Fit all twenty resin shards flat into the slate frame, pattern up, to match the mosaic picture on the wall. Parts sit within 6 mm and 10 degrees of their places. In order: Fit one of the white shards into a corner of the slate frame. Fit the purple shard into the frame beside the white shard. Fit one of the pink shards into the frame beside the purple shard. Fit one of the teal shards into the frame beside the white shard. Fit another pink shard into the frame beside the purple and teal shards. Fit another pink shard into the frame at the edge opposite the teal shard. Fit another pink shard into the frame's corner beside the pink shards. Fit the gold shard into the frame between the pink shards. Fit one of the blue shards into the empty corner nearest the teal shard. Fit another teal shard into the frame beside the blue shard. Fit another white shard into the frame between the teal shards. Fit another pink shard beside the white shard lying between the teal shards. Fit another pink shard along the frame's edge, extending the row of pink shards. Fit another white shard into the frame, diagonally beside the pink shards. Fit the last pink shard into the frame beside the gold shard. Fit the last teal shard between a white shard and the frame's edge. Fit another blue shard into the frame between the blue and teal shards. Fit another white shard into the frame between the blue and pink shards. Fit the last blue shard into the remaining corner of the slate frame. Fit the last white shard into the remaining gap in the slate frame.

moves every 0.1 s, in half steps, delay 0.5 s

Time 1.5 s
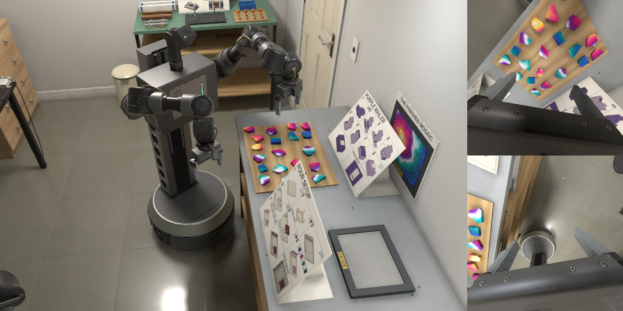C541 R468772539500600500423500436110e411702562 L554748607500600500577500564110e521690662

hold
R500498500 L500498500
R500492500e500492500 L500492500e500492500
R500484500e500484500 L500484500e502482502
R500476502e500476500 L500476502e502476502
R500468502e500468500 L500468502e502470500
R500460500e500462500 L500460500e500462500
R500454500e500456500 L500454500e496456498
R498450500e500454502 L498448500e492456496
R498446500e502450504 L498444500e492456496
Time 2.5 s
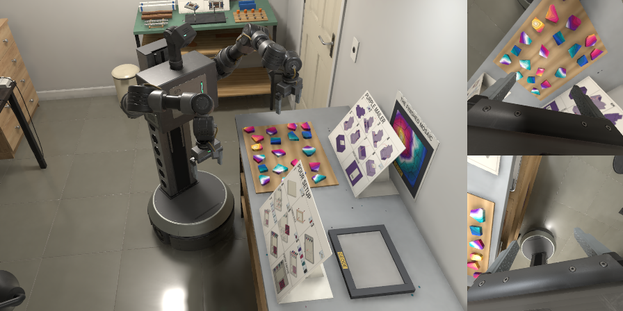C541 R468769539500600500423500436110e411699562 L554745607500600500577500564110e521687662

R500450502e502452504 L500450500e498456498
R500452502e500454502 L502454500e500456500
R500456500e500456500 L502456500e502456500
R500454500e500456500 L500452500e500454500
R500454500e500456500 L500454500e500454502
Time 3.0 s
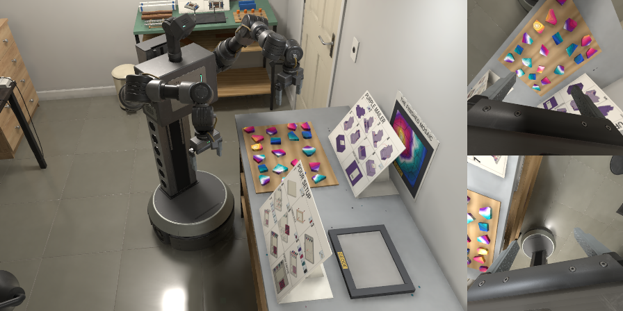C541 R468756539500600500424500436110e411687562 L554732607500600500577500564110e519676661

R500454500e500454502 L500454500e500454502
R500454500e500454502 L500454500e500454500
R500452500e500454500 L500452500e500454500
R500454500e500456500 L500454500e500456500
R500452500e500454502 L500452500e500454502
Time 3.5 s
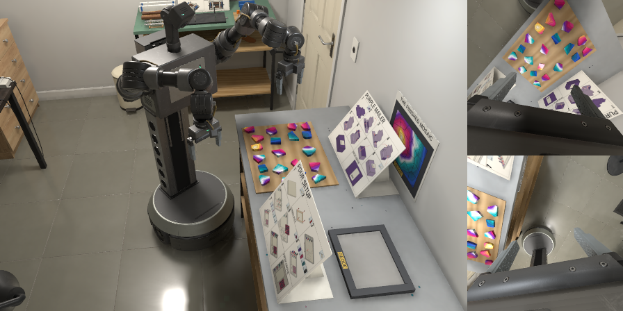C541 R468744539500600500423500436110e411674562 L554719607500600500577500564110e520663661

R500454500e500454502 L500454500e500454502
R500456500e500456500 L500454500e500454502
R500456502e500456498 L500456500e500456500
R500452502e500454502 L500452500e500456500
R500452500e500454502 L500452500e500454502
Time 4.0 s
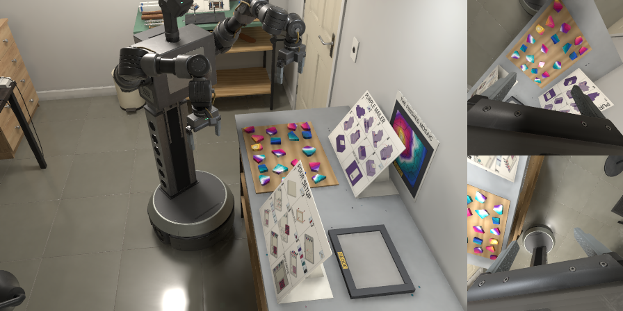C541 R468730539500600500423500436110e411662563 L554706607500600500577500564110e520651661

R500454500e500454500 L500454500e500454502
R498454500e500454500 L500452500e500454500
R498456500e500456500 L500454500e500456500
R500456500e500456500 L500456500e500456502
R500454500e500454502 L500454500e500456502
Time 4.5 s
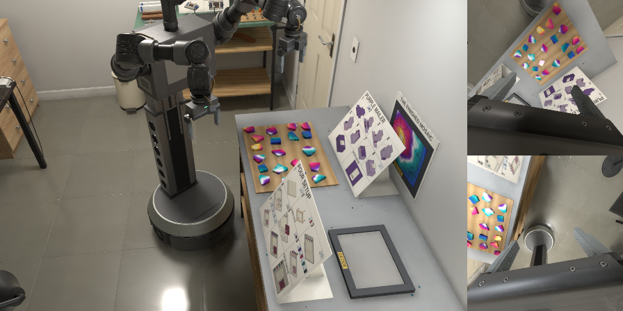C541 R468719539500600500423500436110e411649563 L554694607500600500577500564110e519638661

R500452500e500454502 L500452500e500454502
R500454502e500456500 L500454500e500454502
R500454502e500456500 L500454502e500454500
R500456500e500456500 L500456502e502456502
R500462500e498458498 L500462500e504456504
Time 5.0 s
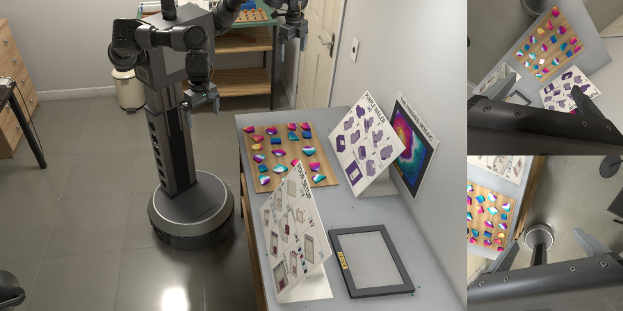C541 R468707539500600500423500436110e411637562 L554682607500600500577500564110e520626661

R500468500e498464496 L500468500e510460506
R500476500e498472496 L500476500e508470504
R500484500e500484500 L500486500e502484502
Re500494500 L500494500e498494500
L500496500
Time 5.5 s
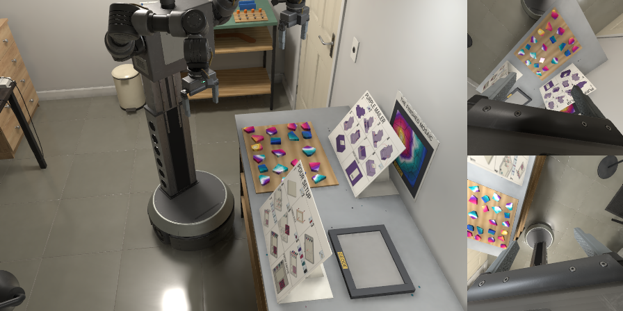C541 R468695539500600500423500436110e411625562 L554670607500600500577500564110e520614662

hold
hold
hold
R500498502 B500500498
B500500489
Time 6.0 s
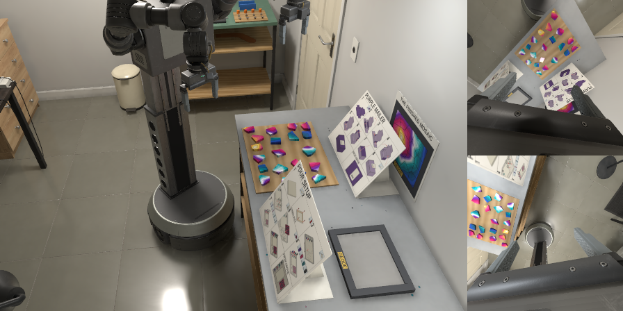C541 R468691539500600500423500436110e411621562 L554667607500600500577500564110e521609662

B500500476
R494500498 B500500461
L492498494 B500500449
B500500440
B500500433
R496498500 B500500429
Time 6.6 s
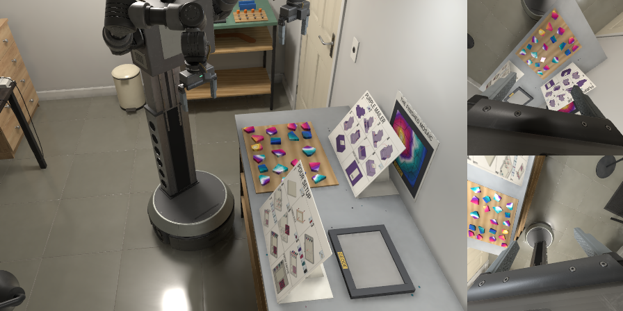C541 R463691538500600500421500438110e406621562 L552667603500600500579500562110e520609659

L500500502 B500500427
B500500431
B500500435
L500498502 B500500443
B500500452
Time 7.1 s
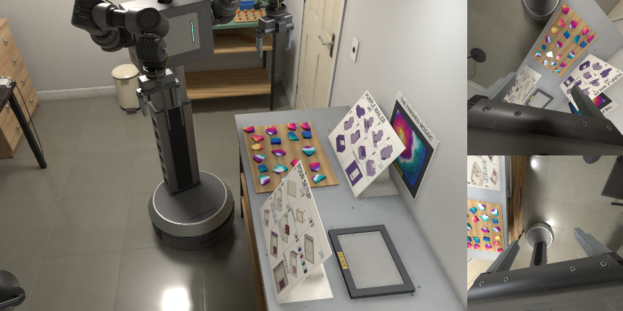C541 R425691531500600500409500458110e376621569 L527667574500600500591500542110e509610636

R504498502 B500500465
R506498502 L508500504 B500500478
R508498502
R510498500 L510500502
hold
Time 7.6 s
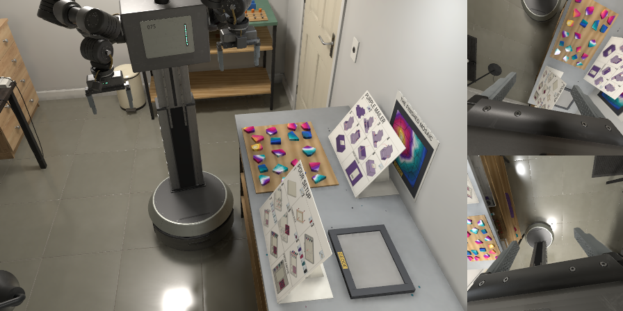C541 R388691535500600500402500481110e349621583 L496667553500600500598500519110e494610617

R502500500 L502500500
hold
hold
hold
hold
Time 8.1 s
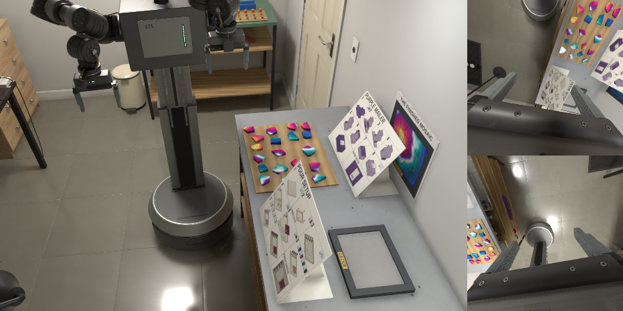C541 R383691536500600500401500484110e346621585 L492667550500600500599500515110e492609614

hold
hold
hold
B501500500
B503500500
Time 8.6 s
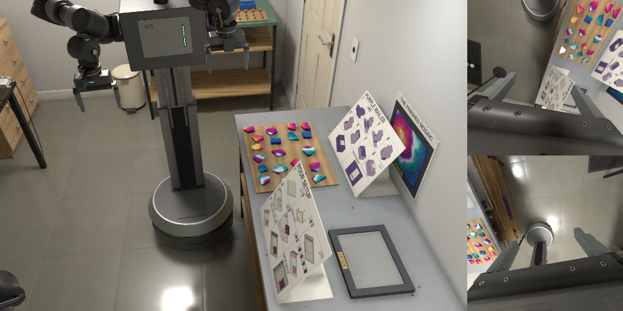C541 R383691536500600500401500484110e346621585 L492667550500600500599500515110e492609614

B505500499
B507500499
B509500499
B509500500
B508500500
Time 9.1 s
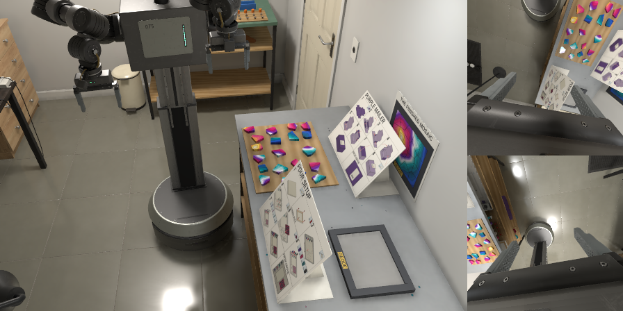C541 R383691536500600500401500484110e346621585 L492667550500600500599500516110e492609614

B506500500
B504500499
hold
hold
hold
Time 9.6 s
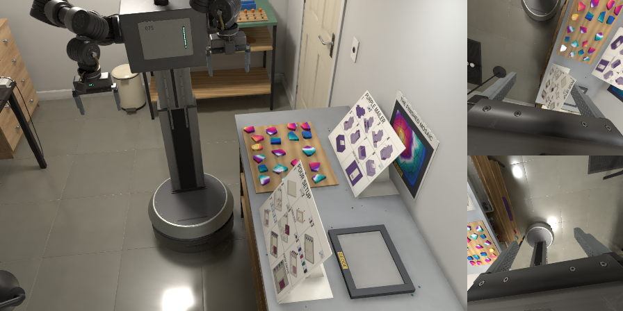C541 R384691531500600500401500485110e346621581 L493667545500600500599500515110e493609609

hold
hold
hold
hold
hold
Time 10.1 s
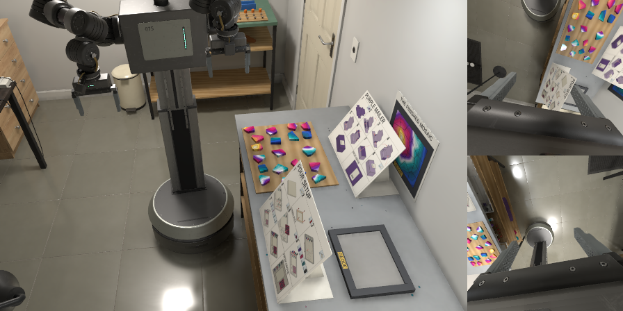C541 R383691530500600500401500485110e346621580 L492667544500600500599500515110e493609608

hold
hold
hold
hold
hold
hold
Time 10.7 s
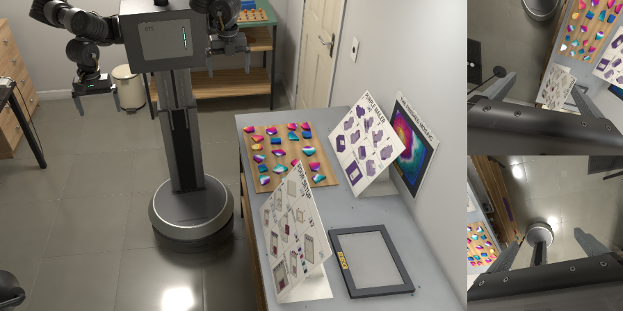C541 R383691530500600500401500485110e346621580 L492667544500600500599500515110e493609608

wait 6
B500500498
B500500487
B500500472
R496500502 B501500464
L492498502 B503500468
hold
hold
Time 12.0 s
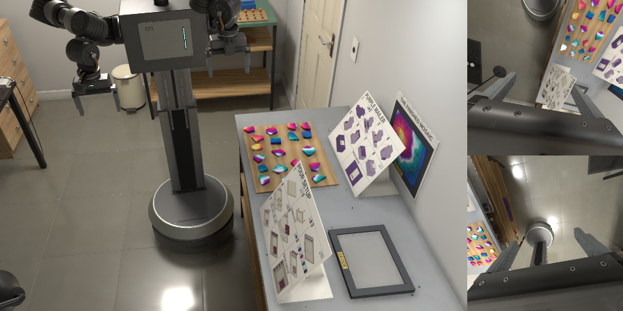C541 R382691531500600500401500486110e345621581 L491667544500600500599500514110e492609607

L512504494
R508502494
R504498502
hold
hold
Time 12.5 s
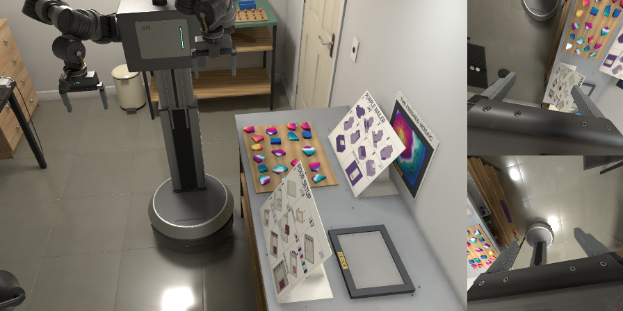C541 R370691535500600500400500493110e337621586 L479666540500600500600500507110e485610602

hold
hold
hold
hold
B503500500
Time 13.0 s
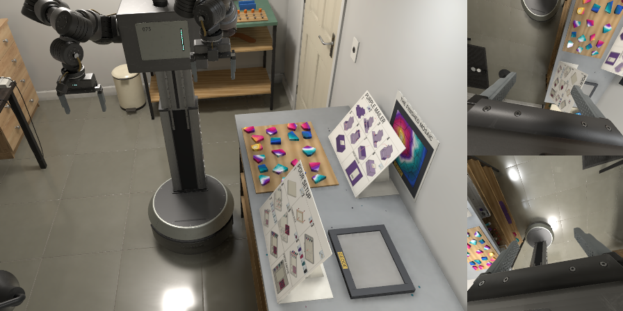C541 R370691534500600500400500493110e338621586 L480667538500600500600500506110e486609602

B509500500
B517500500
B525500500
B532500500
B539500501
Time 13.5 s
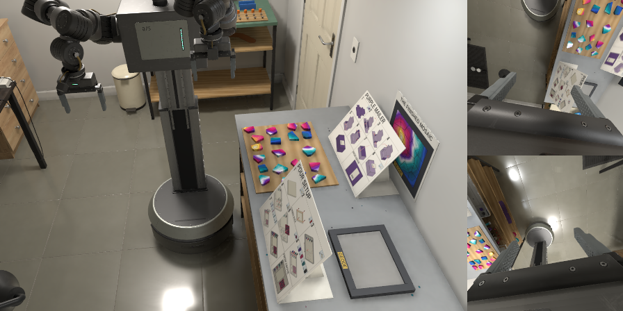C541 R371691533500600500400500493110e338621586 L481667538500600500600500507110e486609602

B545500501
B550500502
B554500503
B558500503
B562500503
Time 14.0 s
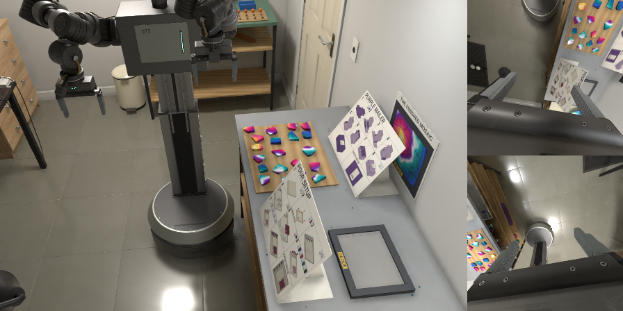C541 R372691521500600500400500492110e340621571 L482666527500600500600500507110e488609588

B562500504
B565500505
B566500505
B564500504
B562500504
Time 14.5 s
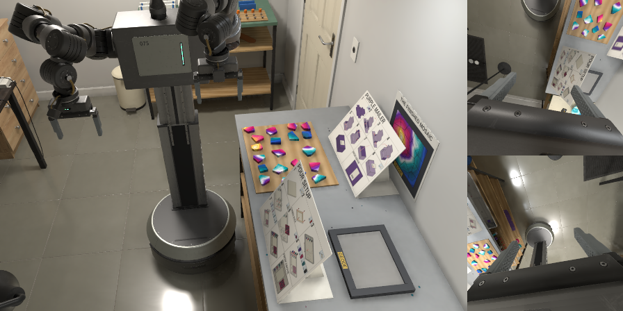C541 R377691488500600500400500491110e343621539 L486666495500600500600500508110e491609558

B561500505
B557500504
B553500504
B547500503
B542500503
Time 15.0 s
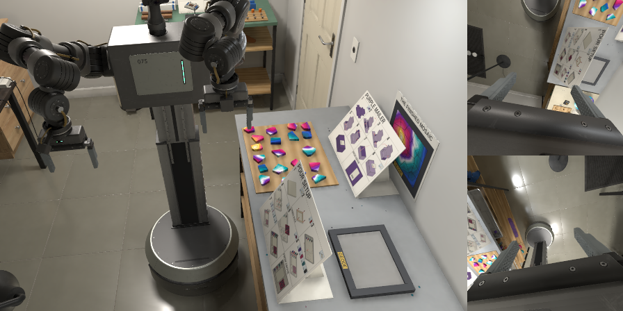C541 R382691454500600500400500490110e348621503 L491667462500600500600500510110e495609523

B535500502
B529500502
B521500502
B514500501
hold
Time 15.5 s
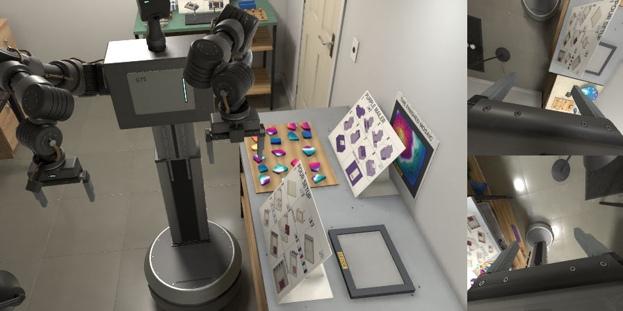C541 R387692424500600500401500489110e352621474 L497667434500600500599500511110e499609496

hold
hold
hold
hold
hold
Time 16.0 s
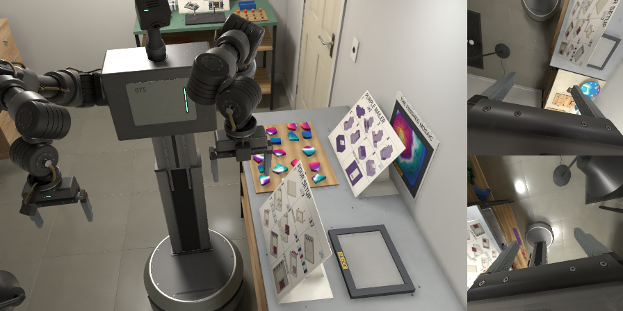C541 R389692412500600500401500488110e354621463 L499667422500600500599500512110e501609486

hold
L504502498
L516508496500504502500
L534520490498506504500
L558536480498510508500
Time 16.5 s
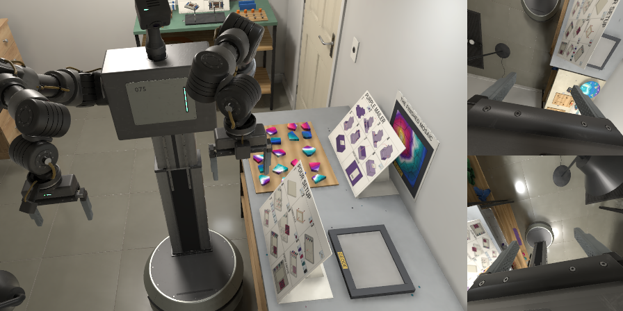C541 R389691413500600500401500488110e354621463 L499666423500600500599500512110e501609487

L582552473498512510500e570538476
L604570469496514510500e586554471
L622586471496514510500e600564477
L642600481494514508500e612572485
L656612497494512506500e618582495
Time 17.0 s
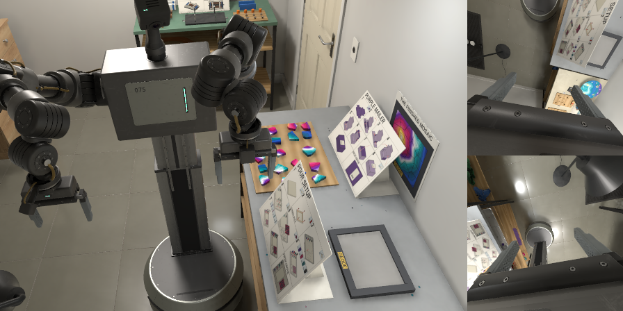C541 R389691413500600500401500488110e354621463 L503670421498600499600502509110e508612485

L672628513494510504500e624592509
L680636531494506500500e622596521
L686640555496504498500e618600533
L684638575498502494500e610596547
L677632595500500490500e600590557
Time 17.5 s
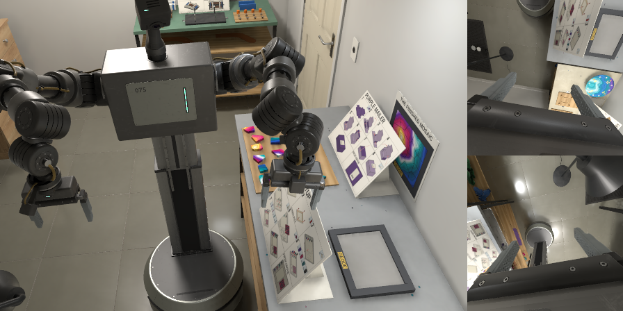C541 R389691412500600500401500488110e354621463 L535692414489599497599511495110e535630479

L659614609504500488500e584578561
L641598617506500488500e572568562
L617580609506498488500e558552560
L593562595506498490500e544542550
L570542576506500492500
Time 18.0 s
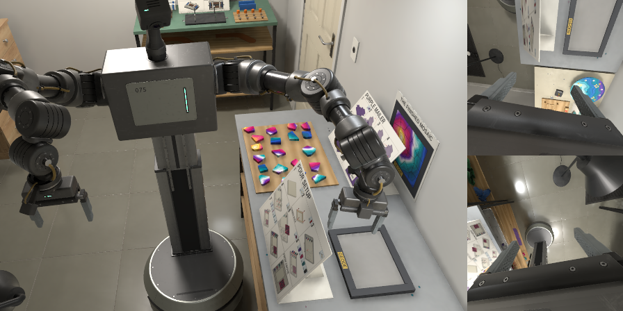C541 R389691412500600500401500488110e354621463 L583729428490599495599510490110e564656489

L544524550504500494500
L518510522
L502502506
L498500500
hold
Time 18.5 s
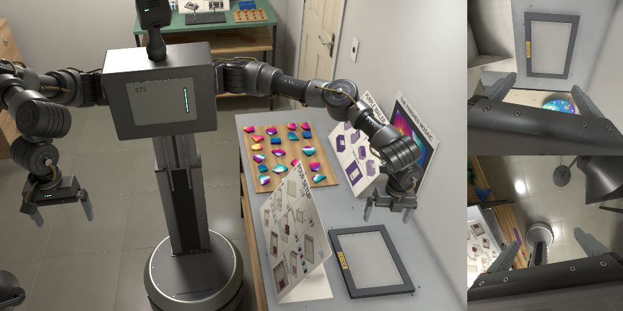C541 R389691413500600500401500488110e354621463 L616752456499600500600501491110e578669503

L500500500
L500502504
L500516516504502500500
L498538536506506502500
L496562560510512506500
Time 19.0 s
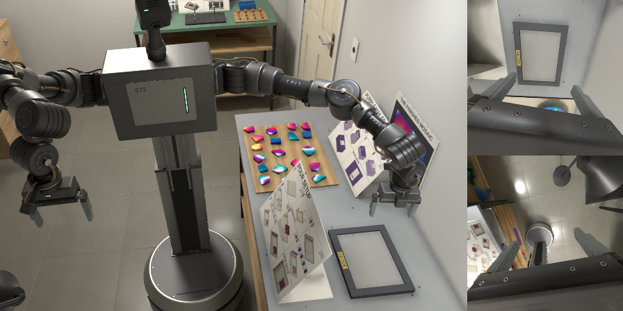C541 R389691413500600500401500488110e354621463 L620754461501600502600499491110e579670505

L491582586514518508500
L485600612516520510500
L473608638516522514500
L459608664516524520500e535536592
L443600684516524524500e531528600
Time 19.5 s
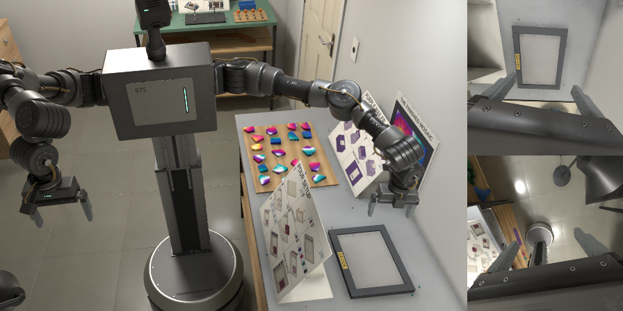C541 R389691413500600500401500488110e354621463 L619762468499600506599502487110e582674509

L427586694514522526500e525520610
L413566699512520526500
L401544697510518528500
L393520683506514530500
L389500671504510530500
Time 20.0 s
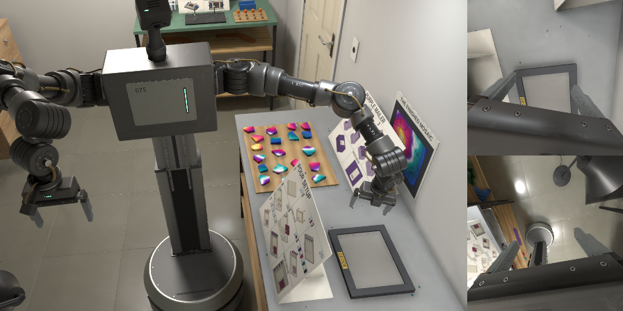C541 R389691413500600500401500488110e354621463 L612787501489597521594517469110e590684530

L391484647502506526500
L397472623500504524500
L407466599498502520500
L426468574498500516500
L446474552500500512500
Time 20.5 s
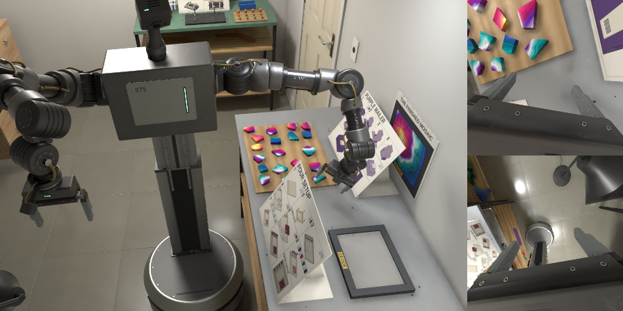C541 R389691413500600500401500488110e354621463 L587800553470590533580542457110e594683560

L466482530500500508500
L486492510
L496498502
hold
hold
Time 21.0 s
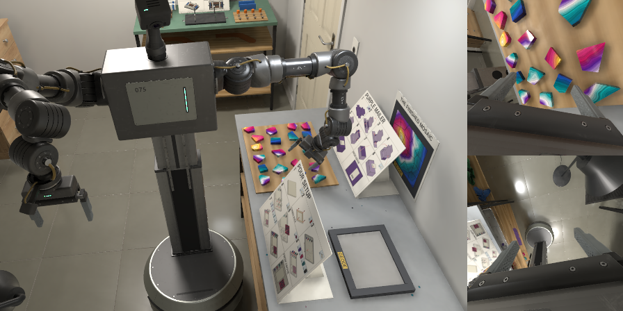C541 R389691413500600500401500488110e354621463 L563793581456583534570555455110e592675577

L500500498500500500493
L500500496498500500486e500494494
L496500492494502496500e500490498
L492500486490506492492e498486504
L490502472482512486500e496486516
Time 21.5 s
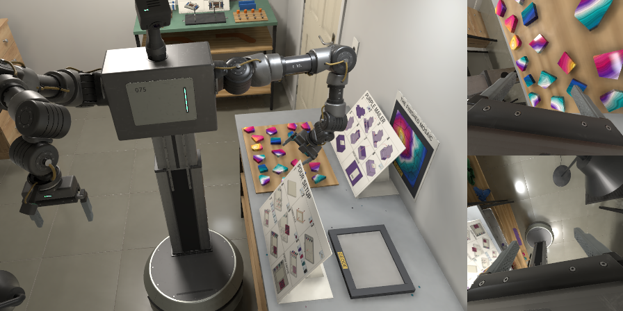C541 R389691413500600500401500488110e354621463 L560792583454582534569557455110e591674578

L484504464474516480493
L480510454470522476500
L478518446466526472493e502502488
L478532444468526470500e510520458
L480544448472522470493e514544438
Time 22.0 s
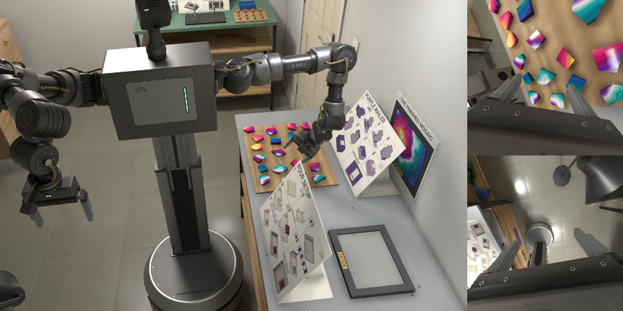C541 R389691413500600500401500488110e354621463 L558792579463589527569546445084e591672579

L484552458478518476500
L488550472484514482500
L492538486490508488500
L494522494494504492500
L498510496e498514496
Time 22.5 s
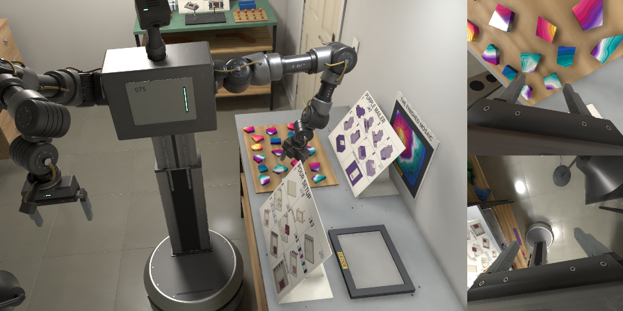C541 R389691413500600500401500488110e354621463 L553799566489599508563513423069e592675573

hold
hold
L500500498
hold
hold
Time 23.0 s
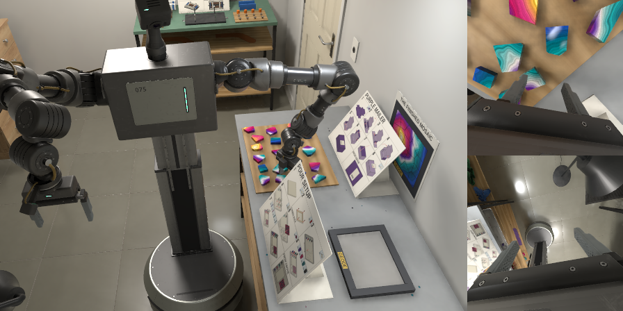C541 R389691413500600500401500488110e354621463 L551807561500600500558500418069e593687564

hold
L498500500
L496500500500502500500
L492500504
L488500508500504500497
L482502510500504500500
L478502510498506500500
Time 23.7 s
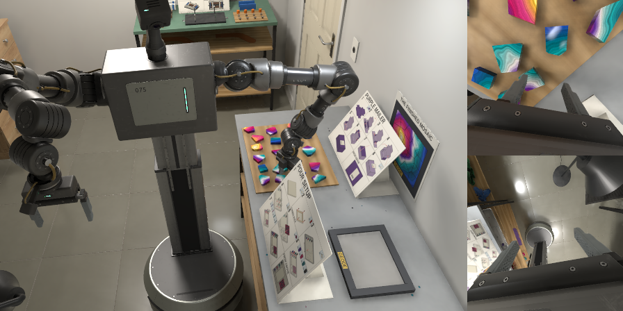C541 R389691413500600500401500488110e354621463 L551807562500600500558500418069e593687564

L478504512
L482504512500504500500e496518502
L488504506500504500500e496514504
L492502506e498508504
hold
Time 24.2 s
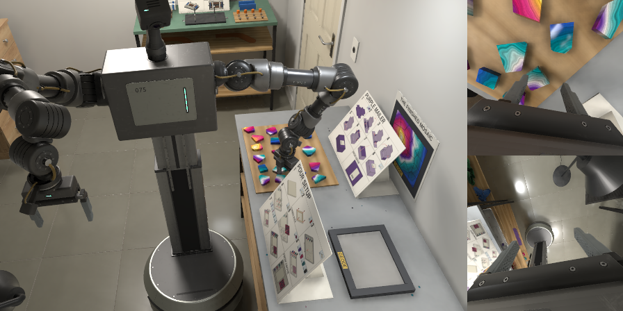C541 R389691413500600500401500488110e354621463 L548808563500600500555500416066e593689563

hold
L500500498
hold
hold
hold
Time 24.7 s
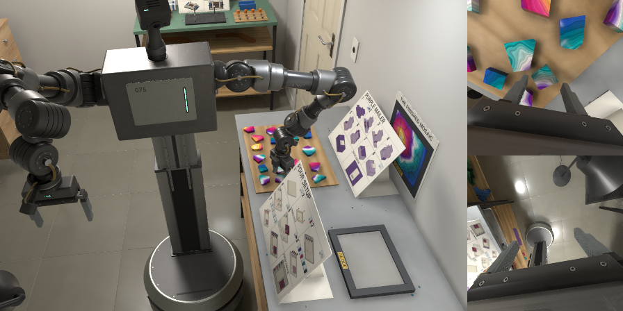C541 R389691413500600500401500488110e354621463 L544809565500600500553500415066e592692563

L500506500
L500510500
L500514500
L500516500
L500514500
L500512500
hold
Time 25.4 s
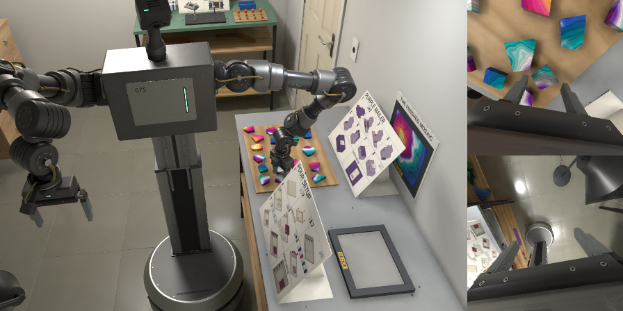C541 R389691413500600500401500488110e354621463 L545810565500600500553500415066e592693563

hold
hold
L500500502500500500487
hold
L500500500
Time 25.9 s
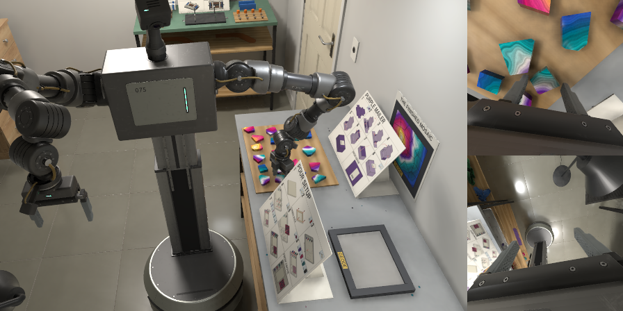C541 R389691413500600500401500488110e354621463 L545813565500600500553500415066e591696562

hold
hold
hold
L500500500500500498494
hold
hold
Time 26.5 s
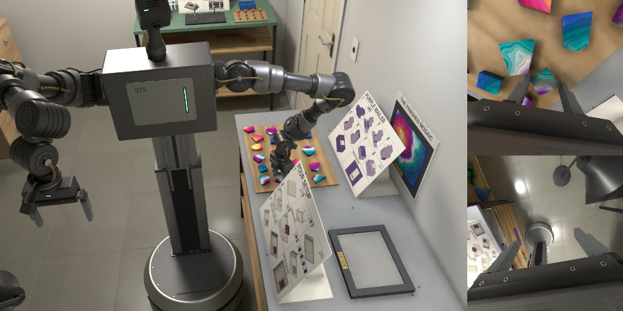C541 R389691413500600500401500488110e354621463 L545813565500600500553500415057e591696562

hold
L500498500
L500492500
L502482500500498500500
L504470500
L516462500500494500500
L528460498500488502500
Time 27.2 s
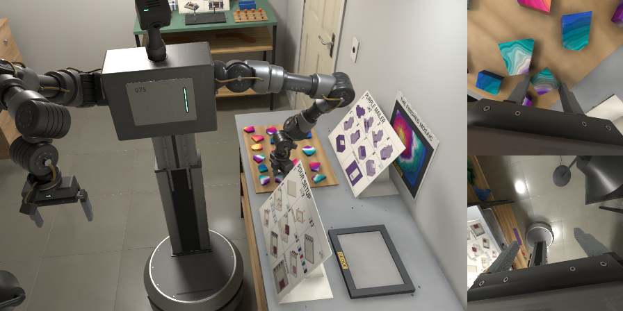C541 R389691413500600500401500488110e354621463 L545813565500600500553499415057e591697562

L550470496500478502500
L572482492500470500500
L594492487500462500500
L610496479502454500500
L618498471502450500500
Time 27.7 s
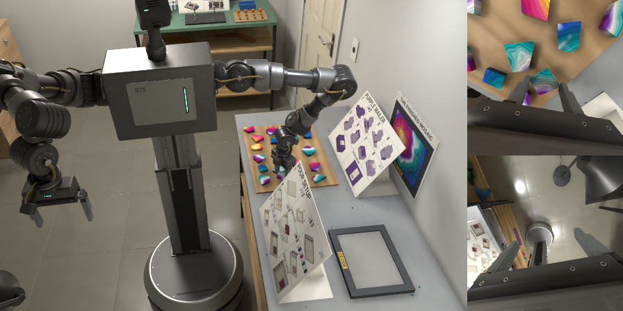C541 R389691413500600500401500488110e354621463 L548805565500600500557500418057e593687565

L622500461500448500500
L616500447500446500500
L610500433500446498500
L595500417500448498500
L579500400500448500500
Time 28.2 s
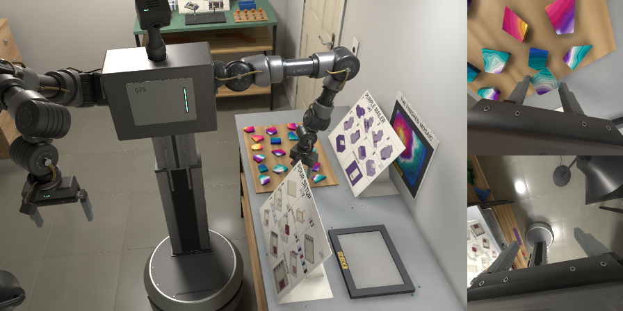C541 R389691413500600500401500488110e354621463 L573803560500600500583500444057e593673571

L559500386502446500500
L541500378502446498500
L519500374500448498500
L501500370500446498500
L487500372500448498500e493546418
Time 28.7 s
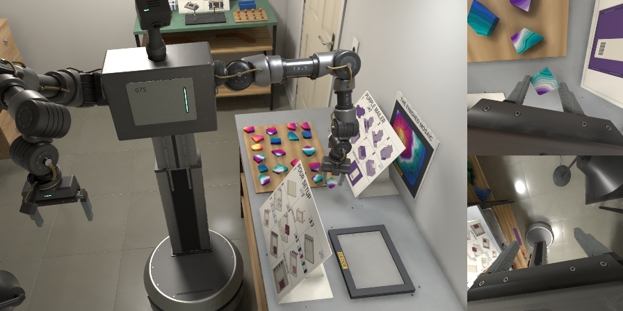C541 R389691413500600500401500488110e354621463 L601803541499600499600501491057e593676567

L477500378500450500500
L473500390500454500500
L471504408500460500500
L474506426500468500500
L480508446500476498500
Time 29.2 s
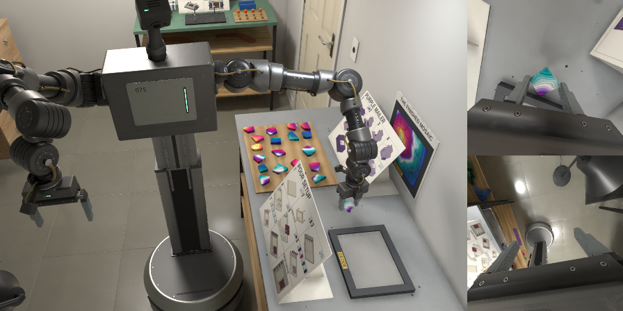C541 R389691413500600500401500488110e354621463 L605803507500600500592500540057e593690550

L486508468500486498500
L492506484500492500500
L498502494
hold
L500500500
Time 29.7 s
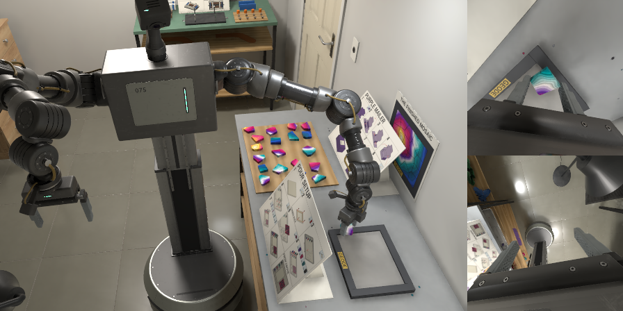C541 R389691413500600500401500488110e354621463 L599804484500600500573500568057e588698532

hold
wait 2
L500502502
L498506502
L498510502
L500510502
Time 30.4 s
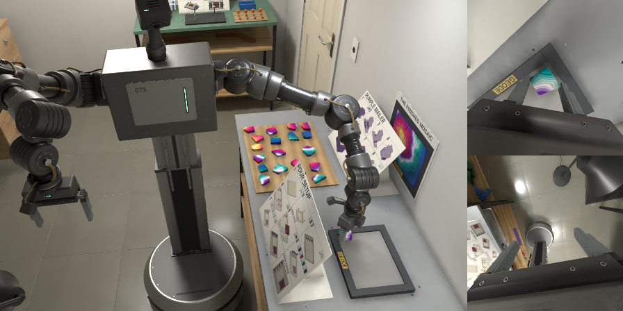C541 R389691413500600500401500488110e354621463 L598805481500600500570500571057e587700530

L500512500
L498512500
L498510500
L500510500
L498510502
L498510502
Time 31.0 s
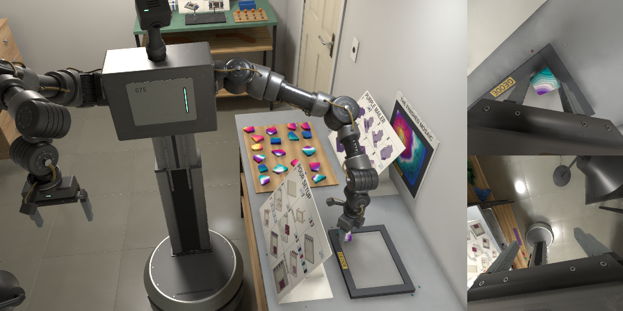C541 R389691413500600500401500488110e354621463 L598808482500600500570500571057e587701529

L498510502
hold
hold
L498500500
hold
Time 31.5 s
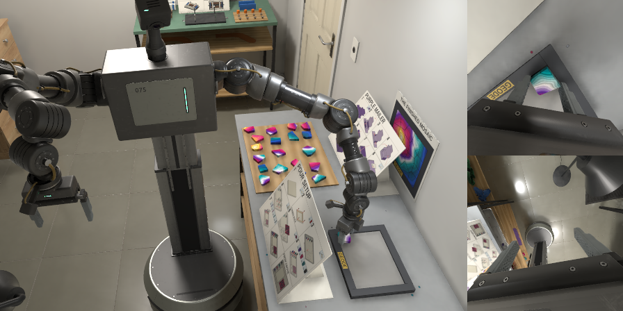C541 R389691413500600500401500488110e354621463 L597811482500600500570500571057e586703529

hold
L500500500500498500510
L500500500500498500505
hold
hold
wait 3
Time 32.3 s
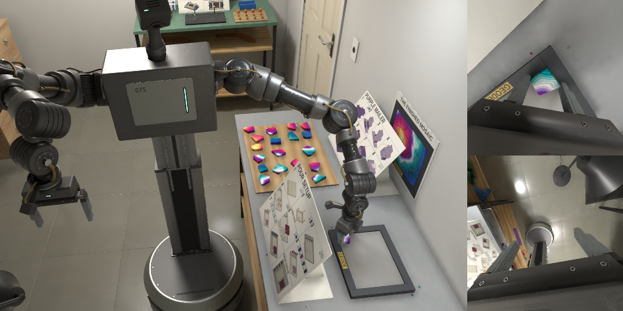C541 R389691413500600500401500488110e354621463 L597811482500600500570500572057e586703529

L500496502
L500494502
L500486500
L500478502
L502472510
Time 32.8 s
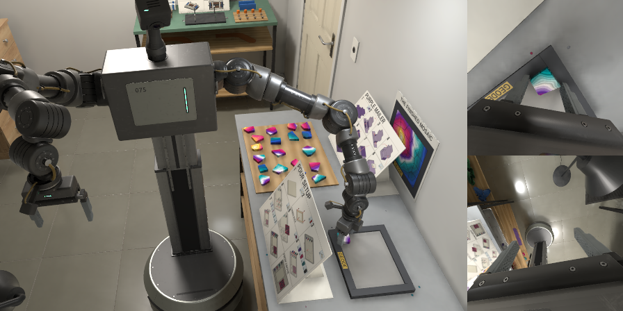C541 R389691413500600500401500488110e354621463 L597811482500600500570500572062e586703529

L502472520500502500500
L506478536
L508488556500502500500
L509494580500504500500
L511498598
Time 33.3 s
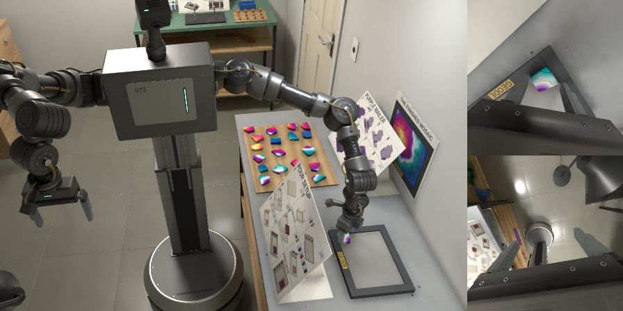C541 R389691413500600500401500488110e354621463 L597807483500600500570500572062e587701531

L507500612500504502500
L503500620500506502500
L497498626
L491498626500504500497
L483498626500504500497
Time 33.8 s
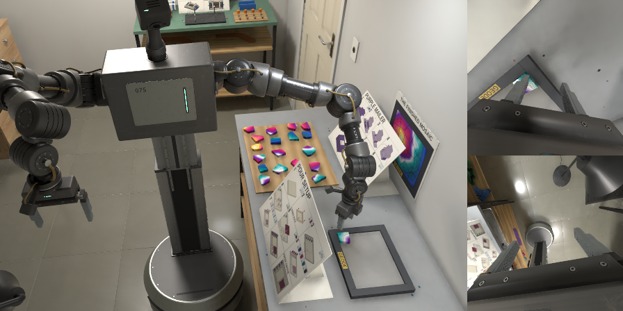C541 R389691413500600500401500488110e354621463 L599804500501600500572499570062e592693546

L475500624500506500500
L469500624
L463498622498504502500
L455498618498506502500e496476528
L447500616500506500500
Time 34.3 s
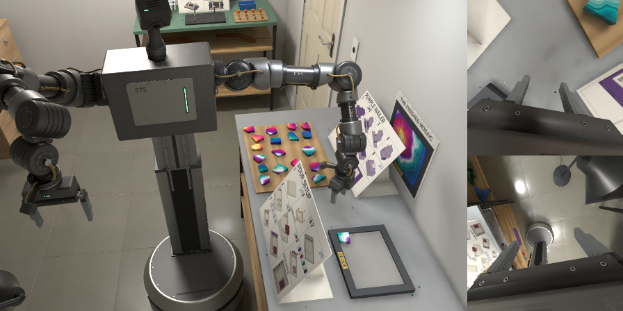C541 R389691413500600500401500488110e354621463 L597804537500600500575499566059e594680563

L441500612500504500500
L437500610500504500500
L429500604500504500500
L425500598500504500500
L421500592500506500500
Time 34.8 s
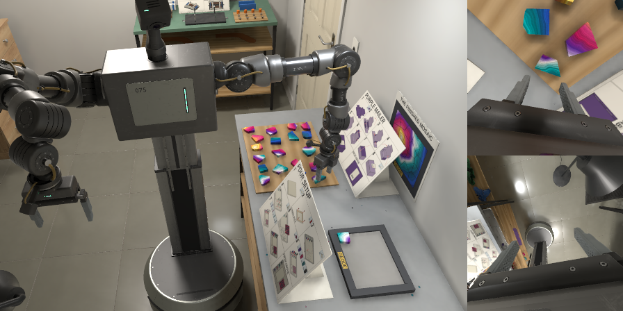C541 R389691413500600500401500488110e354621463 L587804565500600500578500563059e593672571

L417500589498506500497e494580504
L422504578498504500500e486584520
L422510576500502500497e480586532
L434516560500502500500
L454518540
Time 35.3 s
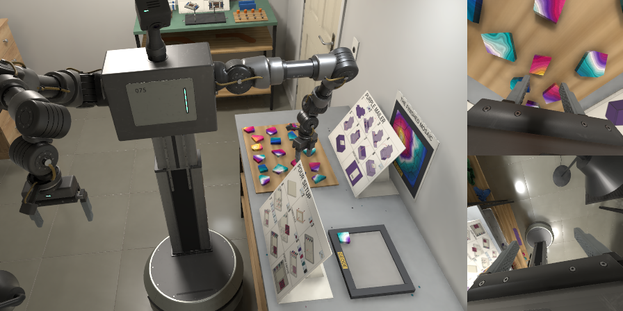C541 R389691413500600500401500488110e354621463 L568804593500600501581500559059e593681570

L470516524
L484514512
L492508504
hold
hold
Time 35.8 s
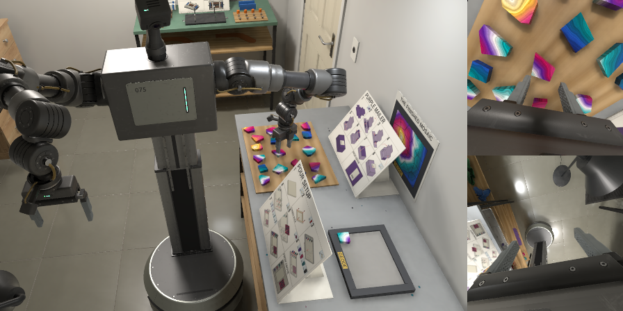C541 R389691413500600500401500488110e354621464 L550807610500600500582500557056e588701577

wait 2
L500504500
L500510500500502500500
L498514500
L498516500
L498514500
L500512500
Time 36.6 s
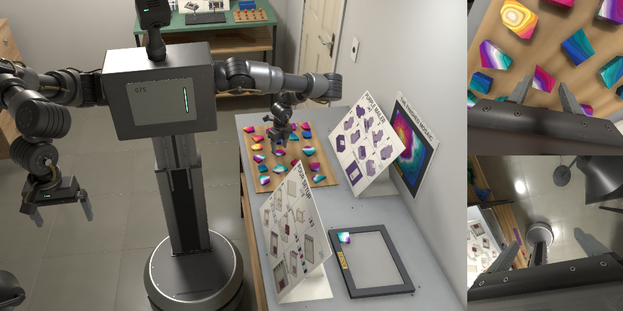C541 R389691413500600500401500488110e354621464 L548809612500600500582500557056e587704578

hold
L500502500
hold
L500500502500500500485
hold
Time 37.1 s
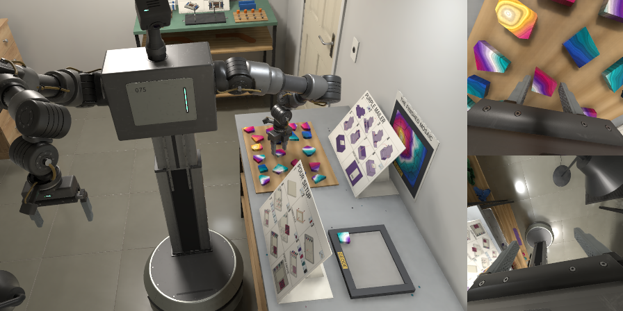C541 R389691413500600500401500488110e354621464 L548812612500600500583500556056e586707578

hold
hold
hold
L500500500500500500494
hold
hold
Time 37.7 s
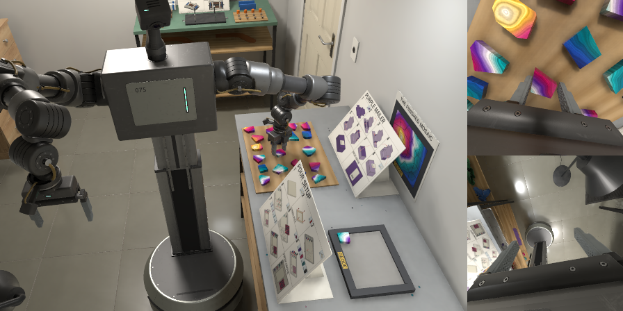C541 R389691413500600500401500488110e354621464 L548813612500600500583500556046e585707578

L500496500
L500492498
L500482498
L504472496500502500500
L510462488500506500500
L518460476500512500500
L532470458500522500500
L546482440500532500500
L560490422500542500500
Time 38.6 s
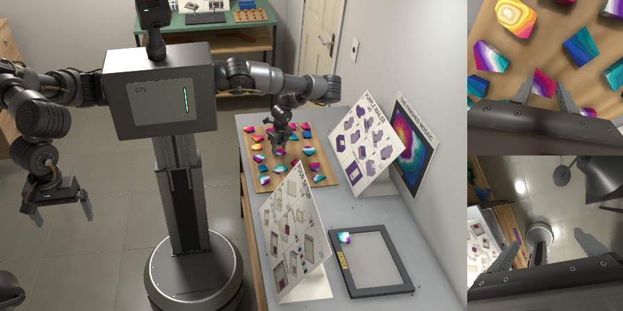C541 R389691413500600500401500488110e354621464 L548810611500600500583500556046e587704578

L569496408500548502500
L573500396500552502500
L573500392500554500500
L571498386500556500500
L569498386500556500500
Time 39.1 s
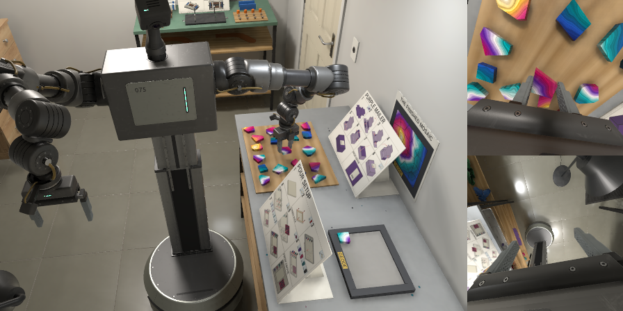C541 R389691413500600500401500488110e354621464 L557803601500600500592500539046e592687572

L565500384500554500500
L561500382500554498500
L557500380500556498500
L555500380500556500500
L551500378502554500500
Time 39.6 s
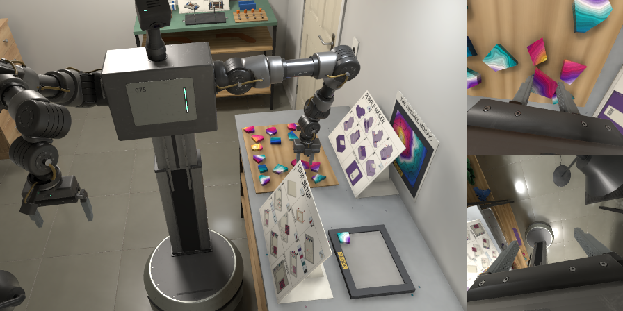C541 R389691413500600500401500488110e354621464 L576803572499600500599500489046e593671568

L547500376502554498500
L543500374500556498500
L539500374500556500500
L537500374500554500500e490568434
L533500376500554498500e487564418
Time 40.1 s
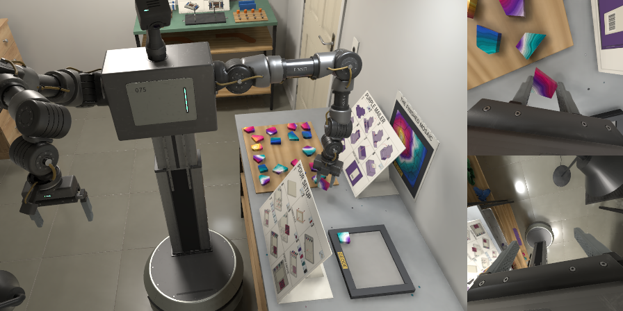C541 R389691413500600500401500488110e354621464 L592803540499600499581500441046e594677564

L527502386500550498500e481556416
L521506400500542498500e477550416
L515508420500534498500e476534424
L510510444500524498500
L506508466500516498500
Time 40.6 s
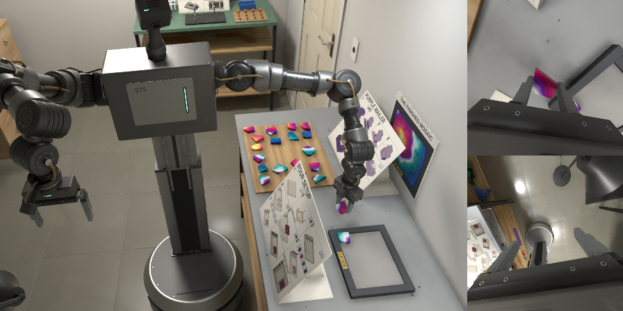C541 R389691413500600500401500488110e354621464 L603802506499600500542500409046e592694549

L504506482500508498500
hold
hold
L500500500
hold
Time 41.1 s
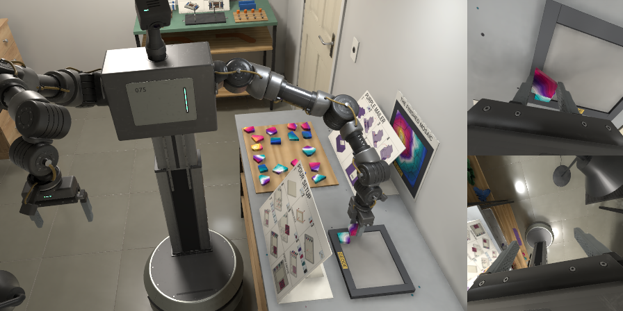C541 R389691412500600500401500488110e354621464 L607804484499600500511500401046e586703531

hold
hold
L500502500
L502506500
L502510500
L500512500
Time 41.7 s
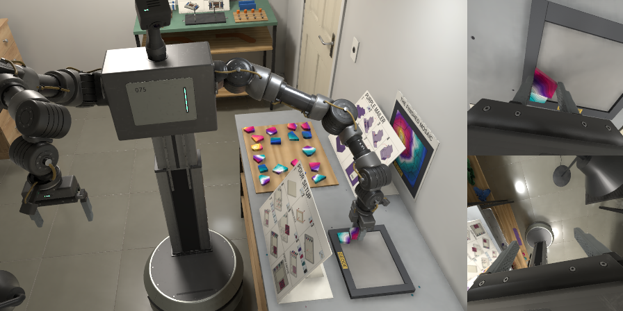C541 R389691413500600500401500488110e354621464 L608805482500600500508500400046e586704529

L500512500
L500510500
L500510502
L500510502
L498510502
L498512502
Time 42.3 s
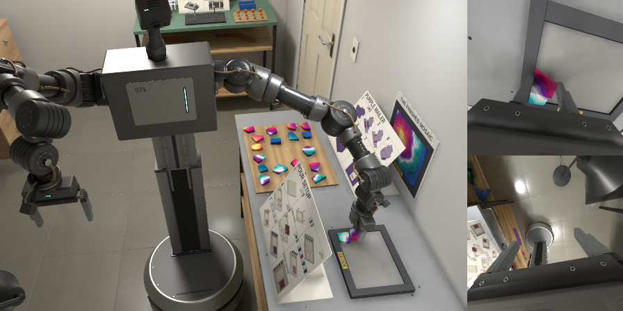C541 R389691413500600500401500488110e354621464 L608807482500600500508500400046e585706528

L498510502
hold
L498502500
hold
hold
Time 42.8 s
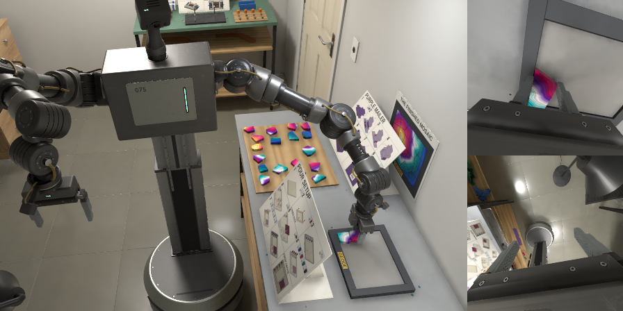C541 R389691413500600500401500488110e354621464 L608810483500600500508500400046e584707527

L498500500500500500510
L498500500500500500505
hold
hold
hold
L500496502
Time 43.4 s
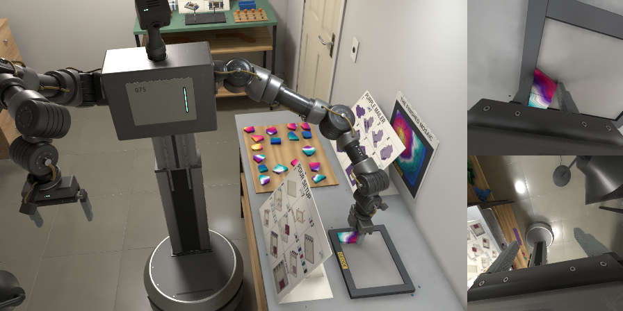C541 R389691413500600500401500488110e354621464 L607811483500600501508501400046e584708527

L500490502
L500480502
L498474506
L496472514498498500500
L492476530500494500503
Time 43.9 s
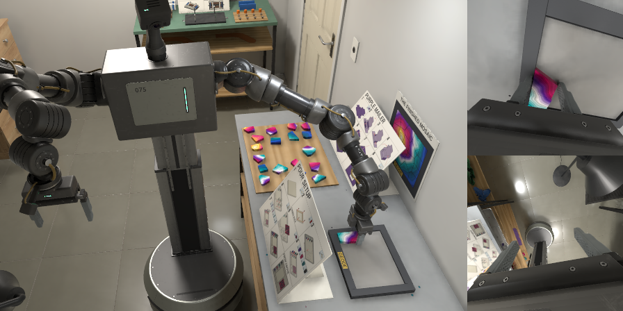C541 R389691413500600500401500488110e354621464 L607811483500600500508500400051e584708528

L488482550500490500500
L480492570500486502504
L471496590500480502500
L465498606500476500500
L461500618500474500500
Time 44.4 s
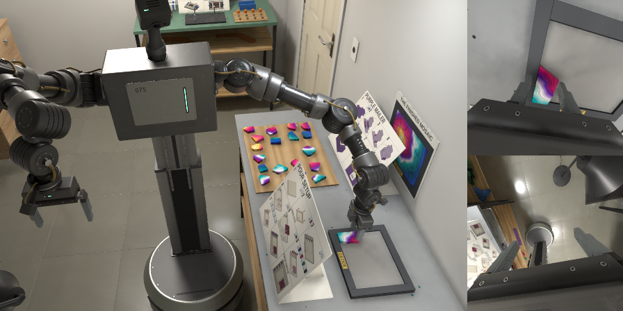C541 R389691413500600500401500488110e354621464 L607805486501600500510500401051e587703534

L457500622500474502503
L453500622500474502500
L451498622500474502500
L451500622500474502500
L449500620500474500503
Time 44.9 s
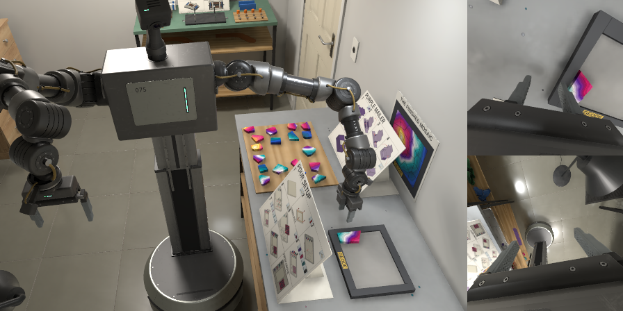C541 R389691413500600500401500488110e354621464 L599804511501600500529500404055e593691554

L445500620500474500500
L443498620498474502500
L443498616498474502500
L439500616500474500504
L437502616500474500500
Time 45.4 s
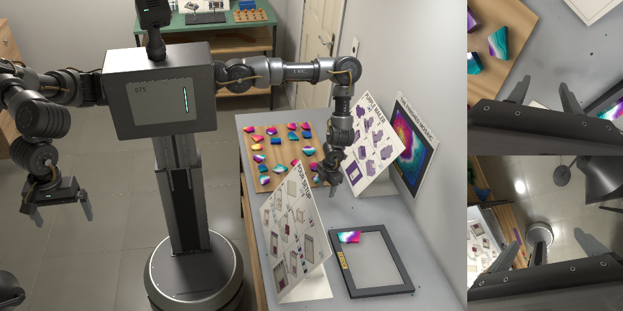C541 R389691413500600500401500488110e354621464 L584804546501600500553500415061e594676565

L437500612500474500500
L435500612500474500500
L431500612500472500503
L429500612498472500500
L427500608498474500500e476596540
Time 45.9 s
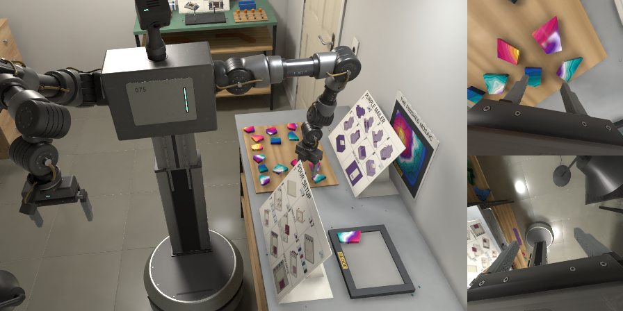C541 R389691413500600500401500488110e354621464 L570804575500600500571500429065e593675568

L425500608500474500500
L425502602500474500503
L423502602500474498500e447574586
L427504596500474498500e441554594
L433506588500478498500e443534590
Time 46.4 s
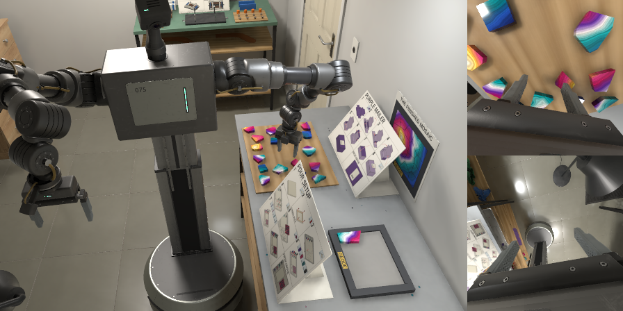C541 R389691413500600500401500488110e354621464 L550804608500600500587500451068e590695575

L442512572500482500504e448526574
L456516554500486500500e456526552
L470518536500490500500
L482514520500494500500
L492508508
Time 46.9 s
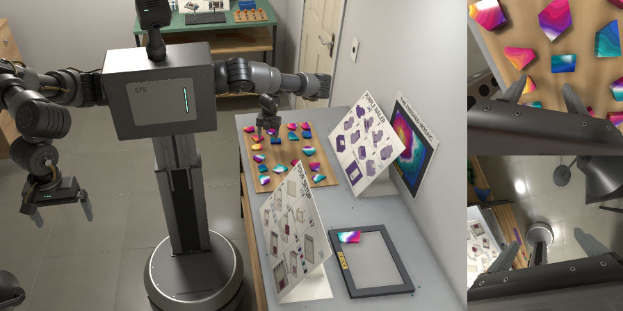C541 R389691413500600500401500488110e354621464 L532805631500600500595500470071e576712596

L496504504
L498502502
hold
hold
hold
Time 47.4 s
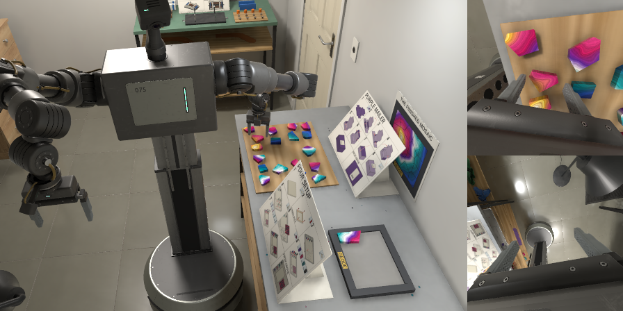C541 R389691413500600500401500488110e354621464 L525808640500600500598500478075e568717605

L500506498
L500510500
L498514500
L498516502
L500516500
L502512500
hold
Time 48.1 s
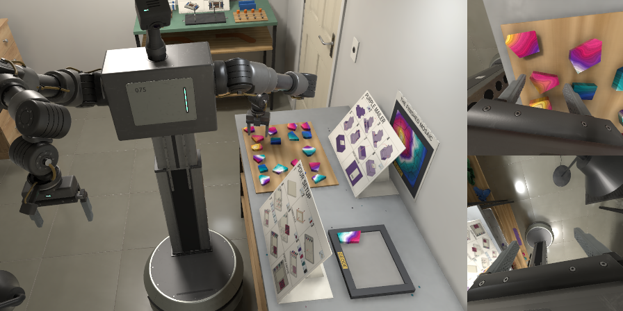C541 R389691413500600500401500488110e354621464 L524810640500600500598500478075e568718605

hold
hold
L498500500500500500484
hold
hold
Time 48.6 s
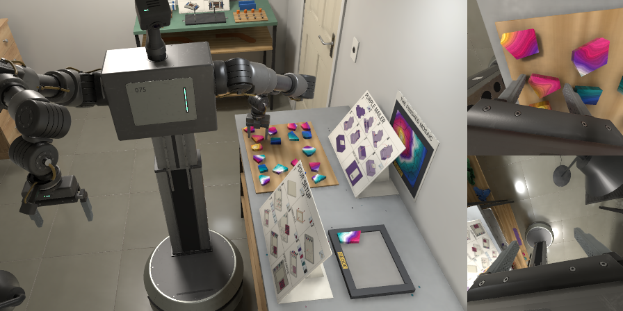C541 R389691413500600500401500488110e354621464 L524813640500600500598500478075e567719605

hold
hold
L500498502500500500494
hold
L500500500
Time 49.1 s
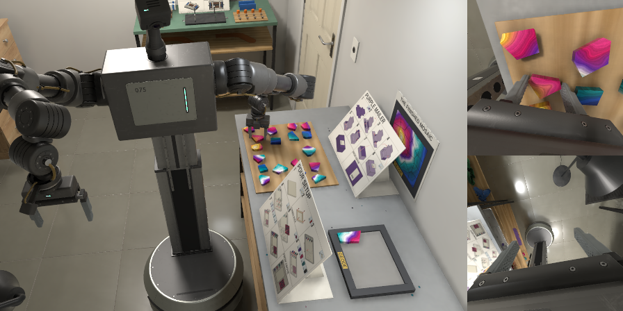C541 R389691413500600500401500488110e354621464 L524813640500600500598500478063e567719605

hold
L500498500
L500496500
L500488500
L502476498500498500500
L508466492
L514460482500496500500
L526464468500490500500e534462480
L542476452500486500500e542456466
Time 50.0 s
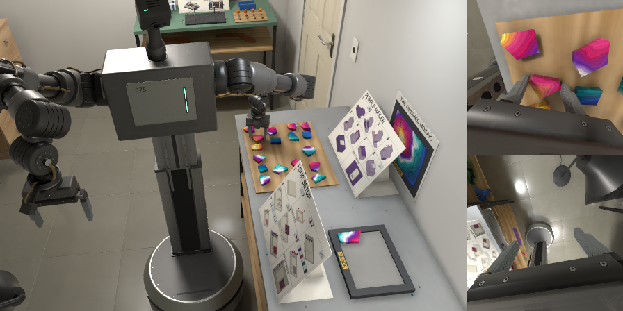C541 R389691413500600500401500488110e354621464 L524812640500600500598500478063e567719605

L556486434500482500500
L569496418498478500500
L575500408498474502500
L579500400500472502500
L579498396500472500500
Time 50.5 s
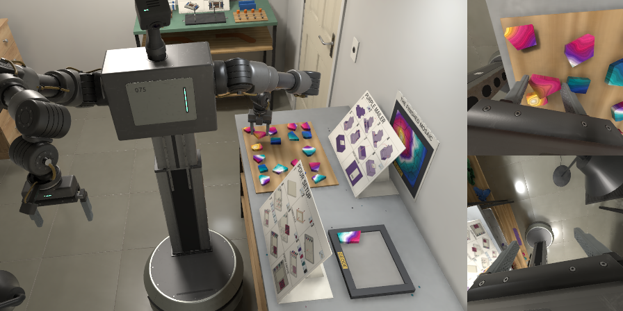C541 R389691413500600500401500488110e354621464 L529804635500600500599500484063e575710601

L577498394500472500500
L577498394500472502500
L575500392500472502500
L573500392502472500500
L571498390502472500500
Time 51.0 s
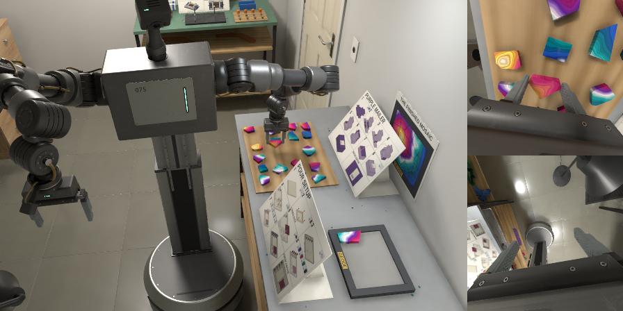C541 R389691413500600500401500488110e354621464 L548803612500600500600500506063e589694580

L571498388500472500500
L569500386500472500500
L565500388500472500500
L563498386502472500500
L561500384502472500500
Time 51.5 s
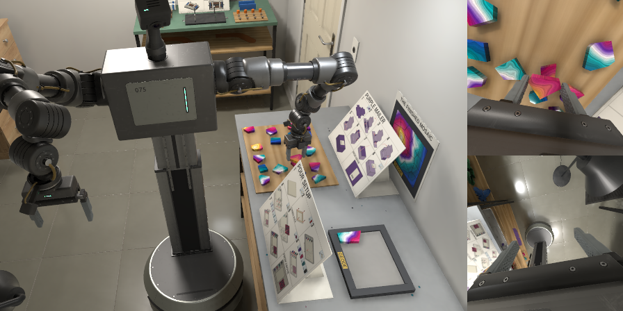C541 R389691413500600500401500488110e354621464 L568803583500600500595500532063e593676567

L559500384500472500500
L559500382500472500500
L555500382500472500500
L553500382500472498500
L553500380500472498500
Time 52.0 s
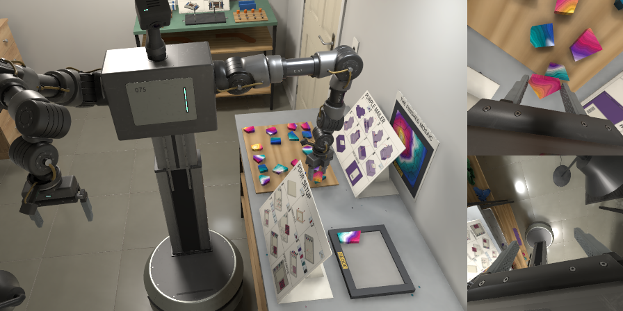C541 R389691413500600500401500488110e354621464 L586803552500600500583500556063e594672563

L551500378500472498500
L547500380502474498500
L541502386502474500500e475578406
L535506398502478500500e471552394
L529506412500482498500
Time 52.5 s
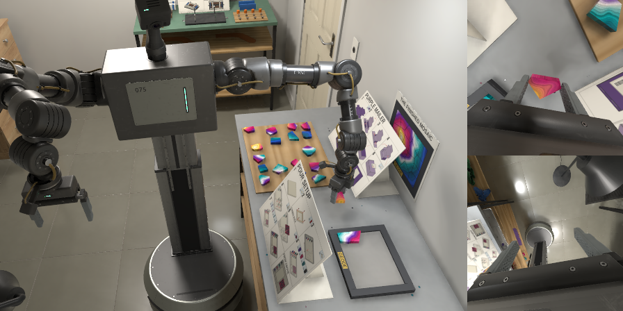C541 R389691413500600500401500488110e354621464 L601803520500600499566500576063e593689559

L522508432500486496500
L516510458500490496500
L510508476
L506504490500498498500
hold
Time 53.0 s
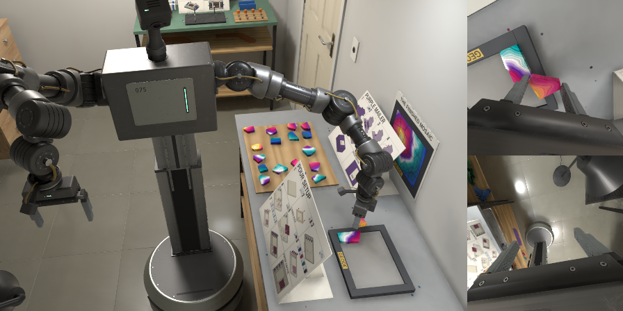C541 R389691412500600500401500488110e354621464 L613803488499600500544501590063e586707535

hold
hold
hold
hold
L500502500
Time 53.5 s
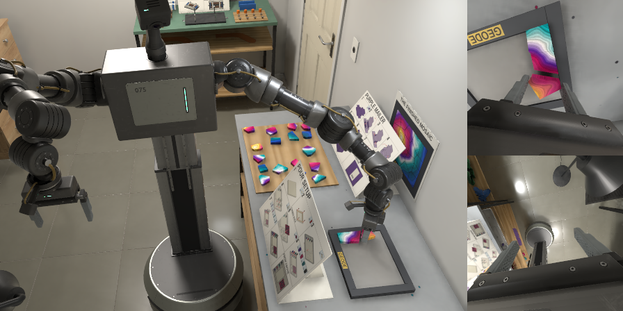C541 R389691413500600500401500488110e354621464 L615805482500600500539500592063e582709525

L500508502
L498510502
L498512500
L498512500
L498510500
L500510500
L500512500
L500510502
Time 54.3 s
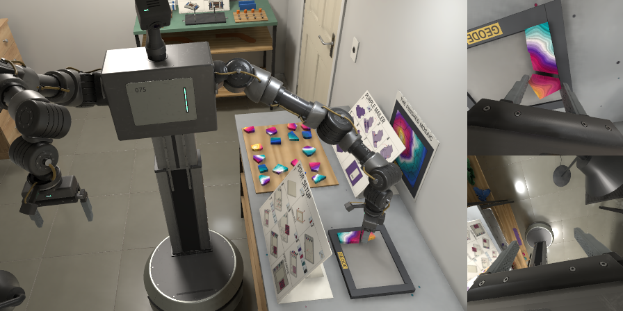C541 R389691413500600500401500488110e354621464 L615806482500600500539500592063e582711525

L498510502
L498510502
hold
hold
L500500500
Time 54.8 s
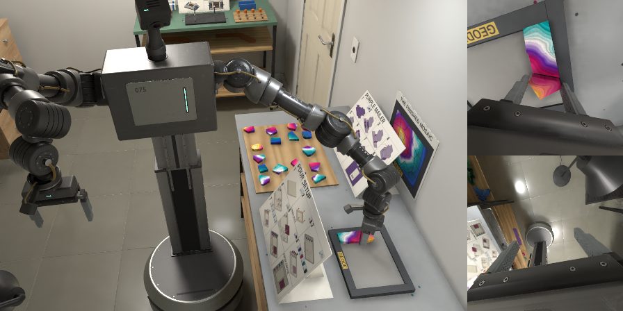C541 R389691413500600500401500488110e354621464 L615810482500600500540500592063e580712523

hold
hold
L500500500500500500510
L500500500500500500506
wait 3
L498496502
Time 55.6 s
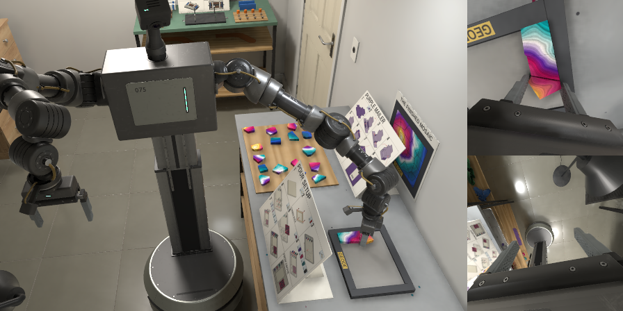C541 R389691413500600500401500488110e354621464 L615811482500600500540500592063e580713522

L498490502
L500482502
L498474504500502500500
L496470514500506500500
L492474526500510500500
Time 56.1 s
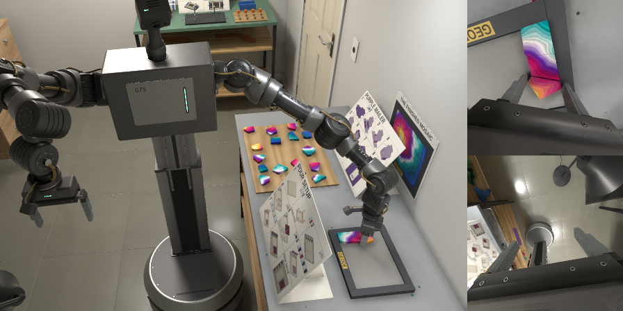C541 R389691413500600500401500488110e354621464 L615811482500600500540500592069e580713523

L488484544500516500500
L480492562500524502500
L473496584500532502500
L469498598500538500503
L463498608500542500500
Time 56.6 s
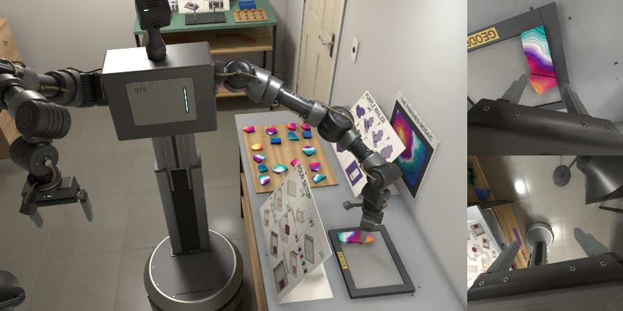C541 R389691413500600500401500488110e354621464 L614805485501600500543500590069e584709531

L461498614500544502500
L461500618500544502500
L461500616500544502500
L461500616500544502500
L463500614500544502500
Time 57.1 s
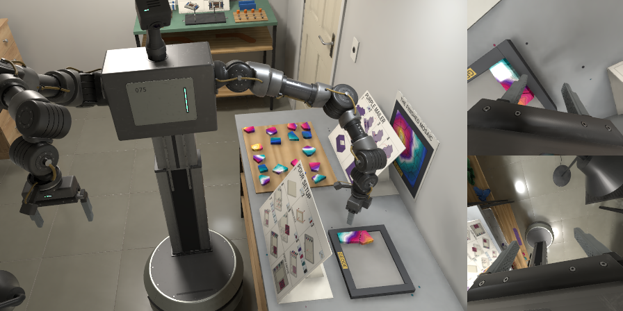C541 R389691413500600500401500488110e354621464 L607804507501600500568499573072e591697554

L463500614500544500500
L465500610500542500503
L469506600500538500500
L473512586500532502500
L480516564498524502500
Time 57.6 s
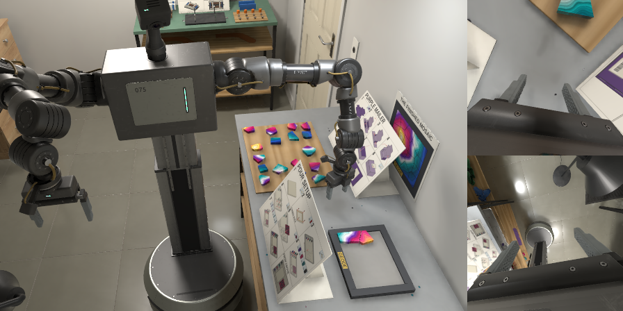C541 R389691413500600500401500488110e354621464 L597804538500600500592500539072e594677563

L486518544498516500500
L492516526500510500500
L496510512
L498504506
hold
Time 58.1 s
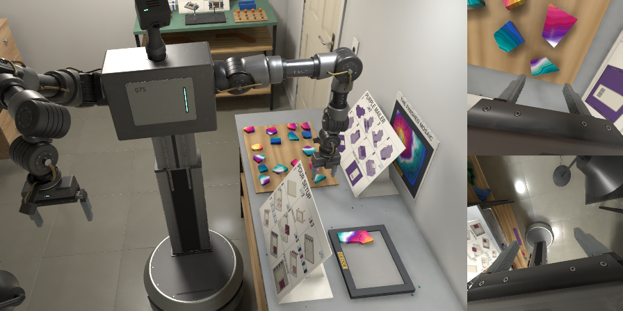C541 R389691413500600500401500488110e354621464 L589806563500600500600500508075e594674564

hold
hold
hold
L500504500
L500508500500502500500
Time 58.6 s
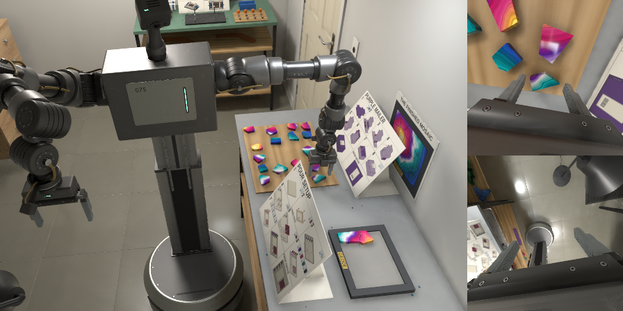C541 R389691413500600500401500488110e354621464 L588809566500600500600500503075e594676565

L500510500
L500510500
L500510500
L500508500
L500506500
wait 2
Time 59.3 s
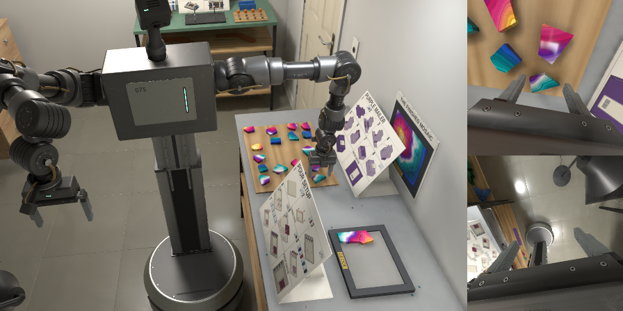C541 R389691413500600500401500488110e354621464 L588810566500600500600500503075e593678565

L498498500500500500484
hold
hold
hold
hold
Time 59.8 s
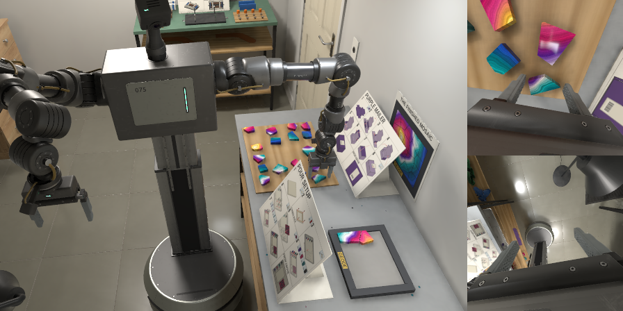C541 R389691413500600500401500488110e354621464 L588812566500600500600500503075e593679566

L500500502500500500494
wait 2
L500500500
hold
L500498500
L500492500
L500482498
L500472494500502500500
L500466486500508500500
L502466474500516500500
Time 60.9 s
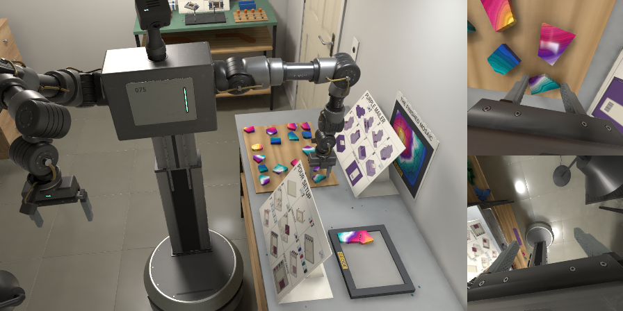C541 R389691413500600500401500488110e354621464 L588812566500600500600500503063e593679566

L504474454500528500500
L506484436500538500500
L507494418500548500500
L509498402500558500500
L509500392500564500500
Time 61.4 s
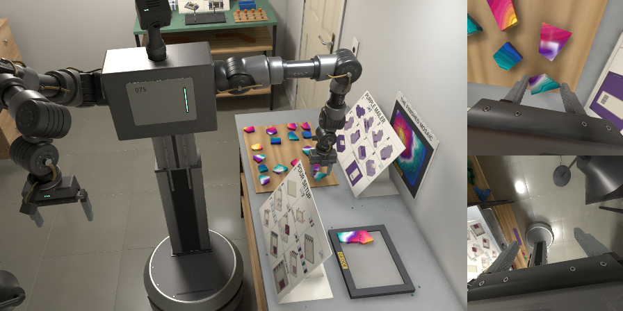C541 R389691413500600500401500488110e354621464 L588805564500600500600500496063e594672564

L509498388500568500500
L509500388500568500500
L511500386500568498500
L511500386500568498500
L511500386500570500500e488580460
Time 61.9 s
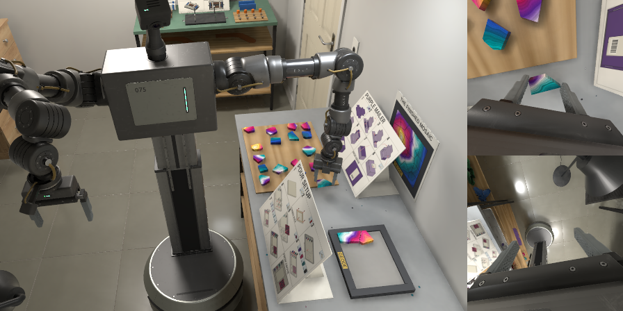C541 R389691413500600500401500488110e354621464 L590803544500600500590500457063e594674563

L511500386500568500500e484576440
L509500386500568498500e480570430
L507500388500568498500e477560418
L509500392500566498500
L511502400500562498500
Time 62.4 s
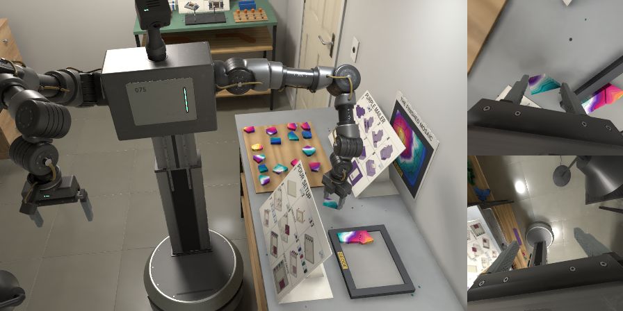C541 R389691413500600500401500488110e354620464 L592803513500600500547500412063e592693557

L509506414498554498500
L506508432498542498500
L504508452500530498500
L502508470500518500500
L502506484500510500500
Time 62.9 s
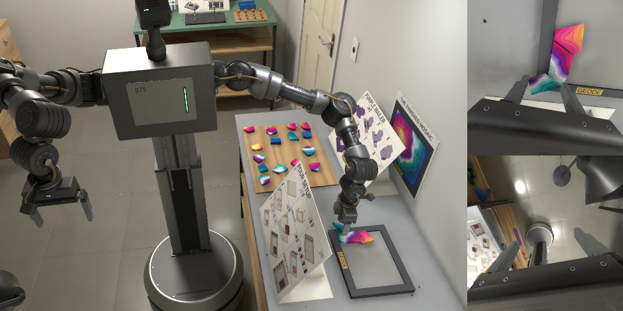C541 R389691413500600500401500488110e354620464 L595803481499600500481500402063e586708535

hold
hold
hold
L500500500
hold
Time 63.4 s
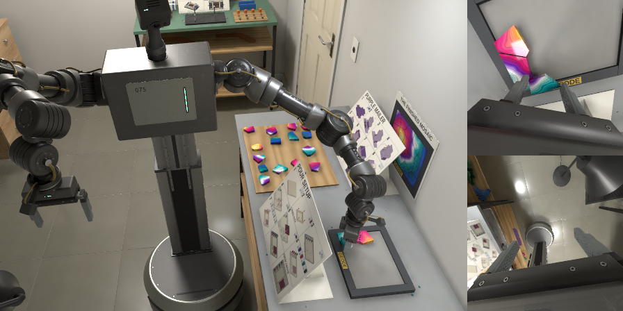C541 R389691413500600500401500488110e354620464 L596805469499600500457500410063e580711521

hold
hold
L500502500
L500504500
L500508500
L500510500
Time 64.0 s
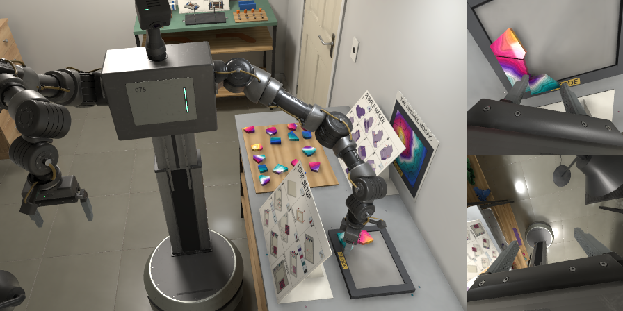C541 R389691413500600500401500488110e354621464 L596805469500600500456500410063e580711521

L500510500
L500510500
L500510502
L500510502
L498508500
L496504500
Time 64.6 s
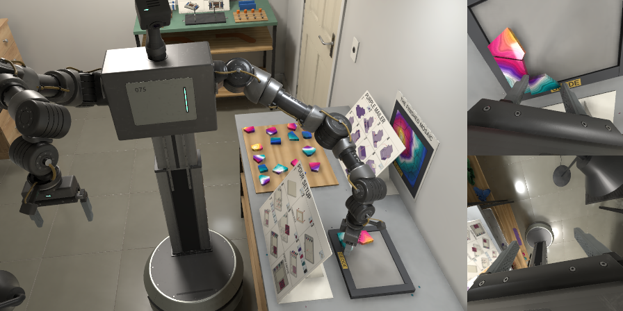C541 R389691413500600500401500488110e354621464 L596807469500600500456500410063e579712520

L496500502
hold
hold
hold
L500500500500500500510
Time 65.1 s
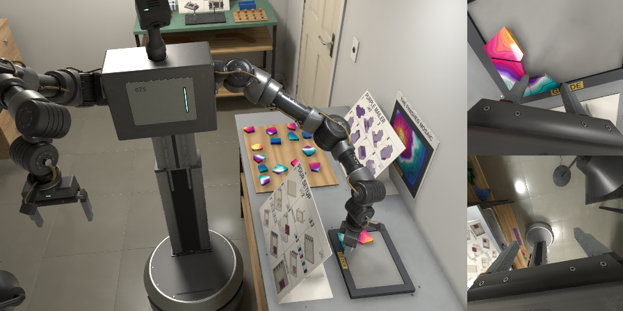C541 R389691413500600500401500488110e354620464 L596809469500600500456500410063e578713520

L500500500500500500506
hold
hold
hold
hold
L500498500
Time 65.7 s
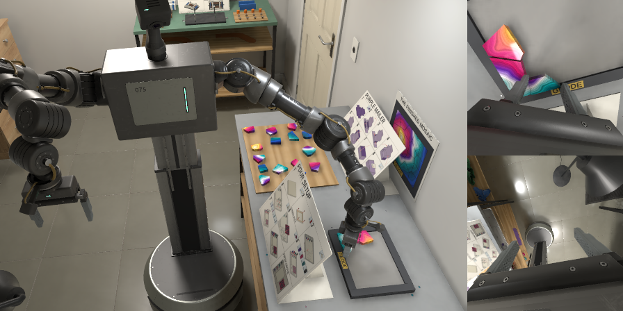C541 R389691413500600500401500488110e354620464 L596809469500600500456500410067e578713520

L500496500
L500490500
L498484504
L498480514500496500500
L498480526500492500500
L496484544500486500500
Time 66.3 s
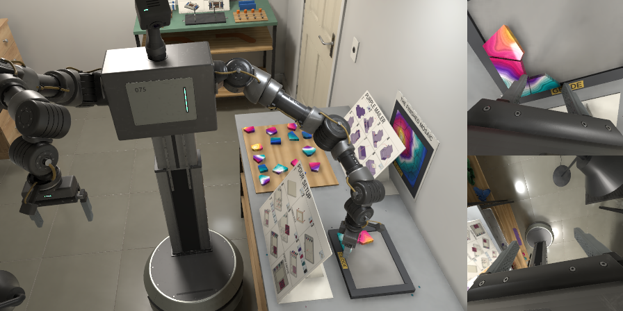C541 R389691413500600500401500488110e354621464 L596809469500600500456500410069e579713520

L492490566500480500500
L487494586500474500500
L485498604500468500500
L485498618500464502497
L483498626500462502500
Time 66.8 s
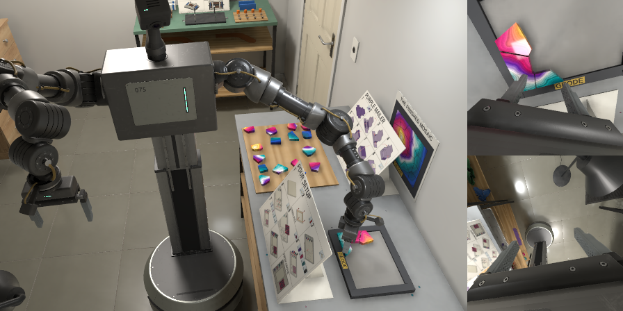C541 R389691413500600500401500488110e354621464 L595805474500600500462500408069e583710528

L481500628500462502500
L481500626500462502500
L483500626500460500500
L483500626500460500500
L483500628500460502500
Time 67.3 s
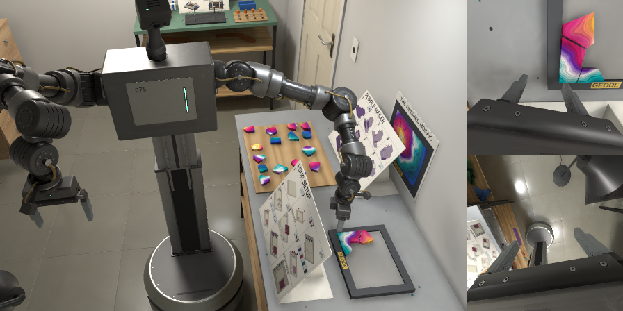C541 R389691413500600500401500488110e354621464 L592804502501600500491500400066e591699552

L483498628500462502500
L483498630500462500500
L483500626498462500500
L483500628498460500500
L485500626500460500500
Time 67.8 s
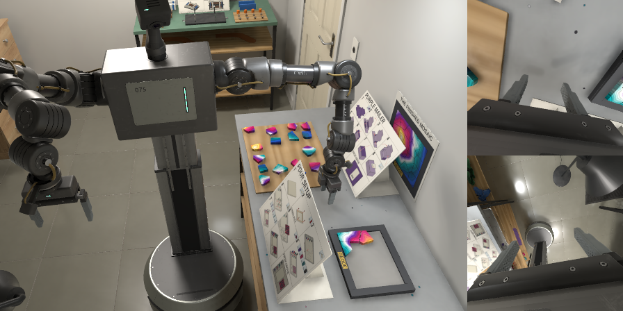C541 R389691413500600500401500488110e354621464 L587804540500600500531500405066e594678563

L483500626500460500500
L483500626500462500500
L483500624500462500500
L483500628500460500500
L483500628500460500497
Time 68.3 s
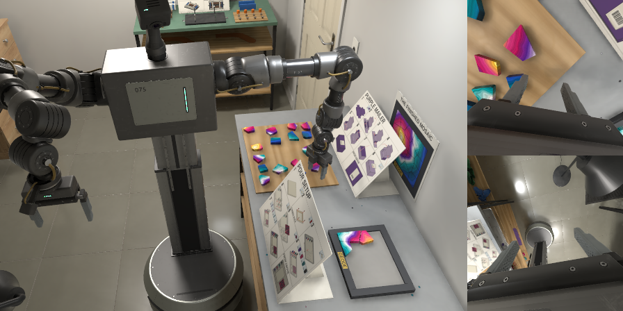C541 R389691413500600500401500488110e354621464 L582804574500600500563500422066e594672564

L483500628500462500500
L483500626498462500500
L481500628500460500500
L481500628500460498500e466564570
L483502622500462498500
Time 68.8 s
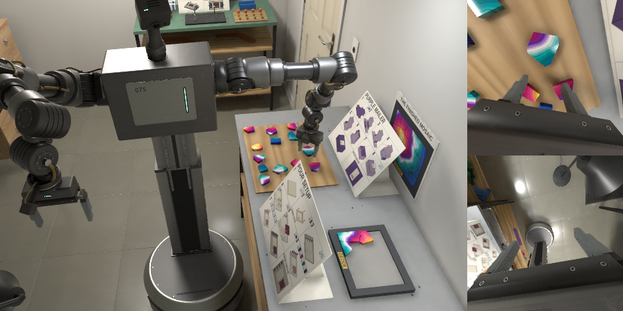C541 R389691413500600500401500488110e354621464 L578804608500600501587500450066e592683572

L483504614500466500500
L485506608500468500500
L489512588500474498500
L492518566500480498500
L494520544502486498500
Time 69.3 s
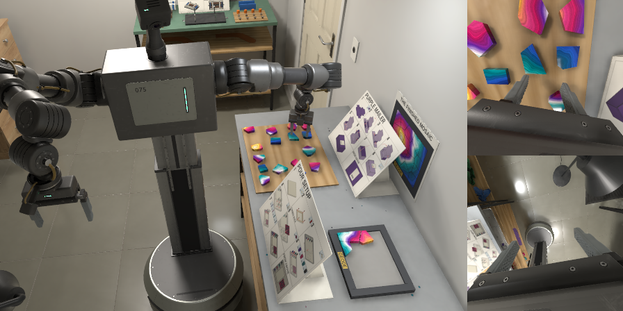C541 R389691413500600500401500488110e354621464 L574804638500600500598500481063e584699590

L498516524502492498500
L500510510
L500504504
hold
hold
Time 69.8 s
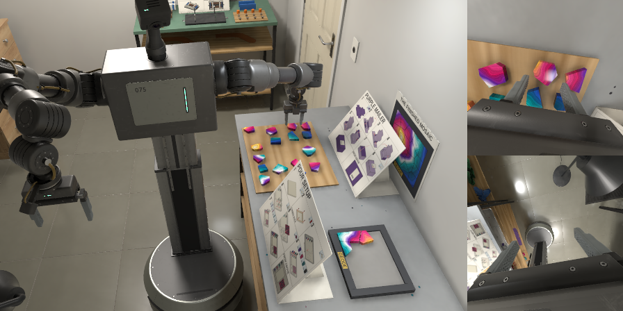C541 R389691413500600500401500488110e354621464 L570807660500600500600500503063e571707608

hold
hold
L500504500
L500508500
L498510500
L498512500
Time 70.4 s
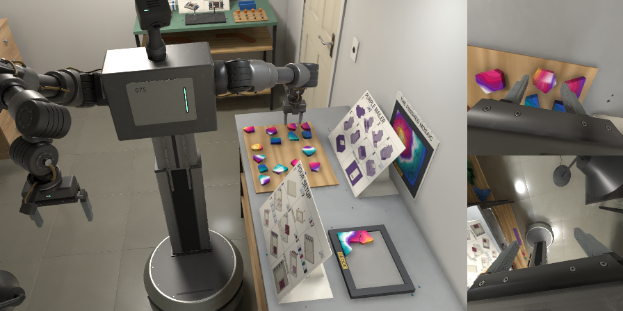C541 R389691413500600500401500488110e354621464 L570809661500600500600500504063e570708609

L498512500
L500508500
L500504500
hold
hold
L500500500500500500483
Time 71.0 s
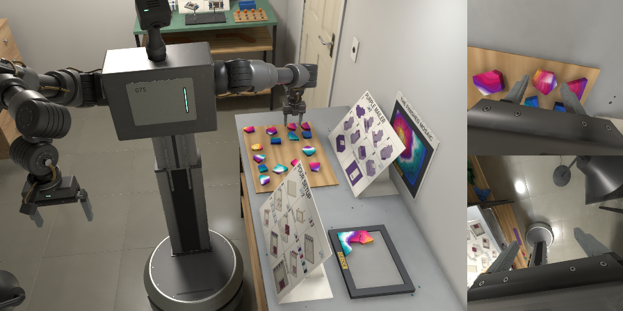C541 R389691413500600500401500488110e354621464 L570811661500600500600500504063e569709610

hold
hold
hold
hold
hold
L500498500500500500494
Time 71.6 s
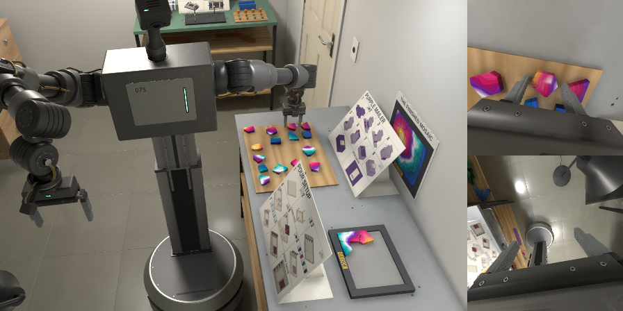C541 R389691413500600500401500488110e354621464 L570812661500600500600500504063e568709610

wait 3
L500498500
L500494500
L500482498
L500472494500502500500
L502466484500506500500
L506466470500512500500
L510474450500520500500e538484452
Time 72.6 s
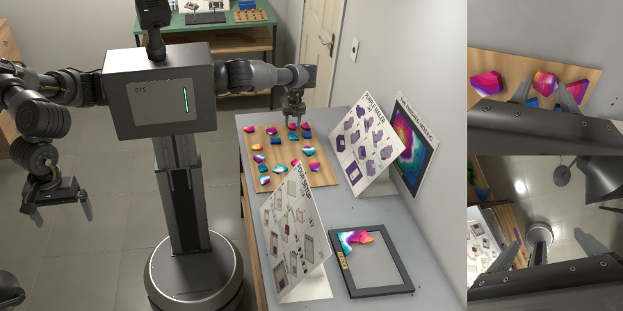C541 R389691413500600500401500488110e354621464 L570811661500600500600500504051e569709610

L512484428500528502500
L517492406500536502500
L521498392500544502500
L523500382498548500500
L523500374498550500500
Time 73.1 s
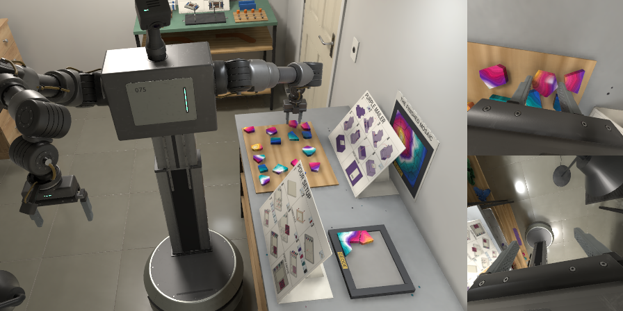C541 R389691413500600500401500488110e354621464 L571804657501600501600499498051e576704602

L521498372500550502500
L523498372500552502500
L523500376500552502500
L525500372500552500500
L525500374500550500500
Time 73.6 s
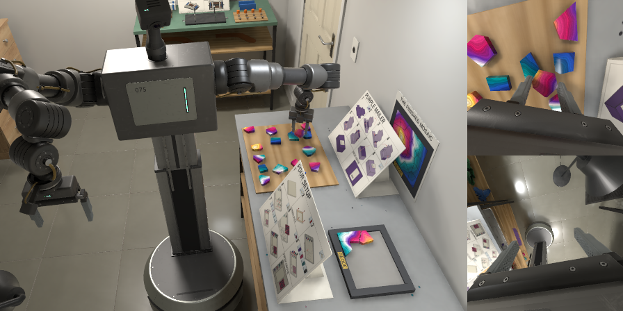C541 R389691413500600500401500488110e354621464 L577803629501600500592499461051e589693581

L523498374500550500500
L523498374500550500500
L525500376500550500500
L523500376500550500500
L523500374500550500500
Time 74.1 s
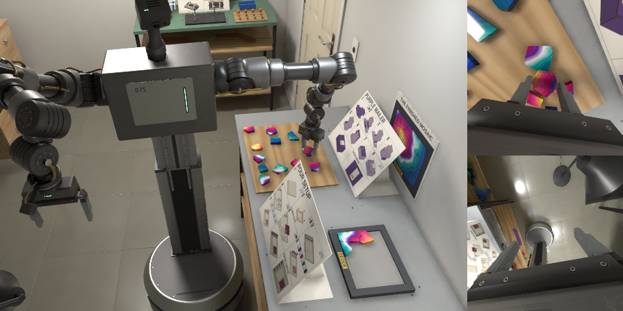C541 R389691413500600500401500488110e354621464 L583803595500600500563500422051e593676568

L525500372500552500500
L523500376500550500500
L523500376500550500500
L525498372500552500500
L525500372500550500500
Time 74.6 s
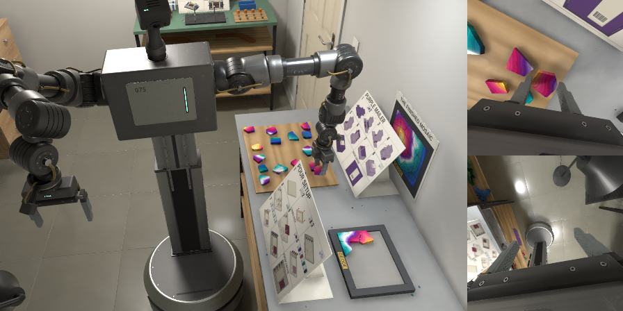C541 R389691413500600500401500488110e354621464 L590803558500600500516500401051e594670564

L523500376500550498500
L523500378500550498500
L523500376500550498500e482590432
L523500374502550500500e477576408
L521500376502550500500e471562392
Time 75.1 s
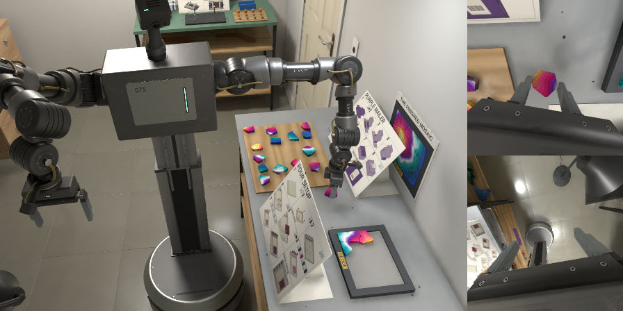C541 R389691413500600500401500488110e354621464 L596802527500600499473499404051e593684561

L519502390500546498500
L519506404500540498500
L516508426500530498500
L512510446500522498500
L508508468500514496500
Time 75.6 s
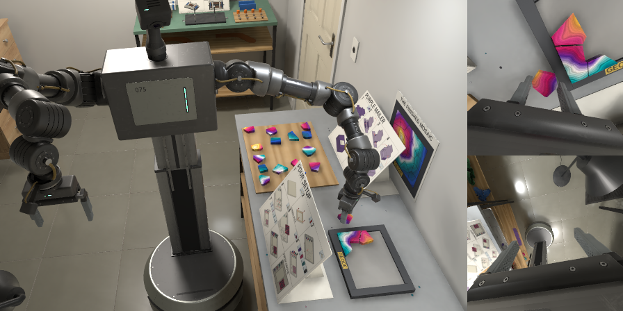C541 R389691413500600500401500488110e354621464 L602802493499600500432499426051e588705541

L504506484500508498500
L502504494
hold
hold
hold
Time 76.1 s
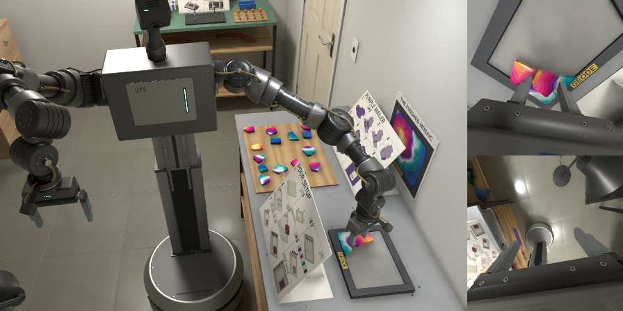C541 R389691413500600500401500488110e354621464 L606804472499600500413500450051e580710520

hold
L500500500
L500504500
L500508500
L500510502
L500510500
L500510500
L500510500
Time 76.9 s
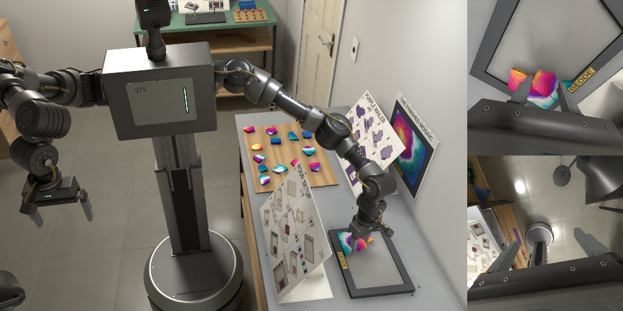C541 R389691413500600500401500488110e354621464 L606805471500600500413500451051e579710518

L500510502
L498506502
L498502504
hold
hold
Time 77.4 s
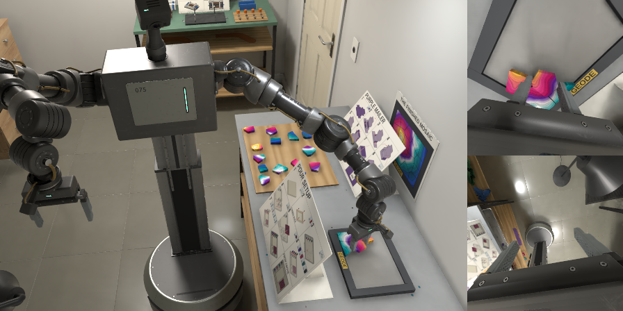C541 R389691413500600500401500488110e354621464 L606808471500600500413500451051e577712516

hold
hold
L500500500500502500510
L500500500500502500505
hold
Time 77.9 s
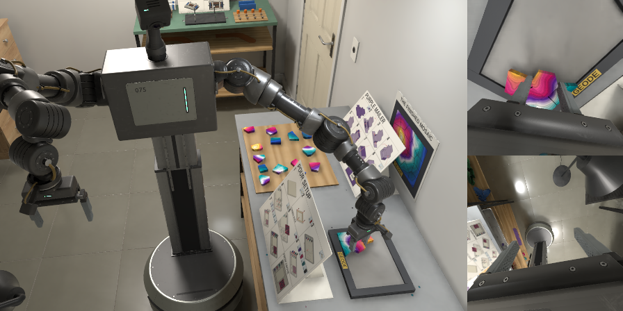C541 R389691413500600500401500488110e354621464 L606809471500600500413500451051e577712517

hold
hold
hold
L498498500
L498496500
L500492502
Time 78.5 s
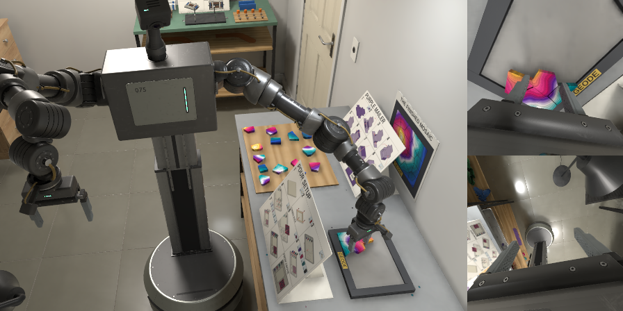C541 R389691413500600500401500488110e354621464 L606809471500600500412500452056e577712517

L500484506
L500480514500498500500
L498480526500496500500
L496484544500496500500
L494490564500494500500
L491496586500492500503
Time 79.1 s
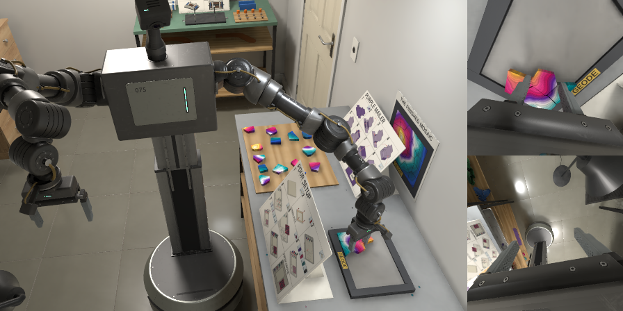C541 R389691413500600500401500488110e354621464 L606808471500600500412500452056e579711518

L491498604500490500500
L489498616498488502500
L487498622498488502500
L487498624500490502500
L485500626500488502500
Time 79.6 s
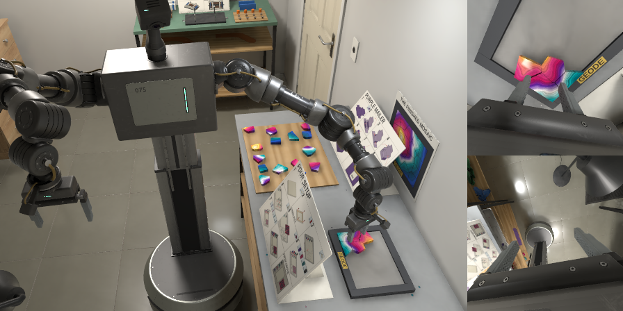C541 R389691413500600500401500488110e354621464 L605804483500600500414500448056e586707536

L485500626500488500500
L487500628500488500500
L489500628500488502503
L487498626500488502500
L487498628500488500500
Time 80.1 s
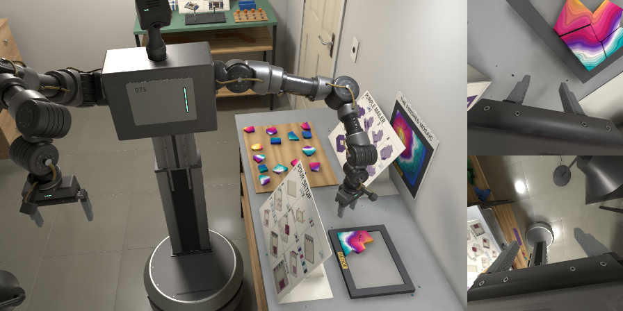C541 R389691413500600500401500488110e354621464 L602804514500600500420500440059e593689559

L489500626500488500500
L489500624500488500500
L489500624500488500500
L487500626498488500500
L487500624498488500503
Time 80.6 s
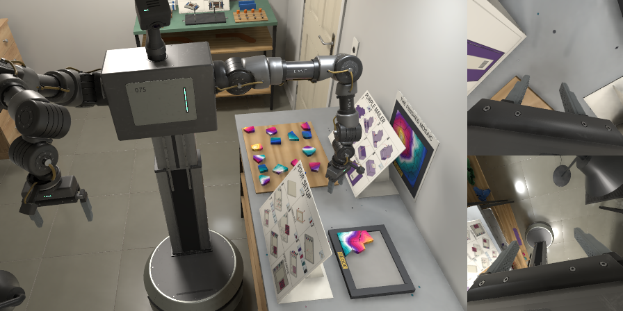C541 R389691413500600500401500488110e354621464 L598804552500600500428500430062e594672564

L487500626500488500500
L487500624500488500500
L487500626500490500500
L489500624500490500500
L489502624500488498500
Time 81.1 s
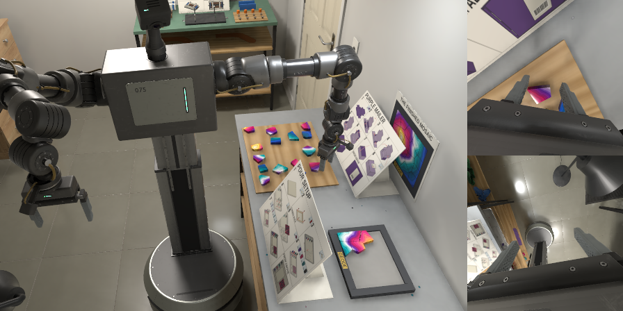C541 R389691413500600500401500488110e354621464 L595804582500600500436500423062e593674566

L487500626500488498500
L487500624500488498503
L487500624500488500500
L487504616500488500500
L489510606500490498500
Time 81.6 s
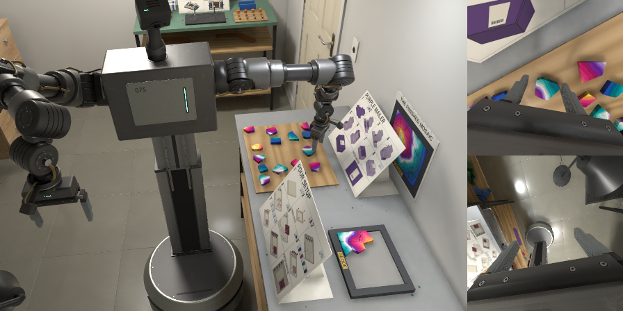C541 R389691413500600500401500488110e354621464 L592804619500600500445500416065e590689577

L491514588500492498500
L494518566500494498500
L498518542500496498500
L500514524
L502510512
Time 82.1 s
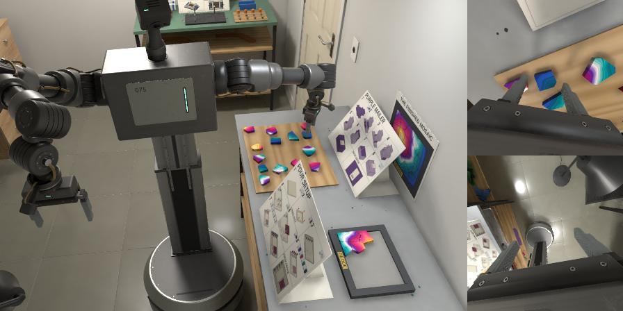C541 R389691413500600500401500488110e354621464 L589805651499600500454500411068e578703600

hold
hold
hold
hold
hold
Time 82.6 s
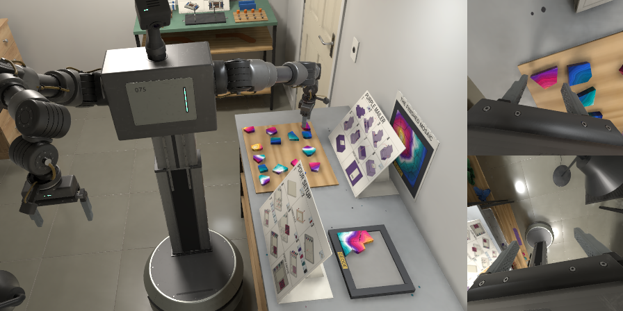C541 R389691413500600500401500488110e354621464 L587808661499600500457499410068e566708614

L500506500
L500510500
L500514500
L500516500
L498516500
L500512500
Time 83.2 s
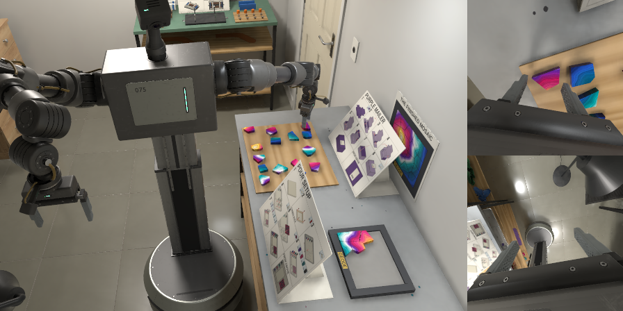C541 R389691413500600500401500488110e354621464 L588809662500600500457500410068e566709614

hold
hold
hold
L500500500500500500486
hold
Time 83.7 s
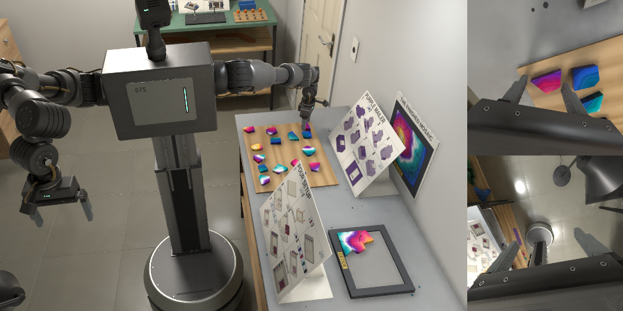C541 R389691413500600500401500488110e354621464 L588813662500600500457500410068e562711616

hold
hold
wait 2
L500500500500500498494
hold
hold
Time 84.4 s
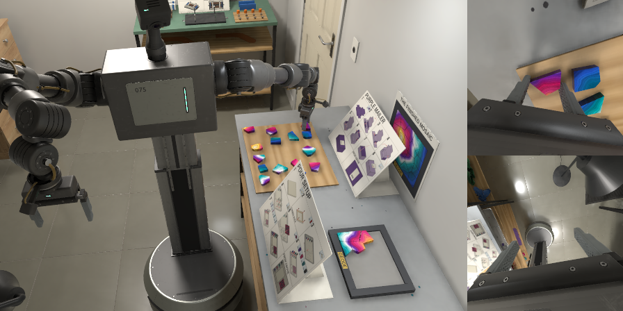C541 R389691413500600500401500488110e354621464 L588813662500600500457500410058e562712616

R504492504 L500498500
R508484510 L500492500
R514472518e508472518 L500482500
R518464524e514460528 L500470500
R522456528e520452536 L500462500500500502500
R524454530e522452540 L500462500
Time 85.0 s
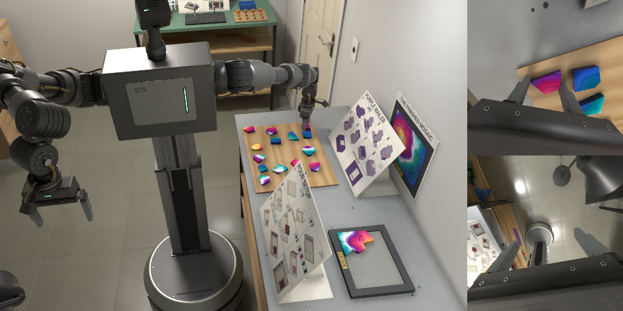C541 R390690413500600500401500488110e354620464 L588813662501600500457500410057e563711616

R522454530e522456540 L500470500
R518460526e520464534 L500482500
R514470520e514474524 L498490500
R508480512e510486514 Le500504498
R504490506
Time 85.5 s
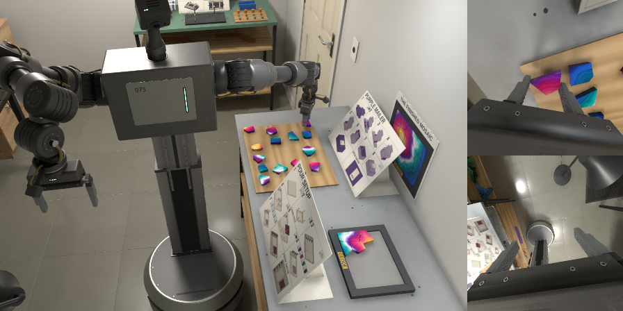C541 R395681419500600500401500488110e358610471 L588805662500600500457500409057e569706612

R500498500
hold
hold
B501500500
B510500499
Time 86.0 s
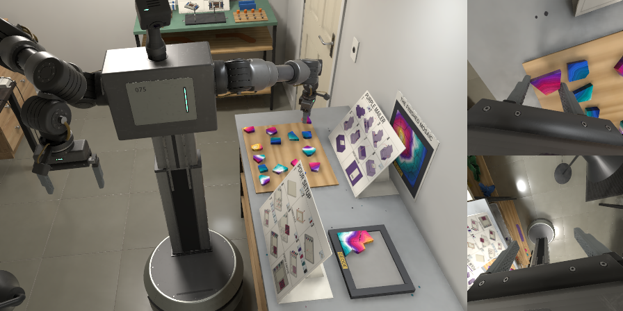C541 R398673424500600500401500488110e361604477 L588803662500600500458500409057e570705611

B524500496
B537500493
B543500491
B539500491
B528500493
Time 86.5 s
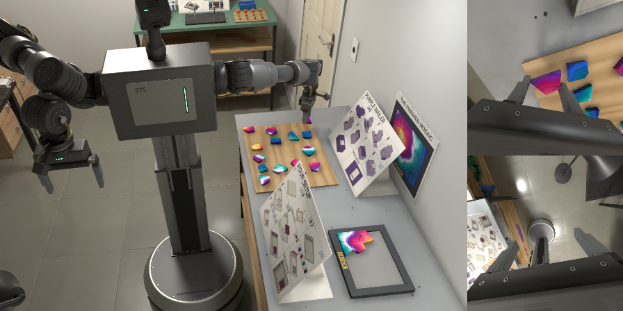C541 R398673423500600499401500488110e362604475 L587803660500600499458499409057e570705610

hold
hold
hold
hold
hold
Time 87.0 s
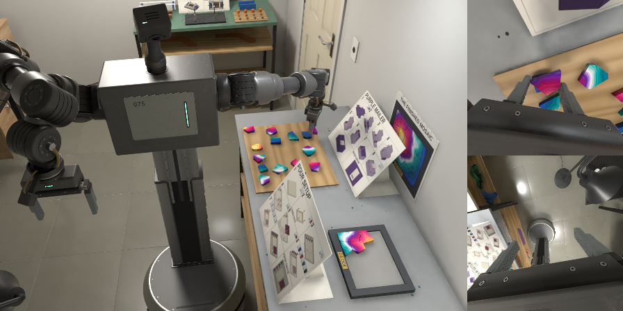C541 R398675399500600501400500490110e362604457 L592802634500600501456501410057e573705587

hold
hold
hold
hold
hold
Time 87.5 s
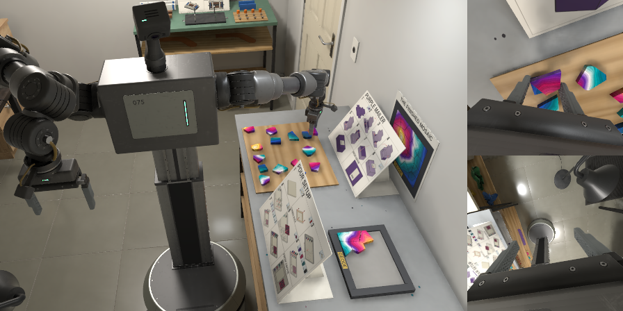C541 R397673405500600500400500490110e362604458 L592803638500600500456499410057e573705587

hold
L500496496
L500494496
L500490498
L500488496
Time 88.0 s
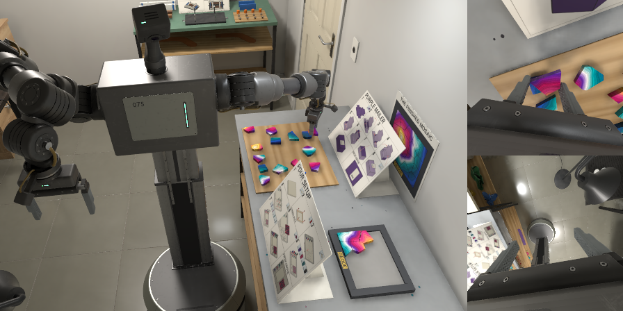C541 R398673404500600500400500490110e362604457 L592803638500600500456500410057e573705587

L498486486
L498488470
L502490446
L502494424
L503496404
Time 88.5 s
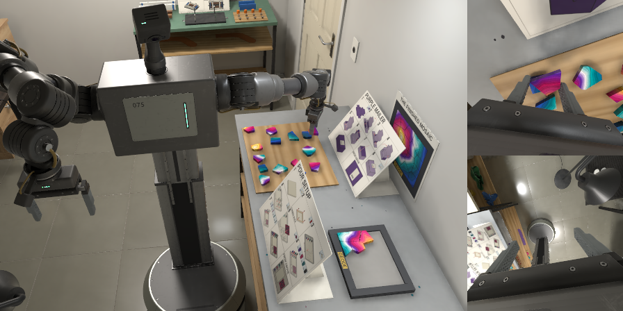C541 R397674403500600500400500490110e362604457 L592801637500600500456500410057e575704586

L503498390500502502500
L507500380
L509500372
L511500368
L513500370500502500500
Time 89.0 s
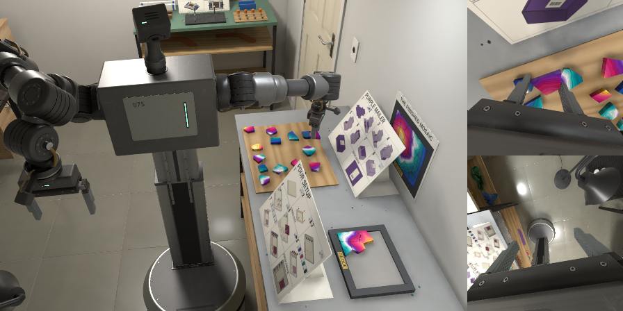C541 R398674403500600500400500490110e362604457 L593799618500600500456500410057e586698569

L517500368
L521498372
L523498372
L525500374500502502500
L529500376
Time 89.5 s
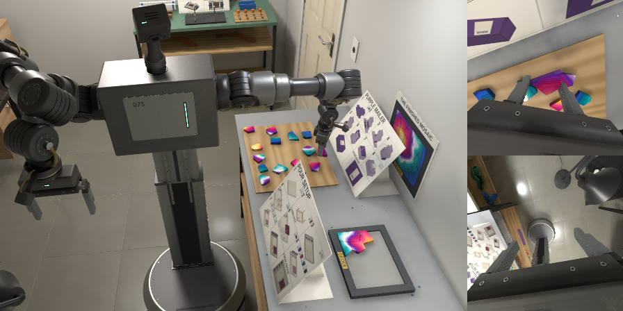C541 R398674403500600500400500490110e362604457 L595799587500600500454500411057e595682548

L531498372
L533498372
L535500376500502500500
L539500378
L541500378
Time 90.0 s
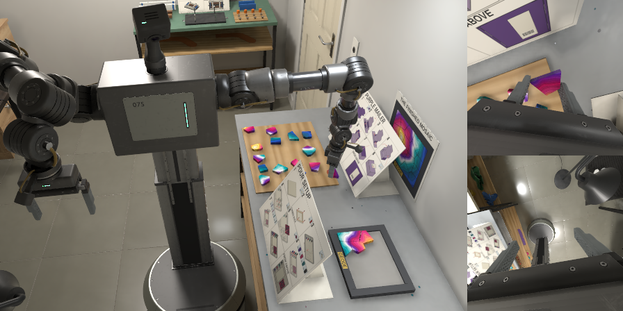C541 R398674403500600500400500490110e362604457 L601799553500600500453500412057e596668539

L543500378500502498500
L547500380
L549500382
L549502388
L545508400
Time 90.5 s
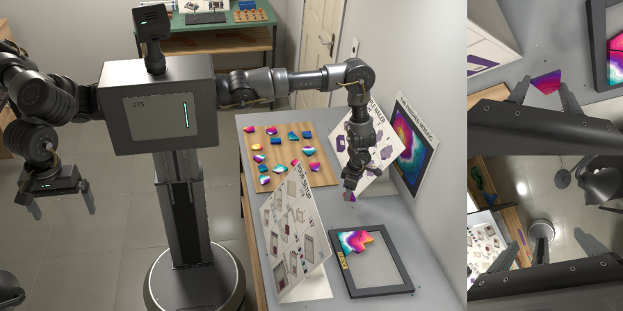C541 R398674403500600500400500490110e362604457 L611799520499600500453500412057e596671537

L537514410
L528520428
L522524448502502498500
L516520470
L510514484
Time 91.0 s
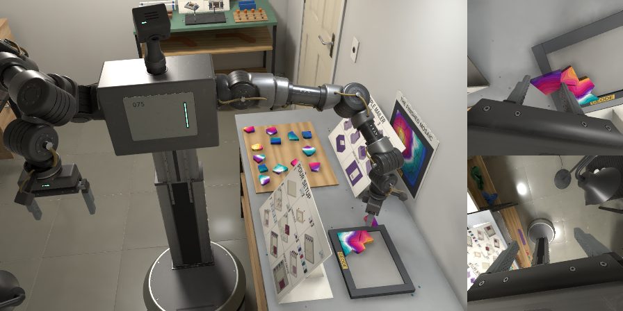C541 R398674403500600500400500490110e362604457 L625800487499600499452499412057e594697531

L506508496
hold
L502500502
hold
hold
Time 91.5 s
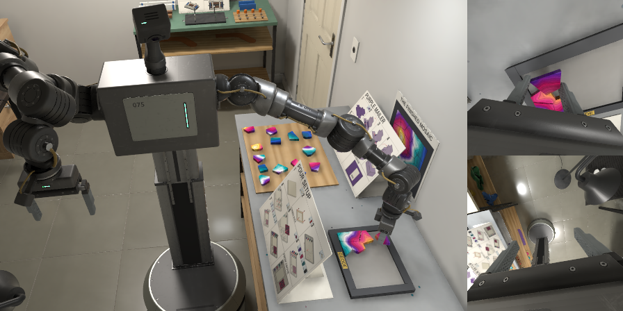C541 R398674403500600500400500490110e362604457 L629804476499600500451500413057e587709511

hold
L500502500
L500506500
L500510500
L500512500
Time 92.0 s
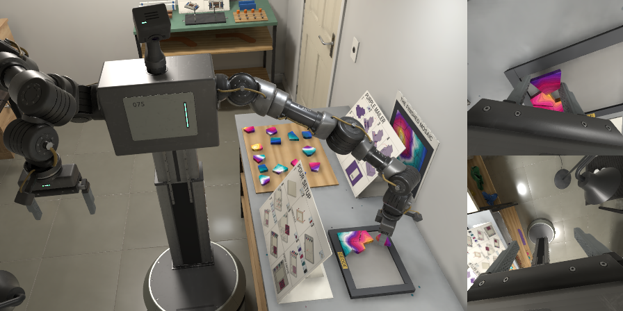C541 R398674403500600500400500490110e362604457 L630805476500600500451500413057e587709510

L500510500
L500510500
L500510500
L500510500
L502512500
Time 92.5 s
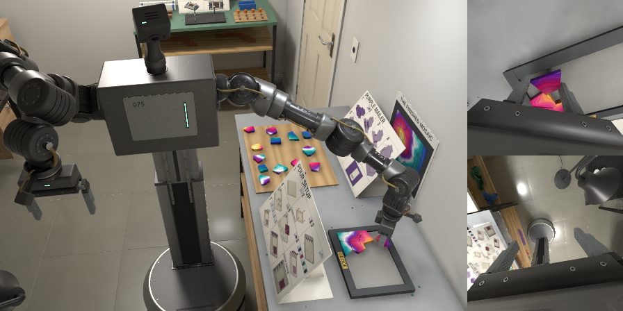C541 R398674403500600500400500490110e362604457 L630807476500600500451500413057e586710508

L502512500
L502508500
L502504500
hold
hold
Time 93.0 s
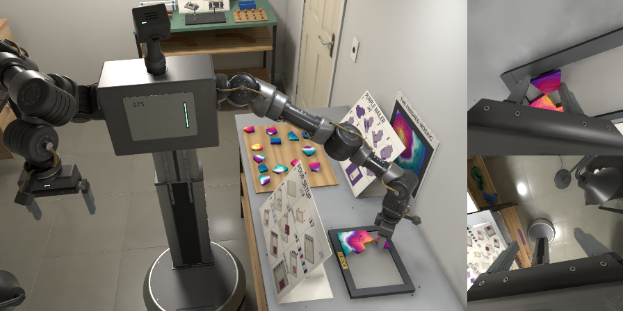C541 R398674403500600500400500490110e362604457 L630810476500600500451500413057e584712504

hold
L500500500500500500510
L500500500500500500506
hold
hold
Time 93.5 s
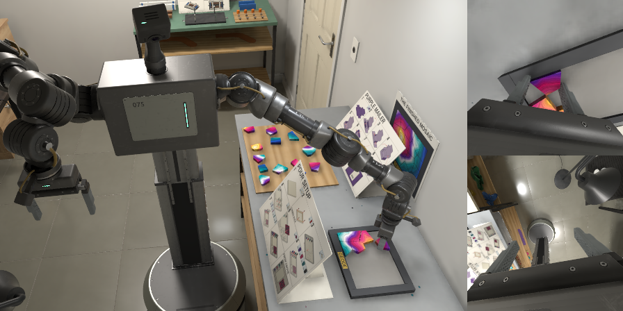C541 R398674403500600500400500490110e362604457 L630811476500600500451500413057e582713500

hold
hold
hold
L500496500e508496514
L498490502e516494528
L498482504e520488540
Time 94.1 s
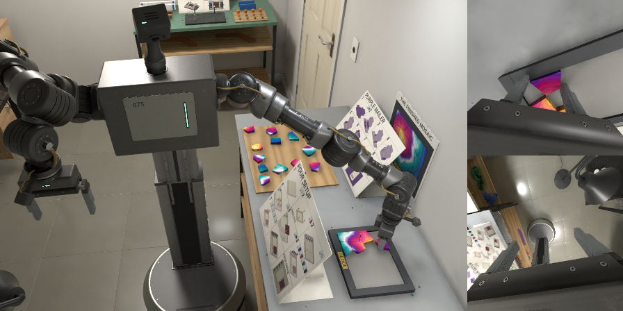C541 R398674403500600500400500490110e362604457 L630811476500600500451500413063e582713500

L498474508e524484552
L496470516500502500500
L490474530
L482484546498504500500
L476492564498506500503
L467496584500508502500e525430590
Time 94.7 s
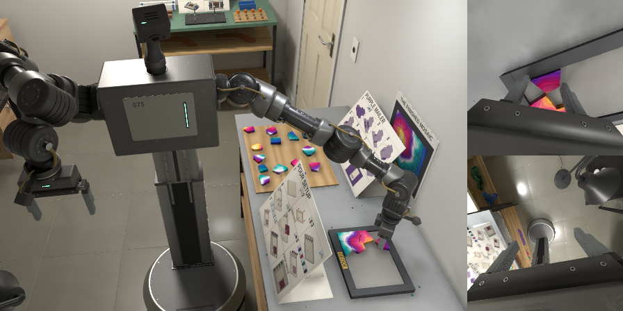C541 R398674403500600500400500490110e362604457 L630809476500600500451500413063e586711508

L461498600500510502500
L453500610500510502500
L451500612500510502500
L449498614498510502500
L451498616498510502503
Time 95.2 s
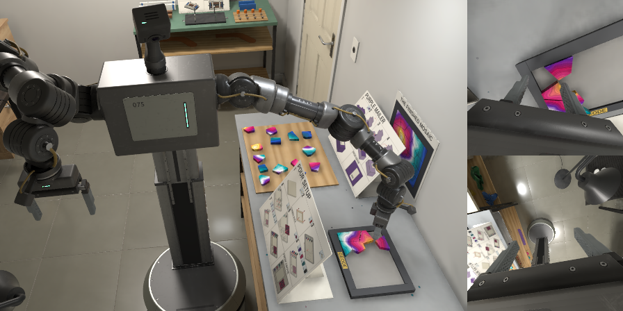C541 R398674403500600500400500490110e362604457 L626804488501600500448501415066e593700531

L453498616500510502500
L455500616500510500500
L457500616500510500500
L455500616500510500500
L455500616498510500500
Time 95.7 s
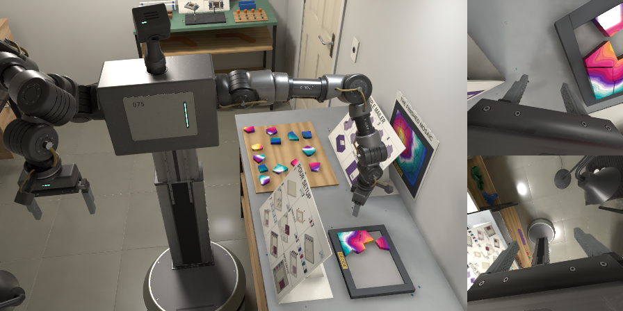C541 R398674403500600500400500490110e362604457 L613804518500600500440500420069e596675537

L455500614498510500503
L455502610500510500500
L459504604500510500505
L461508596500508500500
L469512580500506500500
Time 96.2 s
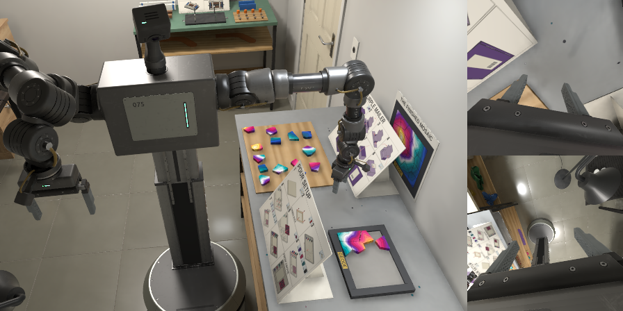C541 R398674403500600500400500490110e362604457 L601804548500600500433500426069e596673538

L476518560500506500500
L484518540
L490514522500502500500
L496508512
hold
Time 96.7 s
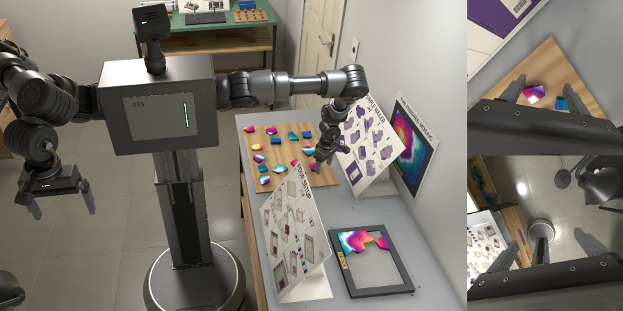C541 R398674403500600500400500490110e362604457 L590805576500600500427500432074e595682546

L500502500
hold
hold
hold
L500502500
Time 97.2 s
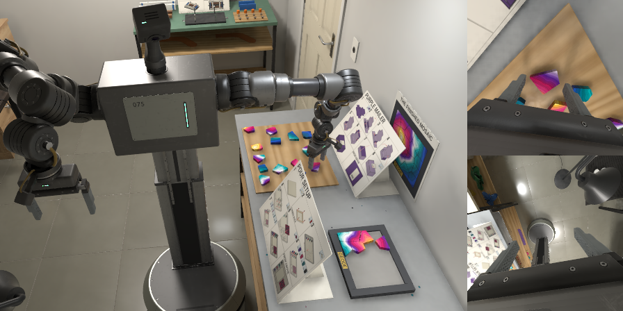C541 R398674403500600500400500490110e362604457 L587809584500600500425500434074e594687551

L500506500
L500510500
L500512500
L500510500
L500508498
L498506498
hold
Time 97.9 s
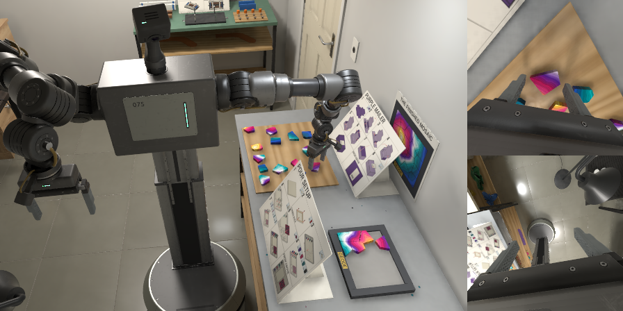C541 R398674403500600500400500490110e362604457 L587810584500600500425500434074e594688551

L500500500
L500498500500500500485
hold
hold
hold
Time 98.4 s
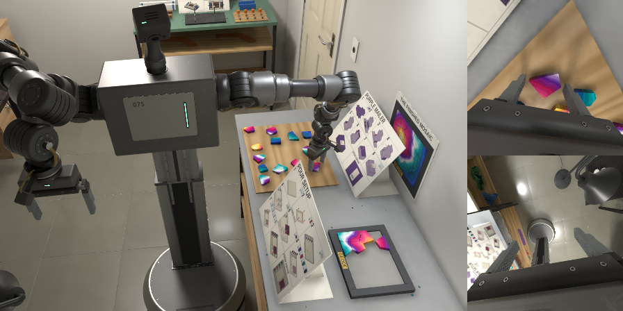C541 R398674403500600500400500490110e362604457 L587812584500600500425500434074e593689552

hold
hold
L500500500500500500494
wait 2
L500498500
L500492500
L500482498
L502472496500498500500
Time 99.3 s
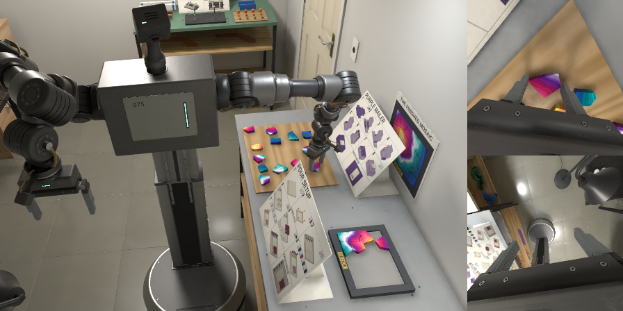C541 R398674403500600500400500490110e362604457 L587812584500600500425500434064e593689552

L506466486500492500500
L510466474500484500500
L516474456500474500500
L524484436500462500500
L533492416500450500500
L539498402500442500500
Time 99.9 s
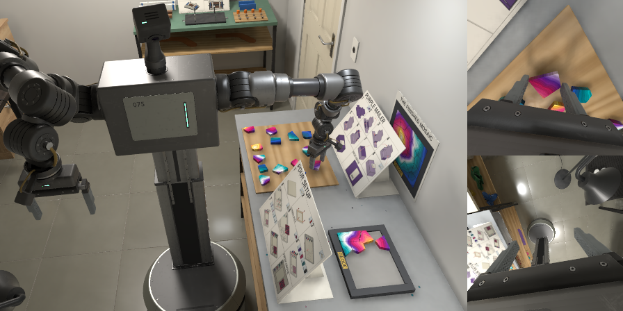C541 R398674403500600500400500490110e362604457 L588806582500600500427500432064e594685549

L541500394500438500500
L543498390500436500500
L545498386500434500500
L545498388500434500500
L545498386500432500500
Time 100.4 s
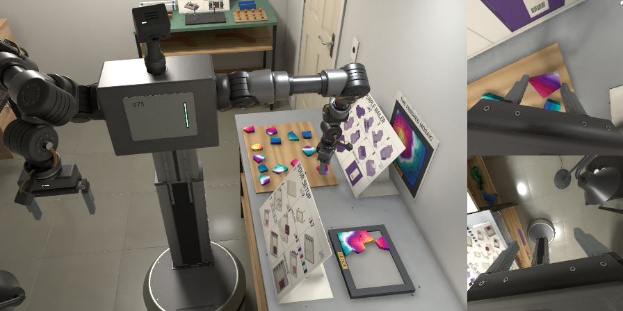C541 R398674403500600500400500490110e362604457 L595803564500600500458500409064e596675540

L545500386500432500500
L545500384500432500500
L545500386500432500500
L545500388500434500500
L545500392502436500500
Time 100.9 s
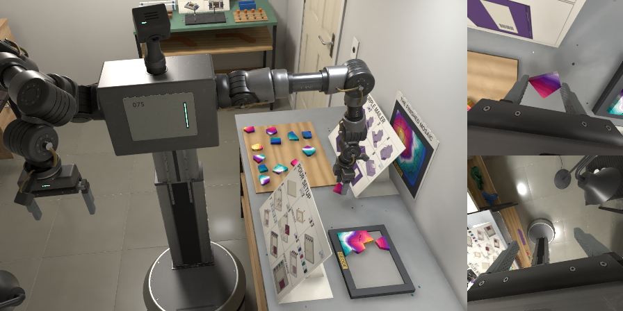C541 R398674403500600500400500490110e362604457 L607803534500600500518500402064e596671537

L539502402502442500500
L533504414500448500500
L524508432500460498500
L516510452502472498500
L508508470502482500500
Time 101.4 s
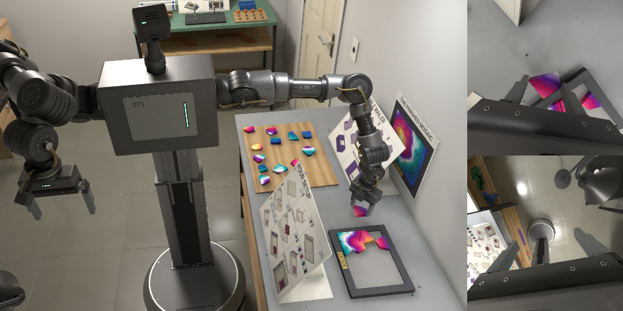C541 R398674403500600500400500490110e362604457 L620803503500600500572500431064e596686537

L504504484500490500500
hold
L502500500
hold
hold
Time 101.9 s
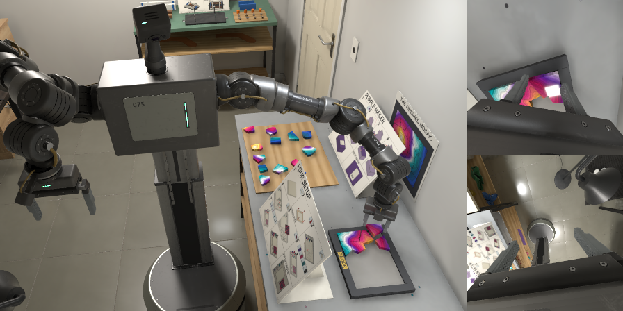C541 R398674403500600500400500490110e362604457 L626804487500600500591500459064e592704527

hold
L500502500
L500506502
L500508502
L500510500
L500510500
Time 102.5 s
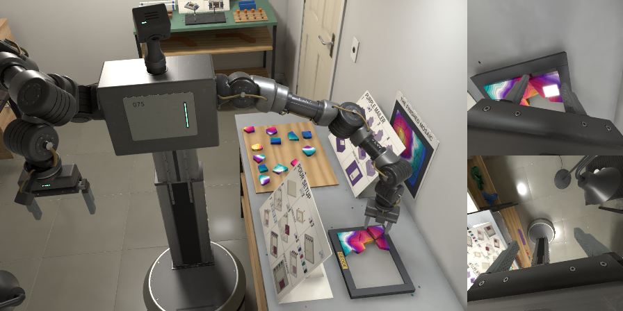C541 R398674403500600500400500490110e362604457 L626805486500600500592500461064e591705526

L500510500
L500508500
L498508500
L498508500
L500504502
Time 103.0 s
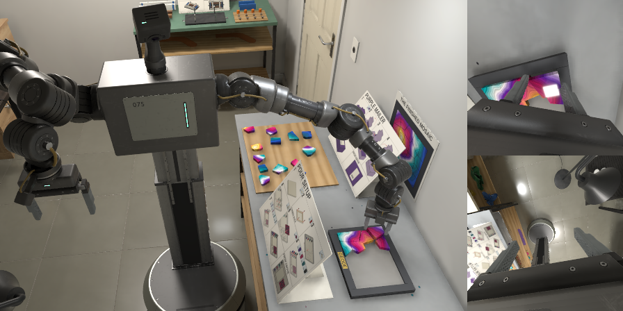C541 R398674403500600500400500490110e362604457 L626807486500600500592500461064e590707525

hold
hold
hold
L500500500500500500510
L500500500500500500505
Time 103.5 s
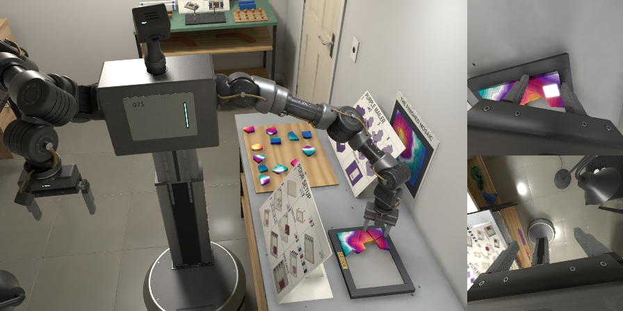C541 R398674403500600500400500490110e362604457 L626809486500600500592500461064e590708524

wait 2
L498498500
L498496500
L500490502
L498484504
L494480512
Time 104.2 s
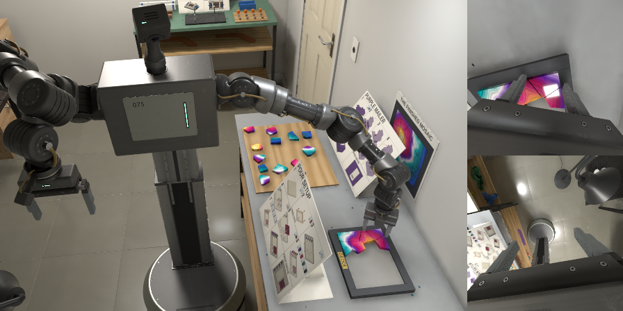C541 R398674403500600500400500490110e362604457 L626809486500600500592500461069e590708524

L490480524
L482484542
L472488562500498500500
L461494582
L449498598500498500500
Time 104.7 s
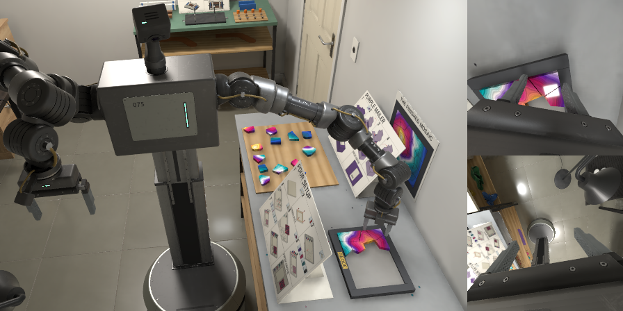C541 R398674403500600500400500490110e362604457 L626807487500600500592500461069e591705527

L439498608
Re500500500 L433498614500498502500e506410486
L431498616
L433498614498496502500
L431500618
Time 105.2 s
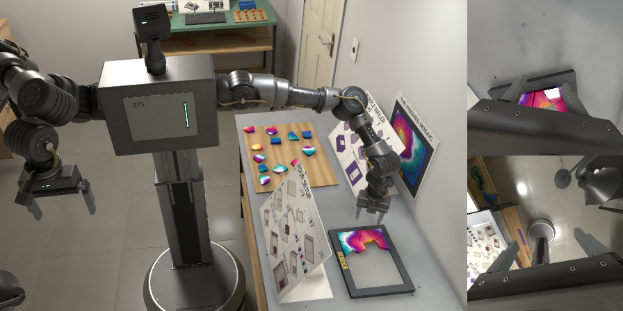C541 R398674403500600500400500490110e362604457 L619804502501600500592499462069e595686539

L429500614500498500500
L427500610500498500500
L423500608
L421500606500498500500
L419500603
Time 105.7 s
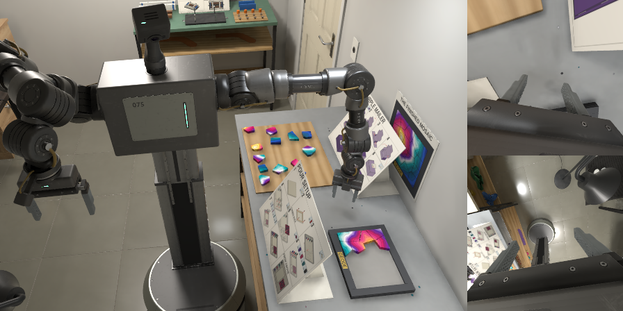C541 R397674403500600500400500490110e362604457 L601804533500600500593500464069e596671536

L415502605500498500500
L415502605498498500500
L415500601498498500500
L411500599500496500500
L407500597
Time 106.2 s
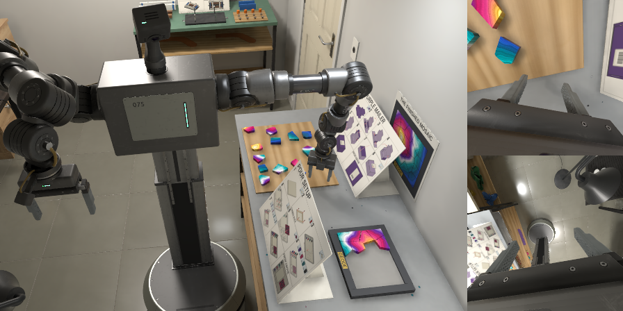C541 R398674403500600500400500490110e362604457 L581804562501600501594500466069e596678542

L407500593500498500500
L405500593500498500500
L405500591
L409502583500498500500
L418508573e438542576
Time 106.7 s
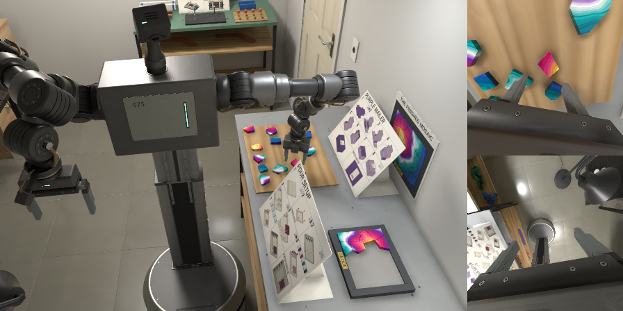C541 R398674403500600500400500490110e362604457 L558804589500600500595500468069e590694560

L430514560500498500500e442538560
L446518544
L464516530500498500500
L480514516
L492510508
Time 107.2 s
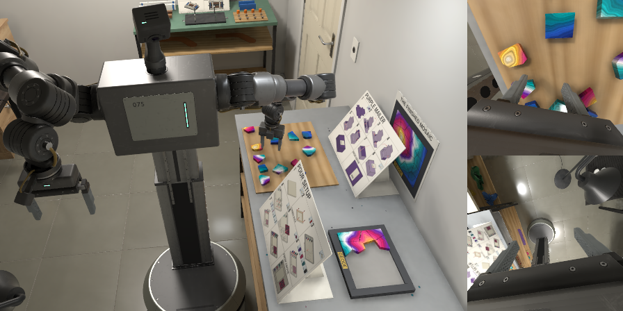C541 R398674403500600500400500490110e362604457 L533804613500600500595500470069e575706584

L498504502
hold
hold
L500500500
hold
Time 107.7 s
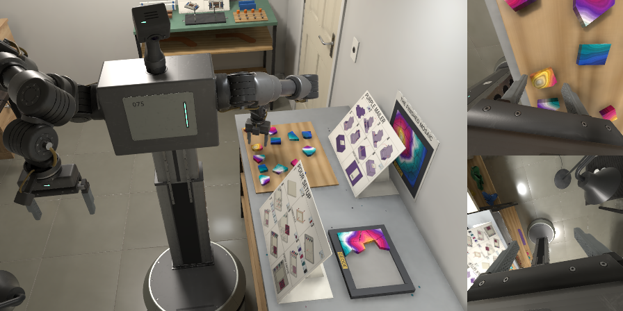C541 R397674403500600500400500490110e362604457 L522808622500600500596500471069e566711591

hold
L500504500
L500508500
L500510500
L500512500
L498510500
L498508500
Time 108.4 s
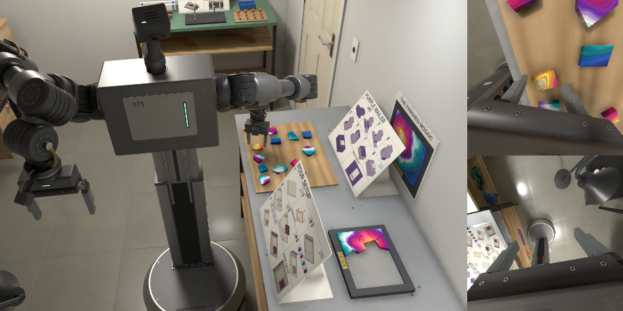C541 R398674403500600500400500490110e362604457 L522809622500600500596500471069e566711591

L500504500
hold
hold
L500500502500500500485
hold
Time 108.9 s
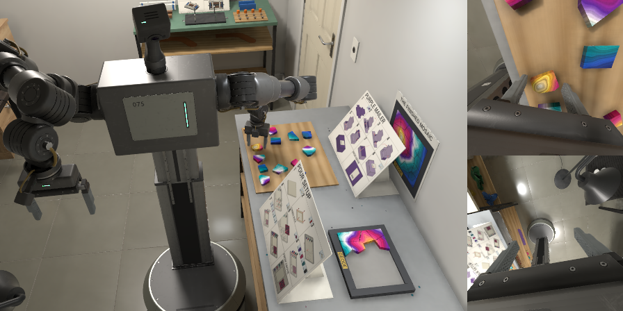C541 R398674403500600500400500490110e362604457 L522812622500600500596500471069e566713591

hold
hold
hold
L500500500500500500494
hold
hold
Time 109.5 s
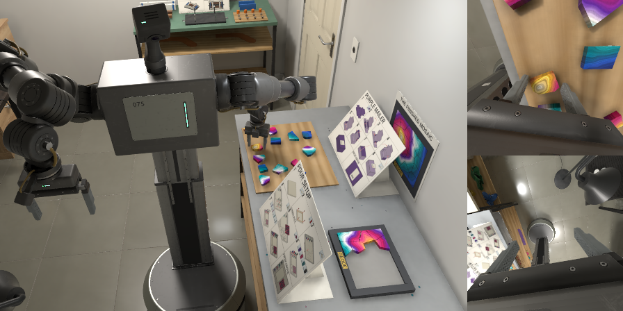C541 R398674403500600500400500490110e362604457 L522812622500600500596500471058e566713591

L500496500
L500492500
L502482498
L504474496
L512466490
L526466482
L544474470
L562484458
L580494445e558480426
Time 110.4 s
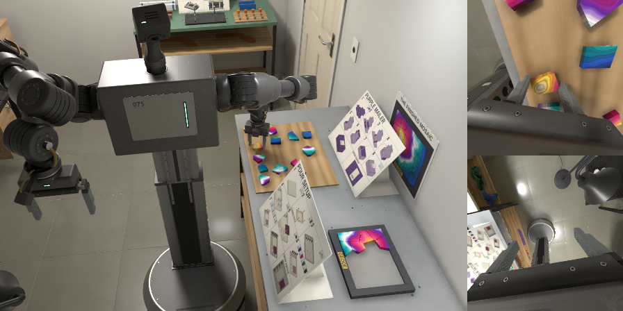C541 R398674403500600500400500490110e362604457 L522809622500600500596500471058e567711591

L592498433e563478410
L598500423
L599500419
L599500413
L595498409
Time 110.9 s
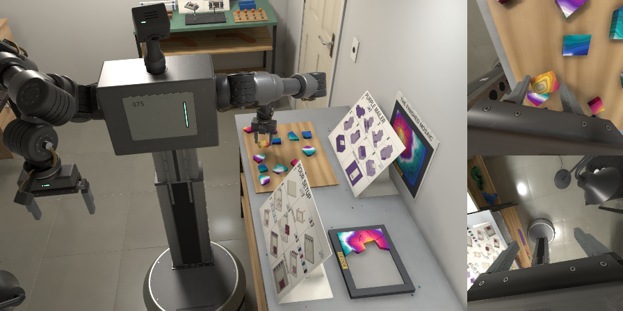C541 R397674403500600500400500490110e362604457 L534803615500600500596500471058e578704580

L591498407500502500500
L589500405
L587500399
L583500397
L579498394
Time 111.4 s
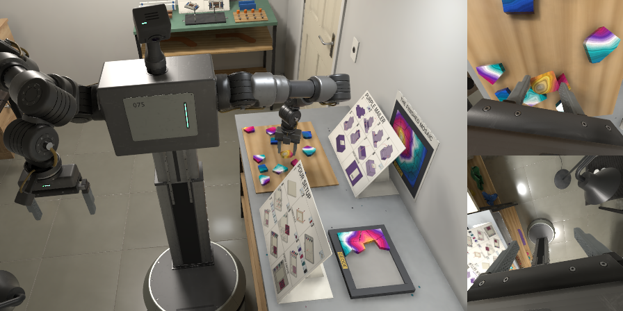C541 R398674403500600500400500490110e362604457 L560803593500600500596500471058e592691556

L575498390
L571498386
L567500384
L561500384
L557498382
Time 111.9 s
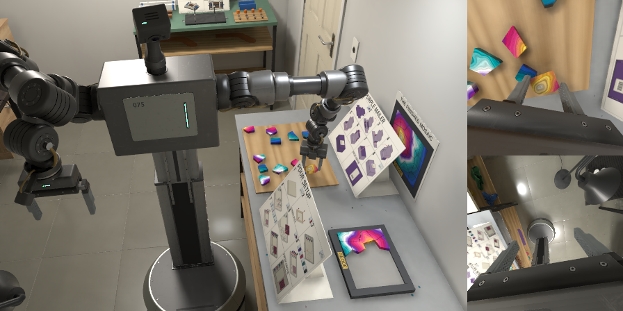C541 R398674403500600500400500490110e362604457 L583803566500600500595500470058e596675541

L551498378
L547500376
L543500376
L541500376
L537500374
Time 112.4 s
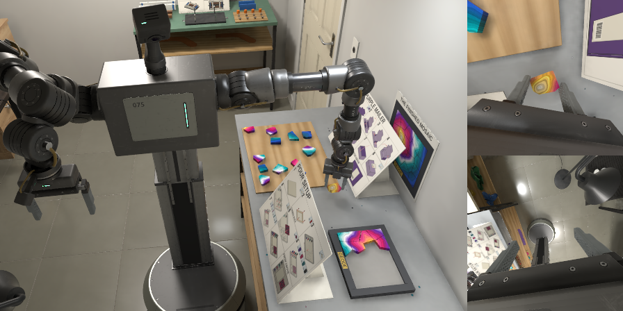C541 R398674403500600500400500490110e362604457 L603803532500600500595500470058e596670537

L531502380
L523504386
L517506400502502498500
L510508422
L506508442
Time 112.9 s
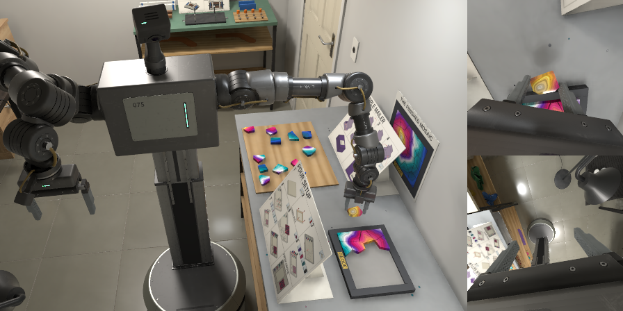C541 R398674403500600500400500490110e362604457 L614803502500600499595500470058e595688537

L504508466
L504506482
L502502494
hold
hold
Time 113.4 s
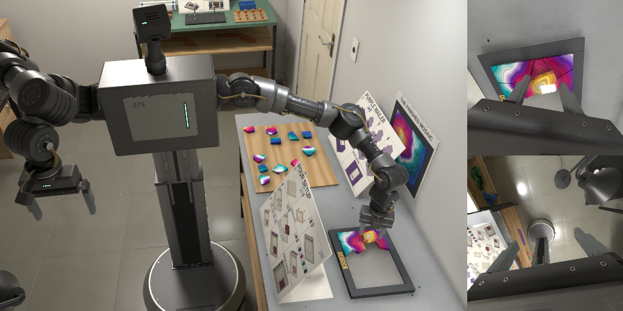C541 R398674403500600500400500490110e362604457 L619804475500600500595500470058e590708520

hold
hold
L500502502
L500506502
L500508502
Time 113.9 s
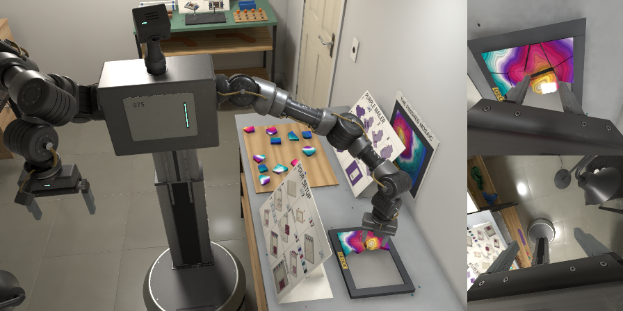C541 R398674403500600500400500490110e362604457 L619805472500600500595500469058e589709517

L498510500
L498510500
L500510500
L500510500
L500510500
hold
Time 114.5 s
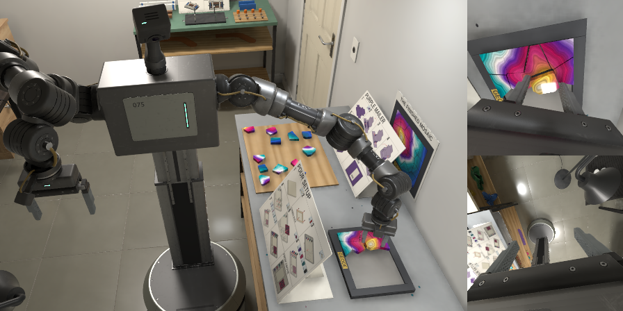C541 R398674403500600500400500490110e362604457 L619807472500600500595500469058e588710516

L500502504
hold
hold
hold
L500500500500500500510
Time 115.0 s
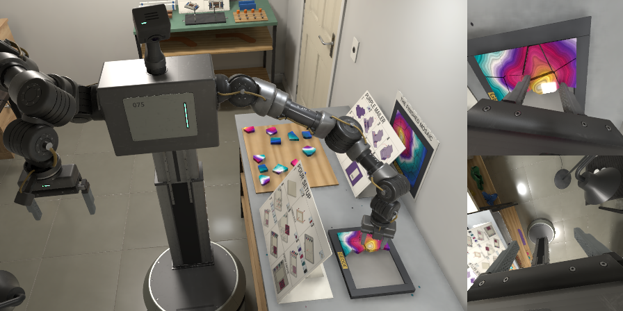C541 R398674403500600500400500490110e362604457 L619809472500600500595500469058e587712515

L500500500500500500505
hold
hold
hold
hold
L500498502
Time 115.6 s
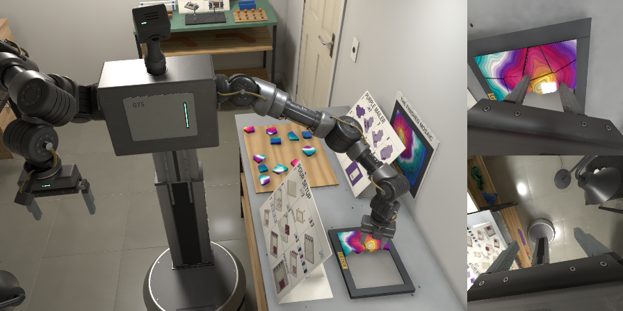C541 R398674403500600500400500490110e362604457 L619809472500600500595500469067e587712516

L500496502
L500490502
L498484504
L498480512
L496480524500502500500
L492484546500504500500
L488488568500506500500
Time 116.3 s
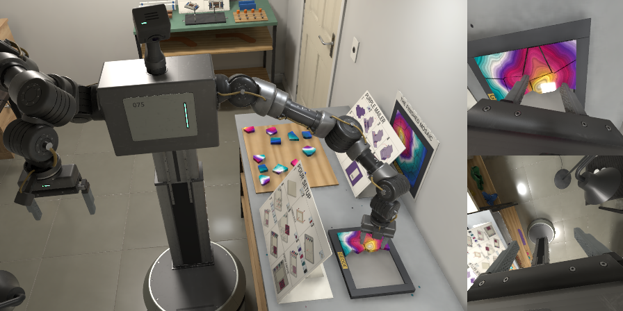C541 R398674403500600500400500490110e362604457 L619809473500600500595500469063e588711516

L483494592500506502500
L479498608500508502500
L475498620500510500503
L473498626500510500500
L471498630498510502500
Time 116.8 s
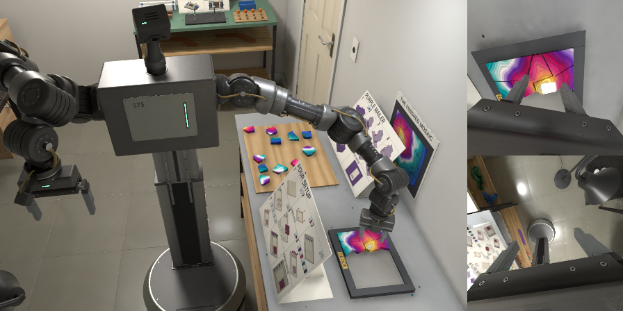C541 R398674403500600500400500490110e362604457 L618804480501600500595499468063e592704528

Re500498500 L471498630498510502500e502428492
L473498634500510502500
L477500630500510502500
L477500636500510500500
L475500634498510500500
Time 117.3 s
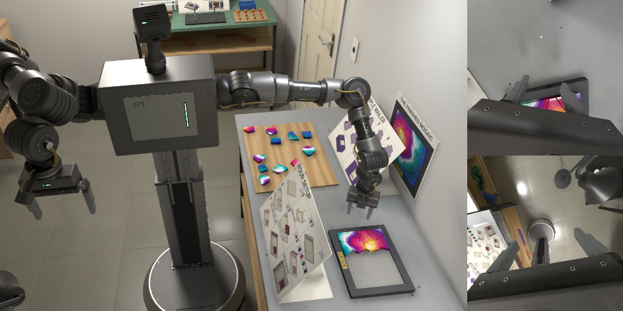C541 R398674404500600500400500490110e362604457 L612804511501600501592499460066e596678537

L475500630498510500500
L475500628500510500500
L475500630500510500503
L473500630500510500500
L473500634500510500500
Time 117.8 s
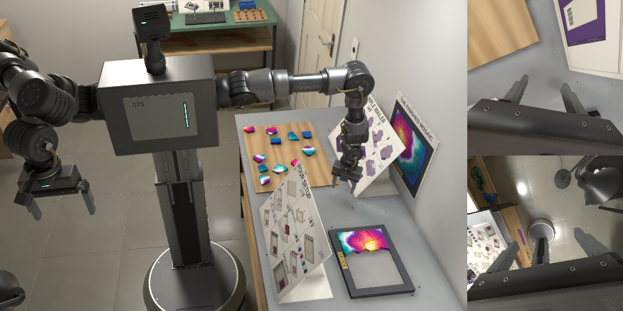C541 R398674403500600500400500490110e362604457 L605804546500600500587500452066e596672538

L475502632500508500500
L475502632500510500500
L473500630500510498500
L473500630500510498500
L473500630500510500500
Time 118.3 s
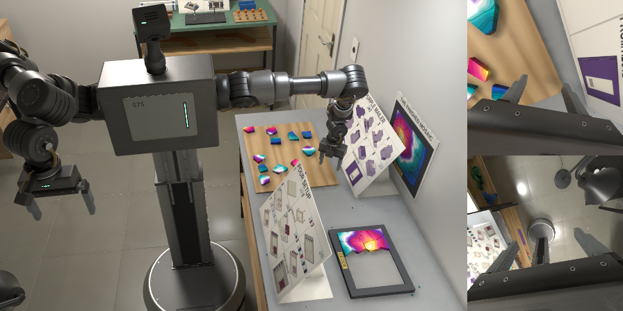C541 R398674403500600500400500490110e362604457 L598804581500600500582500443069e595683548

L477502620498508500500
L479508610500508498500
L481514590500506498503
L488518566500504498500
L492518544
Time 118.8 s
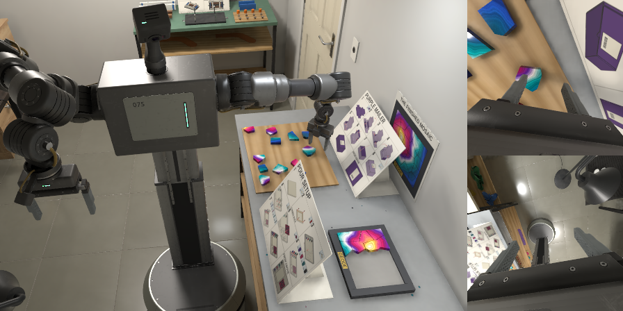C541 R398674403500600500400500490110e362604457 L591804620499600500576501435069e585697571

L496514526502502498500
L500510512
L502504504
L500502502500500500500
hold
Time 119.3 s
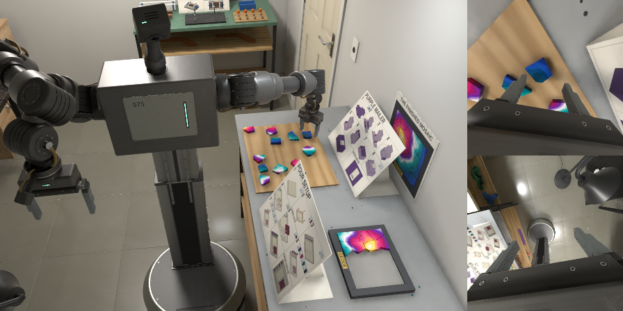C541 R397674404500600500400500490110e362604457 L586807641500600500573500432072e568706593

hold
hold
hold
L500504498
L500510500
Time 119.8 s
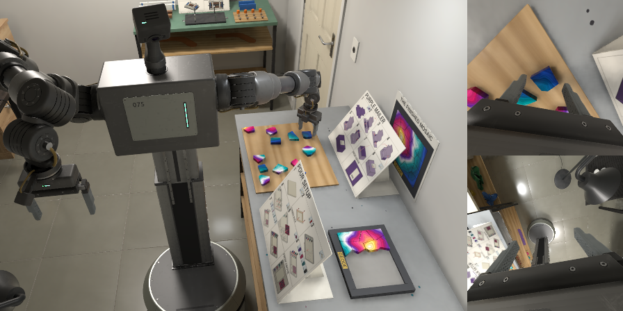C541 R398674403500600500400500490110e362604457 L586809643500600500572500431072e565707595

L500514500
L500516500
L500514500
L498512500
L500506500
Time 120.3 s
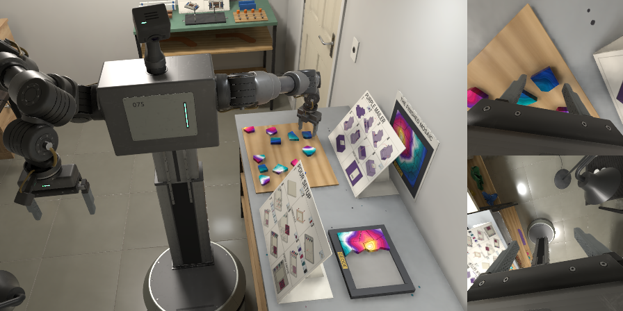C541 R398674403500600500400500490110e362604457 L586810643500600500572500431072e565708595

hold
hold
L500500500500500500484
hold
hold
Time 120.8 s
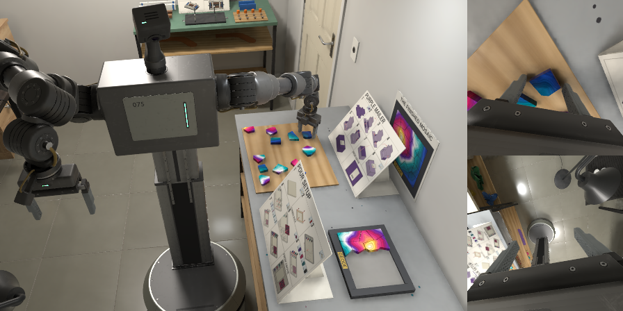C541 R398674403500600500400500490110e362604457 L586813643500600500572500431072e562711597

hold
hold
hold
L498500500500500500494
hold
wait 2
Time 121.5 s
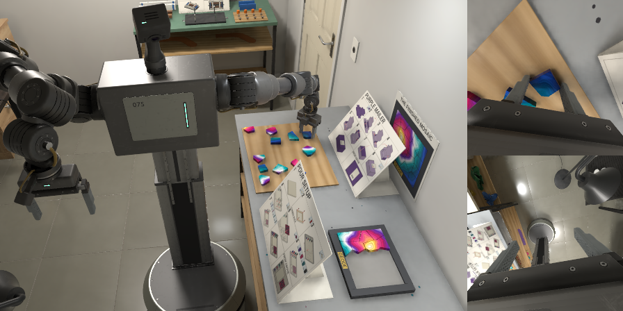C541 R398674403500600500400500490110e362604457 L586813643500600500572500431060e562711597

L500496500
L500492500
L502482500
L500470494500502500500
L500464484500506500500
L502462468500512500500
L504470448500522500500
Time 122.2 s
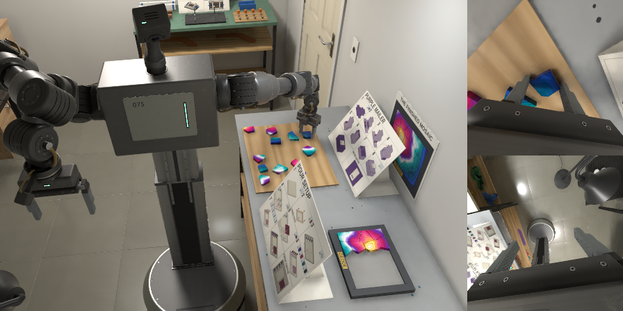C541 R398674403500600500400500490110e362604457 L586812643500600500572500431060e563710596

L506480426498532502500
L507490406500540502500
L507496390500546502500
L507498380500550502500
L507500374500552502500
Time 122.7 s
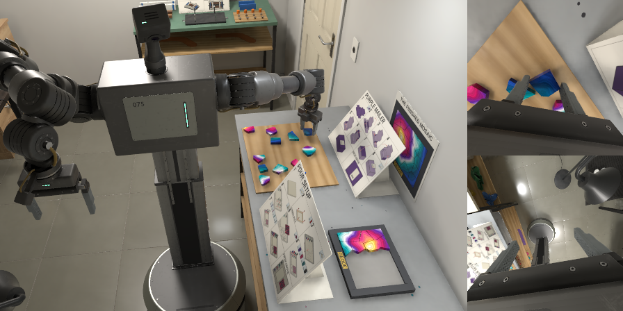C541 R398674403500600500400500490110e362604457 L587804637501600500565500424060e575702585

L509500370500554500500
L509500370498556502500
L509500372498554502500
L509500372500554502500
L509500370500554500500
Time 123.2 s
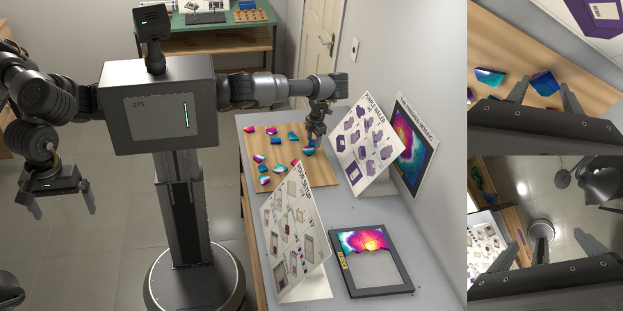C541 R398674403500600500400500490110e362604457 L589803604501600501523500403060e590693561

L507500370500554500500
L507500370500554500500
L509498372500554502500
L509498370500556502500
L509500374500554500500
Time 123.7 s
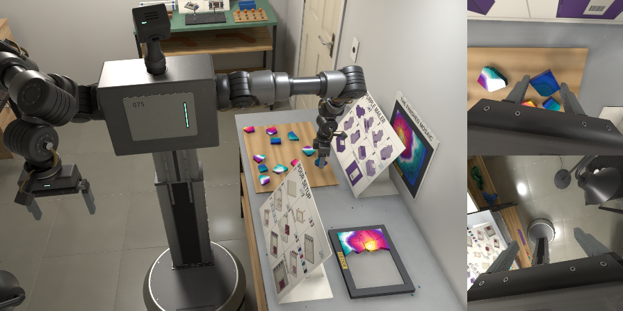C541 R398674403500600500400500490110e362604457 L591803569500600500473500404060e596678544

L509500374500552500500
L509500370500554500500
L509498372500554500500
L509500374500554500500
L509500370500554500500
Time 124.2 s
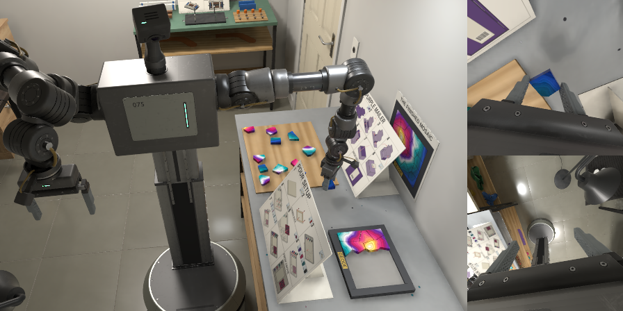C541 R398674403500600500400500490110e362604457 L594803535500600500429500429060e596670537

L509500372500554500500
L511500372500554500500e488602476
L509500376500554498500
L509500372500554498500
L507500372502554498500
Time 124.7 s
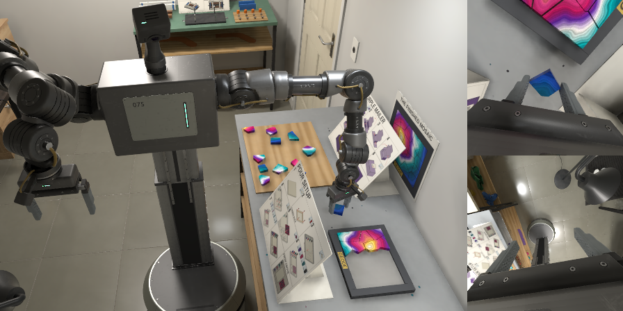C541 R398674403500600500400500490110e362604457 L596803500500600500404499473060e596681537

L507500372500554498500
L507500378500554498500
L507502390500548498500
L507506404500542498500
L506510426500532498500
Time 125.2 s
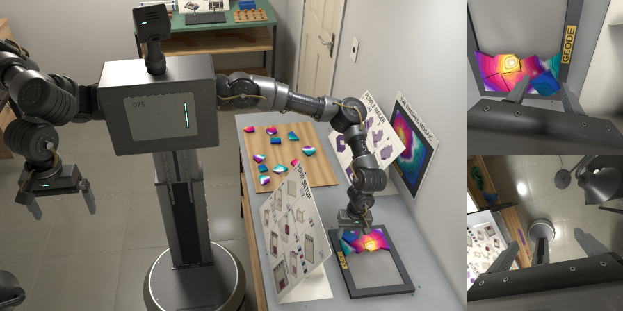C541 R398674403500600500400500490110e362604458 L599803469499600500402499518060e591706523

L506510446500524498500
L506508468500514498500
L504506484500508498500
L504504494
hold
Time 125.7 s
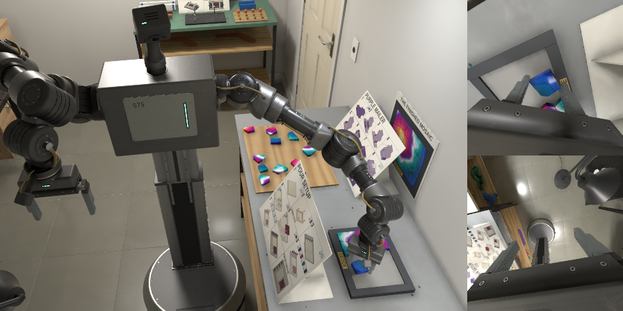C541 R398674403500600500400500490110e362604458 L600803441499600500417499556060e579712493

hold
hold
hold
L500502502
L500506502
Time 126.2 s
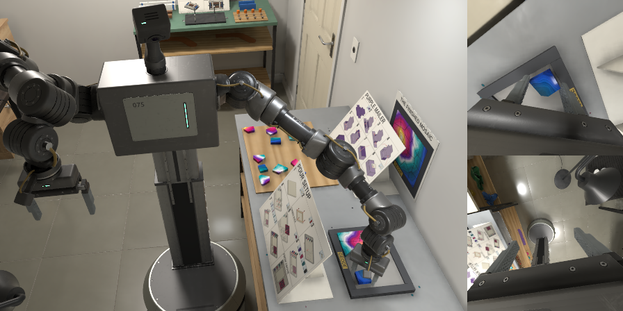C541 R398674403500600500400500490110e362604458 L601805436500600500422500562060e575712485

L498510500
L498512500
L500510500
L500510500
L500510500
L500510500
L500510500
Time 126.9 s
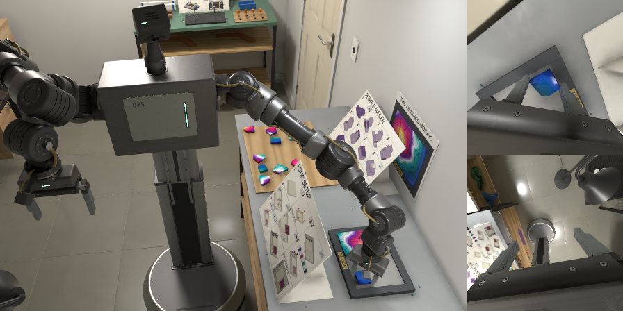C541 R398674403500600500400500490110e362604457 L601807436500600500422500562060e574713484

L498510498
L496510496
hold
L500502498
hold
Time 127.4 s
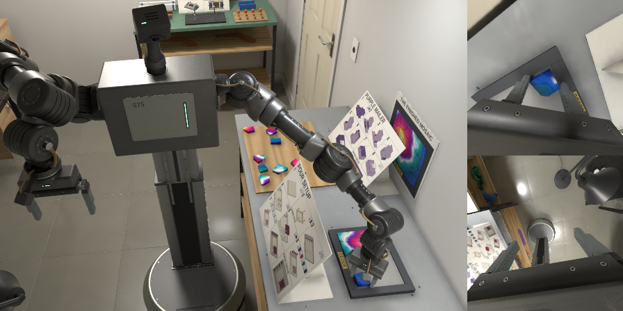C541 R398674403500600500400500490110e362604457 L601809436500600500422500562060e572714482

hold
hold
L500500500500500500510
L500500500500500500505
hold
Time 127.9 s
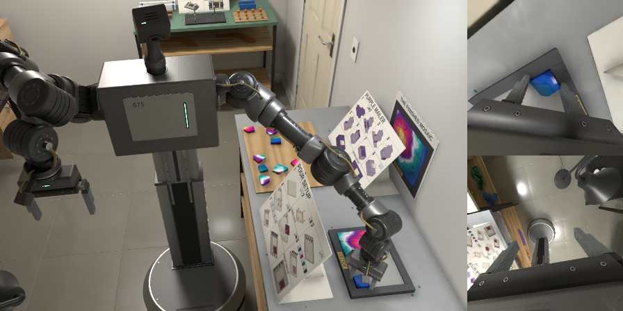C541 R397674403500600500400500490110e362604457 L600811436500600500422500562060e570714480

hold
hold
L498500502
hold
L500496502
L500490500
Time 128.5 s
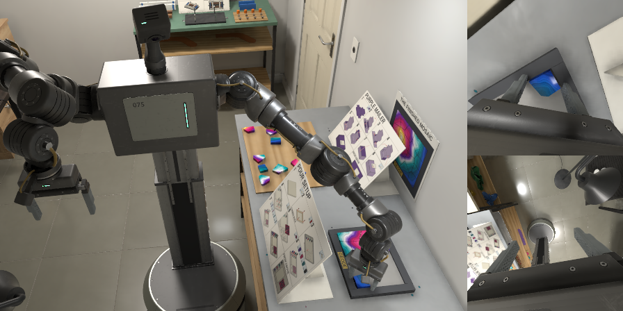C541 R398674403500600500400500490110e362604457 L601811436500600500422500562065e570715480

L500482502
L500474506
L500470516
L502476532
L502484552e544486570
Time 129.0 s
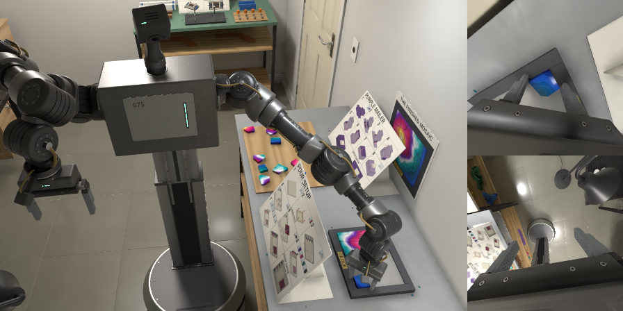C541 R398674403500600500400500490110e362604457 L600811436500600500422500562065e571714481

L502492574500502500503
L501496596
L501498612
L499498624500502502500
L495500628500502502504
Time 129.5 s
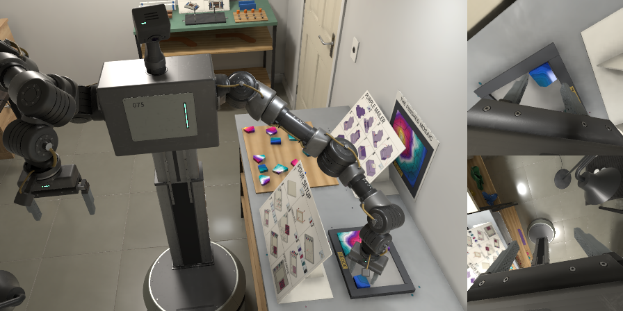C541 R398674403500600500400500490110e362604457 L601804442500600500422500562065e580711494

L495500632
L493500634500502502500
L491500634
L491500632
L489498630
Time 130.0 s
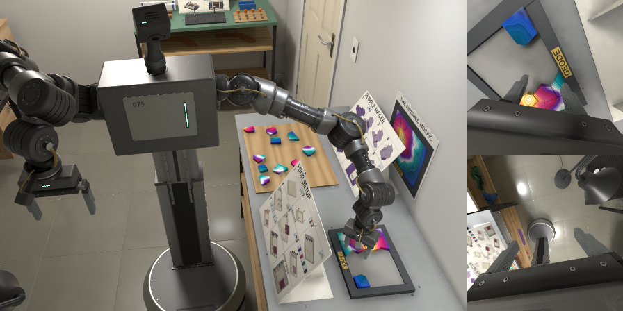C541 R398674403500600500400500490110e362604457 L601804468501600500423501563067e592702523

L487498632500502502503
L485500632
L485500630500502500504
L483500630
L481500630498502500500
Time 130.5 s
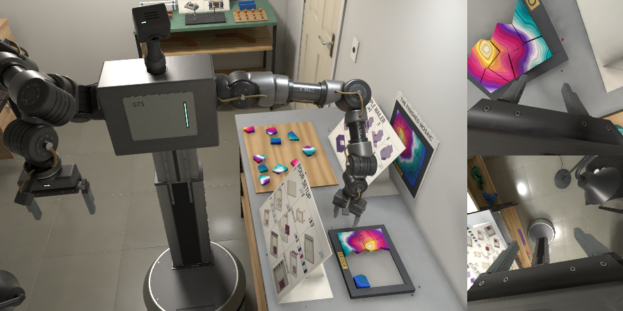C541 R398674403500600500400500490110e362604457 L599804503500600500423500564069e596680538

L479500630
L479500626500502500500
L477500628500502500503
L475500628
L471500628500502500500
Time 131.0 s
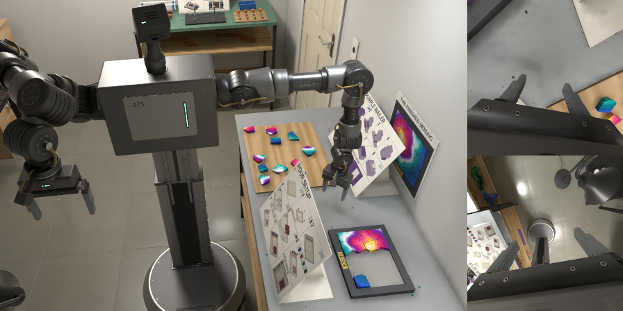C541 R398674403500600500400500490110e362604457 L594804539500600500424500565073e596671540

L469500628
L469500626
L467500626
L465500626500502500500
L463500624500502500503
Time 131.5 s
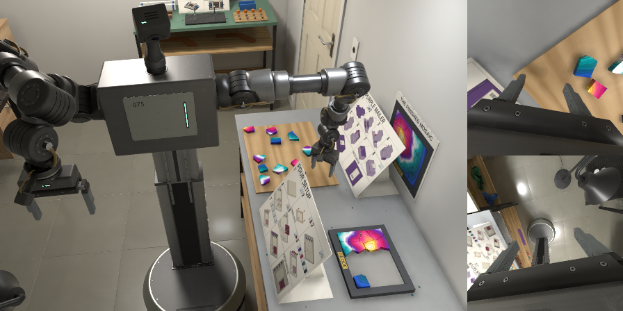C541 R398674403500600500400500490110e362604457 L588804573500600500425500567076e595680546

L463500624500502498500e453564584
L465504616
L465508604500502500500
L469512588
L478516566
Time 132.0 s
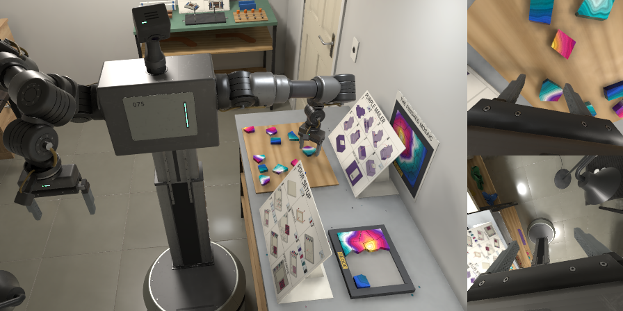C541 R398674403500600500400500490110e362604457 L580804607499600500426499568076e589697563

L484518544500500498500
L492516526
L496510514
hold
hold
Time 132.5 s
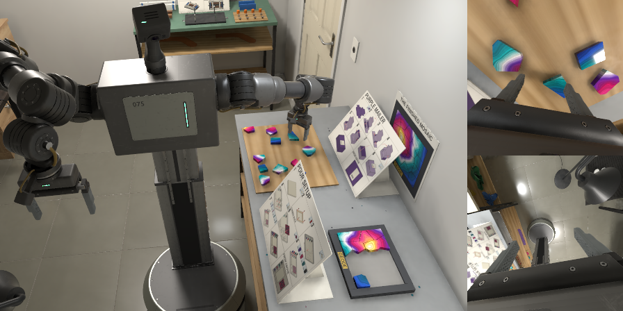C541 R398674403500600500400500490110e362604457 L571806635499600500427499569079e574708583

hold
hold
hold
L500504500
L498508498
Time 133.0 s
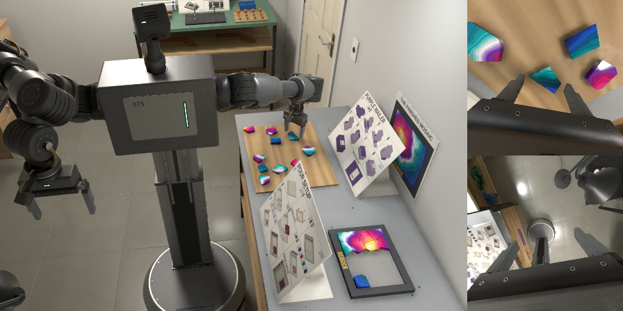C541 R398674403500600500400500490110e362604457 L569809640500600500427500569079e571710587

L498512498
L500512500
L500510502
L500508500
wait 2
L500500500500500500486
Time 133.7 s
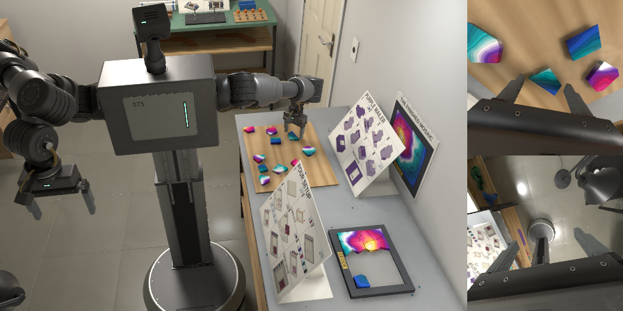C541 R398674403500600500400500490110e362604457 L569810640500600500427500569079e570711587

hold
hold
hold
hold
hold
L500498502500500500494
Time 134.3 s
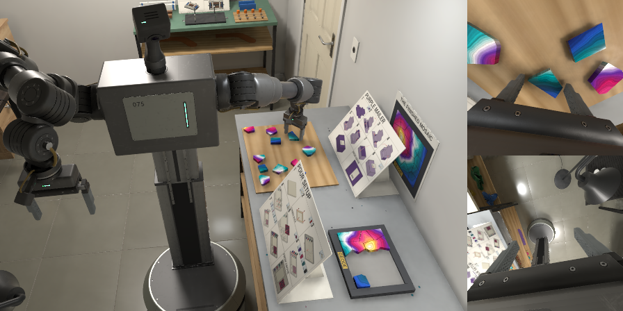C541 R398674403500600500400500490110e362604457 L569812640500600500427500569079e569712588

hold
L498500500
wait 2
L500496500
L500492500
L502482498
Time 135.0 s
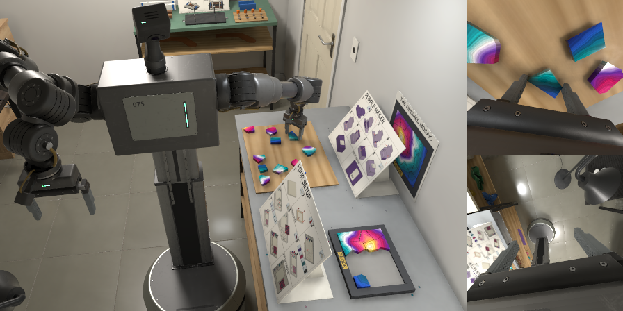C541 R398674403500600500400500490110e362604457 L569812640500600500427500569069e569712588

L502472494500498500500
L506466484500494500500
L510466472500488500500
L518474450500478500500
L524484430500470500500
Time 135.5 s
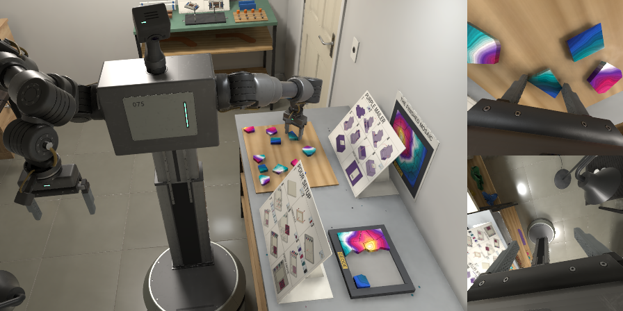C541 R398674403500600500400500490110e362604457 L569811640500600500427500569069e570711587

L529492412500460502500
L533498398500454502500
L537500386500450500500
L535500380500448500500
L535498376500446502500
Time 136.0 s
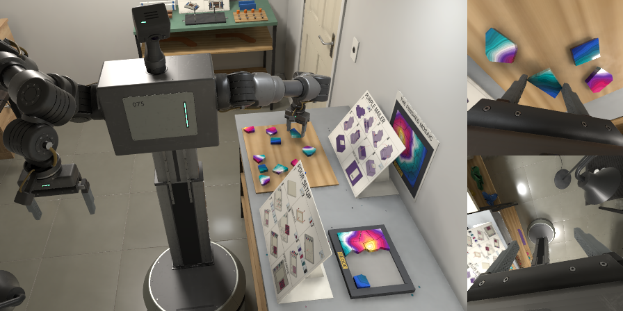C541 R397674403500600500400500490110e362604457 L572803632501600500419500559069e580704577

L533498374500446502500
L531500374500446500500
L529500376500446500500
L527498376500446500500
L527498378500448500500
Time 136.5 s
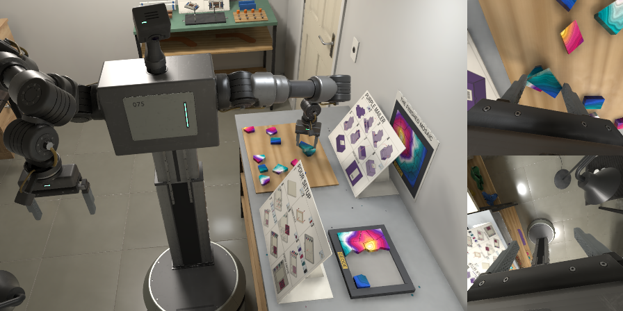C541 R398674403500600500400500490110e362604457 L581803603500600500402500518069e592691556

L525500374500446500500
L521500376500446500500
L519498374500446500500
L519498372500446500500
L517500374500446500500
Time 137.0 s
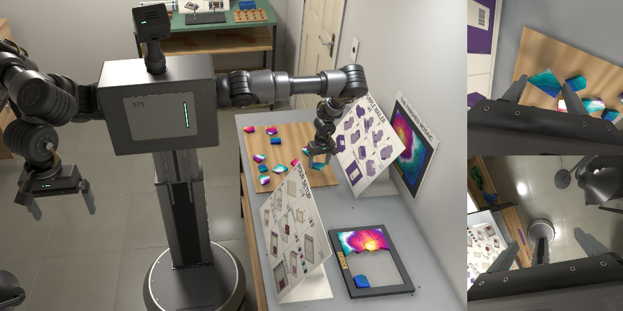C541 R398674403500600500400500490110e362604457 L589803569500600500405500468069e596675542

L515500372500446500500
L513500376500446500500
L511500374500446500500
L509500372500446500500
L507500372502446500500
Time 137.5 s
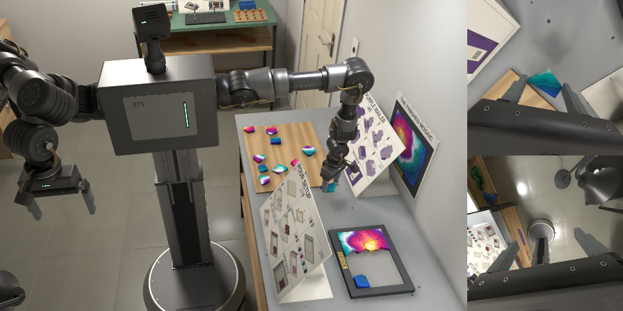C541 R398674403500600500400500490110e362604457 L595803535500600500433500426069e596670538

L505500374502446500500
L503500372500446500500
L501500374500446500500e478590432
L499500378502448500500e473578416
L497502388502454498500
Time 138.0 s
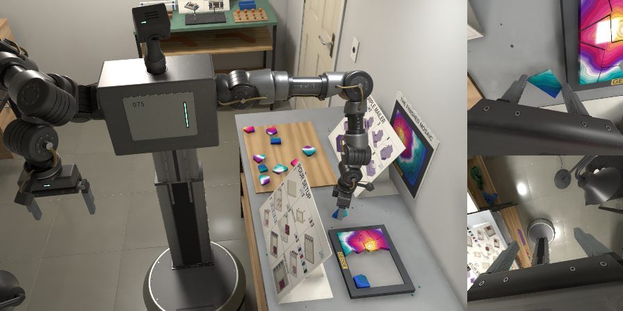C541 R398674403500600500400500490110e362604457 L598803501500600499477499403069e596685537

L495506402500460498500
L496508426500468498500
L496508446500476498500
L498508468500486498500
L500506482500492500500
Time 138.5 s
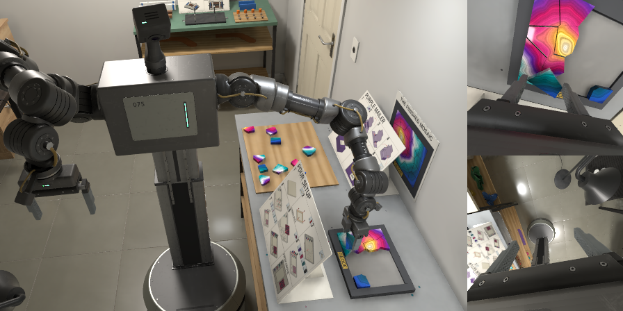C541 R398674403500600500400500490110e362604457 L598803464499600500530500405069e589708518

hold
L500500498
hold
hold
hold
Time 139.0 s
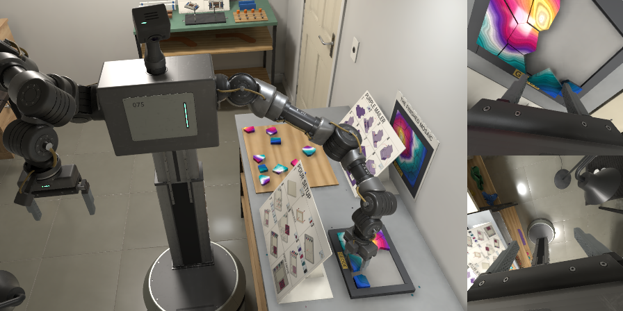C541 R398674403500600500400500490110e362604457 L598805451500600500548500413069e584713505

L500502500
L500506500
L500508500
L500508500
L500510500
L500510502
L500510502
L500510500
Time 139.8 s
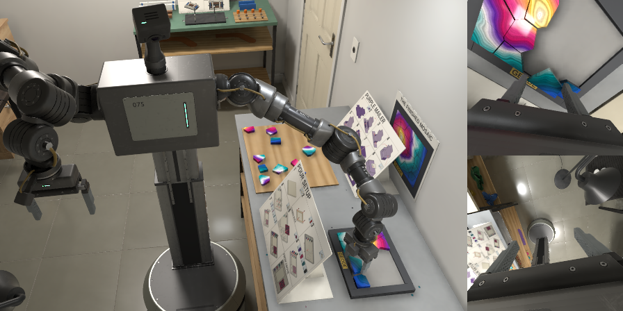C541 R398674403500600500400500490110e362604457 L598806451500600500549500413069e583714504

hold
L498502498
L496500496
hold
hold
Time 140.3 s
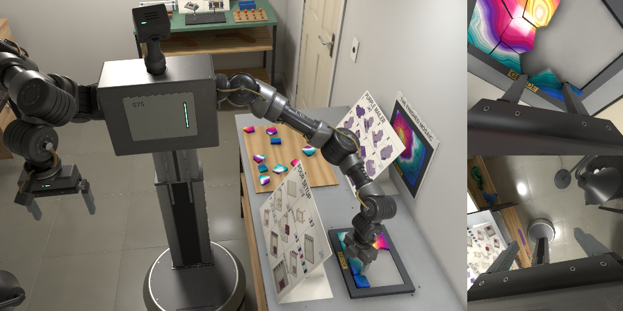C541 R398674403500600500400500490110e362604457 L598809451500600500549500413069e582716503

hold
L500500502500500500510
L500500502500500500505
hold
hold
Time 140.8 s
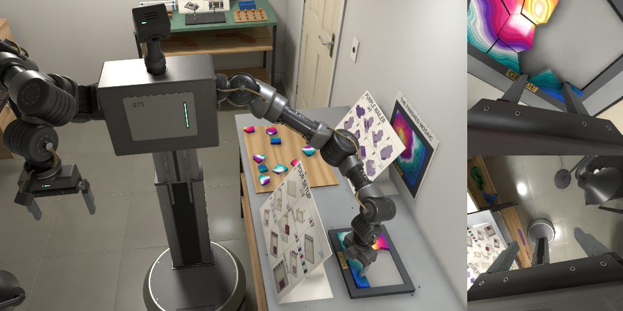C541 R398674403500600500400500490110e362604457 L597809450500600500549500413069e582716503

L500498500
L500496500
L500490500
L500484504
L502480512500498500500
L506480526
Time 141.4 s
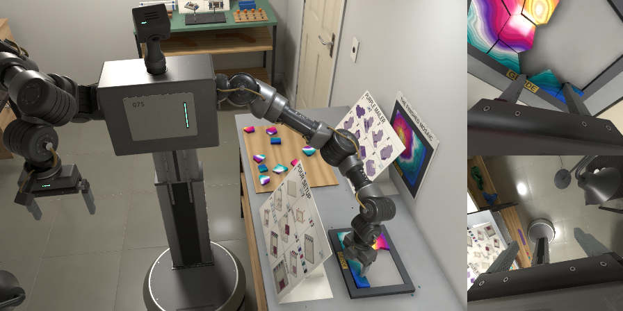C541 R398674403500600500400500490110e362604457 L597809450500600500549500413074e582716503

L510484546500496500500
L516490568500494500500
L515496588500492500500
L515498606500490500500
L513498622500488500497
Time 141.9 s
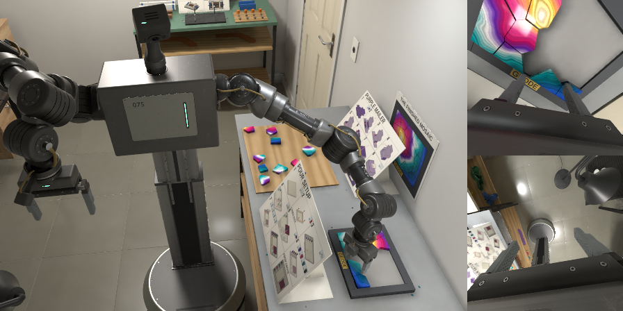C541 R398674403500600500400500490110e362604457 L598805453500600500549500413074e584713507

L507498628500488502500
L499498632500488502500
L489498630500490500500
L477500628500490500500
L467500628500488502500
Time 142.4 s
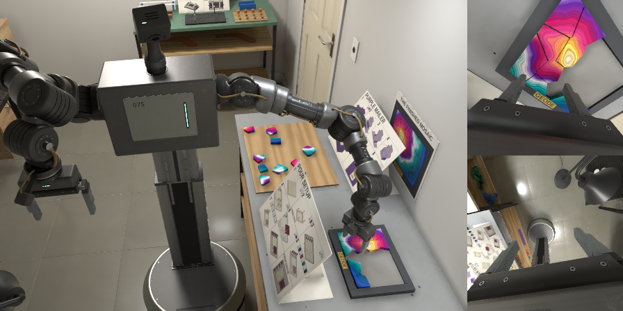C541 R398674403500600500400500490110e362604457 L602804481501600500557500418073e592703528

L457498624498488502500
L445498620498488502500
L433500612500488500497
L421500604500488500500
L411500595500488500500
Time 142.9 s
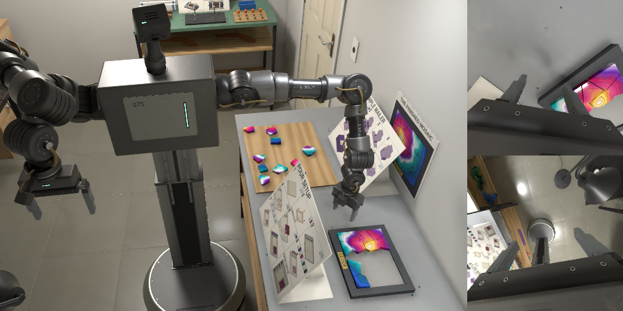C541 R397674403500600500400500490110e362604457 L597804516500600501566500425071e596677537

L401500587500488500500
L394500577500488500500
L390500569498488500500
L386500561498490500500
L384502553500490500500
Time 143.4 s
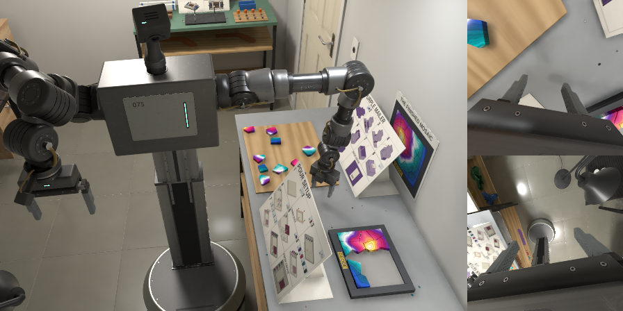C541 R398674403500600500400500490110e362604457 L576804544500600500574500433068e596673538

L388504543500490500497
L396508535500490500500
L412512527500490500500
L434518518
L454518512500496500500
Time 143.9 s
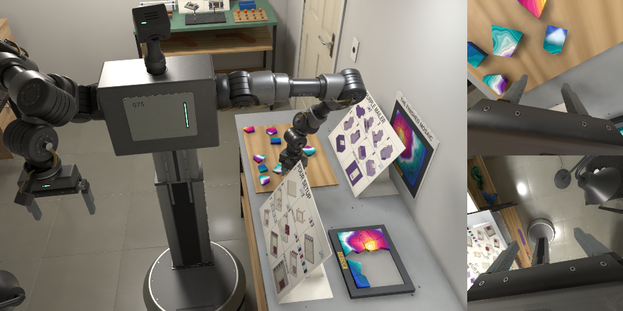C541 R398674403500600500400500490110e362604457 L549804560500600500580500440068e594689549

L474514506
L488510502
L496506500
hold
hold
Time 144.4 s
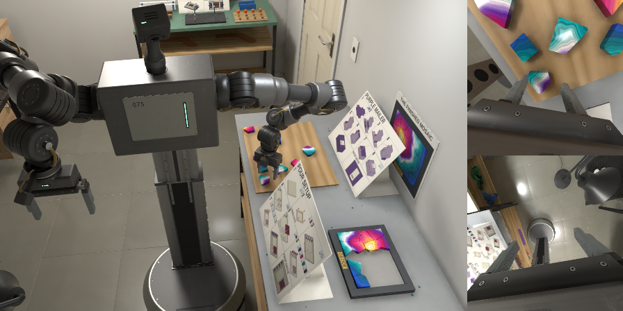C541 R397674403500600500400500490110e362604457 L528808567500600500584500446065e585707565

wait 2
L500502500
L500506500
L500510500
L500512500e500508492
L500512500
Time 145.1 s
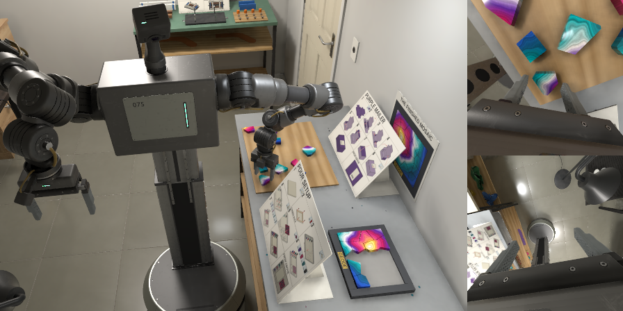C541 R398674403500600500400500490110e362604457 L527809567500600500584500446065e584709566

L500508500
L500504500
hold
hold
L500500500500500500485
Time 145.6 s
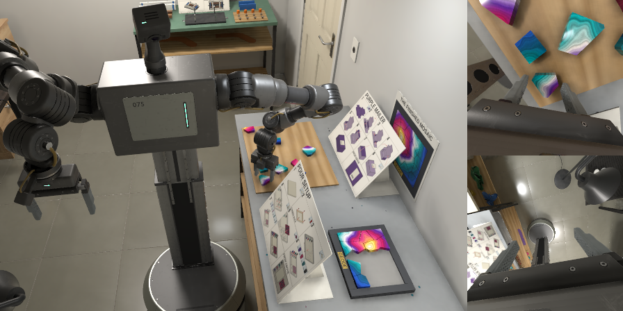C541 R398674403500600500400500490110e362604457 L527811567500600500584500446065e583710565

hold
hold
hold
hold
hold
L500496500500500500494
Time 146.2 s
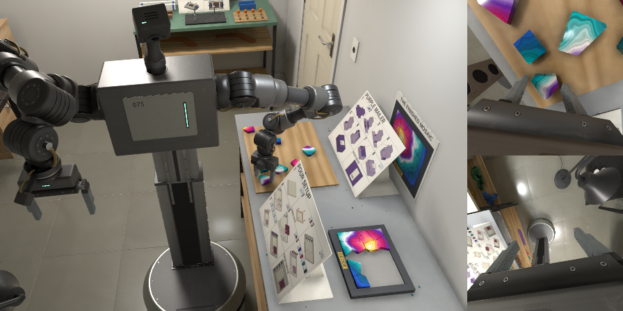C541 R398674403500600500400500490110e362604457 L527812567500600500584500446064e583710565

L500492500
L502482500
L506474500500498500500
L516468498498496500500
L528466496498494500500
L548474492500490500500
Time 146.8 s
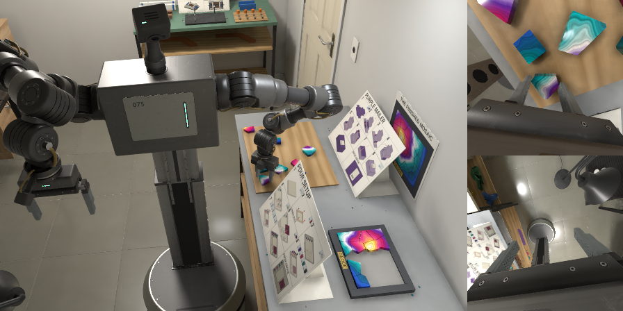C541 R398674403500600500400500490110e362604457 L527811567500600500584500446054e583710565

L570484486500486500500
L590492479500482500500
L604498473500478502500
L614500465502476502500
L616498457502476500500
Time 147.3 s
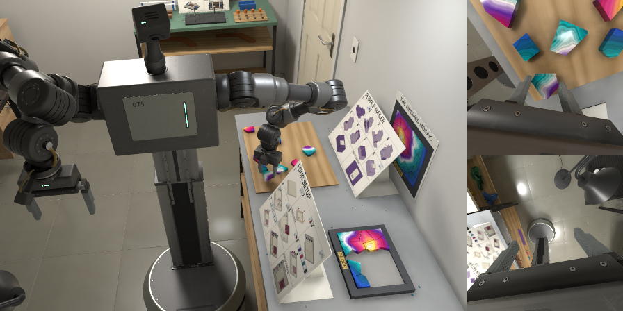C541 R397674403500600500400500490110e362604457 L533804566500600500587500450054e588701561

L614498449500474500500
L610498441500474500500
L604500431500474500500
L599500421502474498500
L591500409502474498500
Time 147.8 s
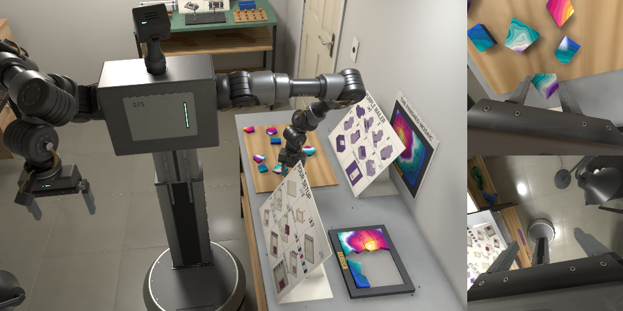C541 R398674403500600500400500490110e362604457 L561803557500600500595500468054e595681544

L579498400500476500500
L567498392500476500500
L555498386500474500500
L541500382500474500500
L531500378500476498500
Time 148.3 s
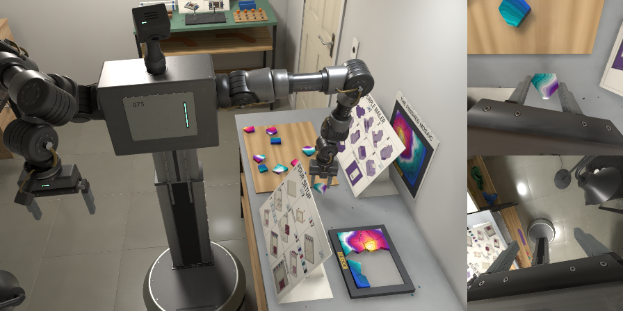C541 R398674403500600500400500490110e362604457 L588803538500600500600500492054e596670537

L519500376500476498500
L509500374500476500500
L501500376502476500500
L493500382502476498500
L487502390500478498500
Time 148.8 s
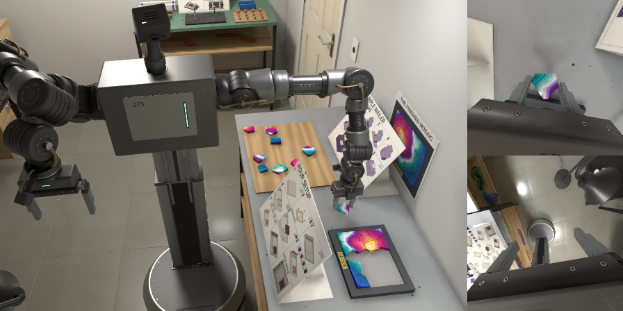C541 R398674403500600500400500490110e362604457 L602803507500600500599500515054e596679537

L485506404500482500500
L484508424500486500500
L486508446502488498500
L492508468
L496506484500496500500
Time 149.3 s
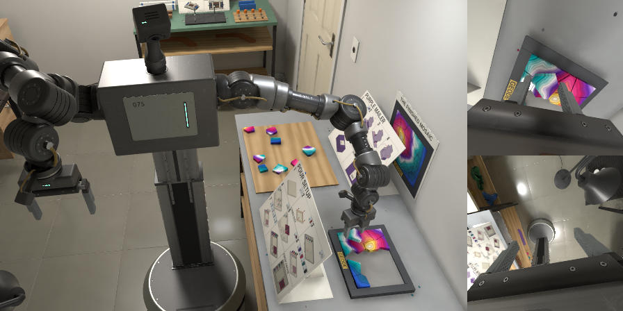C541 R398674403500600500400500490110e362604457 L602803475500600500593500537054e591705527

L500502494498498500500
L500500498
hold
hold
hold
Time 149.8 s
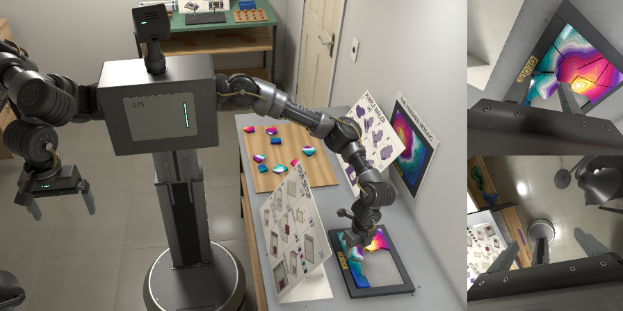C541 R398674403500600500400500490110e362604457 L599805461500600501589500545054e586713515

L500500500
L500504502
L498508502
L498510502
L500510500
L500510500
L498510500
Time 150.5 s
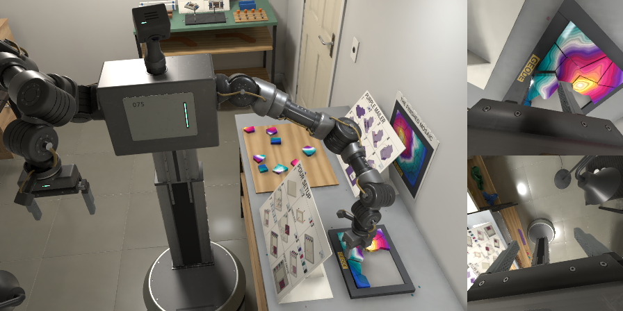C541 R398674403500600500400500490110e362604457 L599805461500600500589500546054e586713515

L498510500
L498508500
hold
L498500502
hold
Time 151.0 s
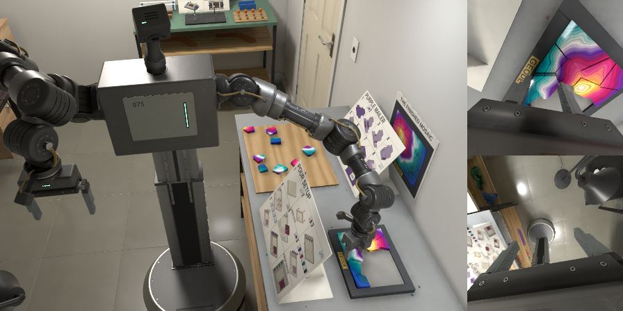C541 R398674403500600500400500490110e362604457 L599808461500600500589500546054e586715515

hold
hold
L500500500500500500510
L500500500500500500505
hold
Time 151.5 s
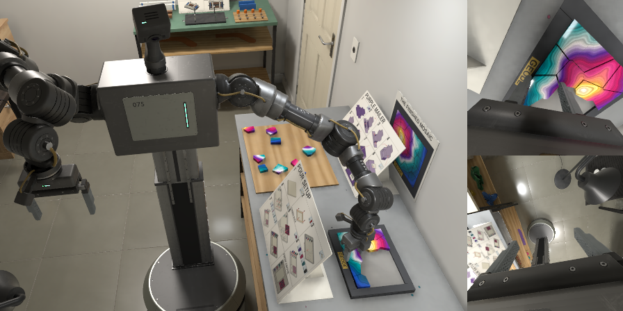C541 R398674403500600500400500490110e362604457 L599809461500600500589500546054e585715515

hold
L500498500
L500496500
L500490502
L500484506500502500500
L502480514500506500500
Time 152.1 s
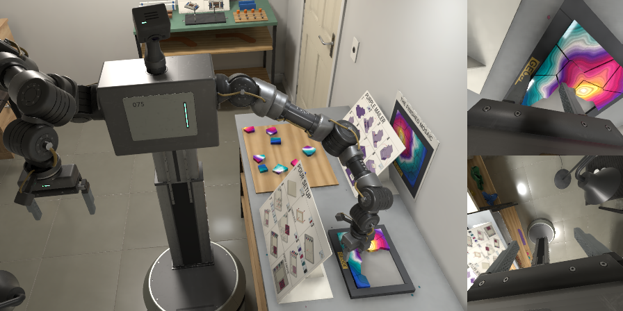C541 R398674403500600500400500490110e362604457 L599809461500600500589500546059e585715515

L504480524500512500500
L508484544500522500500
L510490568500532500500
L511494590500542500500
L511498608500552500500
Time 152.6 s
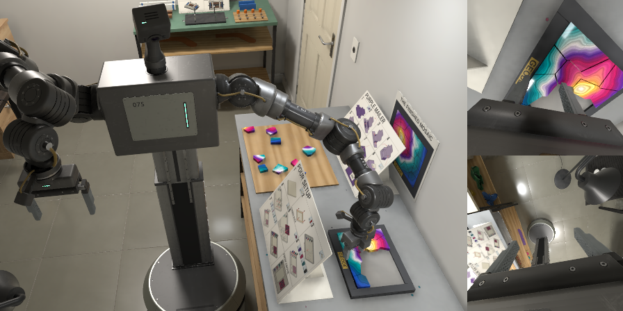C541 R398674403500600500400500490110e362604457 L599806463500600500590500543059e587713517

L509500620500558502503
L505498626500562502500
L503498630500564500500
L497498632500564500500
L493498630500562502500
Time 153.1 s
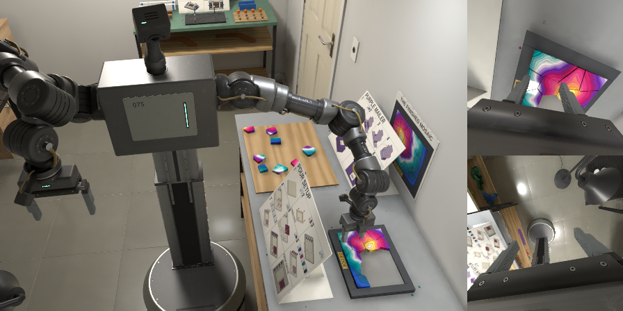C541 R398674403500600500400500490110e362604457 L602804482501600500599499512059e593700532

L491498628498562502500
L485500630498564500500
L479500630498564500500
L475500628500562500500
L471500626500562500500
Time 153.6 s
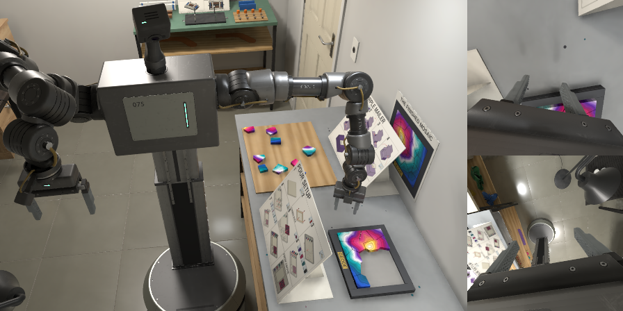C541 R397674403500600500400500490110e362604457 L602804517500600501589500455062e596675537

L463500624498562500500
L457500626498564500500
L453500622500564500503
L449502620500564500500
L443500618498564500500
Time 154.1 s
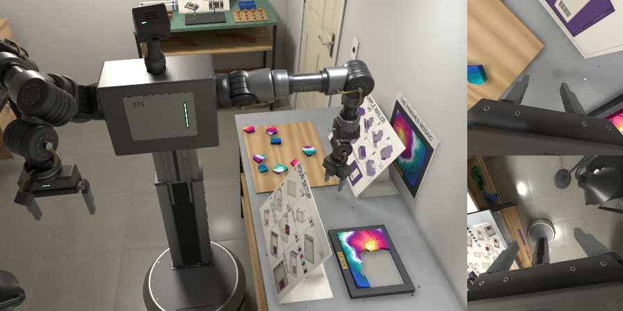C541 R398674403500600500400500490110e362604457 L595804555500600500544500410062e596673538

L439500616498564498500
L431500614500564498500
L427500610500564500500
L423500606500564500500e464558576
L417500605500564500500
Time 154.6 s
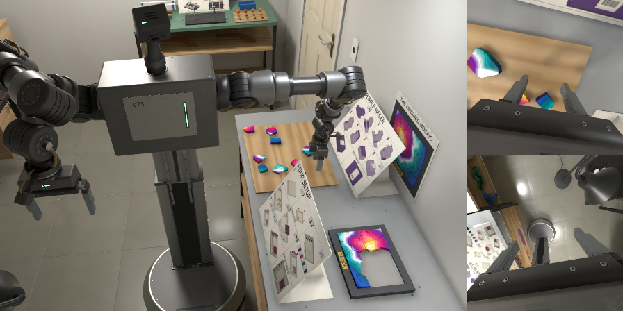C541 R398674403500600500400500490110e362604457 L583804584499600500492500400065e594684549

L413502599500564500500
L413500597500564498500
L409500593500564498503
L403498593500564500500
L403500585500564500500
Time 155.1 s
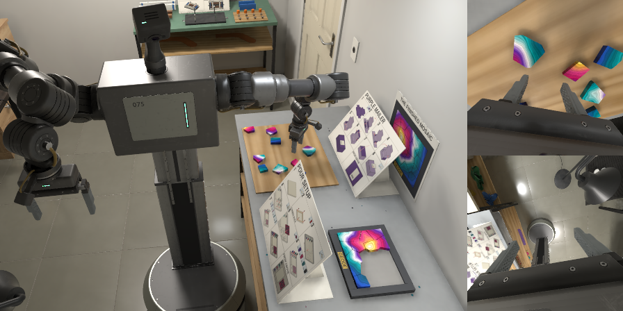C541 R398674403500600500400500490110e362604457 L564804613499600500437500422065e586698569

L401500581500562500500
L406502573500558500500
L412508565500552500500
L426512554500544498500
L444518540500534498500
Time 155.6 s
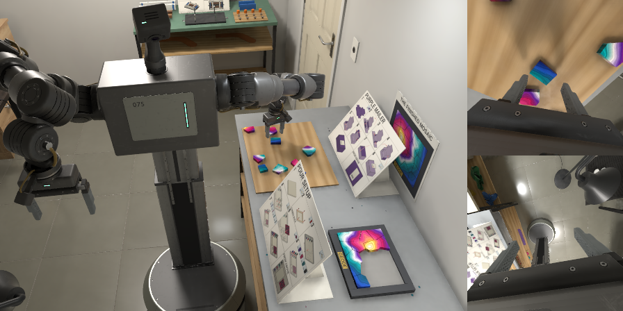C541 R398674403500600500400500490110e362604457 L539804638500600500404500471068e568709592

L464516526500522500500
L480514516502512500500
L490510508502506500500
hold
hold
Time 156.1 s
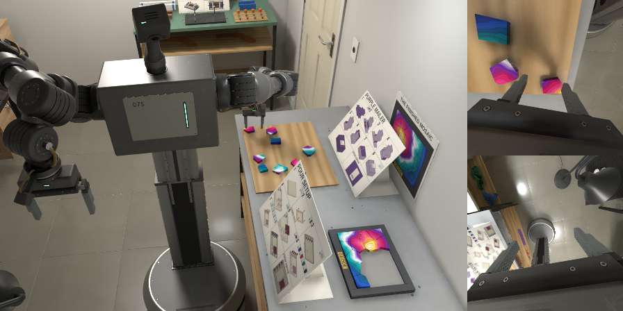C541 R397674403500600500400500490110e362604457 L517807655500600499401500517068e546714607

hold
hold
hold
L500504500
L498508500
L498510500
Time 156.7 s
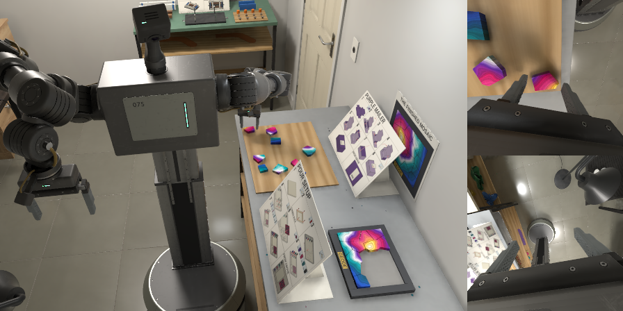C541 R397674403500600500400500490110e362604457 L515809656500600500402500521068e542716608

L500510500
L500510500
L498510500
hold
hold
L502500498500500500485
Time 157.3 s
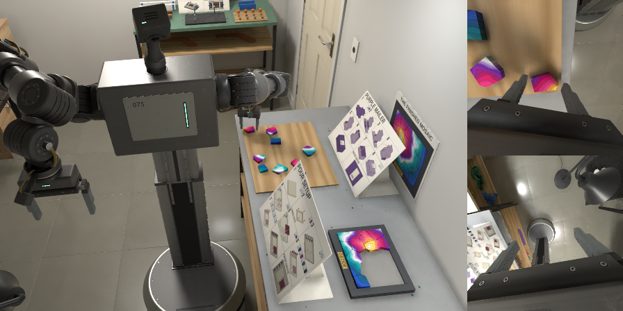C541 R398674403500600500400500490110e362604457 L515811656500600500402500521068e541717608

hold
L500500500
hold
hold
hold
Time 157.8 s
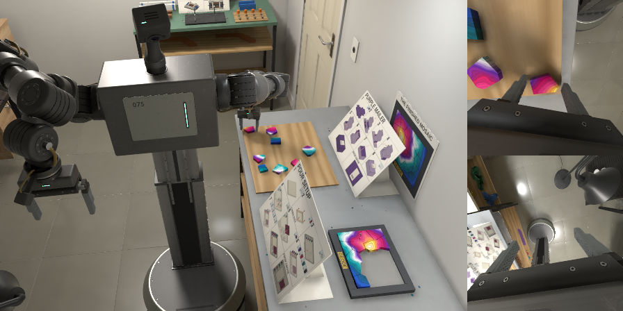C541 R397674403500600500400500490110e362604457 L514812656500600500402500521068e541717608

L500500500500500500494
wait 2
L500496500
L500492500
L502482500
L504474496500498500500
L510466490500492500500
L520466480500484500500e538488484
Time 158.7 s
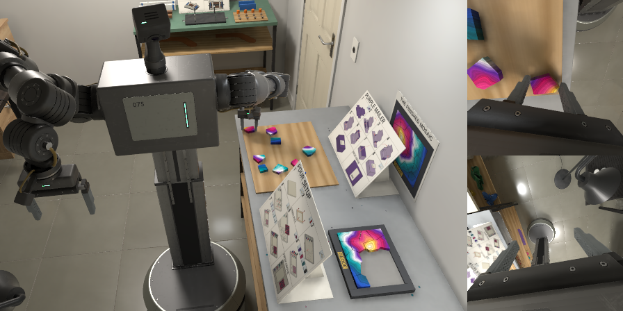C541 R398674403500600500400500490110e362604457 L515812656500600500402500521058e541717608

L536472466500472500500
L550484452498460500500
L562494438498448502500
L572500426500440502500
L579500416500436500500
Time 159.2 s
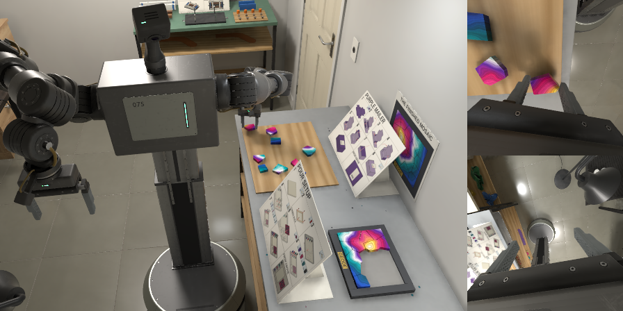C541 R397674403500600500400500490110e362604457 L517805654500600501401500515058e547714606

L581498411500432500500
L579500408500430500500
L577500408500430500500
L575500406498430500500
L575500402498430500500
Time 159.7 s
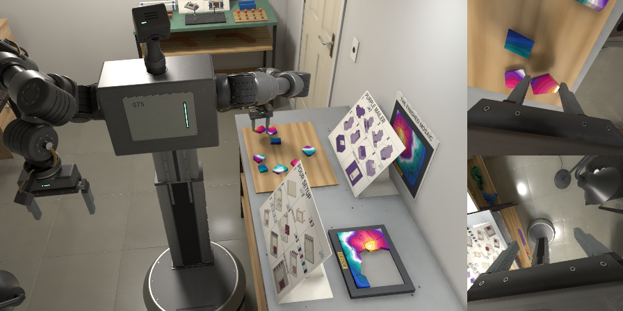C541 R398674403500600500400500490110e362604457 L532803639500600500404500472058e567709592

L571500400500430502500
L569500402500430502500
L567500400500428500500
L565500396500428500500
L561498396500430500500
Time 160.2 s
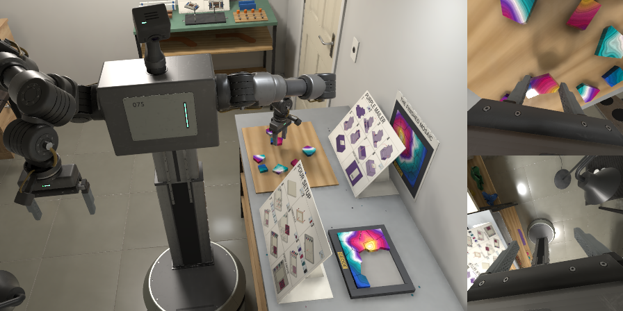C541 R398674403500600500400500490110e362604457 L553803614500600500441500419058e585699571

L561498394500430500500
L557498394500430502500
L555500390500428502500
L553500390500428500500
L551500388502430500500
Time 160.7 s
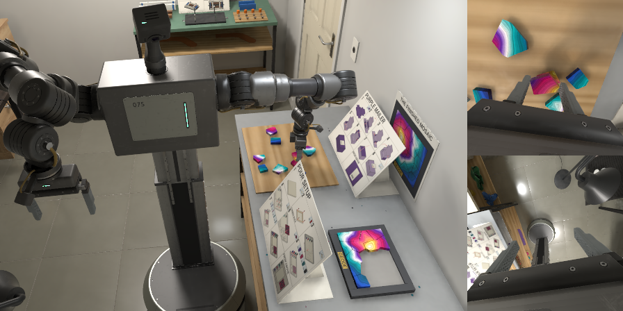C541 R398674403500600500400500490110e362604457 L571803587500600500503500400058e594685551

L547498388502430500500
L545498386500428500500
L541500388500430500500
L539500386500428500500
L535498386500430500500
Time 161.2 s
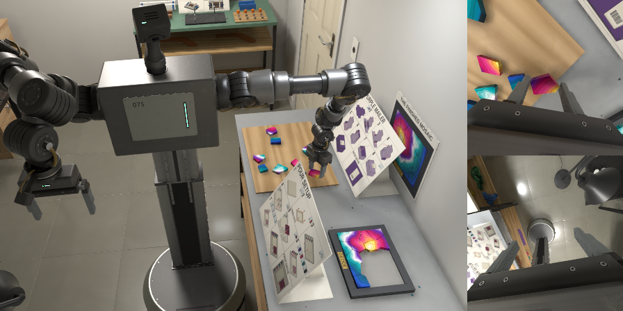C541 R398674403500600500400500490110e362604457 L587803555500600500568500426058e596673538

L533498386500430500500
L531500382502428500500
L529500382502428500500
L527500382500430500500
L525500384500432498500
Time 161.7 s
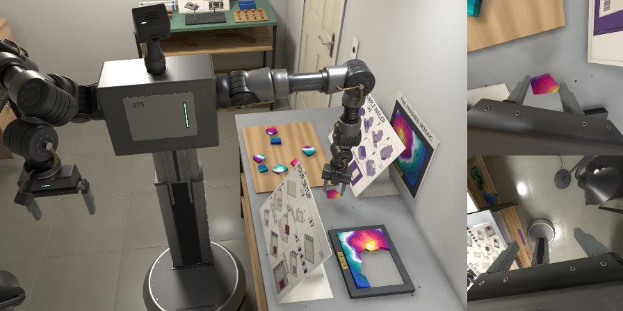C541 R398674403500600500400500490110e362604457 L597803528500600500597500477058e596671536

L521500384502432498500e482606460
L517502386502432500500
L513504394500438500500
L509506408500446498500
L506506428500458498500
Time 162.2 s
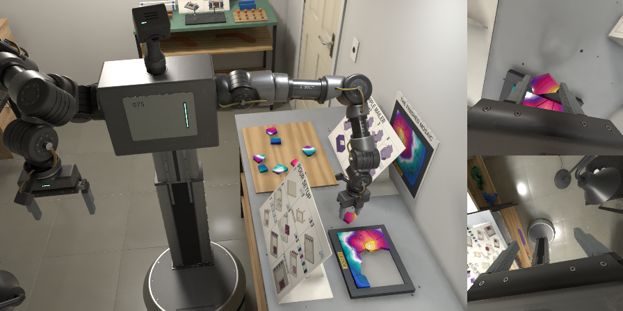C541 R398674403500600500400500490110e362604457 L605803496500600499591500542058e595690536

L504508448500470498500
L502508470500482500500
L502506486500490500500
L502502494
hold
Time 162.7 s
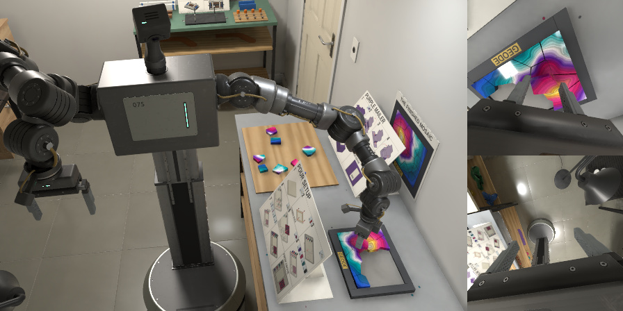C541 R398674403500600500400500490110e362604457 L609804466500600500551500586058e588710518

hold
hold
hold
L500502500
L500506500
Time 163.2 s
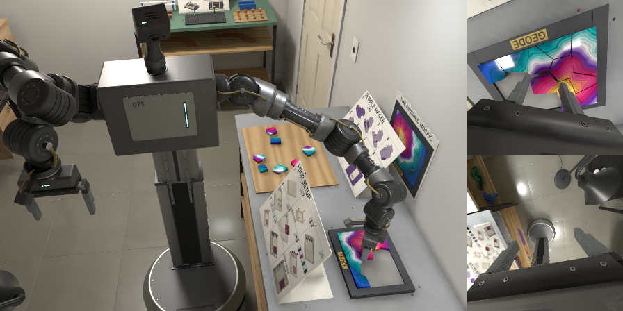C541 R398674403500600500400500490110e362604457 L610805462500600500543500590058e586713512

L498508500
L500508500
L500510500
L500510500
L500510500
L500510500
L498506500
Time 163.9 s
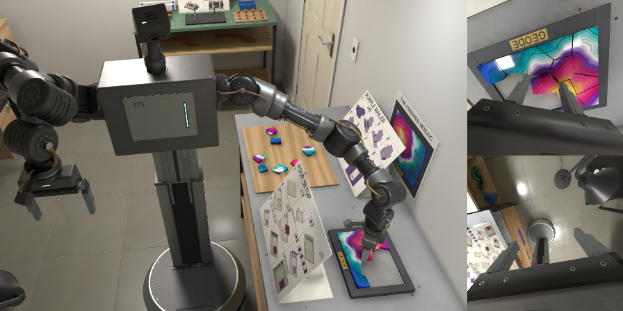C541 R398674403500600500400500490110e362604457 L610807462500600500543500590058e585714512

L496502500
hold
hold
hold
L500500502500500500510
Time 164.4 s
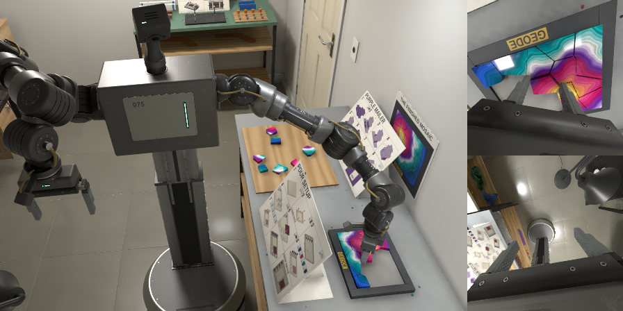C541 R398674403500600500400500490110e362604457 L610809462500600500543500590058e585715511

L500500502500500500506
hold
hold
hold
hold
L500498500
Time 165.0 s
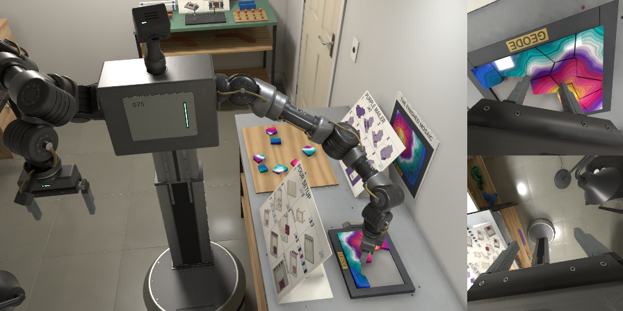C541 R398674403500600500400500490110e362604457 L609809462500600500543500590068e585715511

L500496500
L500490500
L498484504500502500500
L500480512500508500500
L502480522500514500500
L502484536500522500500
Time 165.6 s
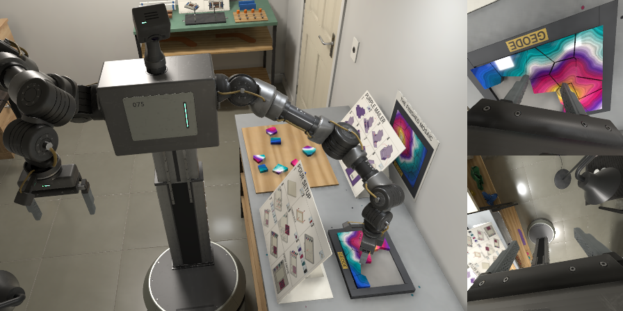C541 R398674403500600500400500490110e362604457 L609809462500600500543500590064e585715511

L502490554500534500500
L502494572500546500500
L503498588500554500500
L501500600500560500500
L497500604500564500500
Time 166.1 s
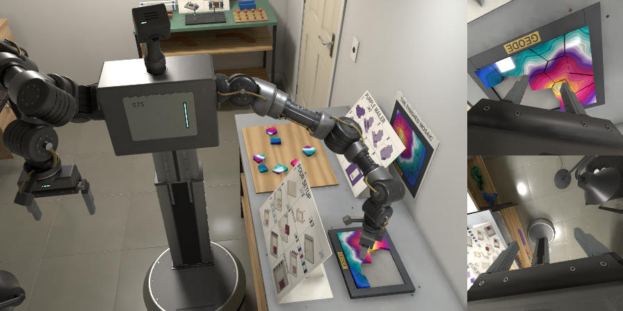C541 R398674403500600500400500490110e362604457 L610804468500600500555500584064e588711517

L493498606500568500500
L491498608500568502500
L489498606500566502500
L489498608500568500500
L487498604500568500500
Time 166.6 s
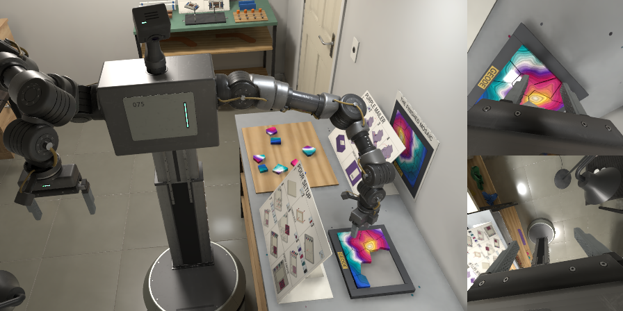C541 R398674403500600500400500490110e362604457 L610804490501600500587499549064e594696535

L485500604500566500500
L483500606498566500500
L479500606498568500500
L477500604500568500503
L475500602500568500500
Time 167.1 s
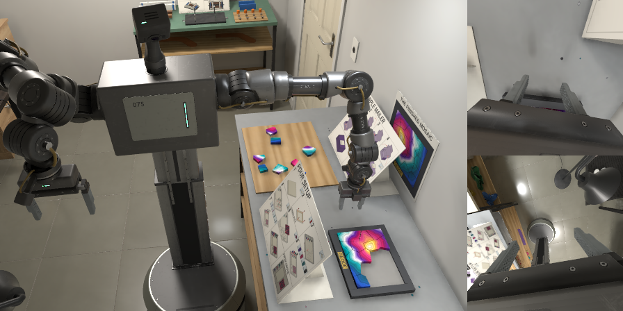C541 R397674403500600500400500490110e362604457 L607804519500600500599500487064e596675537

L471500604500568500500
L469500604500568500500
L467500602500568500500
L465500600498566500500
L461500602500568500500
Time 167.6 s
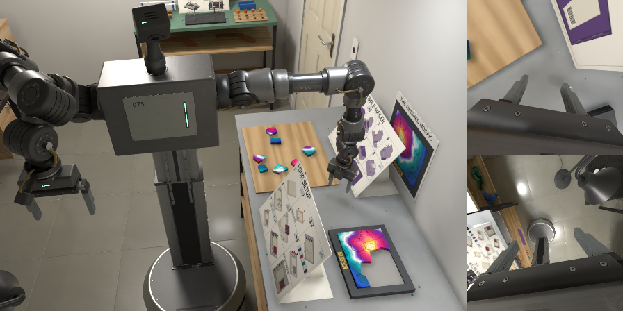C541 R398674403500600500400500490110e362604457 L602804547500600500573500431067e596672537

L461500602500568500500
L457500600500568500500
L455500596500568500500
L451500596500568500500
L449500596500568500500
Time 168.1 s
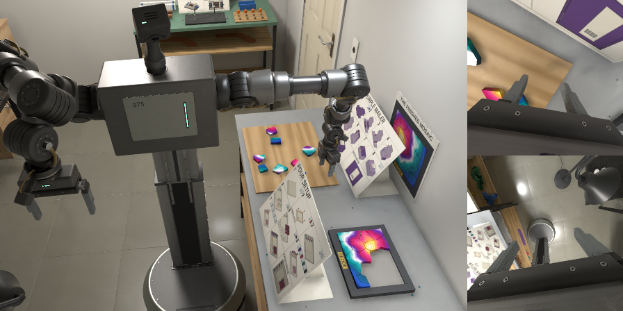C541 R398674403500600500400500490110e362604457 L593804574500600500518500402067e595679544

L449500594498568500500
L447500592498568500500
L443500592500568500500
L441500592500568498500
L441500590500568498503e454544568
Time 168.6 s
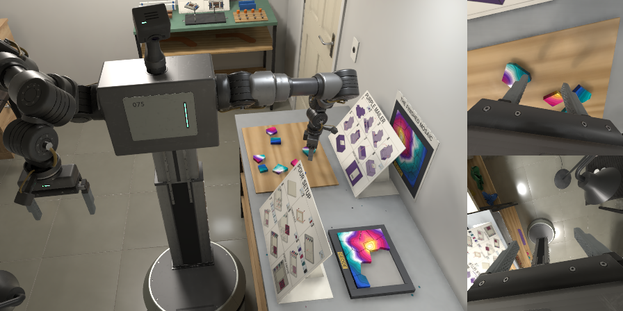C541 R398674403500600500400500490110e362604457 L580804600500600500456500410067e591690558

L439500590500568500500e450550562
L437502586500568500500e444546564
L435502582500566500500e440536566
L438502576500560498500e436528566
L442506570500556500500
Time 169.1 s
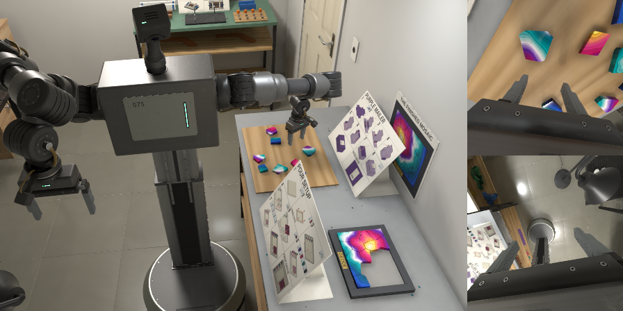C541 R398674403500600500400500490110e362604457 L565804625500600500412500453067e581701577

L452512558500546500500
L464518542500536500500
L476518528500524498500
L488514516502514498500
L494508508502506500500
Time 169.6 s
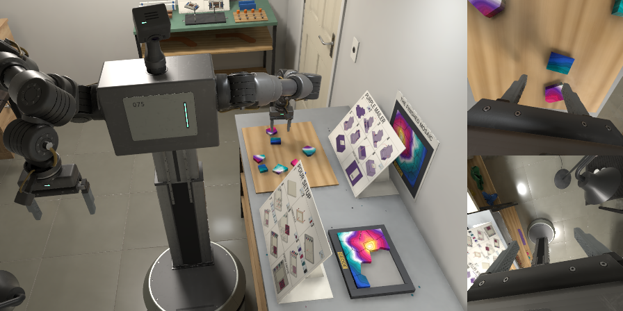C541 R398674403500600500400500490110e362604457 L549805646499600500401499510070e565710593

hold
hold
L500500500
hold
hold
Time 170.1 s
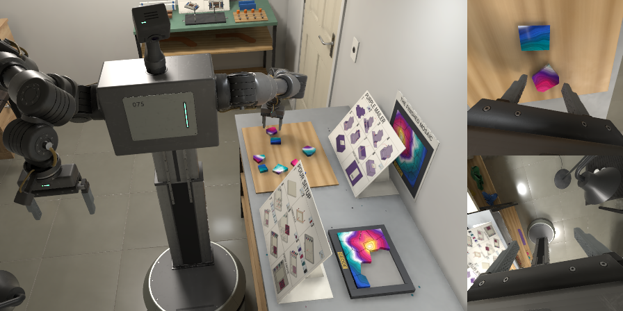C541 R397674403500600500400500490110e362604457 L543808653500600500405500531070e556713600

L500504500
L500508500
L500510498
L500510500
L500510500
L500510500
hold
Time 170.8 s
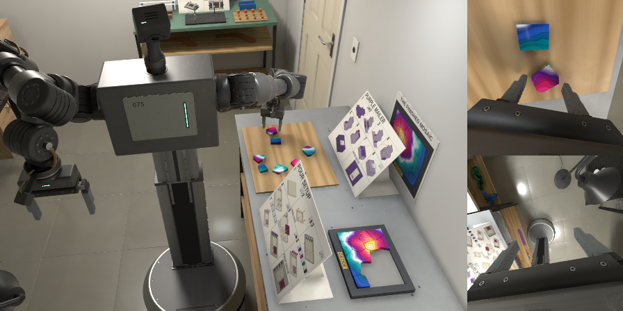C541 R398674403500600500400500490110e362604457 L543810653500600500405500530070e556714600

hold
L498498500500500500484
hold
L500500502
hold
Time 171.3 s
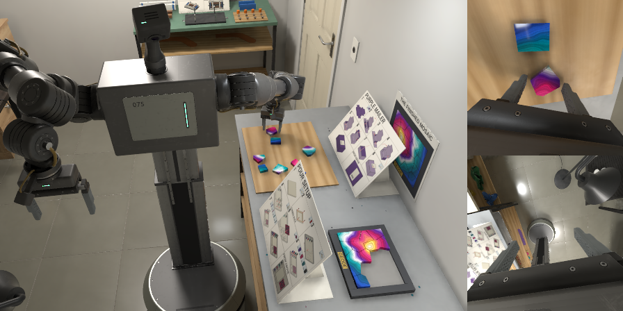C541 R398674403500600500400500490110e362604457 L543812653500600500405500530070e555715600

L500500500
hold
L500500500500500500494
hold
hold
L500498500
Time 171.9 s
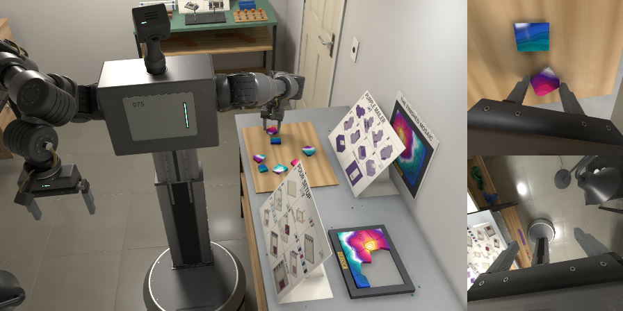C541 R397674403500600500400500490110e362604457 L543812653500600500405500530058e555715600

L500494500
L500482500
L500472500
L500466500
L500466500
L500474500
L500484500
hold
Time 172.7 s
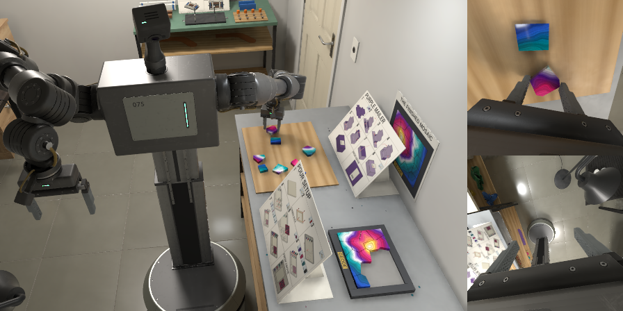C541 R398674403500600500400500490110e362604457 L543808653500600500405500530058e556713600

L500498500
hold
hold
B505500499
B517500497
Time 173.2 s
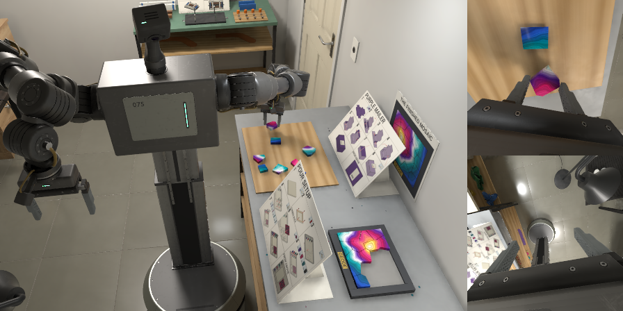C541 R398674403500600500400500490110e362604457 L543803653500600500405500530058e559710599

L500498496 B531500492
B540499486
B541499484
B530499488
B515499491
hold
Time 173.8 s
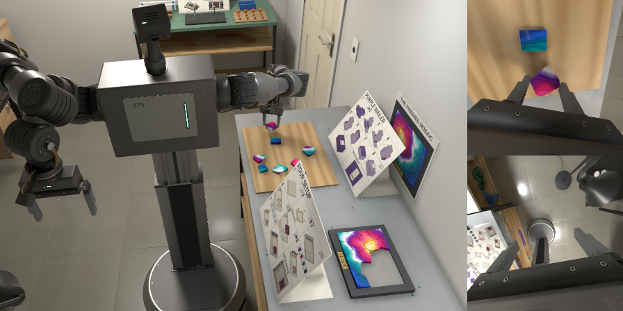C541 R399673398500600499401500489110e364604450 L543803648500600499404500530058e559710594

hold
hold
hold
hold
hold
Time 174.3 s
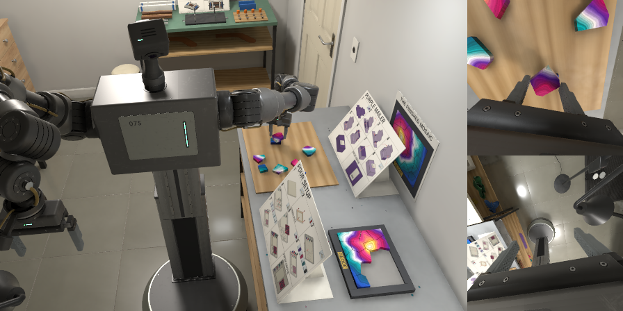C541 R395675382500600501400500493110e362604439 L548802628500600501406499533058e563710575

hold
hold
hold
hold
L500496496 B500500500
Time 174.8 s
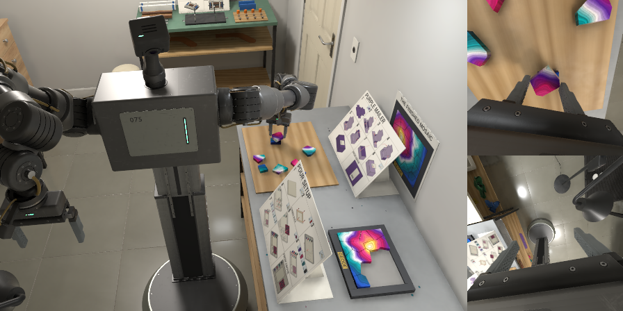C541 R396674383500600501400500492110e362604439 L548802629500600501406499533058e562710576

L500492496
L500490496
L502488496
L506488488500496500500
L514488474500494500500
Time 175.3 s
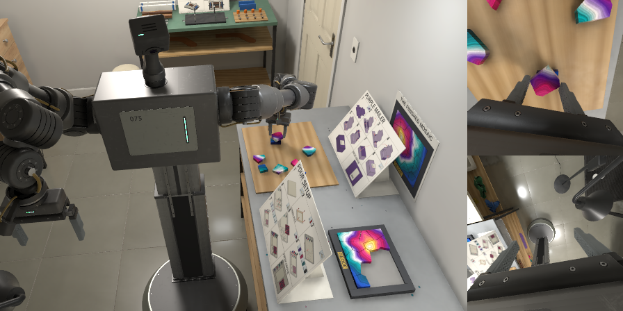C541 R396673385500600500400500492110e362604439 L547803631500600500405500533058e562710577

L524490450500492500500
L534494428500488500500
L545496410500484500500
L551500396498480502500
L553500388498478502500
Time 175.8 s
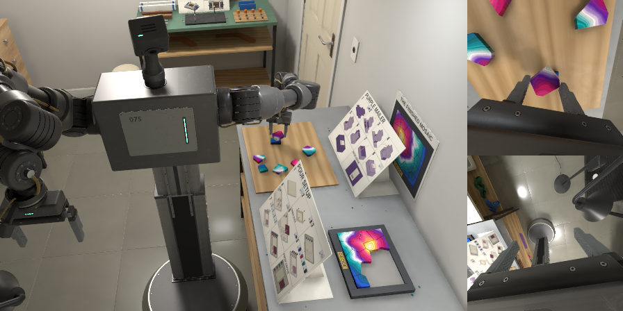C541 R396673385500600500400500492110e362604439 L549800627500600500405500530058e566709573

L555500382500478500500
L557500380500478500500
L557500380500478502500
L559498378500478502500
L559498380500478500500
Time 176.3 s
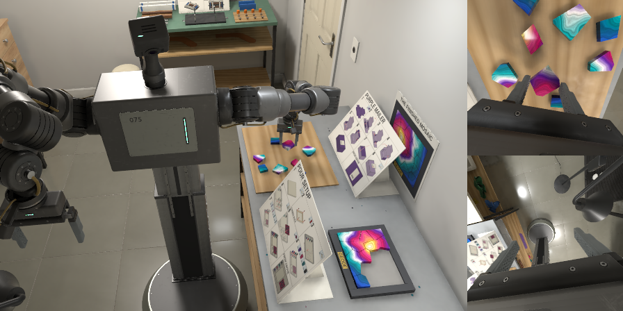C541 R396674384500600500400500492110e362604439 L561799603500600500401500515058e583703554

L557500380500478500500
L557500380500478500500
L559498378500478500500
L559498378500478500500
L557498378500478500500
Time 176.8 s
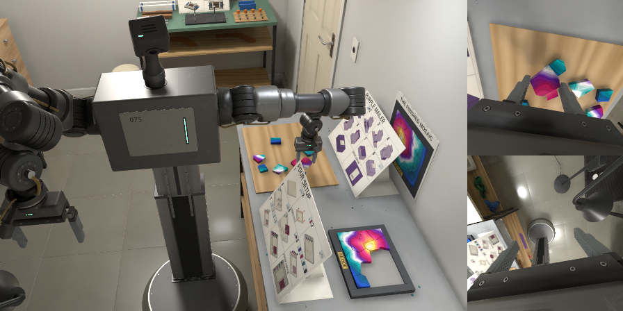C541 R396674384500600500400500492110e362604439 L578799567500600500400500492058e595687529

L559500382500478500500
L559500380500478500500
L559498380500478500500
L557498382500478500500
L559500378500478500500
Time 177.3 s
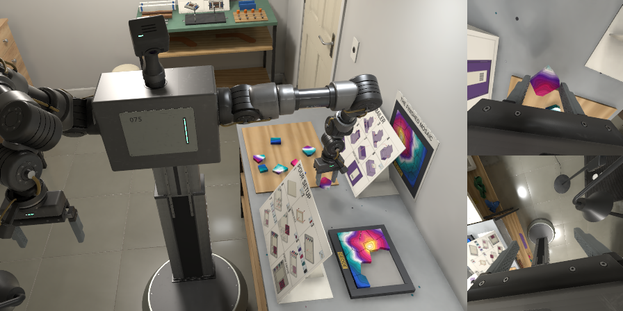C541 R396674384500600500400500492110e362604439 L592799538500600500403500474058e598671516

L559500378500478500500
L559498380500478498500
L559500382500478498500
L557502386500480498500
L551508396502480500500
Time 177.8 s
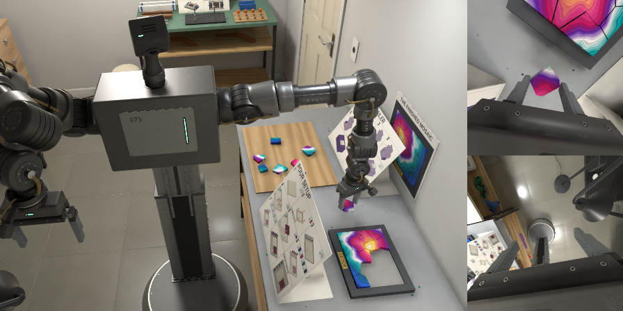C541 R396674384500600500400500492110e362604439 L608799506499600500411499454058e598667513

L545514408502482500500e482616462
L530520430502486500500
L522522446500492498500
L514522468500496498500
L508514484
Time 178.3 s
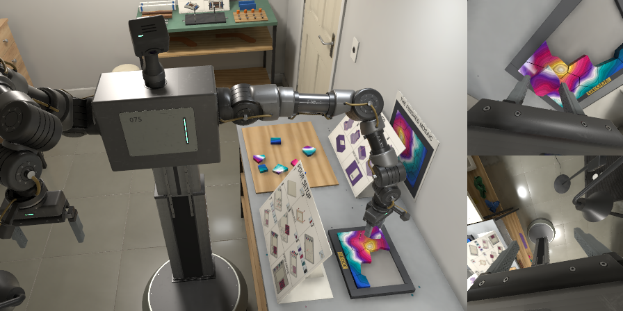C541 R396674384500600500400500492110e362604439 L623799475500600499422500437058e597688513

L502508494
L502502498500498500500
hold
hold
hold
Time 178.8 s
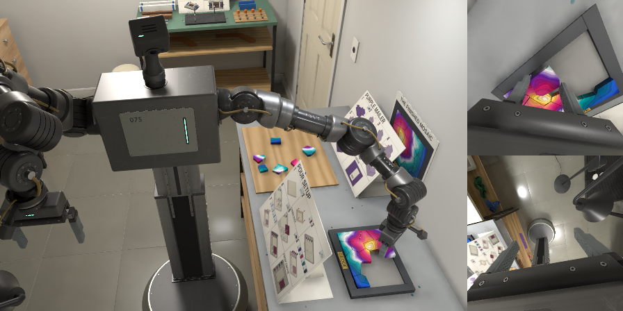C541 R396674384500600500400500492110e362604439 L629805462500600500427500432058e593704500

hold
hold
L500500502
L498502502
L498506502
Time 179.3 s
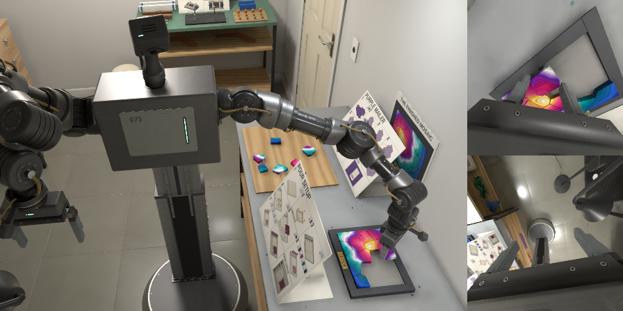C541 R396674384500600500400500492110e362604439 L629805461500600500428499431058e592705499

L500508500500502498500
L500510500
L500510500500500500500
L500510500
L498510500
L498508500
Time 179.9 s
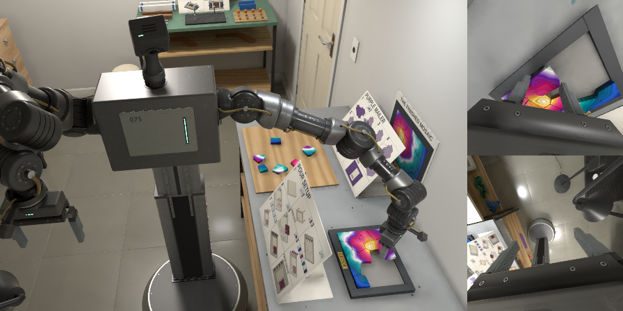C541 R396674384500600500400500492110e362604439 L629806462500600500427500431058e592705499

L500504502
L502500504
hold
hold
hold
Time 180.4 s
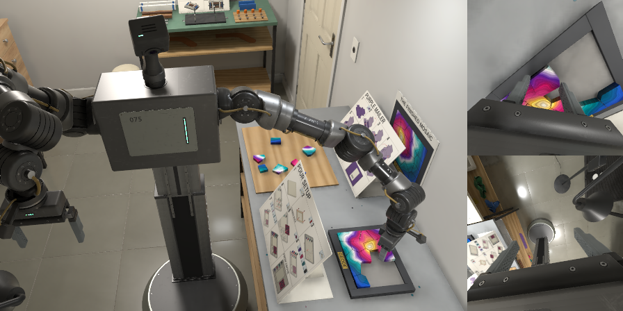C541 R396674384500600500400500492110e362604439 L629809462500600500427500431058e591707498

L498500500500500500510
L498500500500500500505
hold
L500498502
hold
L500496500
L500492500
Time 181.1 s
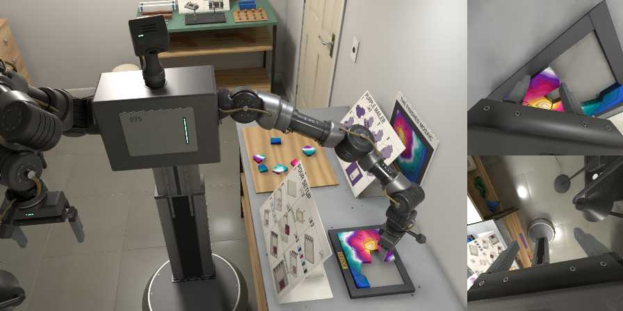C541 R396674384500600500400500492110e362604439 L629809462500600500427500431058e591708498

L498484504500498500500
L496480514500494500500
L496480526500488500500
L492484544500480500500
L488490566500470500500
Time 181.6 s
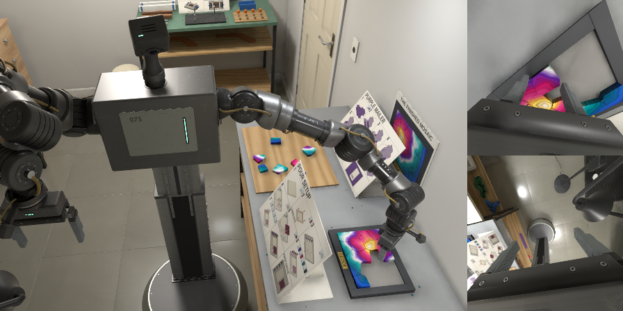C541 R396674384500600500400500492110e362604439 L629808462500600500427500431063e592707499

L481494586500458500500
L473498598500452500500
L465498608500446502500
L457498616500442502500
L453498622500438502500
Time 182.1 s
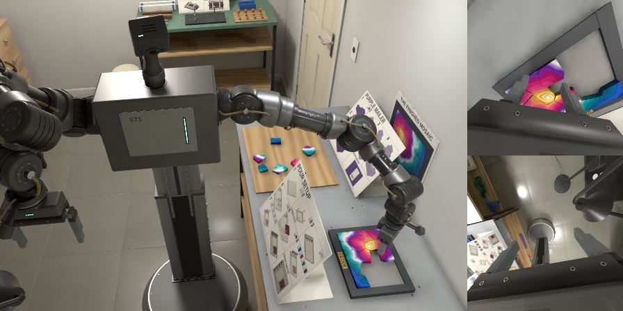C541 R396674384500600500400500492110e362604439 L628804472501600500439500421063e595698510

L451500622500438500500
L449500620500438500500
L445500616500438500500
L441500614498438500500
L435500614498438500500
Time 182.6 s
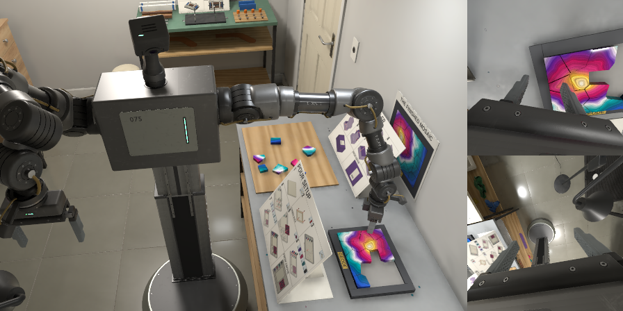C541 R396674384500600500400500492110e362604439 L619804498500600501479501402063e598675513

L433500608500440500500
L427500606500440502500
L423500602500440502500
L419500601500438500500
L415500597500440500500
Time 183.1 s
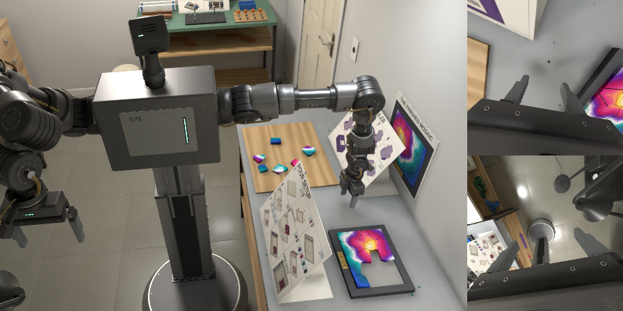C541 R396674384500600500400500492110e362604439 L604804529500600500536500407063e598674515

L411500595500440500500
L407500591500438500500
L403500587500438500500
L401500583500440500500e468556574
L397502581500440500500
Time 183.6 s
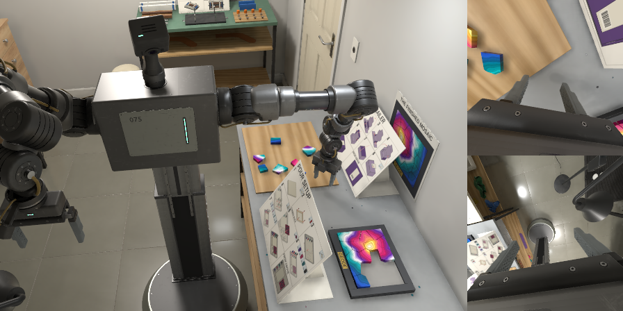C541 R396674384500600500400500492110e362604439 L582804559500600500584500446063e596684526

L398502577500440500500
L398500573500442500500e445548582
L402502563500444500500e442548574
L406508555500448500500
L422512546500458500500
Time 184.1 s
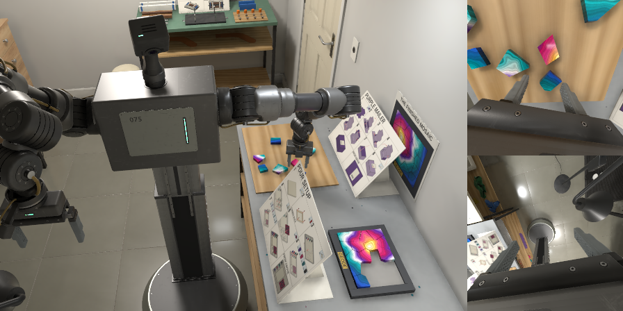C541 R396674384500600500400500492110e362604439 L559804581500600500600500495063e588698545

L440516534500468500500
L460516522502478500500
L476516512502486500500
L490510506500494500500
L494504502
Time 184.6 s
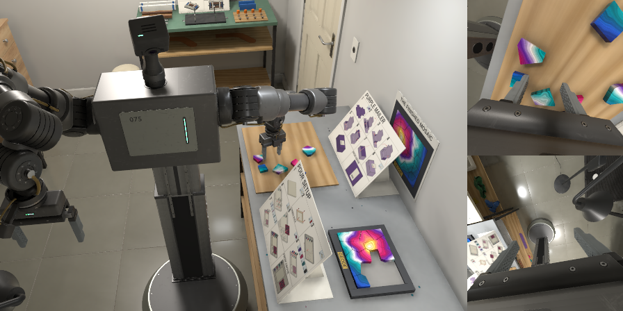C541 R396674384500600500400500492110e362604439 L533805598500600500589501545063e573709565

hold
L500500500
hold
hold
L500504500
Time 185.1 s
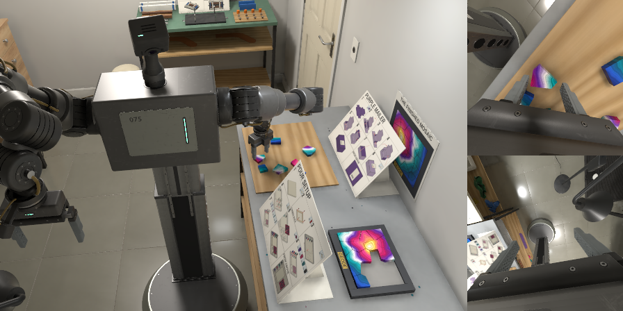C541 R396674384500600500400500492110e362604439 L525808603500600500581500558063e568712570

L500508500
L500512500
L500514500
L500516500
L498514500
L500512500
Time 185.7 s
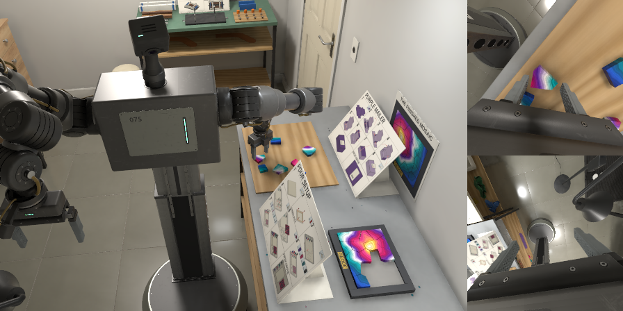C541 R396674384500600500400500492110e362604439 L524809603500600500582500558063e567712570

L500510500
hold
hold
L500500500500500500486
hold
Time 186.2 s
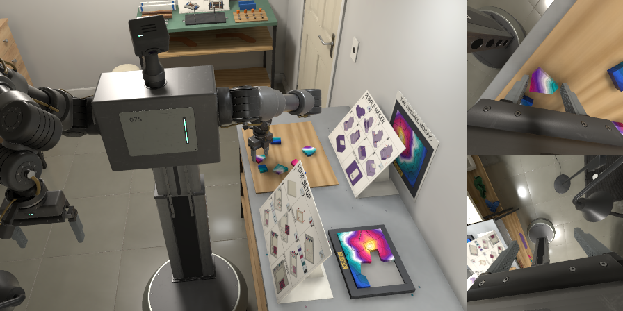C541 R396674384500600500400500492110e362604439 L525813603500600500582500558063e566714570

hold
hold
hold
hold
L500500500500500500494
hold
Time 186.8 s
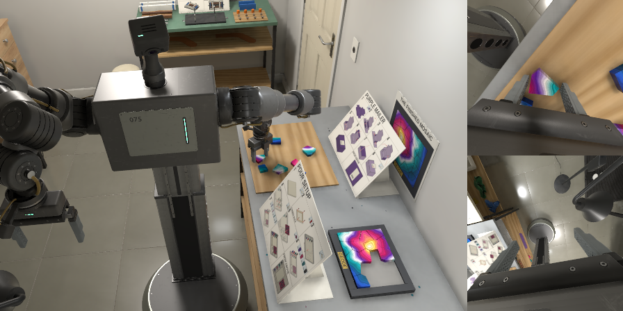C541 R396674384500600500400500492110e362604439 L524814603500600500582500558054e566715570

hold
L500496500
L500492500
L502480500
L504470498500502500500
L512462492500504500500
L524458482500508500500e530480478
L540466472500514500500
L558478460500522500500
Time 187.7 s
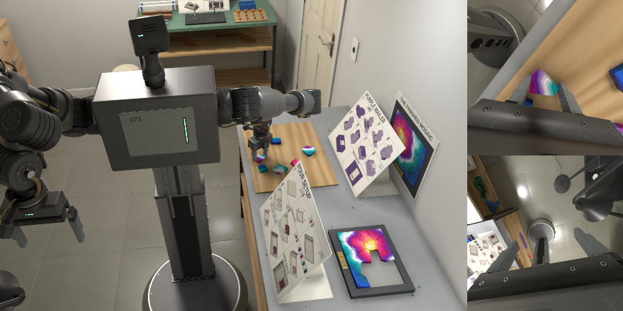C541 R396674384500600500400500492110e362604439 L525812602500600500582500558054e567713570

L574490446500528500500
L586496435500532500500
L592500427500536500500
L595500421500536500500
L593500417500538500500
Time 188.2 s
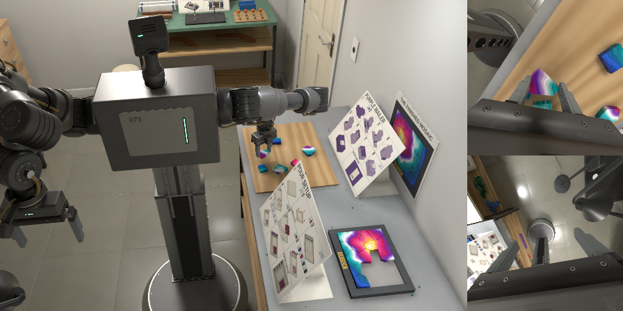C541 R396674384500600500400500492110e362604439 L531803598500600500586500551054e576707563

L591498415500538502500
L587500413500538500500
L585500409500538500500
L581498407500536500500
L579498404500536500500
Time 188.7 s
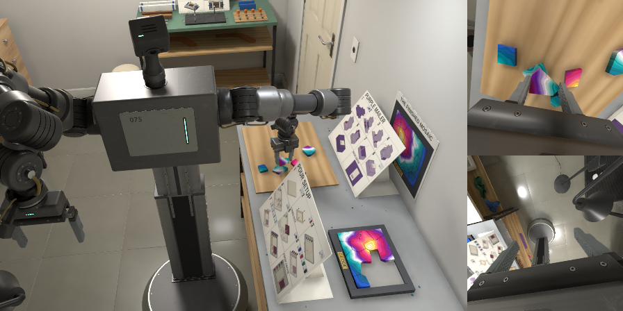C541 R396674384500600500400500492110e362604439 L555803579500600500598500521054e591696541

L575500400500538500500
L573500396500538500500
L567498398500536500500
L565498394500538500500
L563500390500538500500
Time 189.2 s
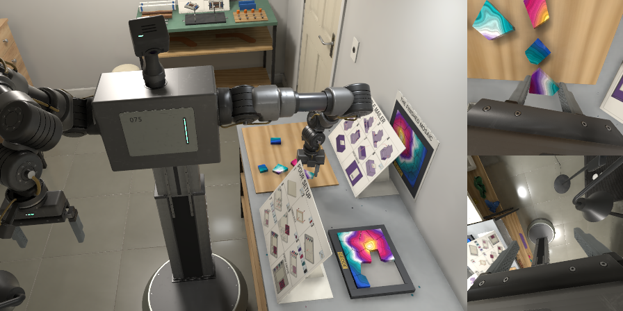C541 R396674384500600500400500492110e362604439 L578803555500600500599500486054e597681522

L557500390500538500500
L553498390500538500500
L549498386500538500500
L545500382500536500500
L543500382500536498500
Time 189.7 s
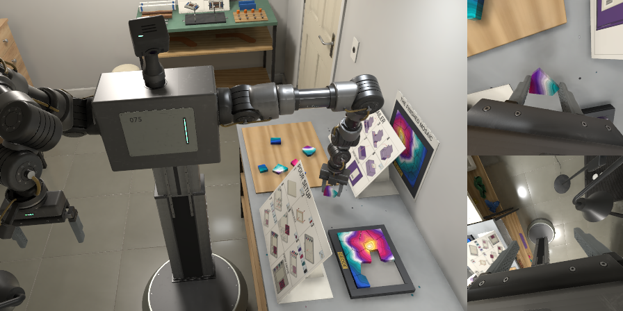C541 R396674384500600500400500492110e362604439 L597803527500600500588500452054e598671514

L539500384500538498500
L537500380500538498500
L531500382500536498500
L527500386500536500500
L521504394502534500500
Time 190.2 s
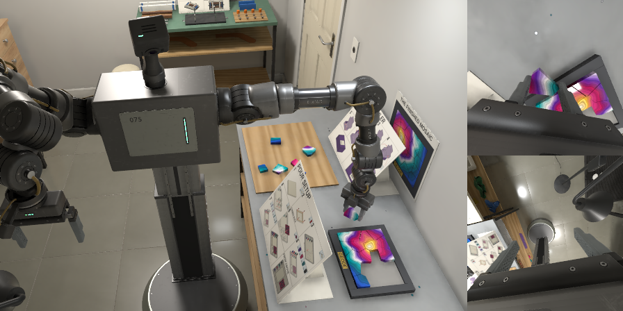C541 R396674384500600500400500492110e362604439 L611803493500600500564500423054e598674513

L513506406502528498500
L508508424500524498500
L506508448500518498500
L504506468500510498500
L502504484500504498500
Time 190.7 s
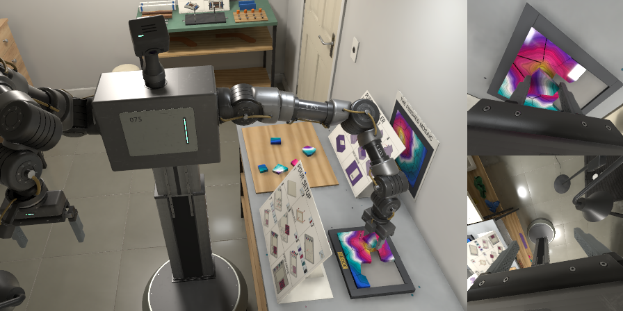C541 R396674384500600500400500492110e362604439 L619803465500600499538499407054e595700508

L502504494500502500500
hold
hold
hold
L500498500
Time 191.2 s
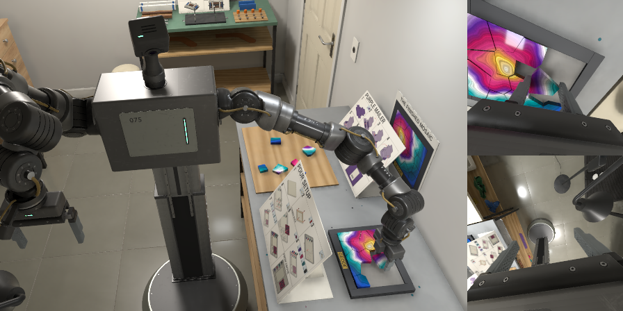C541 R396674384500600500400500492110e362604439 L621804450500600500522500402054e590708494

hold
hold
hold
L500502500
L500506500
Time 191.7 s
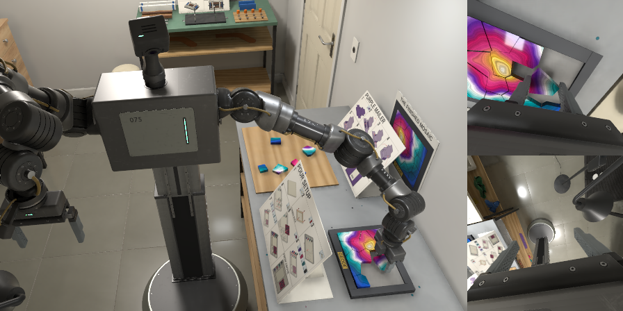C541 R396674384500600500400500492110e362604439 L621805449500600500521500402054e590709493

L498510500
L498512500
L500512500
L500512500
L500510500
L500510500
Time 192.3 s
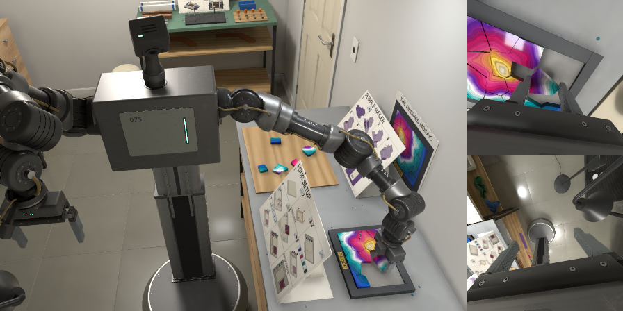C541 R396674384500600500400500492110e362604439 L621806449500600500521500402054e590709493

L500510500
L498510500
L498510502
L500510504
L500506502
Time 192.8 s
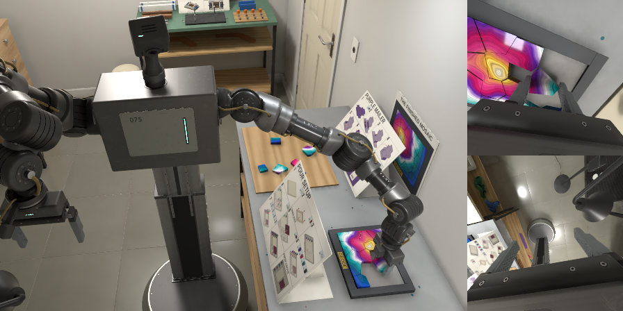C541 R396674384500600500400500492110e362604439 L621809449500600500521500402054e588711491

L500502502
hold
hold
L500500500500500500510
L500500500500500500505
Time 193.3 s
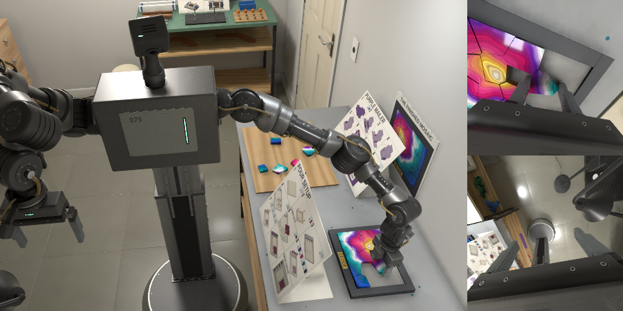C541 R396674384500600500400500492110e362604439 L621812449500600500521500402054e588713491

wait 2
L498500500
L498498500
L500496500
L500488500
L500478502
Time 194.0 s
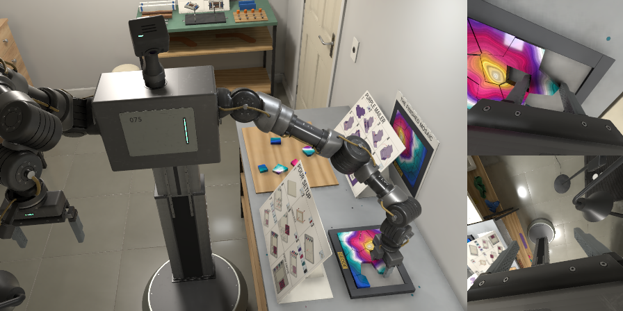C541 R396674384500600500400500492110e362604439 L621812450500600500521500402059e588713491

L500470506500502500500
L498468512500506500500
L496474528500510500500
L494484546500518500500
L492492568500526500500
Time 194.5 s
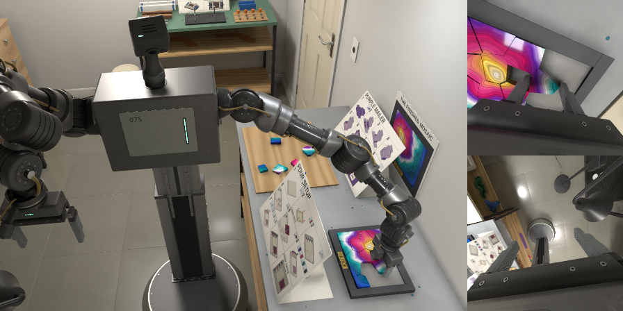C541 R396674384500600500400500492110e362604439 L621810450500600500521500402059e589711492

L487496590500536500500
L481498608500544500500
L473498622500550502500
L467498628500552502500
L465498632500552502500
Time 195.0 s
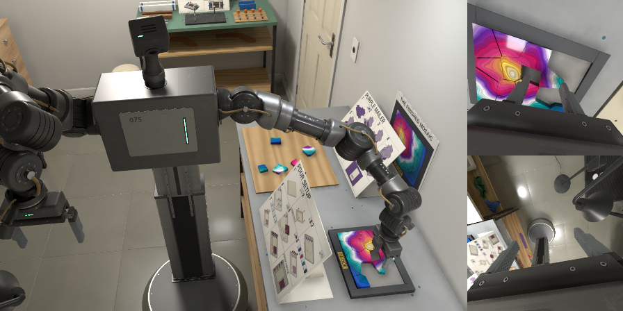C541 R396674384500600500400500492110e362604439 L620804457501600500510500401059e594703504

L463498630500552502500
L461500630500554502500
L459500626498554500500
L457500628498554500500
L451500628498554500500
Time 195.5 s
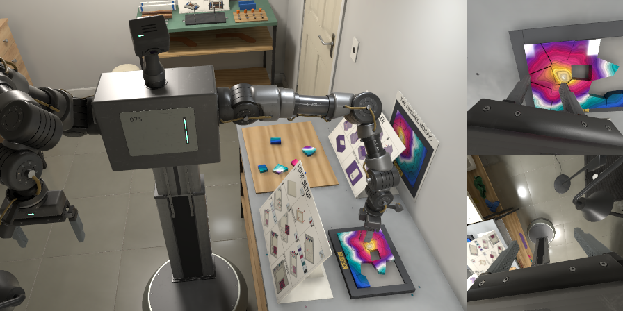C541 R396674384500600500400500492110e362604439 L614804488501600500468501405059e598677514

L447500626498554500500
L445500622500552500500
L443500622500554500500
L439500620500554500500
L435500620500554500500
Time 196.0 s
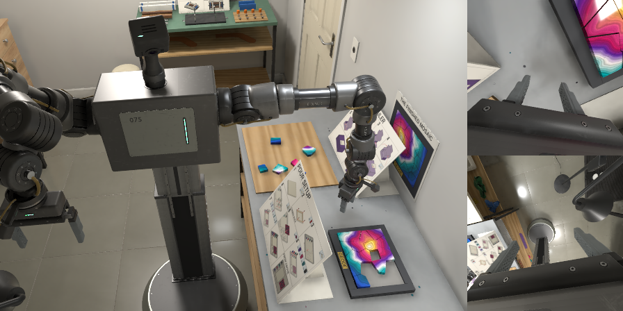C541 R396674384500600500400500492110e362604439 L603804522500600500426500433059e598672514

L433502616498552500500
L433502612498552500500
L433504606500550500500
L439508592500544500500
L448512574500536500500e472548556
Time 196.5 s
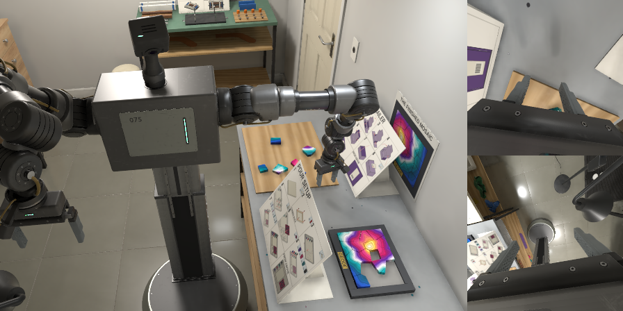C541 R396674384500600500400500492110e362604439 L587804555500600500403500477059e597683524

L460518556500528500500
L474518534500518500500
L486514522500510500500
L494508510
hold
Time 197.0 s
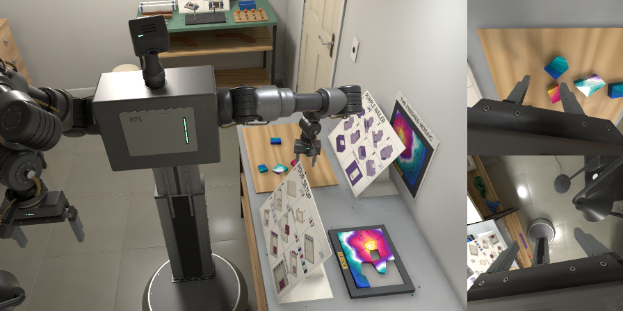C541 R396674384500600500400500492110e362604439 L569805585500600500403500524059e590697542

hold
hold
hold
L500504500
L500508500
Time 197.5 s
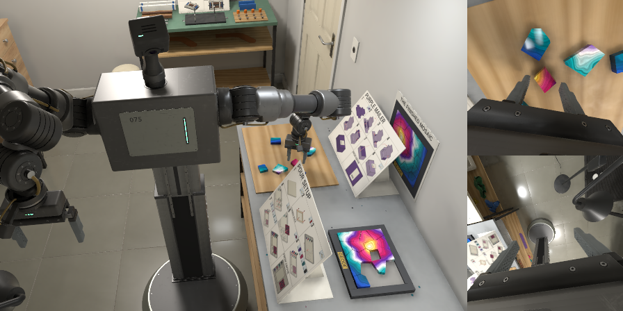C541 R396674384500600500400500492110e362604439 L565809590500600499405500533059e587701547

L498512498
L498512498
L500510500
L500508502
hold
hold
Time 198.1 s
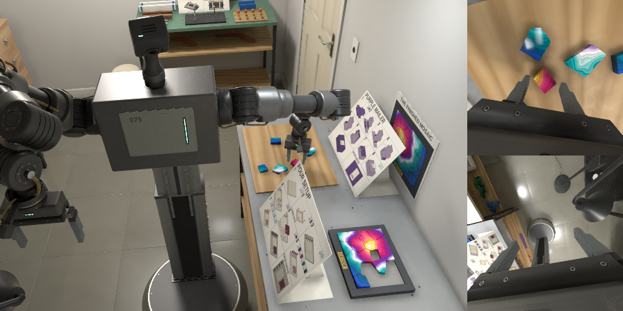C541 R396674384500600500400500492110e362604439 L565810590500600499405500532059e586702547

L500500500502500500484
hold
hold
hold
hold
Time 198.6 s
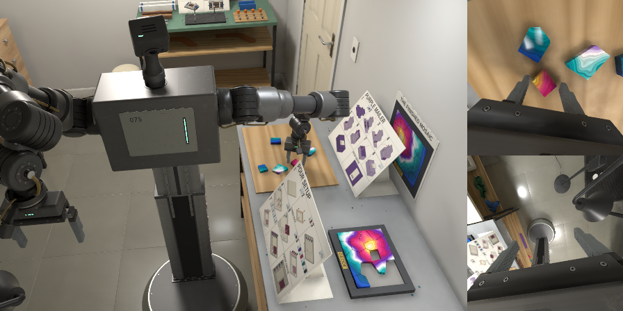C541 R396674384500600500400500492110e362604439 L565812590500600499405500532059e586703548

hold
L500500500500500500494
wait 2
L500496500
L500492500
L500482500
L504472496500496500500
L510466486498490500500
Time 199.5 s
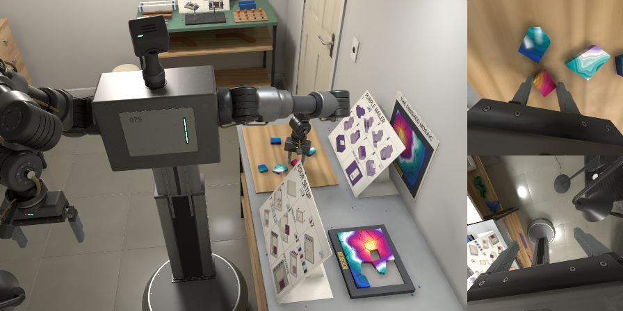C541 R396674384500600500400500492110e362604439 L565812590500600500405500532047e586703547

L516466476498484500500
L532474458500474500500
L544484440500462500500
L557494420500448500500
L565498408500440500500
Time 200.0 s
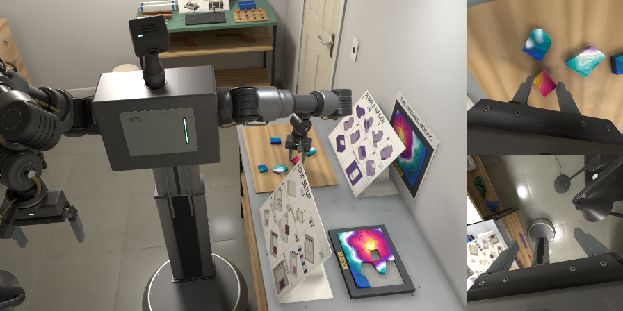C541 R396674384500600500400500492110e362604439 L566806589500600500404500529047e588699545

L569500398502434500500
L567500392500432500500
L565498386500430500500
L563498386500430500500
L559498384500430500500
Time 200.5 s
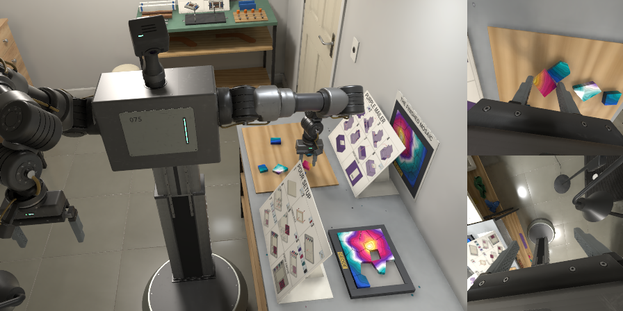C541 R396674384500600500400500492110e362604439 L579803571500600500400500490047e595689532

L557500382500430500500
L553500380500428500500
L551498380502428500500
L545498378502430500500
L543498376500430500500
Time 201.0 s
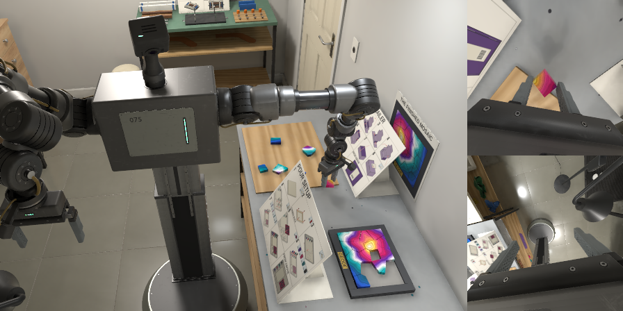C541 R396674384500600500400500492110e362604439 L596803541500600500426500432047e598675517

L539500376500430500500
L537500374500430500500
L531500376500430500500
L527500380500432500500
L523502388502438500500
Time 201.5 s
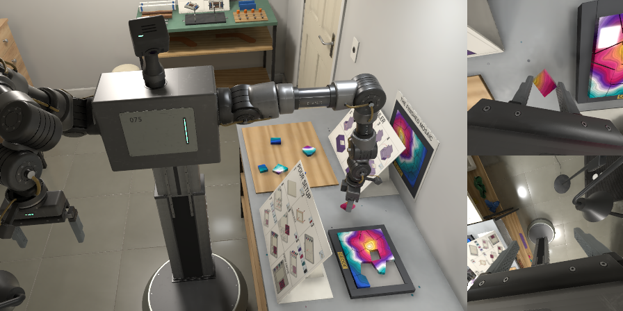C541 R396674384500600500400500492110e362604439 L610803505500600500490500401047e598671513

L517506402502446500500
L510508424502458498500
L506508444500470498500
L502508466500482500500
L500506482500490500500
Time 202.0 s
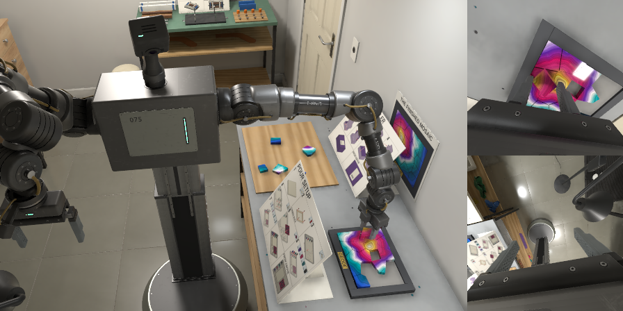C541 R396674384500600500400500492110e362604439 L618803473499600500549500413047e597688513

hold
hold
hold
hold
hold
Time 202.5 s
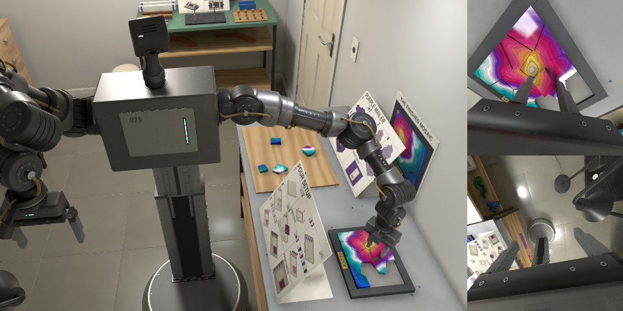C541 R396674384500600500400500492110e362604439 L619805462500600500566500425047e594702506

L500502500
L502504500
L500508500
L500510500
L500510500
L500510500
L498510500
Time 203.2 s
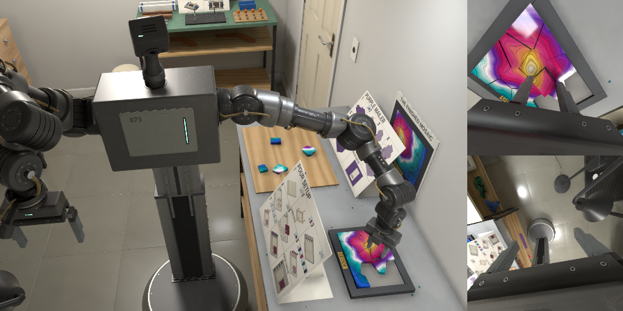C541 R396674384500600500400500492110e362604439 L619805462500600500566500425047e594703506

L500510500
L500506500
hold
hold
hold
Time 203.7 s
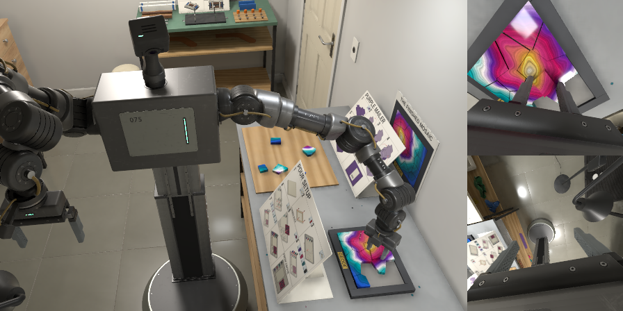C541 R396674384500600500400500492110e362604439 L619808462500600500566500425047e593705505

L500500500500498500510
L500500500500498500505
L500500500500500500500
hold
hold
hold
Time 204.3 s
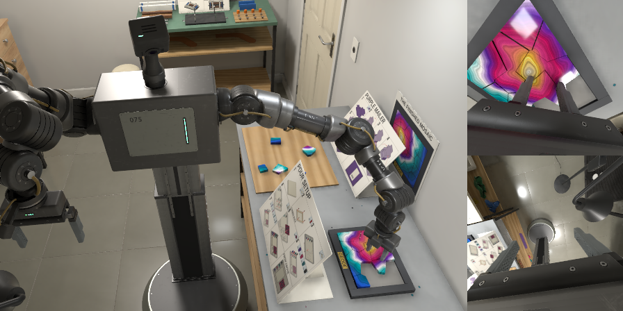C541 R396674384500600500400500492110e362604439 L620809462500600500567500425047e593706505

L498498500
L498496500
L500490502
L500484504
L498480512
L496480526
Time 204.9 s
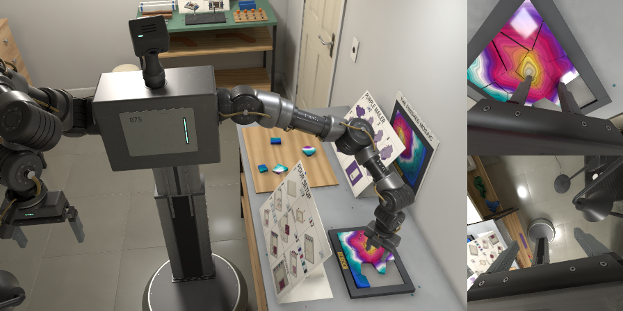C541 R396674384500600500400500492110e362604439 L620809462500600500567500426052e593706505

L494484544500498500500
L490490564
L485494586500496500500
L479496602
L471498614500496502500
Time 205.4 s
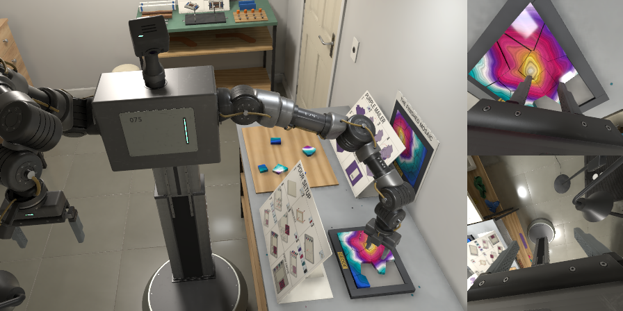C541 R396674384500600500400500492110e362604439 L619806464500600500567500426052e594701508

L465500618500496502500
L461498622500496500500
L457498620500496500500
L453500620498496502500
L451500616498496502500
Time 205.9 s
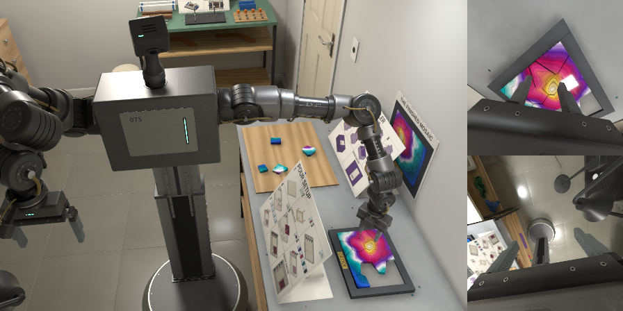C541 R396674384500600500400500492110e362604439 L615804488500600500569500428052e598679514

L447500614500496500497
L443500612500496500500
L435500612500496500500
L433500608500496500500
L431502604500496500500
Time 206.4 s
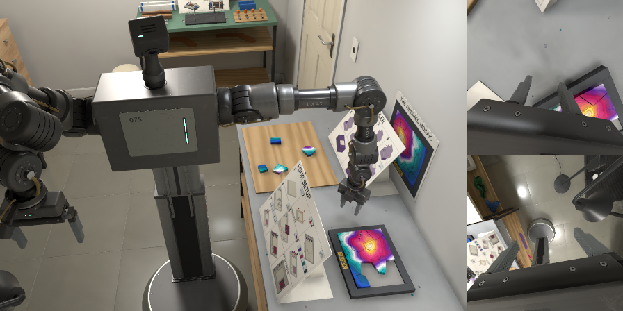C541 R396674384500600500400500492110e362604439 L604804517500600500571500430052e598672512

L427502602500496500500
L429504594498496500500
L431508584498496500500
L444512568
L456516548500498500500
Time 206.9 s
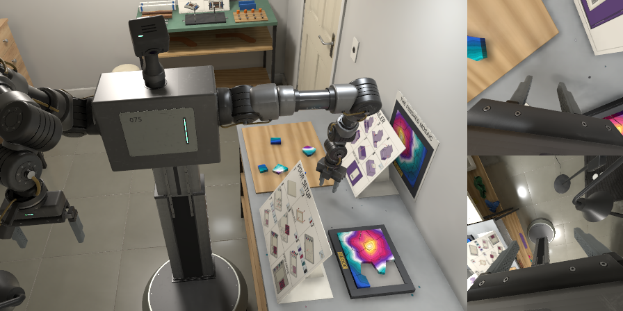C541 R396674384500600500400500492110e362604439 L588804547500600501574501433049e597680521

L470518532
L482514518
L492508510
L498504504
hold
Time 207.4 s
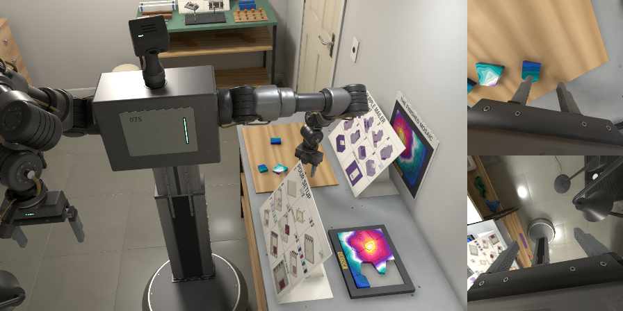C541 R396674384500600500400500492110e362604439 L571806569500600500576500435049e593692535

hold
hold
hold
L500504500
L500508500
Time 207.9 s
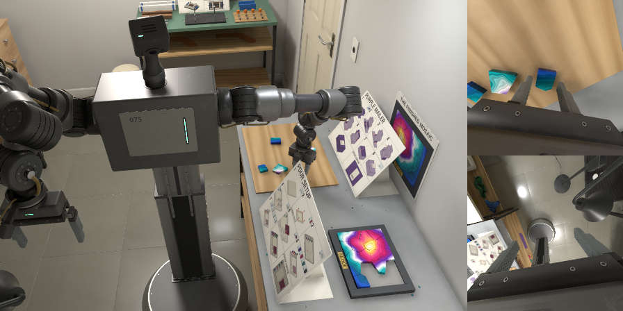C541 R396674384500600500400500492110e362604439 L567809573500600500576500435049e592694538

L500512500
L500514500
L500514500
L500514500
L500512500
L498510500
hold
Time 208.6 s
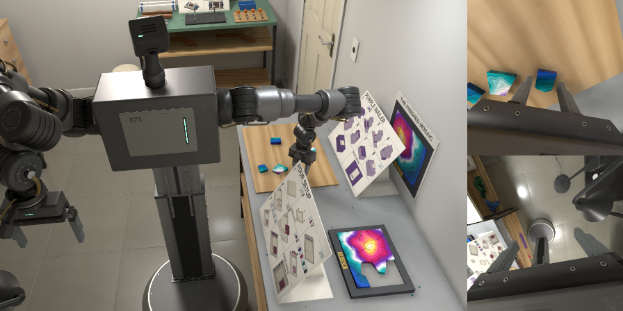C541 R396674384500600500400500492110e362604439 L567811572500600500576500435049e592696538

L500502500
L500500500500500500483
hold
hold
hold
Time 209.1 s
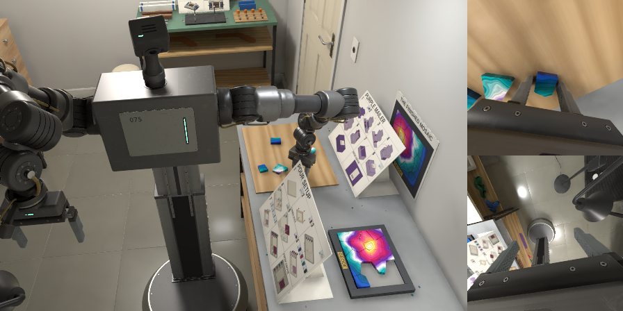C541 R396674384500600500400500492110e362604439 L567814573500600500576500435049e591697539

hold
hold
L500496500500500500494
L500492500
L502482498
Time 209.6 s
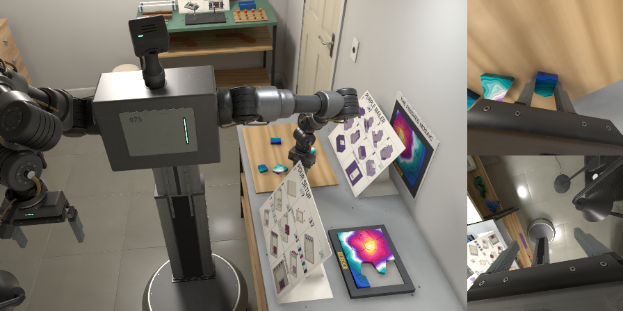C541 R396674384500600500400500492110e362604439 L567814573500600500576500436036e591697539

L504470496500502500500
L508460488500508500500
L516458476500514500500
L528466460500522500500
L538478444500532500500
L550490424500542500500
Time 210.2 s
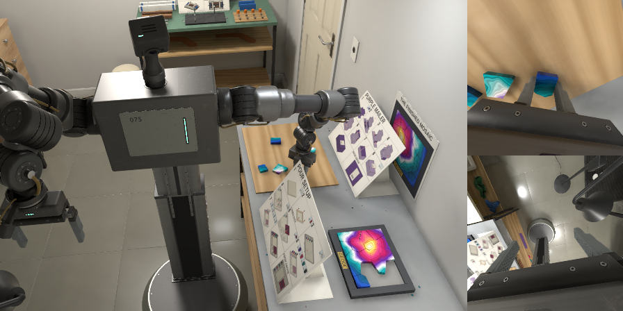C541 R396674384500600500400500492110e362604439 L568810572500600500576500435036e592695538

L557496410500550500500
L561498400500554500500
L561498398500556500500
L561498394500558500500
L559500388500558500500
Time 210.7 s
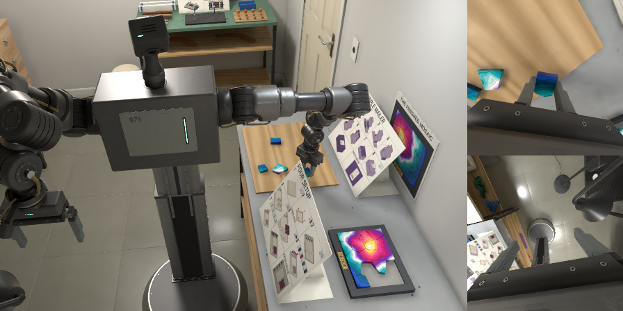C541 R396674384500600500400500492110e362604439 L578803557500600500553500415036e596685526

L553500390500558500500
L551498388500558500500
L549498386500558500500
L547500384500558500500
L541500386500556500500
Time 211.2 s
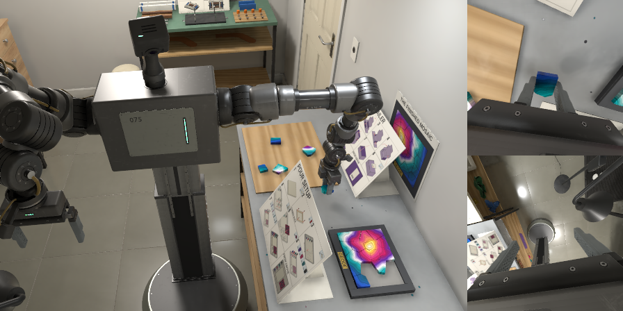C541 R396674384500600500400500492110e362604439 L594803529500600500503500400036e598673514

L539500384500558500500
L539500380500560498500
L535500384500558498500
L531498390500554498500
L527498398500550500500
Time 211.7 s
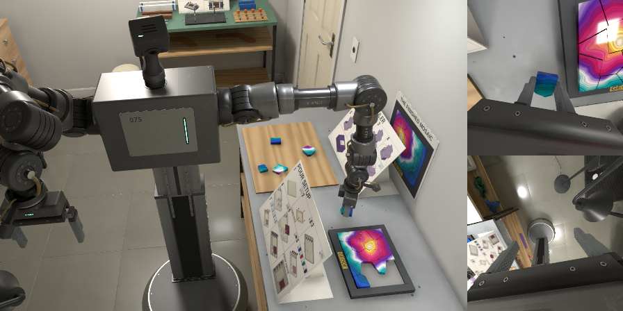C541 R396674384500600500400500492110e362604439 L605803501500600500456500410036e598671511

L521500400500550500500
L517502396500550500500
L515504396502550498500
L513504402502548498500
L511506414500542498500
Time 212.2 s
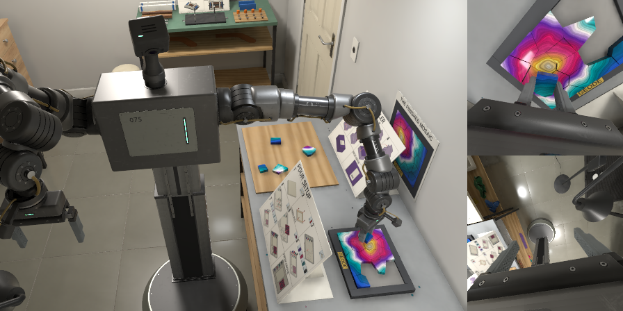C541 R396674384500600500400500492110e362604439 L614802471500600499417500444036e596692514

L508506434500532498500
L506508456500522498500
L504506474500514498500
L502504488
hold
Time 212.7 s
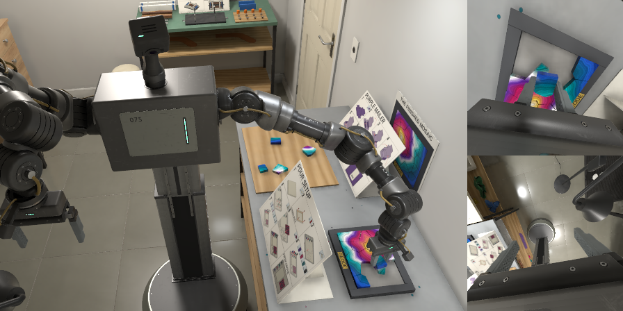C541 R396674384500600500400500492110e362604439 L618803445499600500401499484036e589710492

hold
L500500500500502500500
hold
L500500500500500500500
hold
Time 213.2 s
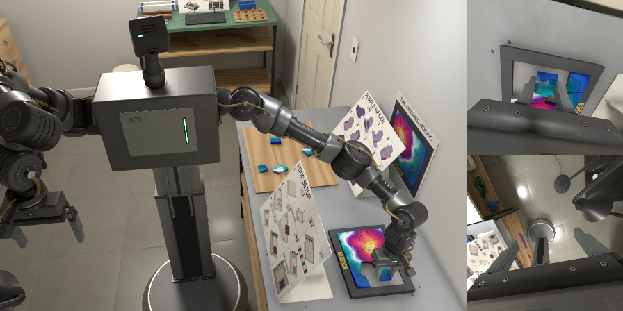C541 R396674384500600500400500492110e362604439 L619805438500600500400500495036e586711482

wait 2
L500504500
L500508500
L498510500500498500500
L500510500
L500510500
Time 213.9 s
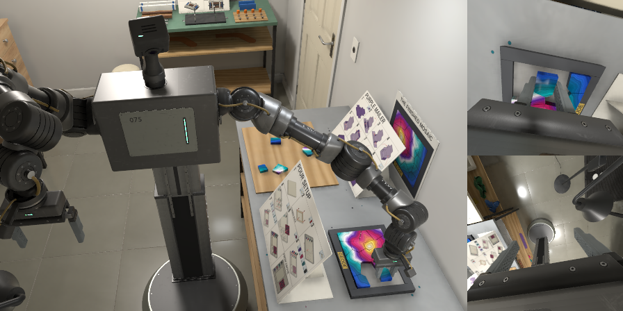C541 R396674384500600500400500492110e362604439 L619805438500600500400500496036e586711482

L500510500
L500512500
L500512500
L500510500
L502508500
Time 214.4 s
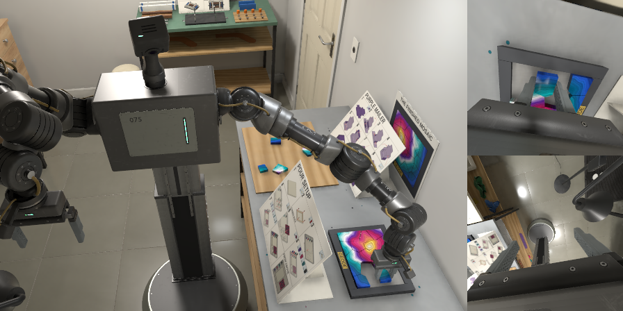C541 R396674384500600500400500492110e362604439 L619808438500600500400500495036e585713480

L502510498
L502508498
L502504498
L502500500
hold
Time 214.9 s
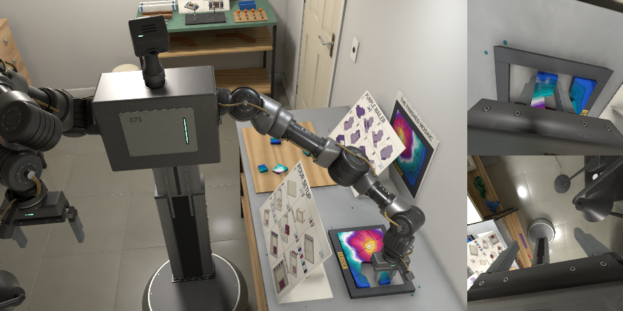C541 R396674384500600500400500492110e362604439 L619811438500600500400500495036e583714478

hold
L500500500500500500510
L500500500500500500505
hold
hold
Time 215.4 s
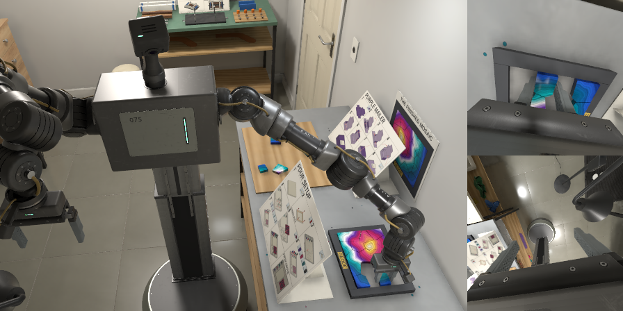C541 R396674384500600500400500492110e362604439 L620812437500600500400500495036e582715475

hold
L500496502
L500492500
L500482500
L500474502
L500468510500498500500
L500472522500494500500
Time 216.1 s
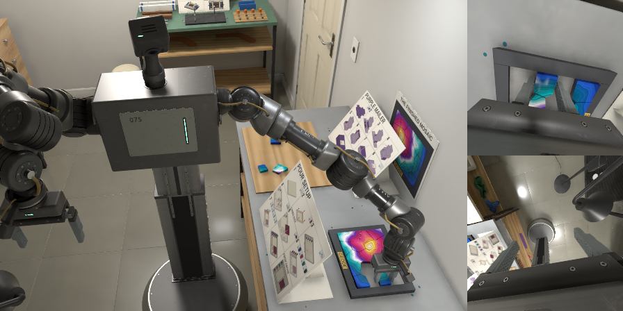C541 R396674384500600500400500492110e362604439 L620812437500600500400500495041e582715476

L504480538500490500500
L504488558500486500500
L505494580500478500500
L505498600500472502500
L503500616498468502500e531434596
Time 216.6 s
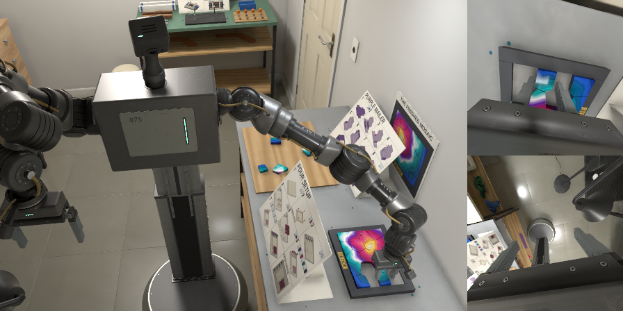C541 R396674384500600500400500492110e362604439 L620806439500600500400500494041e586711483

L497500624498466500500e531408584
L489498626500466500500e524394560
L483498626500466502503
L477498626500466502500
L471500630500464502500
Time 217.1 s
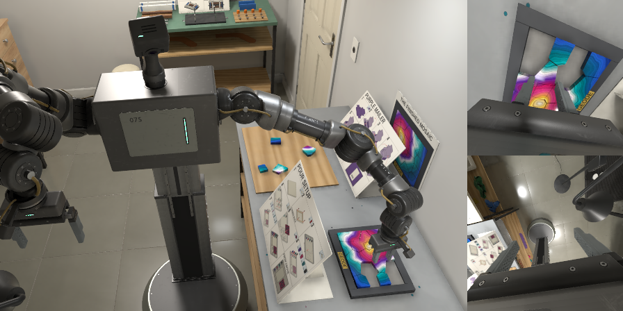C541 R396674384500600500400500492110e362604439 L622804462501600500404501472041e594702506

L465498626500464502500
L461498624500464500500
L453500624498464500500
L445500620498464500500
L435500616500464500500
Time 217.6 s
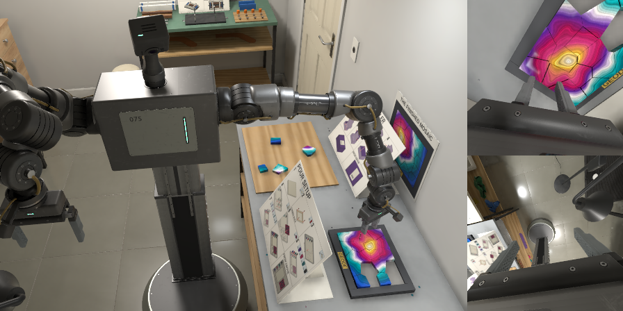C541 R396674384500600500400500492110e362604439 L617804493501600500416501446044e598676513

L431500608500466500500
L423500604500466500500
L417500599500464500500
L411502593500464500500
L405502589500464500503
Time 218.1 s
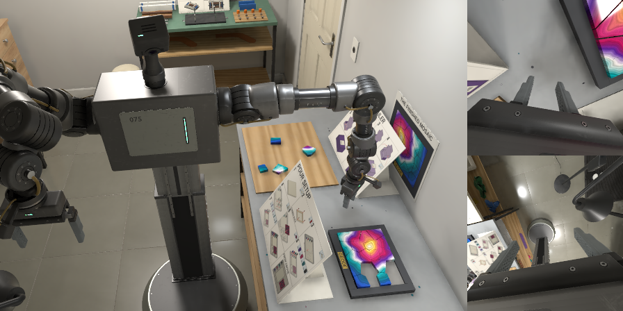C541 R396674384500600500400500492110e362604439 L605804526500600500439500421044e598673514

L397500583500466500500
L394500577500466500500
L390500573498464500500
L388500567498464500500
L388500561500466500500
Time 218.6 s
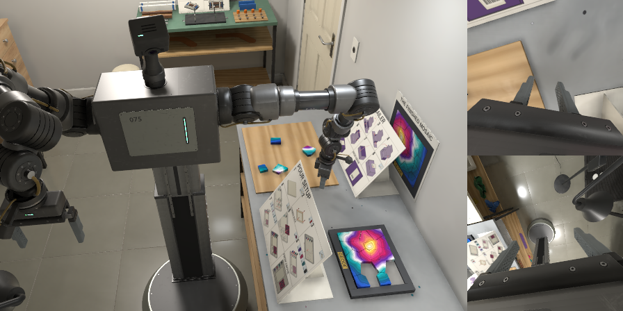C541 R396674384500600500400500492110e362604439 L580804555500600500472500404044e597683524

L388502555500466500504
L398506545500470500500
L408512537500474500500
L430516528500480500500e456542550
L448518518500484500500
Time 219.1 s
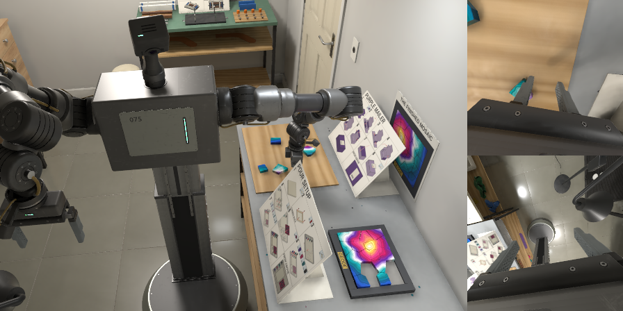C541 R396674384500600500400500492110e362604439 L553804572500600500501500400047e589698543

L470516510500490500500
L484512506
L494506502
L498502500500500500500
hold
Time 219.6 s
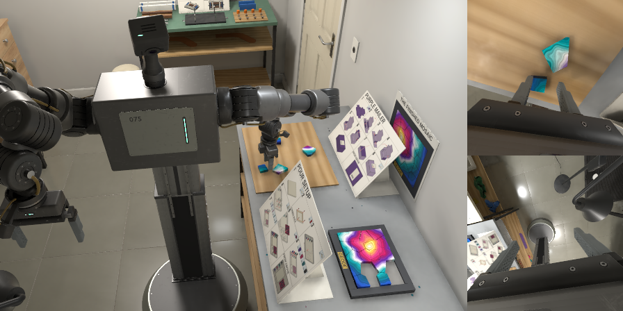C541 R396674384500600500400500492110e362604439 L530806583500600500525500403048e577709559

hold
hold
L500504500
L500510500
L500514500
L500516500
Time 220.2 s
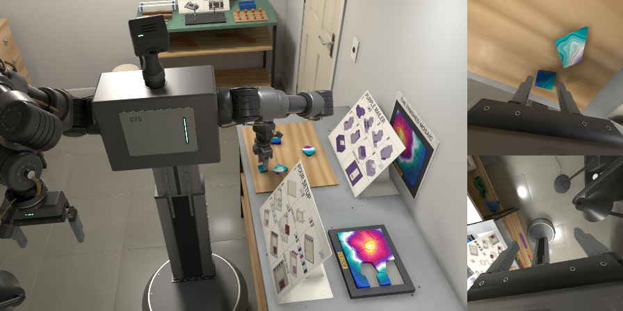C541 R396674384500600500400500492110e362604439 L526809584500600500528500404048e575711561

L500516500
L500512500
hold
hold
L500500500500500500485
hold
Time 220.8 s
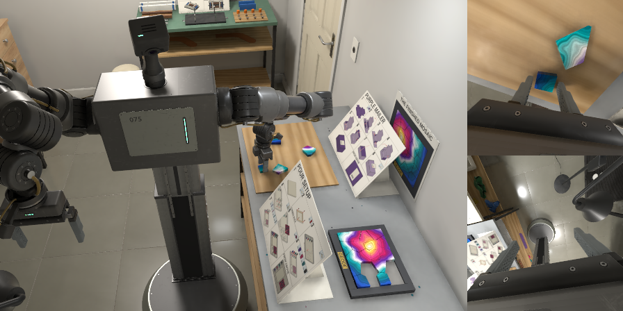C541 R396674384500600500400500492110e362604439 L526812584500600500528500404048e575713561

hold
hold
hold
hold
L500500500500500500494
hold
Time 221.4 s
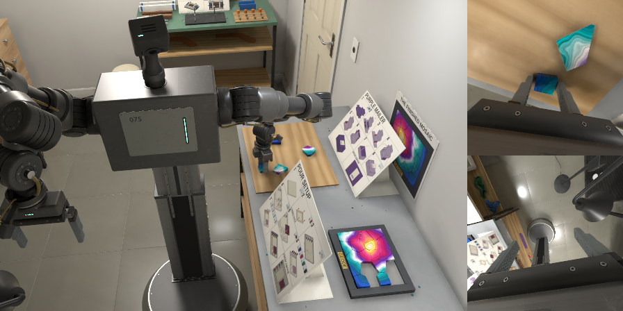C541 R396674384500600500400500492110e362604439 L526813584500600500528500404038e574713561

hold
L500498500
L500492500
L502482498500498500500
L504470498500496500500
L514462494500492500500
L528462488500486500500
L548472478500476500500
L568482470500468500500
L590490461500456500500
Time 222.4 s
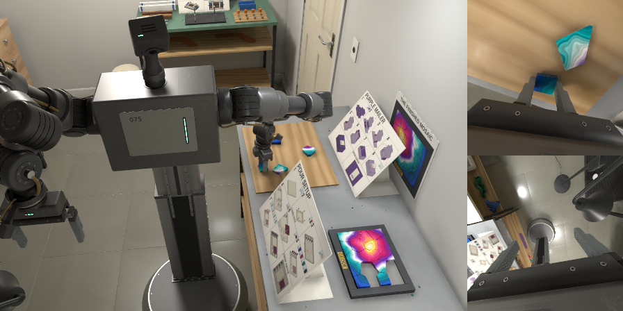C541 R396674384500600500400500492110e362604439 L527810584500600500529500404038e576711560

L602496451500450500500
L610500439500444500500
L612500431500440502500
L610498427500438502500
L606498423502440500500
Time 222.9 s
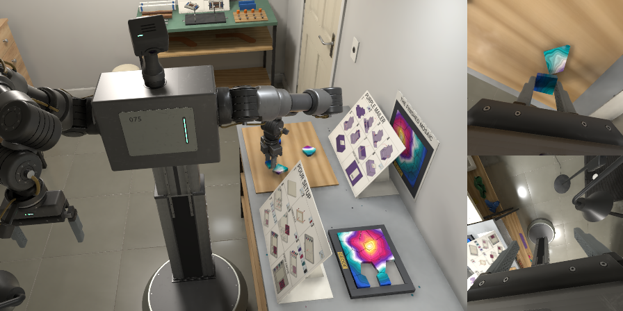C541 R396674384500600500400500492110e362604439 L542803577500600500553500415038e586701550

L605500415502440500500
L599500409500438500500
L591500405500438500500
L585498399500438500500
L579498392500440500500
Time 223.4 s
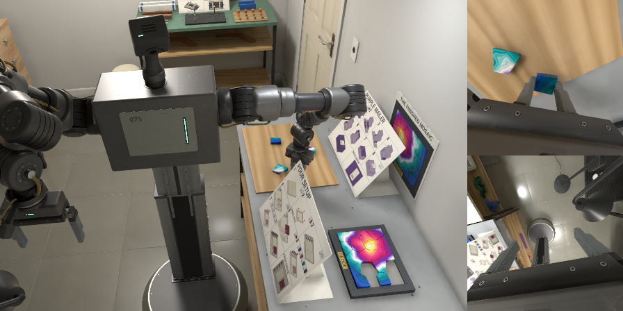C541 R396674384500600500400500492110e362604439 L568803561500600500587500450038e596685527

L571498388502440500500
L563500380502438500500
L555500376500438500500
L547498376500440500500
L537498374500440500500
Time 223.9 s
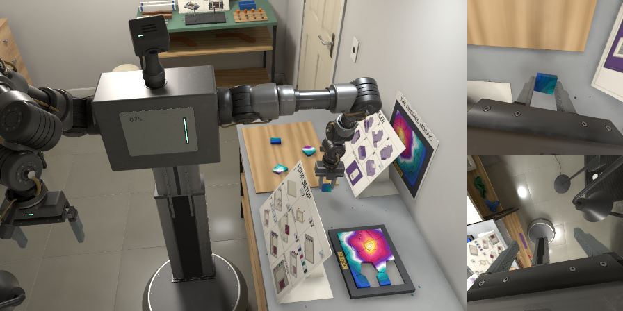C541 R396674384500600500400500492110e362604439 L596803533500600500600500509038e598673514

L529500370500440498500
L523502366500438498500
L515500370502440500500
L507500372502440500500
L501500372500442500500
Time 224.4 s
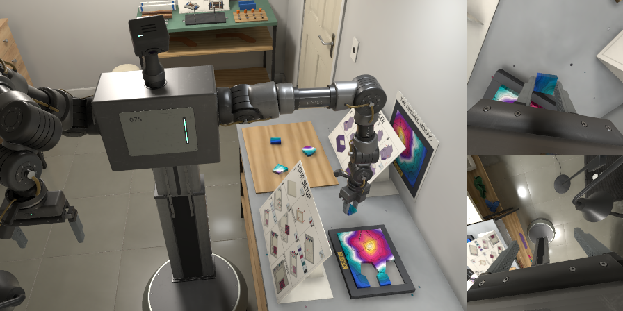C541 R396674384500600500400500492110e362604439 L609803503499600500582501557038e598672512

L495500374500442500500
L489502384502448500500
L487506396502454498500
L489508420502464498500
L490508442500474498500
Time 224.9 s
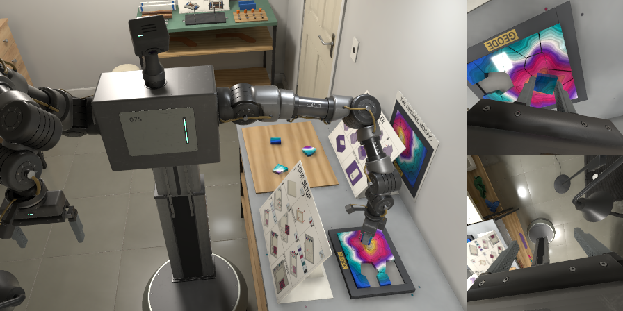C541 R396674384500600500400500492110e362604439 L614803467500600499538501593038e595697511

L494508466500484500500
L498506484500492500500
L500502494
hold
hold
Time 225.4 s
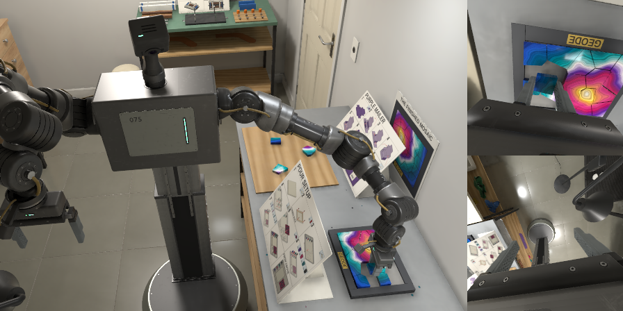C541 R396674384500600500400500492110e362604439 L611804440500600500496500600038e587713490

hold
hold
L500502500
L500506500
L498510500
L498512500
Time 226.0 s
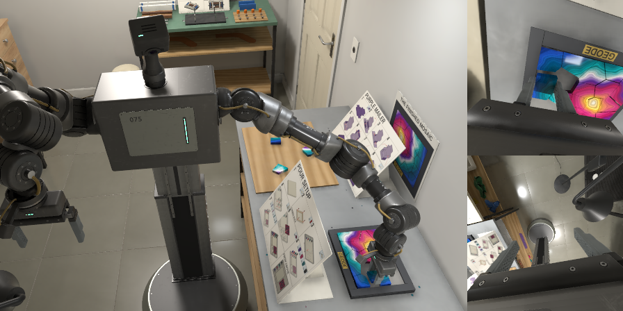C541 R396674384500600500400500492110e362604439 L610805437500600500491500600038e586714487

L500512500
L500510500
L500510500
L500510500
L500510498
L500510496
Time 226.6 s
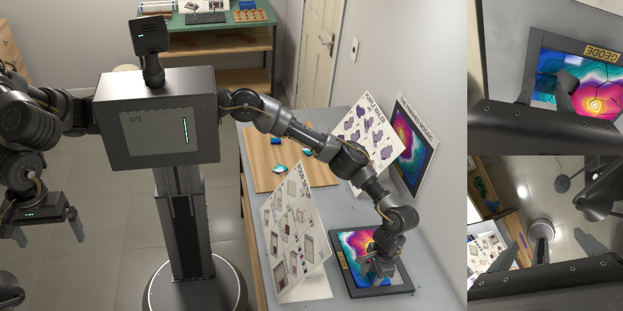C541 R396674384500600500400500492110e362604439 L610807437500600500491500600038e585715486

L500510496
hold
L498502498
hold
hold
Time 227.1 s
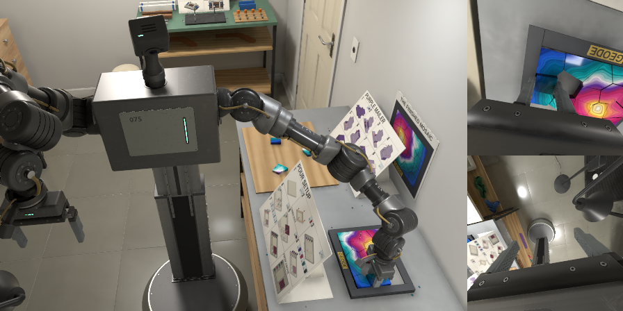C541 R396674384500600500400500492110e362604439 L610810436499600500491500600038e584717484

hold
L500500500500500500510
L500500500500500500505
hold
hold
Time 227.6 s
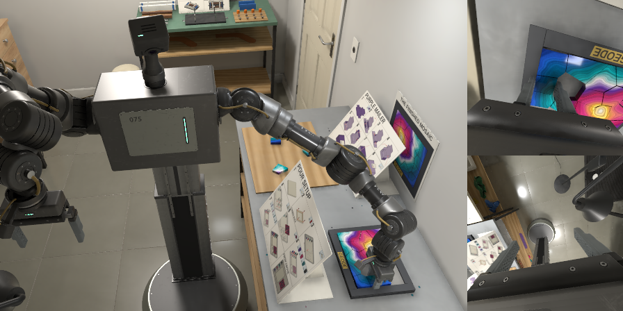C541 R396674384500600500400500492110e362604439 L610811436500600500491500600038e583717484

hold
L500498500
L500494500
L500486502
L500476504
L498472512500502500500
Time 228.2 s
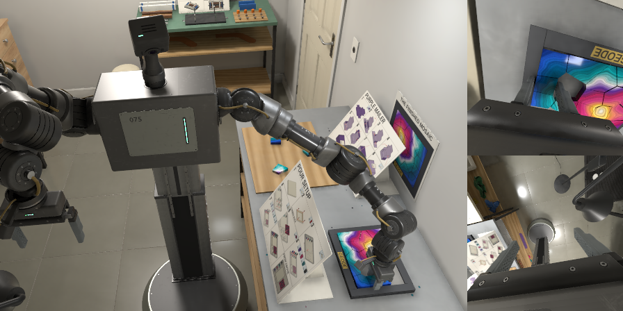C541 R396674384500600500400500492110e362604439 L610811436500600500491500600043e583717484

L496474522500506500503
L494480540500510500500
L492488560500516500505
L487494584498522502500e533454586
L485498604500526502500
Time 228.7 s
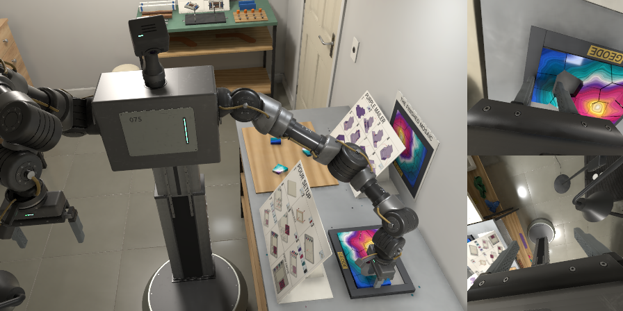C541 R396674384500600500400500492110e362604439 L610807437500600500492500600043e585715487

L483498620500530500500
L481500626500532500505
L479498628500534502500
L477498628500534502500
L477498630500534502500
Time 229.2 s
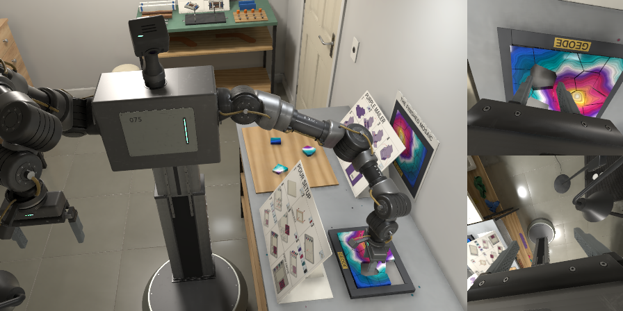C541 R396674384500600500400500492110e362604439 L608804455500600500508500600048e593705506

L479500632500534502505
L483500630500532502500
L483498630498532500500
L483500630498532500500
L483500630500534500504
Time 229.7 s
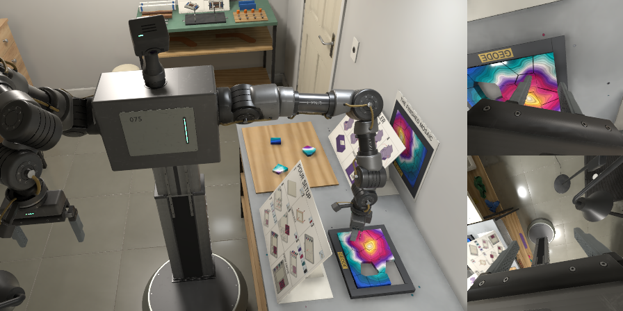C541 R396674384500600500400500492110e362604439 L602804489500600500538500592053e598676512

L481500630500534500500
L481500630498534500503
L479500632500534500500
L481500630500534500500
L481500630500532500500
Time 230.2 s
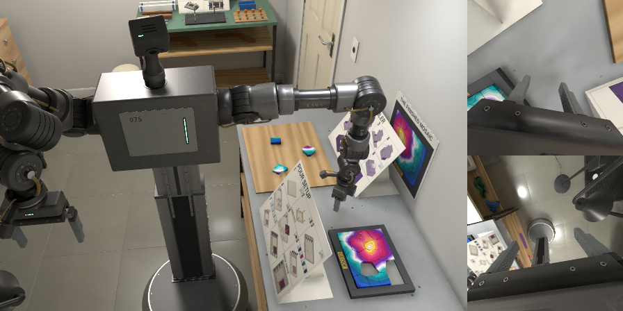C541 R396674384500600500400500492110e362604439 L597804524500600500565500576062e598672512

L481500630500532500504
L481500628498532498500
L481500630498534498503e474556576
L481502626500532498500e468554578
L479504622500532500500e459554582
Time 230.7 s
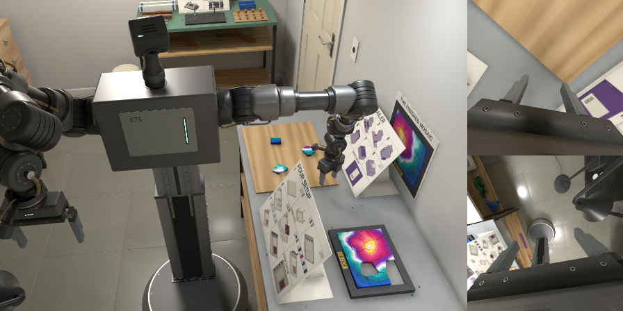C541 R396674384500600500400500492110e362604439 L592804559499600500585500552065e597683524

L481504616500530500500e453550582
L483510602500526498505
L487514582500520498500
L492518558500514498500
L496516536500510498500
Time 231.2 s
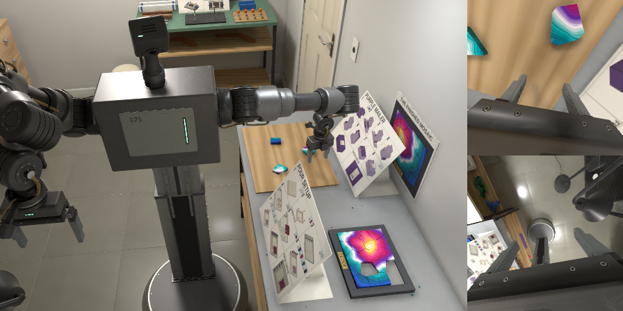C541 R396674384500600500400500492110e362604439 L587804593499600500597501524072e589696545

L500512520
L502506508502502500500
L500504502
hold
hold
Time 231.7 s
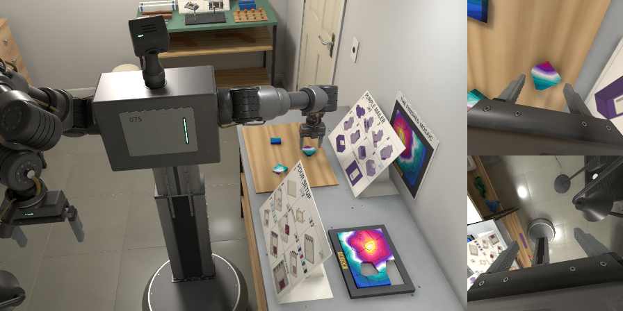C541 R396674384500600500400500492110e362604439 L584808613500600499600500507077e577705562

hold
L500502500
L500506500
L500510502
L500512502
L498512500
L498510500
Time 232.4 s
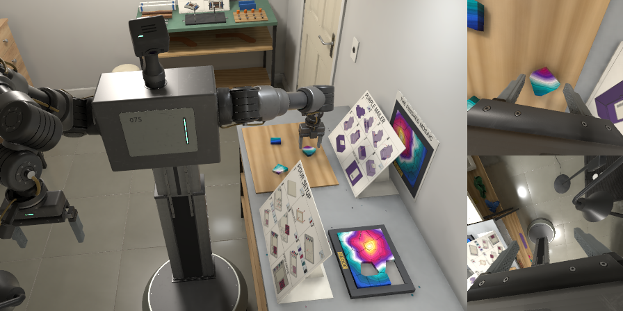C541 R396674384500600500400500492110e362604439 L584809614500600500600500506077e576706563

hold
hold
hold
L500500500500500500484
hold
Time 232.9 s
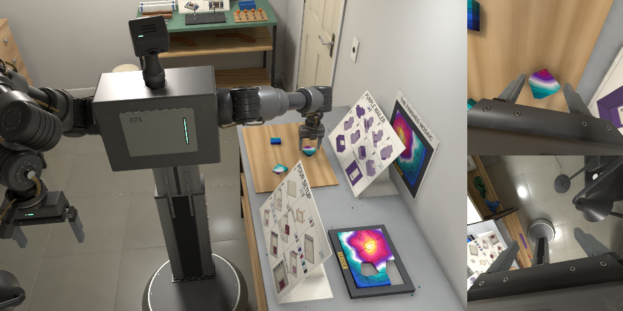C541 R396674384500600500400500492110e362604439 L584812614499600500600501506077e574708564

hold
hold
hold
L500498500500500498494
hold
L500500500500500500500
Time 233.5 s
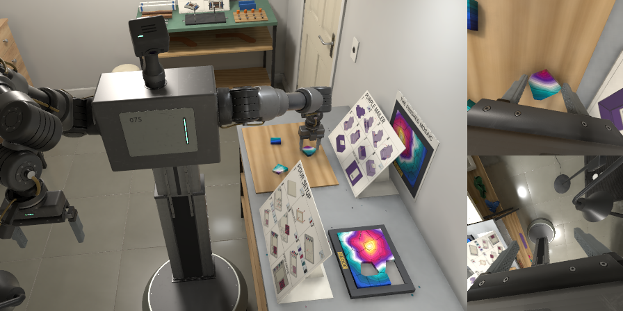C541 R396674384500600500400500492110e362604439 L584812614499600500600501506065e574708564

hold
hold
L500496500
L500492500
L500482498
L500472494
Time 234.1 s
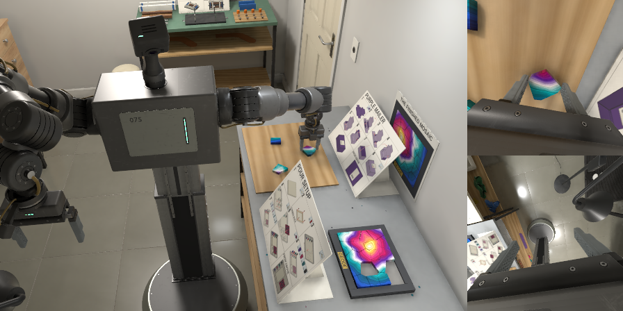C541 R396674384500600500400500492110e362604439 L584812614500600500600500506065e574708564

L502466484500502500500
L504466470500504500500
L508474448500506500500
L512484426498508502500
L515492406500512502500
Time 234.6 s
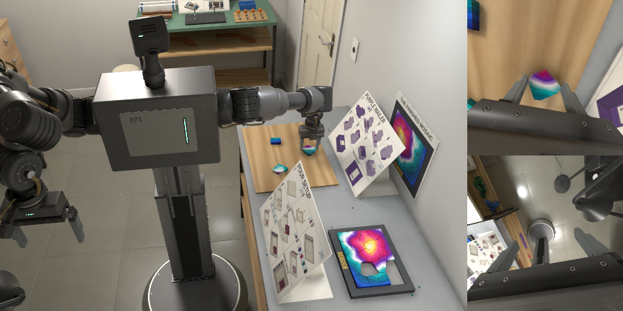C541 R396674384500600500400500492110e362604439 L584809614500600500600500506065e577705563

L517498390500514500500
L519500378500514500500
L521498372500516502500
L521498370500516502500
L519500372500516502500
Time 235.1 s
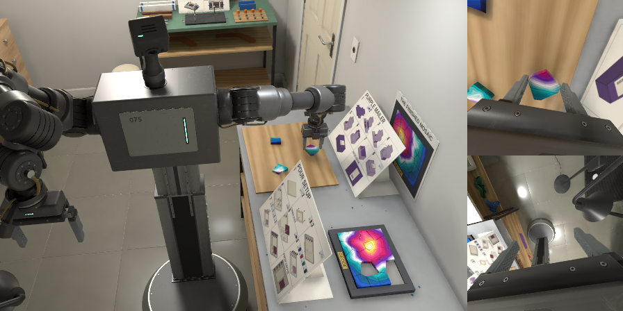C541 R396674384500600500400500492110e362604439 L586803601500600500600500500065e588698548

L519500374500516502500
L521498372498516500500
L521498370500514500500
L519500372500514500500
L521500372500516500500
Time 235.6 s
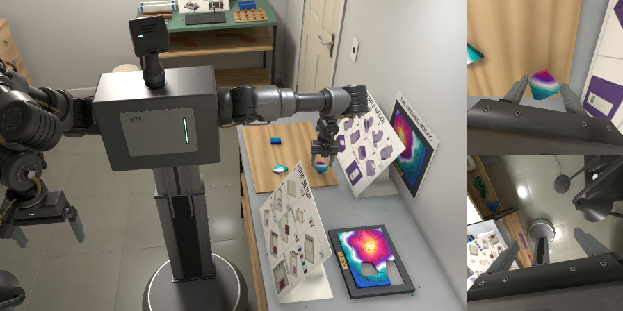C541 R396674384500600500400500492110e362604439 L592803568500600500599500486065e596684526

L519498372500516500500
L521498372500516500500
L521500374500516500500
L521500374500514500500
L521500372500514500500
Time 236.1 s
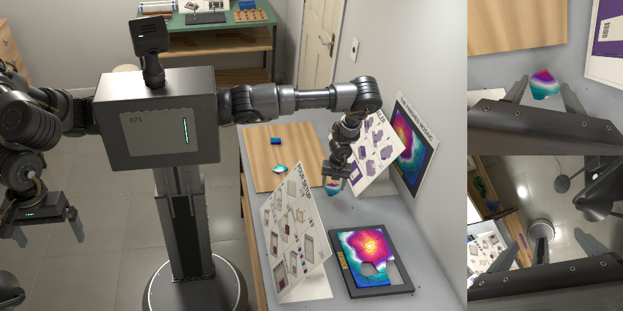C541 R396674384500600500400500492110e362604439 L597803533500600500596500472065e598672515

L521498370500516500500
L521498372500516500500
L521500376500516498500
L521502380500514498500e488604480
L519504390502512500500
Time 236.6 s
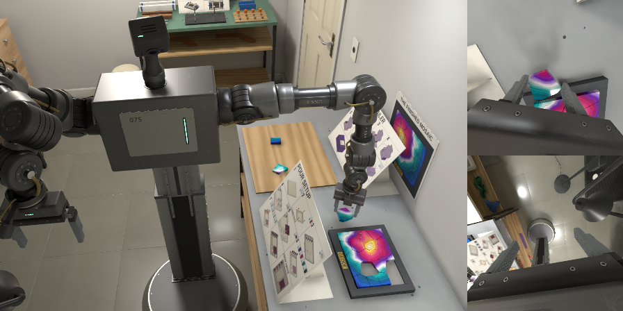C541 R396674384500600500400500492110e362604439 L603803499500600500591500459065e598673513

L515504402502512500500
L508508424500510500500
L506508444500508498500
L504508466
L502506482
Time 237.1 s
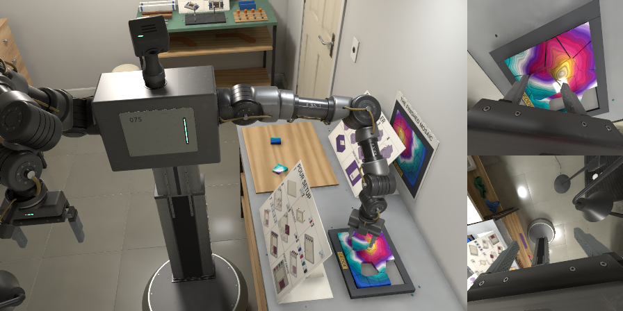C541 R396674384500600500400500492110e362604439 L609803465500600499584500446065e596696509

hold
hold
hold
hold
hold
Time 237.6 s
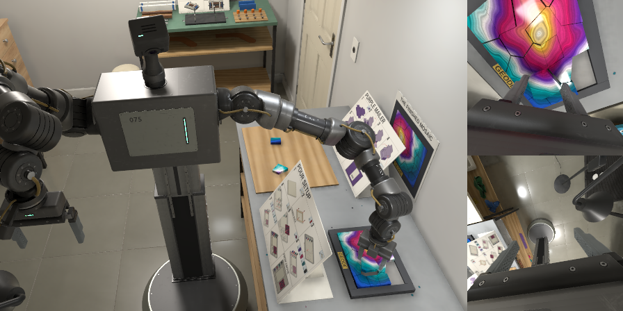C541 R396674384500600500400500492110e362604439 L611805449500600500580500441065e591707498

L500500500
L502504500
L502508500
L500510500
L500510500
L500510502
L500510500
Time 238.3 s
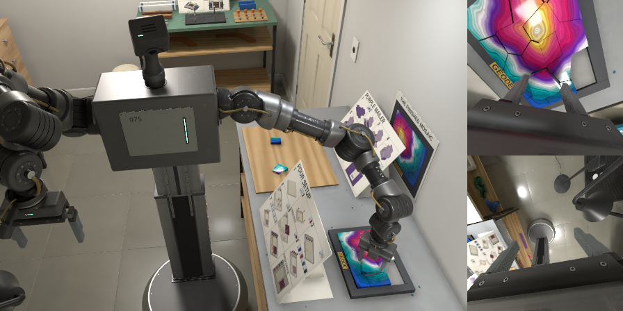C541 R396674384500600500400500492110e362604439 L611805449500600500580500441065e591707498

L498510500
L498506500
hold
L500500502
hold
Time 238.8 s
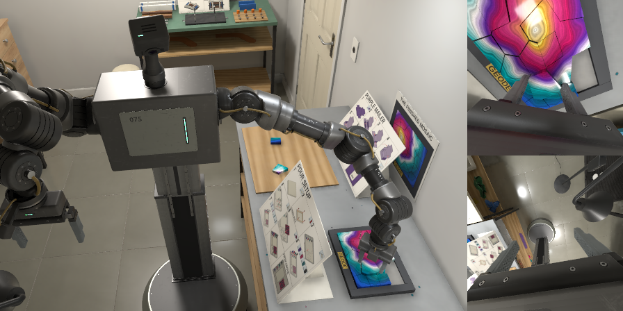C541 R396674384500600500400500492110e362604439 L611808449500600500580500441065e590709497

hold
hold
L500500500500500500510
L500500500500500500505
hold
hold
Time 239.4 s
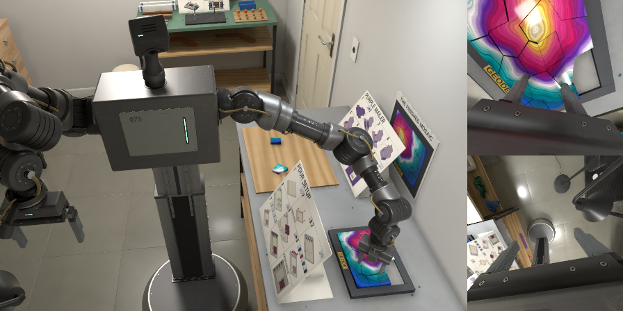C541 R396674384500600500400500492110e362604439 L611809449500600500580500441065e590710497

L500498500
L500496500
L500490502
L500484504500502500500
L500480512
L500480526500504500500
L502484546500506500500
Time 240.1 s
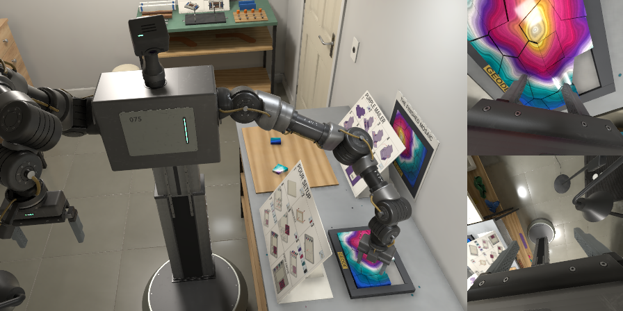C541 R396674384500600500400500492110e362604439 L611809449500600500580500441070e590709497

L504490568500510500500
L503494592500512500497
L501498610500514502500
L497498622500518502500
L493498628500518500500
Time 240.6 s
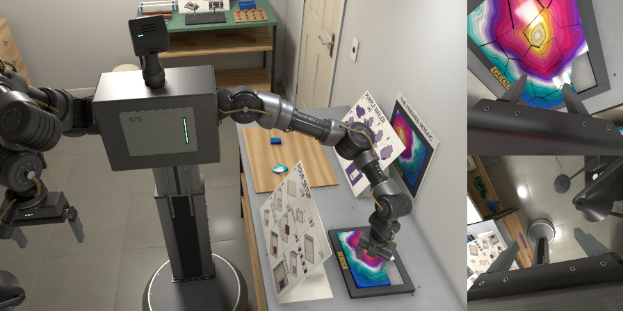C541 R396674384500600500400500492110e362604439 L611805454500600500579500438070e593704503

L489498630498518500497
L487498630498518502500
L485498632500520502500
L481500630500518500500
L477500630500518500497
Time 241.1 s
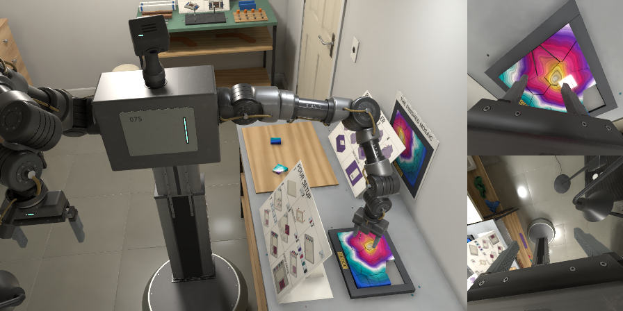C541 R396674384500600500400500492110e362604439 L612804481500600501570500429067e598681514

L473500628498518500500
L469500626498518500500
L463500626500518500500
L459500626500518500497
L455502624500518500500
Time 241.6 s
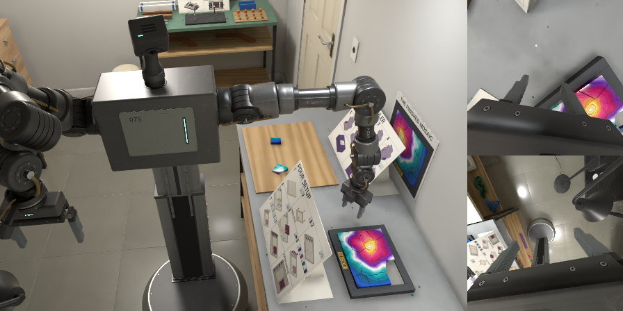C541 R396674384500600500400500492110e362604439 L607804516500600501557501418061e598672514

L453500624500518500500
L447500624500520500500
L445500620498520500497
L439500620498518500500
L435500618500518500500
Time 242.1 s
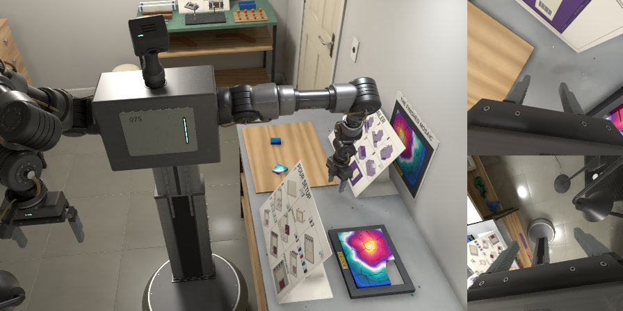C541 R396674384500600500400500492110e362604439 L598804550500600500542500409058e597680521

L433500614500518498500
L429500614500518498497e453550586
L427500612500518500500e445548586
L425500606500518500500e437544588
L421500604500518500500e429538590
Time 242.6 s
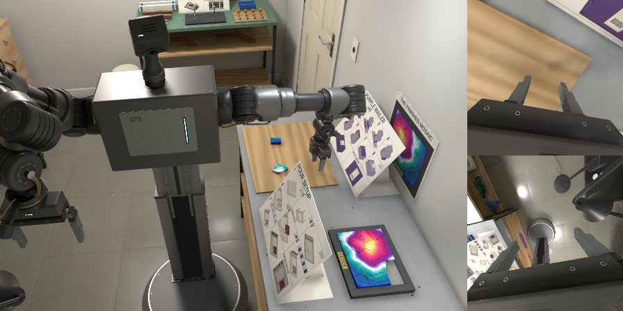C541 R396674384500600500400500492110e362604439 L583804582499600500525500403055e591694540

L423504596500516498497
L429508586500514498500
L442512568500512500500
L456516550502510500500
L470518534502508498500
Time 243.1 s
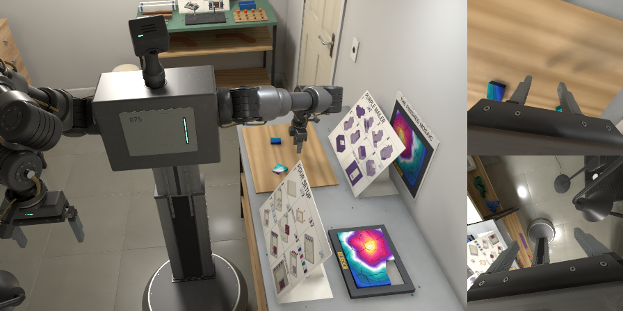C541 R396674384500600500400500492110e362604439 L562804615499600500506500400052e576706564

L482516520
L492510510500502500497
L498504504500500500497
L498500502
hold
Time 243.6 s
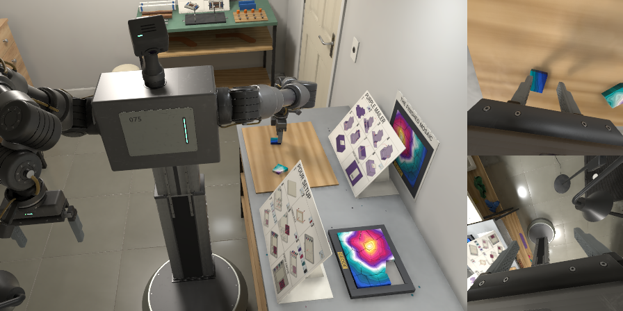C541 R396674384500600500400500492110e362604439 L548807631500600500496500400049e559711579

hold
hold
L500504500
L500510500
L498516500
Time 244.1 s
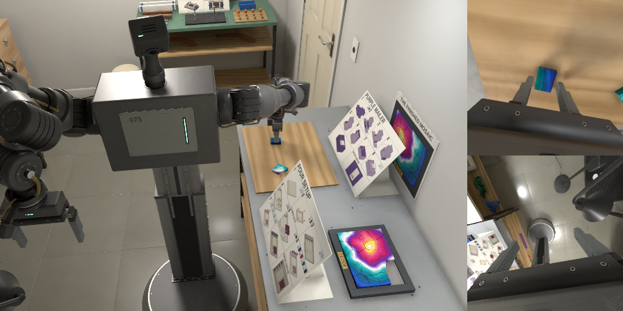C541 R396674384500600500400500492110e362604439 L546809633500600500495500400046e557711581

L500516500
L500514500
L500512500
hold
hold
hold
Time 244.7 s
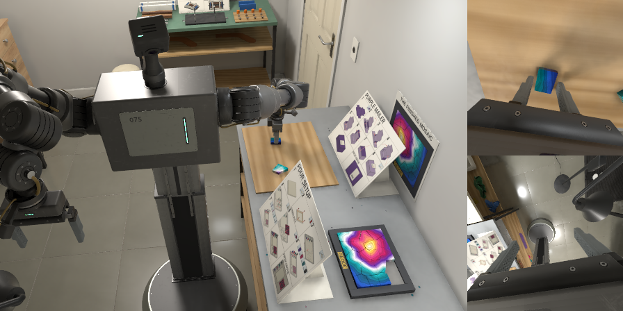C541 R396674384500600500400500492110e362604439 L546811633500600500495500400046e555713581

L500500500500500500485
hold
hold
hold
hold
L500500500500500500493
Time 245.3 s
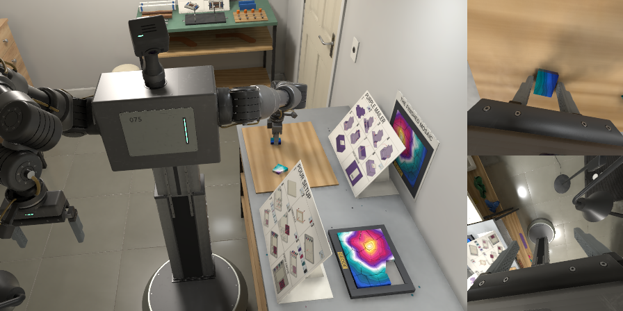C541 R396674384500600500400500492110e362604439 L546813633500600500495500400046e554714581

L500500500500500500504
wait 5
L500496500
L500492500
L500482500
L498470500
L500462500
L500462500
L500470500
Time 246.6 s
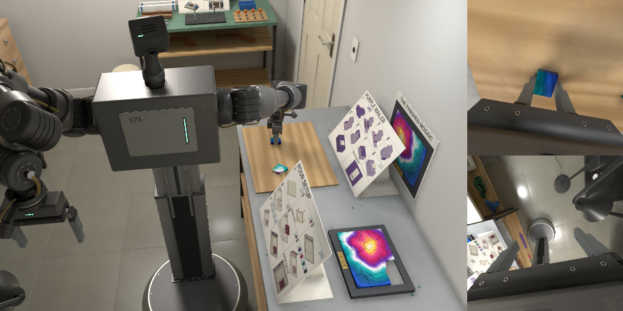C541 R396674384500600500400500492110e362604439 L546812633500600500495500400037e555713581

L500480500
hold
L498498500
hold
hold
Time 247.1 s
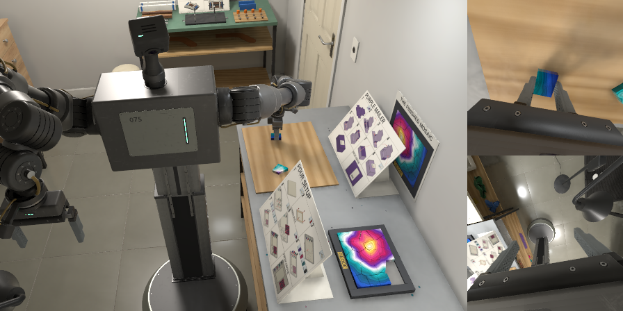C541 R396674384500600500400500492110e362604439 L546804633500600500495500400037e559709580

hold
B505500500
B517500500
B530500498
B537500496
B534500495
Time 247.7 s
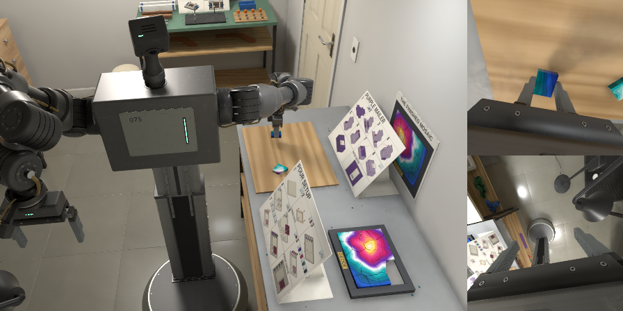C541 R396674384500600500400500492110e362604439 L546803633500600500495500400037e559708580

B521500496
hold
hold
hold
hold
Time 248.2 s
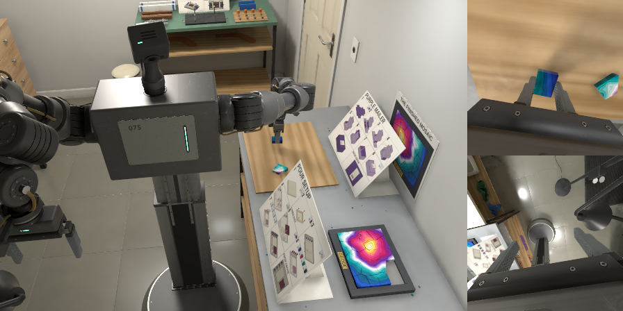C541 R398674368500600500400500492110e364604424 L547802618500600500496500400037e560708566

hold
hold
hold
hold
hold
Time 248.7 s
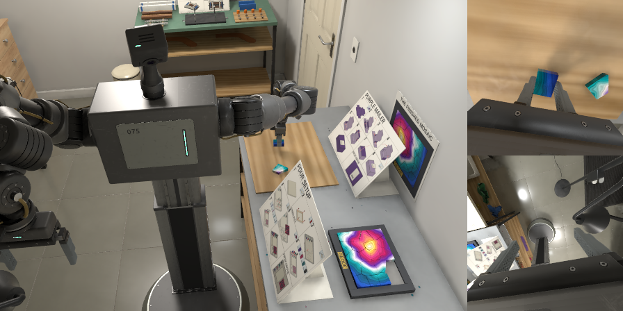C541 R397673370500600499400500493110e363604423 L548803618500600499495499400037e561708563

hold
L500498498
L500494494
L502488494
L502486496
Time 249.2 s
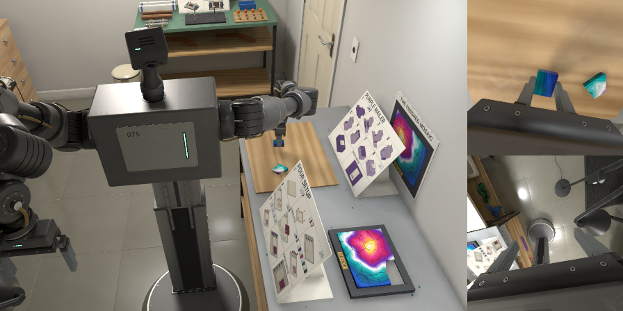C541 R397674368500600500400500493110e363604423 L547803617500600500495500400037e561708563

L506486488
L512488476
L522492452
L532496430500498500500
L543498410
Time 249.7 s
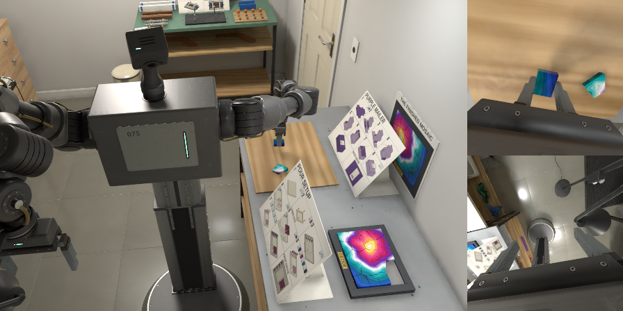C541 R397674367500600500400500493110e363604423 L548801615500600500495500400037e562707563

L547498400500498502500
L551500390
L553500384498496500500
L555500382
L555500380500498502500
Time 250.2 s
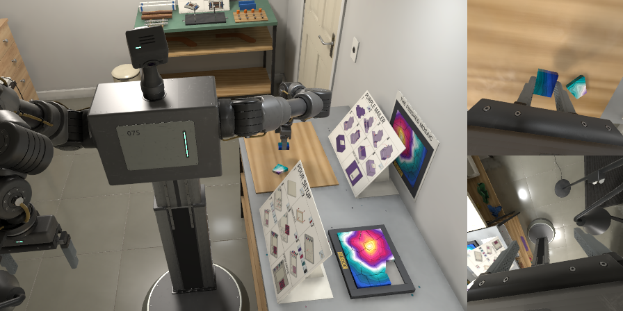C541 R397674368500600500400500493110e363604423 L555799601501600500496500400037e575704551

L555500380500498502500
L555500380
L555500382500498500500
L555498382500496500500
L555498382
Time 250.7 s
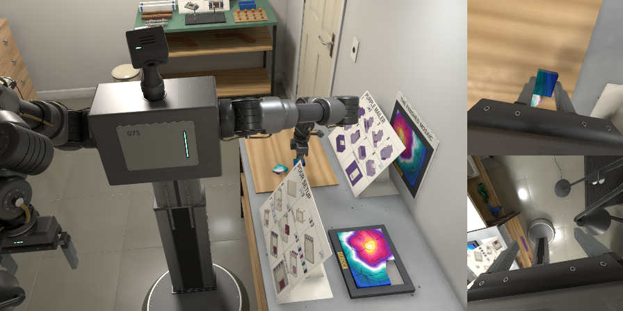C541 R397674368500600500400500493110e363604423 L569799571501600500498500400037e592695526

L555500382500498502500
L555500382500498502500
L555498382500498500500
L555498380500498500500
L555500380500498500500
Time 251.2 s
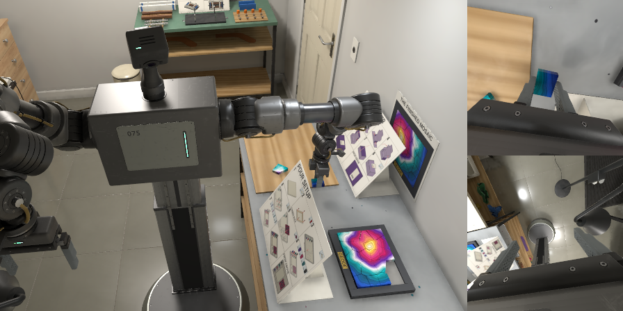C541 R397674368500600500400500493110e363604423 L584799538501600500501500400037e599679505

L555500382500498500500
L555498382500498500500
L555498380500496500500
L555500384
L557500380
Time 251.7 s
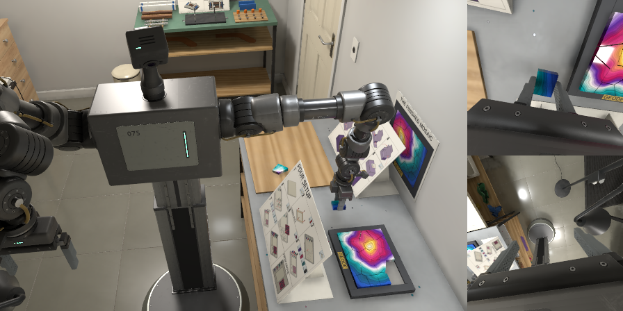C541 R397674368500600500400500493110e363604423 L600799503500600500503500400037e599668495

L557500382500498498500
L557500384
L555502390500496498500
L547506402
L537514412502498500500
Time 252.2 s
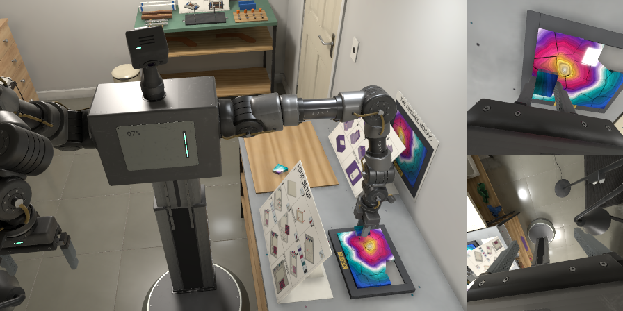C541 R397674368500600500400500493110e363604423 L614799474500600500505500400037e599671495

L528520428
L520524444
L514520466
L510516482
hold
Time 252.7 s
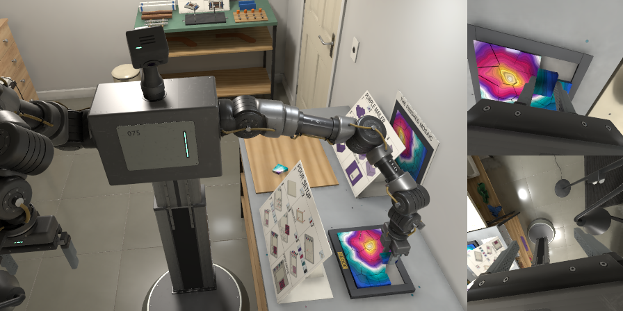C541 R398674368500600500400500493110e363604423 L628801445499600499509499400037e595701490

hold
L502500502
hold
hold
hold
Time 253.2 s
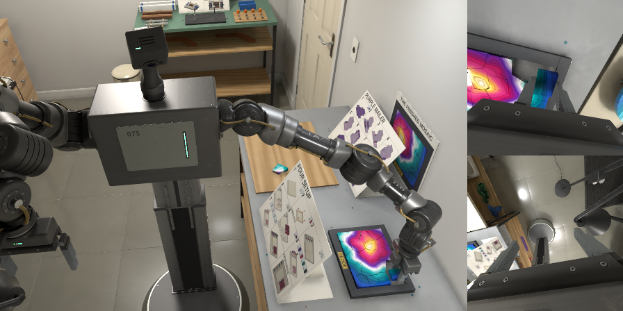C541 R397674368500600500400500493110e363604423 L630805438500600500508500400037e591709475

hold
hold
L500502500
L500506500
L498510498
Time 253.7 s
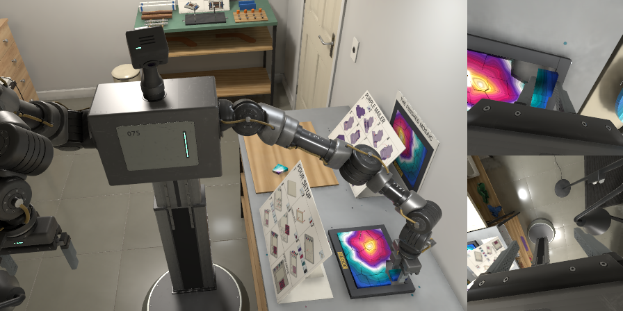C541 R397674368500600500400500493110e363604423 L631805438500600500508500400037e591709475

L500510498
L500510500
L500512500
L500512500
L500510500
L500510500
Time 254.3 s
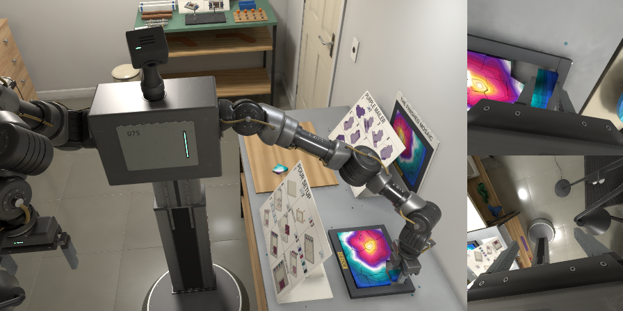C541 R397674368500600500400500493110e363604423 L631807438500600500508500400037e590711473

L498510500
L498508500
L500504502
hold
L500500500
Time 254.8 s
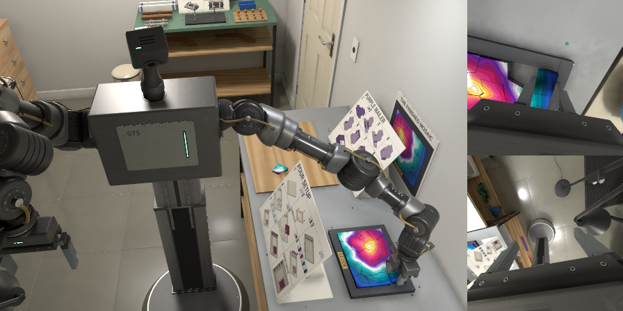C541 R397674368500600500400500493110e363604423 L631810438500600500508500400037e588712470

hold
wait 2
L500500500500498500510
L500500500500498500505
L500500500500500500500
hold
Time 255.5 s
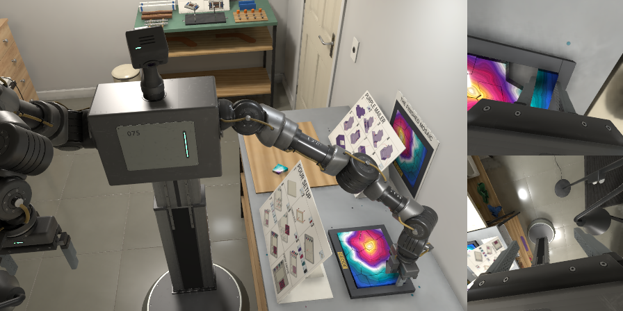C541 R397674368500600500400500493110e363604423 L631811438500600500508500400037e588713470

hold
L500498500
L500494500
L500486502
L498478504
L496474510
L494472520500498500503
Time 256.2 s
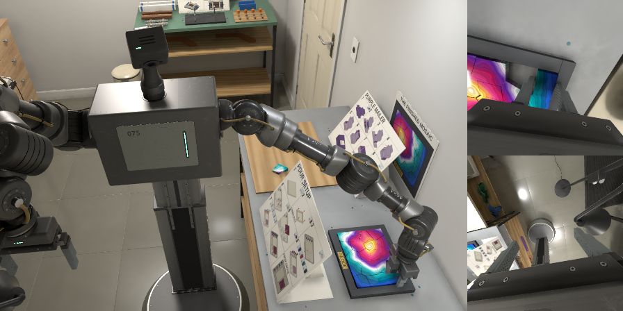C541 R397674368500600500400500493110e363604423 L631811438500600500509500400042e587713469

L490478540
L484486560500496502500
L475494580500494500500e527436586
L467496596498492500500e529400580
L455498614500492502500e526378552
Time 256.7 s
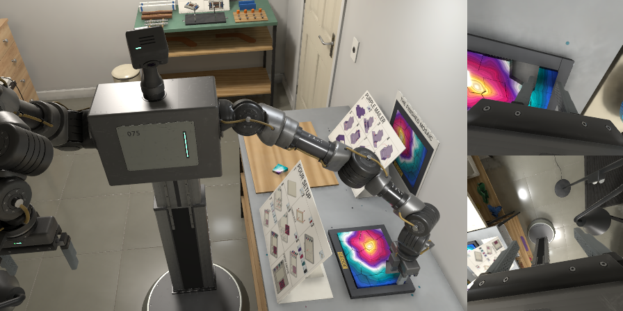C541 R397674368500600500400500493110e363604423 L630807439500600500509500400042e591709478

L449500624500492502503
L445500626500490502500
L445498626500490502500
L447498622498490502500
L445498622498490502503
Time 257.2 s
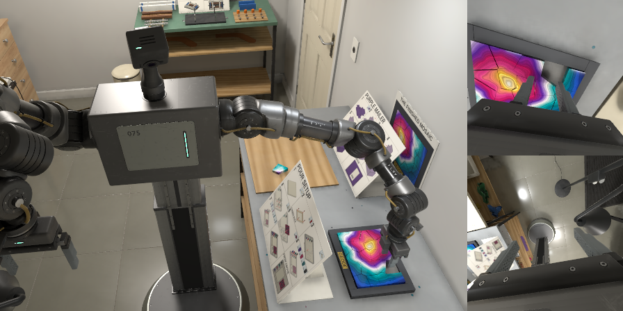C541 R398674368500600500400500493110e363604423 L625804459501600500514500401045e598689497

L441500624500490502500
L439500620500492500500
L435500618500492500500
L433500616500490500503
L431500616500490500500
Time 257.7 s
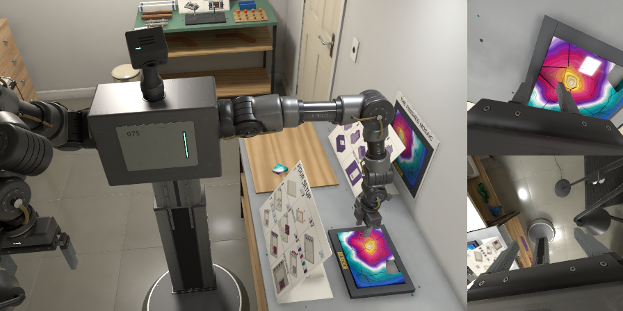C541 R397674368500600500400500493110e363604423 L610804492500600500523500403051e599672496

L429500612500490500500
L425502612500490500500
L423502612498492500503
L421500612498492500500
L421500608500490500500
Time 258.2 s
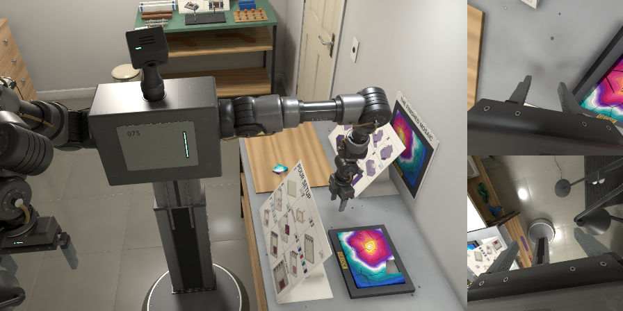C541 R397674368500600500400500493110e363604423 L593804524500600500531500405054e599677502

L419500603500490500500
L419500599500492500503
L421504592500492500500
L429510582500492500500
L442514566500494500500
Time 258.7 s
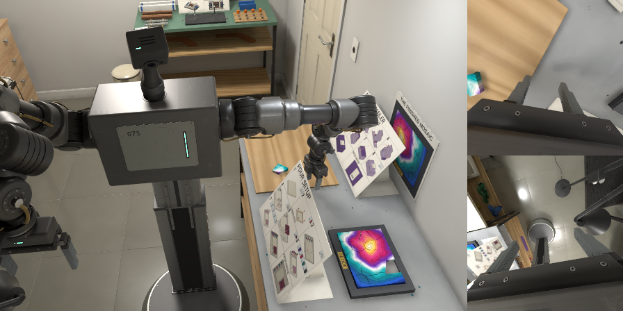C541 R397674368500600500400500493110e363604423 L570804556500600500541500409057e595692519

L458518548500496498500
L474516528
L484512516502498500500
L494508506
hold
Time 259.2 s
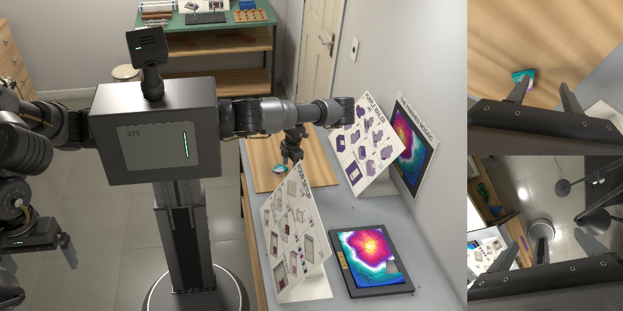C541 R397674368500600500400500493110e363604423 L552805578499600500547500411060e583703539

L500500500
hold
hold
L500504500
L500508500
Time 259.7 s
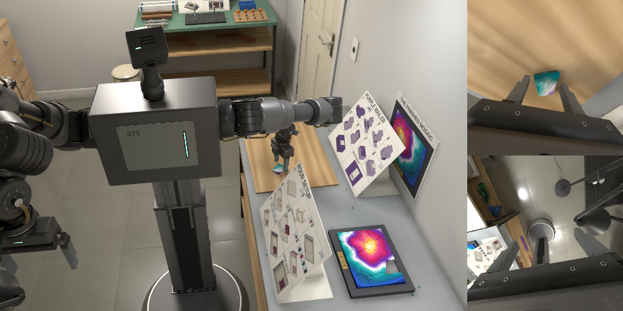C541 R397674368500600500400500493110e363604423 L547809584500600500548500412060e579706544

L500510500
L500512500
L500510500
L500508500
hold
L500502500
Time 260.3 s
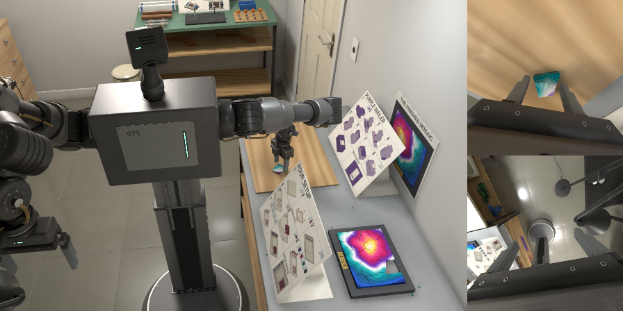C541 R397674368500600500400500493110e363604423 L547810584500600500548500412060e579707544

L500500500500500500485
hold
hold
hold
hold
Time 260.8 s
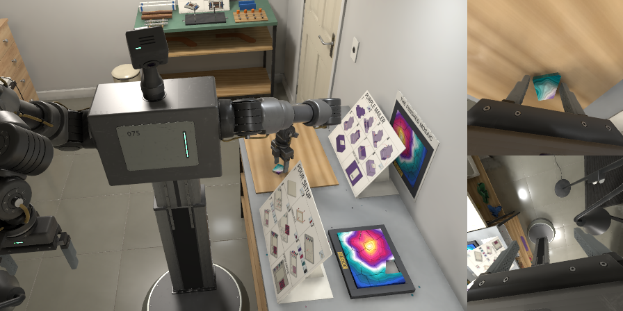C541 R397674368500600500400500493110e363604423 L547812584500600500548500412060e579708544

hold
L500500500500500500494
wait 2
L500498500
L500492500
L502482500
L504472498500502500500
L514466492500508500500e516488482
L524466484498512500500e522488470
L544474470498520500500e528484460
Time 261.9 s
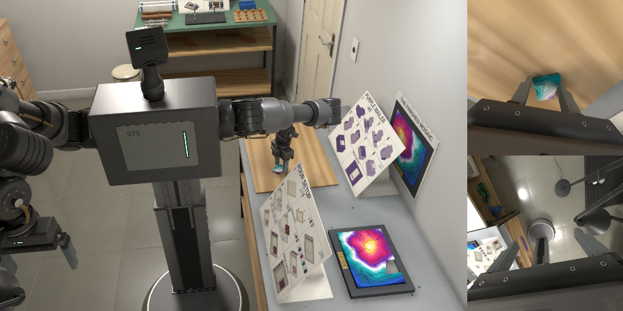C541 R397674368500600500400500493110e363604423 L547812584500600500548500412050e579708544

L560484460500530500500
L578494446500540500500
L588498435500546500500
L596500425500550500500
L599500419500552500500
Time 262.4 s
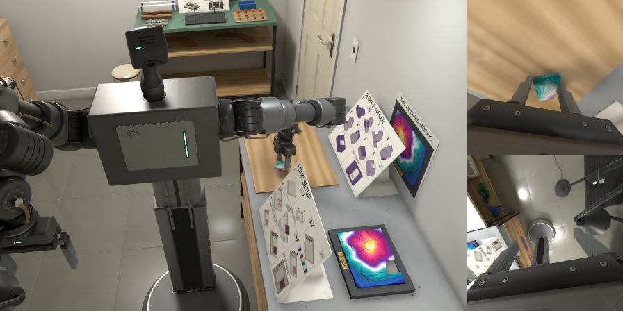C541 R397674368500600500400500493110e363604423 L553803580500600500540500408050e584704538

L597498413500552500500
L593498409500552500500
L589500405500554500500
L585500401500554500500
L579498398500552500500
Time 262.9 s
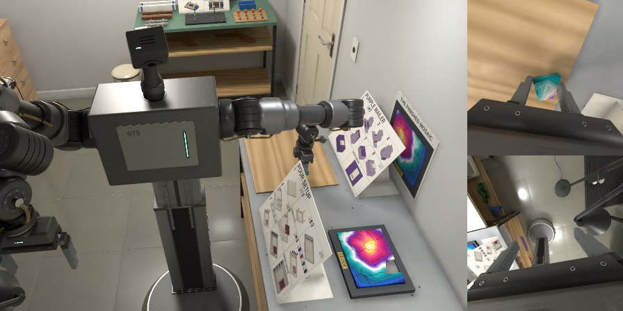C541 R397674368500600500400500493110e363604423 L574803565500600500503500400050e594693520

L575498396500552500500
L571498392500554500500
L565498388500554500500
L559498386500552500500
L557500380500554500500
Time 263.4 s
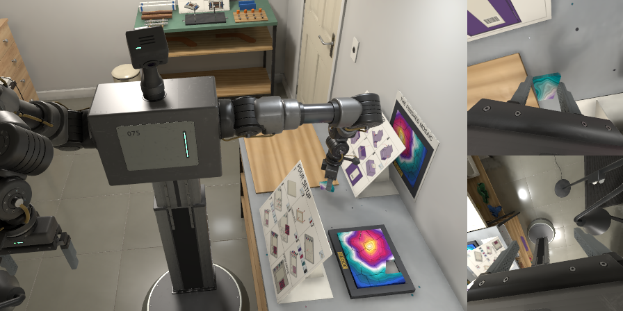C541 R397674368500600500400500493110e363604423 L598803539500600500454500411050e599680505

L551500378500554500500
L545498376500554498500
L539498376500554498500
L535500376500554500500
L529500376500552500500
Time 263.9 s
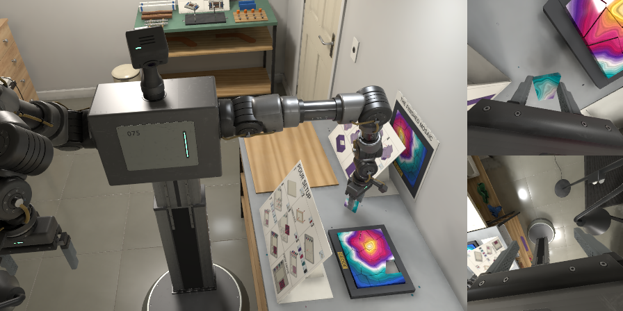C541 R397674368500600500400500493110e363604423 L617803506499600500415499448050e599673499

L525500380500550498500
L517502390502546498500
L511506402502542500500
L504508422502534500500
L502508442500526500500
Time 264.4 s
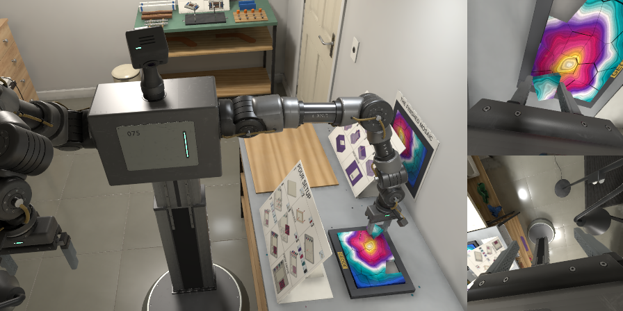C541 R397674368500600500400500493110e363604423 L627803476500600500400500491050e599683498

L500506466500516500500
L500504482500508500500
L502504494
hold
L500500500500500498500
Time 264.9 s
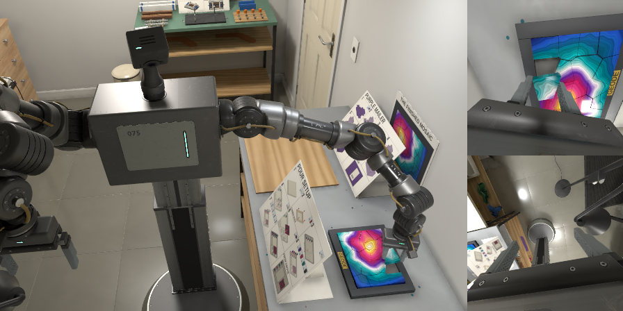C541 R398674368500600500400500493110e363604423 L631804450500600500404500528050e595702486

hold
hold
hold
L500502500
L500506500
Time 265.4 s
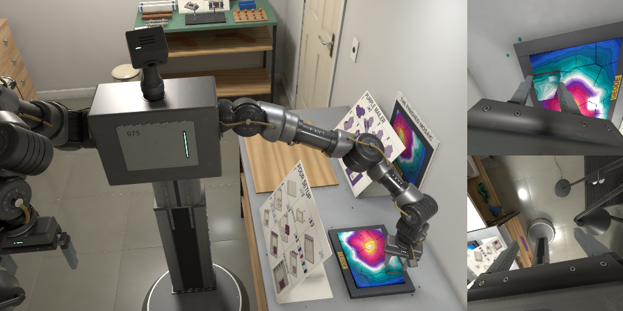C541 R397674368500600500400500493110e363604423 L631805446500600500406500533050e594704483

L498508500
L498508500
L500510500
L500510500
L500508500
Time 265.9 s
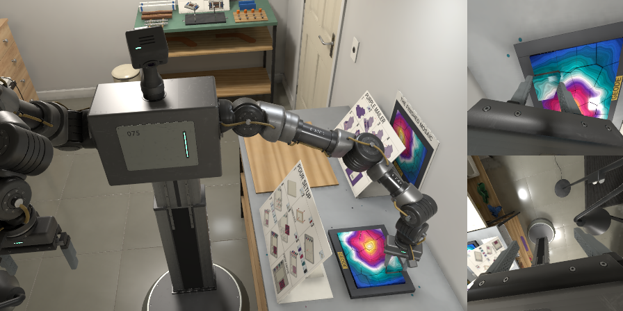C541 R397674368500600500400500493110e363604423 L631806446500600500406500533050e594705483

L500508500
L498508500
hold
hold
hold
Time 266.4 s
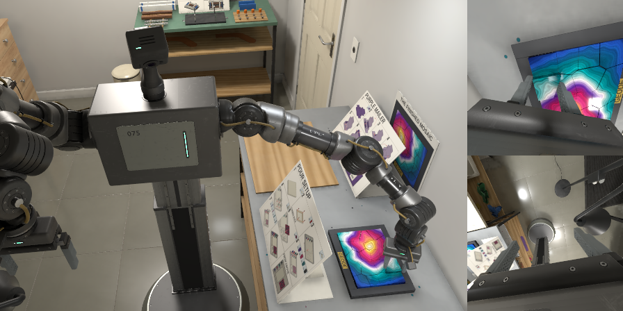C541 R397674368500600500400500493110e363604423 L631808446500600500406500533050e593707482

L500498500500500500510
L500498500500500500505
L500500500
hold
hold
L500496500
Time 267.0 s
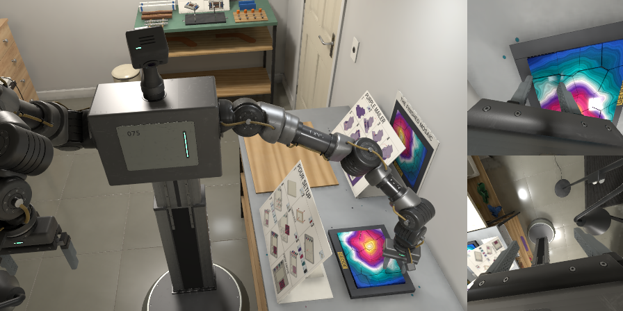C541 R397674368500600500400500493110e363604423 L631809446500600500406500533050e593708481

L500492500
L500478502
L498462502
L496440508
L492422514500500500504
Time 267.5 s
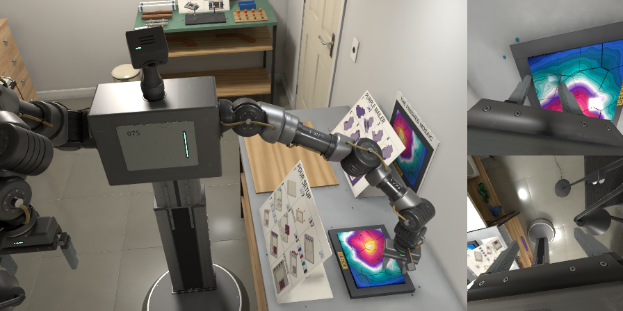C541 R397674368500600500400500493110e363604423 L631809446500600500406500533055e593707481

L486412530
L478416548500500500504
L464430570
L451450588500500502503e498352530
L441468604500500504500
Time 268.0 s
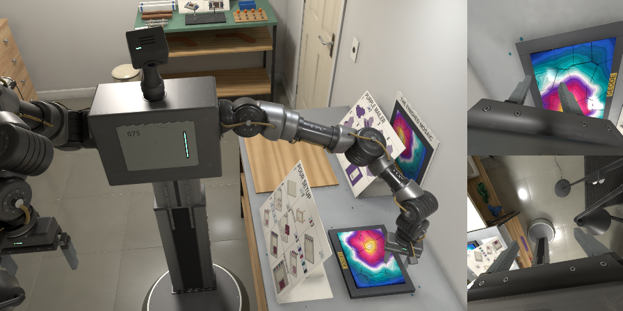C541 R398674368500600500400500493110e363604423 L630797448501600500406501533058e597696489

L437484616500500504503
L437494622
L437498626500500502503
L437498624
L437500622498500500503
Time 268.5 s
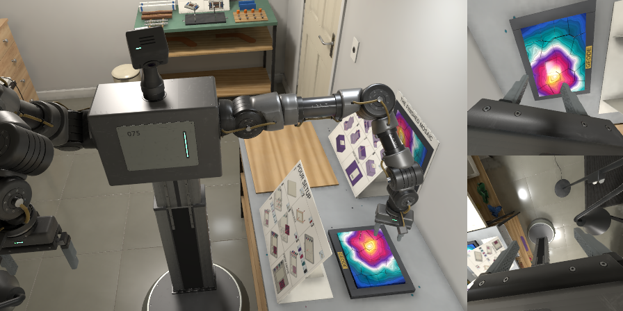C541 R397674368500600500400500493110e364605423 L620781467501600500406501533065e598662499

L439500618
L441500614500500502503
L445500606
L453500594500500500504
L464500572
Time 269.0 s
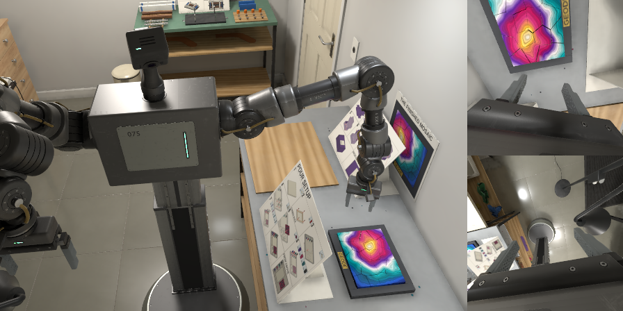C541 R397674368500600500400500493110e364605423 L602780503501600500406501533074e595648503

L474500552500500500503
L482500532
L490500518502500500503
L494500508
L498500502500500502503
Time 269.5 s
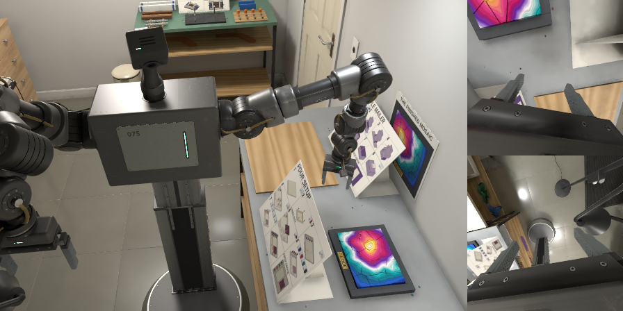C541 R397674368500600500400500493110e364605423 L590780526500600500406500533081e595651506

hold
L500500500
hold
hold
hold
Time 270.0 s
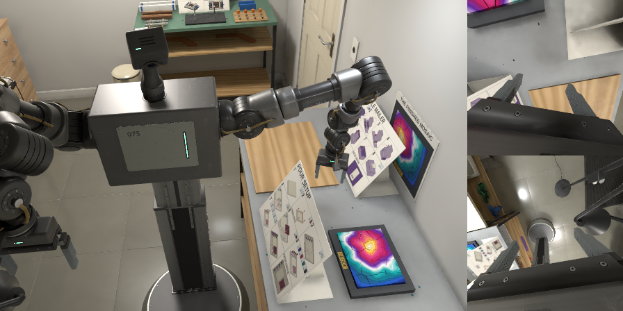C541 R397674368500600500400500493110e364605423 L587780531500600500406500534090e596653507

hold
hold
hold
hold
hold
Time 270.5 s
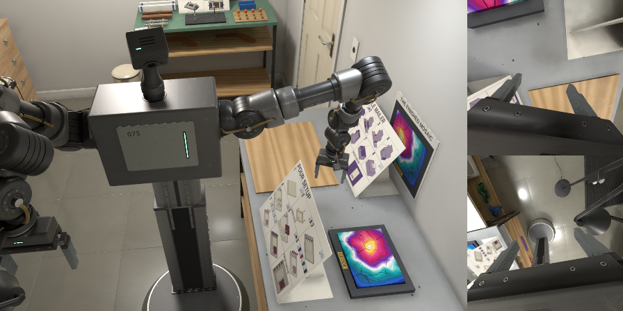C541 R397674368500600500400500493110e364605423 L587780531499600500406499533090e596653507

hold
hold
hold
hold
hold
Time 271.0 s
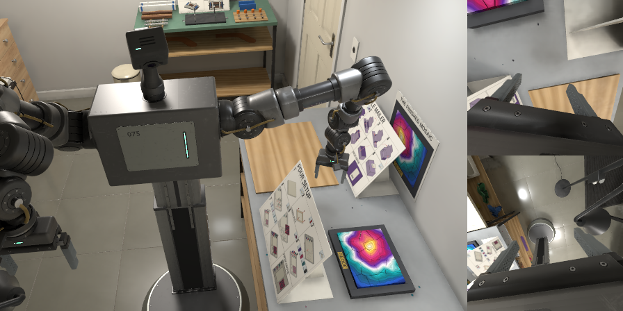C541 R397674368500600500400500493110e364605423 L588780530499600500406499533090e596653507

done
